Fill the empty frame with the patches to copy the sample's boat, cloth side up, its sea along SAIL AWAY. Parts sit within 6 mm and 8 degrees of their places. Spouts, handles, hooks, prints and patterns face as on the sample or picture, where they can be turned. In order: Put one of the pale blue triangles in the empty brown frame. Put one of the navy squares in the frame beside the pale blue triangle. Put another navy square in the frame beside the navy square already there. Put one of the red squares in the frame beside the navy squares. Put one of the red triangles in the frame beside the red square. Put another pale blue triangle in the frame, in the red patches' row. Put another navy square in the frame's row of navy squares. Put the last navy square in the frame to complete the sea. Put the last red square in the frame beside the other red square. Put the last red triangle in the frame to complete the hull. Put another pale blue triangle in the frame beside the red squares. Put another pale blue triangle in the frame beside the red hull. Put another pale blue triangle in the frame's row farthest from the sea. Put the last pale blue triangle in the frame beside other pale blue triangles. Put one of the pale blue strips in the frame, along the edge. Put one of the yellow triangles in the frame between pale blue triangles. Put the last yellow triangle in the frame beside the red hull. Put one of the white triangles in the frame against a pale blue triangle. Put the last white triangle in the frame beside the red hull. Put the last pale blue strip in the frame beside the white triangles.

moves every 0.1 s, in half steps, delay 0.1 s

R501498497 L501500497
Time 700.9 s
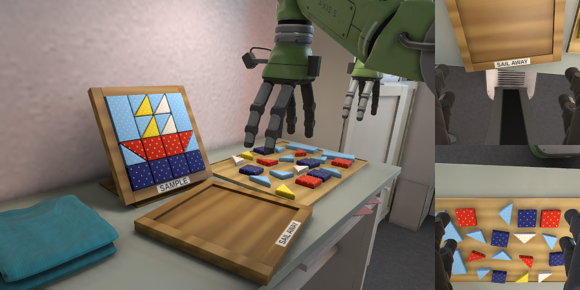C515 R601529464500600500438500422126t518426647i518574647m482574647r482426647e622494395 L530530379500600500562500578126t518574647i518426647m482426647r482574647e560495313

B502495497
B507483491
B512470484
B515463480
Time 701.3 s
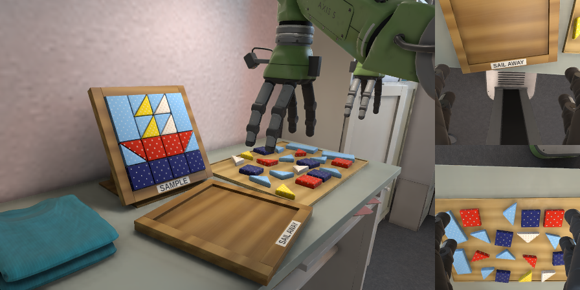C515 R604528467500600501436501423126t518426647i518574647m482574647r482426647e623494398 L531530383500600501563499577126t518574647i518426647m482426647r482574647e560495317

B514464481
B510475487
hold
hold
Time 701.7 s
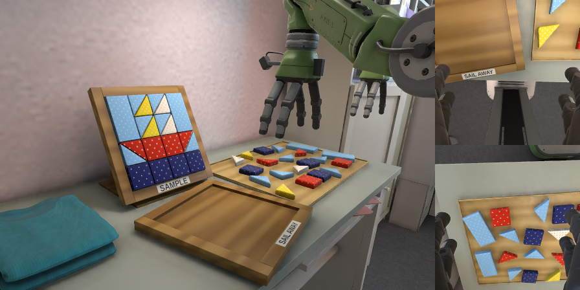C515 R617531485499600498433498426126t518426647i518574647m482574647r482426647e632494412 L540530405500600499567501574126t518574647i518426647m482426647r482574647e565495334

hold
L497498488
hold
hold
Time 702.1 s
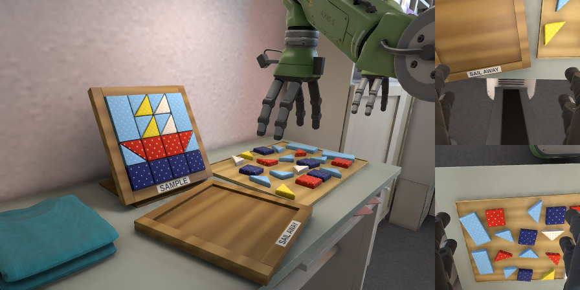C515 R614528479500600501433501426126t518426647i518574647m482574647r482426647e632494411 L538529399500600501567499574126t518574647i518426647m482426647r482574647e565495333

hold
hold
hold
hold
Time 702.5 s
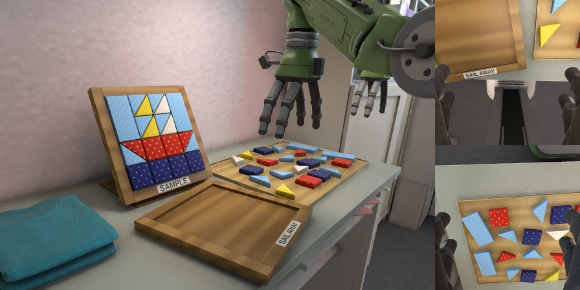C515 R616530483500600499433499426126t518426647i518574647m482574647r482426647e632494412 L539530402500600500567500574126t518574647i518426647m482426647r482574647e564495334

R494500496500504500500t500504500i500496500m500496500r500504500 L488500492500496500500
R489506505500510500500t500509500i500491500m500491500r500509500 L475504494500492500500
R481512511500520500500t500512500i500489500m500489500r500511500 L454508490500484500500
R472516511500528500500t500510500i500489500m500489500r500511500 L435510483500478500500
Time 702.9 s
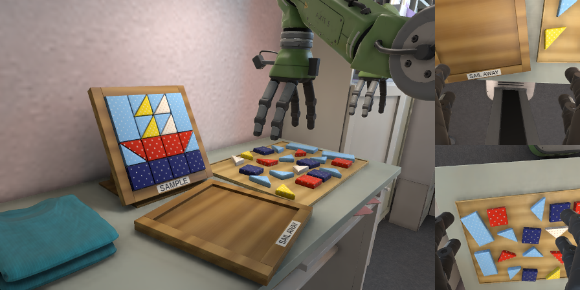C515 R613530482500600500429500430118t518433647i518567647m482567647r482433647e631495413 L535530400500600500564500577126t518574647i518426647m482426647r482574647e564495335

R461520511500536500500t500507500i500489500m500489500r500511500 L418512469500472500500
R453522513502542499500t500505500i500489500m500489500r500511500e483516521 L405512455500466500500
R451524513503544501500t500505500i500489500m500489500r500511500 L400512444501464502500
R453526513501544502500t500506500i500489500m500489500r500511500e481514522 L403512436501464502500
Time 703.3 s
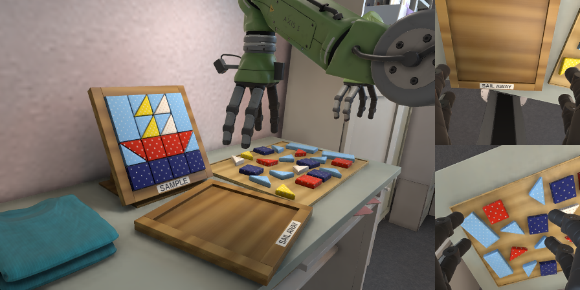C515 R605535486501600500412500452094t518443647i518553647m482553647r482447647e628499417 L516533394501600500544499590126t518574647i518426647m482426647r482574647e559497336

R454524514501544502500t500507500i500489500m500489500r500511500 L409512429498464501500
R452526515501546502500t500508500i500489500m500489500r500511500e480510520 L414510423498464501500
R453528517503546501500t500509500i500489500m500489500r500511500 L419508414499464503500
R452530515502544499500t500509500i500488500m500488500r500512500e477510522 L425510407499464503500e479500483
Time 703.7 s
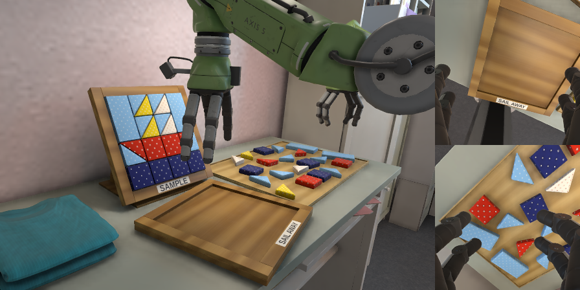C515 R594541490500600499401500484072t518452647i518540647m482540647r482460647e624501422 L496536379501600500519499598126t518574647i518426647m482426647r482574647e553499335

R454528514501544502500t500509500i500488500m500488500r500512500e487502510 L432508403499464503500e480496480
R454530514501546502500t500509500i500494500m500494500r500506500e492500506 L440506398499464503500e482496480
R454532514503546501500t500512500i500494500m500494500r500506500e488502508 L449506392498466501500e483498477
R453530517502544499500t500512499 L456506388498466501500
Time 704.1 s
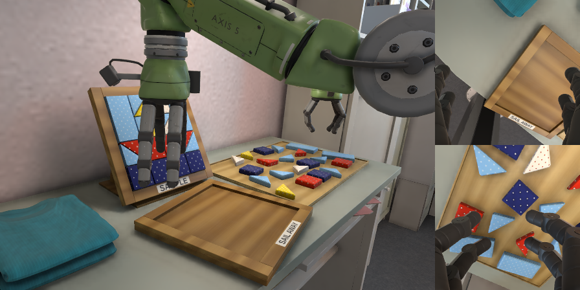C515 R584548493500600500402500518049t518464647i518529647m482529647r482471647e619502426 L481538358501600501492500600126t518574647i518426647m482426647r482574647e549499330

R453532517500544500500t500504499i500491498m500491498r500509498 L465506384498464501500
R453532517501546502500t500513496i500477492m500477492r500523492 L473504383498464501500
R452534515502546504500t500501500i500499500m500499500r500501500 L483502380498464501500
R454534514503544501500t500501501i500507502m500507502r500493502 L492502381498464501500
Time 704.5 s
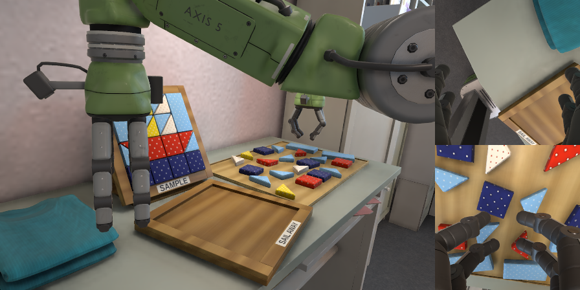C515 R573556498501600500413501550020t518477645i518514643m482514643r482486643e613503432 L473539333501600501465500594126t518574647i518426647m482426647r482574647e546499325

R462530513503538501500 L500502394498470501500
R470524511501532502500 L504500412498476501500
R479516507501522502500 L508498439498482501500
R487510506501514502500 L507498462498488501500
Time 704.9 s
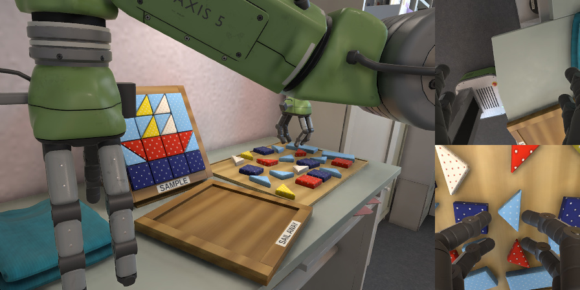C515 R564562501501600500430501571034t518475647i518524647m482524647r482476647e608504436 L472539311500600501446500584126t518574647i518426647m482426647r482574647e545499319

R496506502 L505498482
hold
hold
R502498499
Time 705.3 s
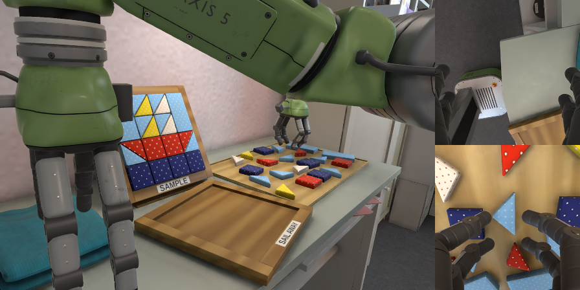C515 R563563501500600500433500574034t518475647i518525647m482525647r482475647e607504437 L473539308500600500443500582126t518574647i518426647m482426647r482574647e546499318

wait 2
R503498501
R504496500
L504498500
hold
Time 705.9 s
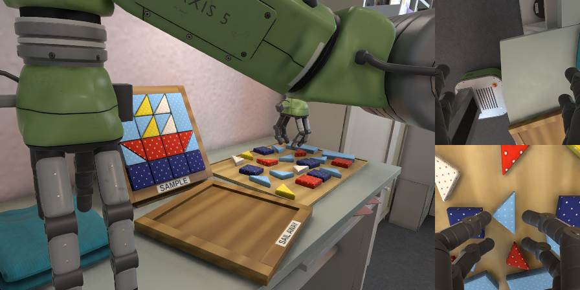C515 R563563501500600500433500574034t518475647i518525647m482525647r482475647e607504437 L473539308500600500443500582126t518574647i518426647m482426647r482574647e546499318

L502498499
hold
R500522500
R501564502
R501574502
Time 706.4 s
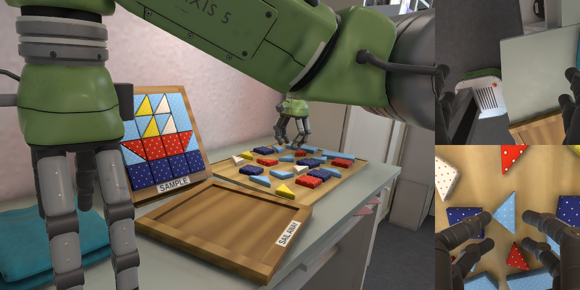C515 R563565501500600500433500574034t518475647i518525647m482525647r482475647e607505437 L473539308500600500443500582126t518574647i518426647m482426647r482574647e546499318

R501546502
R502518499t500505500i500495500m500495500r500505500
hold
Rt500505500i500495500m500495500r500505500
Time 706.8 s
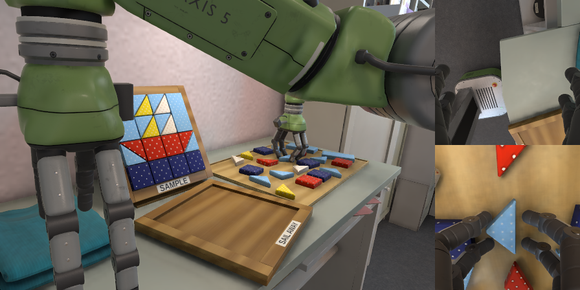C515 R563576502500600500433500574032t518476647i518524647m482524647r482476647e606507438 L473539308500600500443500582126t518574647i518426647m482426647r482574647e546499318

R502498499t500505500i500495500m500495500r500505500
Rt500501500i500498500m500498500r500502500
Ri500498499
R502494499t500501499m500499499
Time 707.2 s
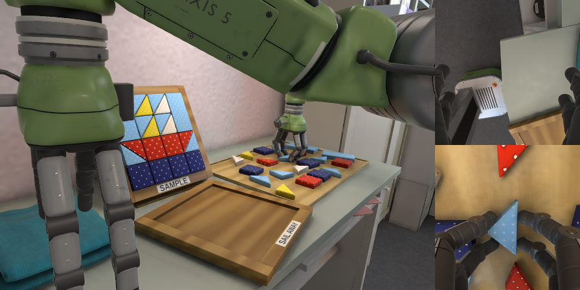C515 R563576502500600500433500574022t518481647i518519647m482519647r482482647e606507438 L473539308500600500443500582126t518574647i518426647m482426647r482574647e546499318

R502482499
R501470493500496500500
R496462482500492500500t500501500
R490460463500488500500
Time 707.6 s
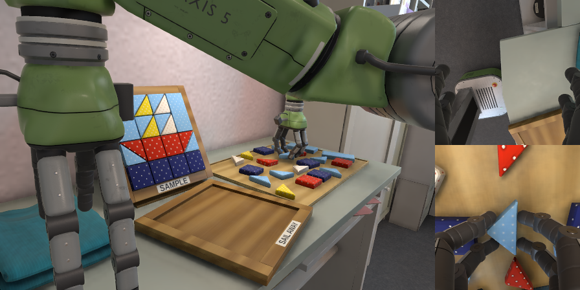C515 R563572501500600500432500573022t518480646i518519646m482519646r482482647e607507437 L473539308500600500443500582126t518574647i518426647m482426647r482574647e546499318

R482462440500482500500r500501499
R474472419500474500500
R469484402500468500500
R464494391499466498500
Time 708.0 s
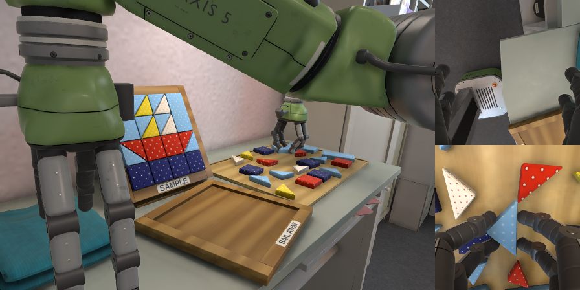C515 R559565490500600501422499563022t518480647i518519646m482519646r482482646e608509429 L473539308500600500443500582126t518574647i518426647m482426647r482574647e546499318

R463496389499464498500
R463498389497462499500i500499500
R465500389497462499500
R465500389498464501500
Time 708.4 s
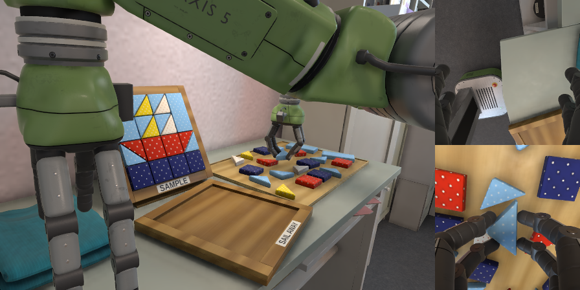C515 R550564466500600501408500540022t518480647i518519646m482519646r482482646e609512417 L473539308500600500443500582126t518574647i518426647m482426647r482574647e546499318

R465500389498464501500i500499500
R466502390498464501500e500496465 Le500502500
R464502391498464501500
R464506391498464501500
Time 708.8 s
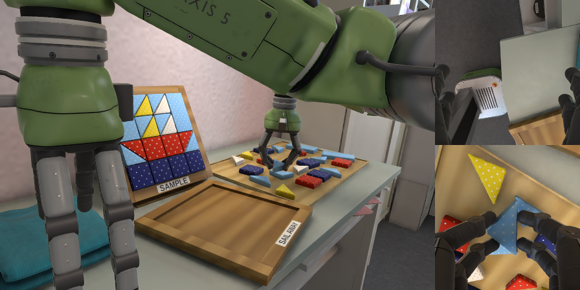C515 R542564442500600501401500514023t518480647i518519647m482519646r482482646e610513407 L473539308500600500443500582126t518574647i518426647m482426647r482574647e546499318

R466506390498464501500
R467506399498466501500
R474506413498470501500
R479504435498478501500
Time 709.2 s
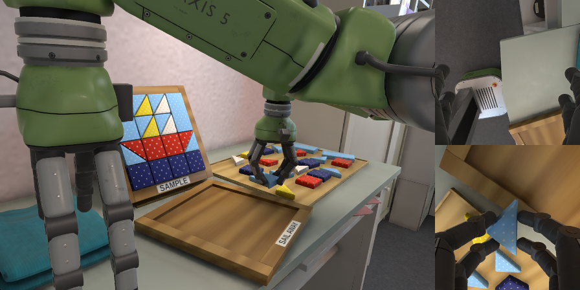C515 R533565419500600501401500487023t518480647i518519647m482519646r482482646e608513401 L473539308500600500443500582126t518574647i518426647m482426647r482574647e546499318

R487502457498486501500
R494500476498492501500
hold
hold
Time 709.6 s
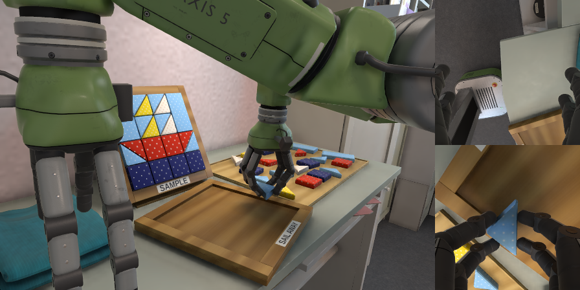C515 R529566408500600501403500475023t518480647i518519647m482519646r482482646e606513398 L473539308500600500443500582126t518574647i518426647m482426647r482574647e546499318

hold
hold
hold
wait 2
R504516500500498500500
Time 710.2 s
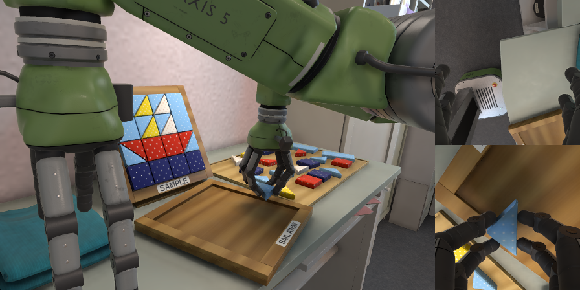C515 R529566408500600500403500474023t518480647i518519647m482519646r482482646e606513398 L473539308500600500443500582126t518574647i518426647m482426647r482574647e546499318

R504532500
R504530498500498500500
R502516499
R503506501
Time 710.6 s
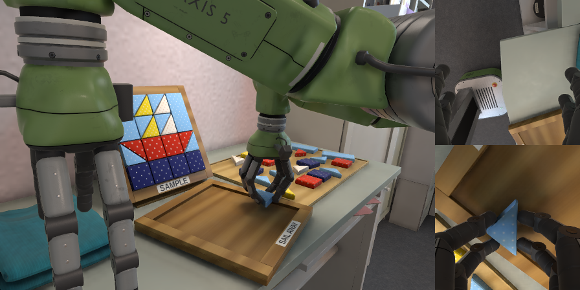C515 R530571408500600500404500473023t518480647i518519647m482519646r482482646e606514398 L473539308500600500443500582126t518574647i518426647m482426647r482574647e546499318

hold
Ri500499500
Rt500499500i500501500m500501500r500499500
R503498501t500498500i500502500m500502500r500498500
Rt500498500i500502500m500502500r500498500
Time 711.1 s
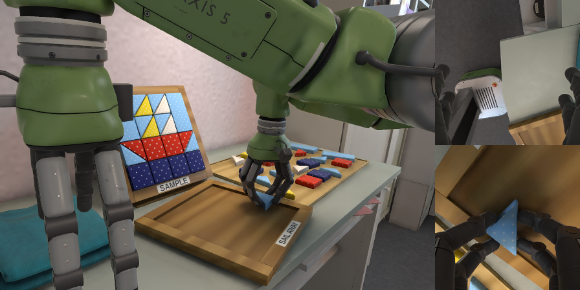C515 R530572408500600500404500473023t518480647i518519647m482519646r482482646e606515398 L473539308500600500443500582126t518574647i518426647m482426647r482574647e546499318

Ri500502500
Rm500501500r500498500
Rm500501500
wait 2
R503486501
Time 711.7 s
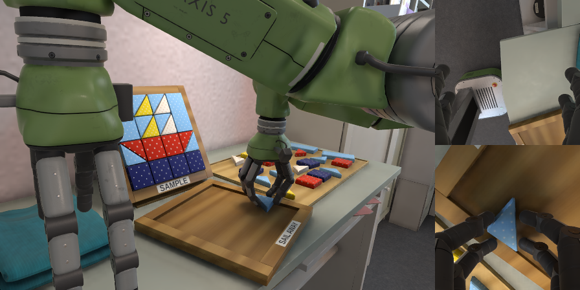C515 R530572408500600500404500473027t518478647i518522647m482521646r482479646e606515398 L473539308500600500443500582126t518574647i518426647m482426647r482574647e546499318

R505474502t500497500i500503500m500503501r500497501
R510474508500504500500t500492500i500508500m500509501r500491501
R520480520500510500500t500487500i500514500m500514500r500486500
R533480538500518500500t500485500i500516500m500516500r500484500
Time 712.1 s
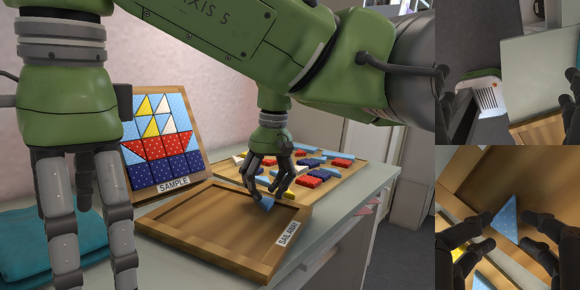C515 R531568409500600501403500474034t518475647i518525647m482524647r482476647e607514398 L473539308500600500443500582126t518574647i518426647m482426647r482574647e546499318

R549482555500526500500t500489500
R563486570500534500500r500493500
R573490583502540499500
R577494588502544499500
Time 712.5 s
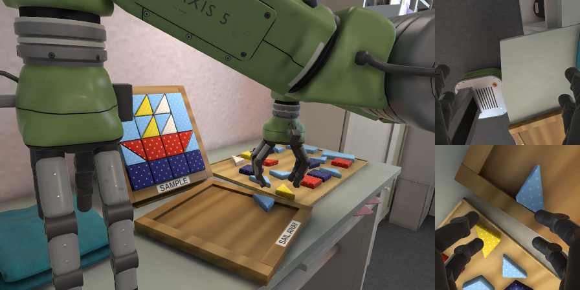C515 R540565420500600500400500493063t518460647i518539647m482539647r482461647e614515400 L473539308500600500443500582126t518574647i518426647m482426647r482574647e546499318

R577496588500544500500
R577500588499542498500
R576502591501544497500
R576504591502544499500
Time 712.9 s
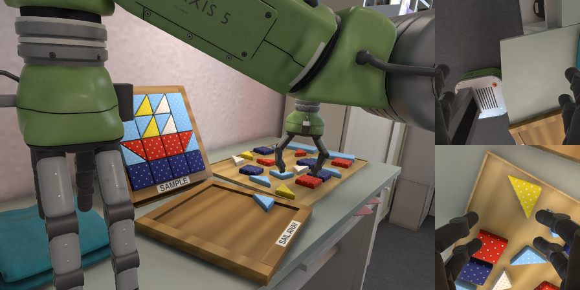C515 R557564439499600500403500525064t518460647i518540647m482540647r482460647e623516402 L473539308500600500443500582126t518574647i518426647m482426647r482574647e546499318

R576504586502542499500
R567506575502536499500
R555506563502530499500
R539504546502522499500
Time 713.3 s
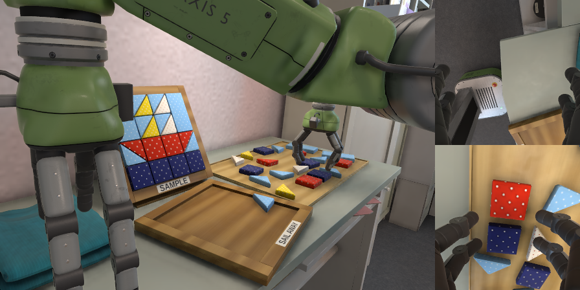C515 R573565457499600500415500553064t518460647i518540647m482540647r482460647e627517403 L473539308500600500443500582126t518574647i518426647m482426647r482574647e546499318

R526504528501514497500
R513502514
R504500505502502499500
hold
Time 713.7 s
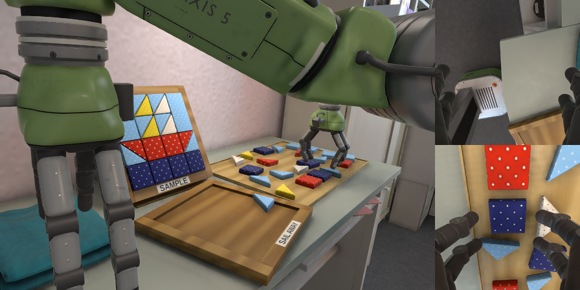C515 R579566464500600500422500562064t518460647i518540647m482540647r482460647e627517405 L473539308500600500443500582126t518574647i518426647m482426647r482574647e546499318

hold
hold
R502498499
R503514497
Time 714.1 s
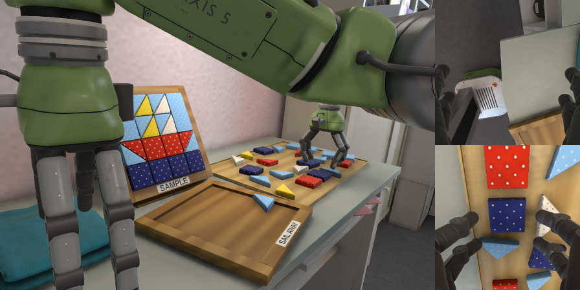C515 R579566464500600501422500563064t518460647i518540647m482540647r482460647e627517405 L473539308500600500443500582126t518574647i518426647m482426647r482574647e546499318

R505542496
R505550496
R504534498
R500514500i500499500m500499500r500501500
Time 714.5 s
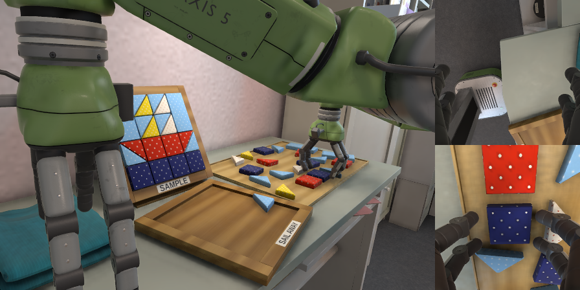C515 R579574463501600500422500563064t518460647i518540647m482540647r482460647e628520404 L473539308500600500443500582126t518574647i518426647m482426647r482574647e546499318

R499504503t500501500i500498500m500498500r500502500
R498500501t500502500
Rt500505500i500495500m500495500r500505500
Rt500505500i500495500m500495500r500505500
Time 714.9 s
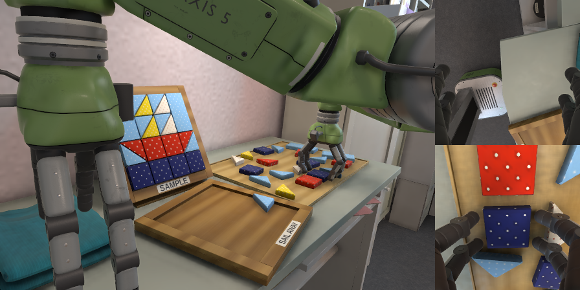C515 R578575463501600501422500563062t518461647i518539647m482538647r482461647e628520404 L473539308500600500443500582126t518574647i518426647m482426647r482574647e546499318

Rt500505500i500495500m500495500r500505500
Rt500505500i500495500m500495500r500505500
Rt500502500i500498500m500498500r500502500
R502494499t500502499i500497499m500497499r500502499
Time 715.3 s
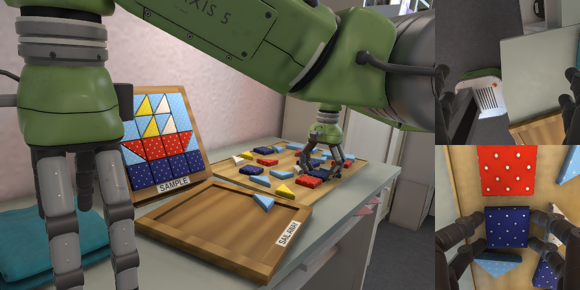C515 R578575463500600501422500563050t518467647i518533647m482533647r482467647e628520404 L473539308500600500443500582126t518574647i518426647m482426647r482574647e546499318

R502482499m500497499r500503499
R499472494500496500500
R493466485500488500500t500501500
R481464469500474500500i500499500r500501500
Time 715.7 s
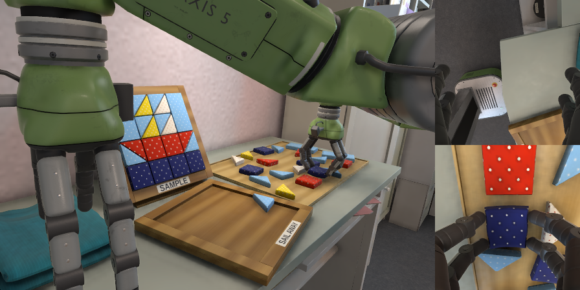C515 R578570462500600501421500561047t518468646i518531646m482531646r482468646e628519404 L473539308500600500443500582126t518574647i518426647m482426647r482574647e546499318

R470468448500460500500
R458476427500446500500
R449486411497432499500
R445492402497424499500
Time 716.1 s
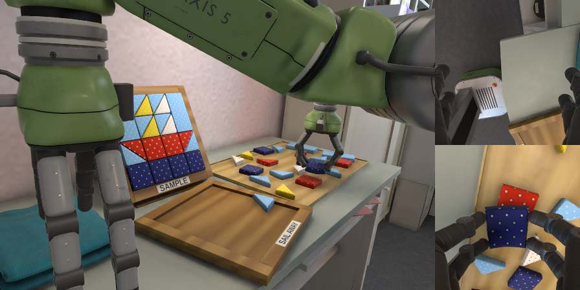C515 R570564450500600501405500531047t518468646i518531646m482531646r482468646e628517401 L473539308500600500443500582126t518574647i518426647m482426647r482574647e546499318

R441496399498422501500
R441500399498422501500
R441502399498422501500
R441502399498420501500
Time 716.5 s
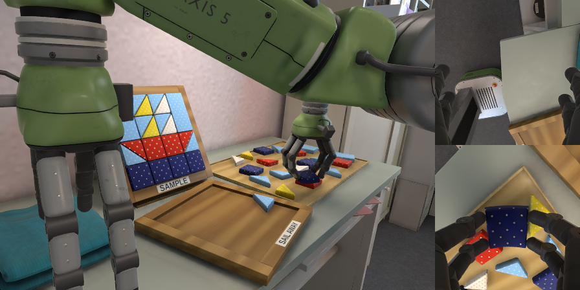C515 R557564428501600501404501473047t518468646i518531646m482531646r482468646e627516399 L473539308500600500443500582126t518574647i518426647m482426647r482574647e546499318

R441504399498422501500
R444506407498428501500
R453508420498438501500
R466506439498452501500
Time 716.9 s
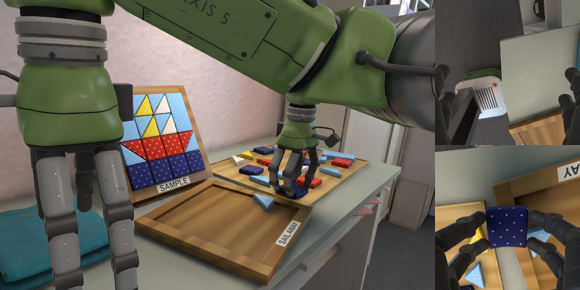C515 R544565408501600501433502426047t518468646i518531646m482531646r482468646e620515397 L473539308500600500443500582126t518574647i518426647m482426647r482574647e546499318

R477502460498468501500
R488500479498482501500
R497500493
hold
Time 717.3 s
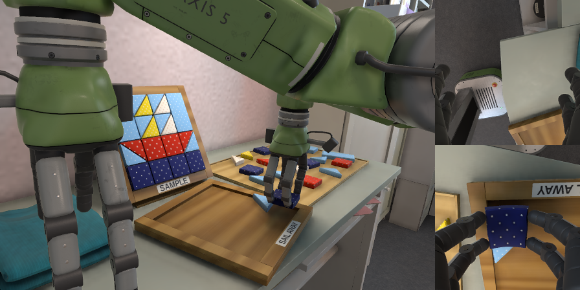C515 R539566400501600501450501413047t518468646i518531646m482531646r482468646e615514396 L473539308500600500443500582126t518574647i518426647m482426647r482574647e546499318

hold
R507508501
R512518501
R509518500
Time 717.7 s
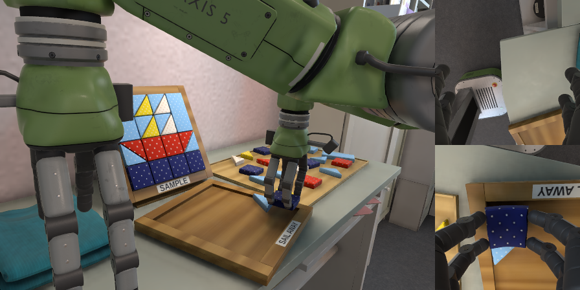C515 R539567400500600501450501413047t518468646i518531646m482531646r482468646e615515396 L473539308500600500443500582126t518574647i518426647m482426647r482574647e546499318

R504512500
R498506501
R494502501
R495506502
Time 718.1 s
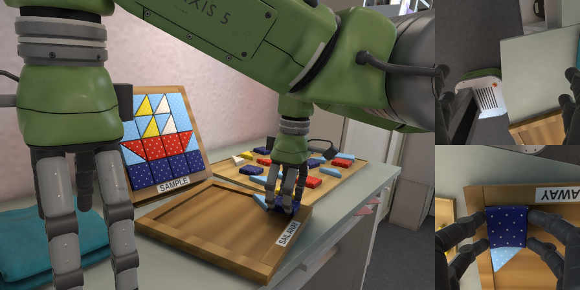C515 R539570400501600501450501413047t518468646i518531646m482531646r482468646e616516396 L473539308500600500443500582126t518574647i518426647m482426647r482574647e546499318

R500512500
R504510500
R507504501
Rt500499500i500501500m500501500r500499500
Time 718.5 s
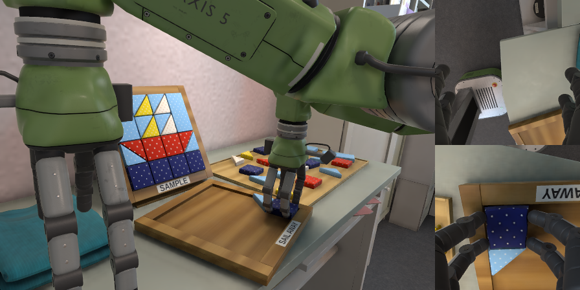C515 R539572400501600501450501414047t518468646i518531646m482531646r482468646e615516396 L473539308500600500443500582126t518574647i518426647m482426647r482574647e546499318

Rt500497500i500504500m500504500r500496500
R503498501t500495500i500506500m500506500r500495500
hold
hold
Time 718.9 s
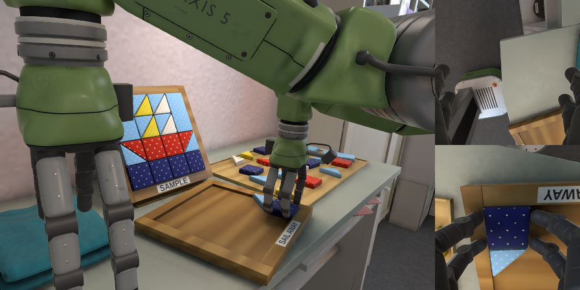C515 R539572401500600501450501413055t518465646i518535646m482535646r482465646e616517396 L473539308500600500443500582126t518574647i518426647m482426647r482574647e546499318

hold
hold
R502486499
R503474501500498500500t500497500i500503500m500503500r500496500
R508474512500494500500t500496500i500504500m500504500
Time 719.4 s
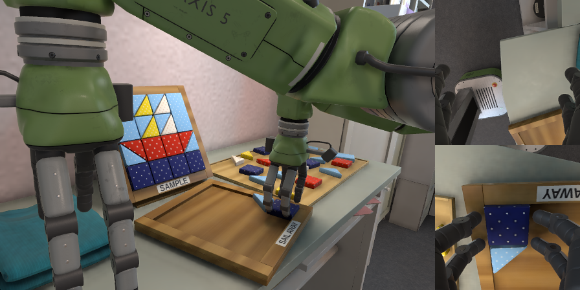C515 R539570401500600501450501413058t518463646i518537646m482537646r482464646e616516396 L473539308500600500443500582126t518574647i518426647m482426647r482574647e546499318

R513480525500490500500
R521484546500484500500
R527484565500476500500
R537486586500466500500
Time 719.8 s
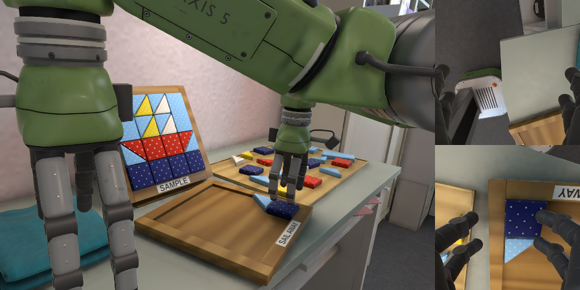C515 R542566408500600501459501409065t518460646i518540646m482540646r482460646e618515397 L473539308500600500443500582126t518574647i518426647m482426647r482574647e546499318

R544490601500460500500
R544494607502460499500
R544496607502458499500
R544496607502458499500
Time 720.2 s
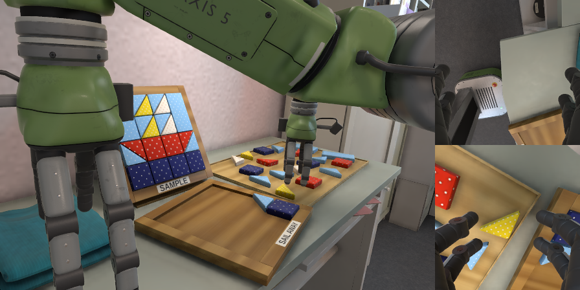C515 R551564429500600500487500401065t518459646i518541646m482540646r482460646e622513400 L473539308500600500443500582126t518574647i518426647m482426647r482574647e546499318

R544496607502458499500
R544498607502458499500
R544500607502458499500
R545500609502458499500
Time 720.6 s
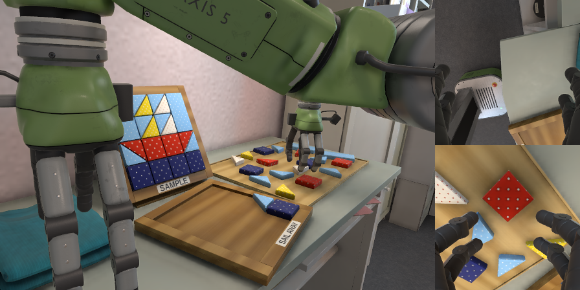C515 R561564452500600500518500402065t518459646i518541646m482540646r482460646e622511404 L473539308500600500443500582126t518574647i518426647m482426647r482574647e546499318

R544502607502458499500
R544504607502460499500
R544504605502460499500e486480552
R538504593502464499500e489480549
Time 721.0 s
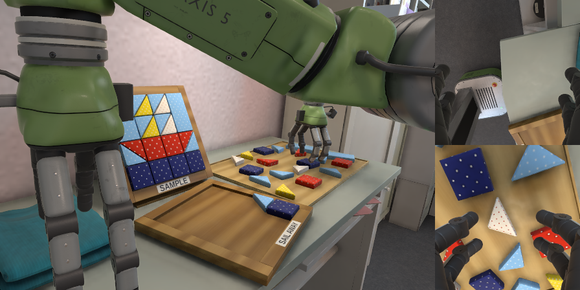C515 R571565475500600499547499412065t518459646i518541646m482540646r482460646e619508414 L473539308500600500443500582126t518574647i518426647m482426647r482574647e546499318

R533502577504470500500e491486544
R522502554503480501500e494492531
R515500533502488499500e495494522
R507500515502494499500e496498511
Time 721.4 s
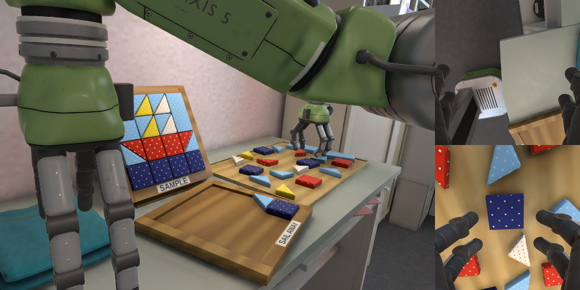C515 R577565490500600500564500423065t518459646i518541646m482540646r482460646e618504424 L473539308500600500443500582126t518574647i518426647m482426647r482574647e546499318

Re499500503
R502500499
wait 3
R501498497
hold
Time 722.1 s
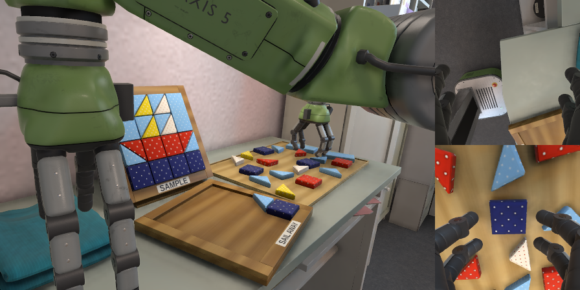C515 R578565491500600501565500424065t518459646i518541646m482540646r482460646e617504425 L473539308500600500443500582126t518574647i518426647m482426647r482574647e546499318

hold
hold
R501528497
R501554497
R502546499
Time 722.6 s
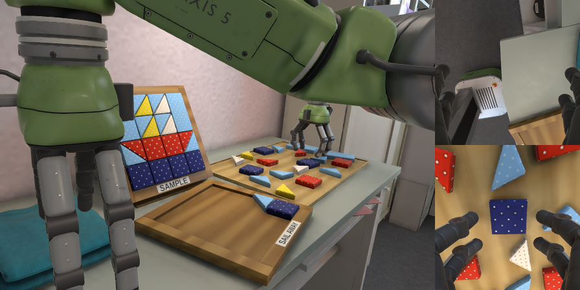C515 R578568491500600501565500424065t518459646i518541646m482540646r482460646e617505425 L473539308500600500443500582126t518574647i518426647m482426647r482574647e546499318

R502524499t500503500i500497500m500497500r500503500
Rt500505500i500495500m500495500r500505500
R502502499t500505500
Rt500505500i500495500m500495500r500505500
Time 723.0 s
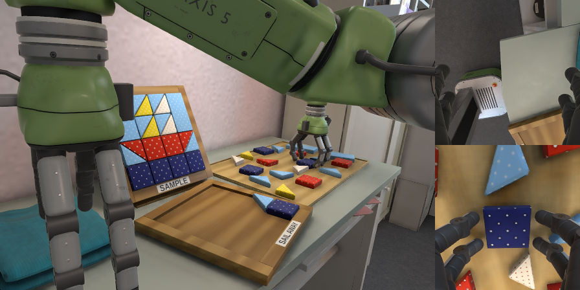C515 R578575491500600500565500424060t518462646i518539646m482538646r482462646e617507425 L473539308500600500443500582126t518574647i518426647m482426647r482574647e546499318

Rt500505500i500495500m500495500r500505500
Rt500504500i500495500m500495500
Rt500501500i500498500m500498500r500501500
Rt500501500i500499500m500498500r500502500
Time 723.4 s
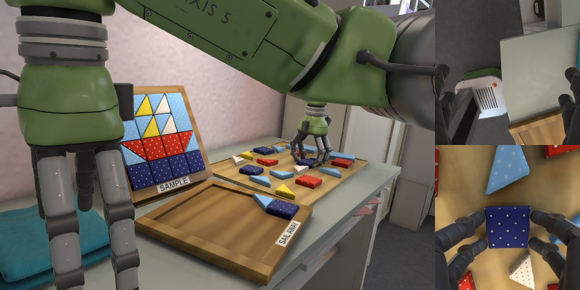C515 R578575491500600501565500424049t518468646i518533646m482533646r482467646e617507425 L473539308500600500443500582126t518574647i518426647m482426647r482574647e546499318

R502496499i500499500
R502486499
R501476497
R497470488500498500500t500501500
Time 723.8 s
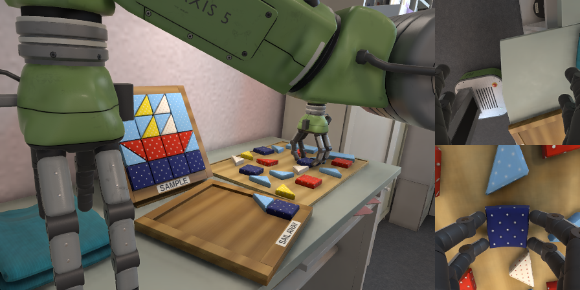C515 R578573491500600501565500424048t518468646i518533646m482532646r482468646e618507425 L473539308500600500443500582126t518574647i518426647m482426647r482574647e546499318

R492466473500496500500i500499500
R483468453500496500500m500499500r500501500
R474472433500494500500i500498500
R465482413498492501500t500501500
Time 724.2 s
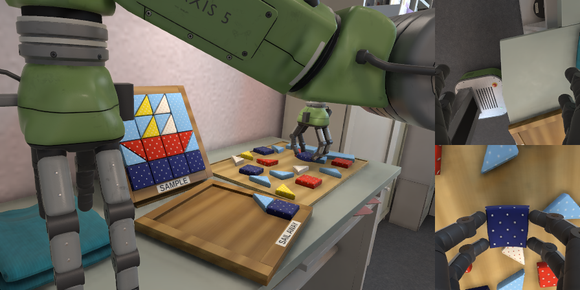C515 R574566483500600501567501426047t518469646i518532646m482532646r482469646e618506420 L473539308500600500443500582126t518574647i518426647m482426647r482574647e546499318

R460490397498490501500
R457494392499490498500m500498500r500501500
R456496393499490498500r500502500
R456498393498490501500
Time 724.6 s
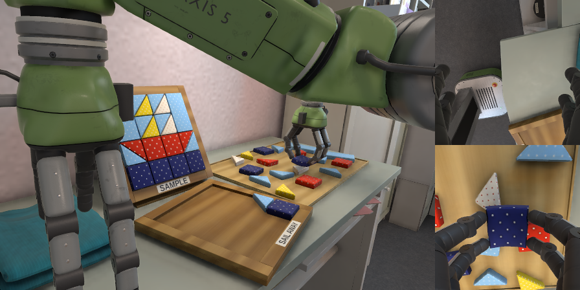C515 R565564462501600502572501431046t518469646i518531646m482531646r482469646e621507409 L473539308500600500443500582126t518574647i518426647m482426647r482574647e546499318

R457500392498490501500t500501500e508498470 Le500502500
R457500392498490501500
R456500393498490501500
R456502393498490501500t500501500
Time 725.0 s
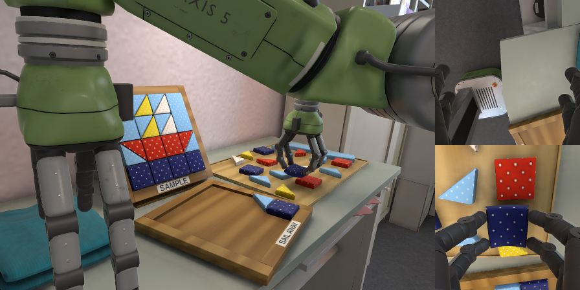C515 R555564438501600502577501436046t518469646i518531646m482531647r482470646e622507402 L473539308500600500443500582126t518574647i518426647m482426647r482574647e546499318

R456502393498490501500i500498500
R457504392496488502500
R457504392496488502500
R455504391498490501500i500499500
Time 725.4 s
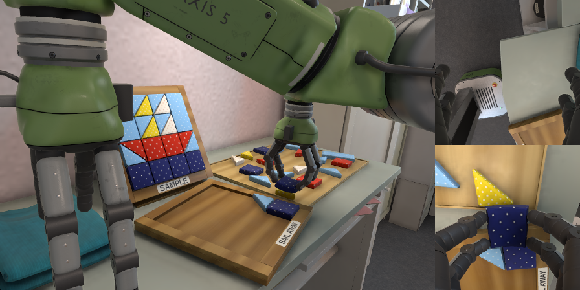C515 R544565415501600501582500443045t518470647i518531646m482531647r482470646e620508398 L473539308500600500443500582126t518574647i518426647m482426647r482574647e546499318

R456504393498490501500
R461506405498492501500
R470504424498494501500
R478502446498494501500
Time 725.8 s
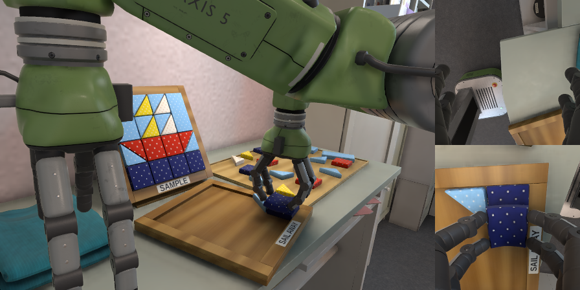C515 R535566394501600502586500449045t518470647i518531646m482531647r482470646e613509395 L473539308500600500443500582126t518574647i518426647m482426647r482574647e546499318

R488502468
R496500486
R500498496
hold
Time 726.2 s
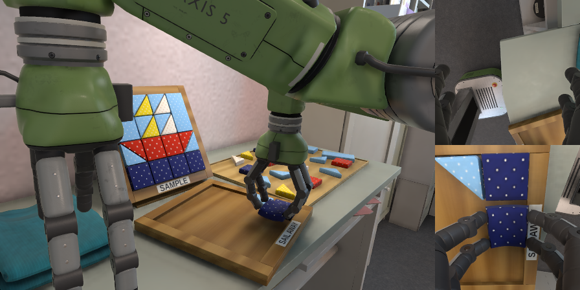C515 R532566388501600501587500450045t518470647i518531646m482531647r482470646e609509393 L473539308500600500443500582126t518574647i518426647m482426647r482574647e546499318

hold
R500516504498500501500
R498532505
R500528504
R501514502
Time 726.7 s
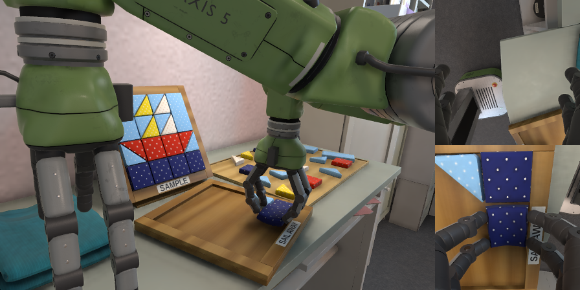C515 R532570388501600500587500450045t518470647i518531646m482531647r482470646e609510393 L473539308500600500443500582126t518574647i518426647m482426647r482574647e546499318

R505506502
R510502502
Rt500499500i500501500m500501500r500499500
Rt500496500i500504500m500504500r500496500
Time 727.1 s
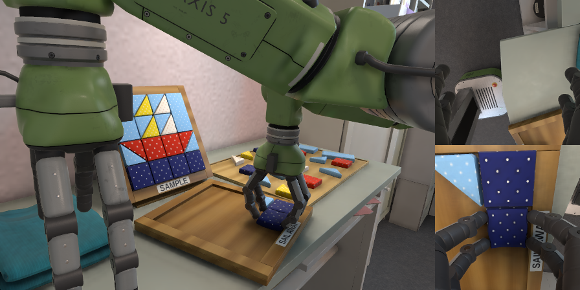C515 R532572388501600500587500450045t518470647i518531646m482531647r482470646e609511393 L473539308500600500443500582126t518574647i518426647m482426647r482574647e546499318

Rt500494500i500506500m500506500r500494500
Rt500494500i500505500m500506500r500494500
Rt500497500m500505500
Rm500504500r500498500
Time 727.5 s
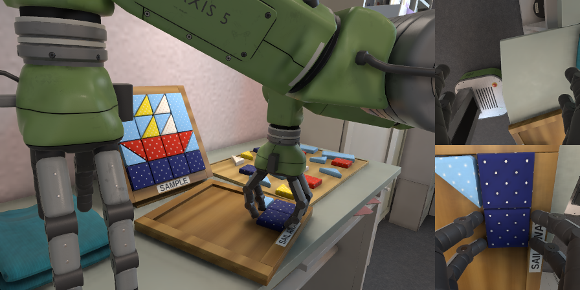C515 R532572388500600500587500450055t518464647i518535646m482535646r482464646e609511393 L473539308500600500443500582126t518574647i518426647m482426647r482574647e546499318

R504498500i500501500
Rm500501500
Rm500499500
hold
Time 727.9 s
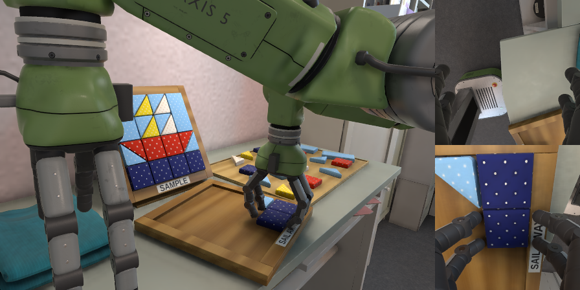C515 R533572388500600500587500450058t518463647i518537646m482538646r482463646e610511393 L473539308500600500443500582126t518574647i518426647m482426647r482574647e546499318

hold
R502486499
R503474501t500497500i500503500m500502500r500497500
R508474512t500496500i500504500m500503500
R514482526r500497500
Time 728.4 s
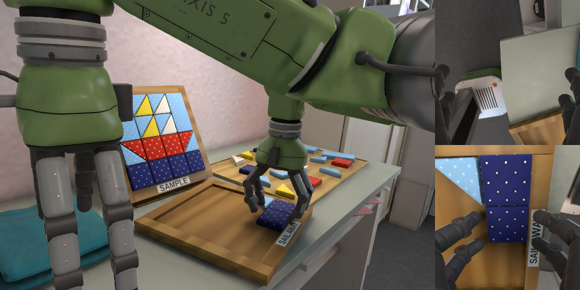C515 R533569389500600500587500450060t518462647i518538646m482539646r482461646e610510393 L473539308500600500443500582126t518574647i518426647m482426647r482574647e546499318

R524482548500502500500
R533484568
R543488590500502500500
R552492604502504499500
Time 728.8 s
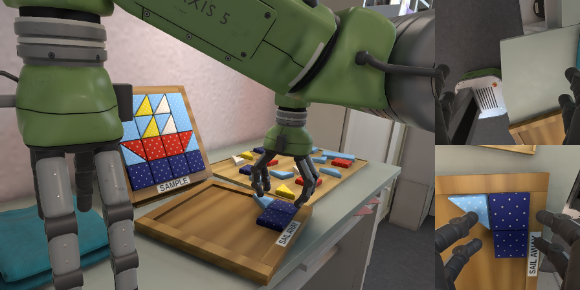C515 R538565401500600500586500450065t518459647i518540646m482540646r482460646e614509395 L473539308500600500443500582126t518574647i518426647m482426647r482574647e546499318

R558494608502504499500
R560494607502504499500
R561496606
R562498608502502499500
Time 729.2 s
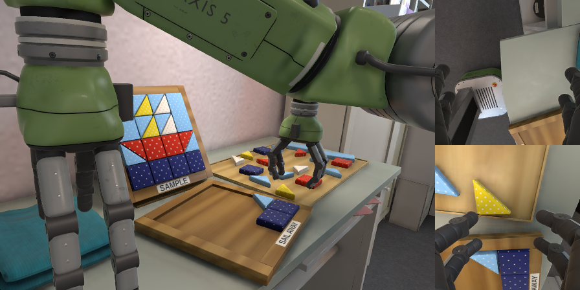C515 R551564424500600500585500447065t518459647i518541646m482541646r482460646e623509399 L473539308500600500443500582126t518574647i518426647m482426647r482574647e546499318

R564498607502504499500
R567498604502504499500
R571500602502504499500
R571500602
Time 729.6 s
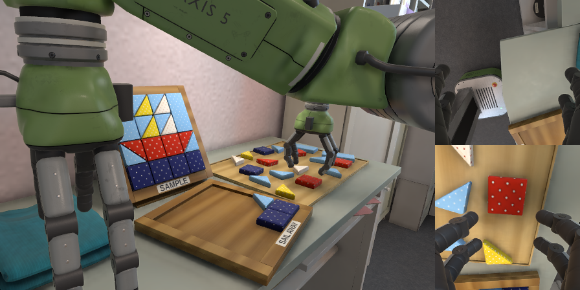C515 R565564446500600499583500445065t518459647i518541646m482541646r482460646e627508401 L473539308500600500443500582126t518574647i518426647m482426647r482574647e546499318

R572502601502502499500
R573502598502504499500
R577504597
R576504595504504498500
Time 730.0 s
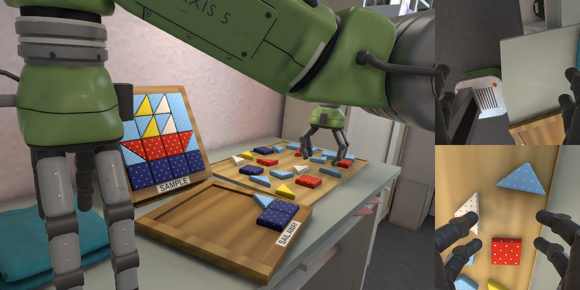C515 R581564467499600499582500443065t518459647i518541646m482541646r482460646e627507405 L473539308500600500443500582126t518574647i518426647m482426647r482574647e546499318

R570504582
R559504568502502499500
R542504549
R527502530502502499500
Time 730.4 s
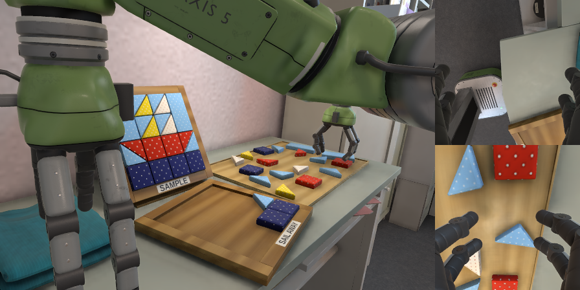C515 R595565484499600500581500441065t518459647i518541646m482541646r482460646e627507413 L473539308500600500443500582126t518574647i518426647m482426647r482574647e546499318

R513498514
R505498502
hold
hold
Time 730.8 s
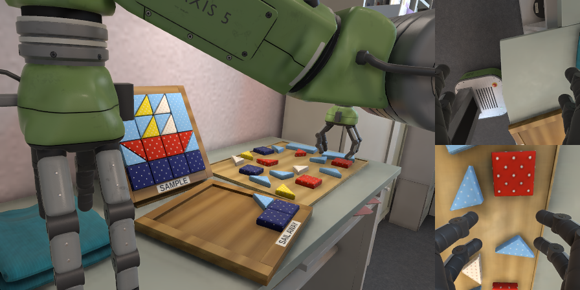C515 R597565486500600501581500441065t518459647i518541646m482541646r482460646e627506415 L473539308500600500443500582126t518574647i518426647m482426647r482574647e546499318

B500498500
B500490500
B499477500
L506496504500500500500 B498466500
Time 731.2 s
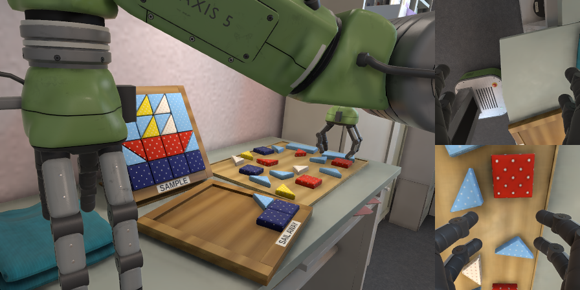C515 R598565488500600501581500441065t518459647i518541646m482541646r482460646e628507416 L474540309501600501443500582126t518574647i518426647m482426647r482574647e547499319

B498464499
B499473499
B499488500
hold
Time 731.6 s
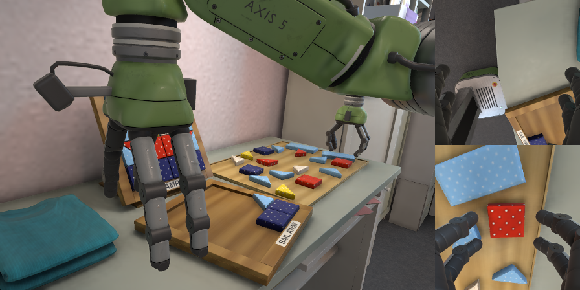C515 R611566499499600500580501441065t518459647i518541646m482541646r482460646e638507426 L486538322500600500443500582126t518574647i518426647m482426647r482574647e556499329

R486490484
hold
hold
hold
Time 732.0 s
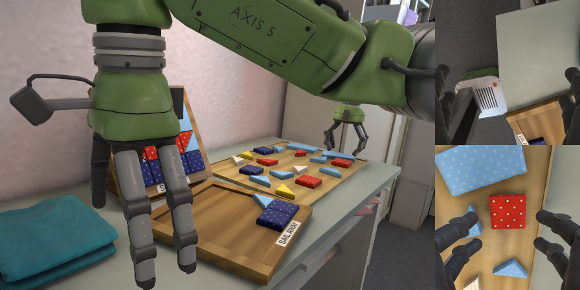C515 R607565496500600501581500441065t518459647i518541646m482541646r482460646e638507426 L482540318501600501443500582126t518574647i518426647m482426647r482574647e556499329

hold
hold
hold
L498502495
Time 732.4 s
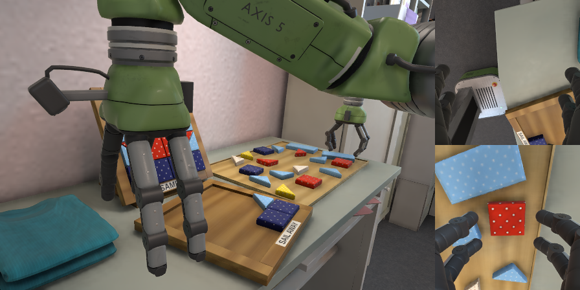C515 R609566498500600500580501441065t518459647i518541646m482541646r482460646e638507426 L484539320500600500443500582126t518574647i518426647m482426647r482574647e556499329

R500504496
R503530497
R505552498
R504544498
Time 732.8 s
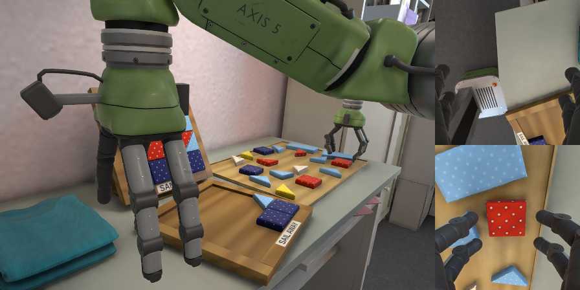C515 R609570497500600501581500441065t518459647i518541646m482541646r482460646e638508426 L484539319501600500443500582126t518574647i518426647m482426647r482574647e556499329

R502522499500500500500t500503500i500497500m500497500r500503500
R497506499t500501500i500498500m500498500r500502500
R495502498t500501500i500498500m500498500r500502500
Rt500505500i500495500m500495500r500505500
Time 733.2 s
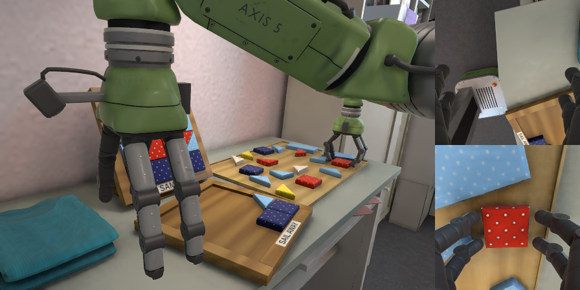C515 R608575497500600500580500441062t518461647i518539646m482539646r482461646e638510426 L484539319501600500443500582126t518574647i518426647m482426647r482574647e556499329

R499498498
Rt500505500i500495500m500495500r500505500
Rt500505500i500495500m500495500r500505500
Rt500501500i500498500m500498500r500502500
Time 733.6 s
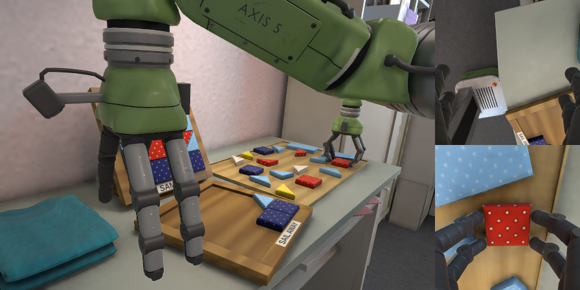C515 R608575497500600500580500441052t518466647i518534647m482534647r482466646e638510426 L484539319501600500443500582126t518574647i518426647m482426647r482574647e556499329

R502496499t500501500i500498500m500498500r500502500
R502486499t500501500i500498500m500498500r500502500
R499476498
R492470488500504500500
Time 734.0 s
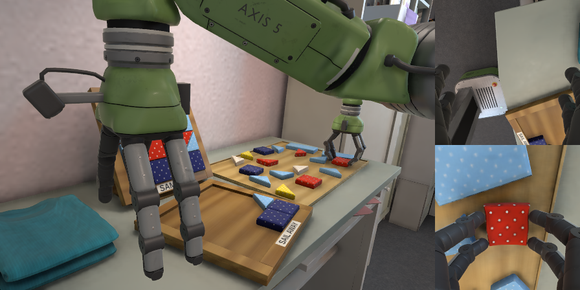C515 R608573497500600500580500441049t518467647i518532647m482532647r482468647e638509426 L484539319501600500443500582126t518574647i518426647m482426647r482574647e556499329

R482466475500510500500t500502500i500498500m500498500
R467468456500518500500
R450474439500524500500r500502500
R435482420498532501500t500502500i500498500m500498500
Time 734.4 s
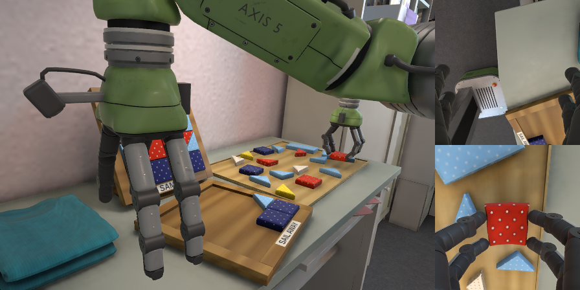C515 R602566490500600501574500433047t518469647i518532647m482531647r482468647e638508422 L484539319501600500443500582126t518574647i518426647m482426647r482574647e556499329

R426490409498536501500
R421496404498538501500r500502500
R420496402498540501500i500498500
R420496400498540501500
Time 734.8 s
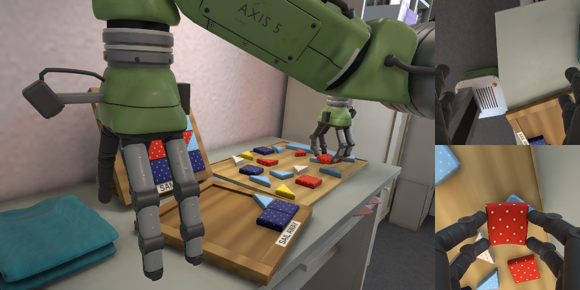C515 R585564471501600501553500415045t518469647i518531647m482531647r482469647e638510415 L484539319501600500443500582126t518574647i518426647m482426647r482574647e556499329

R420498402498540501500
R420500402499540503500
R419500403499538503500
R420500402498538501500
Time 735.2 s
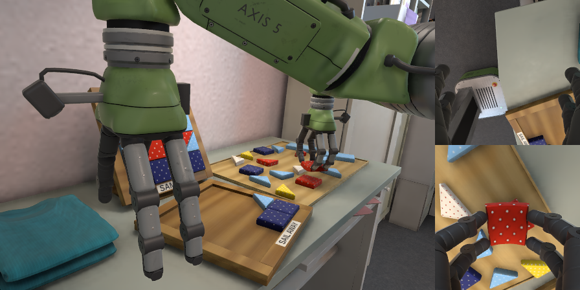C515 R567564450501600501526501403045t518470647i518531647m482531647r482470647e635512413 L484539319501600500443500582126t518574647i518426647m482426647r482574647e556499329

R419500403498540501500
R419500403497540503500
R420500402497540503500
R420502402499538503500
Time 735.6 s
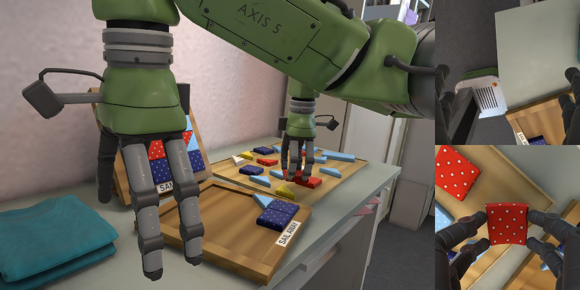C515 R549564429501600501497501400045t518470647i518531647m482531647r482470647e624513411 L484539319501600500443500582126t518574647i518426647m482426647r482574647e556499329

R420502402499538503500
R419504403498540501500
R422504406498538501500
R431502417499534503500
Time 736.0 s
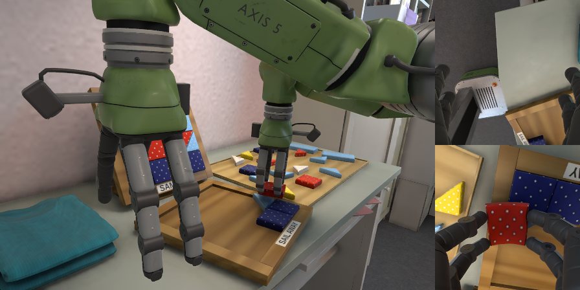C515 R531565408502600501468501405045t518470647i518531647m482531647r482470647e609512407 L484539319501600500443500582126t518574647i518426647m482426647r482574647e557499329

R446502434499528503500
R462500456497518503500
R477498473497512503500
R490498487
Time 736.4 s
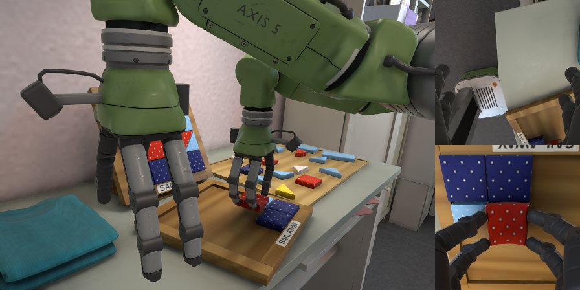C515 R520566395501600500451501413045t518470647i518531647m482531647r482470647e597507402 L484539319501600500443500582126t518574647i518426647m482426647r482574647e557499329

hold
R503500501
hold
hold
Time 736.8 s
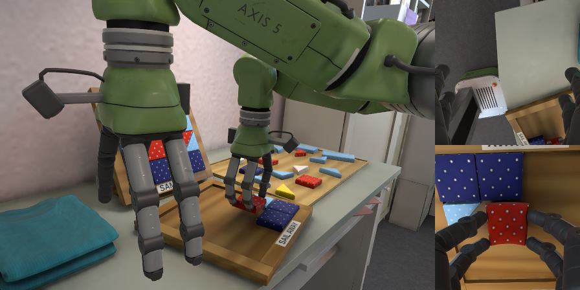C515 R519566394500600500450500413045t518470647i518531647m482531647r482470647e596507401 L484539319501600500443500582126t518574647i518426647m482426647r482574647e557499329

hold
hold
R503498503
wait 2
R502500499
R501510502
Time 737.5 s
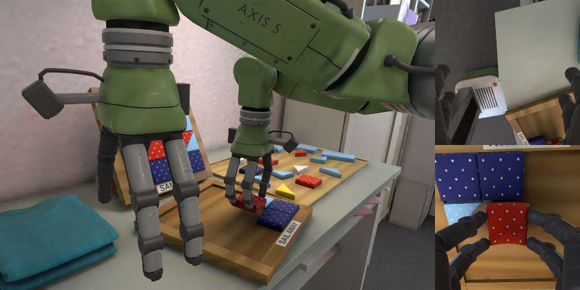C515 R519566395500600500450500413045t518470647i518531647m482531647r482470647e596507401 L484539319501600500443500582126t518574647i518426647m482426647r482574647e557499329

R501520506500498500500
R501518506
R501510502
R504504498
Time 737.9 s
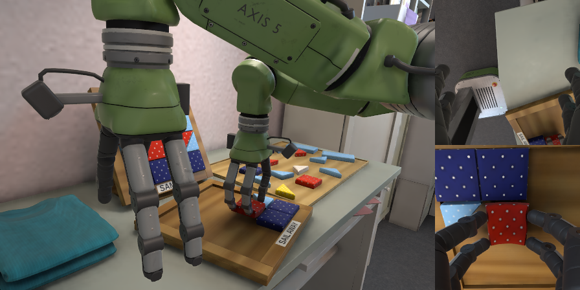C515 R519569395501600500451500413045t518470647i518531647m482531647r482470647e596507402 L484539319501600500443500582126t518574647i518426647m482426647r482574647e557499329

R508500499
R508498499t500499500i500500499m500501500r500499500
Rt500496500i500504500m500504500r500496500
Rt500494500i500506500m500506500r500494500
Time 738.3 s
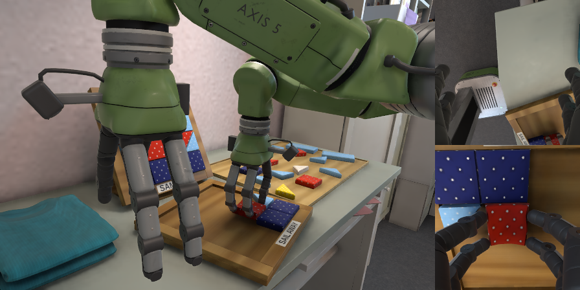C515 R519570395500600500451500413045t518469647i518531647m482531647r482469647e597508401 L484539319501600500443500582126t518574647i518426647m482426647r482574647e557499329

Rt500494500i500506500m500505500r500494500
Rt500497500
Ri500502500m500502500r500498500
hold
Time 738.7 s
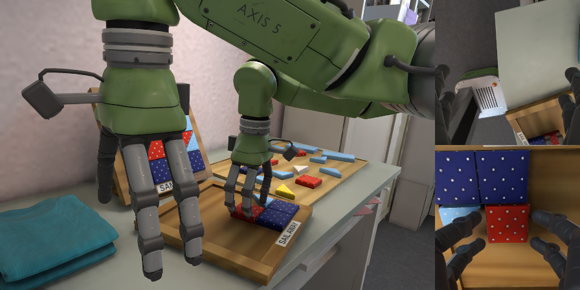C515 R519570395500600500451500413058t518463647i518537647m482536647r482463647e597508401 L484539319501600500443500582126t518574647i518426647m482426647r482574647e557499329

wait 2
R503486501
R503476503t500503500i500497500m500497500r500503500
R506478513500498500500t500509500i500492500m500491500r500508500
R511486528502494499500t500505500i500495500m500496500r500505500
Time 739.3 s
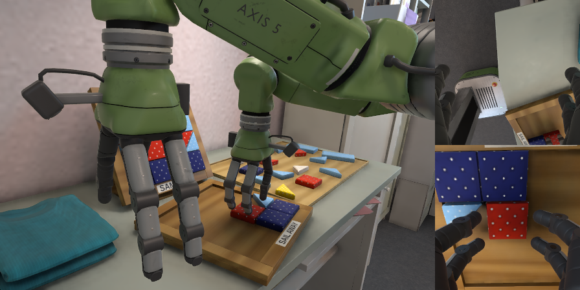C515 R519567395500600500451500413057t518464647i518537647m482537647r482463647e597507402 L484539319501600500443500582126t518574647i518426647m482426647r482574647e557499329

R516488554500492500500m500498500
R520490579500490500500t500503500i500498500m500498500r500502500
R526492600500486500500t500506500i500495500m500495500r500505500
R531492616500482500500i500495500m500495500r500505500
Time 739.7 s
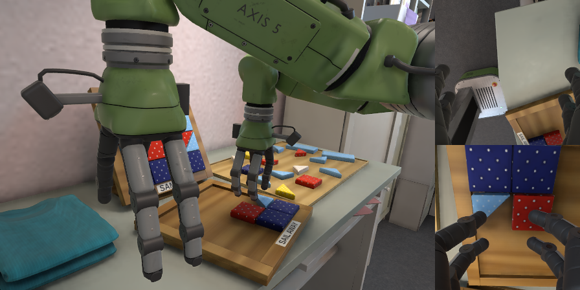C515 R522565406500600500456500410046t518469647i518532647m482532647r482468647e600508406 L484539319501600500443500582126t518574647i518426647m482426647r482574647e557499329

R534494623502480499500i500495500m500495500r500505500
R533496626502482499500t500502499i500498499r500502499
R533496626502482499500t500500499i500498500r500502500
R532498624502482499500
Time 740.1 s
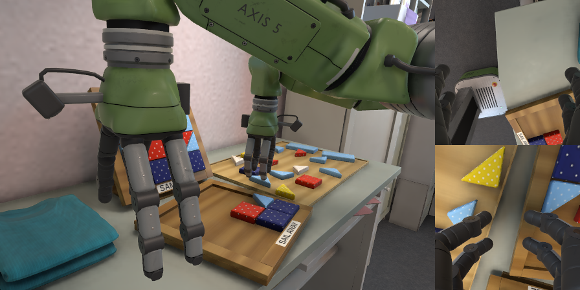C515 R529564432500600500469500405035t518475647i518526647m482526647r482474647e604509415 L484539319501600500443500582126t518574647i518426647m482426647r482574647e557499329

R532500624502482499500t500499500
R530500625501480502500e501478550 Le498502501
R532504624500480500500
R531504622502482499500
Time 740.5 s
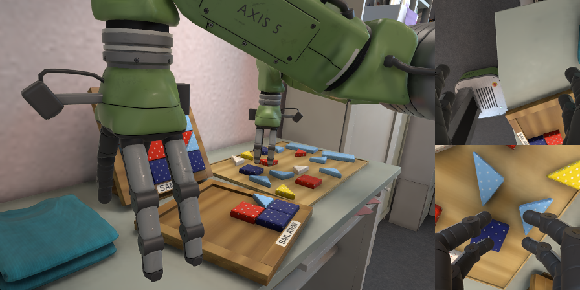C515 R536564459500600499483499401035t518475646i518526647m482525647r482475647e606506426 L484539319501600500443500582126t518574647i518426647m482426647r482574647e556499329

R528504606503484501500
R524502588503488501500
R518502560502492499500
R510500537503494501500
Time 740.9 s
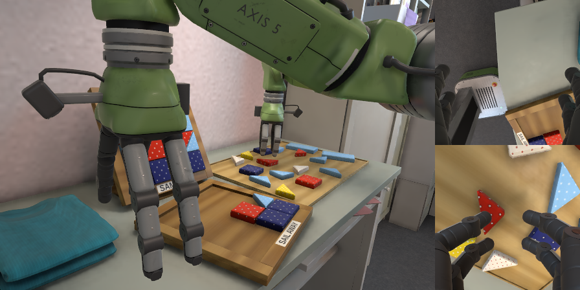C515 R542565483500600499495499400035t518475646i518525647m482525647r482475647e605502437 L484539319501600500443500582126t518574647i518426647m482426647r482574647e556499329

R506500517
hold
R502498499500500500500
hold
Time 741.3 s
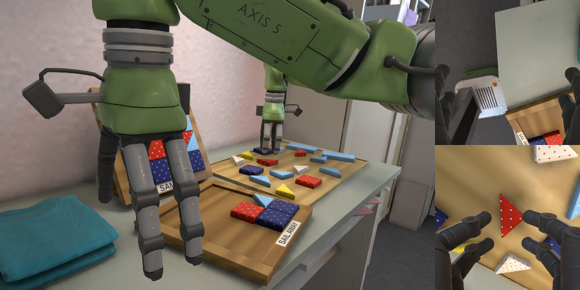C515 R544565488500600500497500400035t518475646i518525647m482525647r482475647e604501439 L484539319501600500443500582126t518574647i518426647m482426647r482574647e557499329

R502504499
R504530498
R503552497
R502544499
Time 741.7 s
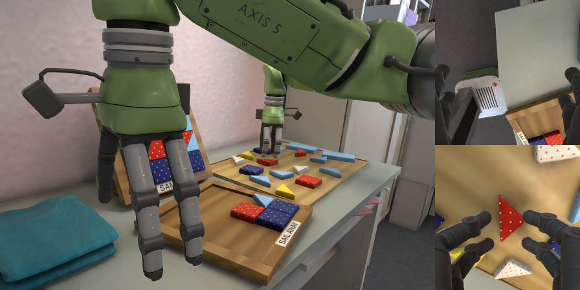C515 R544570488500600500497500400035t518475646i518525647m482525647r482475647e604501440 L484539319501600500443500582126t518574647i518426647m482426647r482574647e557499329

R502522499t500502501i500497500m500497500r500503500
R502508499t500504501i500495500m500495500r500505500
Rt500505500i500495500m500495500r500505500
Rt500506500i500495500m500495500r500505500
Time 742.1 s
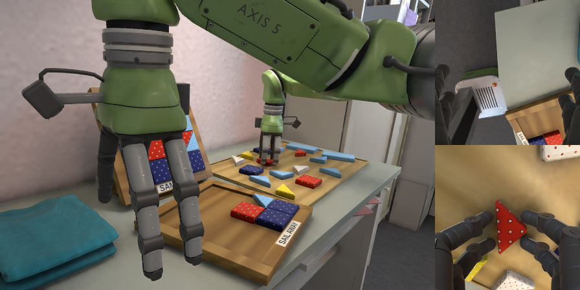C515 R544575488500600500497500400029t518477647i518522647m482522647r482478647e604503440 L484539319501600500443500582126t518574647i518426647m482426647r482574647e557499329

Rt500502499i500498499m500498499r500502499
Rt500502499i500498499m500498499r500502499
Rm500498500
Rt500502500i500498500r500502500
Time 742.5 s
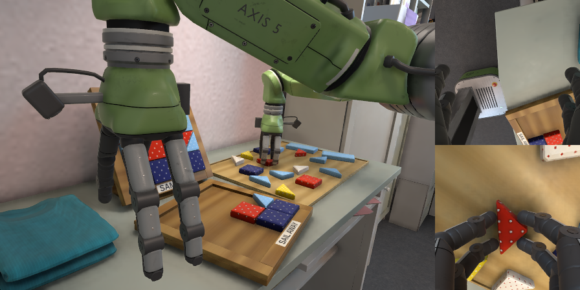C515 R544575487500600500497500400022t518481646i518519646m482519646r482481646e604503440 L484539319501600500443500582126t518574647i518426647m482426647r482574647e557499329

R503496501m500499500
R503486501r500501500
R503476497500502500500
R500468487500506500500m500499500r500501500
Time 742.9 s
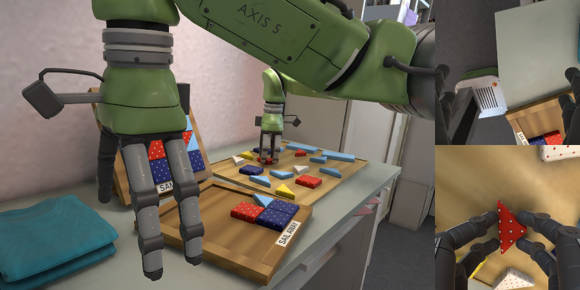C515 R544573488500600500497500400020t518482646i518519646m482518646r482482646e604503440 L484539319501600500443500582126t518574647i518426647m482426647r482574647e557499329

R497464473500512500500
R492466453500520500500
R487470433500530500500
R482480412500540500500
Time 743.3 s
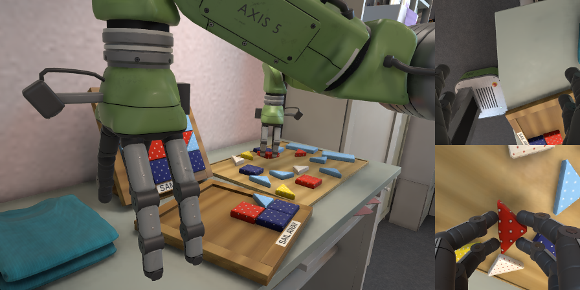C515 R542566480500600500485500401020t518482646i518518646m482517647r482482646e605503436 L484539319501600500443500582126t518574647i518426647m482426647r482574647e557499329

R480488397500546500500
R479494391497548499500
R477496392497548499500
R477498392498548501500
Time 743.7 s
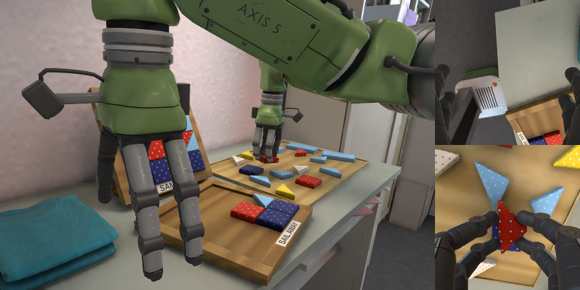C515 R537564458500600501453501412020t518482646i518518646m482517647r482482646e606507426 L484539319501600500443500582126t518574647i518426647m482426647r482574647e556499329

R479500391498550501500
R479502391498550501500
R479502391498548501500
R477502392498548501500
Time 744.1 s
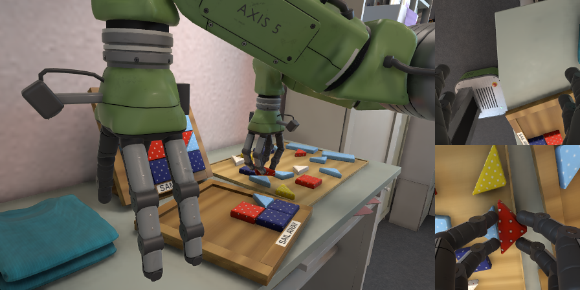C515 R531564434500600501424501435020t518482646i518518646m482517647r482482646e606510417 L484539319501600500443500582126t518574647i518426647m482426647r482574647e556499329

R479504395498548501500
R482504407500544500500
R487506423500536500500
R490504445498526501500
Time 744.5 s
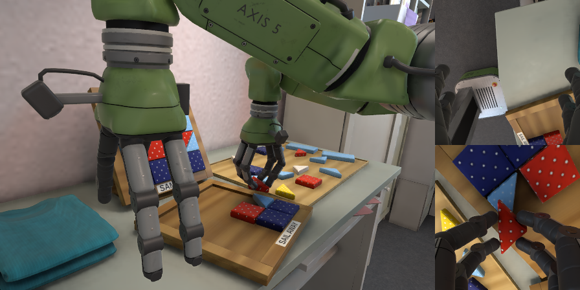C515 R526565412501600501407501464020t518482646i518518646m482517647r482482646e602510409 L484539319501600500443500582126t518574647i518426647m482426647r482574647e557499329

R496502467498516501500
R500498485
R503498497499502503500
hold
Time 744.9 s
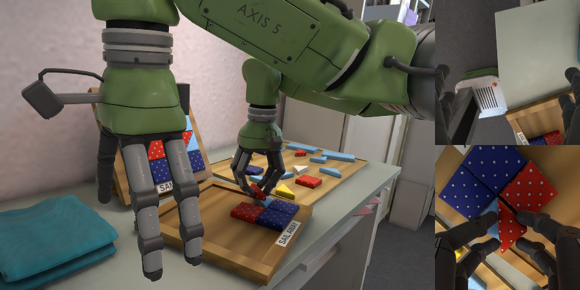C515 R524566406501600501404501474020t518482646i518518646m482517647r482482646e601510406 L484539319501600500443500582126t518574647i518426647m482426647r482574647e557499329

hold
R497498508
R494500511
R497510508
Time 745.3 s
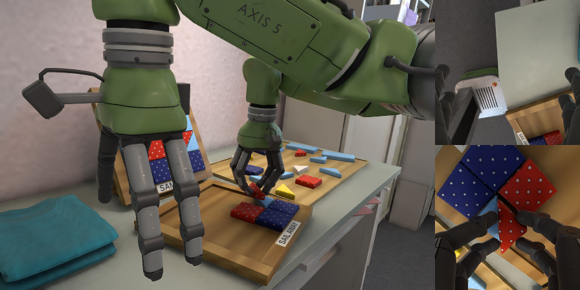C515 R524566407500600500403500474020t518482646i518518646m482517647r482482646e601510406 L484539319501600500443500582126t518574647i518426647m482426647r482574647e557499329

R501518502
R502518499
R504512498
R511506495
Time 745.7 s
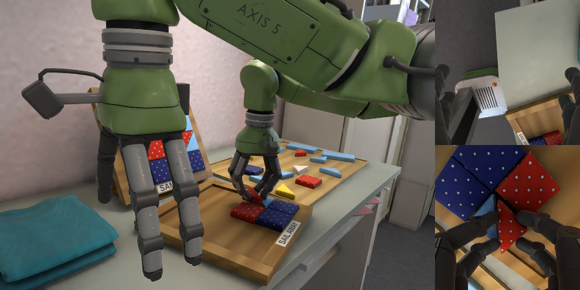C515 R523569408500600500403500474020t518482646i518518646m482517647r482482646e600510406 L484539319501600500443500582126t518574647i518426647m482426647r482574647e557499329

R516502493
R513498494t500499500i500499500m500501500r500499500
Rt500497500i500502500m500503500r500497500
Rt500496500i500503500m500504500r500496500
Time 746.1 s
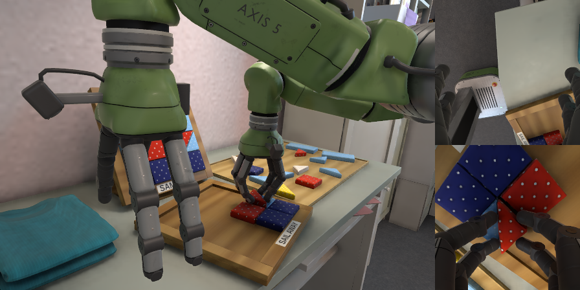C515 R525570406500600500403500474021t518481646i518518646m482518647r482482646e602512406 L484539319501600500443500582126t518574647i518426647m482426647r482574647e557499329

Ri500504500
Ri500502500m500502500
Ri500501500
Rm500501500
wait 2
R503486501
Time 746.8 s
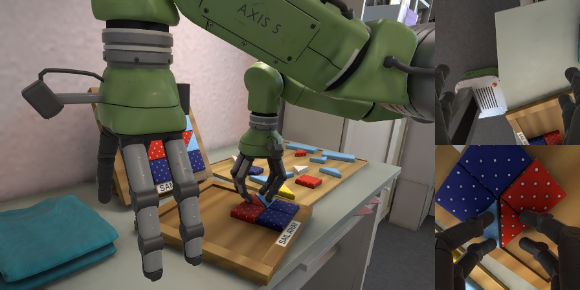C515 R525570406500600500403500474027t518478646i518522646m482522647r482478646e602512406 L484539319501600500443500582126t518574647i518426647m482426647r482574647e557499329

R503476503t500497500i500503500m500503500r500497500
R511478510
R523486521500496500500i500503500r500497500
R541490536500492500500t500499500
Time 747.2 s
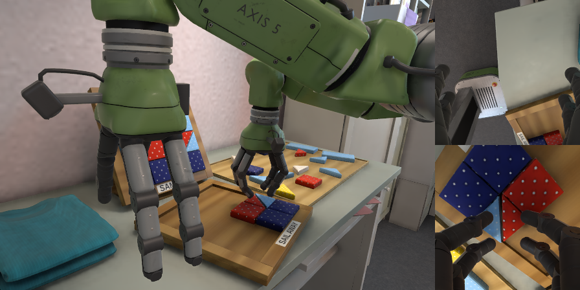C515 R526566407500600500403500474032t518476646i518524646m482524647r482476646e603511406 L484539319501600500443500582126t518574647i518426647m482426647r482574647e557499329

R557490553499488498500
R572492573499486498500
R585492585500482500500
R589494589502480499500
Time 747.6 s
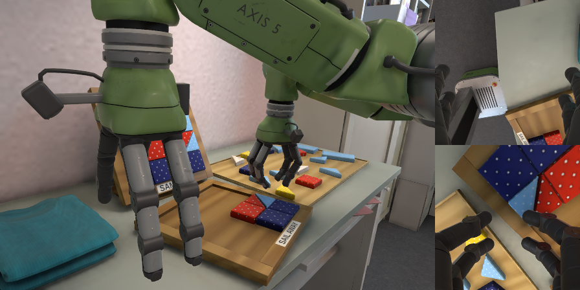C515 R537564418500600500406500466034t518475646i518525647m482525647r482475646e613515410 L484539319501600500443500582126t518574647i518426647m482426647r482574647e557499329

R590496591502482499500
R589498589501482497500
R591500588501480497500
R590502591502480499500
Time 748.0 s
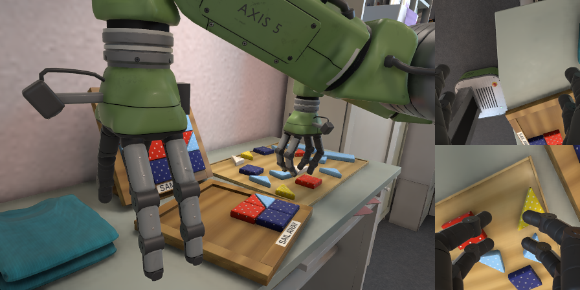C515 R556563437499600500412499453034t518475646i518525647m482525647r482475646e628517412 L484539319501600500443500582126t518574647i518426647m482426647r482574647e556499329

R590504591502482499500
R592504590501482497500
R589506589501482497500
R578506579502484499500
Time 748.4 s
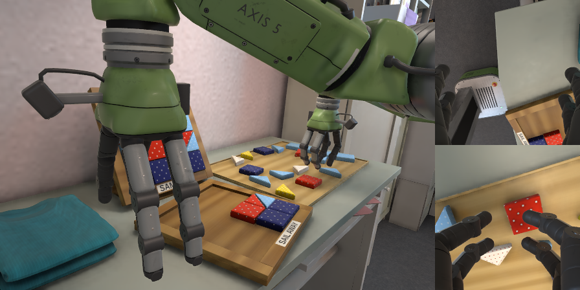C515 R576564456499600499419499441034t518475646i518525647m482525647r482475646e637517412 L484539319501600500443500582126t518574647i518426647m482426647r482574647e556499329

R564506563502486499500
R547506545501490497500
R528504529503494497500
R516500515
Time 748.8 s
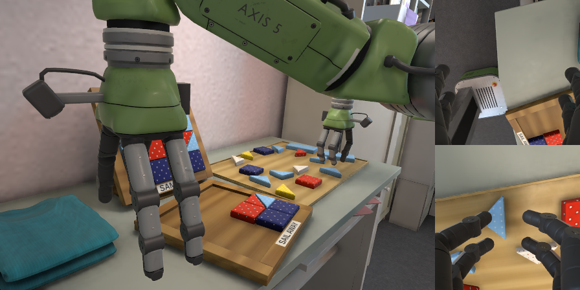C515 R590565470500600499426499433034t518475646i518525647m482525647r482475646e640517413 L484539319501600500443500582126t518574647i518426647m482426647r482574647e556499329

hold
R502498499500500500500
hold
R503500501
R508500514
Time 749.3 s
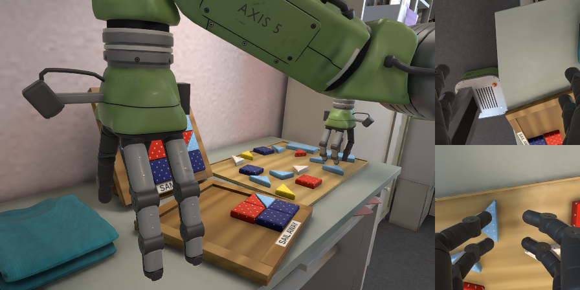C515 R591565472501600500427500432034t518475646i518525647m482525647r482475646e640516414 L484539319501600500443500582126t518574647i518426647m482426647r482574647e556499329

R516498526501502502500
R519498531
R518500529500502500500
R510500517
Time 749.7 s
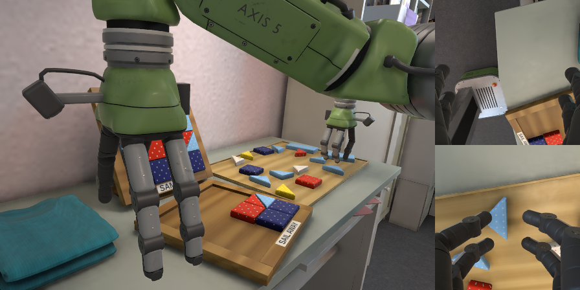C515 R594565476500600500426500433034t518475646i518525647m482525647r482475646e639516415 L484539319501600500443500582126t518574647i518426647m482426647r482574647e556499329

R505500506
hold
hold
hold
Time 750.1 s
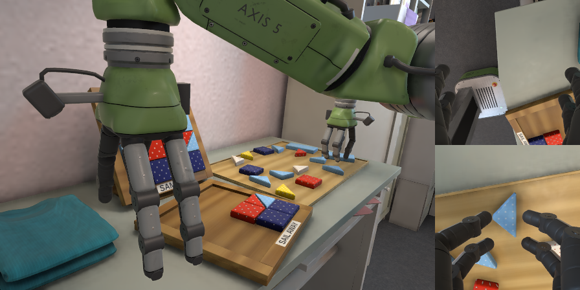C515 R595566479500600500426500433034t518475646i518525647m482525647r482475646e639516417 L484539319501600500443500582126t518574647i518426647m482426647r482574647e556499329

hold
R501500497
hold
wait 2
R502532499
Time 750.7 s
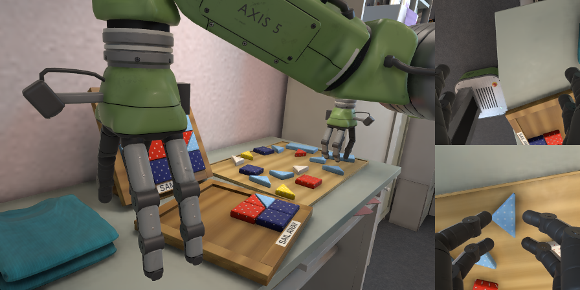C515 R595566479500600500426500433034t518475646i518525647m482525647r482475646e639516416 L484539319501600500443500582126t518574647i518426647m482426647r482574647e556499329

R502560499
R502552499
R502528499t500502500i500497500m500497500r500502500
Rt500505500i500495500m500495500r500505500
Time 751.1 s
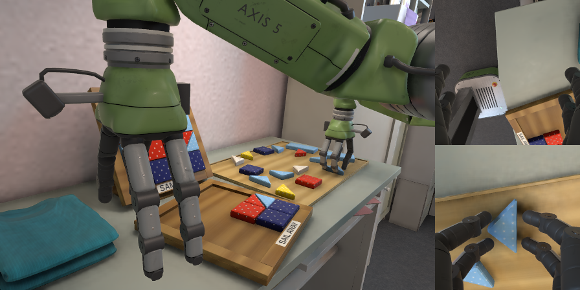C515 R595575479500600500426500433034t518475646i518525647m482525647r482475646e639519416 L484539319501600500443500582126t518574647i518426647m482426647r482574647e556499329

Rm500495500
Rt500504500i500495500m500495500r500505500
Rt500504500i500495500m500496500r500505500
R502500499t500501500i500498500m500498500r500501500
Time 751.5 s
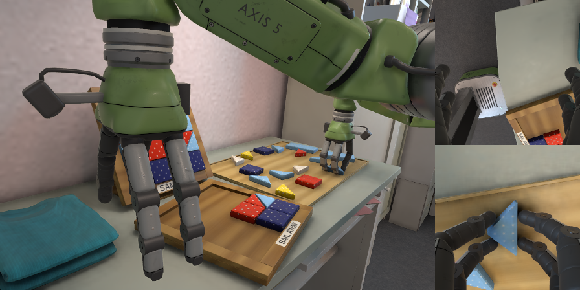C515 R595576478500600500426500433023t518480646i518520647m482519647r482480646e640519416 L484539319501600500443500582126t518574647i518426647m482426647r482574647e556499329

R502498499r500501500
R502488499m500499499
R501476497500498500500
R496466491500490500500
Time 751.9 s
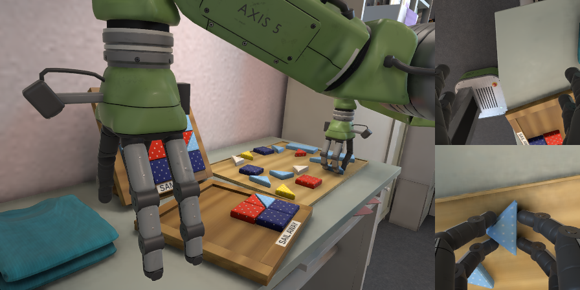C515 R595574478500600500426500433022t518481647i518519647m482518646r482481647e640519416 L484539319501600500443500582126t518574647i518426647m482426647r482574647e556499329

R487462482500480500500
R475464465500464500500
R464470450500448500500
R453480436500430500500
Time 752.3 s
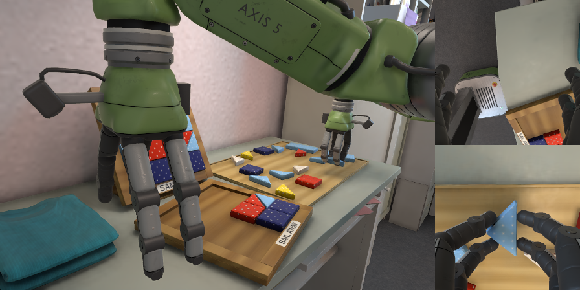C515 R591567473500600501441501419022t518480647i518519647m482518646r482481647e639517415 L484539319501600500443500582126t518574647i518426647m482426647r482574647e556499329

R444488425500418500500
R440494422498414501500
R439496420497414499500
R440496422498414501500
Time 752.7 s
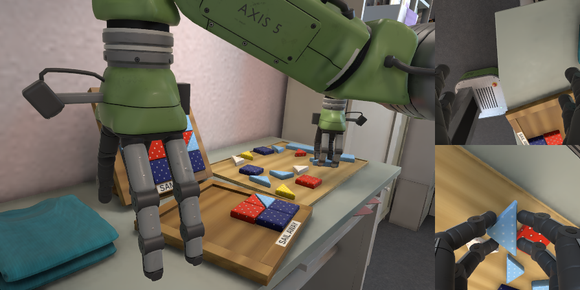C515 R578564457500600501499501400022t518480647i518519647m482518646r482481647e639515411 L484539319501600500443500582126t518574647i518426647m482426647r482574647e556499329

R440498422498412501500
R439498420498412501500
R439496420498414501500
R440498422498414501500
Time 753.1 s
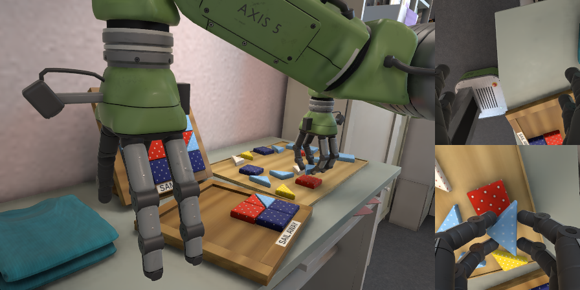C515 R564564440501600501560500420022t518480647i518519647m482518646r482481647e635513411 L484539319501600500443500582126t518574647i518426647m482426647r482574647e556499329

R440498422499412503500
R440498422499414503500
R439498420498414501500
R439500420498412501500
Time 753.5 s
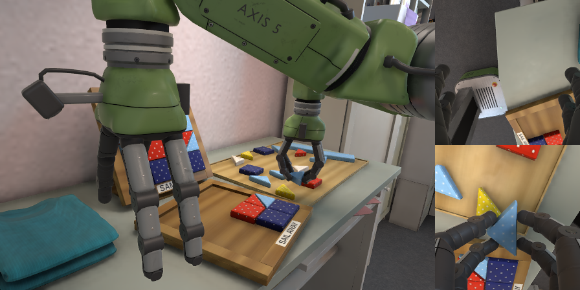C515 R550564423501600501596499474022t518480647i518519647m482518646r482481647e627511409 L484539319501600500443500582126t518574647i518426647m482426647r482574647e556499329

R439500420498412501500
R440500422498414501500
R440500422496414502500
R440500422496414502500
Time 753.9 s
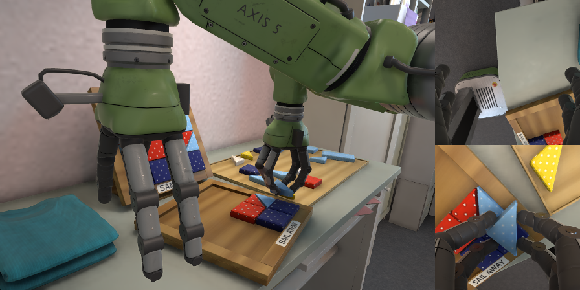C515 R537564405501600501592498538022t518480647i518519647m482518646r482481647e615507406 L484539319501600500443500582126t518574647i518426647m482426647r482574647e556499329

R440500422499412503500
R438500423499412503500
R438502421498414501500
R438502421498414501500
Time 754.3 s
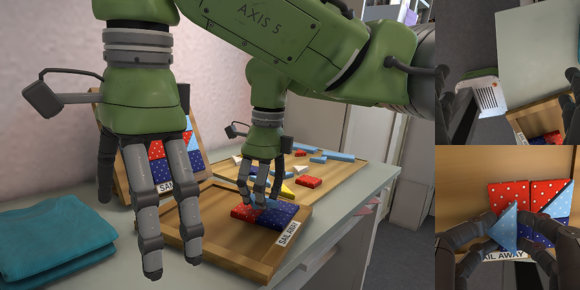C515 R523565388501600501549499587022t518480647i518519647m482518646r482481647e601501400 L484539319501600500443500582126t518574647i518426647m482426647r482574647e557499329

R441502424497414503500
R448500434497426503500
R458500447498440501500
R470498463498456501500
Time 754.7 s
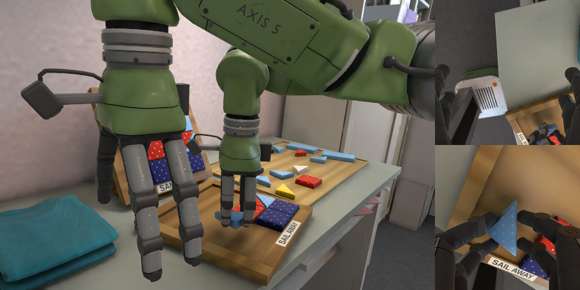C515 R510566372501600501492499600022t518480647i518519647m482518646r482481647e586491391 L484539319501600500443500582126t518574647i518426647m482426647r482574647e557499329

R481498478499472503500
R493498490499488503500
hold
R503498501
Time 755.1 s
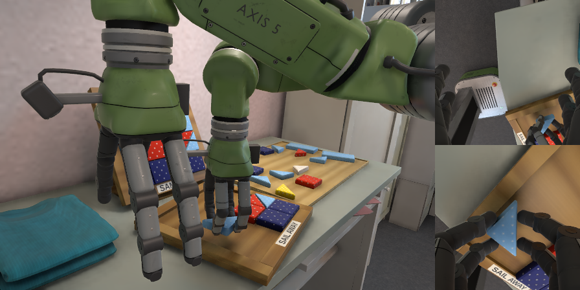C515 R507566368501600501474499597022t518480647i518519647m482518646r482481647e579485387 L484539319501600500443500582126t518574647i518426647m482426647r482574647e557499329

hold
R503502501498500501500
R506516504
R507530506500498500500
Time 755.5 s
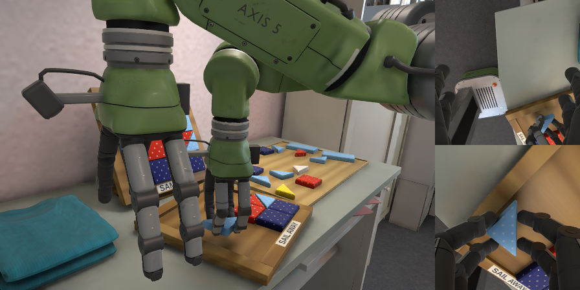C515 R507567368500600500474500597022t518480647i518519647m482518646r482481647e579485387 L484539319501600500443500582126t518574647i518426647m482426647r482574647e557499329

R506526504
R505514502
R502506499
R501500497
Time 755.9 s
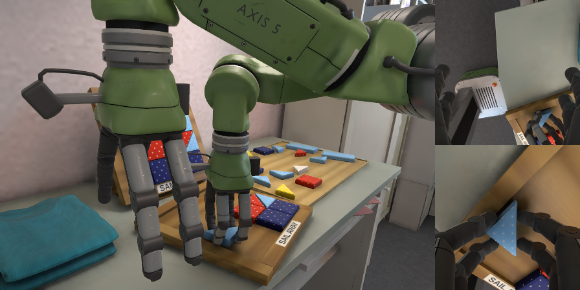C515 R507572369501600500473500596022t518480647i518519647m482518646r482481647e579486387 L484539319501600500443500582126t518574647i518426647m482426647r482574647e557499329

Ri500500499m500501500r500500499
Rt500498500i500502500m500502500r500498500
Rt500497500i500503500m500503500r500497500
hold
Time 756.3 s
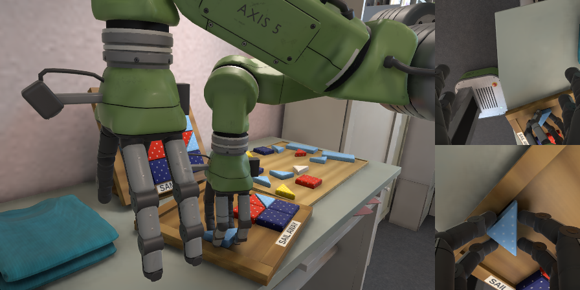C515 R507572368500600500473500596024t518480647i518520646m482520646r482480646e578486387 L484539319501600500443500582126t518574647i518426647m482426647r482574647e557499329

hold
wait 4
R504496500
hold
R505498502
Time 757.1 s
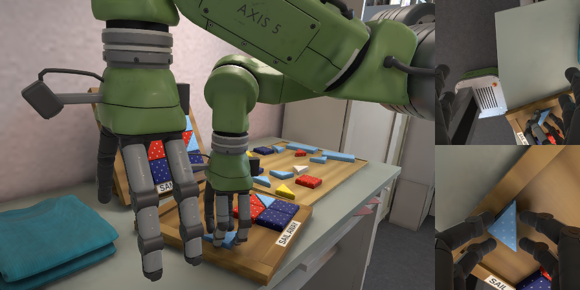C515 R507572368500600500473500596028t518478647i518522647m482522646r482478647e578486387 L484539319501600500443500582126t518574647i518426647m482426647r482574647e557499329

hold
hold
R504484500
R505474502t500497500i500503500m500503500r500497500
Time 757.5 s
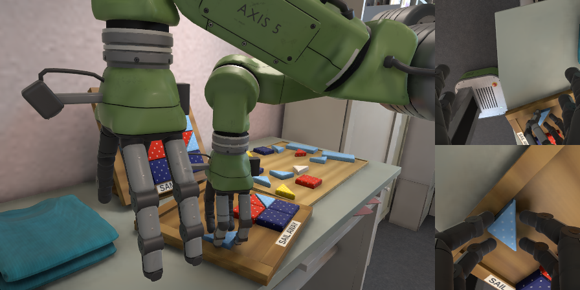C515 R507572368500600500473500596028t518478647i518522647m482522646r482478647e578486387 L484539319501600500443500582126t518574647i518426647m482426647r482574647e557499329

R506474513500502500500t500492500i500509500m500509500r500491500
R508480527500506500500t500487500i500514500m500514500r500486500
R513480549500512500500t500485500i500516500m500516500r500484500
R517482571500518500500
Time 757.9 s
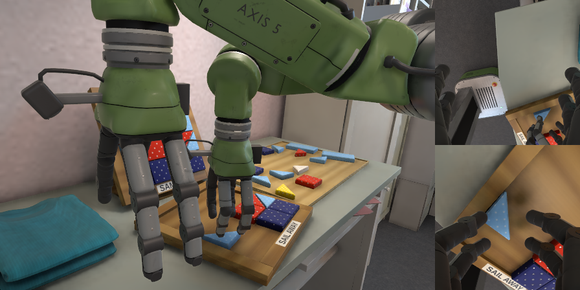C515 R508567372500600500476500597048t518467647i518532647m482532646r482468647e581487389 L484539319501600500443500582126t518574647i518426647m482426647r482574647e557499329

R523488593500524500500
R525492607502528499500e529516550 Le497502499
R527494613502528499500
R525494614502528499500
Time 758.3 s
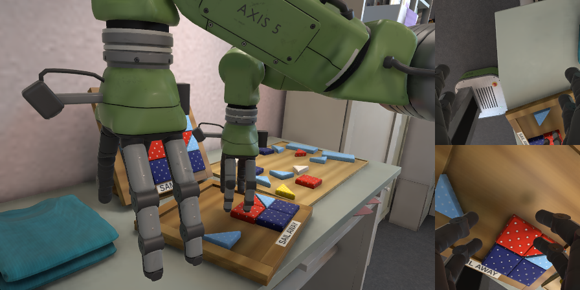C515 R513564393500600500495500600064t518460647i518540647m482540646r482460647e589492399 L484539319501600500443500582126t518574647i518426647m482426647r482574647e557500329

R525498614500528500500
R525496614500530500500
R526498616502530499500
R525500614502528499500
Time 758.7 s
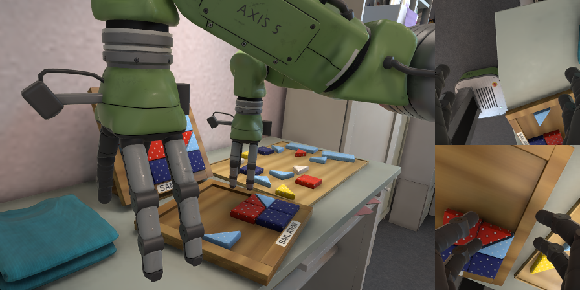C515 R518563418500600499517501599065t518460647i518540647m482540646r482459647e595496409 L484539319501600500443500582126t518574647i518426647m482426647r482574647e556500329

R525502614502528499500
R525502614502528499500
R525502614502528499500
R526504611500528500500
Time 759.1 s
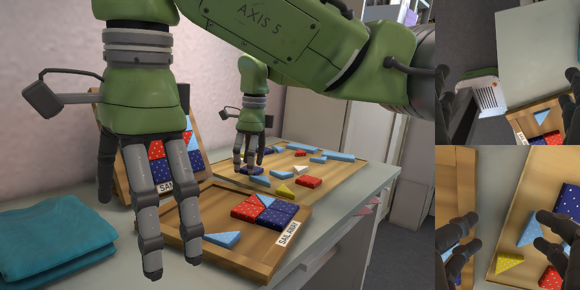C515 R524564443500600500537500593065t518460647i518540647m482540646r482459647e597496419 L484539319501600500443500582126t518574647i518426647m482426647r482574647e556500329

R523504599500526500500
R519502579503520501500
R514502555503514501500
R511502534502508499500
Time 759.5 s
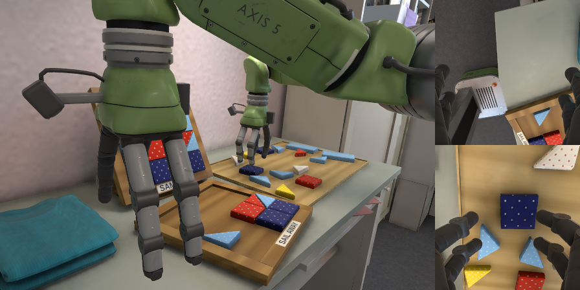C515 R528565463500600500553500585065t518460647i518540647m482540646r482459647e598495429 L484539319501600500443500582126t518574647i518426647m482426647r482574647e556500329

R505498515500504500500
hold
hold
hold
R502528499
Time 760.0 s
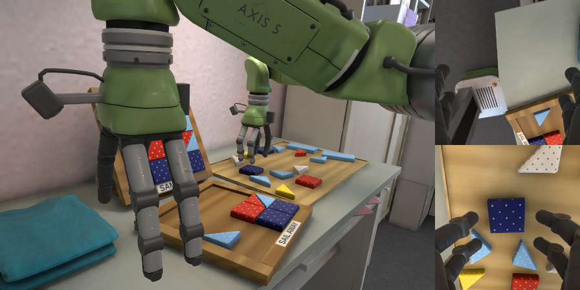C515 R529565466500600500555500583065t518460647i518540647m482540646r482459647e597495431 L484539319501600500443500582126t518574647i518426647m482426647r482574647e556500329

R502552499500498500500
R502544499
R502524499t500503500i500497500m500497500r500503500
Rt500505500i500495500m500495500r500505500
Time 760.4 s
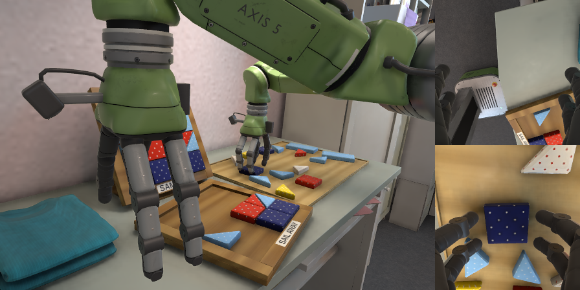C515 R529573466501600500555500584065t518459647i518540647m482540646r482459647e596496431 L484539319501600500443500582126t518574647i518426647m482426647r482574647e556500329

Rt500505500i500495500r500505500
Rt500505500i500495500m500495500r500505500
R503500501t500505500i500495500m500495500r500505500
Rt500501500i500499500m500499500r500501500
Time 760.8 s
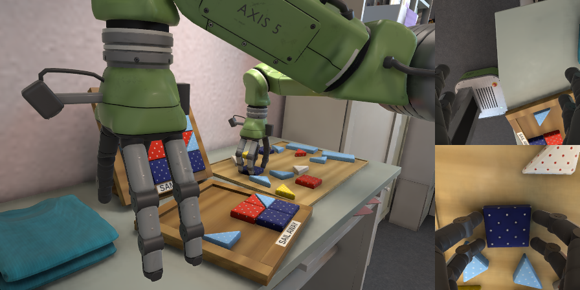C515 R529574465500600500555500584054t518465647i518536647m482536646r482464647e596497431 L484539319501600500443500582126t518574647i518426647m482426647r482574647e556500329

R503498501t500501500i500498500m500498500r500502500
R502486499t500501500i500498500m500498500r500502500
R503476497
R502468486
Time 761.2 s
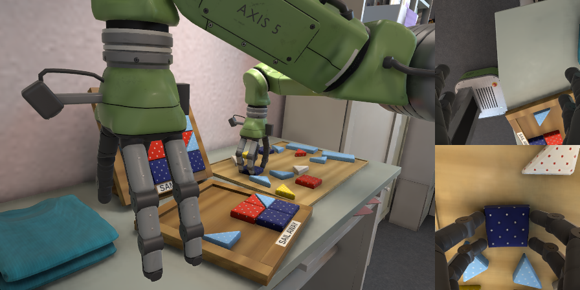C515 R528574466500600500555500584050t518467647i518533647m482533646r482467647e596497431 L484539319501600500443500582126t518574647i518426647m482426647r482574647e556500329

R501464473t500502500i500498500r500502500
R499466450m500498500
R496472427500498500500
R494480404t500502500i500498500m500498500r500502500
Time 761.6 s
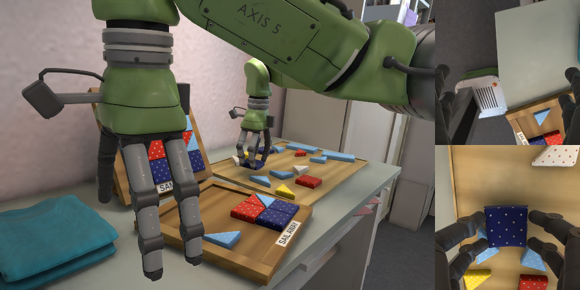C515 R528567459500600500555500584047t518469647i518532647m482532646r482468647e598497428 L484539319501600500443500582126t518574647i518426647m482426647r482574647e556500329

R493488389500498500500
R494494380500498500500i500498500m500498500
R494496380500498500500r500502500
R493498382t500501500i500498500
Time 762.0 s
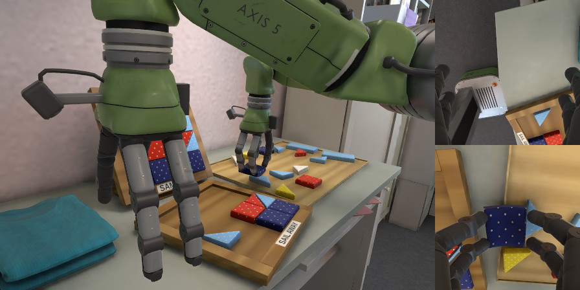C515 R526564436500600501553499585045t518470647i518531647m482531647r482469647e601499417 L484539319501600500443500582126t518574647i518426647m482426647r482574647e556500329

R493498382497498499500
R492498381t500502500
R493500382498498501500
R495502382m500498500
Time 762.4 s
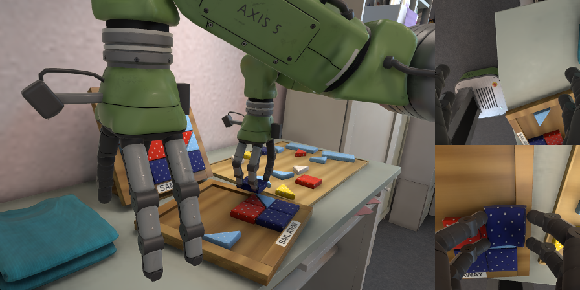C515 R523564410501600501552499585044t518470647i518530647m482530647r482470647e600500407 L484539319501600500443500582126t518574647i518426647m482426647r482574647e556500329

R495500382498498501500i500498500r500502500
R493502382498496501500
R494504384
R495504397i500498499
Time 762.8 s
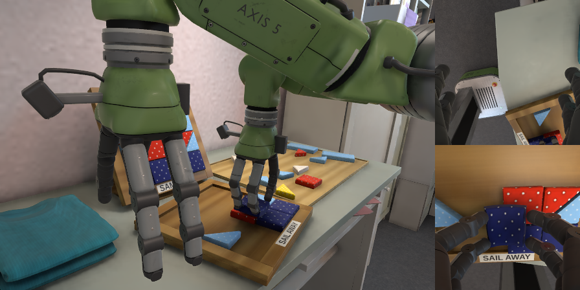C515 R521565384500600501550499586043t518471647i518530647m482530647r482470647e597499397 L484539319501600500443500582126t518574647i518426647m482426647r482574647e556500329

R495504417t500502499
R498502442498498501500
R500500465
R501498484t500501500
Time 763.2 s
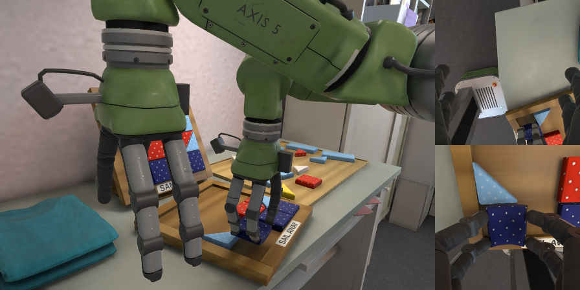C515 R519566366501600500550499587041t518472646i518529647m482530647r482471647e592496389 L484539319501600500443500582126t518574647i518426647m482426647r482574647e557500329

hold
hold
hold
R503508501
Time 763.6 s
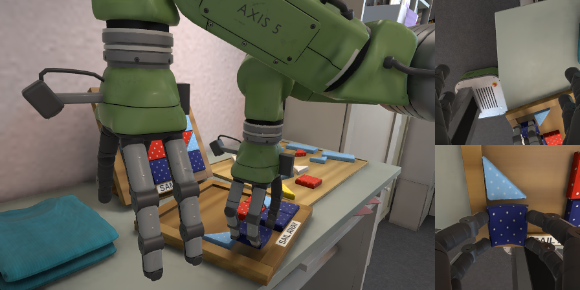C515 R519566364500600500549500587042t518471647i518529646m482530647r482471647e592496388 L484539319501600500443500582126t518574647i518426647m482426647r482574647e557500329

R503518501
R503518501
R503512501
R502506504
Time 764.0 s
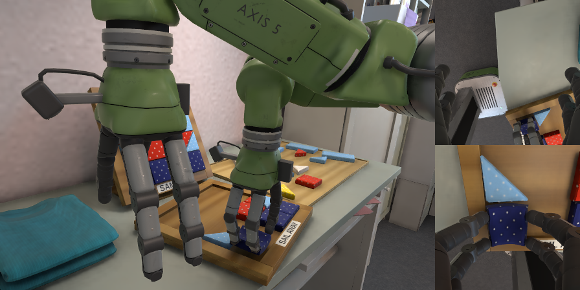C515 R519569364500600500549500587042t518471647i518529646m482530647r482471647e592496388 L484539319501600500443500582126t518574647i518426647m482426647r482574647e557500329

hold
R501506502
R503512501
R504508498
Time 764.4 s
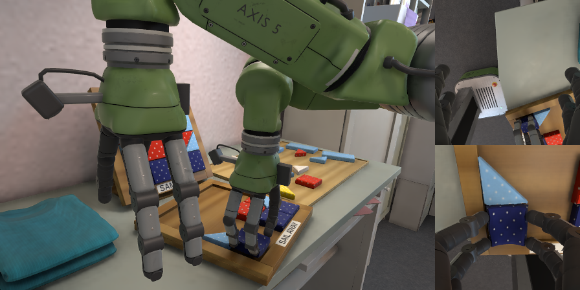C515 R518570364500600500549500587042t518471647i518529646m482530647r482471647e591497388 L484539319501600500443500582126t518574647i518426647m482426647r482574647e557500329

R504502494
Rt500499500i500501500m500501500r500499500
Rt500494500i500505500m500504500r500495500
Rt500492500i500507500m500507500r500493500
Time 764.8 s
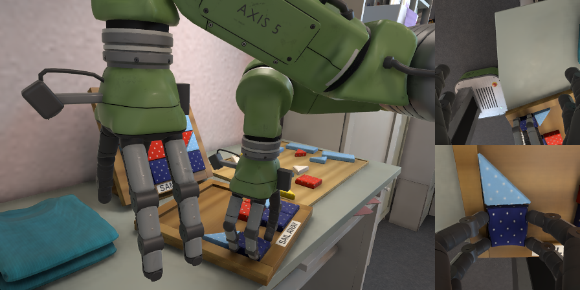C515 R519572363500600500549500587043t518471647i518530646m482530647r482470647e591497387 L484539319501600500443500582126t518574647i518426647m482426647r482574647e557500329

Rt500493500i500506500m500506500r500494500
hold
hold
hold
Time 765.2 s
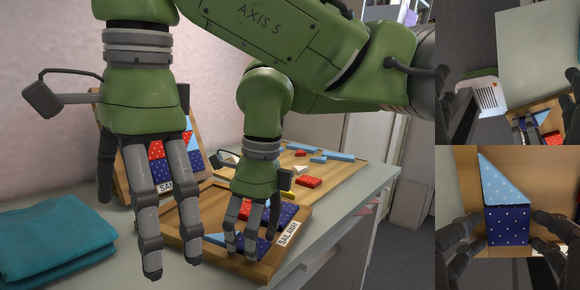C515 R519572363500600500549500587058t518462647i518537646m482537647r482463647e591497387 L484539319501600500443500582126t518574647i518426647m482426647r482574647e557500329

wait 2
R503486501
R503474503500502500500t500498500i500503500m500503500r500497500
R506472513500506500500t500497500i500504500m500504500r500496500
R511480528500510500500
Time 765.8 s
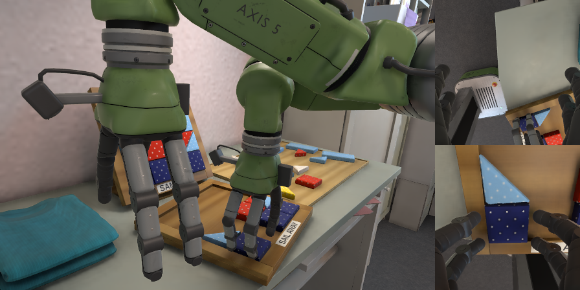C515 R519569363500600500550500587059t518462647i518538646m482538647r482463647e592497388 L484539319501600500443500582126t518574647i518426647m482426647r482574647e557500329

R515484552500518500500
R521486574502526499500
R527488598502534499500
R532492615500538500500
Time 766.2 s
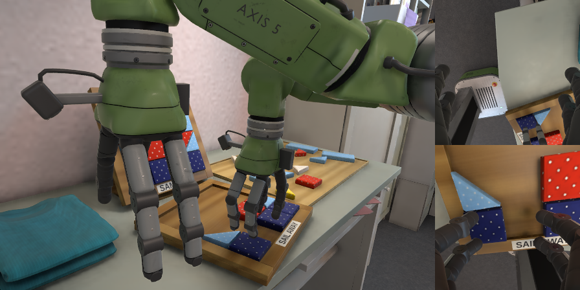C515 R521565374500600500561500579065t518460647i518541646m482541647r482460647e597499393 L484539319501600500443500582126t518574647i518426647m482426647r482574647e557500329

R534496623500542500500
R534496623502544499500
R533496621502542499500
R531496622502542499500
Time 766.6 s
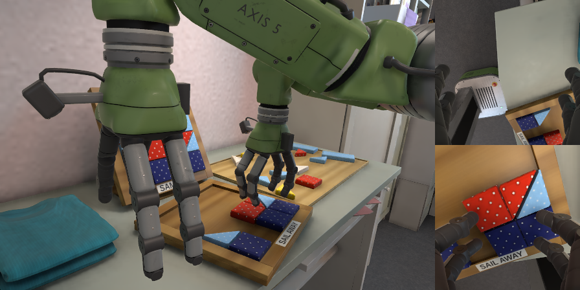C515 R529564400500600500582501557065t518460647i518541646m482541647r482460647e606504404 L484539319501600500443500582126t518574647i518426647m482426647r482574647e556500329

R531496622502542499500
R533498621502542499500
R533500621502542499500
R534498623502542499500
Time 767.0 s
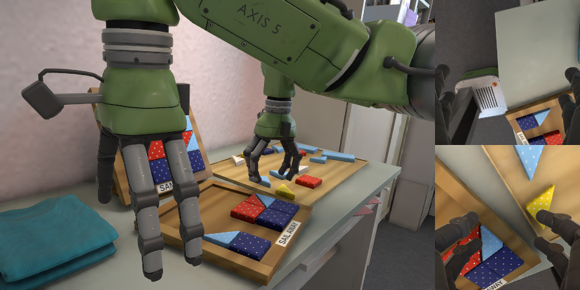C515 R536564426500600500596500529065t518460647i518541646m482541647r482460647e612506412 L484539319501600500443500582126t518574647i518426647m482426647r482574647e556500329

R533498621502542499500
R531498622502544499500
R533500621502542499500
R534500623500542500500
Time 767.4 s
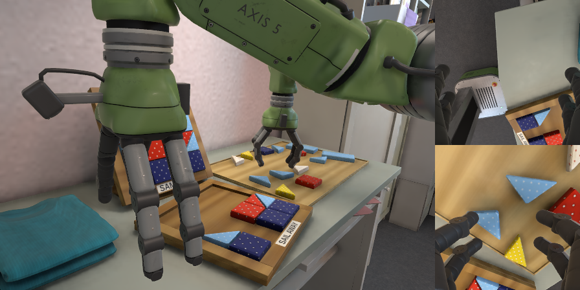C515 R543564452500600500600500496065t518460647i518541646m482541647r482460647e613506421 L484539319501600500443500582126t518574647i518426647m482426647r482574647e556500329

R533502621500542500500
R531500622502542499500
R533500621502542499500
R533502621503542501500
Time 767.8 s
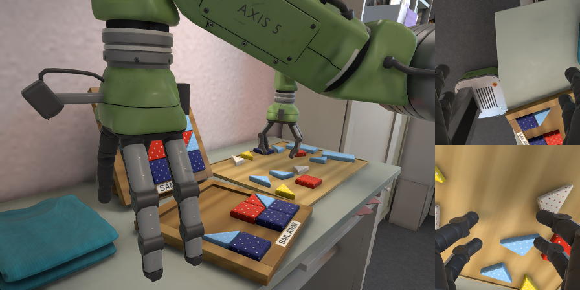C515 R550564479500600499594499465065t518460647i518541646m482541647r482460647e611504433 L484539319501600500443500582126t518574647i518426647m482426647r482574647e556500329

R532502619503542501500
R531502618503542501500
R527502604503536501500
R523502584502530499500
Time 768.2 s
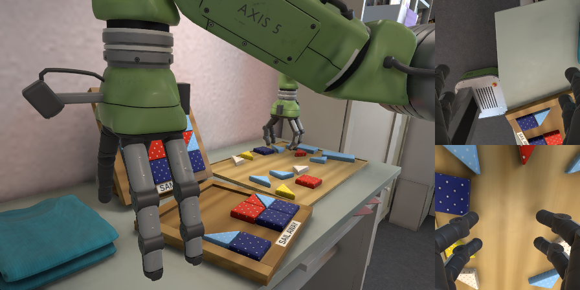C515 R557565505500600499578499437065t518460647i518541646m482541647r482460647e609498448 L484539319501600500443500582126t518574647i518426647m482426647r482574647e556500329

R516500559502522499500
R510498537503512501500
R506498517503506501500
hold
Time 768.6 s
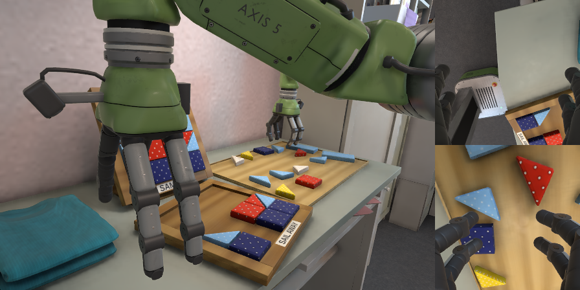C515 R561566519500600499566499425065t518460647i518541646m482541647r482460647e607491458 L484539319501600500443500582126t518574647i518426647m482426647r482574647e557500329

hold
hold
hold
hold
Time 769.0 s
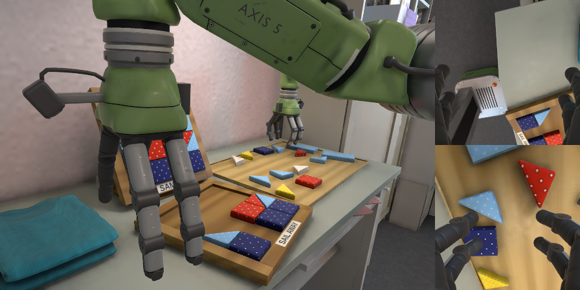C515 R561565520500600500565500424065t518460647i518541646m482541647r482460647e607491459 L484539319501600500443500582126t518574647i518426647m482426647r482574647e557500329

R501498497
R500498496
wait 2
R502500499
hold
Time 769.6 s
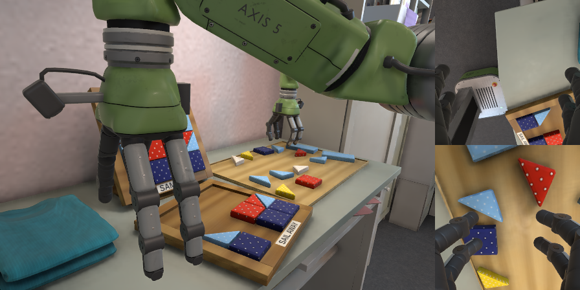C515 R561565520500600500565500424065t518460647i518541646m482541647r482460647e607491458 L484539319501600500443500582126t518574647i518426647m482426647r482574647e556500329

B504502500
B513510499
B524520499
B529525499
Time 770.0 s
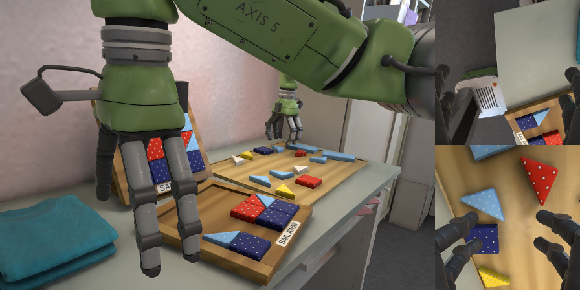C515 R559565520500600500565500424065t518460647i518541646m482541647r482460647e604491459 L482538320500600500443500582126t518574647i518426647m482426647r482574647e554500329

B527522500
B516513500
hold
hold
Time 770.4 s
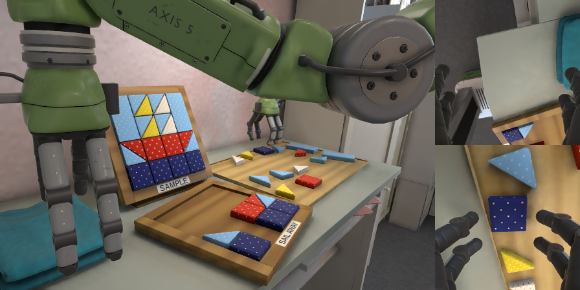C515 R542566521501600500565499424065t518460647i518541646m482541647r482460647e590491460 L464541321502600500444501583126t518574647i518426647m482426647r482574647e540500330

hold
hold
hold
hold
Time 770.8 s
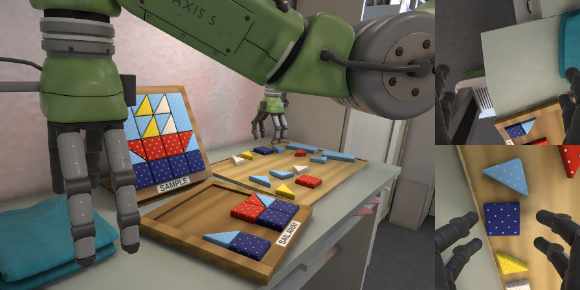C515 R547565521499600500565501424065t518460647i518541646m482541647r482460647e592491459 L470538320500600500444499583126t518574647i518426647m482426647r482574647e541500330

hold
hold
hold
R508500499
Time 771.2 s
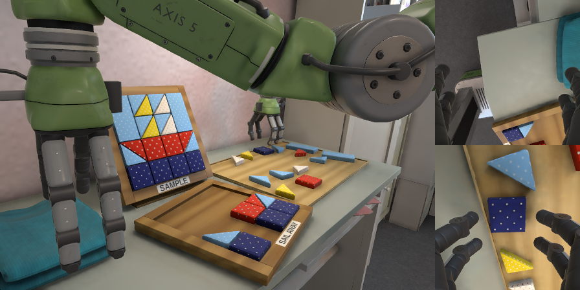C515 R544566521501600500565500424065t518460647i518541646m482541647r482460647e591491459 L467540321501600500444500583126t518574647i518426647m482426647r482574647e540500330

R507526501
R506548504498498501500
R503542503
R501524502501500502500t500503500i500497500m500497500r500503500
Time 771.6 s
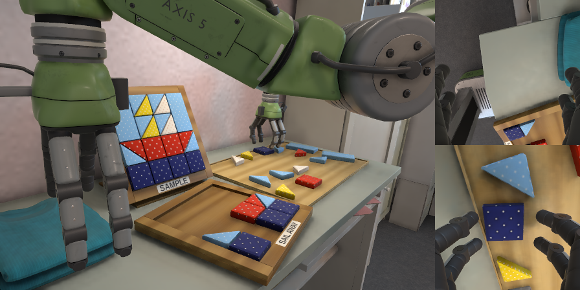C515 R546571521500600499566500425065t518460647i518541646m482541647r482460647e591490461 L468539320500600500444500583126t518574647i518426647m482426647r482574647e540500330

R502508499t500505500i500495500m500495500r500505500
Rt500505500i500495500
Rt500505500i500495500m500495500r500505500 L504498498
Rt500505500i500495500m500495500r500505500
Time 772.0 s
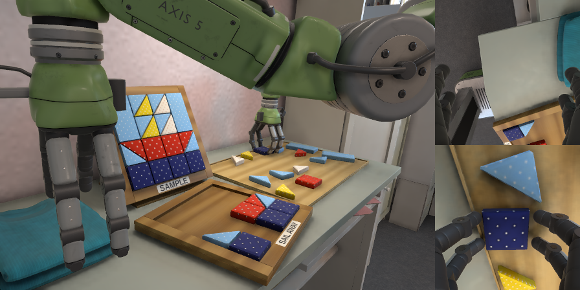C515 R546574522499600500566500425057t518464647i518537646m482537647r482463647e590491462 L468539321501600500444500583126t518574647i518426647m482426647r482574647e540500330

Rt500504500i500495500m500495500r500505500
Rt500502500i500498500m500498500r500503500
R502488499t500502500i500498500m500498500r500503500
R502474495m500498499r500503499
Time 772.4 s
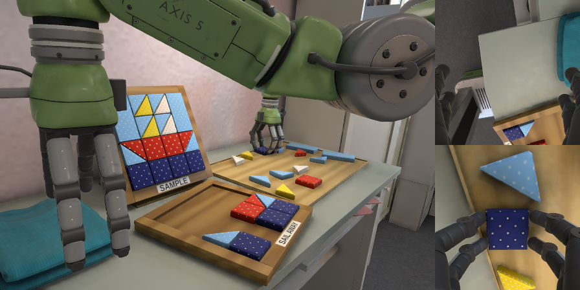C515 R546574522499600500566500425048t518468647i518533647m482533647r482468647e590490462 L467539321501600500444500583126t518574647i518426647m482426647r482574647e540500330

R502468486i500498499
R501466469500498500500t500502500i500497500m500498500
R497468444500496500500m500498500
R493472422500494500500
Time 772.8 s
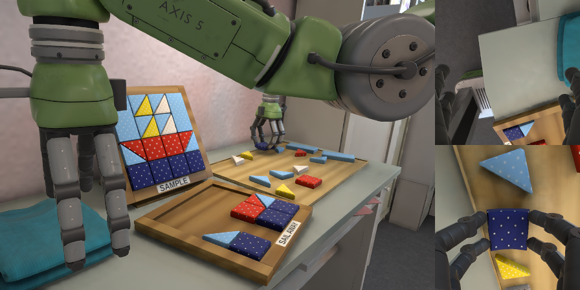C515 R545568519499600500566501425046t518470647i518532646m482532646r482470646e592494457 L468539321501600500444500583126t518574647i518426647m482426647r482574647e540500330

R489482399499494498500m500498500r500502500
R488490382499492498500
R487494374499492498500
R487496374497492499500
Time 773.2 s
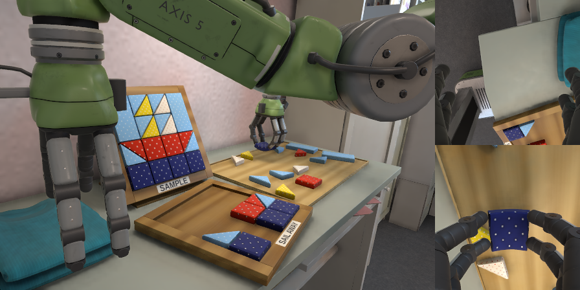C515 R543564498499600501570501428044t518470647i518531647m482531647r482470646e597503442 L468539321501600500444500583126t518574647i518426647m482426647r482574647e540500330

R487498374497492499500t500501500
R488498376498492501500
R488498376498492501500
R488500376497490499500i500498500m500498500
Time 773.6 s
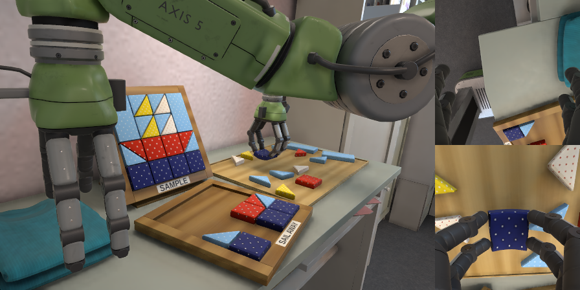C515 R539563471499600501574501432044t518470647i518531647m482531647r482470647e602509426 L467539321501600500444500583126t518574647i518426647m482426647r482574647e540500330

R487502374497490499500
R487500374498492501500
R488500376498492501500t500502500
R488502376497492499500
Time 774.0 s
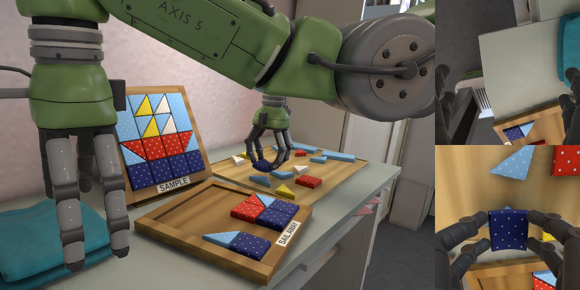C515 R535563444499600501578501437043t518470647i518530647m482530647r482470647e607512416 L467539321501600500444500583126t518574647i518426647m482426647r482574647e540500330

R488504376497492499500r500502500
R488502376498492501500m500498500
R488504376498492501500i500498500
R488504376498492501500r500502500
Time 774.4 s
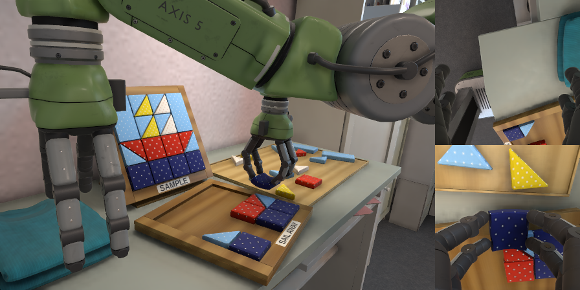C515 R532563417499600501581501442042t518471647i518530647m482530647r482471647e608513409 L467539321501600500444500583126t518574647i518426647m482426647r482574647e540500330

R487504374498492501500
R487504379498492501500t500502499
R489502393498492501500i500498499
R491502412497494499500
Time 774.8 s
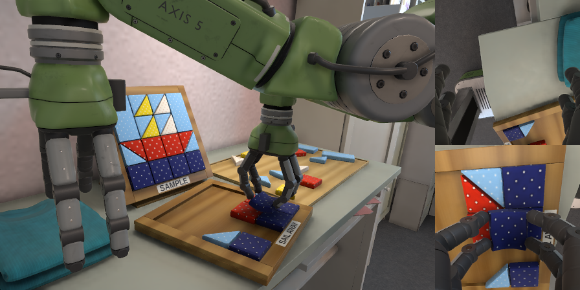C515 R528564391499600501585501447042t518472647i518530647m482529647r482471647e604513402 L467539320501600500444500583126t518574647i518426647m482426647r482574647e540500330

R493502437497496499500
R498502461498496501500
R501500482
hold
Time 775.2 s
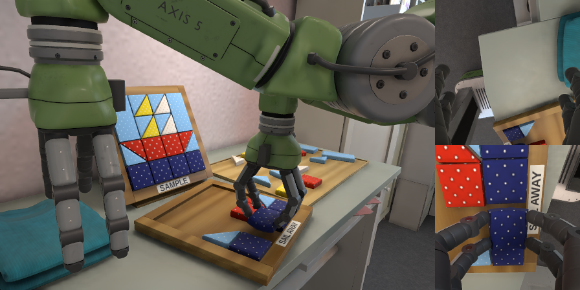C515 R526565376500600500587500450041t518472646i518529646m482529647r482471647e600512397 L467539320501600500444500583126t518574647i518426647m482426647r482574647e540500330

hold
hold
R499510503
R497520503
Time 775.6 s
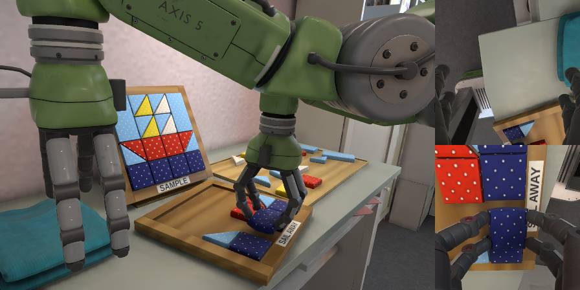C515 R526565376500600500587500451041t518472646i518529646m482529647r482471647e600512397 L467539321501600500444500583126t518574647i518426647m482426647r482574647e540500330

R499520503
R501512502
R503506501
R501502502
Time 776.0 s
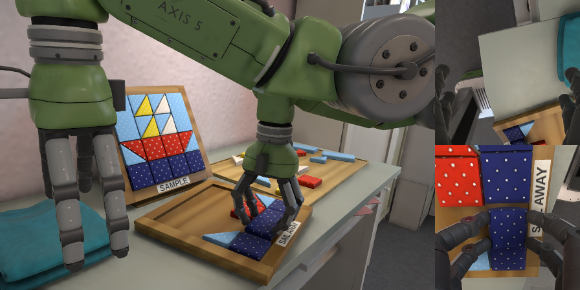C515 R525569376500600500587500451041t518472646i518529646m482529647r482471647e600513397 L467539320501600500444500583126t518574647i518426647m482426647r482574647e540500330

R500508500
R502514499
R504508498
R506502499
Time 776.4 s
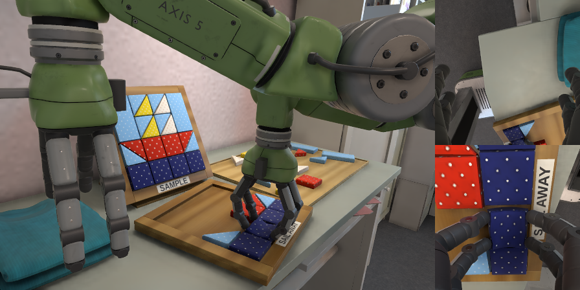C515 R525571376500600500587500451041t518472646i518529646m482529647r482471647e600514397 L467539321501600500444500583126t518574647i518426647m482426647r482574647e540500330

Rt500498500i500501500m500500499r500499500
Rt500494500i500505500m500505500r500495500
Rt500492500i500507500m500507500r500492500
Rt500493500i500506500m500507500
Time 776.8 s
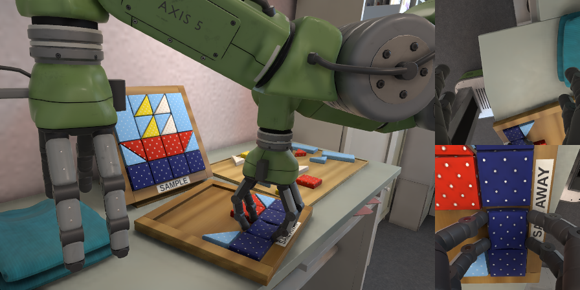C515 R526571376500600500587500450046t518469647i518531646m482531647r482469647e600514397 L467539321501600500444500583126t518574647i518426647m482426647r482574647e540500330

Rm500504500
hold
hold
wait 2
R502486499
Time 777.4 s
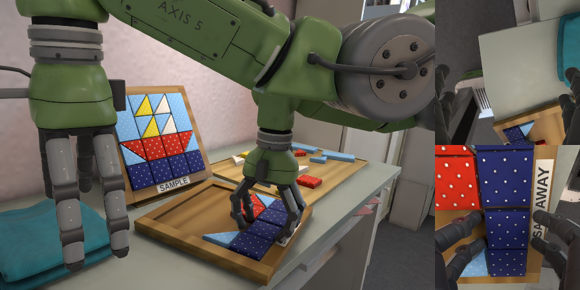C515 R526572376500600500587500451058t518463646i518537646m482537647r482463647e600514397 L467539321501600500444500583126t518574647i518426647m482426647r482574647e540500330

R503474501500502500500t500497500i500503500m500503500r500497500
R509474511500508500500i500504500m500504500r500496500
R515480524500516500500t500497500
R526482543500528500500
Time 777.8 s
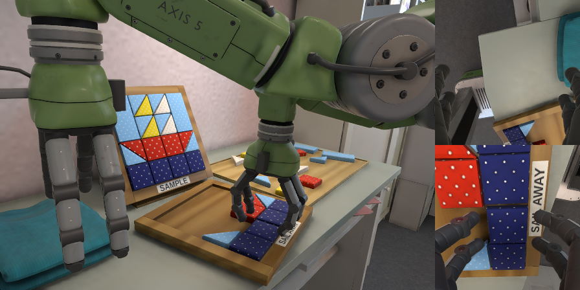C515 R526568377500600500586500448062t518461646i518539646m482539647r482461647e601513398 L467539320501600500444500583126t518574647i518426647m482426647r482574647e540500330

R536484560500540500500
R545488580500554500500
R552492595500562500500
R556494600500566500500
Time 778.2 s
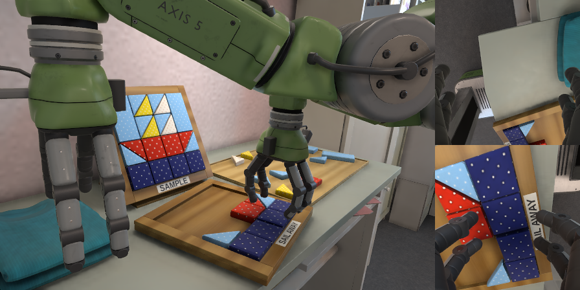C515 R533564389499600500567500426065t518459646i518541646m482541647r482459647e609515403 L467539321501600500444500583126t518574647i518426647m482426647r482574647e540500330

R556498600501568497500
R556500600501568497500
R556500600502568499500
R555502602502568499500
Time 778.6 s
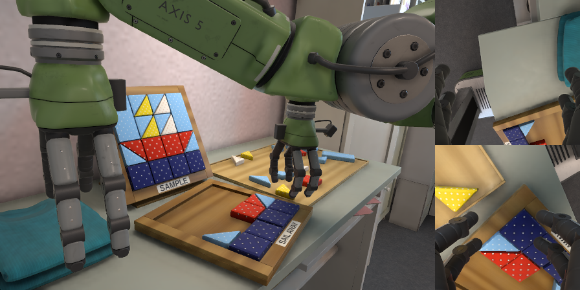C515 R545564411499600499523499403065t518459646i518541646m482541647r482459647e621517407 L468539321501600500444500583126t518574647i518426647m482426647r482574647e540500330

R555504602501568497500
R557506601501566497500
R555506598502566499500
R550506585502558499500
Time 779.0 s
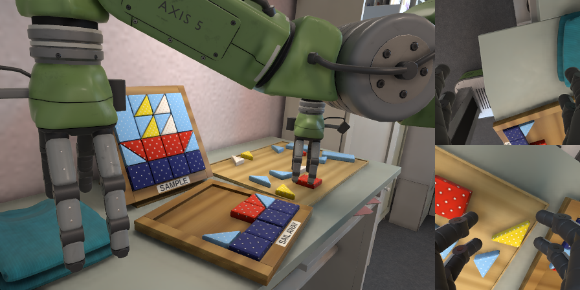C515 R557564432499600499473499404065t518459646i518541646m482541647r482459647e629518407 L467539321501600500444500583126t518574647i518426647m482426647r482574647e540500330

R541506571502548499500
R528506553502534499500
R518504534502522499500
R511502515
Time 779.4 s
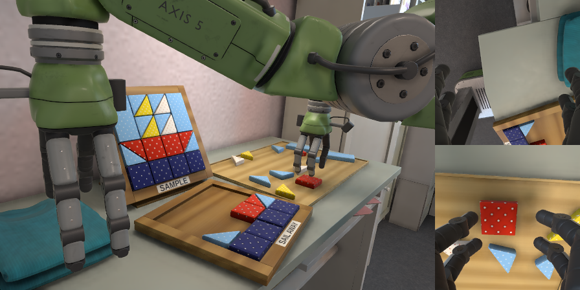C515 R566566448499600499441499420065t518459646i518541646m482541647r482459647e630519407 L467539321501600500444500583126t518574647i518426647m482426647r482574647e540500330

hold
hold
hold
hold
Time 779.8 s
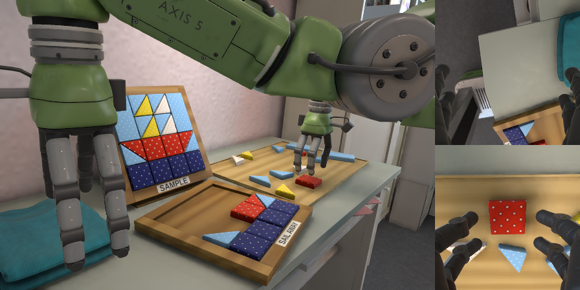C515 R567566450500600500437500422065t518459646i518541646m482541647r482459647e630519407 L467539321501600500444500583126t518574647i518426647m482426647r482574647e540500330

hold
R500500500
hold
hold
hold
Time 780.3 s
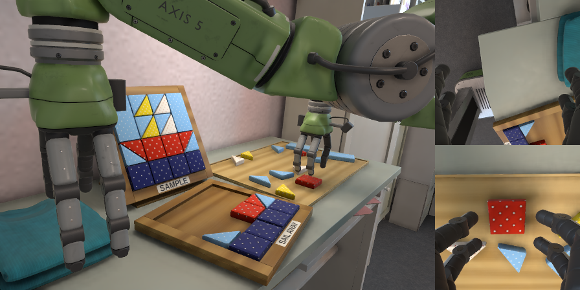C515 R567566450500600500437500422065t518459646i518541646m482541647r482459647e629519407 L467539321501600500444500583126t518574647i518426647m482426647r482574647e540500330

R503526501
R503552501
R502544499
R502524499t500503500i500497500m500497500r500503500
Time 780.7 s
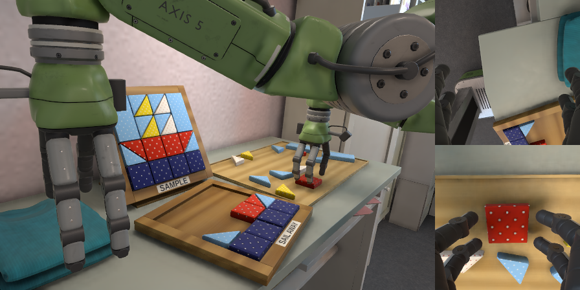C515 R567573450500600500437500422065t518459646i518541646m482541647r482459647e630521407 L467539321501600500444500583126t518574647i518426647m482426647r482574647e540500330

Rt500505500i500495500m500495500r500505500
Rt500505500i500495500
Rt500505500i500495500m500495500r500505500
Rt500505500i500495500m500495500r500505500
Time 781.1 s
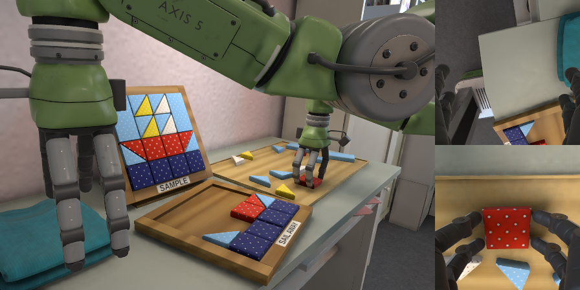C515 R567575450500600500437500422056t518464647i518536646m482536647r482464647e630522407 L467539321501600500444500583126t518574647i518426647m482426647r482574647e540500330

Rt500505500i500495500m500495500r500505500
Rt500501500i500498500m500498500r500502500
R502488499t500501500i500498500m500498500r500503500
R501476497t500501500i500498500m500498500
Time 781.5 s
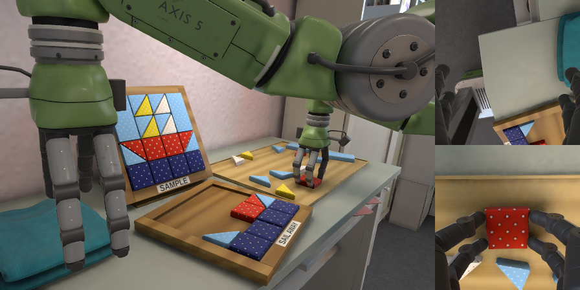C515 R567575450500600500437500422049t518467647i518533647m482533647r482467647e630522407 L467539321501600500444500583126t518574647i518426647m482426647r482574647e540500330

R495468489
R486466480t500502500i500498500
R472468462500498500500i500498500m500498500
R459472444500496500500r500502500
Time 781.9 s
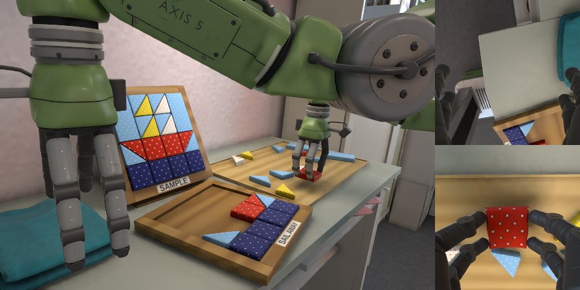C515 R565568447500600500437500422047t518469647i518532647m482532647r482468647e630520407 L468539321501600500444500583126t518574647i518426647m482426647r482574647e540500330

R445478426500494500500m500497499r500503499
R435488415498494501500
R431494411498494501500t500502500i500498500
R430496409498494501500m500499500r500501500
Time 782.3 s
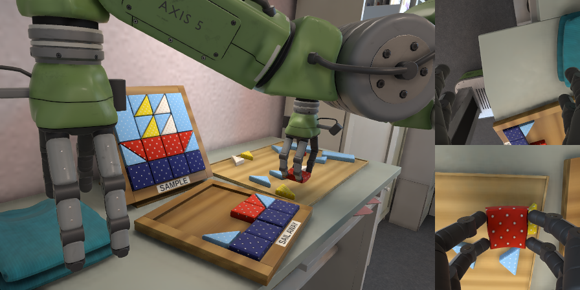C515 R551564431500600501441500420046t518469647i518531647m482530646r482470647e625520408 L467539321501600500444500583126t518574647i518426647m482426647r482574647e540500330

R430496409498494501500
R432496408498494501500r500502500
R432498408499494503500m500498500
R431502411499494503500
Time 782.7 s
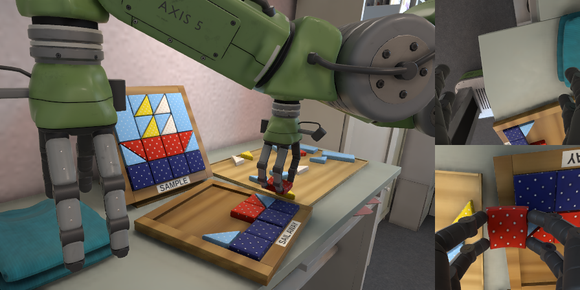C515 R536564411500600501444501417045t518470647i518531647m482531647r482470647e612519408 L467539321501600500444500583126t518574647i518426647m482426647r482574647e540500330

R431502411496494502500
R432504412496494502500
R440504422499494503500
R451504436499494503500
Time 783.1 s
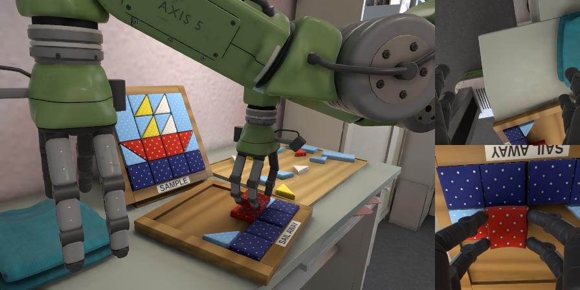C515 R520565392501600501448501414045t518470647i518531647m482531647r482470647e597516402 L467539320501600500444500583126t518574647i518426647m482426647r482574647e540500330

R467502456
R480500472
R492500488
R499498498
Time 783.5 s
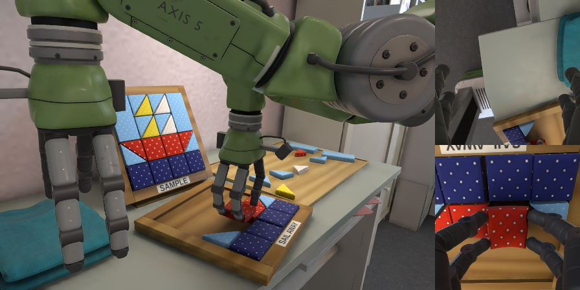C515 R513566383500600500450500413045t518470647i518531647m482531647r482470647e589512398 L467539320501600500444500583126t518574647i518426647m482426647r482574647e540500330

hold
hold
R492498501
R484500503500498500500
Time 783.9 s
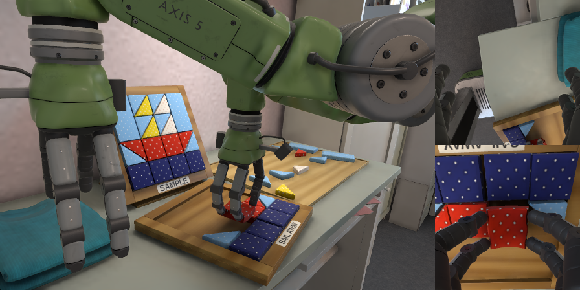C515 R513566383500600500450500413045t518470647i518531647m482531647r482470647e589512398 L467539321501600500444500583126t518574647i518426647m482426647r482574647e540500330

R488508503
R498516501
R503516501
R504512500
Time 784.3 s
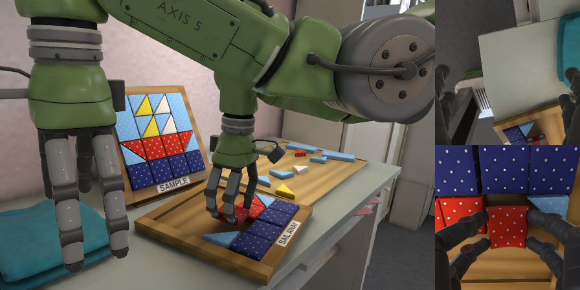C515 R510568383500600500451500413045t518470647i518531647m482531647r482470647e586511398 L467540320501600500444500583126t518574647i518426647m482426647r482574647e540500330

R506506499
hold
R504500500
R506500499
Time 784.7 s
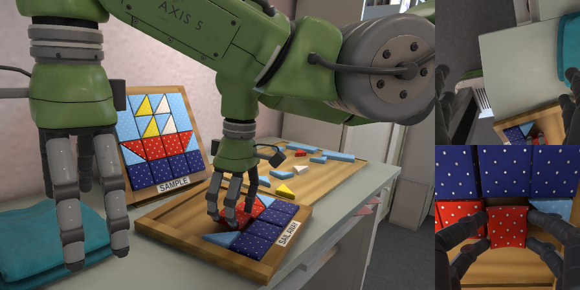C515 R511569383500600500451500413045t518470647i518531647m482531647r482470647e587512398 L467539321501600500444500583126t518574647i518426647m482426647r482574647e540500330

R513500499
R519498498
R514498498t500499500i500500499m500501500r500499500
Rt500495500i500504500m500504500r500496500
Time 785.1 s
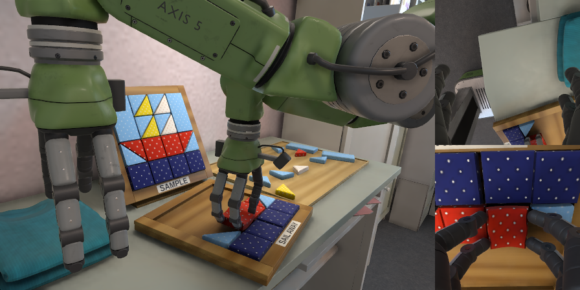C515 R513570383500600500451500413045t518470647i518531647m482531647r482470647e589513398 L467539321501600500444500583126t518574647i518426647m482426647r482574647e540500330

Rt500493500i500506500m500506500r500493500
Ri500506500m500506500r500494500
Ri500503500
Rm500502500
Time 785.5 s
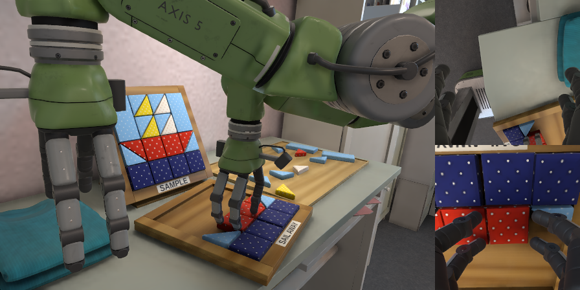C515 R513570383500600500451500413057t518463647i518537647m482536647r482464647e589513398 L467539320501600500444500583126t518574647i518426647m482426647r482574647e540500330

hold
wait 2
R503486501
R503476503t500503500i500497500m500497500r500503500
R508478512500504500500t500509500i500492500m500491500r500509500
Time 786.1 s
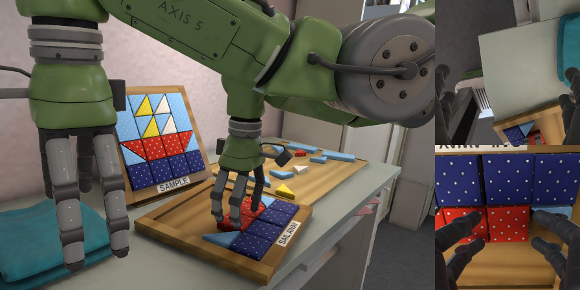C515 R513568383500600500451500413058t518463647i518537647m482537647r482463647e589513398 L467539321501600500444500583126t518574647i518426647m482426647r482574647e540500330

R514488526500508500500t500505500i500496500m500495500r500505500
R525492550500516500500i500497500
R535492572500522500500t500503500i500498500m500498500r500502500
R545494594500528500500t500506500i500495500m500495500r500505500
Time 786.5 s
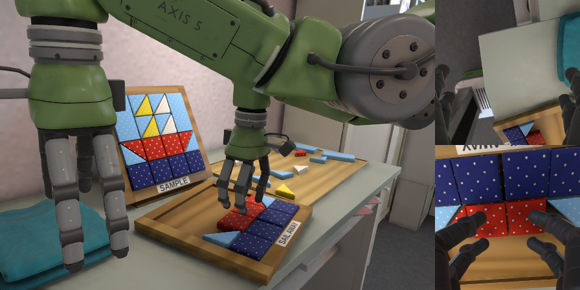C515 R517565391499600500443500418047t518469647i518532647m482532647r482468647e592514400 L467539320501600500444500583126t518574647i518426647m482426647r482574647e540500330

R552494610500532500500i500495500
R556496618500534500500t500501500i500498500m500498500r500502500
R556496618502536499500t500502499i500498499m500497499r500503499
R554496618502536499500t500501500i500498500m500498500r500502500e538500526 Le498502501
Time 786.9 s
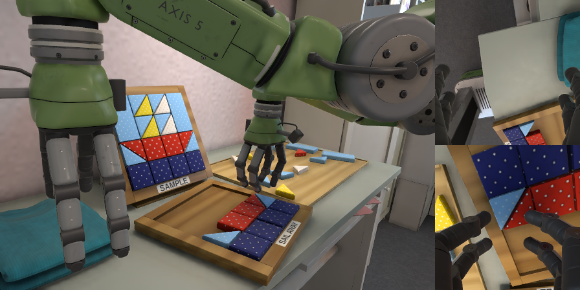C515 R528564414499600499425498434038t518474647i518528647m482528647r482472647e603518408 L468539321501600500444500583126t518574647i518426647m482426647r482574647e540500330

R554498618502534499500i500498500m500498500
R556498618501534497500
R556498618501536497500
R555500620502536499500
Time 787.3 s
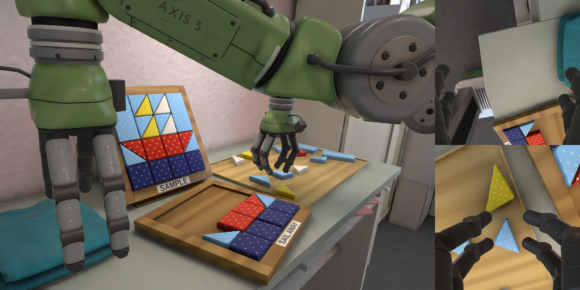C515 R540564439499600499411499455034t518475647i518526647m482526647r482474647e611518413 L467539320501600500444500583126t518574647i518426647m482426647r482574647e540500330

R555500620502534499500
R554500618502534499500
R554502618502536499500
R556502618502536499500
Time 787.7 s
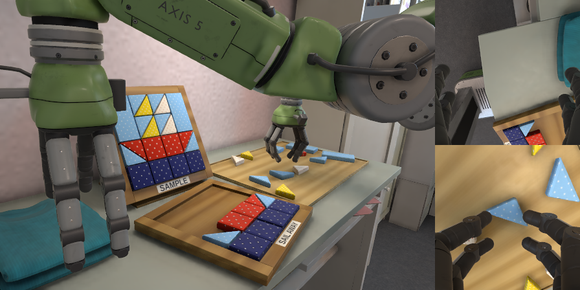C515 R552564465499600499402499480034t518475647i518526647m482525647r482474647e613518419 L467539321501600500444500583126t518574647i518426647m482426647r482574647e540500330

R555502620502536499500
R555502620502534499500
R555502620502534499500
R554504618502536499500
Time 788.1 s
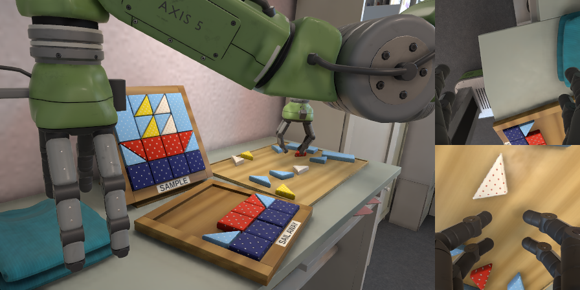C515 R564565490499600499400499507034t518475647i518526647m482525647r482474647e612517429 L467539321501600500444500583126t518574647i518426647m482426647r482574647e540500330

R553504617502534499500
R546502602502530499500
R538502584502526499500
R529502559502518499500
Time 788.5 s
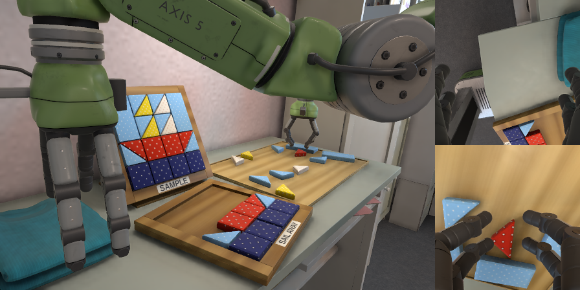C515 R575566513500600499405500530034t518475647i518526647m482525647r482474647e611512444 L468539321501600500444500583126t518574647i518426647m482426647r482574647e540500330

R519500537503510501500
R507498516503506501500
hold
hold
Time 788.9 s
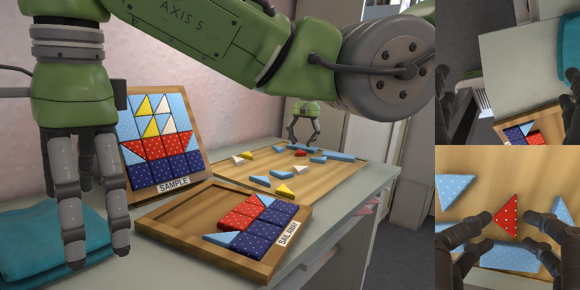C515 R578566521499600499407500538034t518475647i518526647m482525647r482474647e611509451 L468539321501600500444500583126t518574647i518426647m482426647r482574647e540500330

hold
R502498499
R500514500
R498540501500498500500
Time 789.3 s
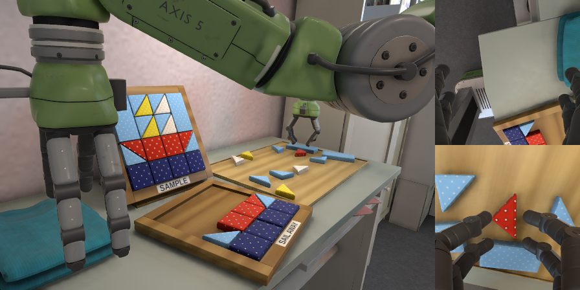C515 R578566521499600500407499537034t518475647i518526647m482525647r482474647e611509450 L468539321501600500444500583126t518574647i518426647m482426647r482574647e540500330

R497548499
R499534498
R502516499t500506500i500495500m500495500r500505500
hold
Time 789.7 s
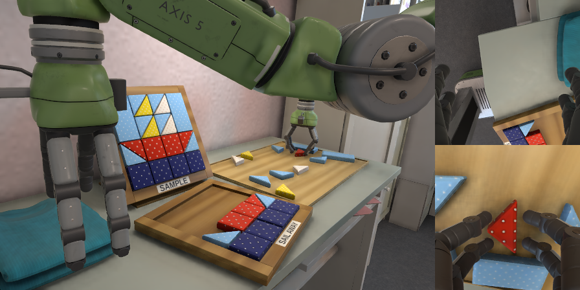C515 R578575521500600500407500537034t518475647i518525647m482525647r482475647e610509451 L468539321501600500444500583126t518574647i518426647m482426647r482574647e540500330

Rt500506500i500495500m500495500r500505500
Rt500504500i500495500m500495500r500506500
Rt500502499i500498499m500498499r500502499
Rt500502499i500498499m500498499r500502499
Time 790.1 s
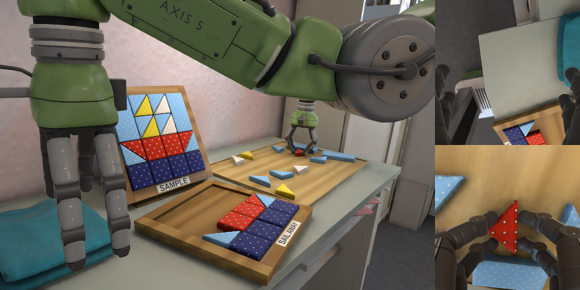C515 R578575521500600500407500537021t518482647i518520647m482519647r482481647e611510451 L468539321501600500444500583126t518574647i518426647m482426647r482574647e540500330

R499492498
R501480497t500502500r500502500
R499472492500498500500
R494468481500492500500m500499500
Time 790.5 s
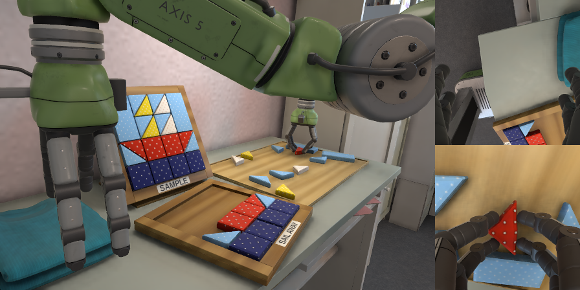C515 R578573520500600500407500536019t518484646i518519646m482519646r482482646e611510450 L468539321501600500444500583126t518574647i518426647m482426647r482574647e540500330

R484468461500484500500r500501500
R473468440500474500500
R462476416500464500500
R454484398500456500500
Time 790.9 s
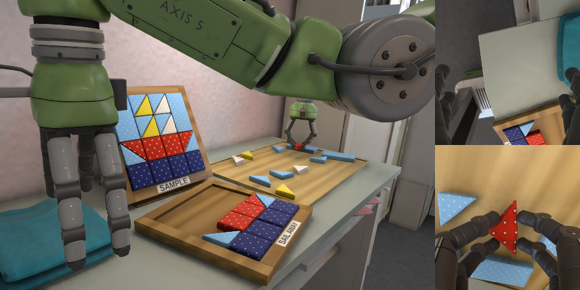C515 R573566511499600501402499522019t518484647i518519646m482519646r482482646e610512445 L468539321501600500444500583126t518574647i518426647m482426647r482574647e540500330

R449492387500452500500
R447494383497450499500
R449496383497450499500
R449498383498450501500
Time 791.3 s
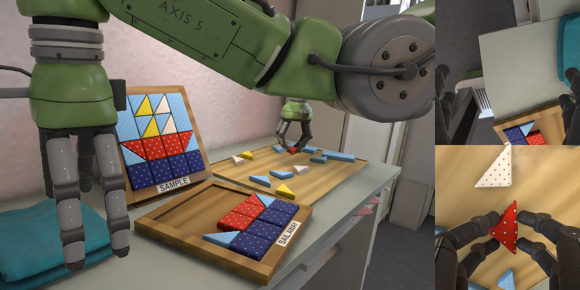C515 R561564487500600501401500486019t518484646i518519646m482519646r482482646e611516431 L468539320501600500444500583126t518574647i518426647m482426647r482574647e540500330

R447498383498450501500
R447498383498450501500
R447498383498450501500
R447498383498450501500
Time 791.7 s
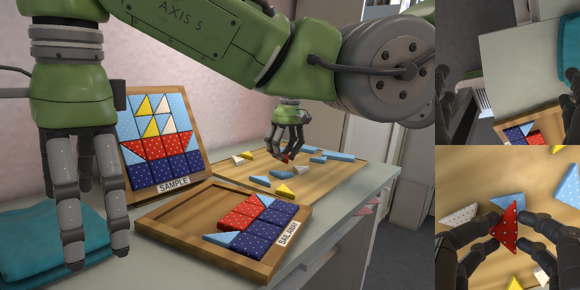C515 R549564462500600501413500451019t518484646i518519646m482519646r482482646e612518420 L467539321501600500444500583126t518574647i518426647m482426647r482574647e540500330

R448500385498450501500
R448500385498450501500
R448500385498452501500
R447500383498452501500i500499500
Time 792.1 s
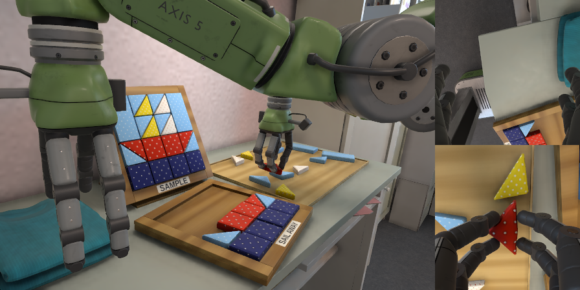C515 R537564437500600501437500422019t518484646i518519646m482519646r482482646e610518414 L467539321501600500444500583126t518574647i518426647m482426647r482574647e540500330

R447500383498450501500
R450502384498450501500
R448502385498450501500
R448502385498450501500
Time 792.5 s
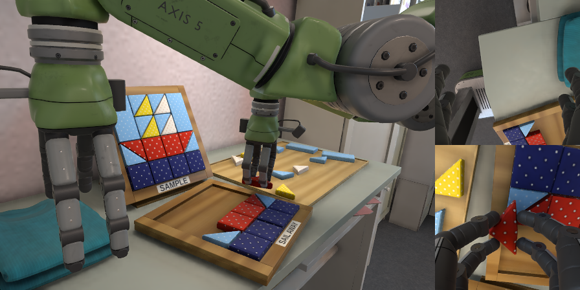C515 R525564412500600501469501405019t518484646i518519646m482519646r482482646e602516409 L467539320501600500444500583126t518574647i518426647m482426647r482574647e540500330

R447502383498450501500
R447502383499450503500
R451502393499454503500
R459502409498460501500
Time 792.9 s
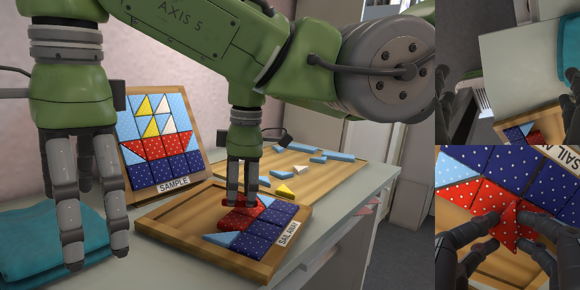C515 R513565387500600501506501400018t518484646i518519646m482519646r482482646e590512400 L467539320501600500444500583126t518574647i518426647m482426647r482574647e540500330

R469500431498470501500
R478500453499480503500
R490500474497488503500
R498498490
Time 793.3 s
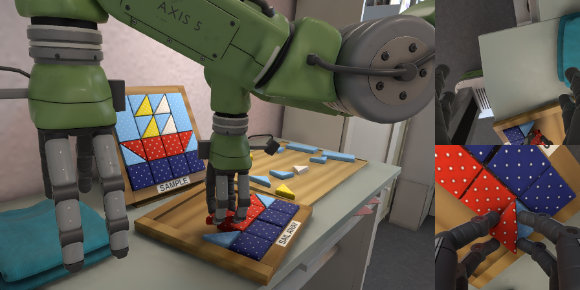C515 R506566374500600501526501403018t518484646i518519646m482519646r482482646e582506393 L467539320501600500444500583126t518574647i518426647m482426647r482574647e540500330

hold
hold
hold
R489498505500504500500
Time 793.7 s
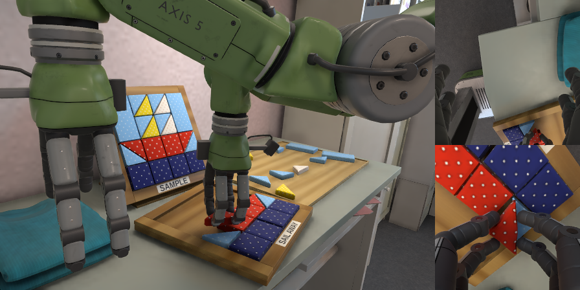C515 R506565373499600500527500404018t518484646i518519646m482519646r482482646e581506393 L467539321501600500444500583126t518574647i518426647m482426647r482574647e540500330

R479500507
R485508505500504500500
R496518502
R503518501
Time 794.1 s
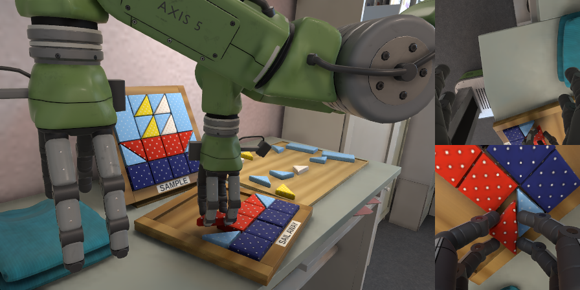C515 R503567374500600500524500403018t518484646i518519646m482519646r482482646e578504393 L467540320501600500444500583126t518574647i518426647m482426647r482574647e540500330

R504510500
R509504500
R511502500
R508500499
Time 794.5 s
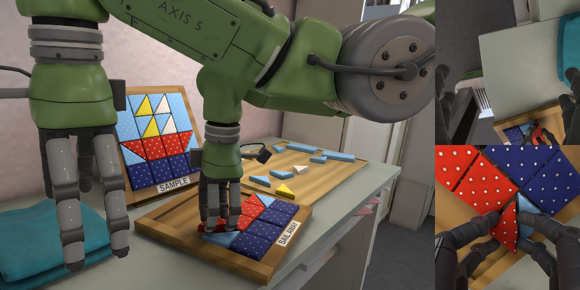C515 R503569374499600500524500403018t518484646i518519646m482519646r482482646e579505393 L467539321501600500444500583126t518574647i518426647m482426647r482574647e540500330

R506500499i500499500
Rt500499500i500500501r500499500
Rt500496500i500502500m500502500r500497500
Rt500494500i500503500m500503500r500496500
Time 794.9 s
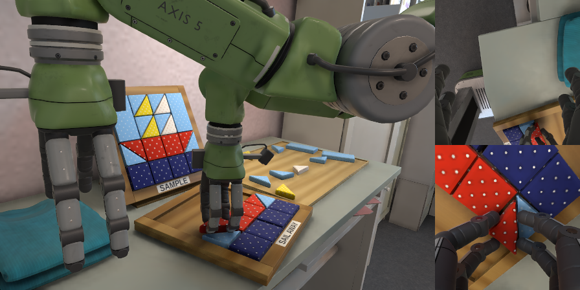C515 R504570374499600500524500403020t518483647i518519647m482519646r482482647e580506393 L467539320501600500444500583126t518574647i518426647m482426647r482574647e540500330

hold
hold
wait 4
R504496500
hold
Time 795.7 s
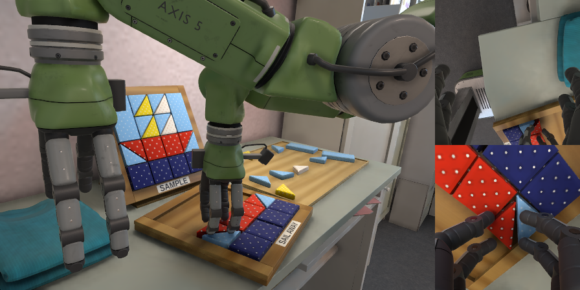C515 R504570374499600500524500403028t518478647i518522646m482521646r482478647e580506393 L467539321501600500444500583126t518574647i518426647m482426647r482574647e540500330

hold
hold
R497498493
R493498485
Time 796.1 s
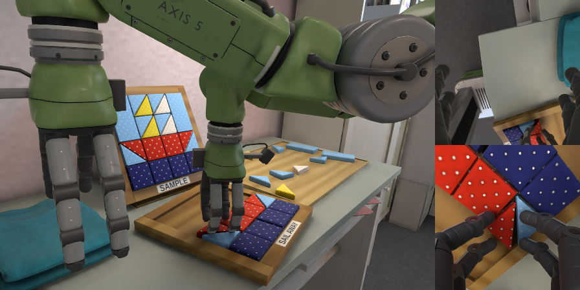C515 R504569374499600500524500403028t518478647i518522646m482521646r482478647e580506393 L467539321501600500444500583126t518574647i518426647m482426647r482574647e540500330

R500498496
R509498509
R508498512
hold
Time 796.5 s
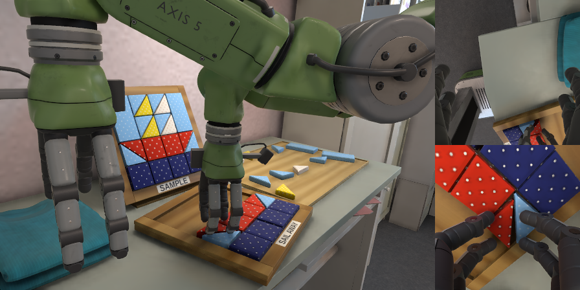C515 R504569373499600500524500403028t518478647i518522646m482522646r482478647e579505393 L467539320501600500444500583126t518574647i518426647m482426647r482574647e540500330

hold
hold
R502486499
R502476499500502500500
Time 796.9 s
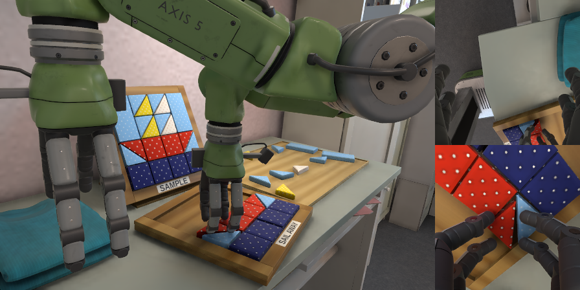C515 R504569374500600500524500403028t518478647i518522646m482522646r482478647e579505393 L467539321501600500444500583126t518574647i518426647m482426647r482574647e540500330

R497478503500510500500t500501500i500499500m500499500r500502500
R488488508500524500500r500501500
R476492511500546500500r500501500
R465494516500564500500
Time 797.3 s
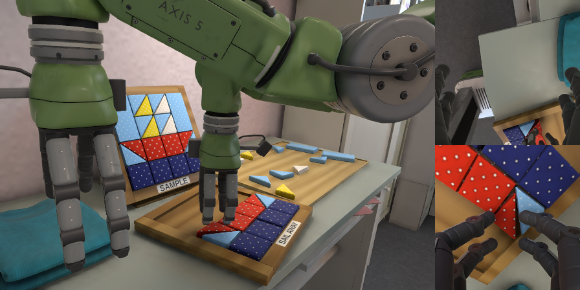C515 R502566375500600500511500401026t518479647i518521646m482521646r482479646e578504393 L468539321501600500444500583126t518574647i518426647m482426647r482574647e540500330

R460498518500572500500
R463502519500570500500
R474504514501554502500
R484506507499536503500
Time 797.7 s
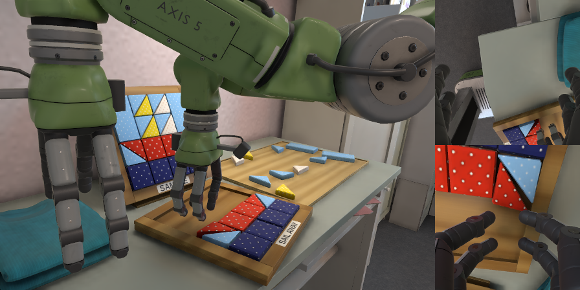C515 R493566379500600500461500408026t518479647i518521646m482521646r482479646e570498394 L467540320501600500444500583126t518574647i518426647m482426647r482574647e540500330

R495514504498518501500
R501522502
R503522501
R504512498501500502500
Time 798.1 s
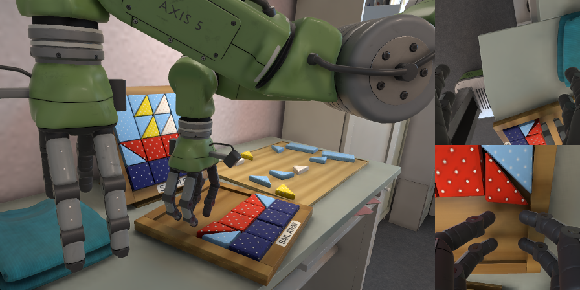C515 R492570379500600500451500413026t518479647i518521646m482521646r482479646e567496394 L468539321501600500444500583126t518574647i518426647m482426647r482574647e540500330

R511506495
R520500491
R522498490
R517498494
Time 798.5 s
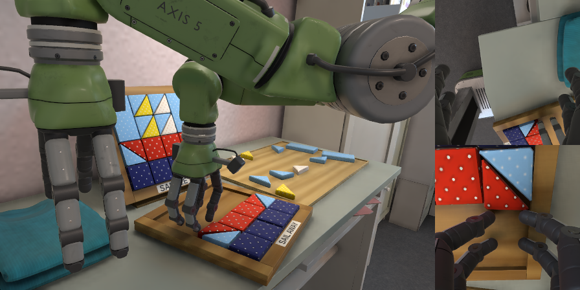C515 R494571378499600500450500413026t518479647i518521646m482521646r482479646e569498394 L467539320501600500444500583126t518574647i518426647m482426647r482574647e540500330

R510498498
R504496498
R500484500
R506472499
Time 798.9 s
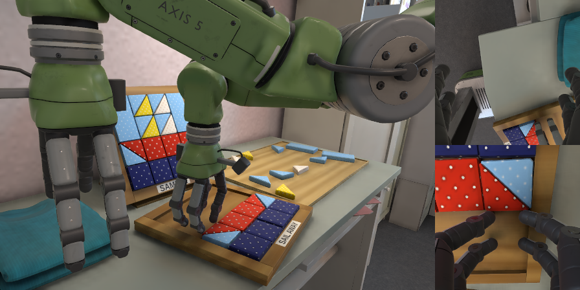C515 R495571377500600500451500413026t518479647i518521646m482521646r482479646e571499393 L467539321501600500444500583126t518574647i518426647m482426647r482574647e540500330

R537472479
R564478462
R552488470
hold
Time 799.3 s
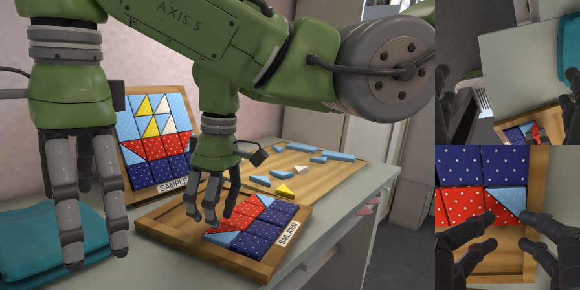C515 R503565372499600500451500413026t518479647i518521646m482521646r482479646e577504392 L467539321501600500444500583126t518574647i518426647m482426647r482574647e540500330

hold
hold
hold
hold
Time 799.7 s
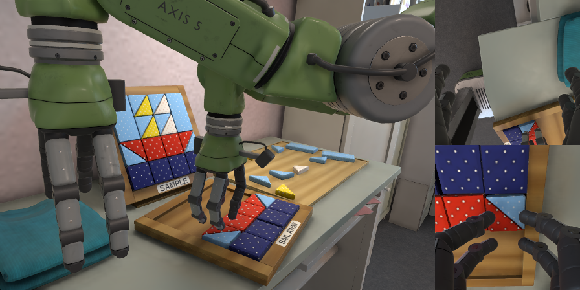C515 R504566372500600500450500413026t518479647i518521646m482521646r482479646e579505392 L467540321501600500444500583126t518574647i518426647m482426647r482574647e540500330

R511496510500498500500t500496500i500504500m500505500r500495500
R522496523500494500500
R533496544500492500500
R542496564500488500500
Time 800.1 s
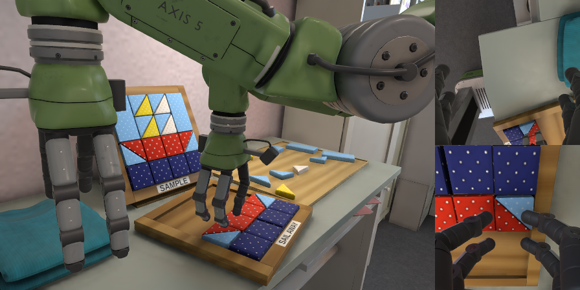C515 R506565375499600500453500412032t518476647i518524646m482524646r482476647e581507393 L467539320501600500444500583126t518574647i518426647m482426647r482574647e540500330

R554496585500484500500
R564496596500482500500
R569496603502482499500
R570496605502480499500
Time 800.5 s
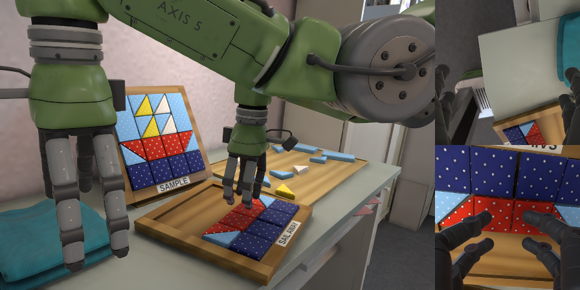C515 R518564394499600499464499407034t518475647i518525646m482525646r482475647e593514401 L467539321501600500444500583126t518574647i518426647m482426647r482574647e540500330

R569498603501480497500
R569498603501480497500
R568498605502480499500
R568498605502480499500
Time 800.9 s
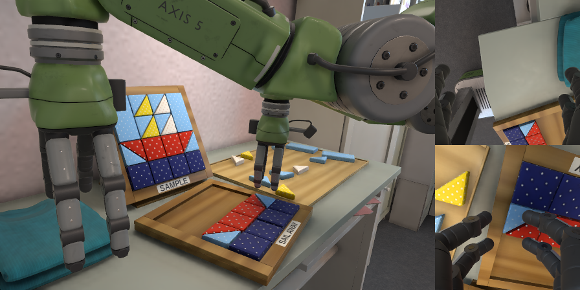C515 R533564416499600499478499402034t518475647i518525646m482525646r482475647e607517408 L467539320501600500444500583126t518574647i518426647m482426647r482574647e540500330

R570500605502480499500
R569500603502480499500
R569500603504482498500
R570502605504482498500
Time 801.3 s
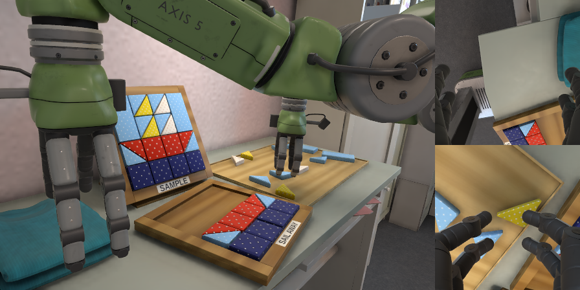C515 R548564438499600499493499400034t518475647i518525646m482525646r482475647e618518411 L467539321501600500444500583126t518574647i518426647m482426647r482574647e540500330

R568502605502480499500
R568502605502480499500
R568502605502480499500
R570504605502480499500
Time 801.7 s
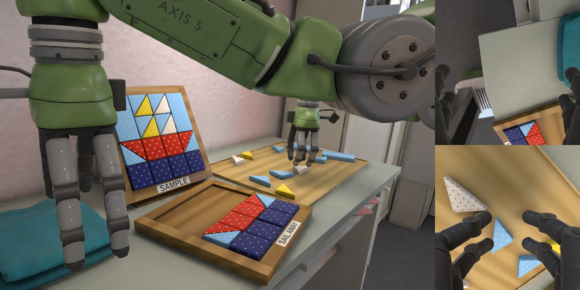C515 R563564460499600499507499400034t518475647i518525646m482526646r482475647e622517413 L467539321501600500444500583126t518574647i518426647m482426647r482574647e540500330

R570504605502480499500
R568504605504480498500
R568504605504480498500
R567504604502482499500
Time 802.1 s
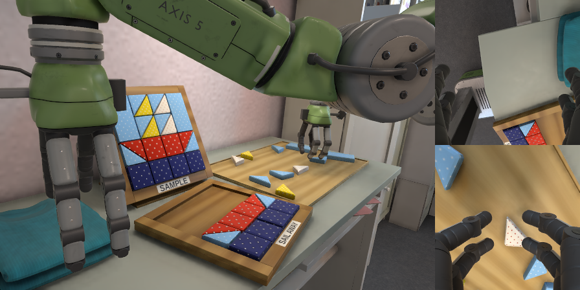C515 R577565482499600499522500402034t518475647i518525646m482526646r482475647e622515419 L468539321501600500444500583126t518574647i518426647m482426647r482574647e540500330

R561504591502484499500
R550502576502486499500
R536502554502490499500
R524500533504494498500
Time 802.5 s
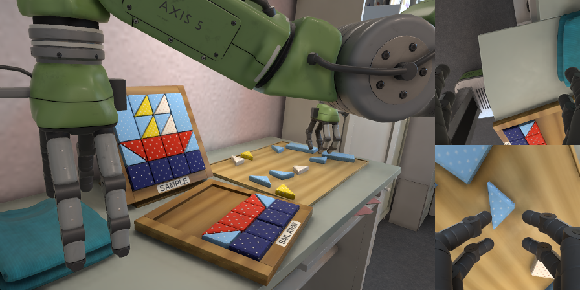C515 R589566500499600499533499405034t518475647i518525646m482525646r482475647e621513429 L468539321501600500444500583126t518574647i518426647m482426647r482574647e540500330

R511500515502496499500
hold
hold
hold
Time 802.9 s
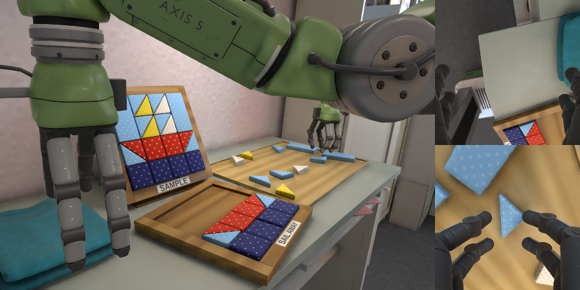C515 R591566503499600499535500406034t518475647i518525646m482526646r482475647e620512432 L468539321501600500444500583126t518574647i518426647m482426647r482574647e540500330

hold
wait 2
R501500497
hold
hold
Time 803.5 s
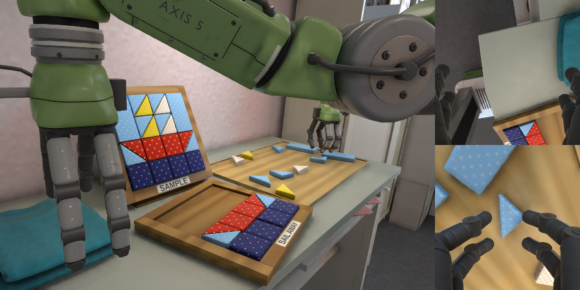C515 R591566503499600500535500406034t518475647i518525646m482526646r482475647e620512432 L468539321501600500444500583126t518574647i518426647m482426647r482574647e540500330

hold
R502530499
R502558499
R502550499
R500526500t500503500i500498500m500498500r500503500
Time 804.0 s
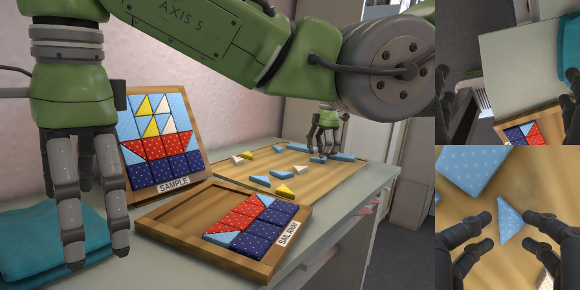C515 R591573503499600499535500406034t518475647i518525646m482526646r482474647e621514432 L468539321501600500444500583126t518574647i518426647m482426647r482574647e540500330

Rt500505500i500495500m500496500r500505500
Rt500505500
Rt500505500i500495500m500496500r500505500
Rt500504500i500495500m500496500r500505500
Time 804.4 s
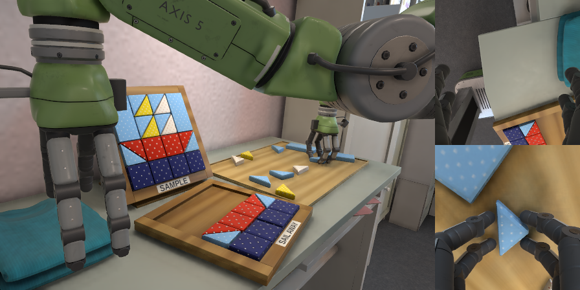C515 R591576503499600500535500406026t518479647i518521646m482523646r482478647e621515432 L468539321501600500444500583126t518574647i518426647m482426647r482574647e540500330

R502500499m500496500
Rt500501500i500499500m500500501r500501500
Rt500502499i500498499m500499500r500502499
R502498499
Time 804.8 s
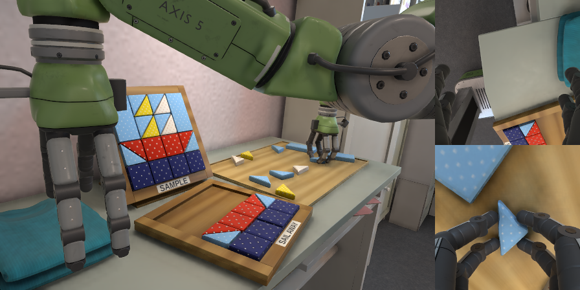C515 R591576503499600500535500406020t518483647i518518647m482519646r482482647e621515431 L468539321501600500444500583126t518574647i518426647m482426647r482574647e540500330

R502488499
R501476497500502500500t500501500r500501500
R493466490500506500500
R484460479500510500500
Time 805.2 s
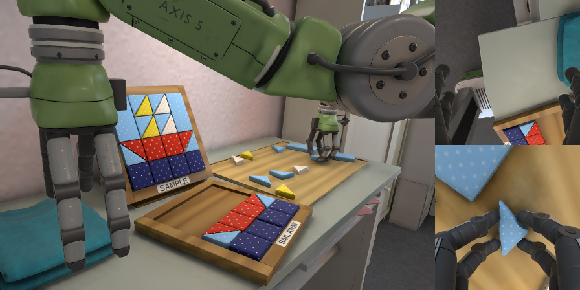C515 R591574503499600500534500406018t518484646i518518646m482519646r482483646e621515431 L468539321501600500444500583126t518574647i518426647m482426647r482574647e540500330

R468462458500518500500
R453468440500526500500
R438478423500536500500
R428488410498542501500
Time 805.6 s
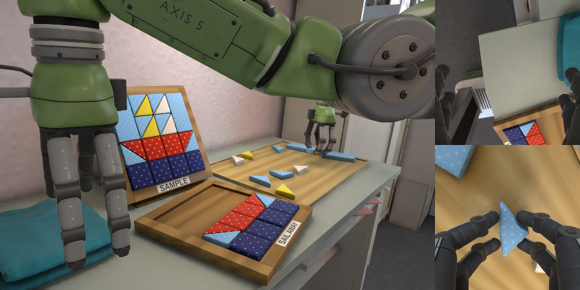C515 R584566494499600500522501402018t518483646i518518646m482519646r482483646e620514427 L468539321501600500444500583126t518574647i518426647m482426647r482574647e540500330

R423494403498544501500
R422496401498544501500
R423496403498544501500
R421496404498544501500
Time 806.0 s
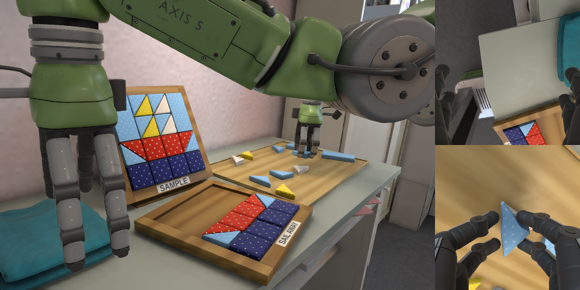C515 R567564474500600501489501401018t518483646i518518646m482519646r482483646e619516419 L467539321501600500444500583126t518574647i518426647m482426647r482574647e540500330

R421498404498544501500
R421498404496546502500
R423500403496546502500
R423500403499544503500
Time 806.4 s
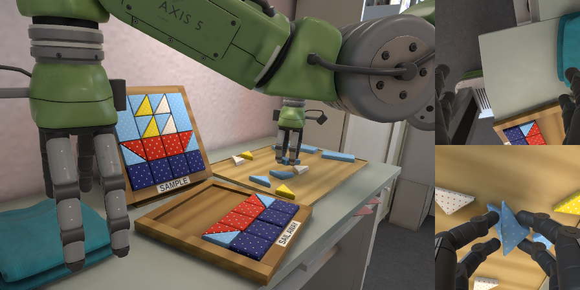C515 R550564454500600501457501410018t518484646i518518646m482519646r482483646e615518416 L467539321501600500444500583126t518574647i518426647m482426647r482574647e540500330

R423500403499544503500
R421500404498544501500
R421502404498544501500
R421502404499546503500
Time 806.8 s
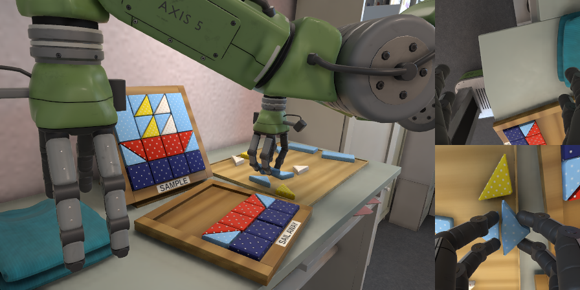C515 R532564433500600501430501429018t518484646i518518646m482519646r482483646e605517413 L467539321501600500444500583126t518574647i518426647m482426647r482574647e540500330

R421502404497546503500
R424502405497544503500
R433502416499538503500
R445502433499530503500
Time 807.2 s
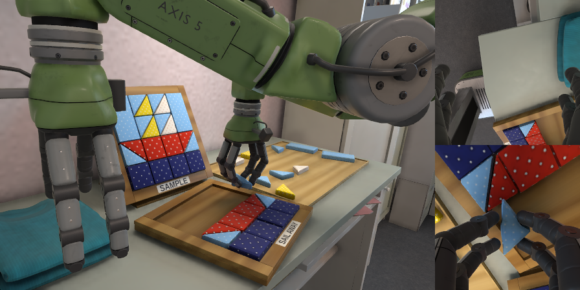C515 R515565413500600501410500456018t518484646i518518646m482519646r482483646e591514408 L467539321501600500444500583126t518574647i518426647m482426647r482574647e540500330

R461500454498522501500
R478500471498514501500
R490500487
R498498496499502503500
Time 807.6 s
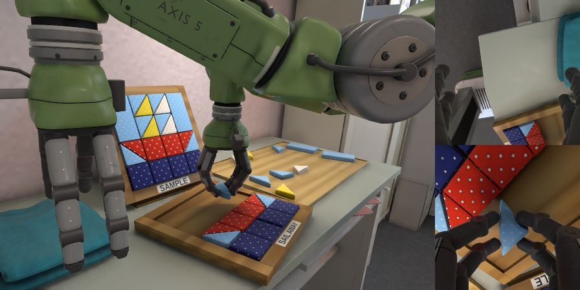C515 R505565401501600501404501473018t518484646i518518646m482519646r482483646e582510404 L467539320501600500444500583126t518574647i518426647m482426647r482574647e540500330

hold
hold
hold
hold
R509500509
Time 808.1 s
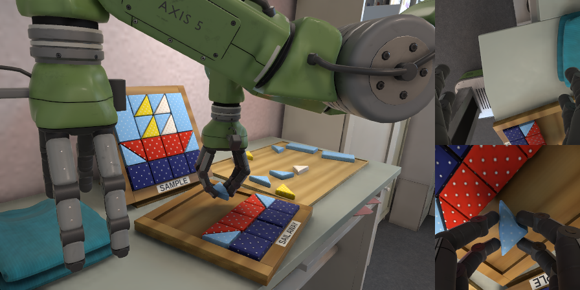C515 R505565401500600500404500474018t518484646i518518646m482519646r482483646e582510404 L467539321501600500444500583126t518574647i518426647m482426647r482574647e540500330

R515502518
R512514512500502500500
R506526504
R503524501
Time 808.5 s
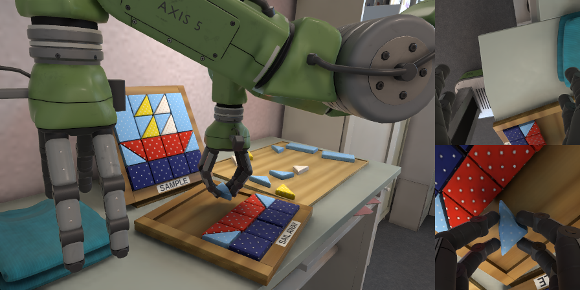C515 R507567403500600500403500474018t518484646i518518646m482519646r482483646e584511405 L467539321501600500444500583126t518574647i518426647m482426647r482574647e540500330

R503516501
Rt500499500i500499500m500501500r500499500
Rt500496500i500502500m500502500r500497500
Rt500495500i500504500m500503500r500495500
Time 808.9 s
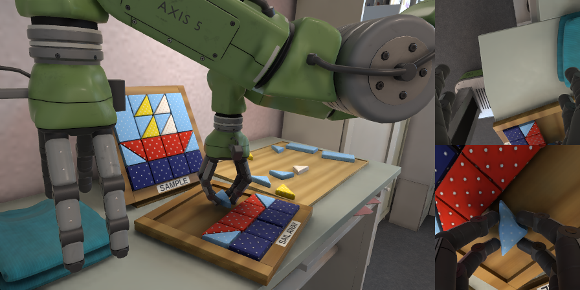C515 R506571403500600500403500474018t518483646i518518646m482519646r482483646e584511405 L467539320501600500444500583126t518574647i518426647m482426647r482574647e540500330

Rt500496500i500504500
hold
hold
hold
R502486499
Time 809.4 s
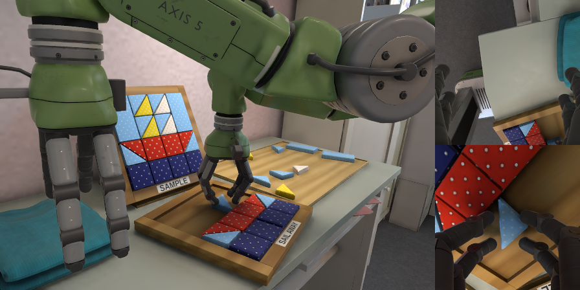C515 R507571403500600500403500474028t518478647i518522646m482522646r482478646e584511405 L467539321501600500444500583126t518574647i518426647m482426647r482574647e540500330

R503476503t500497500i500503500m500503500r500497500
R509476511500496500500m500504500
R520480524500490500500r500497500
R533482544500484500500
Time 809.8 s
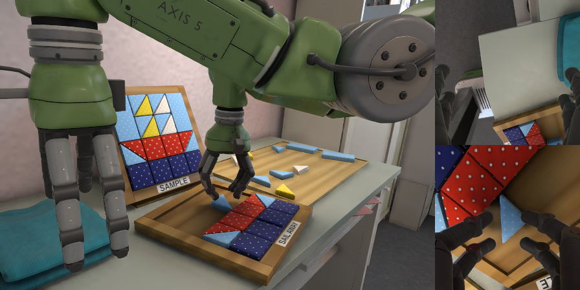C515 R507567404500600500404500473032t518476647i518524646m482524646r482476646e585511406 L467539320501600500444500583126t518574647i518426647m482426647r482574647e540500330

R547486564500478500500
R559490585500470500500
R569494598500466500500
R573498603502464499500
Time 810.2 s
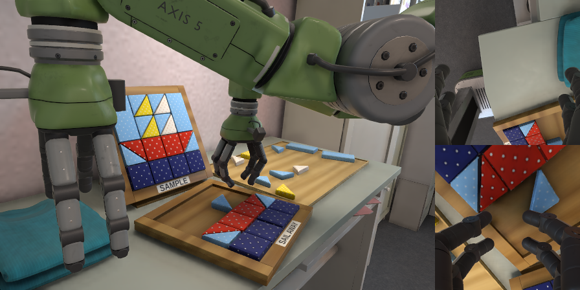C515 R516564417499600500409499458034t518475647i518525647m482526646r482475646e593515410 L467539321501600500444500583126t518574647i518426647m482426647r482574647e540500330

R571502602502464499500
R563506590501468497500
R552508575501474497500
R537506553502482499500
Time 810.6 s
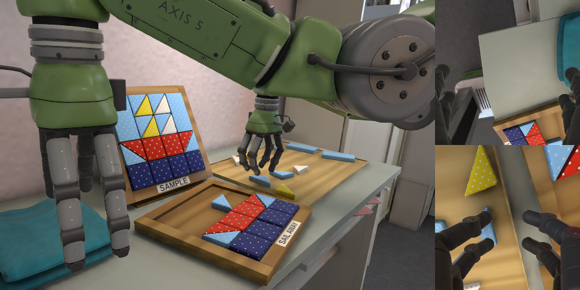C515 R531564438499600499423499436034t518475647i518525647m482526646r482475646e604518415 L468539321501600500444500583126t518574647i518426647m482426647r482574647e540500330

R524506533502488499500
R512502517
R506500504
hold
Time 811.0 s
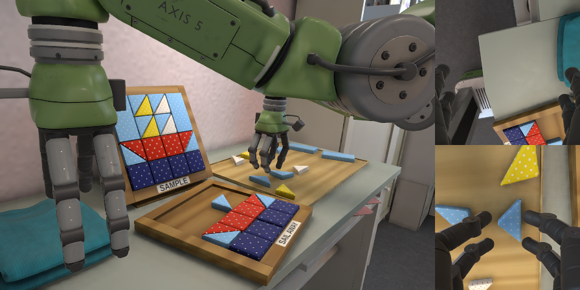C515 R537566446499600500430499429034t518475647i518525647m482526646r482475646e607518417 L467539321501600500444500583126t518574647i518426647m482426647r482574647e540500330

hold
R488518497500496500500
R476538496500494500500
R483540497
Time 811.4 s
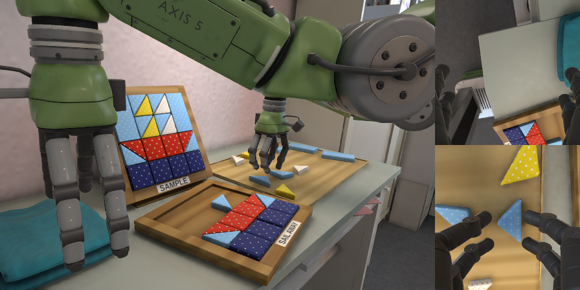C515 R536567446500600500431500428034t518475647i518525647m482526646r482475646e606518417 L468539320501600500444500583126t518574647i518426647m482426647r482574647e540500330

R496532500
R503524501
R504516500t500503500i500497500m500498500r500502500
Rt500505500i500495500m500495500r500504500
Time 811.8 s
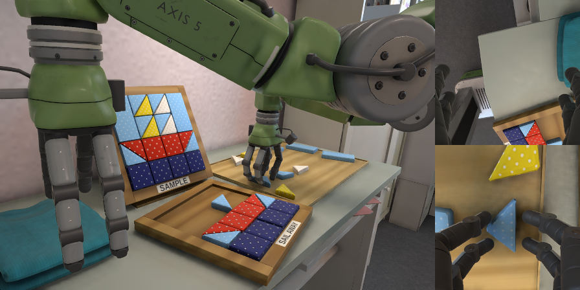C515 R533575446500600500432500427034t518475647i518525647m482526646r482475646e605519417 L467539321501600500444500583126t518574647i518426647m482426647r482574647e540500330

Rt500505500r500504500
Rt500505500i500495500m500495500r500504500
Rt500504500i500495500m500495500r500504500
Rr500504500
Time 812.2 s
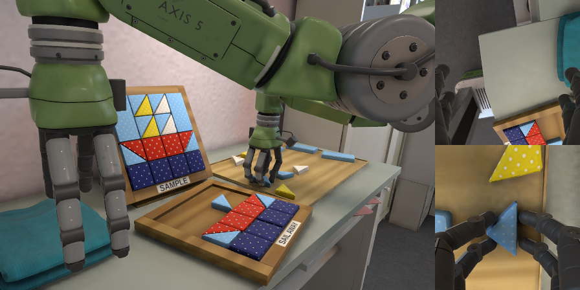C515 R533576446500600500432500427023t518481647i518520647m482521646r482479646e605519417 L467539320501600500444500583126t518574647i518426647m482426647r482574647e540500330

Ri500498500m500499500r500501500
R502488499t500502500m500499500r500501500
R502476499500498500500i500498500r500501500
R499466494500490500500m500498500
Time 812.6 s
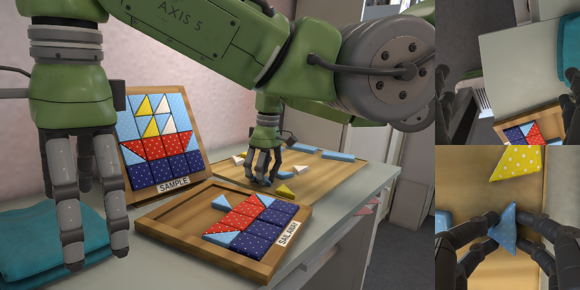C515 R533575446500600500432500427019t518483647i518518647m482518647r482481646e605519417 L467539321501600500444500583126t518574647i518426647m482426647r482574647e540500330

R493460485500480500500i500498499r500502499
R485460472500464500500t500502499i500498499
R476466458500446500500
R469478446500430500500r500501500
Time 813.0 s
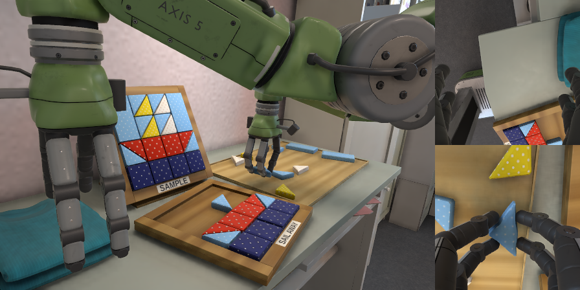C515 R531567443500600500444500417017t518484647i518517647m482517647r482482646e603517416 L467539321501600500444500583126t518574647i518426647m482426647r482574647e540500330

R465488437500420500500
R463492433500414500500
R463494433500412500500m500498499
R461496434498412501500
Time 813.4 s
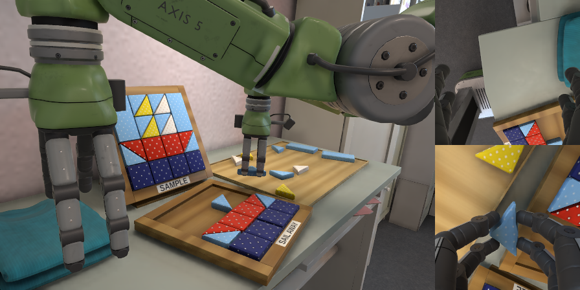C515 R523564430500600500499500400016t518484646i518517647m482517647r482482646e598514413 L467539320501600500444500583126t518574647i518426647m482426647r482574647e540500330

R463498433498414501500
R463498433501412502500
R463498433501412502500
R463500433498414501500
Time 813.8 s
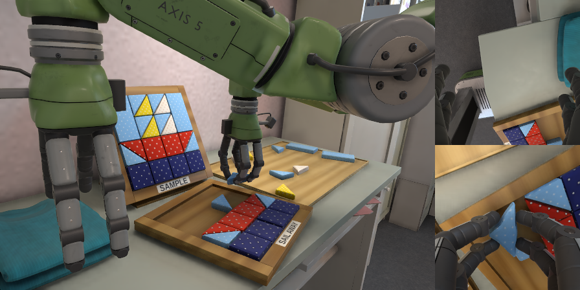C515 R514564415500600501560500420016t518484646i518517647m482517646r482482646e591511409 L467539321501600500444500583126t518574647i518426647m482426647r482574647e540500330

R463502433498414501500
R463502433499412503500
R464502435499416503500
R468504444501426502500
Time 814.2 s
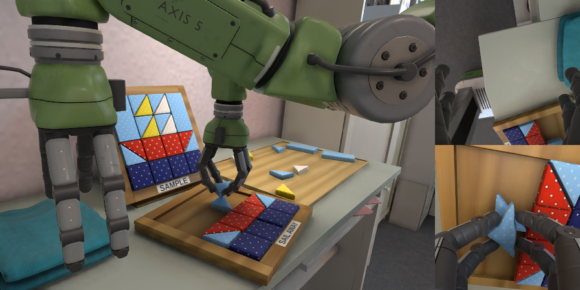C515 R505564401500600500597500474016t518484646i518517647m482517646r482482646e582506404 L467539320501600500444500583126t518574647i518426647m482426647r482574647e540500330

R474502452501438502500
R482502466498456501500
R491500480498474501500
R499500492500488500500
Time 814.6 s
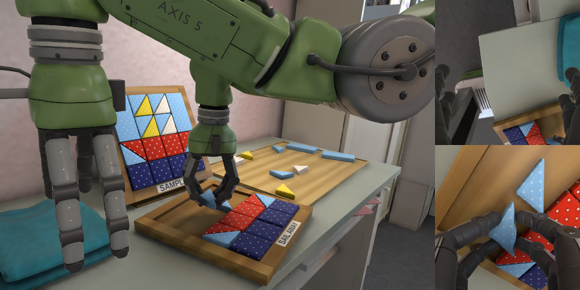C515 R499565390500600500598500521016t518484646i518517647m482517646r482482646e576501400 L467539320501600500444500583126t518574647i518426647m482426647r482574647e540500330

R501498497501496502500
R503498501
hold
hold
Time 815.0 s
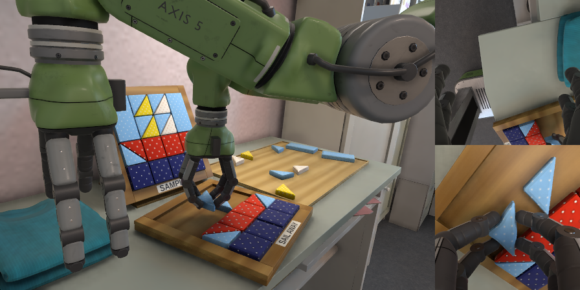C515 R498566389500600500596500527016t518484646i518517647m482517646r482482646e575501399 L467539321501600500444500583126t518574647i518426647m482426647r482574647e540500330

hold
hold
R504498500
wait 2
R503496501
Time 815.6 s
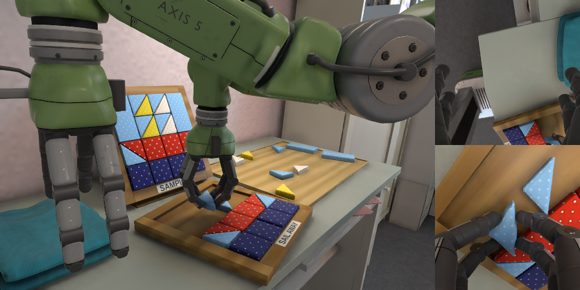C515 R498566389500600500596500526016t518484646i518517647m482517646r482482646e575501399 L467539321501600500444500583126t518574647i518426647m482426647r482574647e540500330

hold
R503506501
R505524502
R505528502500498500500
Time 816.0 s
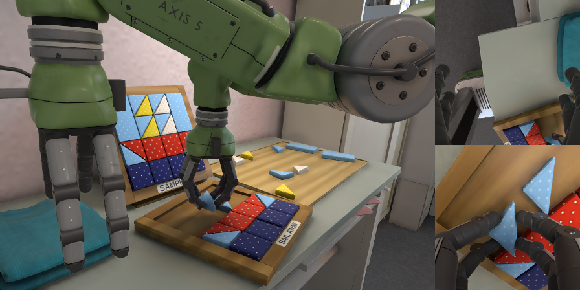C515 R498567389500600500596500526016t518484646i518517646m482517646r482482646e575501399 L467539320501600500444500583126t518574647i518426647m482426647r482574647e540500330

R505520502
R503508501t500501500m500499500
Rt500498500i500501500m500502500r500499500
Rt500495500i500504500m500505500r500497500
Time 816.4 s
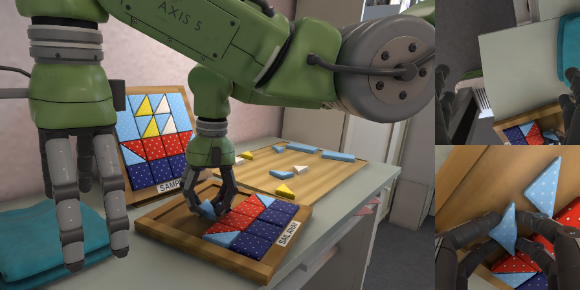C515 R499571389500600500596500527016t518484646i518517647m482517646r482482646e575502399 L467539321501600500444500583126t518574647i518426647m482426647r482574647e540500330

Rt500494500i500505500m500505500r500496500
hold
hold
hold
hold
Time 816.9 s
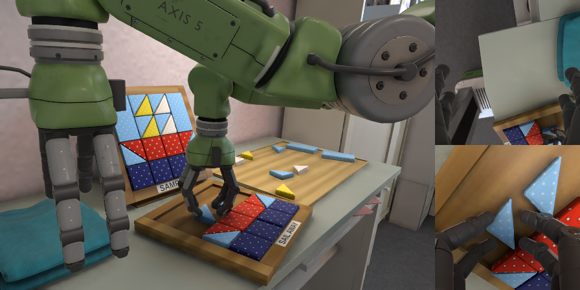C515 R499571389500600500596500527028t518478647i518522647m482522646r482478646e575502399 L467539321501600500444500583126t518574647i518426647m482426647r482574647e540500330

R504486500
R505476502t500497500i500503500m500503500r500497500
R508476512
R512482527
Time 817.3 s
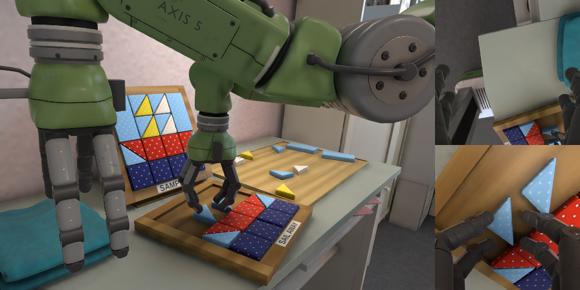C515 R499568390500600500596500527031t518476647i518523647m482523646r482477646e576502399 L467539320501600500444500583126t518574647i518426647m482426647r482574647e540500330

R523486551
R533488573500502500500
R542490597
R549494612500502500500
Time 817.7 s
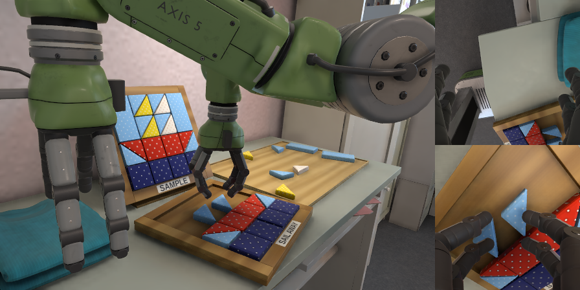C515 R504565403499600500596501526034t518475647i518525647m482525646r482475646e581505404 L467539320501600500444500583126t518574647i518426647m482426647r482574647e540500330

R552496619
R552496619499502498500
R550496620
R550496620502502499500
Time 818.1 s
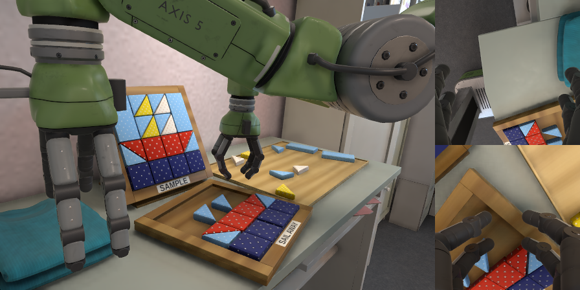C515 R515564428499600499597501525034t518475647i518525647m482525646r482475646e591508413 L468539321501600500444500583126t518574647i518426647m482426647r482574647e540500330

R551498617
R551500617502502499500
R550498620502502499500
R550498620502502499500
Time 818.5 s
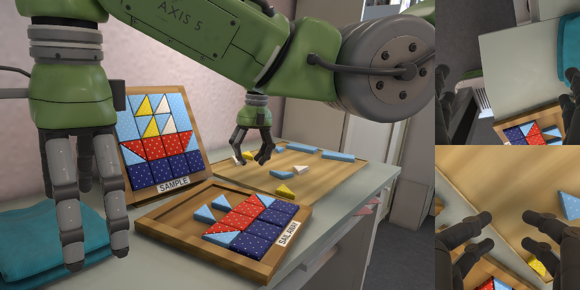C515 R526564454499600499597501524034t518475647i518525647m482525646r482475646e597509421 L467539320501600500444500583126t518574647i518426647m482426647r482574647e540500330

R550500620502502499500
R552502619502502499500
R552500619502502499500
R552500619
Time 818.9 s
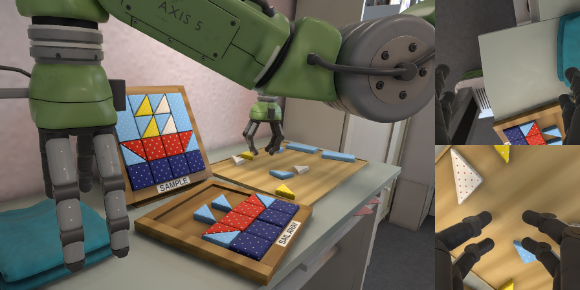C515 R538564480499600499597501522034t518475647i518525647m482525646r482475646e598507431 L467539321501600500444500583126t518574647i518426647m482426647r482574647e540500330

R549502618502502499500
R549504618
R550502620503502501500
R550502616503504501500
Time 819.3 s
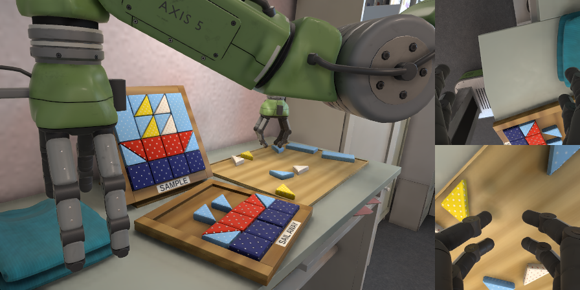C515 R549565506500600499598500521034t518475647i518525647m482525646r482475646e598502444 L467539321501600500444500583126t518574647i518426647m482426647r482574647e540500330

R544502601
R535502583
R524500557
R516500535
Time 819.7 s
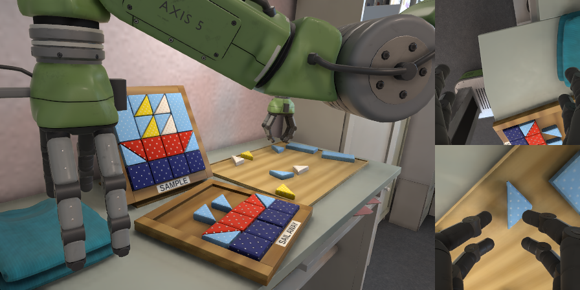C515 R558566526500600499598500519034t518475647i518525647m482525646r482475646e598494460 L468539321501600500444500583126t518574647i518426647m482426647r482574647e540500330

R507498516
hold
R501498497
hold
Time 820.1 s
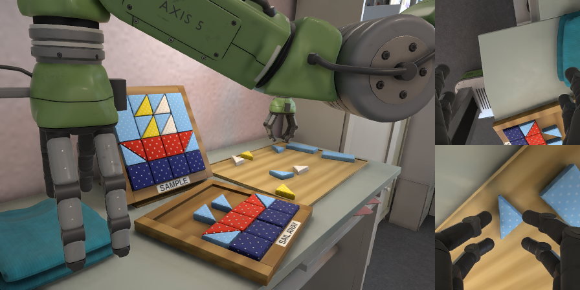C515 R559566530500600500598500520034t518475647i518525647m482525646r482475646e598491464 L468539321501600500444500583126t518574647i518426647m482426647r482574647e540500330

hold
hold
R501498497
R500498496
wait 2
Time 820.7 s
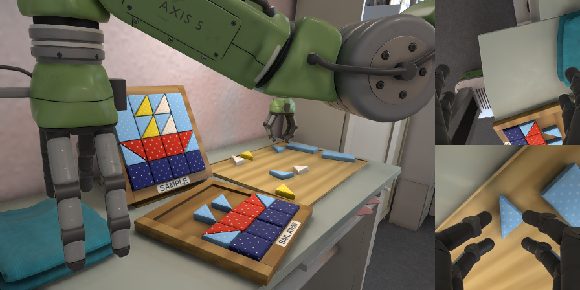C515 R559566529500600500598500520034t518475647i518525647m482525646r482475646e598491463 L468539321501600500444500583126t518574647i518426647m482426647r482574647e540500330

hold
R502532499
R504560498498502501500
R504550498
R500524500t500503500i500497500m500498500r500502500
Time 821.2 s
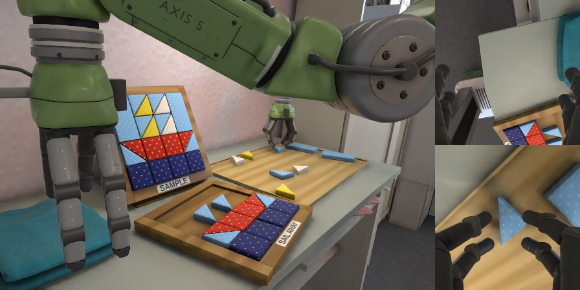C515 R559573529500600499598500519034t518475647i518525647m482525646r482475646e597490465 L468539321501600500444500583126t518574647i518426647m482426647r482574647e540500330

R502508499t500505500i500495500m500495500r500504500
R503500497t500505500i500495500r500504500
R503500497t500505500i500495500m500495500r500504500
Rt500504500i500496500m500495500r500504500
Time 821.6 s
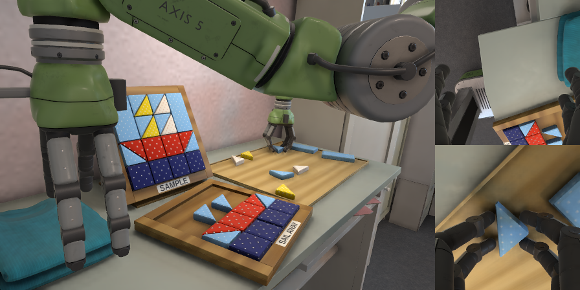C515 R559576530499600499598501519026t518479647i518521647m482521646r482478646e596490466 L468539321501600500444500583126t518574647i518426647m482426647r482574647e540500330

Rt500501500i500499500m500499500r500501500
R502498499i500498500m500499500r500501500
R502488499
R501476497
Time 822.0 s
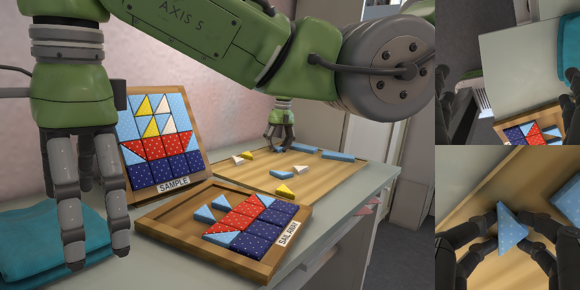C515 R559576530499600500598501519022t518481647i518519647m482519647r482480646e596490466 L468539321501600500444500583126t518574647i518426647m482426647r482574647e540500330

R496464486500508500500t500501499i500499499
R489460470500520500500
R477462449500536500500
R465466428500550500500t500501500
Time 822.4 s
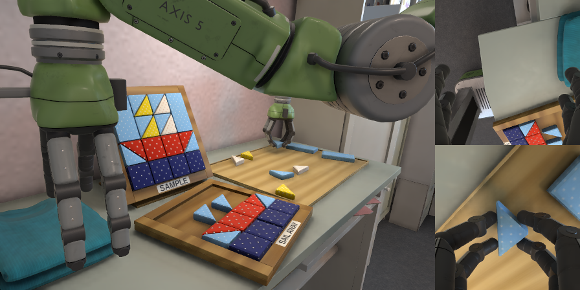C515 R558570527499600500599501512021t518481646i518519646m482519647r482480646e597493462 L468539321501600500444500583126t518574647i518426647m482426647r482574647e540500330

R452476405500564500500
R443488390497576499500
R441494384497584499500
R441496384498584501500
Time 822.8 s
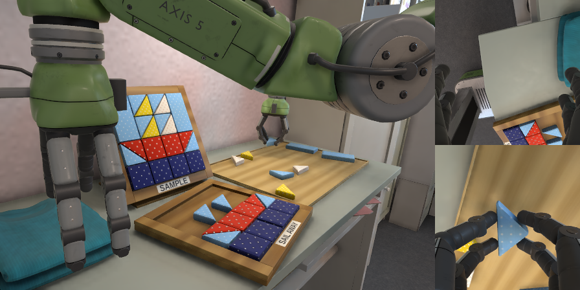C515 R547565508499600500594501466021t518481646i518519646m482519647r482480646e597501448 L468539321501600500444500583126t518574647i518426647m482426647r482574647e540500330

R441496384498584501500
R441498384498584501500
R441498384498582501500
R442498386497582499500
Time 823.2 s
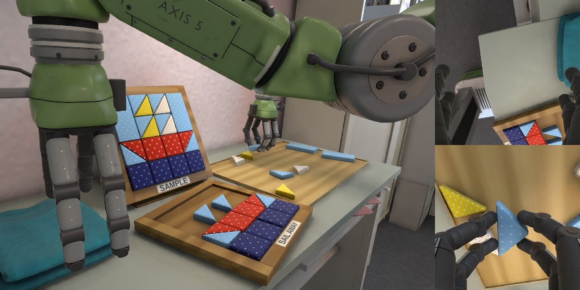C515 R534564483499600501556501417021t518482646i518519646m482519647r482480646e595507435 L467539321501600500444500583126t518574647i518426647m482426647r482574647e540500330

R442500386496584502500i500499500
R442500386498584501500
R442500388498582501500
R442498386498582501500
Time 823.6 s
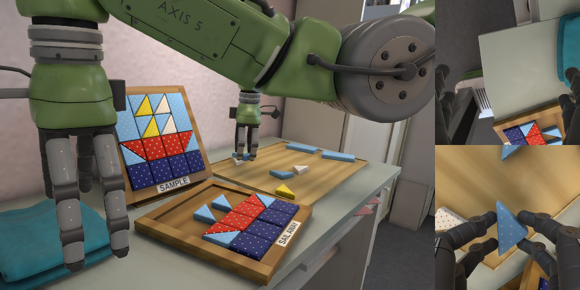C515 R520564459500600501497501400021t518482646i518519646m482519647r482480646e590509426 L467539321501600500444500583126t518574647i518426647m482426647r482574647e540500330

R442500386498584501500
R442502388499584503500m500499499
R442504388499584503500
R445502389496582502500
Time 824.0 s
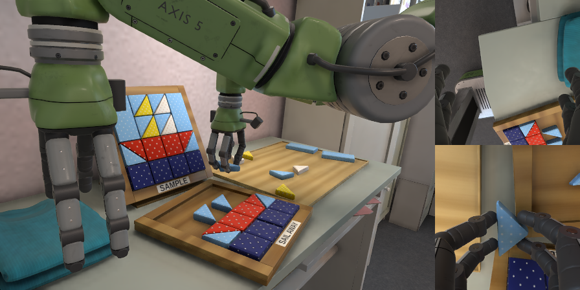C515 R506564434500600501440501420021t518482646i518519646m482518647r482480646e582507417 L467539320501600500444500583126t518574647i518426647m482426647r482574647e540500330

R451502402496572502500
R460502422499558503500
R473500444499542503500
R484500465499528503500
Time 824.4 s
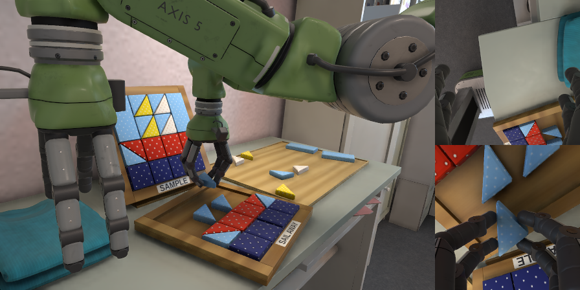C515 R495565413500600500408500462021t518482646i518519646m482518646r482480646e572502409 L467539320501600500444500583126t518574647i518426647m482426647r482574647e540500330

R493500485498514501500
hold
hold
hold
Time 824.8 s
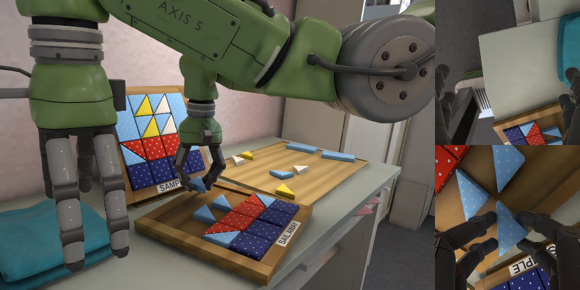C515 R492566408500600500403500474021t518482646i518519646m482518646r482480646e570500407 L467539321501600500444500583126t518574647i518426647m482426647r482574647e540500330

hold
hold
R504498500
R505498502
hold
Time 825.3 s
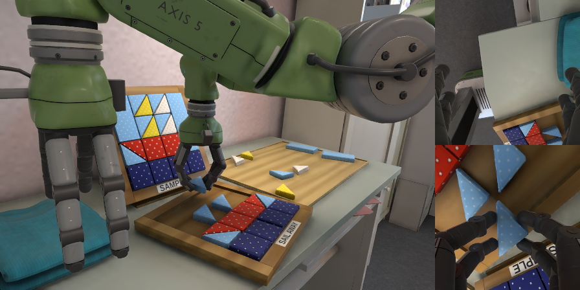C515 R492566408500600500403500474021t518482646i518519646m482518646r482480646e570500407 L467539320501600500444500583126t518574647i518426647m482426647r482574647e540500330

hold
hold
R511498506501498502500
R518500511501496502500
R515516509
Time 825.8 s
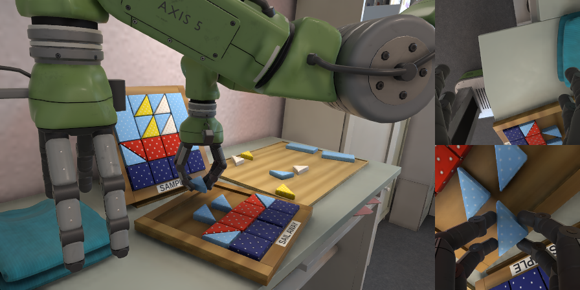C515 R493566409499600500404499474021t518482646i518519646m482518646r482480646e571501407 L467539320501600500444500583126t518574647i518426647m482426647r482574647e540500330

R505530502
R503528501
R500514500
R500506500500500500500
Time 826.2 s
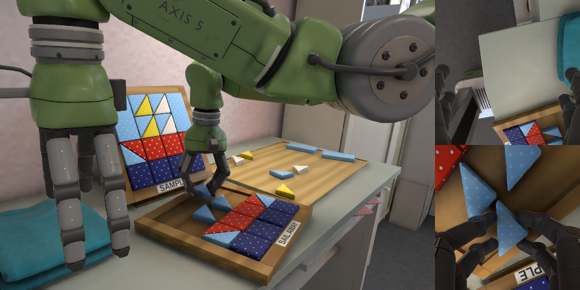C515 R495571410499600500404499472021t518482646i518519646m482518646r482480646e572502408 L467539321501600500444500583126t518574647i518426647m482426647r482574647e540500330

R501500502m500500501
R501498502i500499500m500500501
Rt500499500i500501500m500501500r500499500
Rt500498500i500502500m500501499r500498500
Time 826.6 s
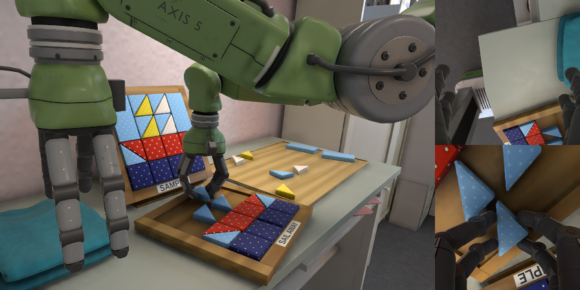C515 R494572410499600500404500472021t518482646i518519647m482519647r482480646e572502408 L467539320501600500444500583126t518574647i518426647m482426647r482574647e540500330

Rt500497500i500502500m500502499r500497500
Ri500502500r500499500
Rr500499500
Rm500501501
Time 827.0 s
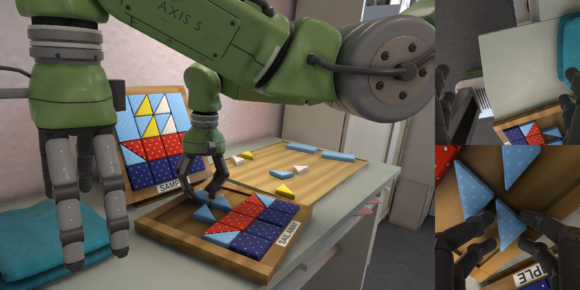C515 R494572410499600500404499472027t518478646i518522647m482521646r482478647e571502408 L467539320501600500444500583126t518574647i518426647m482426647r482574647e540500330

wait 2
R504486500
R505474502t500497500i500503500m500503500r500497500
R510472508500494500500t500496500m500504500
R522478519500488500500i500503500
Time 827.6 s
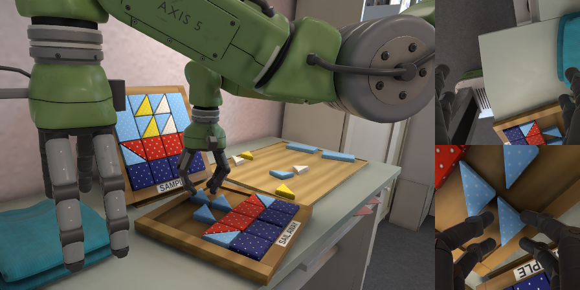C515 R494568410499600500404499472030t518477646i518523647m482523647r482477647e572502408 L467539320501600500444500583126t518574647i518426647m482426647r482574647e540500330

R540482535500478500500
R558484550500468500500
R574488565500458500500
R585492576502452499500
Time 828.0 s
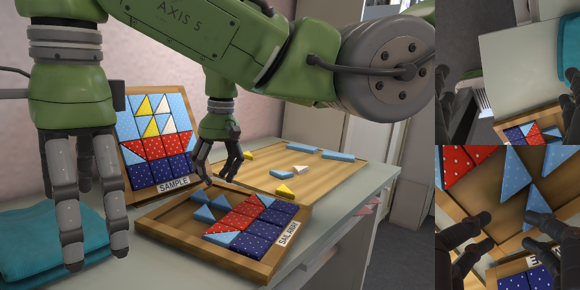C515 R504564419499600500411499454034t518474646i518525647m482525647r482475647e580507411 L467539321501600500444500583126t518574647i518426647m482426647r482574647e540500330

R589496580501450497500
R589498580501448497500
R587500581501448497500
R590502582502448499500
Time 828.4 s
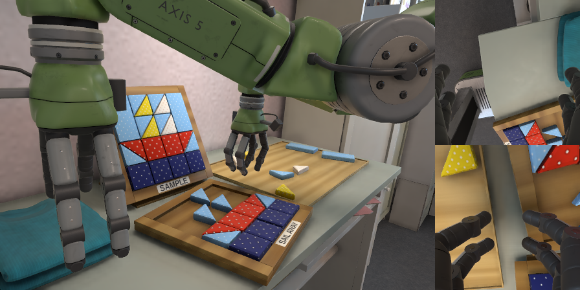C515 R523564436499600500435499424035t518474646i518525647m482525647r482475647e595514415 L467539321501600500444500583126t518574647i518426647m482426647r482574647e540500330

R590504582502448499500
R588506578501450497500
R578508570501456497500
R564508559502462499500
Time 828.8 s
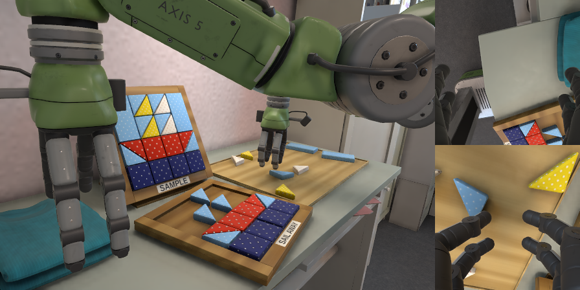C515 R542565452499600499467499406035t518474646i518525647m482525647r482475647e608517418 L468539321501600500444500583126t518574647i518426647m482426647r482574647e540500330

R545506541502472499500
R528502527502484499500
R515502513
R506500504502498499500
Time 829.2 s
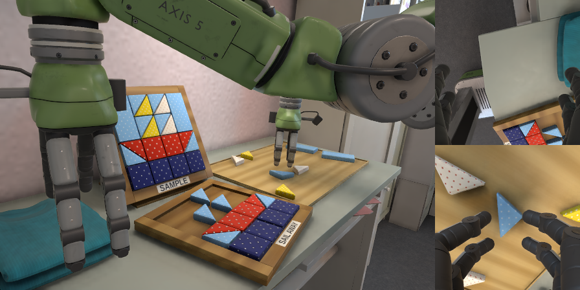C515 R550566460499600500484499401035t518474646i518525647m482525647r482475647e613517418 L467539321501600500444500583126t518574647i518426647m482426647r482574647e540500330

hold
hold
R502532499
R499560498
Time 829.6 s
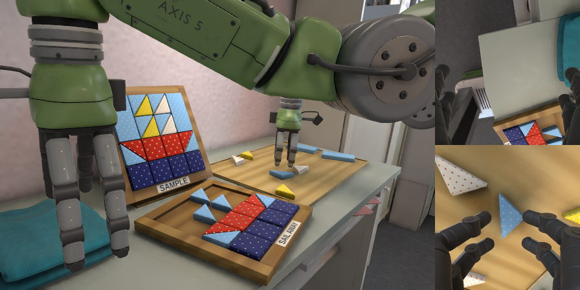C515 R550566461499600500485500401035t518474646i518525647m482525647r482475647e614517418 L467539321501600500444500583126t518574647i518426647m482426647r482574647e540500330

R501552497
R502526499t500502500i500497500m500497500r500503500
R503510501t500505500i500495500m500494500r500505500
R502502499i500495500r500505500
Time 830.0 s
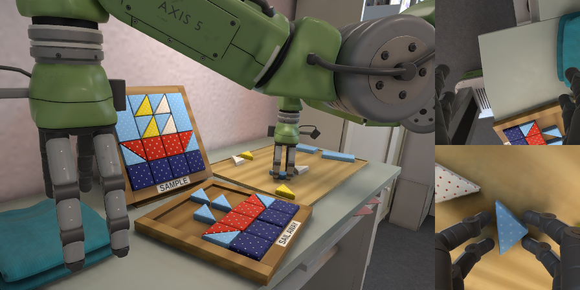C515 R550576460500600500485500401032t518476646i518524647m482524647r482476647e614519417 L467539321501600500444500583126t518574647i518426647m482426647r482574647e540500330

Rt500505500i500495500m500494500r500505500
Rt500505500i500495500r500504500
Rt500501499i500498499m500498499r500502499
R503498501m500499499
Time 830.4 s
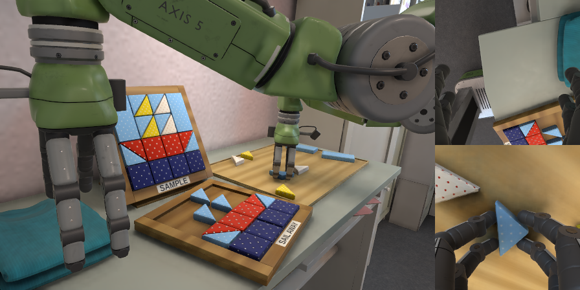C515 R550576460499600500485500401022t518481647i518519647m482518647r482481647e614520417 L467539321501600500444500583126t518574647i518426647m482426647r482574647e540500330

R503488501
R501476497i500499500
R493464490500504500500t500501501m500499500r500501500
R484460479500510500500
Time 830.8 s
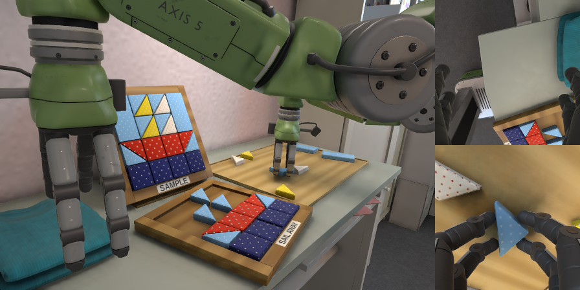C515 R550573460499600500484500401023t518480646i518519646m482518646r482481646e614519417 L467539321501600500444500583126t518574647i518426647m482426647r482574647e540500330

R466460463500518500500
R450466448498526501500
R434476431498536501500
R423488417500542500500
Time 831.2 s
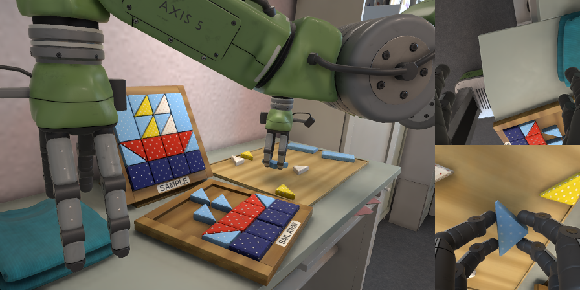C515 R541565451499600500469500405023t518481647i518519647m482518646r482481646e610517417 L468539321501600500444500583126t518574647i518426647m482426647r482574647e540500330

R418492412500544500500
R418494412498544501500
R418496412498544501500
R418498412499544503500
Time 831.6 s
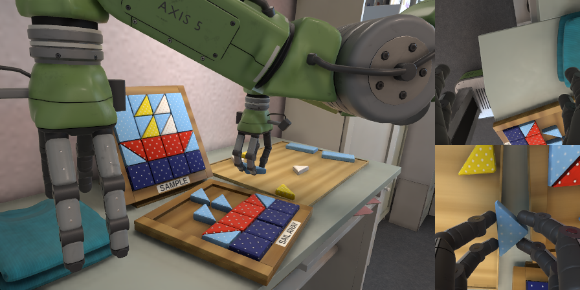C515 R522564432500600501440501420022t518481647i518519647m482518646r482481646e598515415 L467539321501600500444500583126t518574647i518426647m482426647r482574647e540500330

R418500412499546503500
R418502412497546503500
R416502413497544503500
R420502416499542503500
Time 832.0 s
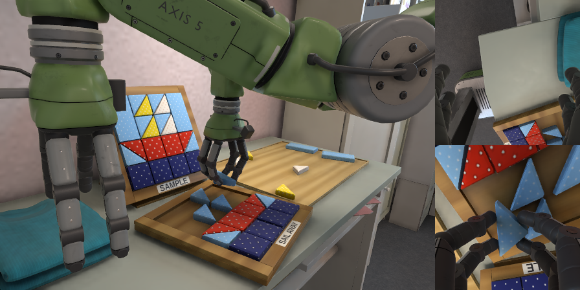C515 R503564413500600501416501445022t518481647i518519647m482518646r482481646e582509410 L467539321501600500444500583126t518574647i518426647m482426647r482574647e540500330

R429502427499538503500
R441504439499532503500
R460502456497524503500
R477500473497514503500
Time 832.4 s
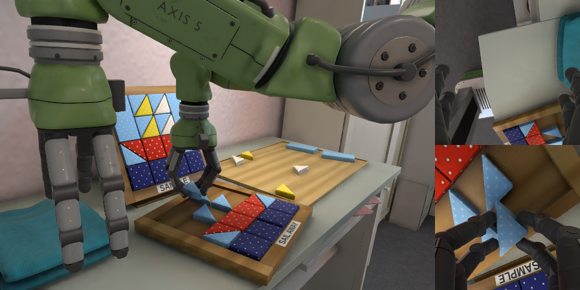C515 R488565398501600501405501469022t518481647i518519647m482518646r482481646e566496403 L467540320501600500444500583126t518574647i518426647m482426647r482574647e540500330

R491500491499506503500
hold
hold
hold
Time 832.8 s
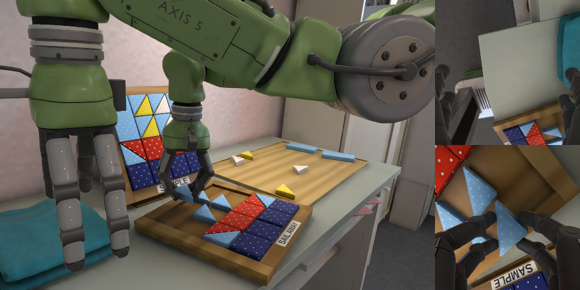C515 R486565396500600500404500474022t518481647i518519647m482518646r482481646e563492401 L467539321501600500444500583126t518574647i518426647m482426647r482574647e540500330

R502498495500502500500
R500502489500504500500
R500514491500504500500
R503524497
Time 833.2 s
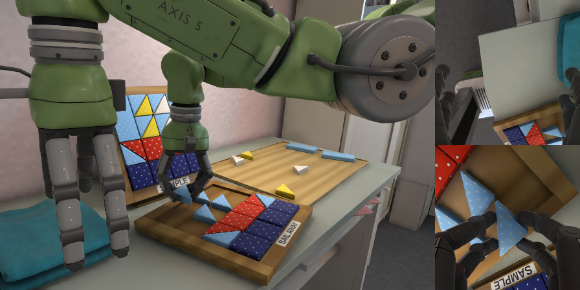C515 R485566394500600500403500475022t518481647i518519647m482518646r482481646e562491401 L467539320501600500444500583126t518574647i518426647m482426647r482574647e540500330

R503520501
R503510503
R506504508
R508502514
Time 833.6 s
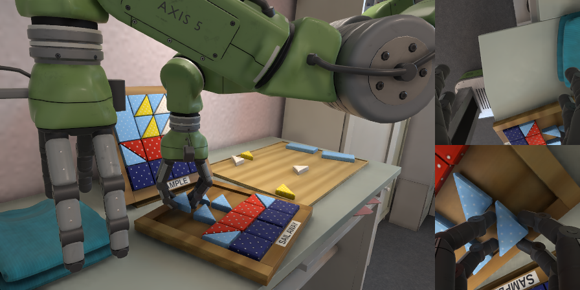C515 R485570395500600500403500476022t518481647i518519647m482518646r482481646e561490400 L467539321501600500444500583126t518574647i518426647m482426647r482574647e540500330

R505500511i500499500r500501500
Rt500499500i500501500m500501500r500499500
R503498501t500498500i500502500m500502500r500498500
R504498500t500497500i500503500m500503500r500497500
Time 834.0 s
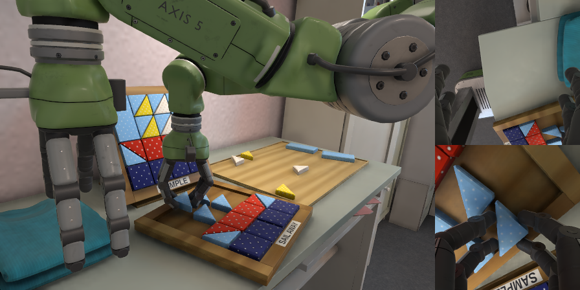C515 R486571396500600500403500476024t518480647i518520647m482518646r482481646e561490401 L467539321501600500444500583126t518574647i518426647m482426647r482574647e540500330

Rr500498500
Ri500501500m500502500
hold
Rm500501500
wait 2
R504486500
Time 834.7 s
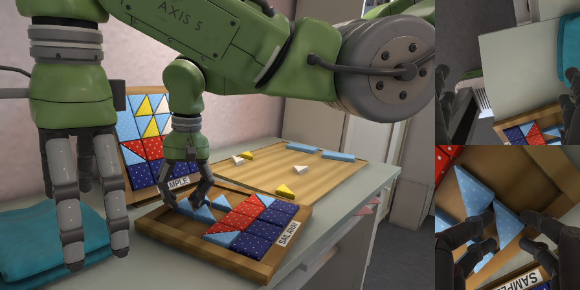C515 R486571396500600500403500476028t518478647i518522647m482522647r482478646e562491401 L467539321501600500444500583126t518574647i518426647m482426647r482574647e540500330

R505474502t500498500i500502500m500503500r500497500
R511476510500498500500t500492500i500508500m500509500r500491500
R520482524500496500500t500487500i500513500m500514500r500486500
R533488544500494500500t500484500i500516500m500516500r500484500
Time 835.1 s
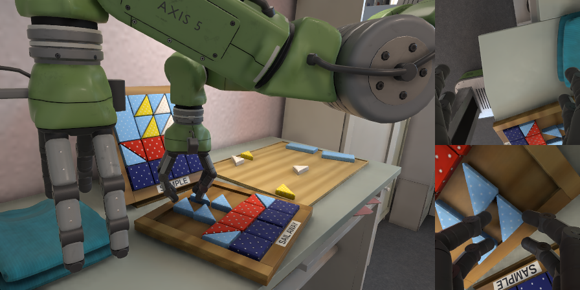C515 R487567398500600500403500475038t518473647i518526647m482527647r482473646e563493402 L467539320501600500444500583126t518574647i518426647m482426647r482574647e540500330

R545490565500490500500
R558492584500486500500
R566494597500486500500r500497500
R571496604499486498500
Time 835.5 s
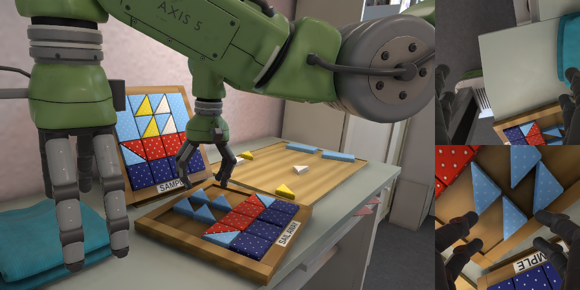C515 R497565413499600500406499467064t518459647i518540647m482540647r482460646e574503408 L467539321501600500444500583126t518574647i518426647m482426647r482574647e540500330

R574496605501484497500i500501500
R571498604502484499500
R571498604502484499500
R571498604501484497500
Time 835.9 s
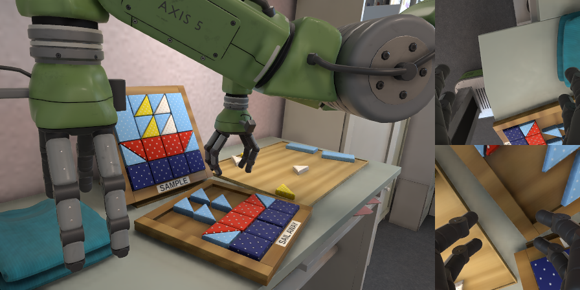C515 R513564435498600499410498456065t518459647i518540647m482540647r482459646e587511416 L467539321501600500444500583126t518574647i518426647m482426647r482574647e540500330

R572498606501484497500
R570498606502484499500
R570500605502484499500
R571500604502484499500
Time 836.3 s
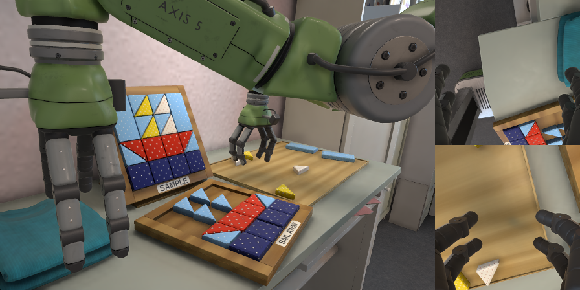C515 R528564457499600499416499446065t518459647i518541647m482540647r482459646e596514423 L467539321501600500444500583126t518574647i518426647m482426647r482574647e540500330

R571500604502484499500
R571500604502484499500
R571502604501486497500
R571502604502486499500
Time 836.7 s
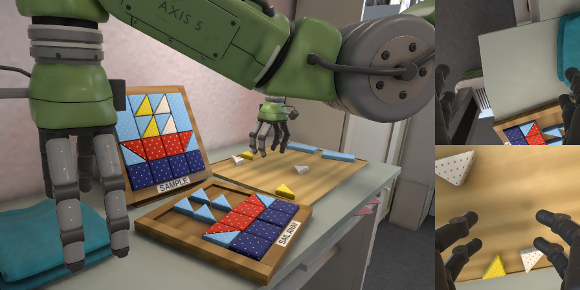C515 R544564479499600499423499436065t518459647i518541647m482540647r482459646e602514429 L467539321501600500444500583126t518574647i518426647m482426647r482574647e540500330

R569500603502484499500
R569500603502484499500
R571502602502484499500
R571502602502484499500
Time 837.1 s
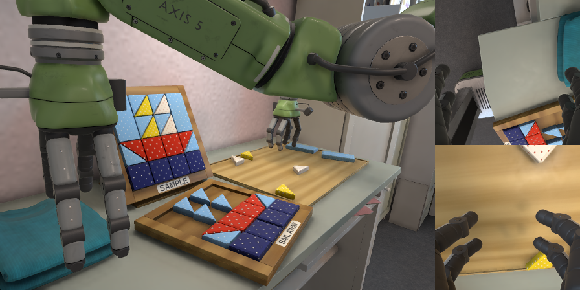C515 R559564502499600499431499427065t518459647i518541647m482540647r482459646e605511439 L467539321501600500444500583126t518574647i518426647m482426647r482574647e540500330

R571502602502486499500
R569502603502486499500
R569504598502484499500
R559502587502486499500
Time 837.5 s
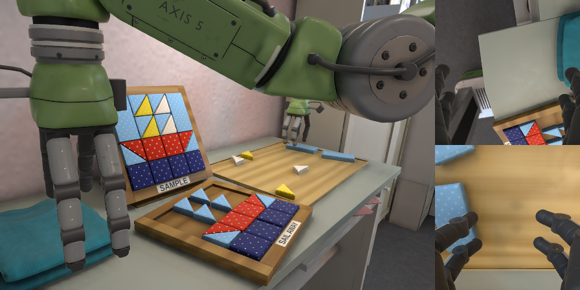C515 R574565524500600499440499420065t518459647i518541647m482540647r482459646e607505453 L468539321501600500444500583126t518574647i518426647m482426647r482574647e540500330

R550502572503490501500
R534500550503492501500
R520500528
R510498513502498499500
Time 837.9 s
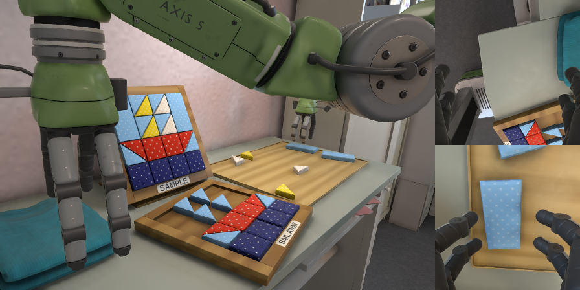C515 R584566538499600499446499416065t518459647i518541647m482540647r482459646e610497465 L468539321500600500444500583126t518574647i518426647m482426647r482574647e540500330

hold
hold
hold
hold
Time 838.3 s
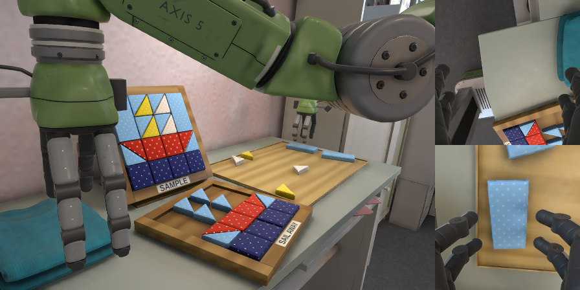C515 R585566539500600500447500415065t518459647i518541647m482540647r482459646e610496467 L468539321501600500444500583126t518574647i518426647m482426647r482574647e540500330

hold
R498498496
hold
hold
R501498497
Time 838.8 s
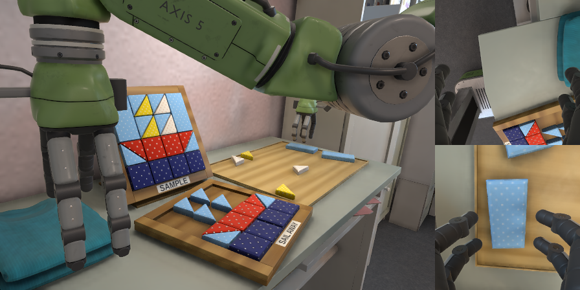C515 R584566539500600500447500415065t518459647i518541647m482540647r482459646e610496466 L468539321501600500444500583126t518574647i518426647m482426647r482574647e540500330

hold
R501504497
R501526497
R501546497
R501540497
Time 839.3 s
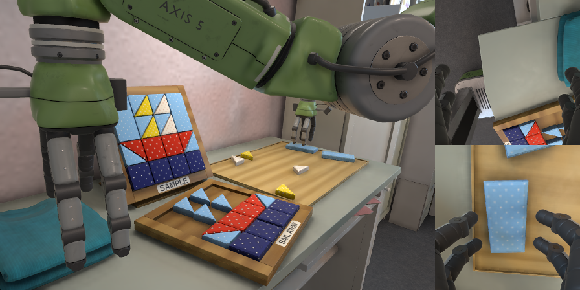C515 R584570539500600500447500415065t518459647i518541647m482540647r482459646e610496467 L468539321501600500444500583126t518574647i518426647m482426647r482574647e540500330

R501524497t500503500i500497500m500497500r500503500
Rt500508500i500492500m500492500r500508500
Rt500502500i500498500m500498500r500502500
Rt500503500i500496500m500496500r500504500
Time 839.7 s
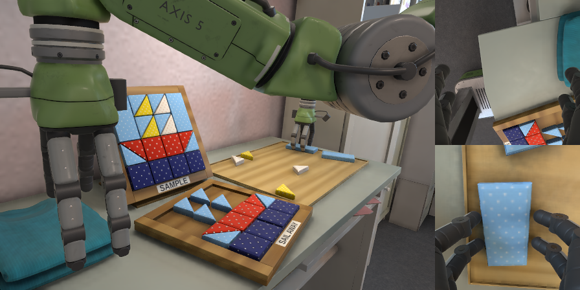C515 R584575539500600500447500415056t518464647i518536647m482536647r482464647e609496467 L468539321501600500444500583126t518574647i518426647m482426647r482574647e540500330

Rt500504500i500496500m500496500r500504500
Rt500505500i500495500m500495500r500505500
Rt500505500i500495500m500495500r500505500
Rt500503499i500495499m500496499
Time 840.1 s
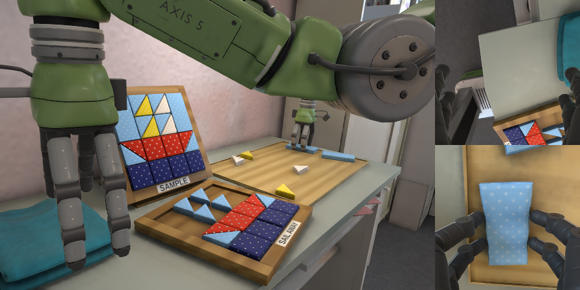C515 R584575539500600500447500415050t518467647i518533647m482533647r482467647e610496467 L468539321501600500444500583126t518574647i518426647m482426647r482574647e540500330

Rt500503499i500495499m500496499r500504499
R503488497t500503499m500496499r500504499
R500476496
R496468486
R487464475m500497500
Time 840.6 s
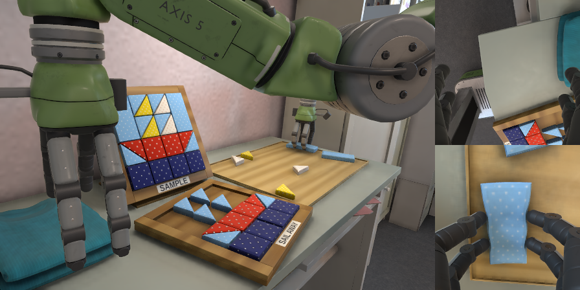C515 R584573538500600500447500415044t518469646i518530646m482530646r482469646e610497466 L468539321501600500444500583126t518574647i518426647m482426647r482574647e540500330

R477468453t500502500r500503500
R463474433
R450482413i500497500
R441488399t500502500
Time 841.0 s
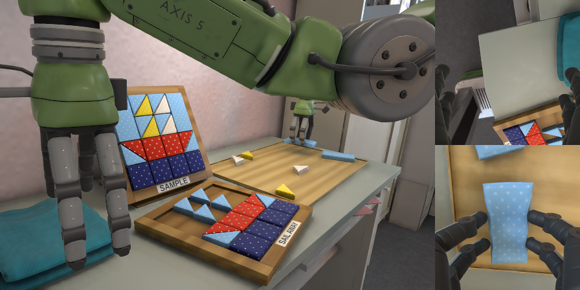C515 R579566529499600500447500415044t518470646i518530646m482529646r482470646e609503458 L468539321501600500444500583126t518574647i518426647m482426647r482574647e540500330

R439494394
R438496392498498501500
R438496392r500502500
R440496393m500498500
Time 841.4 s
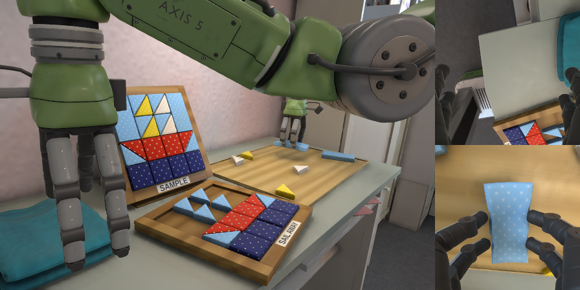C515 R565564508499600501447500415043t518470647i518529647m482529646r482470646e607510443 L468539321501600500444500583126t518574647i518426647m482426647r482574647e540500330

R440498393i500498500
R439498394
R439498394
R439498394498498501500
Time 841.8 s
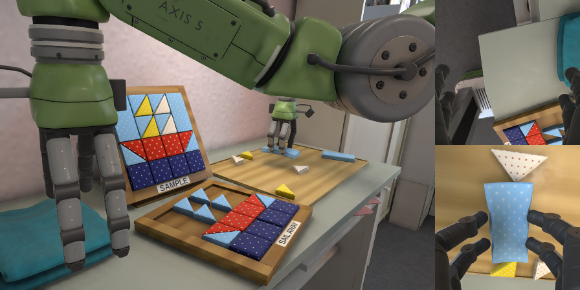C515 R551564484500600501448500415043t518470647i518530647m482529647r482470647e606514431 L468539321501600500444500583126t518574647i518426647m482426647r482574647e540500330

R439498394
R439498396r500501500
R441498395m500499500
R441498395
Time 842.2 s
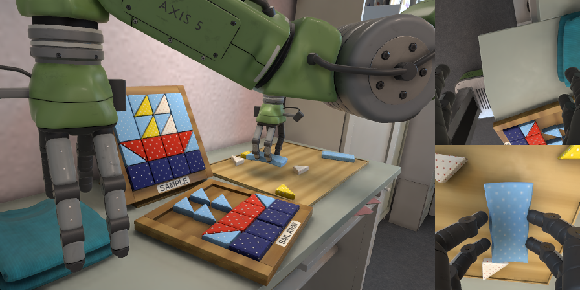C515 R537564462500600501448500414043t518471647i518530647m482529647r482470647e603515423 L467539321501600500444500583126t518574647i518426647m482426647r482574647e540500330

R439500396498498501500
R439500396
R439498396
R441500395
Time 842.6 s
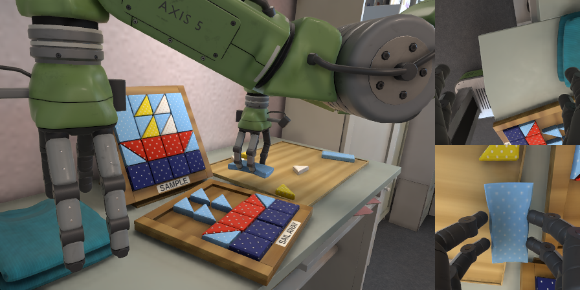C515 R523564439500600501449501414043t518471647i518529647m482530647r482470647e596514417 L467539321501600500444500583126t518574647i518426647m482426647r482574647e540500330

R441500395
R439500396
R439500396499498503500
R439500396
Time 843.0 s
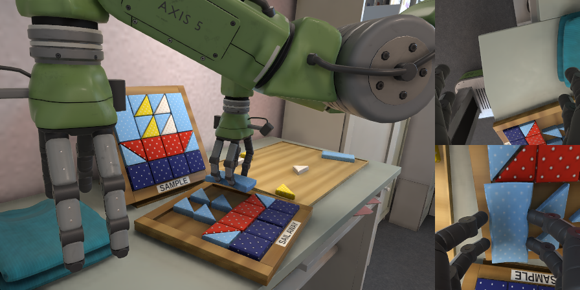C515 R509564416500600501449501414043t518471647i518529647m482530647r482470647e586511410 L467539320501600500444500583126t518574647i518426647m482426647r482574647e540500330

R439500396
R440502398
R448502409
R458500427
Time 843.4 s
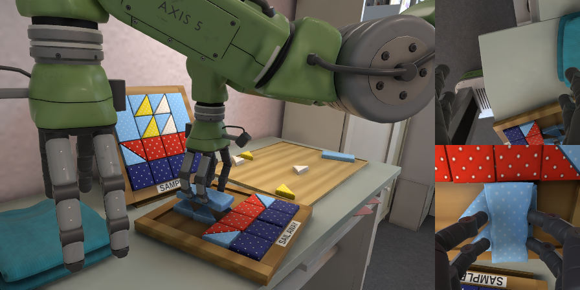C515 R495565393500600501450501414043t518471647i518529647m482530647r482470647e572502400 L467539320501600500444500583126t518574647i518426647m482426647r482574647e540500330

R471498450
R482498471
R494498487498498501500
hold
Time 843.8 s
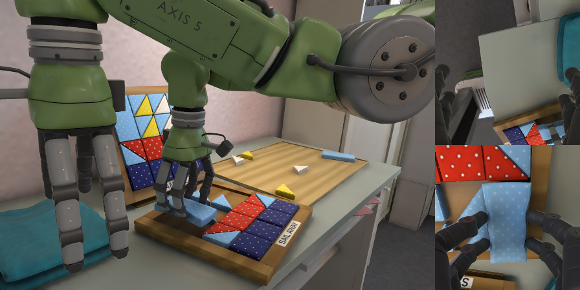C515 R488565381500600501450500414043t518471647i518529647m482530647r482470647e564492394 L467539320501600500444500583126t518574647i518426647m482426647r482574647e540500330

hold
hold
hold
hold
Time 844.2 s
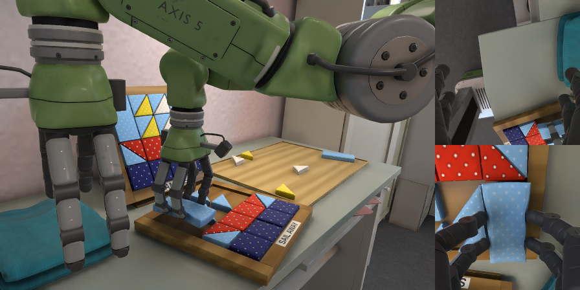C515 R488565381500600500450500413043t518471647i518529647m482530647r482470647e563491394 L467539321501600500444500583126t518574647i518426647m482426647r482574647e540500330

hold
R503496503
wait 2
R504498500
hold
R502504499
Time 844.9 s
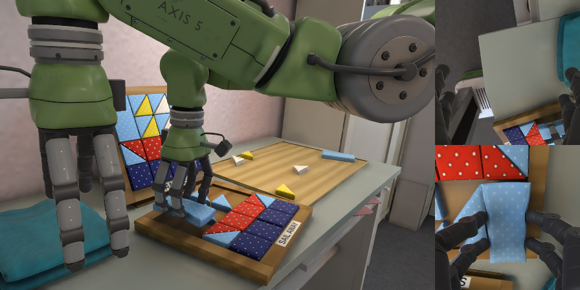C515 R488565381500600500450500413043t518471647i518529647m482530647r482470647e564492394 L467539321501600500444500583126t518574647i518426647m482426647r482574647e540500330

R499514498500502500500
R497516499
R501512502
R504506500
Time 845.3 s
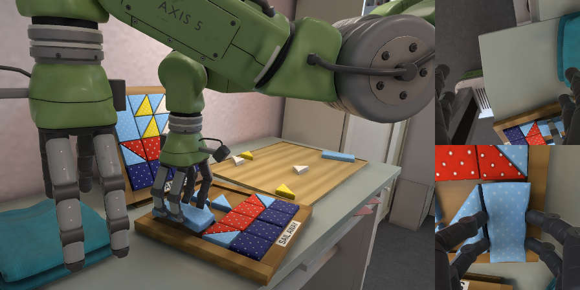C515 R487568381500600500450500414043t518471647i518529647m482530647r482470647e562489394 L467539320501600500444500583126t518574647i518426647m482426647r482574647e540500330

R510502498
R512500497
R508500499
R505500502
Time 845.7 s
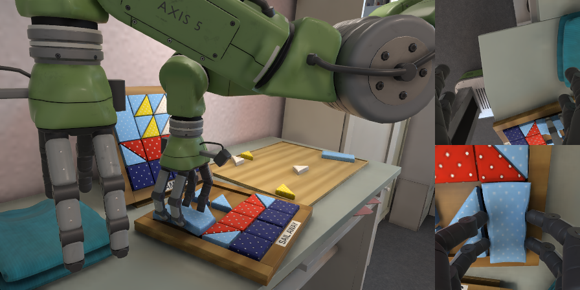C515 R488569380500600500450500414043t518471647i518529647m482530647r482470647e563491394 L467539321501600500444500583126t518574647i518426647m482426647r482574647e540500330

R504500505
R505500506t500501500i500499500
R506498504t500497500i500503500m500502500r500498500
Rt500493500i500506500m500506500r500494500
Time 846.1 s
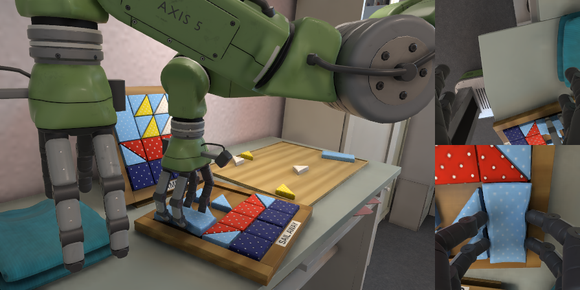C515 R488570381500600500450500414043t518470647i518530647m482530647r482470647e563491394 L467539320501600500444500583126t518574647i518426647m482426647r482574647e540500330

Rt500493500i500507500m500507500r500493500
Rm500506500
Rm500503500
hold
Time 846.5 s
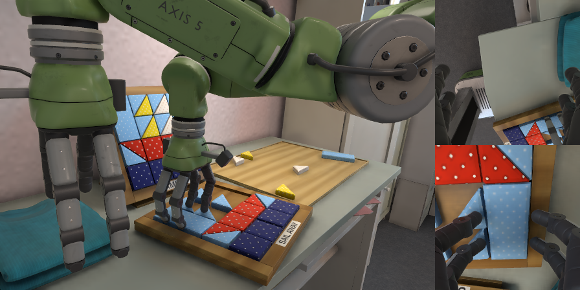C515 R488570381500600500450500414057t518463647i518536647m482536647r482464647e563492394 L467539321501600500444500583126t518574647i518426647m482426647r482574647e540500330

hold
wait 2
R503484501
R505474502501502502500t500503500i500497500m500497500r500503500
R513478509500504500500t500509500i500491500m500491500r500509500
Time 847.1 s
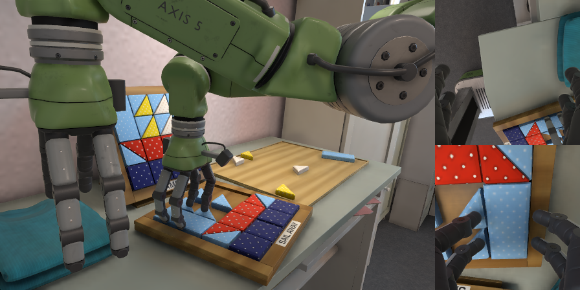C515 R488569381500600500450500414058t518463647i518537647m482537647r482463647e564492394 L467539321501600500444500583126t518574647i518426647m482426647r482574647e540500330

R525486517500508500500t500502500i500498500m500498500r500502500
R542490534500516500500t500503499i500495499m500495499r500505499
R559490548500524500500t500503500m500497500r500503500
R575490563500530500500t500505500i500494500m500495500r500505500
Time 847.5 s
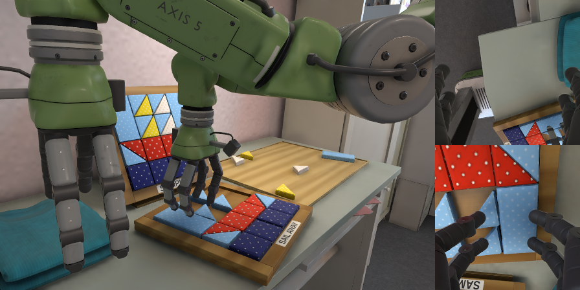C515 R493565385499600500444500417049t518468647i518532647m482532647r482468647e570499397 L467540320501600500444500583126t518574647i518426647m482426647r482574647e540500330

R588494572500534500500t500504500i500495500m500495500r500505500
R592496577499538498500t500501500i500499500m500498500r500502500
R593498579501538497500t500503499i500497499m500496499r500504499
R591500579501538497500t500502500i500498500m500498500r500502500
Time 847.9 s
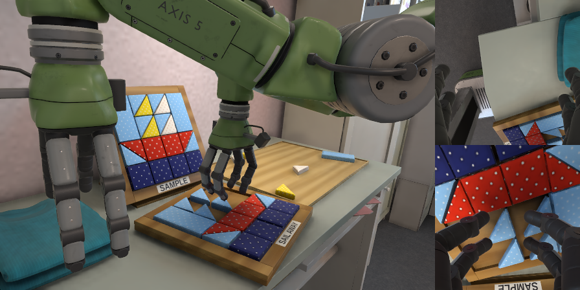C515 R511563399498600499425498434038t518472647i518527647m482527647r482473647e588512404 L468539321501600500444500583126t518574647i518426647m482426647r482574647e540500330

R593504579501538497500i500496499m500496499r500503499
R592506577501538497500t500501500r500503500
R589506576501536497500i500500501m500501500r500500501
R579508567501532497500m500502501r500499501
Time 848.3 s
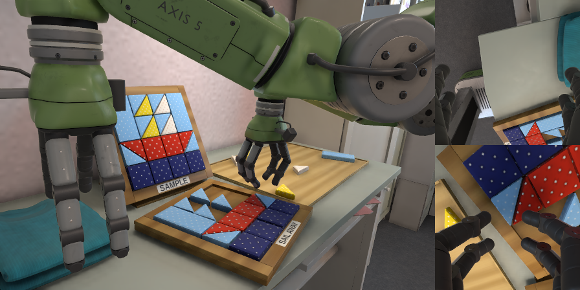C515 R531564416499600500410499457033t518474646i518524646m482524646r482476646e606519409 L467539321501600500444500583126t518574647i518426647m482426647r482574647e540500330

R567508555502526499500
R549508539502520499500
R531504525499512498500
R515502513499506498500
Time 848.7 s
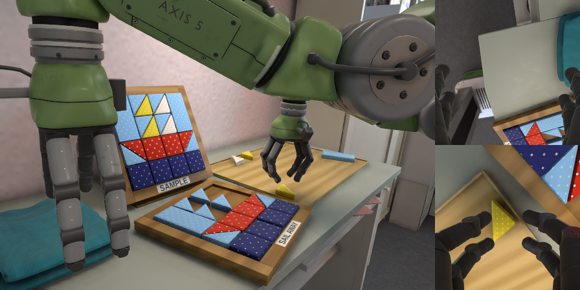C515 R545565428499600500403499476034t518475646i518525647m482526647r482475647e618522409 L468539321501600500444500583126t518574647i518426647m482426647r482574647e540500330

R504500505502502499500
hold
hold
R503528501
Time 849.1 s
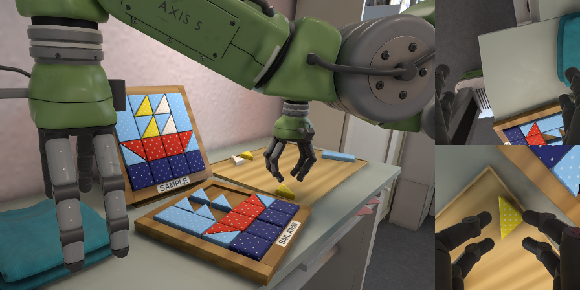C515 R546566429500600500402500478034t518475646i518525647m482526647r482475647e619522410 L467539321501600500444500583126t518574647i518426647m482426647r482574647e540500330

R501554502500498500500
R501546502
R503524501t500502501i500496500m500497500r500504500
Rt500504501i500494500m500495500r500506500
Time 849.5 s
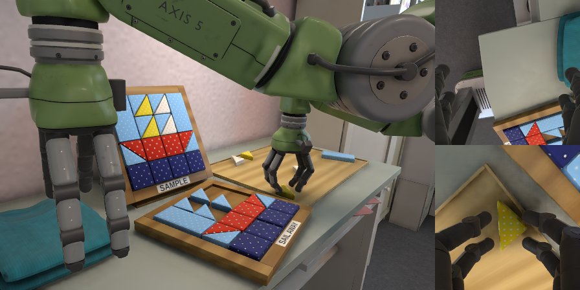C515 R546574429500600500403500478034t518475646i518525647m482526647r482475647e620523409 L467539321501600500444500583126t518574647i518426647m482426647r482574647e540500330

R502502499t500504501i500494500m500495500
R502500499t500506500i500495500m500495500r500505500
Rt500502499i500497499m500498499r500503499
Rt500502499i500497499m500497499r500503499
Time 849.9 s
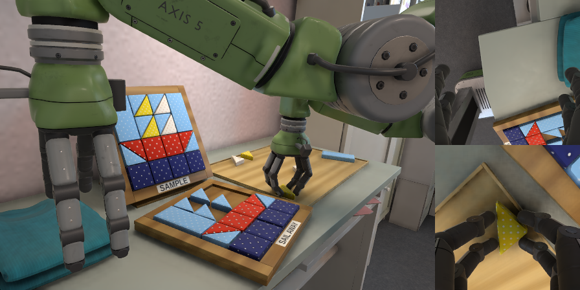C515 R546575429500600500403500478023t518480647i518519647m482521647r482481647e620523409 L467539320501600500444500583126t518574647i518426647m482426647r482574647e540500330

R503496501t500502499i500497499r500503499
R503486501
R502476499
R497470497500492500500
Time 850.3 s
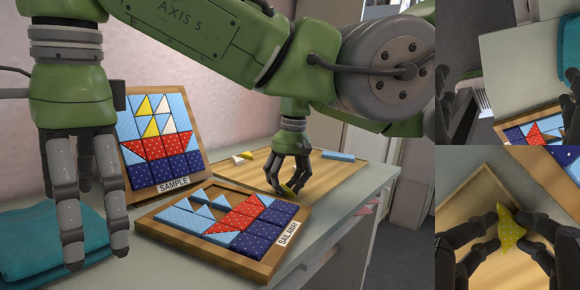C515 R546574429500600500403500477019t518482646i518517646m482519646r482483646e620523409 L467539321501600500444500583126t518574647i518426647m482426647r482574647e540500330

R490466493500480500500
R481466487500464500500
R472472482500448500500
R462480475500432500500
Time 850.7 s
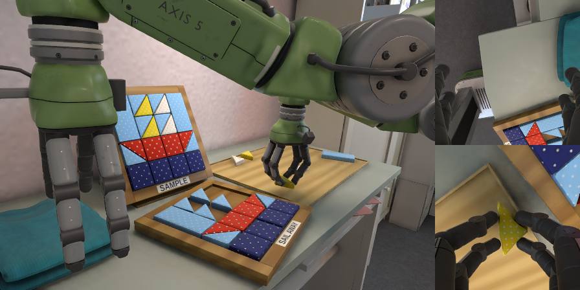C515 R544567428500600500407500463018t518482646i518517646m482518646r482483646e617522410 L467539321501600500444500583126t518574647i518426647m482426647r482574647e540500330

R455488470500420500500
R453494469500416500500
R451494470500414500500
R452494471501414502500
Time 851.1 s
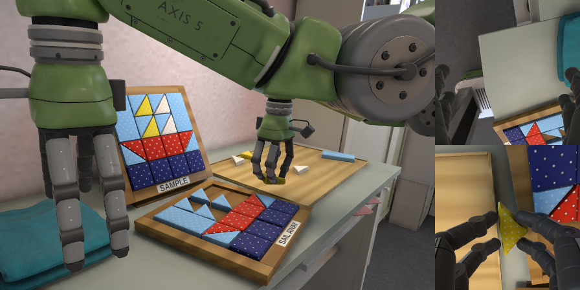C515 R534564422500600500441500419018t518482646i518517646m482518646r482484646e608519410 L467539321501600500444500583126t518574647i518426647m482426647r482574647e540500330

R454496471499414503500
R454496471498414501500
R453496469500414500500
R453498469501416502500
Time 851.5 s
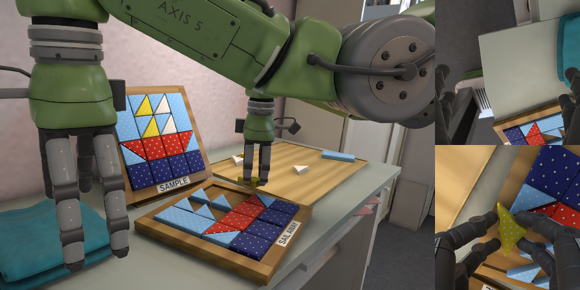C515 R523564416500600500503500400018t518482646i518517646m482518646r482484646e599515409 L467539321501600500444500583126t518574647i518426647m482426647r482574647e540500330

R453498469499416503500
R454498471499414503500
R454500471501414502500
R454502471501414502500
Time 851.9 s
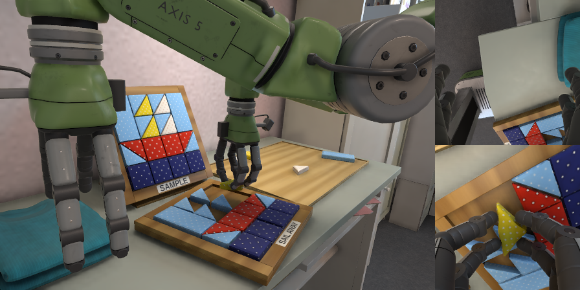C515 R512564409500600500562500422018t518482646i518517646m482518646r482484646e589510407 L467539320501600500444500583126t518574647i518426647m482426647r482574647e540500330

R451500470501414502500
R453502469501414502500
R454502471498416501500
R461502476498428501500
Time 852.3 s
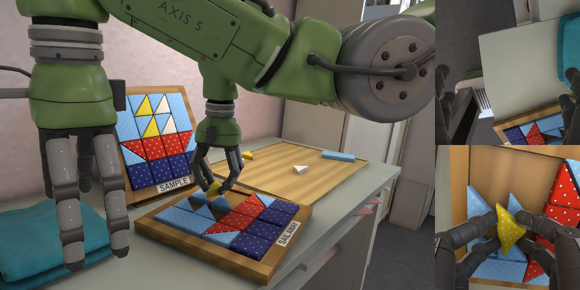C515 R501565402500600501597500476018t518482646i518517646m482518646r482484646e578503405 L467539321501600500444500583126t518574647i518426647m482426647r482574647e540500330

R467500480499440503500
R480502485501458502500
R489500490501474502500
R496498495499488503500
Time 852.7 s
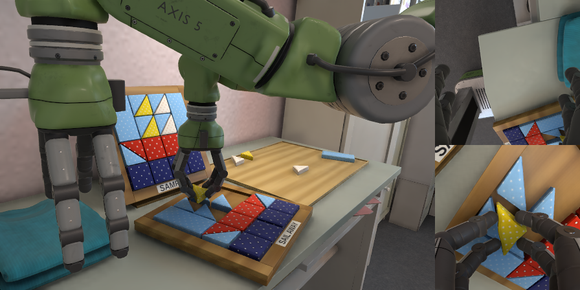C515 R493565398500600500598500521018t518482646i518517646m482518646r482484646e570497403 L467539321501600500444500583126t518574647i518426647m482426647r482574647e540500330

hold
hold
hold
R502498510
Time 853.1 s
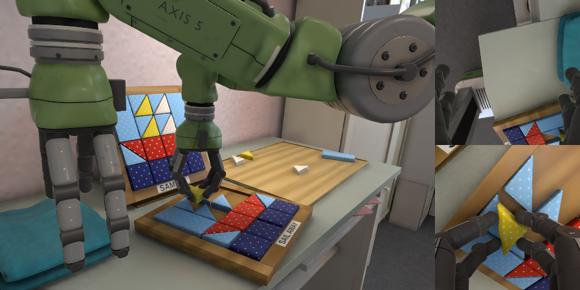C515 R492565397499600500596501526018t518482646i518517646m482518646r482484646e569496402 L467539321501600500444500583126t518574647i518426647m482426647r482574647e540500330

R501500517
R502510514
R502518505
R503518501
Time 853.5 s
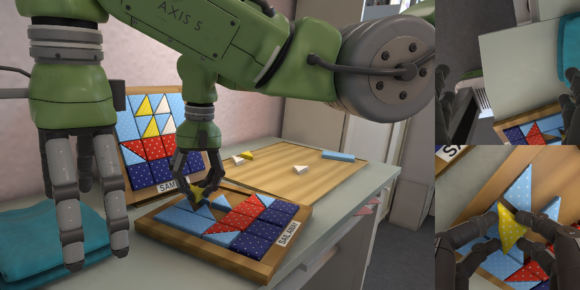C515 R492566400499600500597501526018t518482646i518517646m482518646r482484646e569496404 L467539321501600500444500583126t518574647i518426647m482426647r482574647e540500330

R504512498
R505506496
R504500494
R502498495
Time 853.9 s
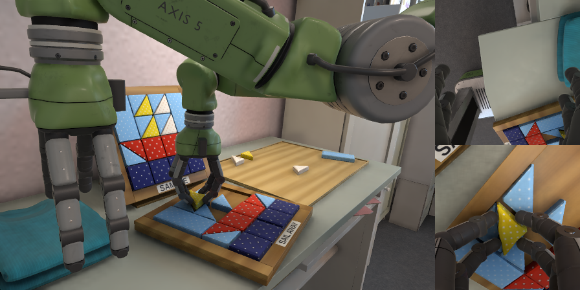C515 R492570400499600500597501526018t518482646i518517646m482518646r482484646e569497403 L467539320501600500444500583126t518574647i518426647m482426647r482574647e540500330

Rm500499500
R502500499500502500500t500499500i500500499m500500501r500499500
Rt500497500i500503500m500502500r500496500
Rt500496500i500505500m500503500r500495500
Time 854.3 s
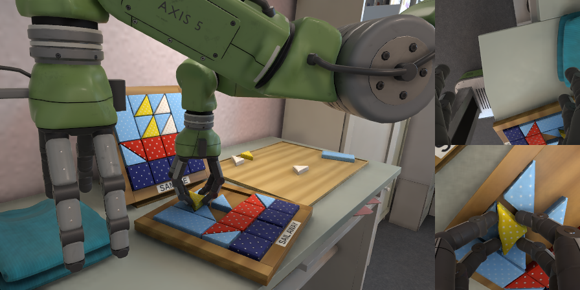C515 R492570399499600500597501525019t518482646i518517646m482518646r482484646e569496403 L467539321501600500444500583126t518574647i518426647m482426647r482574647e540500330

Rm500503500r500495500
hold
hold
hold
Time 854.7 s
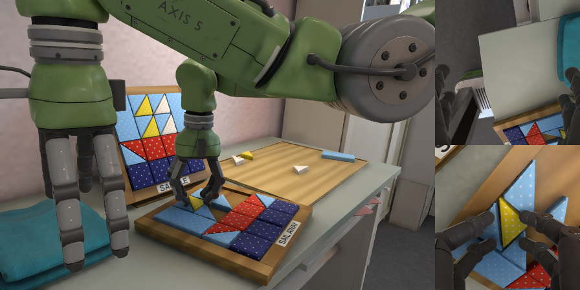C515 R491570399499600500597501525027t518478646i518521646m482521646r482478646e569496403 L467539320501600500444500583126t518574647i518426647m482426647r482574647e540500330

R503484501
R505474502t500497500i500504500m500504500r500497500
R511478510
R522488523
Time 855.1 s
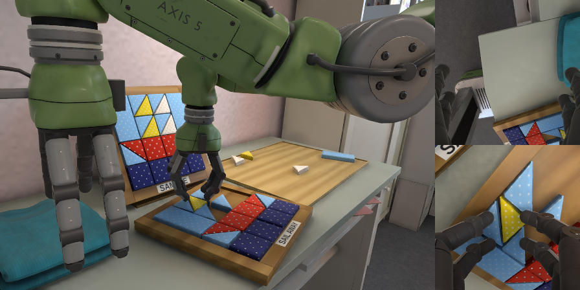C515 R492567399499600500597501525031t518476646i518523646m482523647r482476646e569496403 L467539320501600500444500583126t518574647i518426647m482426647r482574647e540500330

R534490542
R545492561500502500500
R556492580500504500500
R563494595502504499500
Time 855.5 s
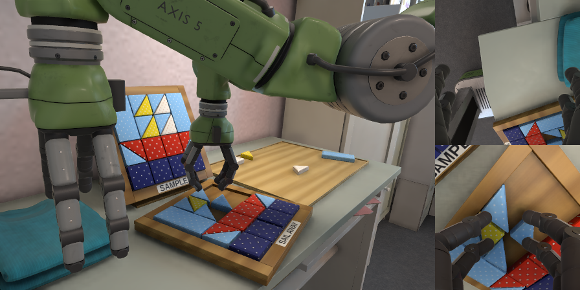C515 R499565410499600500597501524034t518475646i518525646m482525647r482475646e576501407 L467539320501600500444500583126t518574647i518426647m482426647r482574647e540500330

R562496602501504497500
R558496603499504498500
R552496606500504500500
R549498607502504499500
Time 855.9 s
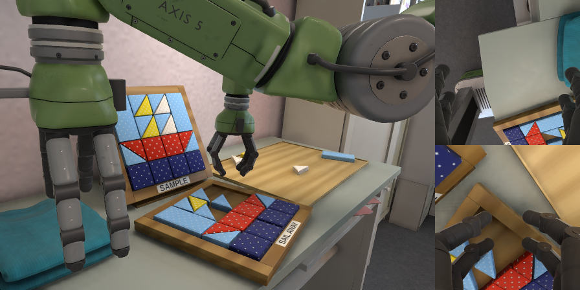C515 R513564431499600499598501521034t518475646i518525646m482525647r482475646e588506415 L467539321501600500444500583126t518574647i518426647m482426647r482574647e540500330

R543498608
R539500610501504497500
R535502611502504499500
R531500611502504499500
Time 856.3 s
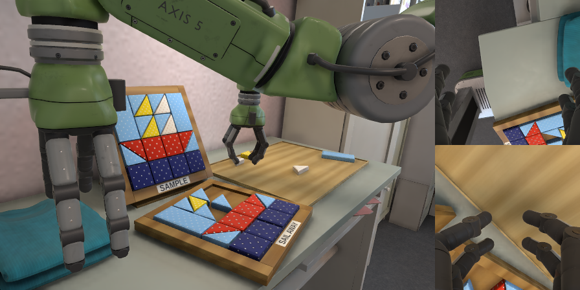C515 R522564455500600499598501518034t518475646i518525646m482525647r482475646e592507423 L467539320501600500444500583126t518574647i518426647m482426647r482574647e540500330

R525500614502504499500
R521502614500504500500
R517504615500504500500
R513504615503504501500
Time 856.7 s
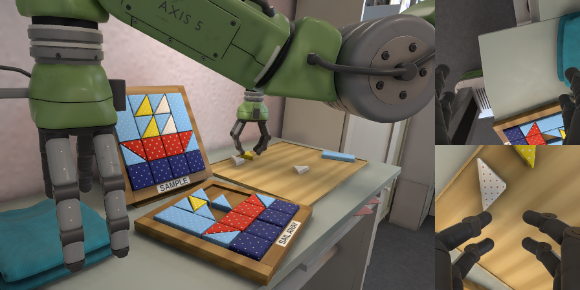C515 R527565480500600499599500516034t518475646i518525646m482525647r482475646e591503434 L467539321501600500444500583126t518574647i518426647m482426647r482574647e540500330

R509502601503504501500
R505502583
R500500559
R501500537
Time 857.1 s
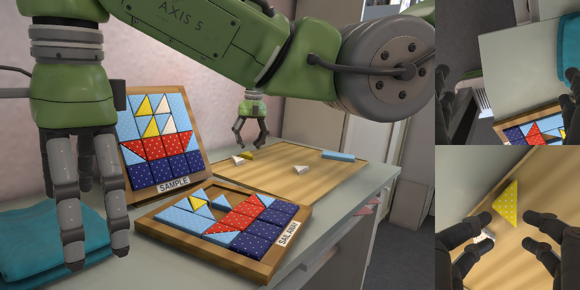C515 R529566501500600499599500513034t518475646i518525646m482525647r482475646e586495448 L467539321501600500444500583126t518574647i518426647m482426647r482574647e540500330

R503498516503502501500
R502498504
hold
hold
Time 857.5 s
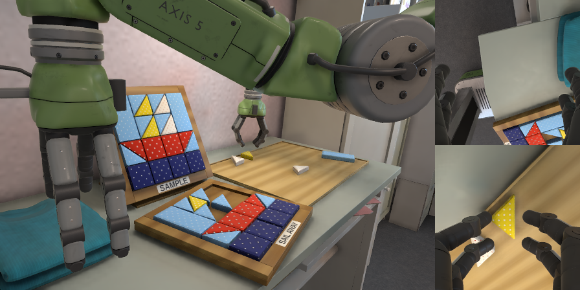C515 R528566504500600500599500513034t518475646i518525646m482525647r482475646e584492451 L468539321501600500444500583126t518574647i518426647m482426647r482574647e540500330

hold
hold
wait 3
R503528497
R503554497
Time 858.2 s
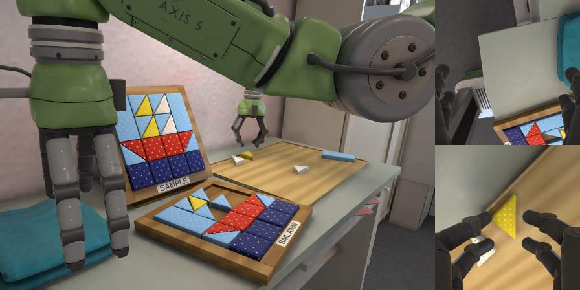C515 R528566504500600500599500513034t518475646i518525646m482525647r482475646e584493451 L467539321501600500444500583126t518574647i518426647m482426647r482574647e540500330

R504546498
R502522499t500502500i500498500m500497500r500502500
R504508498t500504500i500495500m500495500r500504500
R504502498
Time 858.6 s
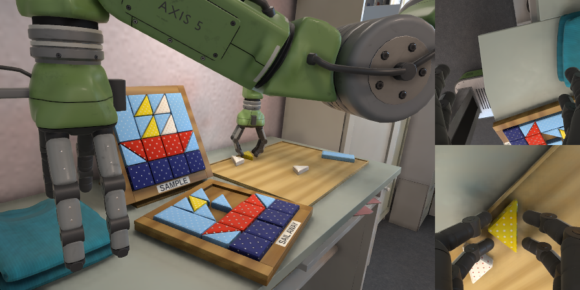C515 R528575504500600500599500513034t518475646i518525646m482525647r482475646e583493452 L467539321501600500444500583126t518574647i518426647m482426647r482574647e540500330

Rt500504500i500495500m500495500r500504500
Rt500504500i500495500m500495500r500504500
Rt500504500r500504500
Rt500501500i500499500m500498500r500501500
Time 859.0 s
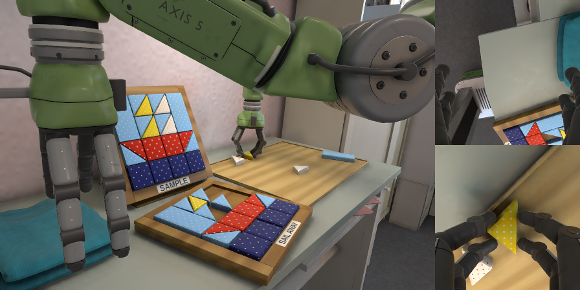C515 R528575504500600500599500513023t518481646i518519646m482519647r482480646e583493452 L468539321501600500444500583126t518574647i518426647m482426647r482574647e540500330

Ri500498500m500498500r500501500
R504496498t500501500r500501500
R504486498
R503476497
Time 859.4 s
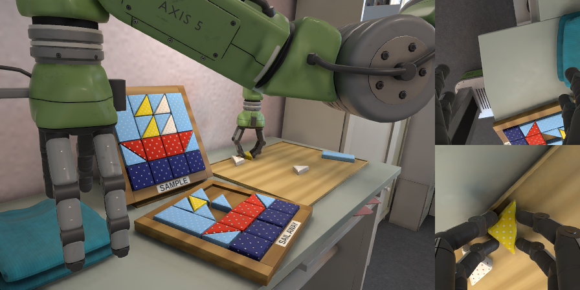C515 R528575504500600500599500513020t518481646i518518647m482517647r482481646e583493452 L467539321501600500444500583126t518574647i518426647m482426647r482574647e540500330

R500468489500508500500r500502500
R497466475500518500500
R495466454500534500500i500498499m500498499
R492472433498548501500
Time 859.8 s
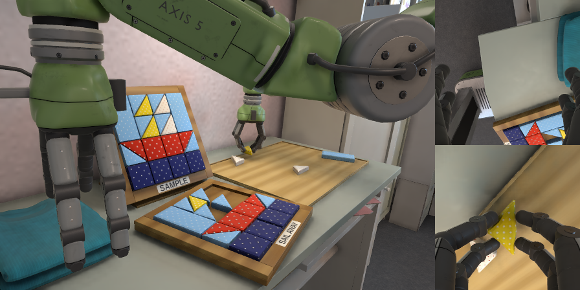C515 R528569501499600500600501506019t518482647i518517647m482517647r482482647e585495449 L467539321501600500444500583126t518574647i518426647m482426647r482574647e540500330

R485480414498564501500t500501500
R481488401499576498500
R480494393499580498500
R482496392498580501500
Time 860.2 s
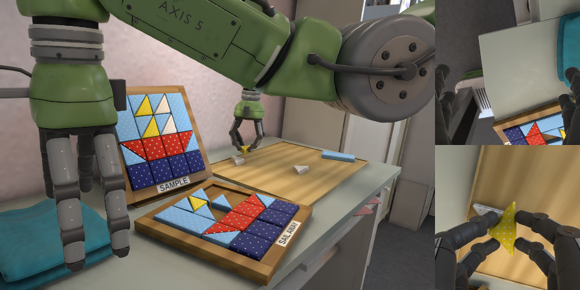C515 R524565484499600501592501461018t518482647i518517646m482516646r482483647e587502438 L468539321501600500444500583126t518574647i518426647m482426647r482574647e540500330

R482496394498580501500
R481496395497582499500
R481498396497582499500
R482498394498582501500
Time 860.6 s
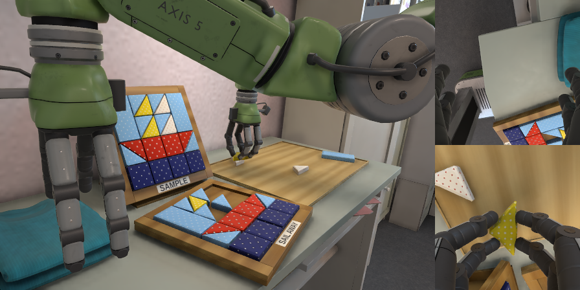C515 R519564460500600501554501416018t518482647i518517646m482516646r482483647e589507426 L467539320501600500444500583126t518574647i518426647m482426647r482574647e540500330

R482498394498582501500
R483500396498580501500
R481500396498580501500
R481502396498582501500
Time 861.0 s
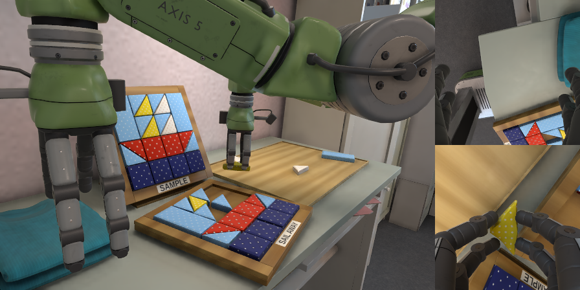C515 R514564437500600501495501400018t518482647i518517646m482516646r482483647e589510417 L467539320501600500444500583126t518574647i518426647m482426647r482574647e540500330

R481502395498582501500
R481502395498582501500
R481502396498582501500
R482502398498580501500
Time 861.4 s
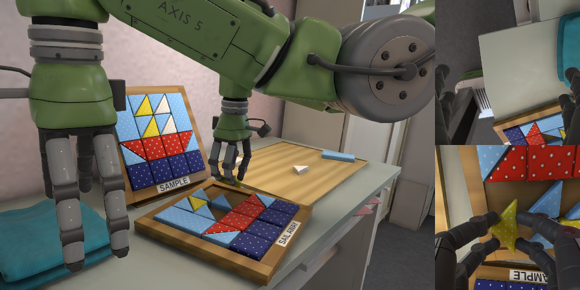C515 R509565414500600501439501421018t518483647i518517646m482516646r482483647e586511409 L467539321501600500444500583126t518574647i518426647m482426647r482574647e540500330

R485502410496570502500
R488502426497558503500
R494502448499542503500
R497500469498526501500
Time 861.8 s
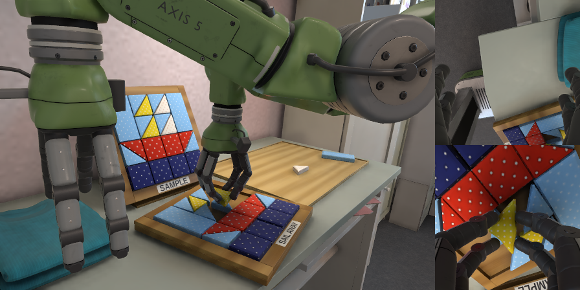C515 R505565395500600500407500462018t518483647i518517646m482516646r482483647e582509402 L467539320501600500444500583126t518574647i518426647m482426647r482574647e540500330

R500498485498512501500
hold
R503500501
hold
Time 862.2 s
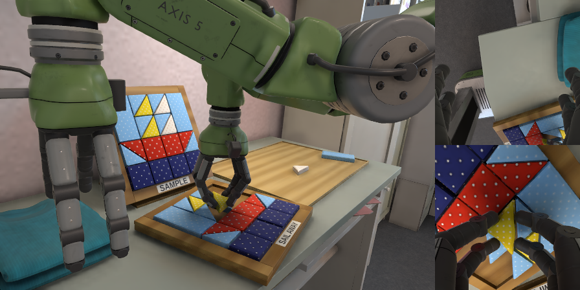C515 R504566390499600500404499474018t518483647i518516646m482516646r482483647e581509400 L467539321501600500444500583126t518574647i518426647m482426647r482574647e540500330

R503498503
R501498508500494500500
R500500513500492500500
R498510510500494500500
R502520504
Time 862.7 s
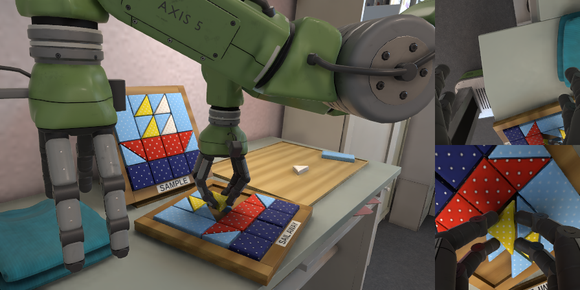C515 R504566392499600500404499470018t518483647i518516646m482516646r482483647e581509401 L467539320501600500444500583126t518574647i518426647m482426647r482574647e540500330

R503518501
R502510499
R502504495501504502500
R502500490500506500500
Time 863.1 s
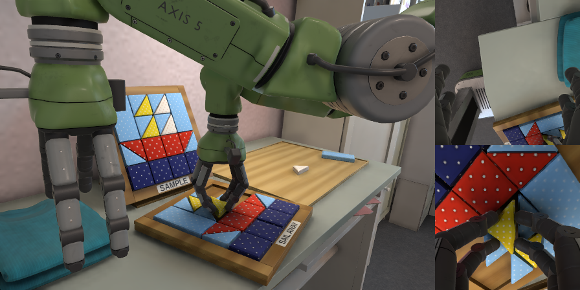C515 R504570392500600500405500469018t518483647i518516646m482516646r482483647e581509401 L467539321501600500444500583126t518574647i518426647m482426647r482574647e540500330

R503498492500506500500t500500499i500501500m500501500r500500499
R503498497t500497500i500503500m500504500r500497500
Rt500496500i500505500m500506500r500496500
Rt500496500r500496500
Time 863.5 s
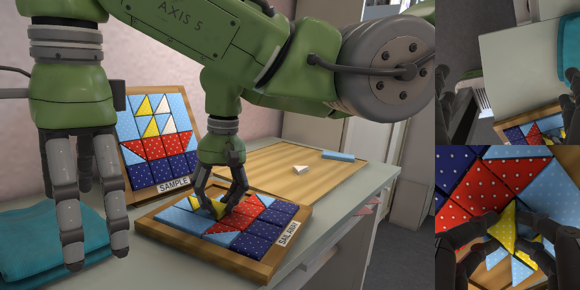C515 R504570391500600500404500473020t518482646i518518646m482517646r482482646e581509400 L467539320501600500444500583126t518574647i518426647m482426647r482574647e540500330

Rt500498500
hold
hold
R503486501
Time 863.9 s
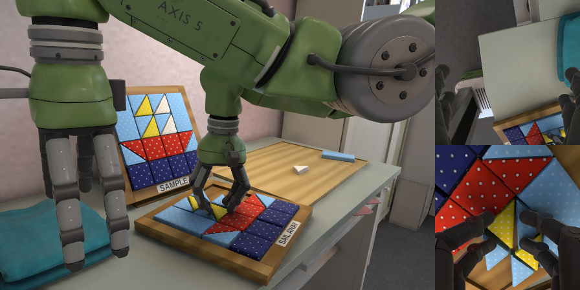C515 R504570391500600500404500473027t518478646i518522646m482522646r482478646e581509400 L467539321501600500444500583126t518574647i518426647m482426647r482574647e540500330

R503476503500498500500t500497500i500504500m500503500r500497500
R509478511500492500500
R519486522500484500500t500497500
R534490542500470500500
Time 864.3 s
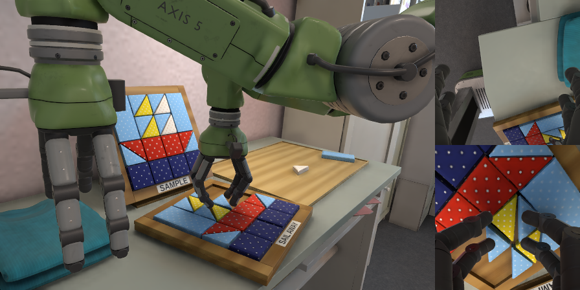C515 R505566392499600500405500469033t518476646i518525646m482524646r482476646e581509401 L467539320501600500444500583126t518574647i518426647m482426647r482574647e540500330

R547490560500454500500
R561492580500440500500
R569494594502432499500
R574496600502428499500
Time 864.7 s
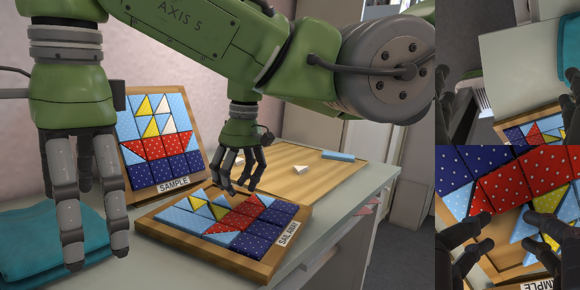C515 R516564406499600499423499437035t518475646i518525646m482525646r482475646e591514406 L467539321501600500444500583126t518574647i518426647m482426647r482574647e540500330

R576496599502426499500
R575498598502426499500
R573500598502426499500
R574500600504426498500
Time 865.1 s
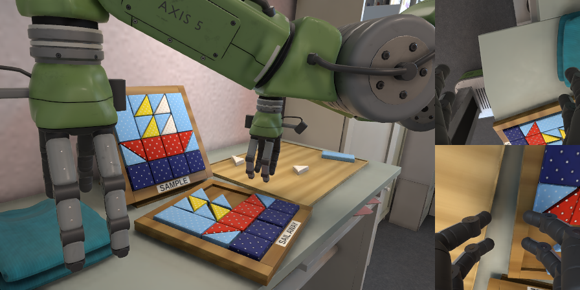C515 R532564428498600499467499406035t518475646i518526646m482525646r482475646e605517411 L467539321501600500444500583126t518574647i518426647m482426647r482574647e540500330

R574502600504424498500
R576504599501424497500
R576504599501426497500
R574504600502426499500
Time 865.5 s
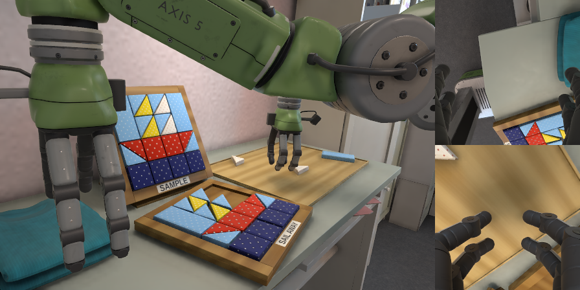C515 R548564449499600499523499403035t518475646i518526646m482525646r482475646e615517414 L467539321501600500444500583126t518574647i518426647m482426647r482574647e540500330

R573506598503428501500
R566508587504436498500
R555506572504448498500
R538504551502462499500
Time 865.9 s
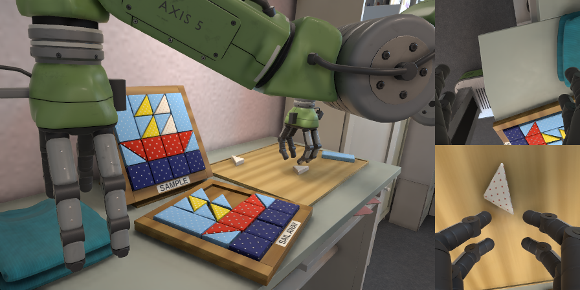C515 R562565468499600499567500425035t518475646i518526646m482525646r482475646e619515417 L468539321501600500444500583126t518574647i518426647m482426647r482574647e540500330

R523502531502476499500
R511500515502488499500
hold
hold
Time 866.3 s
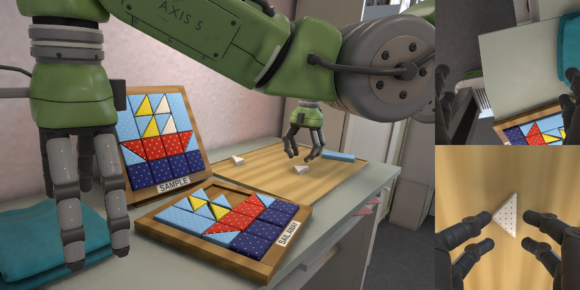C515 R567566474499600500578500437035t518475646i518526646m482525646r482475646e619514419 L467539321501600500444500583126t518574647i518426647m482426647r482574647e540500330

hold
R504528500500502500500
R504554500
R504546498
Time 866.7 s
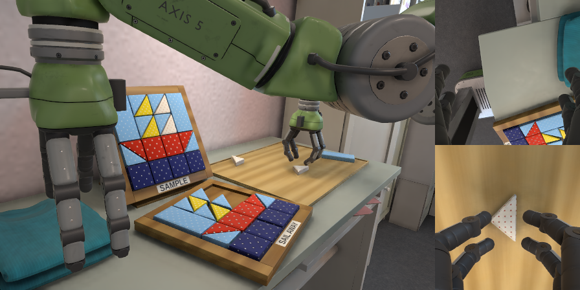C515 R567570474500600500577500436035t518475646i518526646m482525646r482475646e619515418 L468539321501600500444500583126t518574647i518426647m482426647r482574647e540500330

R502524499t500502500i500498500m500498500r500502500
Rt500505500i500496500m500496500r500504500
Ri500496500m500496500r500504500
Rt500505500i500496500m500496500r500504500
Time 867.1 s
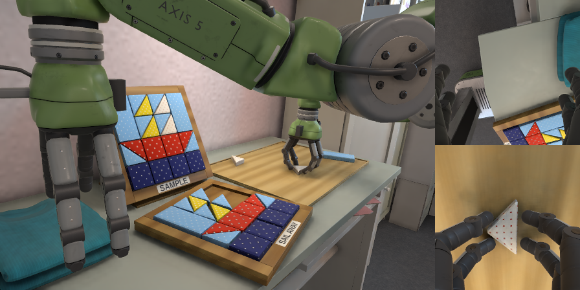C515 R567575474500600500577500436029t518478646i518523646m482522646r482477646e620517418 L467539321501600500444500583126t518574647i518426647m482426647r482574647e540500330

R502500499t500505500i500496500m500496500r500504500
Ri500496500m500496500r500504500
Rt500501500i500499500m500499500r500501500
Rt500501500i500499500m500499500r500501500
R502498499i500499500m500499500r500501500
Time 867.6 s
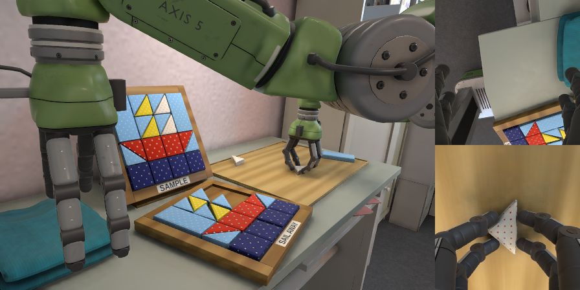C515 R567575474500600500577500436020t518483647i518519646m482518646r482482646e620517418 L467539321501600500444500583126t518574647i518426647m482426647r482574647e540500330

R502488499
R502476499500502500500
R494468492500510500500i500498500m500498500r500501500
R482466480500520500500t500501500
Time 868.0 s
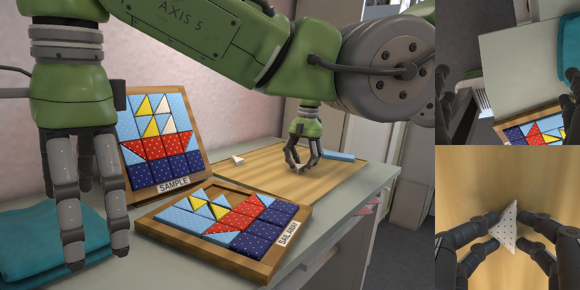C515 R567573474500600500577500436020t518483647i518519646m482518646r482482646e620516418 L467539321501600500444500583126t518574647i518426647m482426647r482574647e540500330

R462464465500536500500r500502500
R446468448500550500500t500502500
R428478429500566500500
R416488417498578501500i500498499
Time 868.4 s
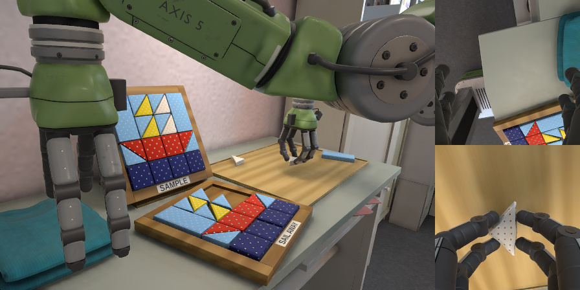C515 R559566466500600500558500418018t518484647i518518647m482517647r482483647e618515417 L468539321501600500444500583126t518574647i518426647m482426647r482574647e540500330

R412494413498584501500m500498499r500502499
R412496413498586501500
R412498413499586503500i500499500m500498500
R412498413499586503500r500501500
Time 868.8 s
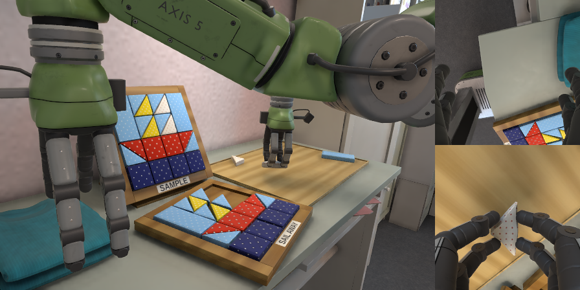C515 R540564448500600500501500400017t518484647i518517646m482517646r482484646e608516417 L467539321501600500444500583126t518574647i518426647m482426647r482574647e540500330

R410500413499586503500
R411500415498584501500
R412502413496584502500
R413504414497584503500
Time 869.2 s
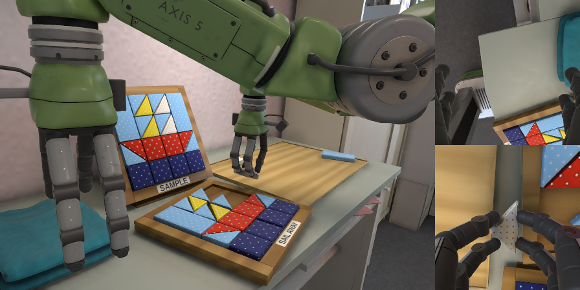C515 R520564430501600501441501419017t518484647i518518647m482516647r482483647e594514414 L467539320501600500444500583126t518574647i518426647m482426647r482574647e540500330

R425504427499574503500
R438502440499560503500
R457502458499542503500
R475502474499528503500
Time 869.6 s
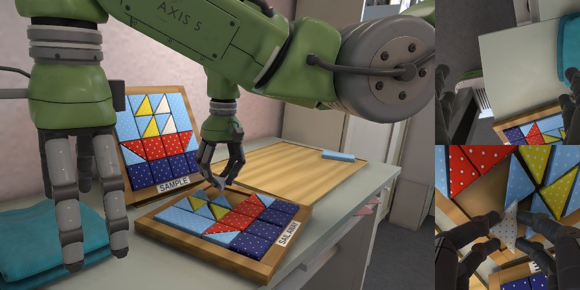C515 R502565414501600500407501462017t518484647i518518647m482516647r482483647e579507409 L467540320501600500444500583126t518574647i518426647m482426647r482574647e540500330

R491500489
R499498498499504503500
hold
hold
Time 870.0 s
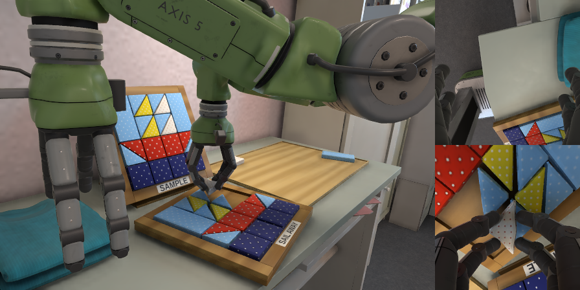C515 R499566410500600500403500474017t518484647i518518647m482516647r482483647e576505408 L467539321501600500444500583126t518574647i518426647m482426647r482574647e540500330

hold
hold
R503500501
hold
hold
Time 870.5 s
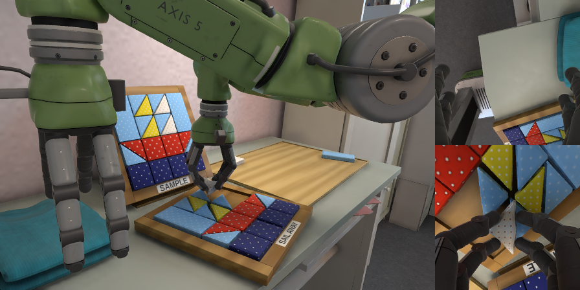C515 R498566410500600500403500474017t518484647i518518647m482516647r482483647e576505408 L467539320501600500444500583126t518574647i518426647m482426647r482574647e540500330

hold
R508498512500498500500
R514500520
R512510517
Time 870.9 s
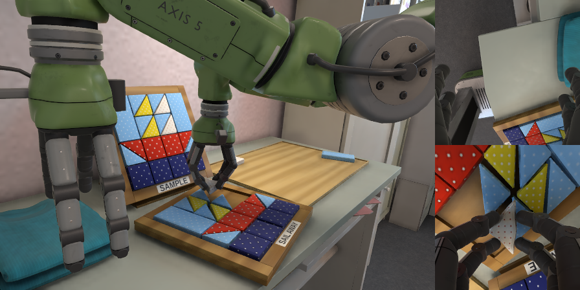C515 R499566412500600500404500474017t518484647i518518647m482516647r482483647e577506408 L467539320501600500444500583126t518574647i518426647m482426647r482574647e540500330

R505518506
R502518499
R500512496
R496504486
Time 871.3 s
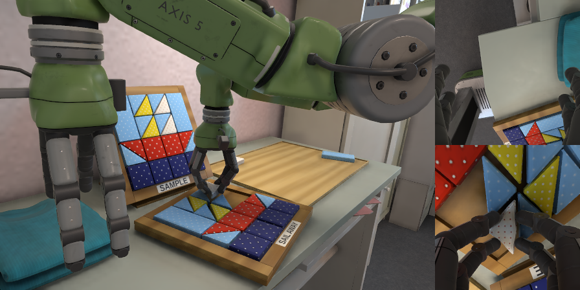C515 R500569413500600500404500474017t518484647i518518647m482516647r482483647e577507409 L467539321501600500444500583126t518574647i518426647m482426647r482574647e540500330

R491500476
R494498481t500499500i500499500m500501500r500500499
Rt500496500i500502500m500503500r500497500
Rt500494500i500504500m500505500r500495500
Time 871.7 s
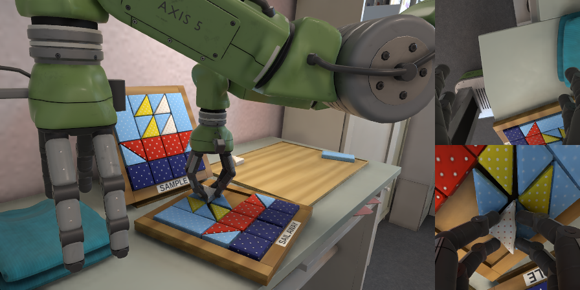C515 R498570409500600500404500474018t518483647i518518647m482517647r482483646e576505408 L467539320501600500444500583126t518574647i518426647m482426647r482574647e540500330

Ri500504500m500504500r500495500
Rm500503500r500497500
hold
hold
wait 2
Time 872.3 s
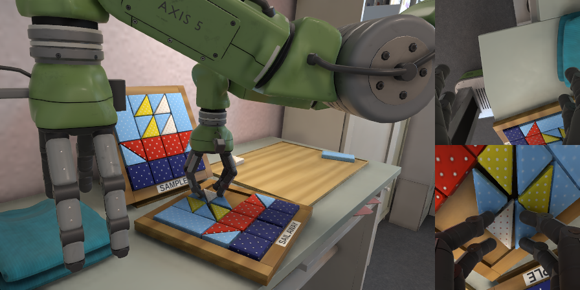C515 R498570409500600500404500474027t518478647i518522647m482522647r482478646e576505408 L467539320501600500444500583126t518574647i518426647m482426647r482574647e540500330

R503486501
R505474502t500498500i500502500m500502500r500498500
R512478512t500497500i500503500m500504500r500497500
R522488525i500503500m500503500r500497500
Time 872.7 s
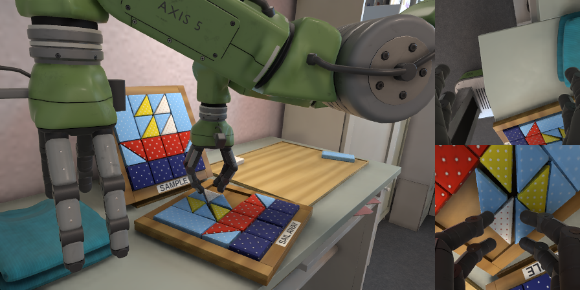C515 R499567410499600500404499474029t518477647i518523647m482523647r482477646e576505408 L467539321501600500444500583126t518574647i518426647m482426647r482574647e540500330

R537490547500502500500
R551490569
R559492592500504500500
R560492607
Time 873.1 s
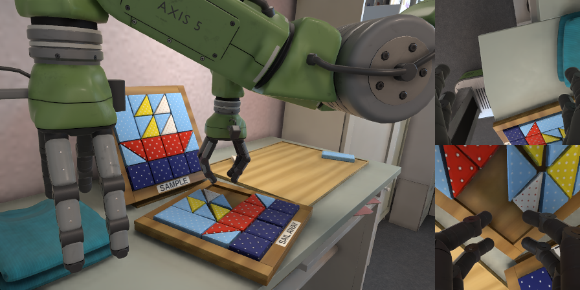C515 R507565422499600500403499475034t518475647i518525647m482525647r482475647e583510411 L467539320501600500444500583126t518574647i518426647m482426647r482574647e540500330

R553494617502504499500
R544496621501506497500
R533500621501506497500
R523502623500504500500
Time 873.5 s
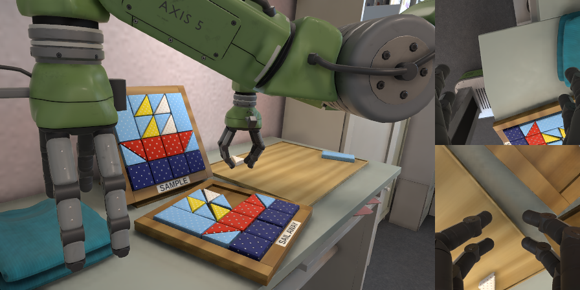C515 R518564447499600500402499479034t518475647i518525647m482525647r482475647e590512420 L468539321501600500444500583126t518574647i518426647m482426647r482574647e540500330

R511504627500504500500
R502504626502506499500
R495504614
R492504594503504501500
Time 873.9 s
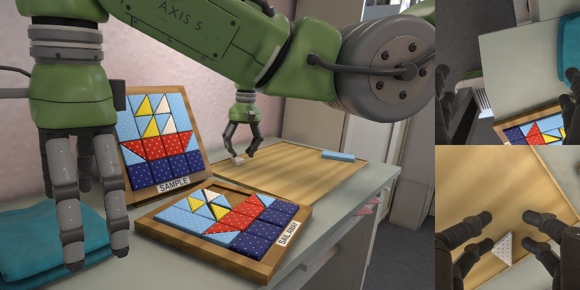C515 R520565474500600499402500482034t518475647i518525647m482525647r482475647e587507432 L467539321501600500444500583126t518574647i518426647m482426647r482574647e540500330

R492502565
R494500540
R497498517
R500498504
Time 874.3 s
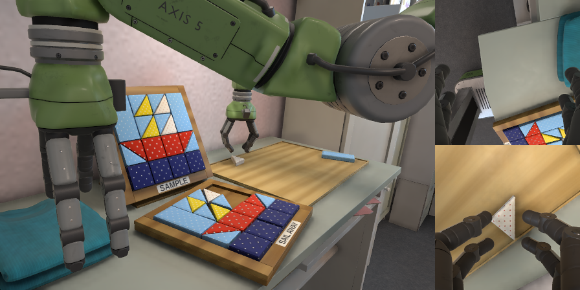C515 R518566487500600500401500483034t518475647i518525647m482525647r482475647e582500442 L467539321501600500444500583126t518574647i518426647m482426647r482574647e540500330

hold
hold
hold
hold
R504528498500502500500
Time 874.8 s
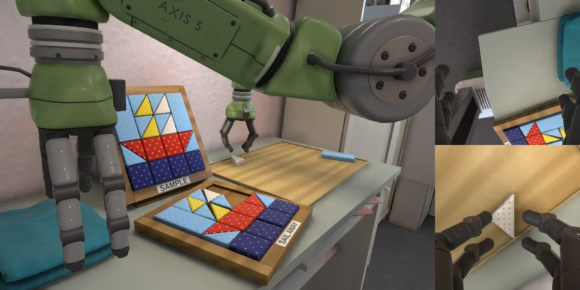C515 R518566487500600500401500483034t518475647i518525647m482525647r482475647e581499442 L467539321501600500444500583126t518574647i518426647m482426647r482574647e540500330

R504552498
R504546498
R502524499t500504500i500497500m500496500r500503500
Rt500506500i500495500m500494500r500505500
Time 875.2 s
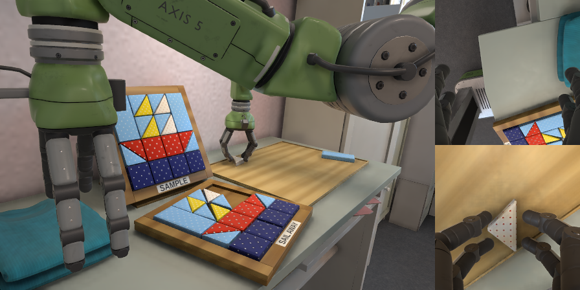C515 R518574487500600500401500484034t518475647i518525647m482525647r482475647e580499443 L467539321501600500444500583126t518574647i518426647m482426647r482574647e540500330

R504500498t500506500i500495500
Rt500505500i500495500m500495500r500505500
Rt500502500i500499500m500498500r500501500
Rt500502499i500498499m500497499r500502499
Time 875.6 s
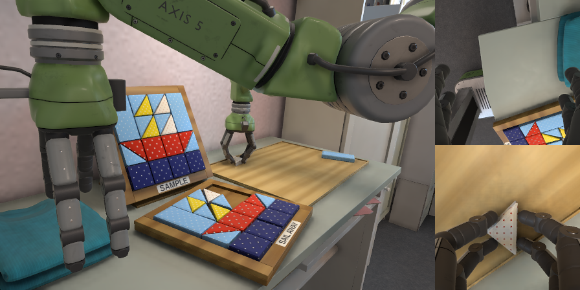C515 R518575487500600500401500484021t518482647i518520647m482519647r482480647e581499442 L467539320501600500444500583126t518574647i518426647m482426647r482574647e540500330

R503496501t500502499i500498499m500497499
R503486501
R503476497r500501500
R505468487
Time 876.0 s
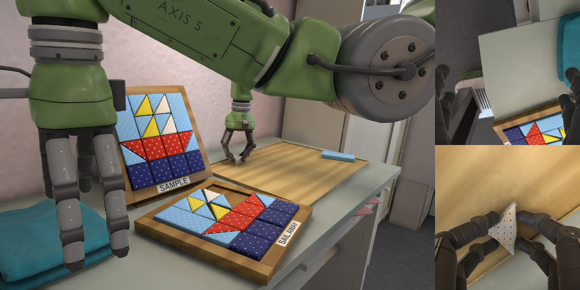C515 R518573487500600500401500484019t518484646i518519646m482517646r482481646e581499442 L467539321501600500444500583126t518574647i518426647m482426647r482574647e540500330

R507464473
R511466451
R512470429500498500500
R511480407500496500500
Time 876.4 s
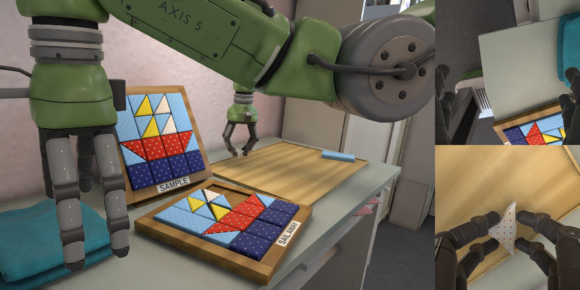C515 R519566479499600500401499484018t518484646i518518646m482517646r482481646e584504438 L467539321501600500444500583126t518574647i518426647m482426647r482574647e540500330

R508488393499496498500
R506494387497496499500
R502496385497496499500
R498500384499496498500
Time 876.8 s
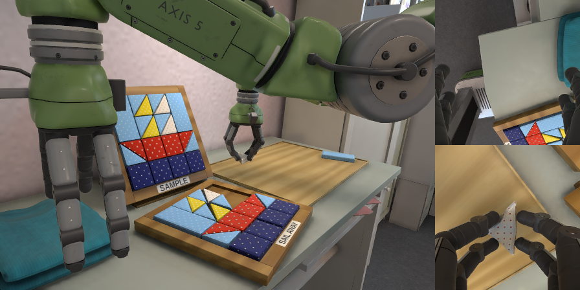C515 R520564456499600500402499481018t518484646i518518646m482517646r482481646e590511426 L467539320501600500444500583126t518574647i518426647m482426647r482574647e540500330

R494500386500496500500
R491502388498496501500
R489502389498494501500
R484502388
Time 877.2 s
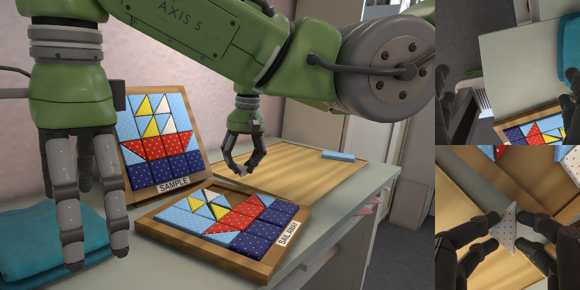C515 R517564431499600501402500478018t518484646i518518646m482517646r482481646e593514416 L467539320501600500444500583126t518574647i518426647m482426647r482574647e540500330

R479504391497496499500
R478504404
R482504422498498501500
R488504444
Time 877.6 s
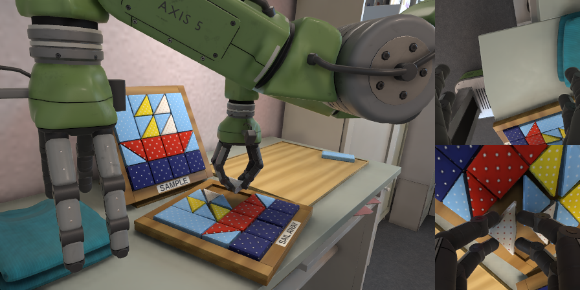C515 R512565409500600500403500475018t518484646i518518646m482517646r482481646e590513408 L467539320501600500444500583126t518574647i518426647m482426647r482574647e540500330

R493502466498498501500
R498498486
hold
hold
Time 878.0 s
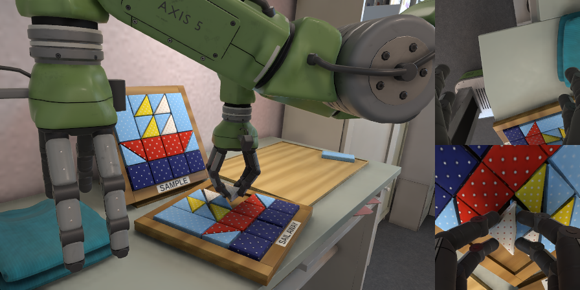C515 R511566403500600500403500474018t518484646i518518646m482517646r482481646e587513405 L467539321501600500444500583126t518574647i518426647m482426647r482574647e540500330

R507500515501498502500
R510502526501496502500
R509510520500496500500
R505518506
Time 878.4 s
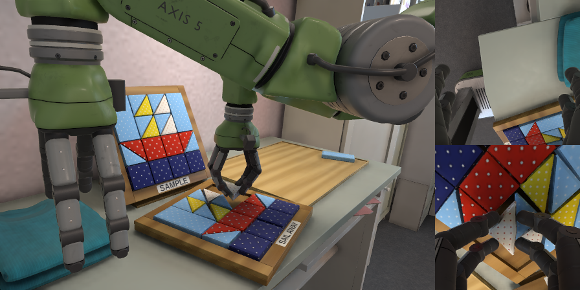C515 R512566406499600500404499473018t518484646i518518646m482517646r482481646e589513406 L467539320501600500444500583126t518574647i518426647m482426647r482574647e540500330

R503518501
R501512497
R495504485
R493500475r500501500
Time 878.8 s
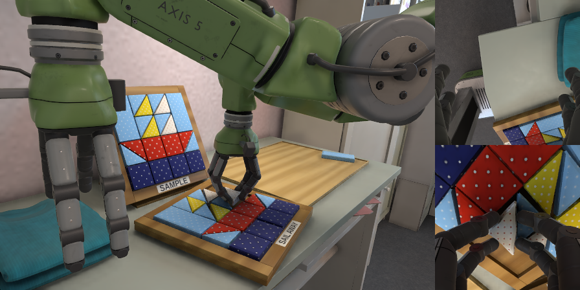C515 R511570406500600500404500472018t518484646i518518646m482517646r482481646e589514406 L467539321501600500444500583126t518574647i518426647m482426647r482574647e540500330

R497500479t500499500i500500501m500501500r500501500
Rt500496500i500502500m500503500r500498500
R502498499t500495500i500503500m500505500r500497500
Rt500496500i500503500
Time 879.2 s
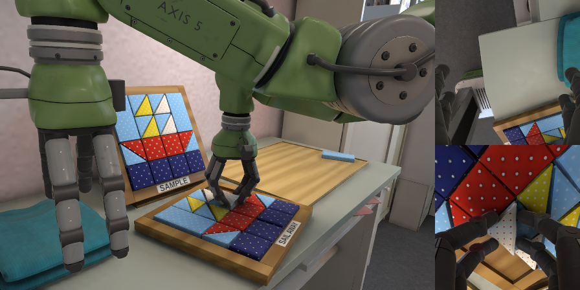C515 R510570402500600500404500472022t518481646i518519646m482518646r482480646e588513405 L467539320501600500444500583126t518574647i518426647m482426647r482574647e540500330

hold
hold
hold
R503486501
R503474503t500497500i500503500m500503500r500497500
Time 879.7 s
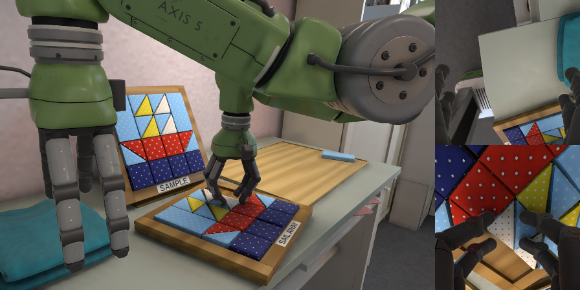C515 R510570402500600500404500472027t518478646i518522647m482522646r482478646e588513405 L467539320501600500444500583126t518574647i518426647m482426647r482574647e540500330

R511478510500498500500t500491500i500509500m500509500r500491500
R523488522500494500500t500486500i500514500m500514500r500486500
R539492542500490500500t500484500i500516500m500516500r500484500
R554492561500486500500
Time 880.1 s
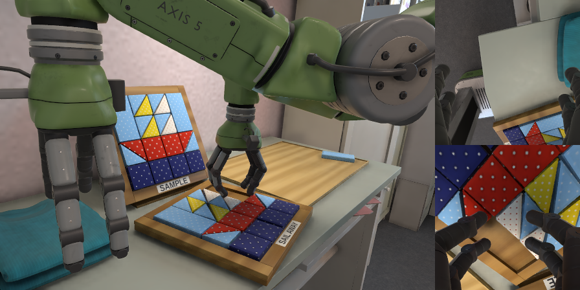C515 R513566406499600500405499469048t518467646i518532647m482532647r482468646e590514406 L467539320501600500444500583126t518574647i518426647m482426647r482574647e540500330

R571494580500482500500
R582494593502480499500
R586496597502478499500
R587496599501476497500
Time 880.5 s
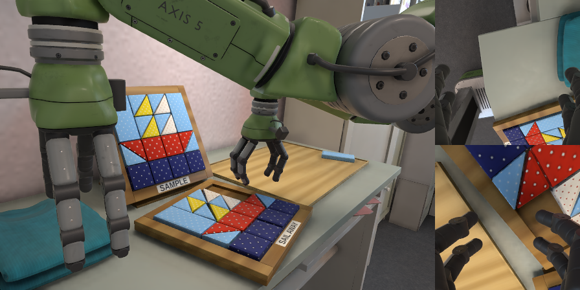C515 R529564423499600500410499456065t518459646i518540647m482540647r482460646e602518410 L468539321501600500444500583126t518574647i518426647m482426647r482574647e540500330

R587498599501476497500
R587498599502478499500
R589500598502478499500
R589500598501476497500
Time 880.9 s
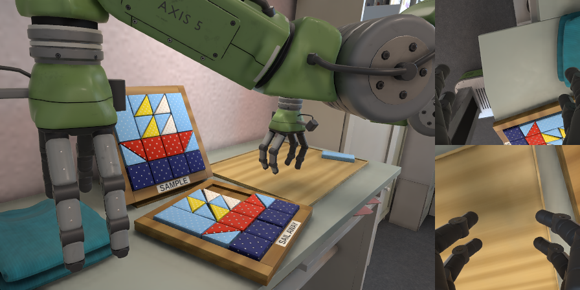C515 R548564444498600499419498441065t518459646i518540647m482540647r482460646e615520413 L467539321501600500444500583126t518574647i518426647m482426647r482574647e540500330

R587500599501476497500
R588500601502478499500
R588502601504478498500
R587502599504476498500
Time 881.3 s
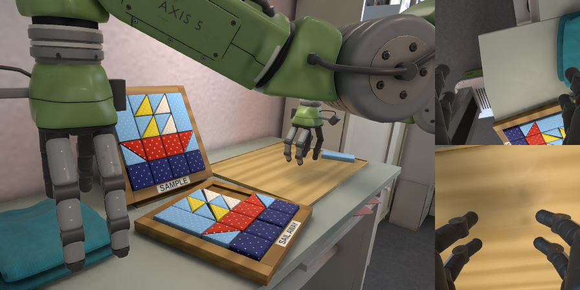C515 R567564465498600499430498428065t518459646i518540647m482540647r482460646e622519414 L467539321501600500444500583126t518574647i518426647m482426647r482574647e540500330

R587502599502476499500
R588502601502478499500
R588504601501478497500
R587504599503476497500
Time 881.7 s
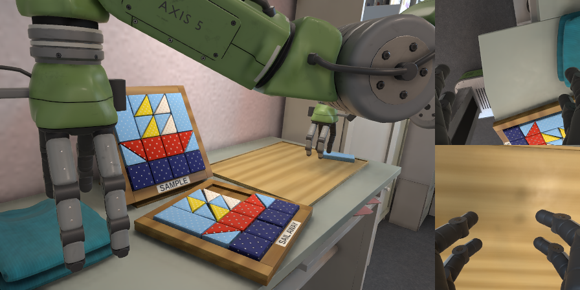C515 R585565486498600499444498417065t518459646i518540647m482540647r482460646e623518420 L468539321501600500444500583126t518574647i518426647m482426647r482574647e540500330

R585504600504476498500
R584504598502478499500
R576504586502480499500
R564504572502484499500
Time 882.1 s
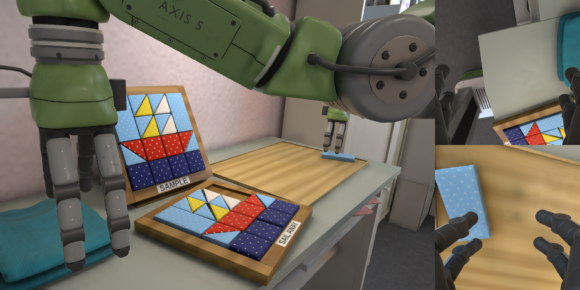C515 R603566507499600499458499409065t518459646i518540647m482540647r482460646e623515432 L468539321501600500444500583126t518574647i518426647m482426647r482574647e540500330

R545502550502488499500
R527500531
R513498514502496499500
R503498503502498499500
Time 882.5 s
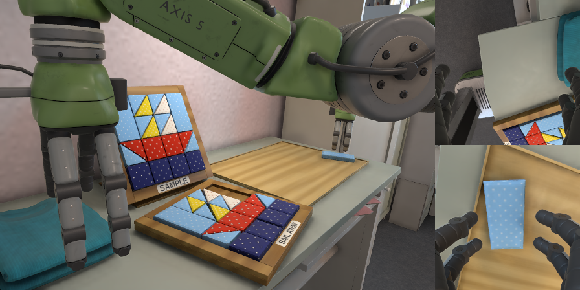C515 R612566517499600499465499406065t518459646i518540647m482540647r482460646e625512441 L468539321501600500444500583126t518574647i518426647m482426647r482574647e540500330

hold
hold
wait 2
R501500497
hold
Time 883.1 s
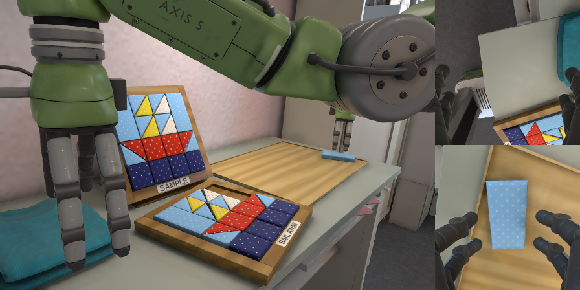C515 R612566516499600500466499406065t518459646i518540647m482540647r482460646e625512441 L468539321501600500444500583126t518574647i518426647m482426647r482574647e540500330

hold
hold
R500524500
R498548501
R499544498
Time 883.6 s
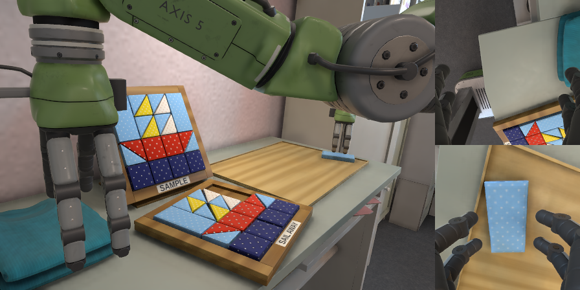C515 R612570516499600499466499406065t518459646i518540647m482540647r482460646e625512441 L468539321501600500444500583126t518574647i518426647m482426647r482574647e540500330

R500522500t500503500i500497500m500497500r500503500
R502508499t500509500i500492500m500492500r500508500
Rt500502500i500497500m500497500r500503500
Rt500502500i500496500m500496500r500504500
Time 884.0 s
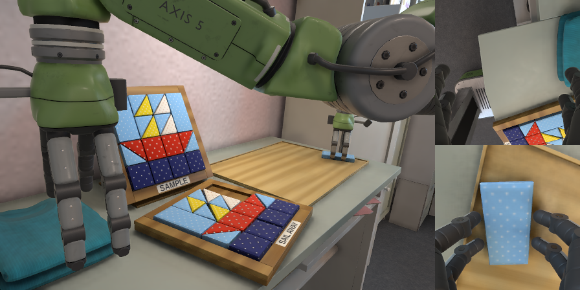C515 R612575517499600500466499406056t518464646i518536647m482536647r482464646e625514441 L468539321501600500444500583126t518574647i518426647m482426647r482574647e540500330

Rt500504500i500496500m500496500r500503500
Ri500495500m500495500r500505500
Rt500505500r500505500
Ri500496499m500496499
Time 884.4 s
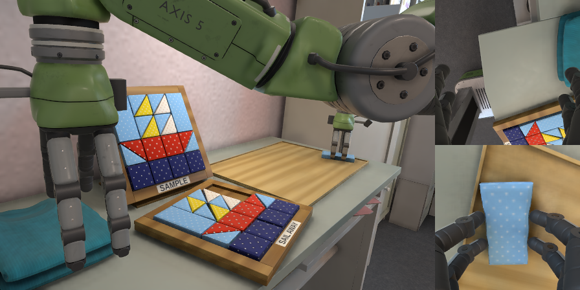C515 R612575517499600500466499406049t518467647i518533647m482533647r482467647e625514441 L468539321501600500444500583126t518574647i518426647m482426647r482574647e540500330

R501498497i500496499m500496499r500504499
R501488497t500502499i500495499m500496499
R499476498m500496500
R491468491t500502500r500503500
R482466480
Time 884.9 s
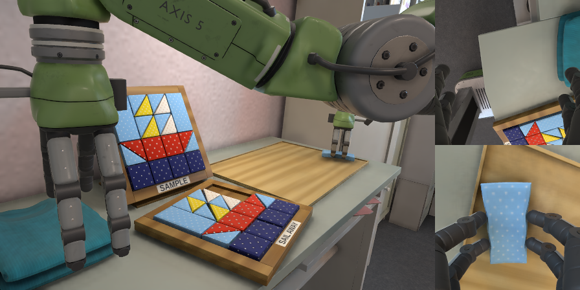C515 R612573516499600500466499406044t518469646i518530646m482530646r482470646e625513440 L468539321501600500444500583126t518574647i518426647m482426647r482574647e540500330

R466468463500502500500
R449472446500504500500t500503500i500497500m500497500r500503500
R431480430500504500500
R420488420500504500500
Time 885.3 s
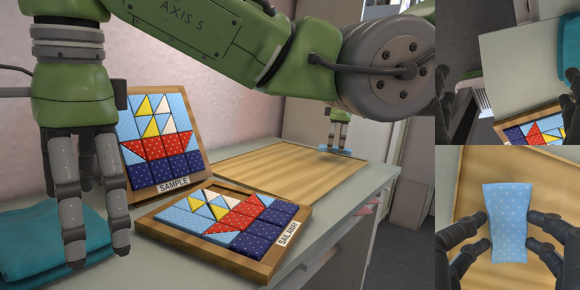C515 R604566509499600500465500406043t518470647i518529646m482529647r482470646e623514435 L468539321500600500444500583126t518574647i518426647m482426647r482574647e540500330

R415492415498504501500
R416496413498504501500
R417496415498504501500
R415496415498504501500i500498500
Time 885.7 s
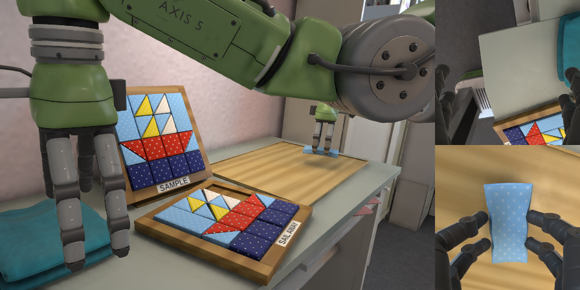C515 R586564491500600501462501408042t518471647i518529646m482529647r482471647e621516424 L468539321501600500444500583126t518574647i518426647m482426647r482574647e540500330

R415498415498504501500m500498500r500502500
R415498414499504503500
R415498414499504503500
R415500415498504501500
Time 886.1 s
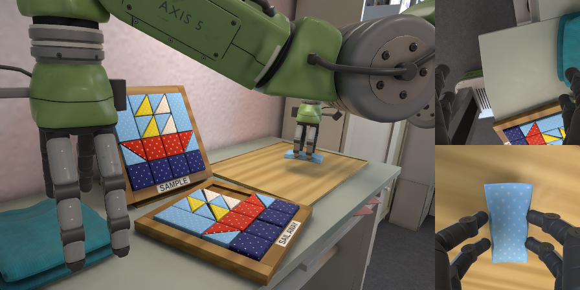C515 R567563473500600501459501409042t518471647i518529647m482529647r482470647e619517419 L468539321501600500444500583126t518574647i518426647m482426647r482574647e540500330

R415500415498504501500
R415500415499504503500
R414500416499504503500
R414500416496504502500
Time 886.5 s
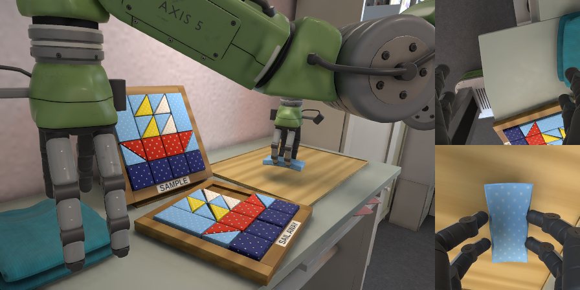C515 R548564455500600501456501410042t518471647i518529647m482529647r482471647e613518417 L467539321501600500444500583126t518574647i518426647m482426647r482574647e540500330

R415500415497504503500
R415502414499504503500
R415502414499504503500
R416502417499504503500
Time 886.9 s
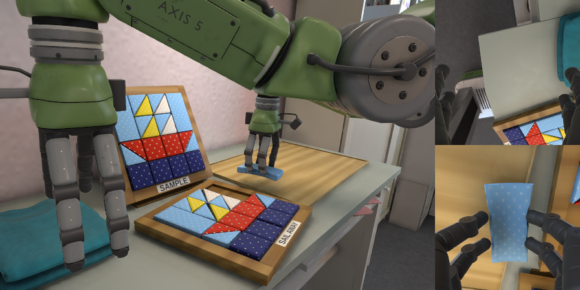C515 R529564437500600501454501411042t518471647i518529647m482529647r482471647e601516415 L467539321501600500444500583126t518574647i518426647m482426647r482574647e540500330

R426502428498504501500
R440502440498504501500
R457500458
R473498475499502503500
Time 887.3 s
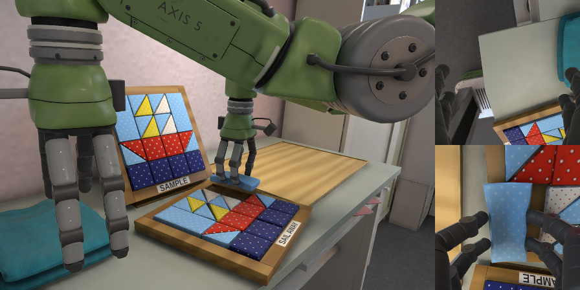C515 R512565421501600500451501413042t518471647i518529647m482529647r482471647e588512412 L467540320501600500444500583126t518574647i518426647m482426647r482574647e540500330

R489498490
hold
R503498501
hold
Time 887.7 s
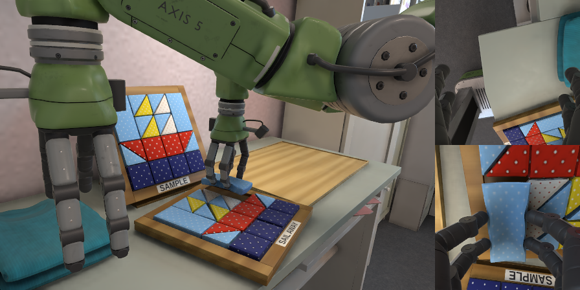C515 R508565418500600500450500413042t518471647i518529647m482529647r482471647e585510410 L467539321501600500444500583126t518574647i518426647m482426647r482574647e540500330

hold
hold
R503498501
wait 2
R508498507
R512500512
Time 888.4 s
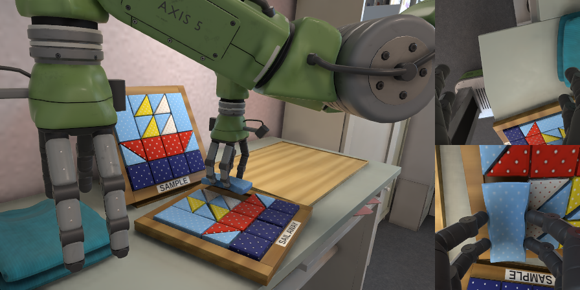C515 R508565418500600500450500413042t518471647i518529647m482529647r482471647e585510411 L467539321501600500444500583126t518574647i518426647m482426647r482574647e540500330

R509508509
R505516502
R502516499
R502510499
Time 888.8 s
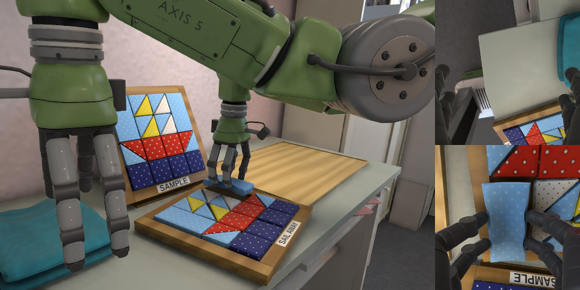C515 R510567419500600500450500413042t518471647i518529647m482529647r482471647e586511411 L467539321501600500444500583126t518574647i518426647m482426647r482574647e540500330

R504504498
hold
R506500499
R504502498
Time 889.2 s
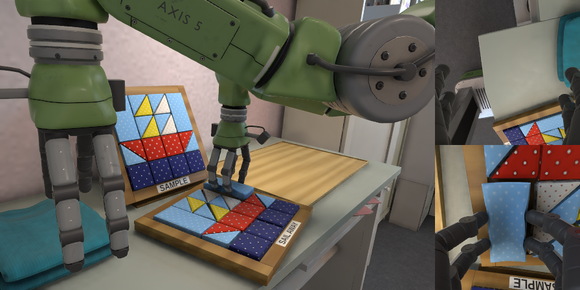C515 R510569419500600500450500413042t518471647i518529647m482529647r482471647e587512411 L467539320501600500444500583126t518574647i518426647m482426647r482574647e540500330

R499502494
R496500491t500501500
R497498493t500499500i500501500m500501500r500499500
Rt500495500i500505500m500505500r500495500
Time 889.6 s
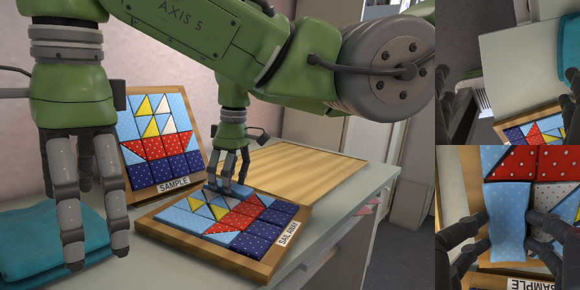C515 R509570418500600500450500413042t518471647i518529647m482529647r482471647e586511411 L467539321501600500444500583126t518574647i518426647m482426647r482574647e540500330

Rt500493500i500508500m500508500r500493500
R504498500t500493500i500507500m500507500r500494500
Rt500496500
Ri500502500
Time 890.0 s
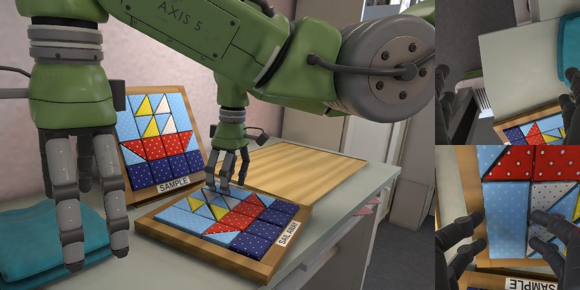C515 R509569418500600500450500413055t518464647i518536647m482536647r482465647e586511410 L467539321501600500444500583126t518574647i518426647m482426647r482574647e540500330

hold
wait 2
R503486501t500495500i500505500m500505500r500494500
R502474499t500489500i500511500m500511500r500489500
R505472496t500485500i500516500m500516500r500484500
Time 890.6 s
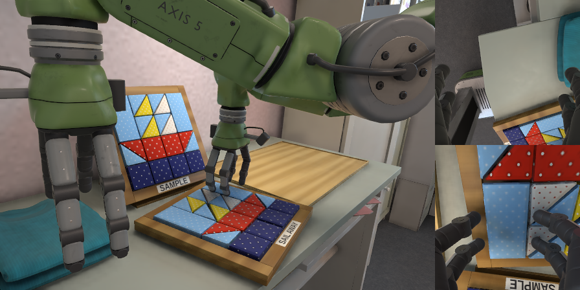C515 R509568418500600500450500413061t518461647i518538647m482538647r482462647e586511410 L467539321501600500444500583126t518574647i518426647m482426647r482574647e540500330

R508474490t500483500i500518500m500518500r500482500
R515466480t500482499i500518499m500518499r500482499
R519454469t500482499i500518499m500518499r500482499
R524446461t500488500i500516499m500515499r500485499
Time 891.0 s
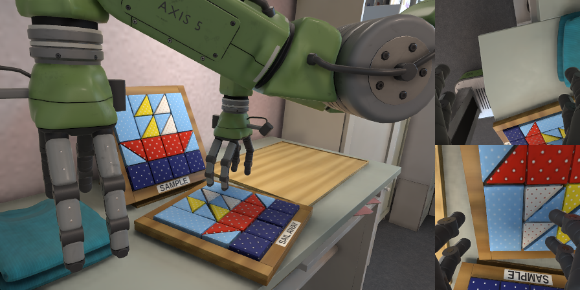C515 R510562415499600500450500413102t518441647i518558647m482559647r482441647e587511410 L467539321501600500444500583126t518574647i518426647m482426647r482574647e540500330

R528442456t500494501i500510500r500490500
R529444454t500495500m500504500
R529450454t500497499
R529460454t500499499
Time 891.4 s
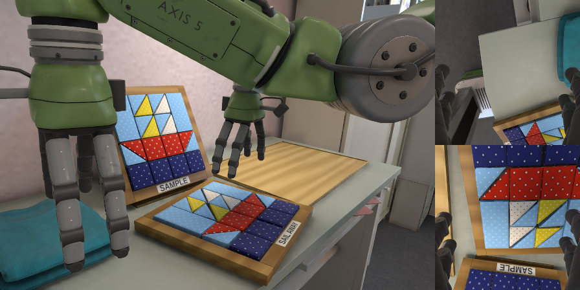C515 R515550406499600500450500413126t518427647i518574646m482574646r482426646e590510406 L467539320501600500444500583126t518574647i518426647m482426647r482574647e540500330

R529468452
R527476453
R528482454
R526490460
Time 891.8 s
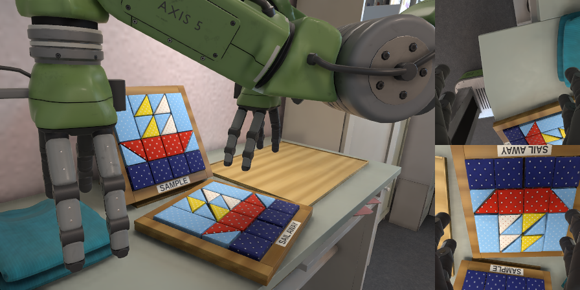C515 R521543395499600500450500413126t518427646i518574647m482574647r482426647e594508403 L467539321501600500444500583126t518574647i518426647m482426647r482574647e540500330

R523496468
R516500477
R509500485
R506500493
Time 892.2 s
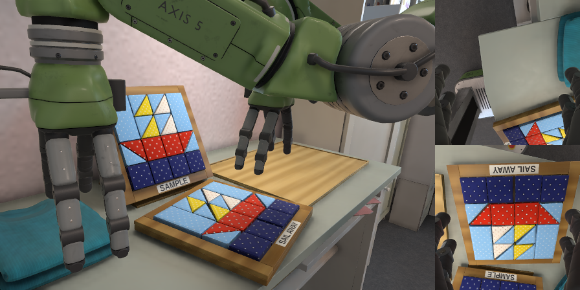C515 R525542388499600500450500413126t518427646i518574647m482574647r482426647e596507400 L467539320501600500444500583126t518574647i518426647m482426647r482574647e540500330

hold
hold
hold
hold
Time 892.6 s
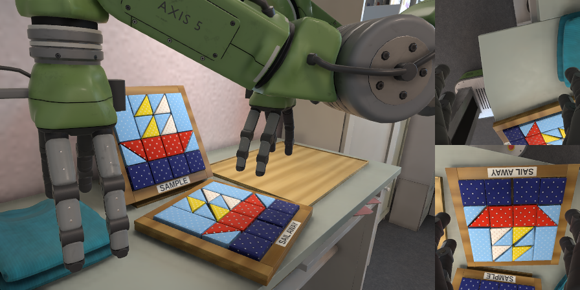C515 R525542387500600500450500413126t518427646i518574647m482574647r482426647e596507400 L467539321501600500444500583126t518574647i518426647m482426647r482574647e540500330

hold
hold
hold
hold
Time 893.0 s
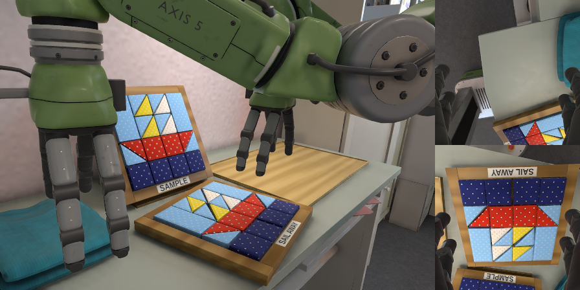C515 R525542387500600500450500413126t518427646i518574647m482574647r482426647e596507400 L467539321501600500444500583126t518574647i518426647m482426647r482574647e540500330

hold
hold
hold
hold
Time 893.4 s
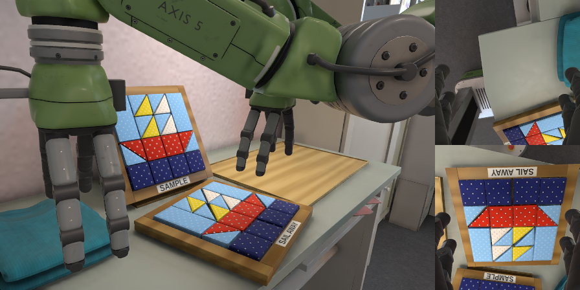C515 R525542387500600500450500413126t518427646i518574647m482574647r482426647e596507400 L467539321501600500444500583126t518574647i518426647m482426647r482574647e540500330

done
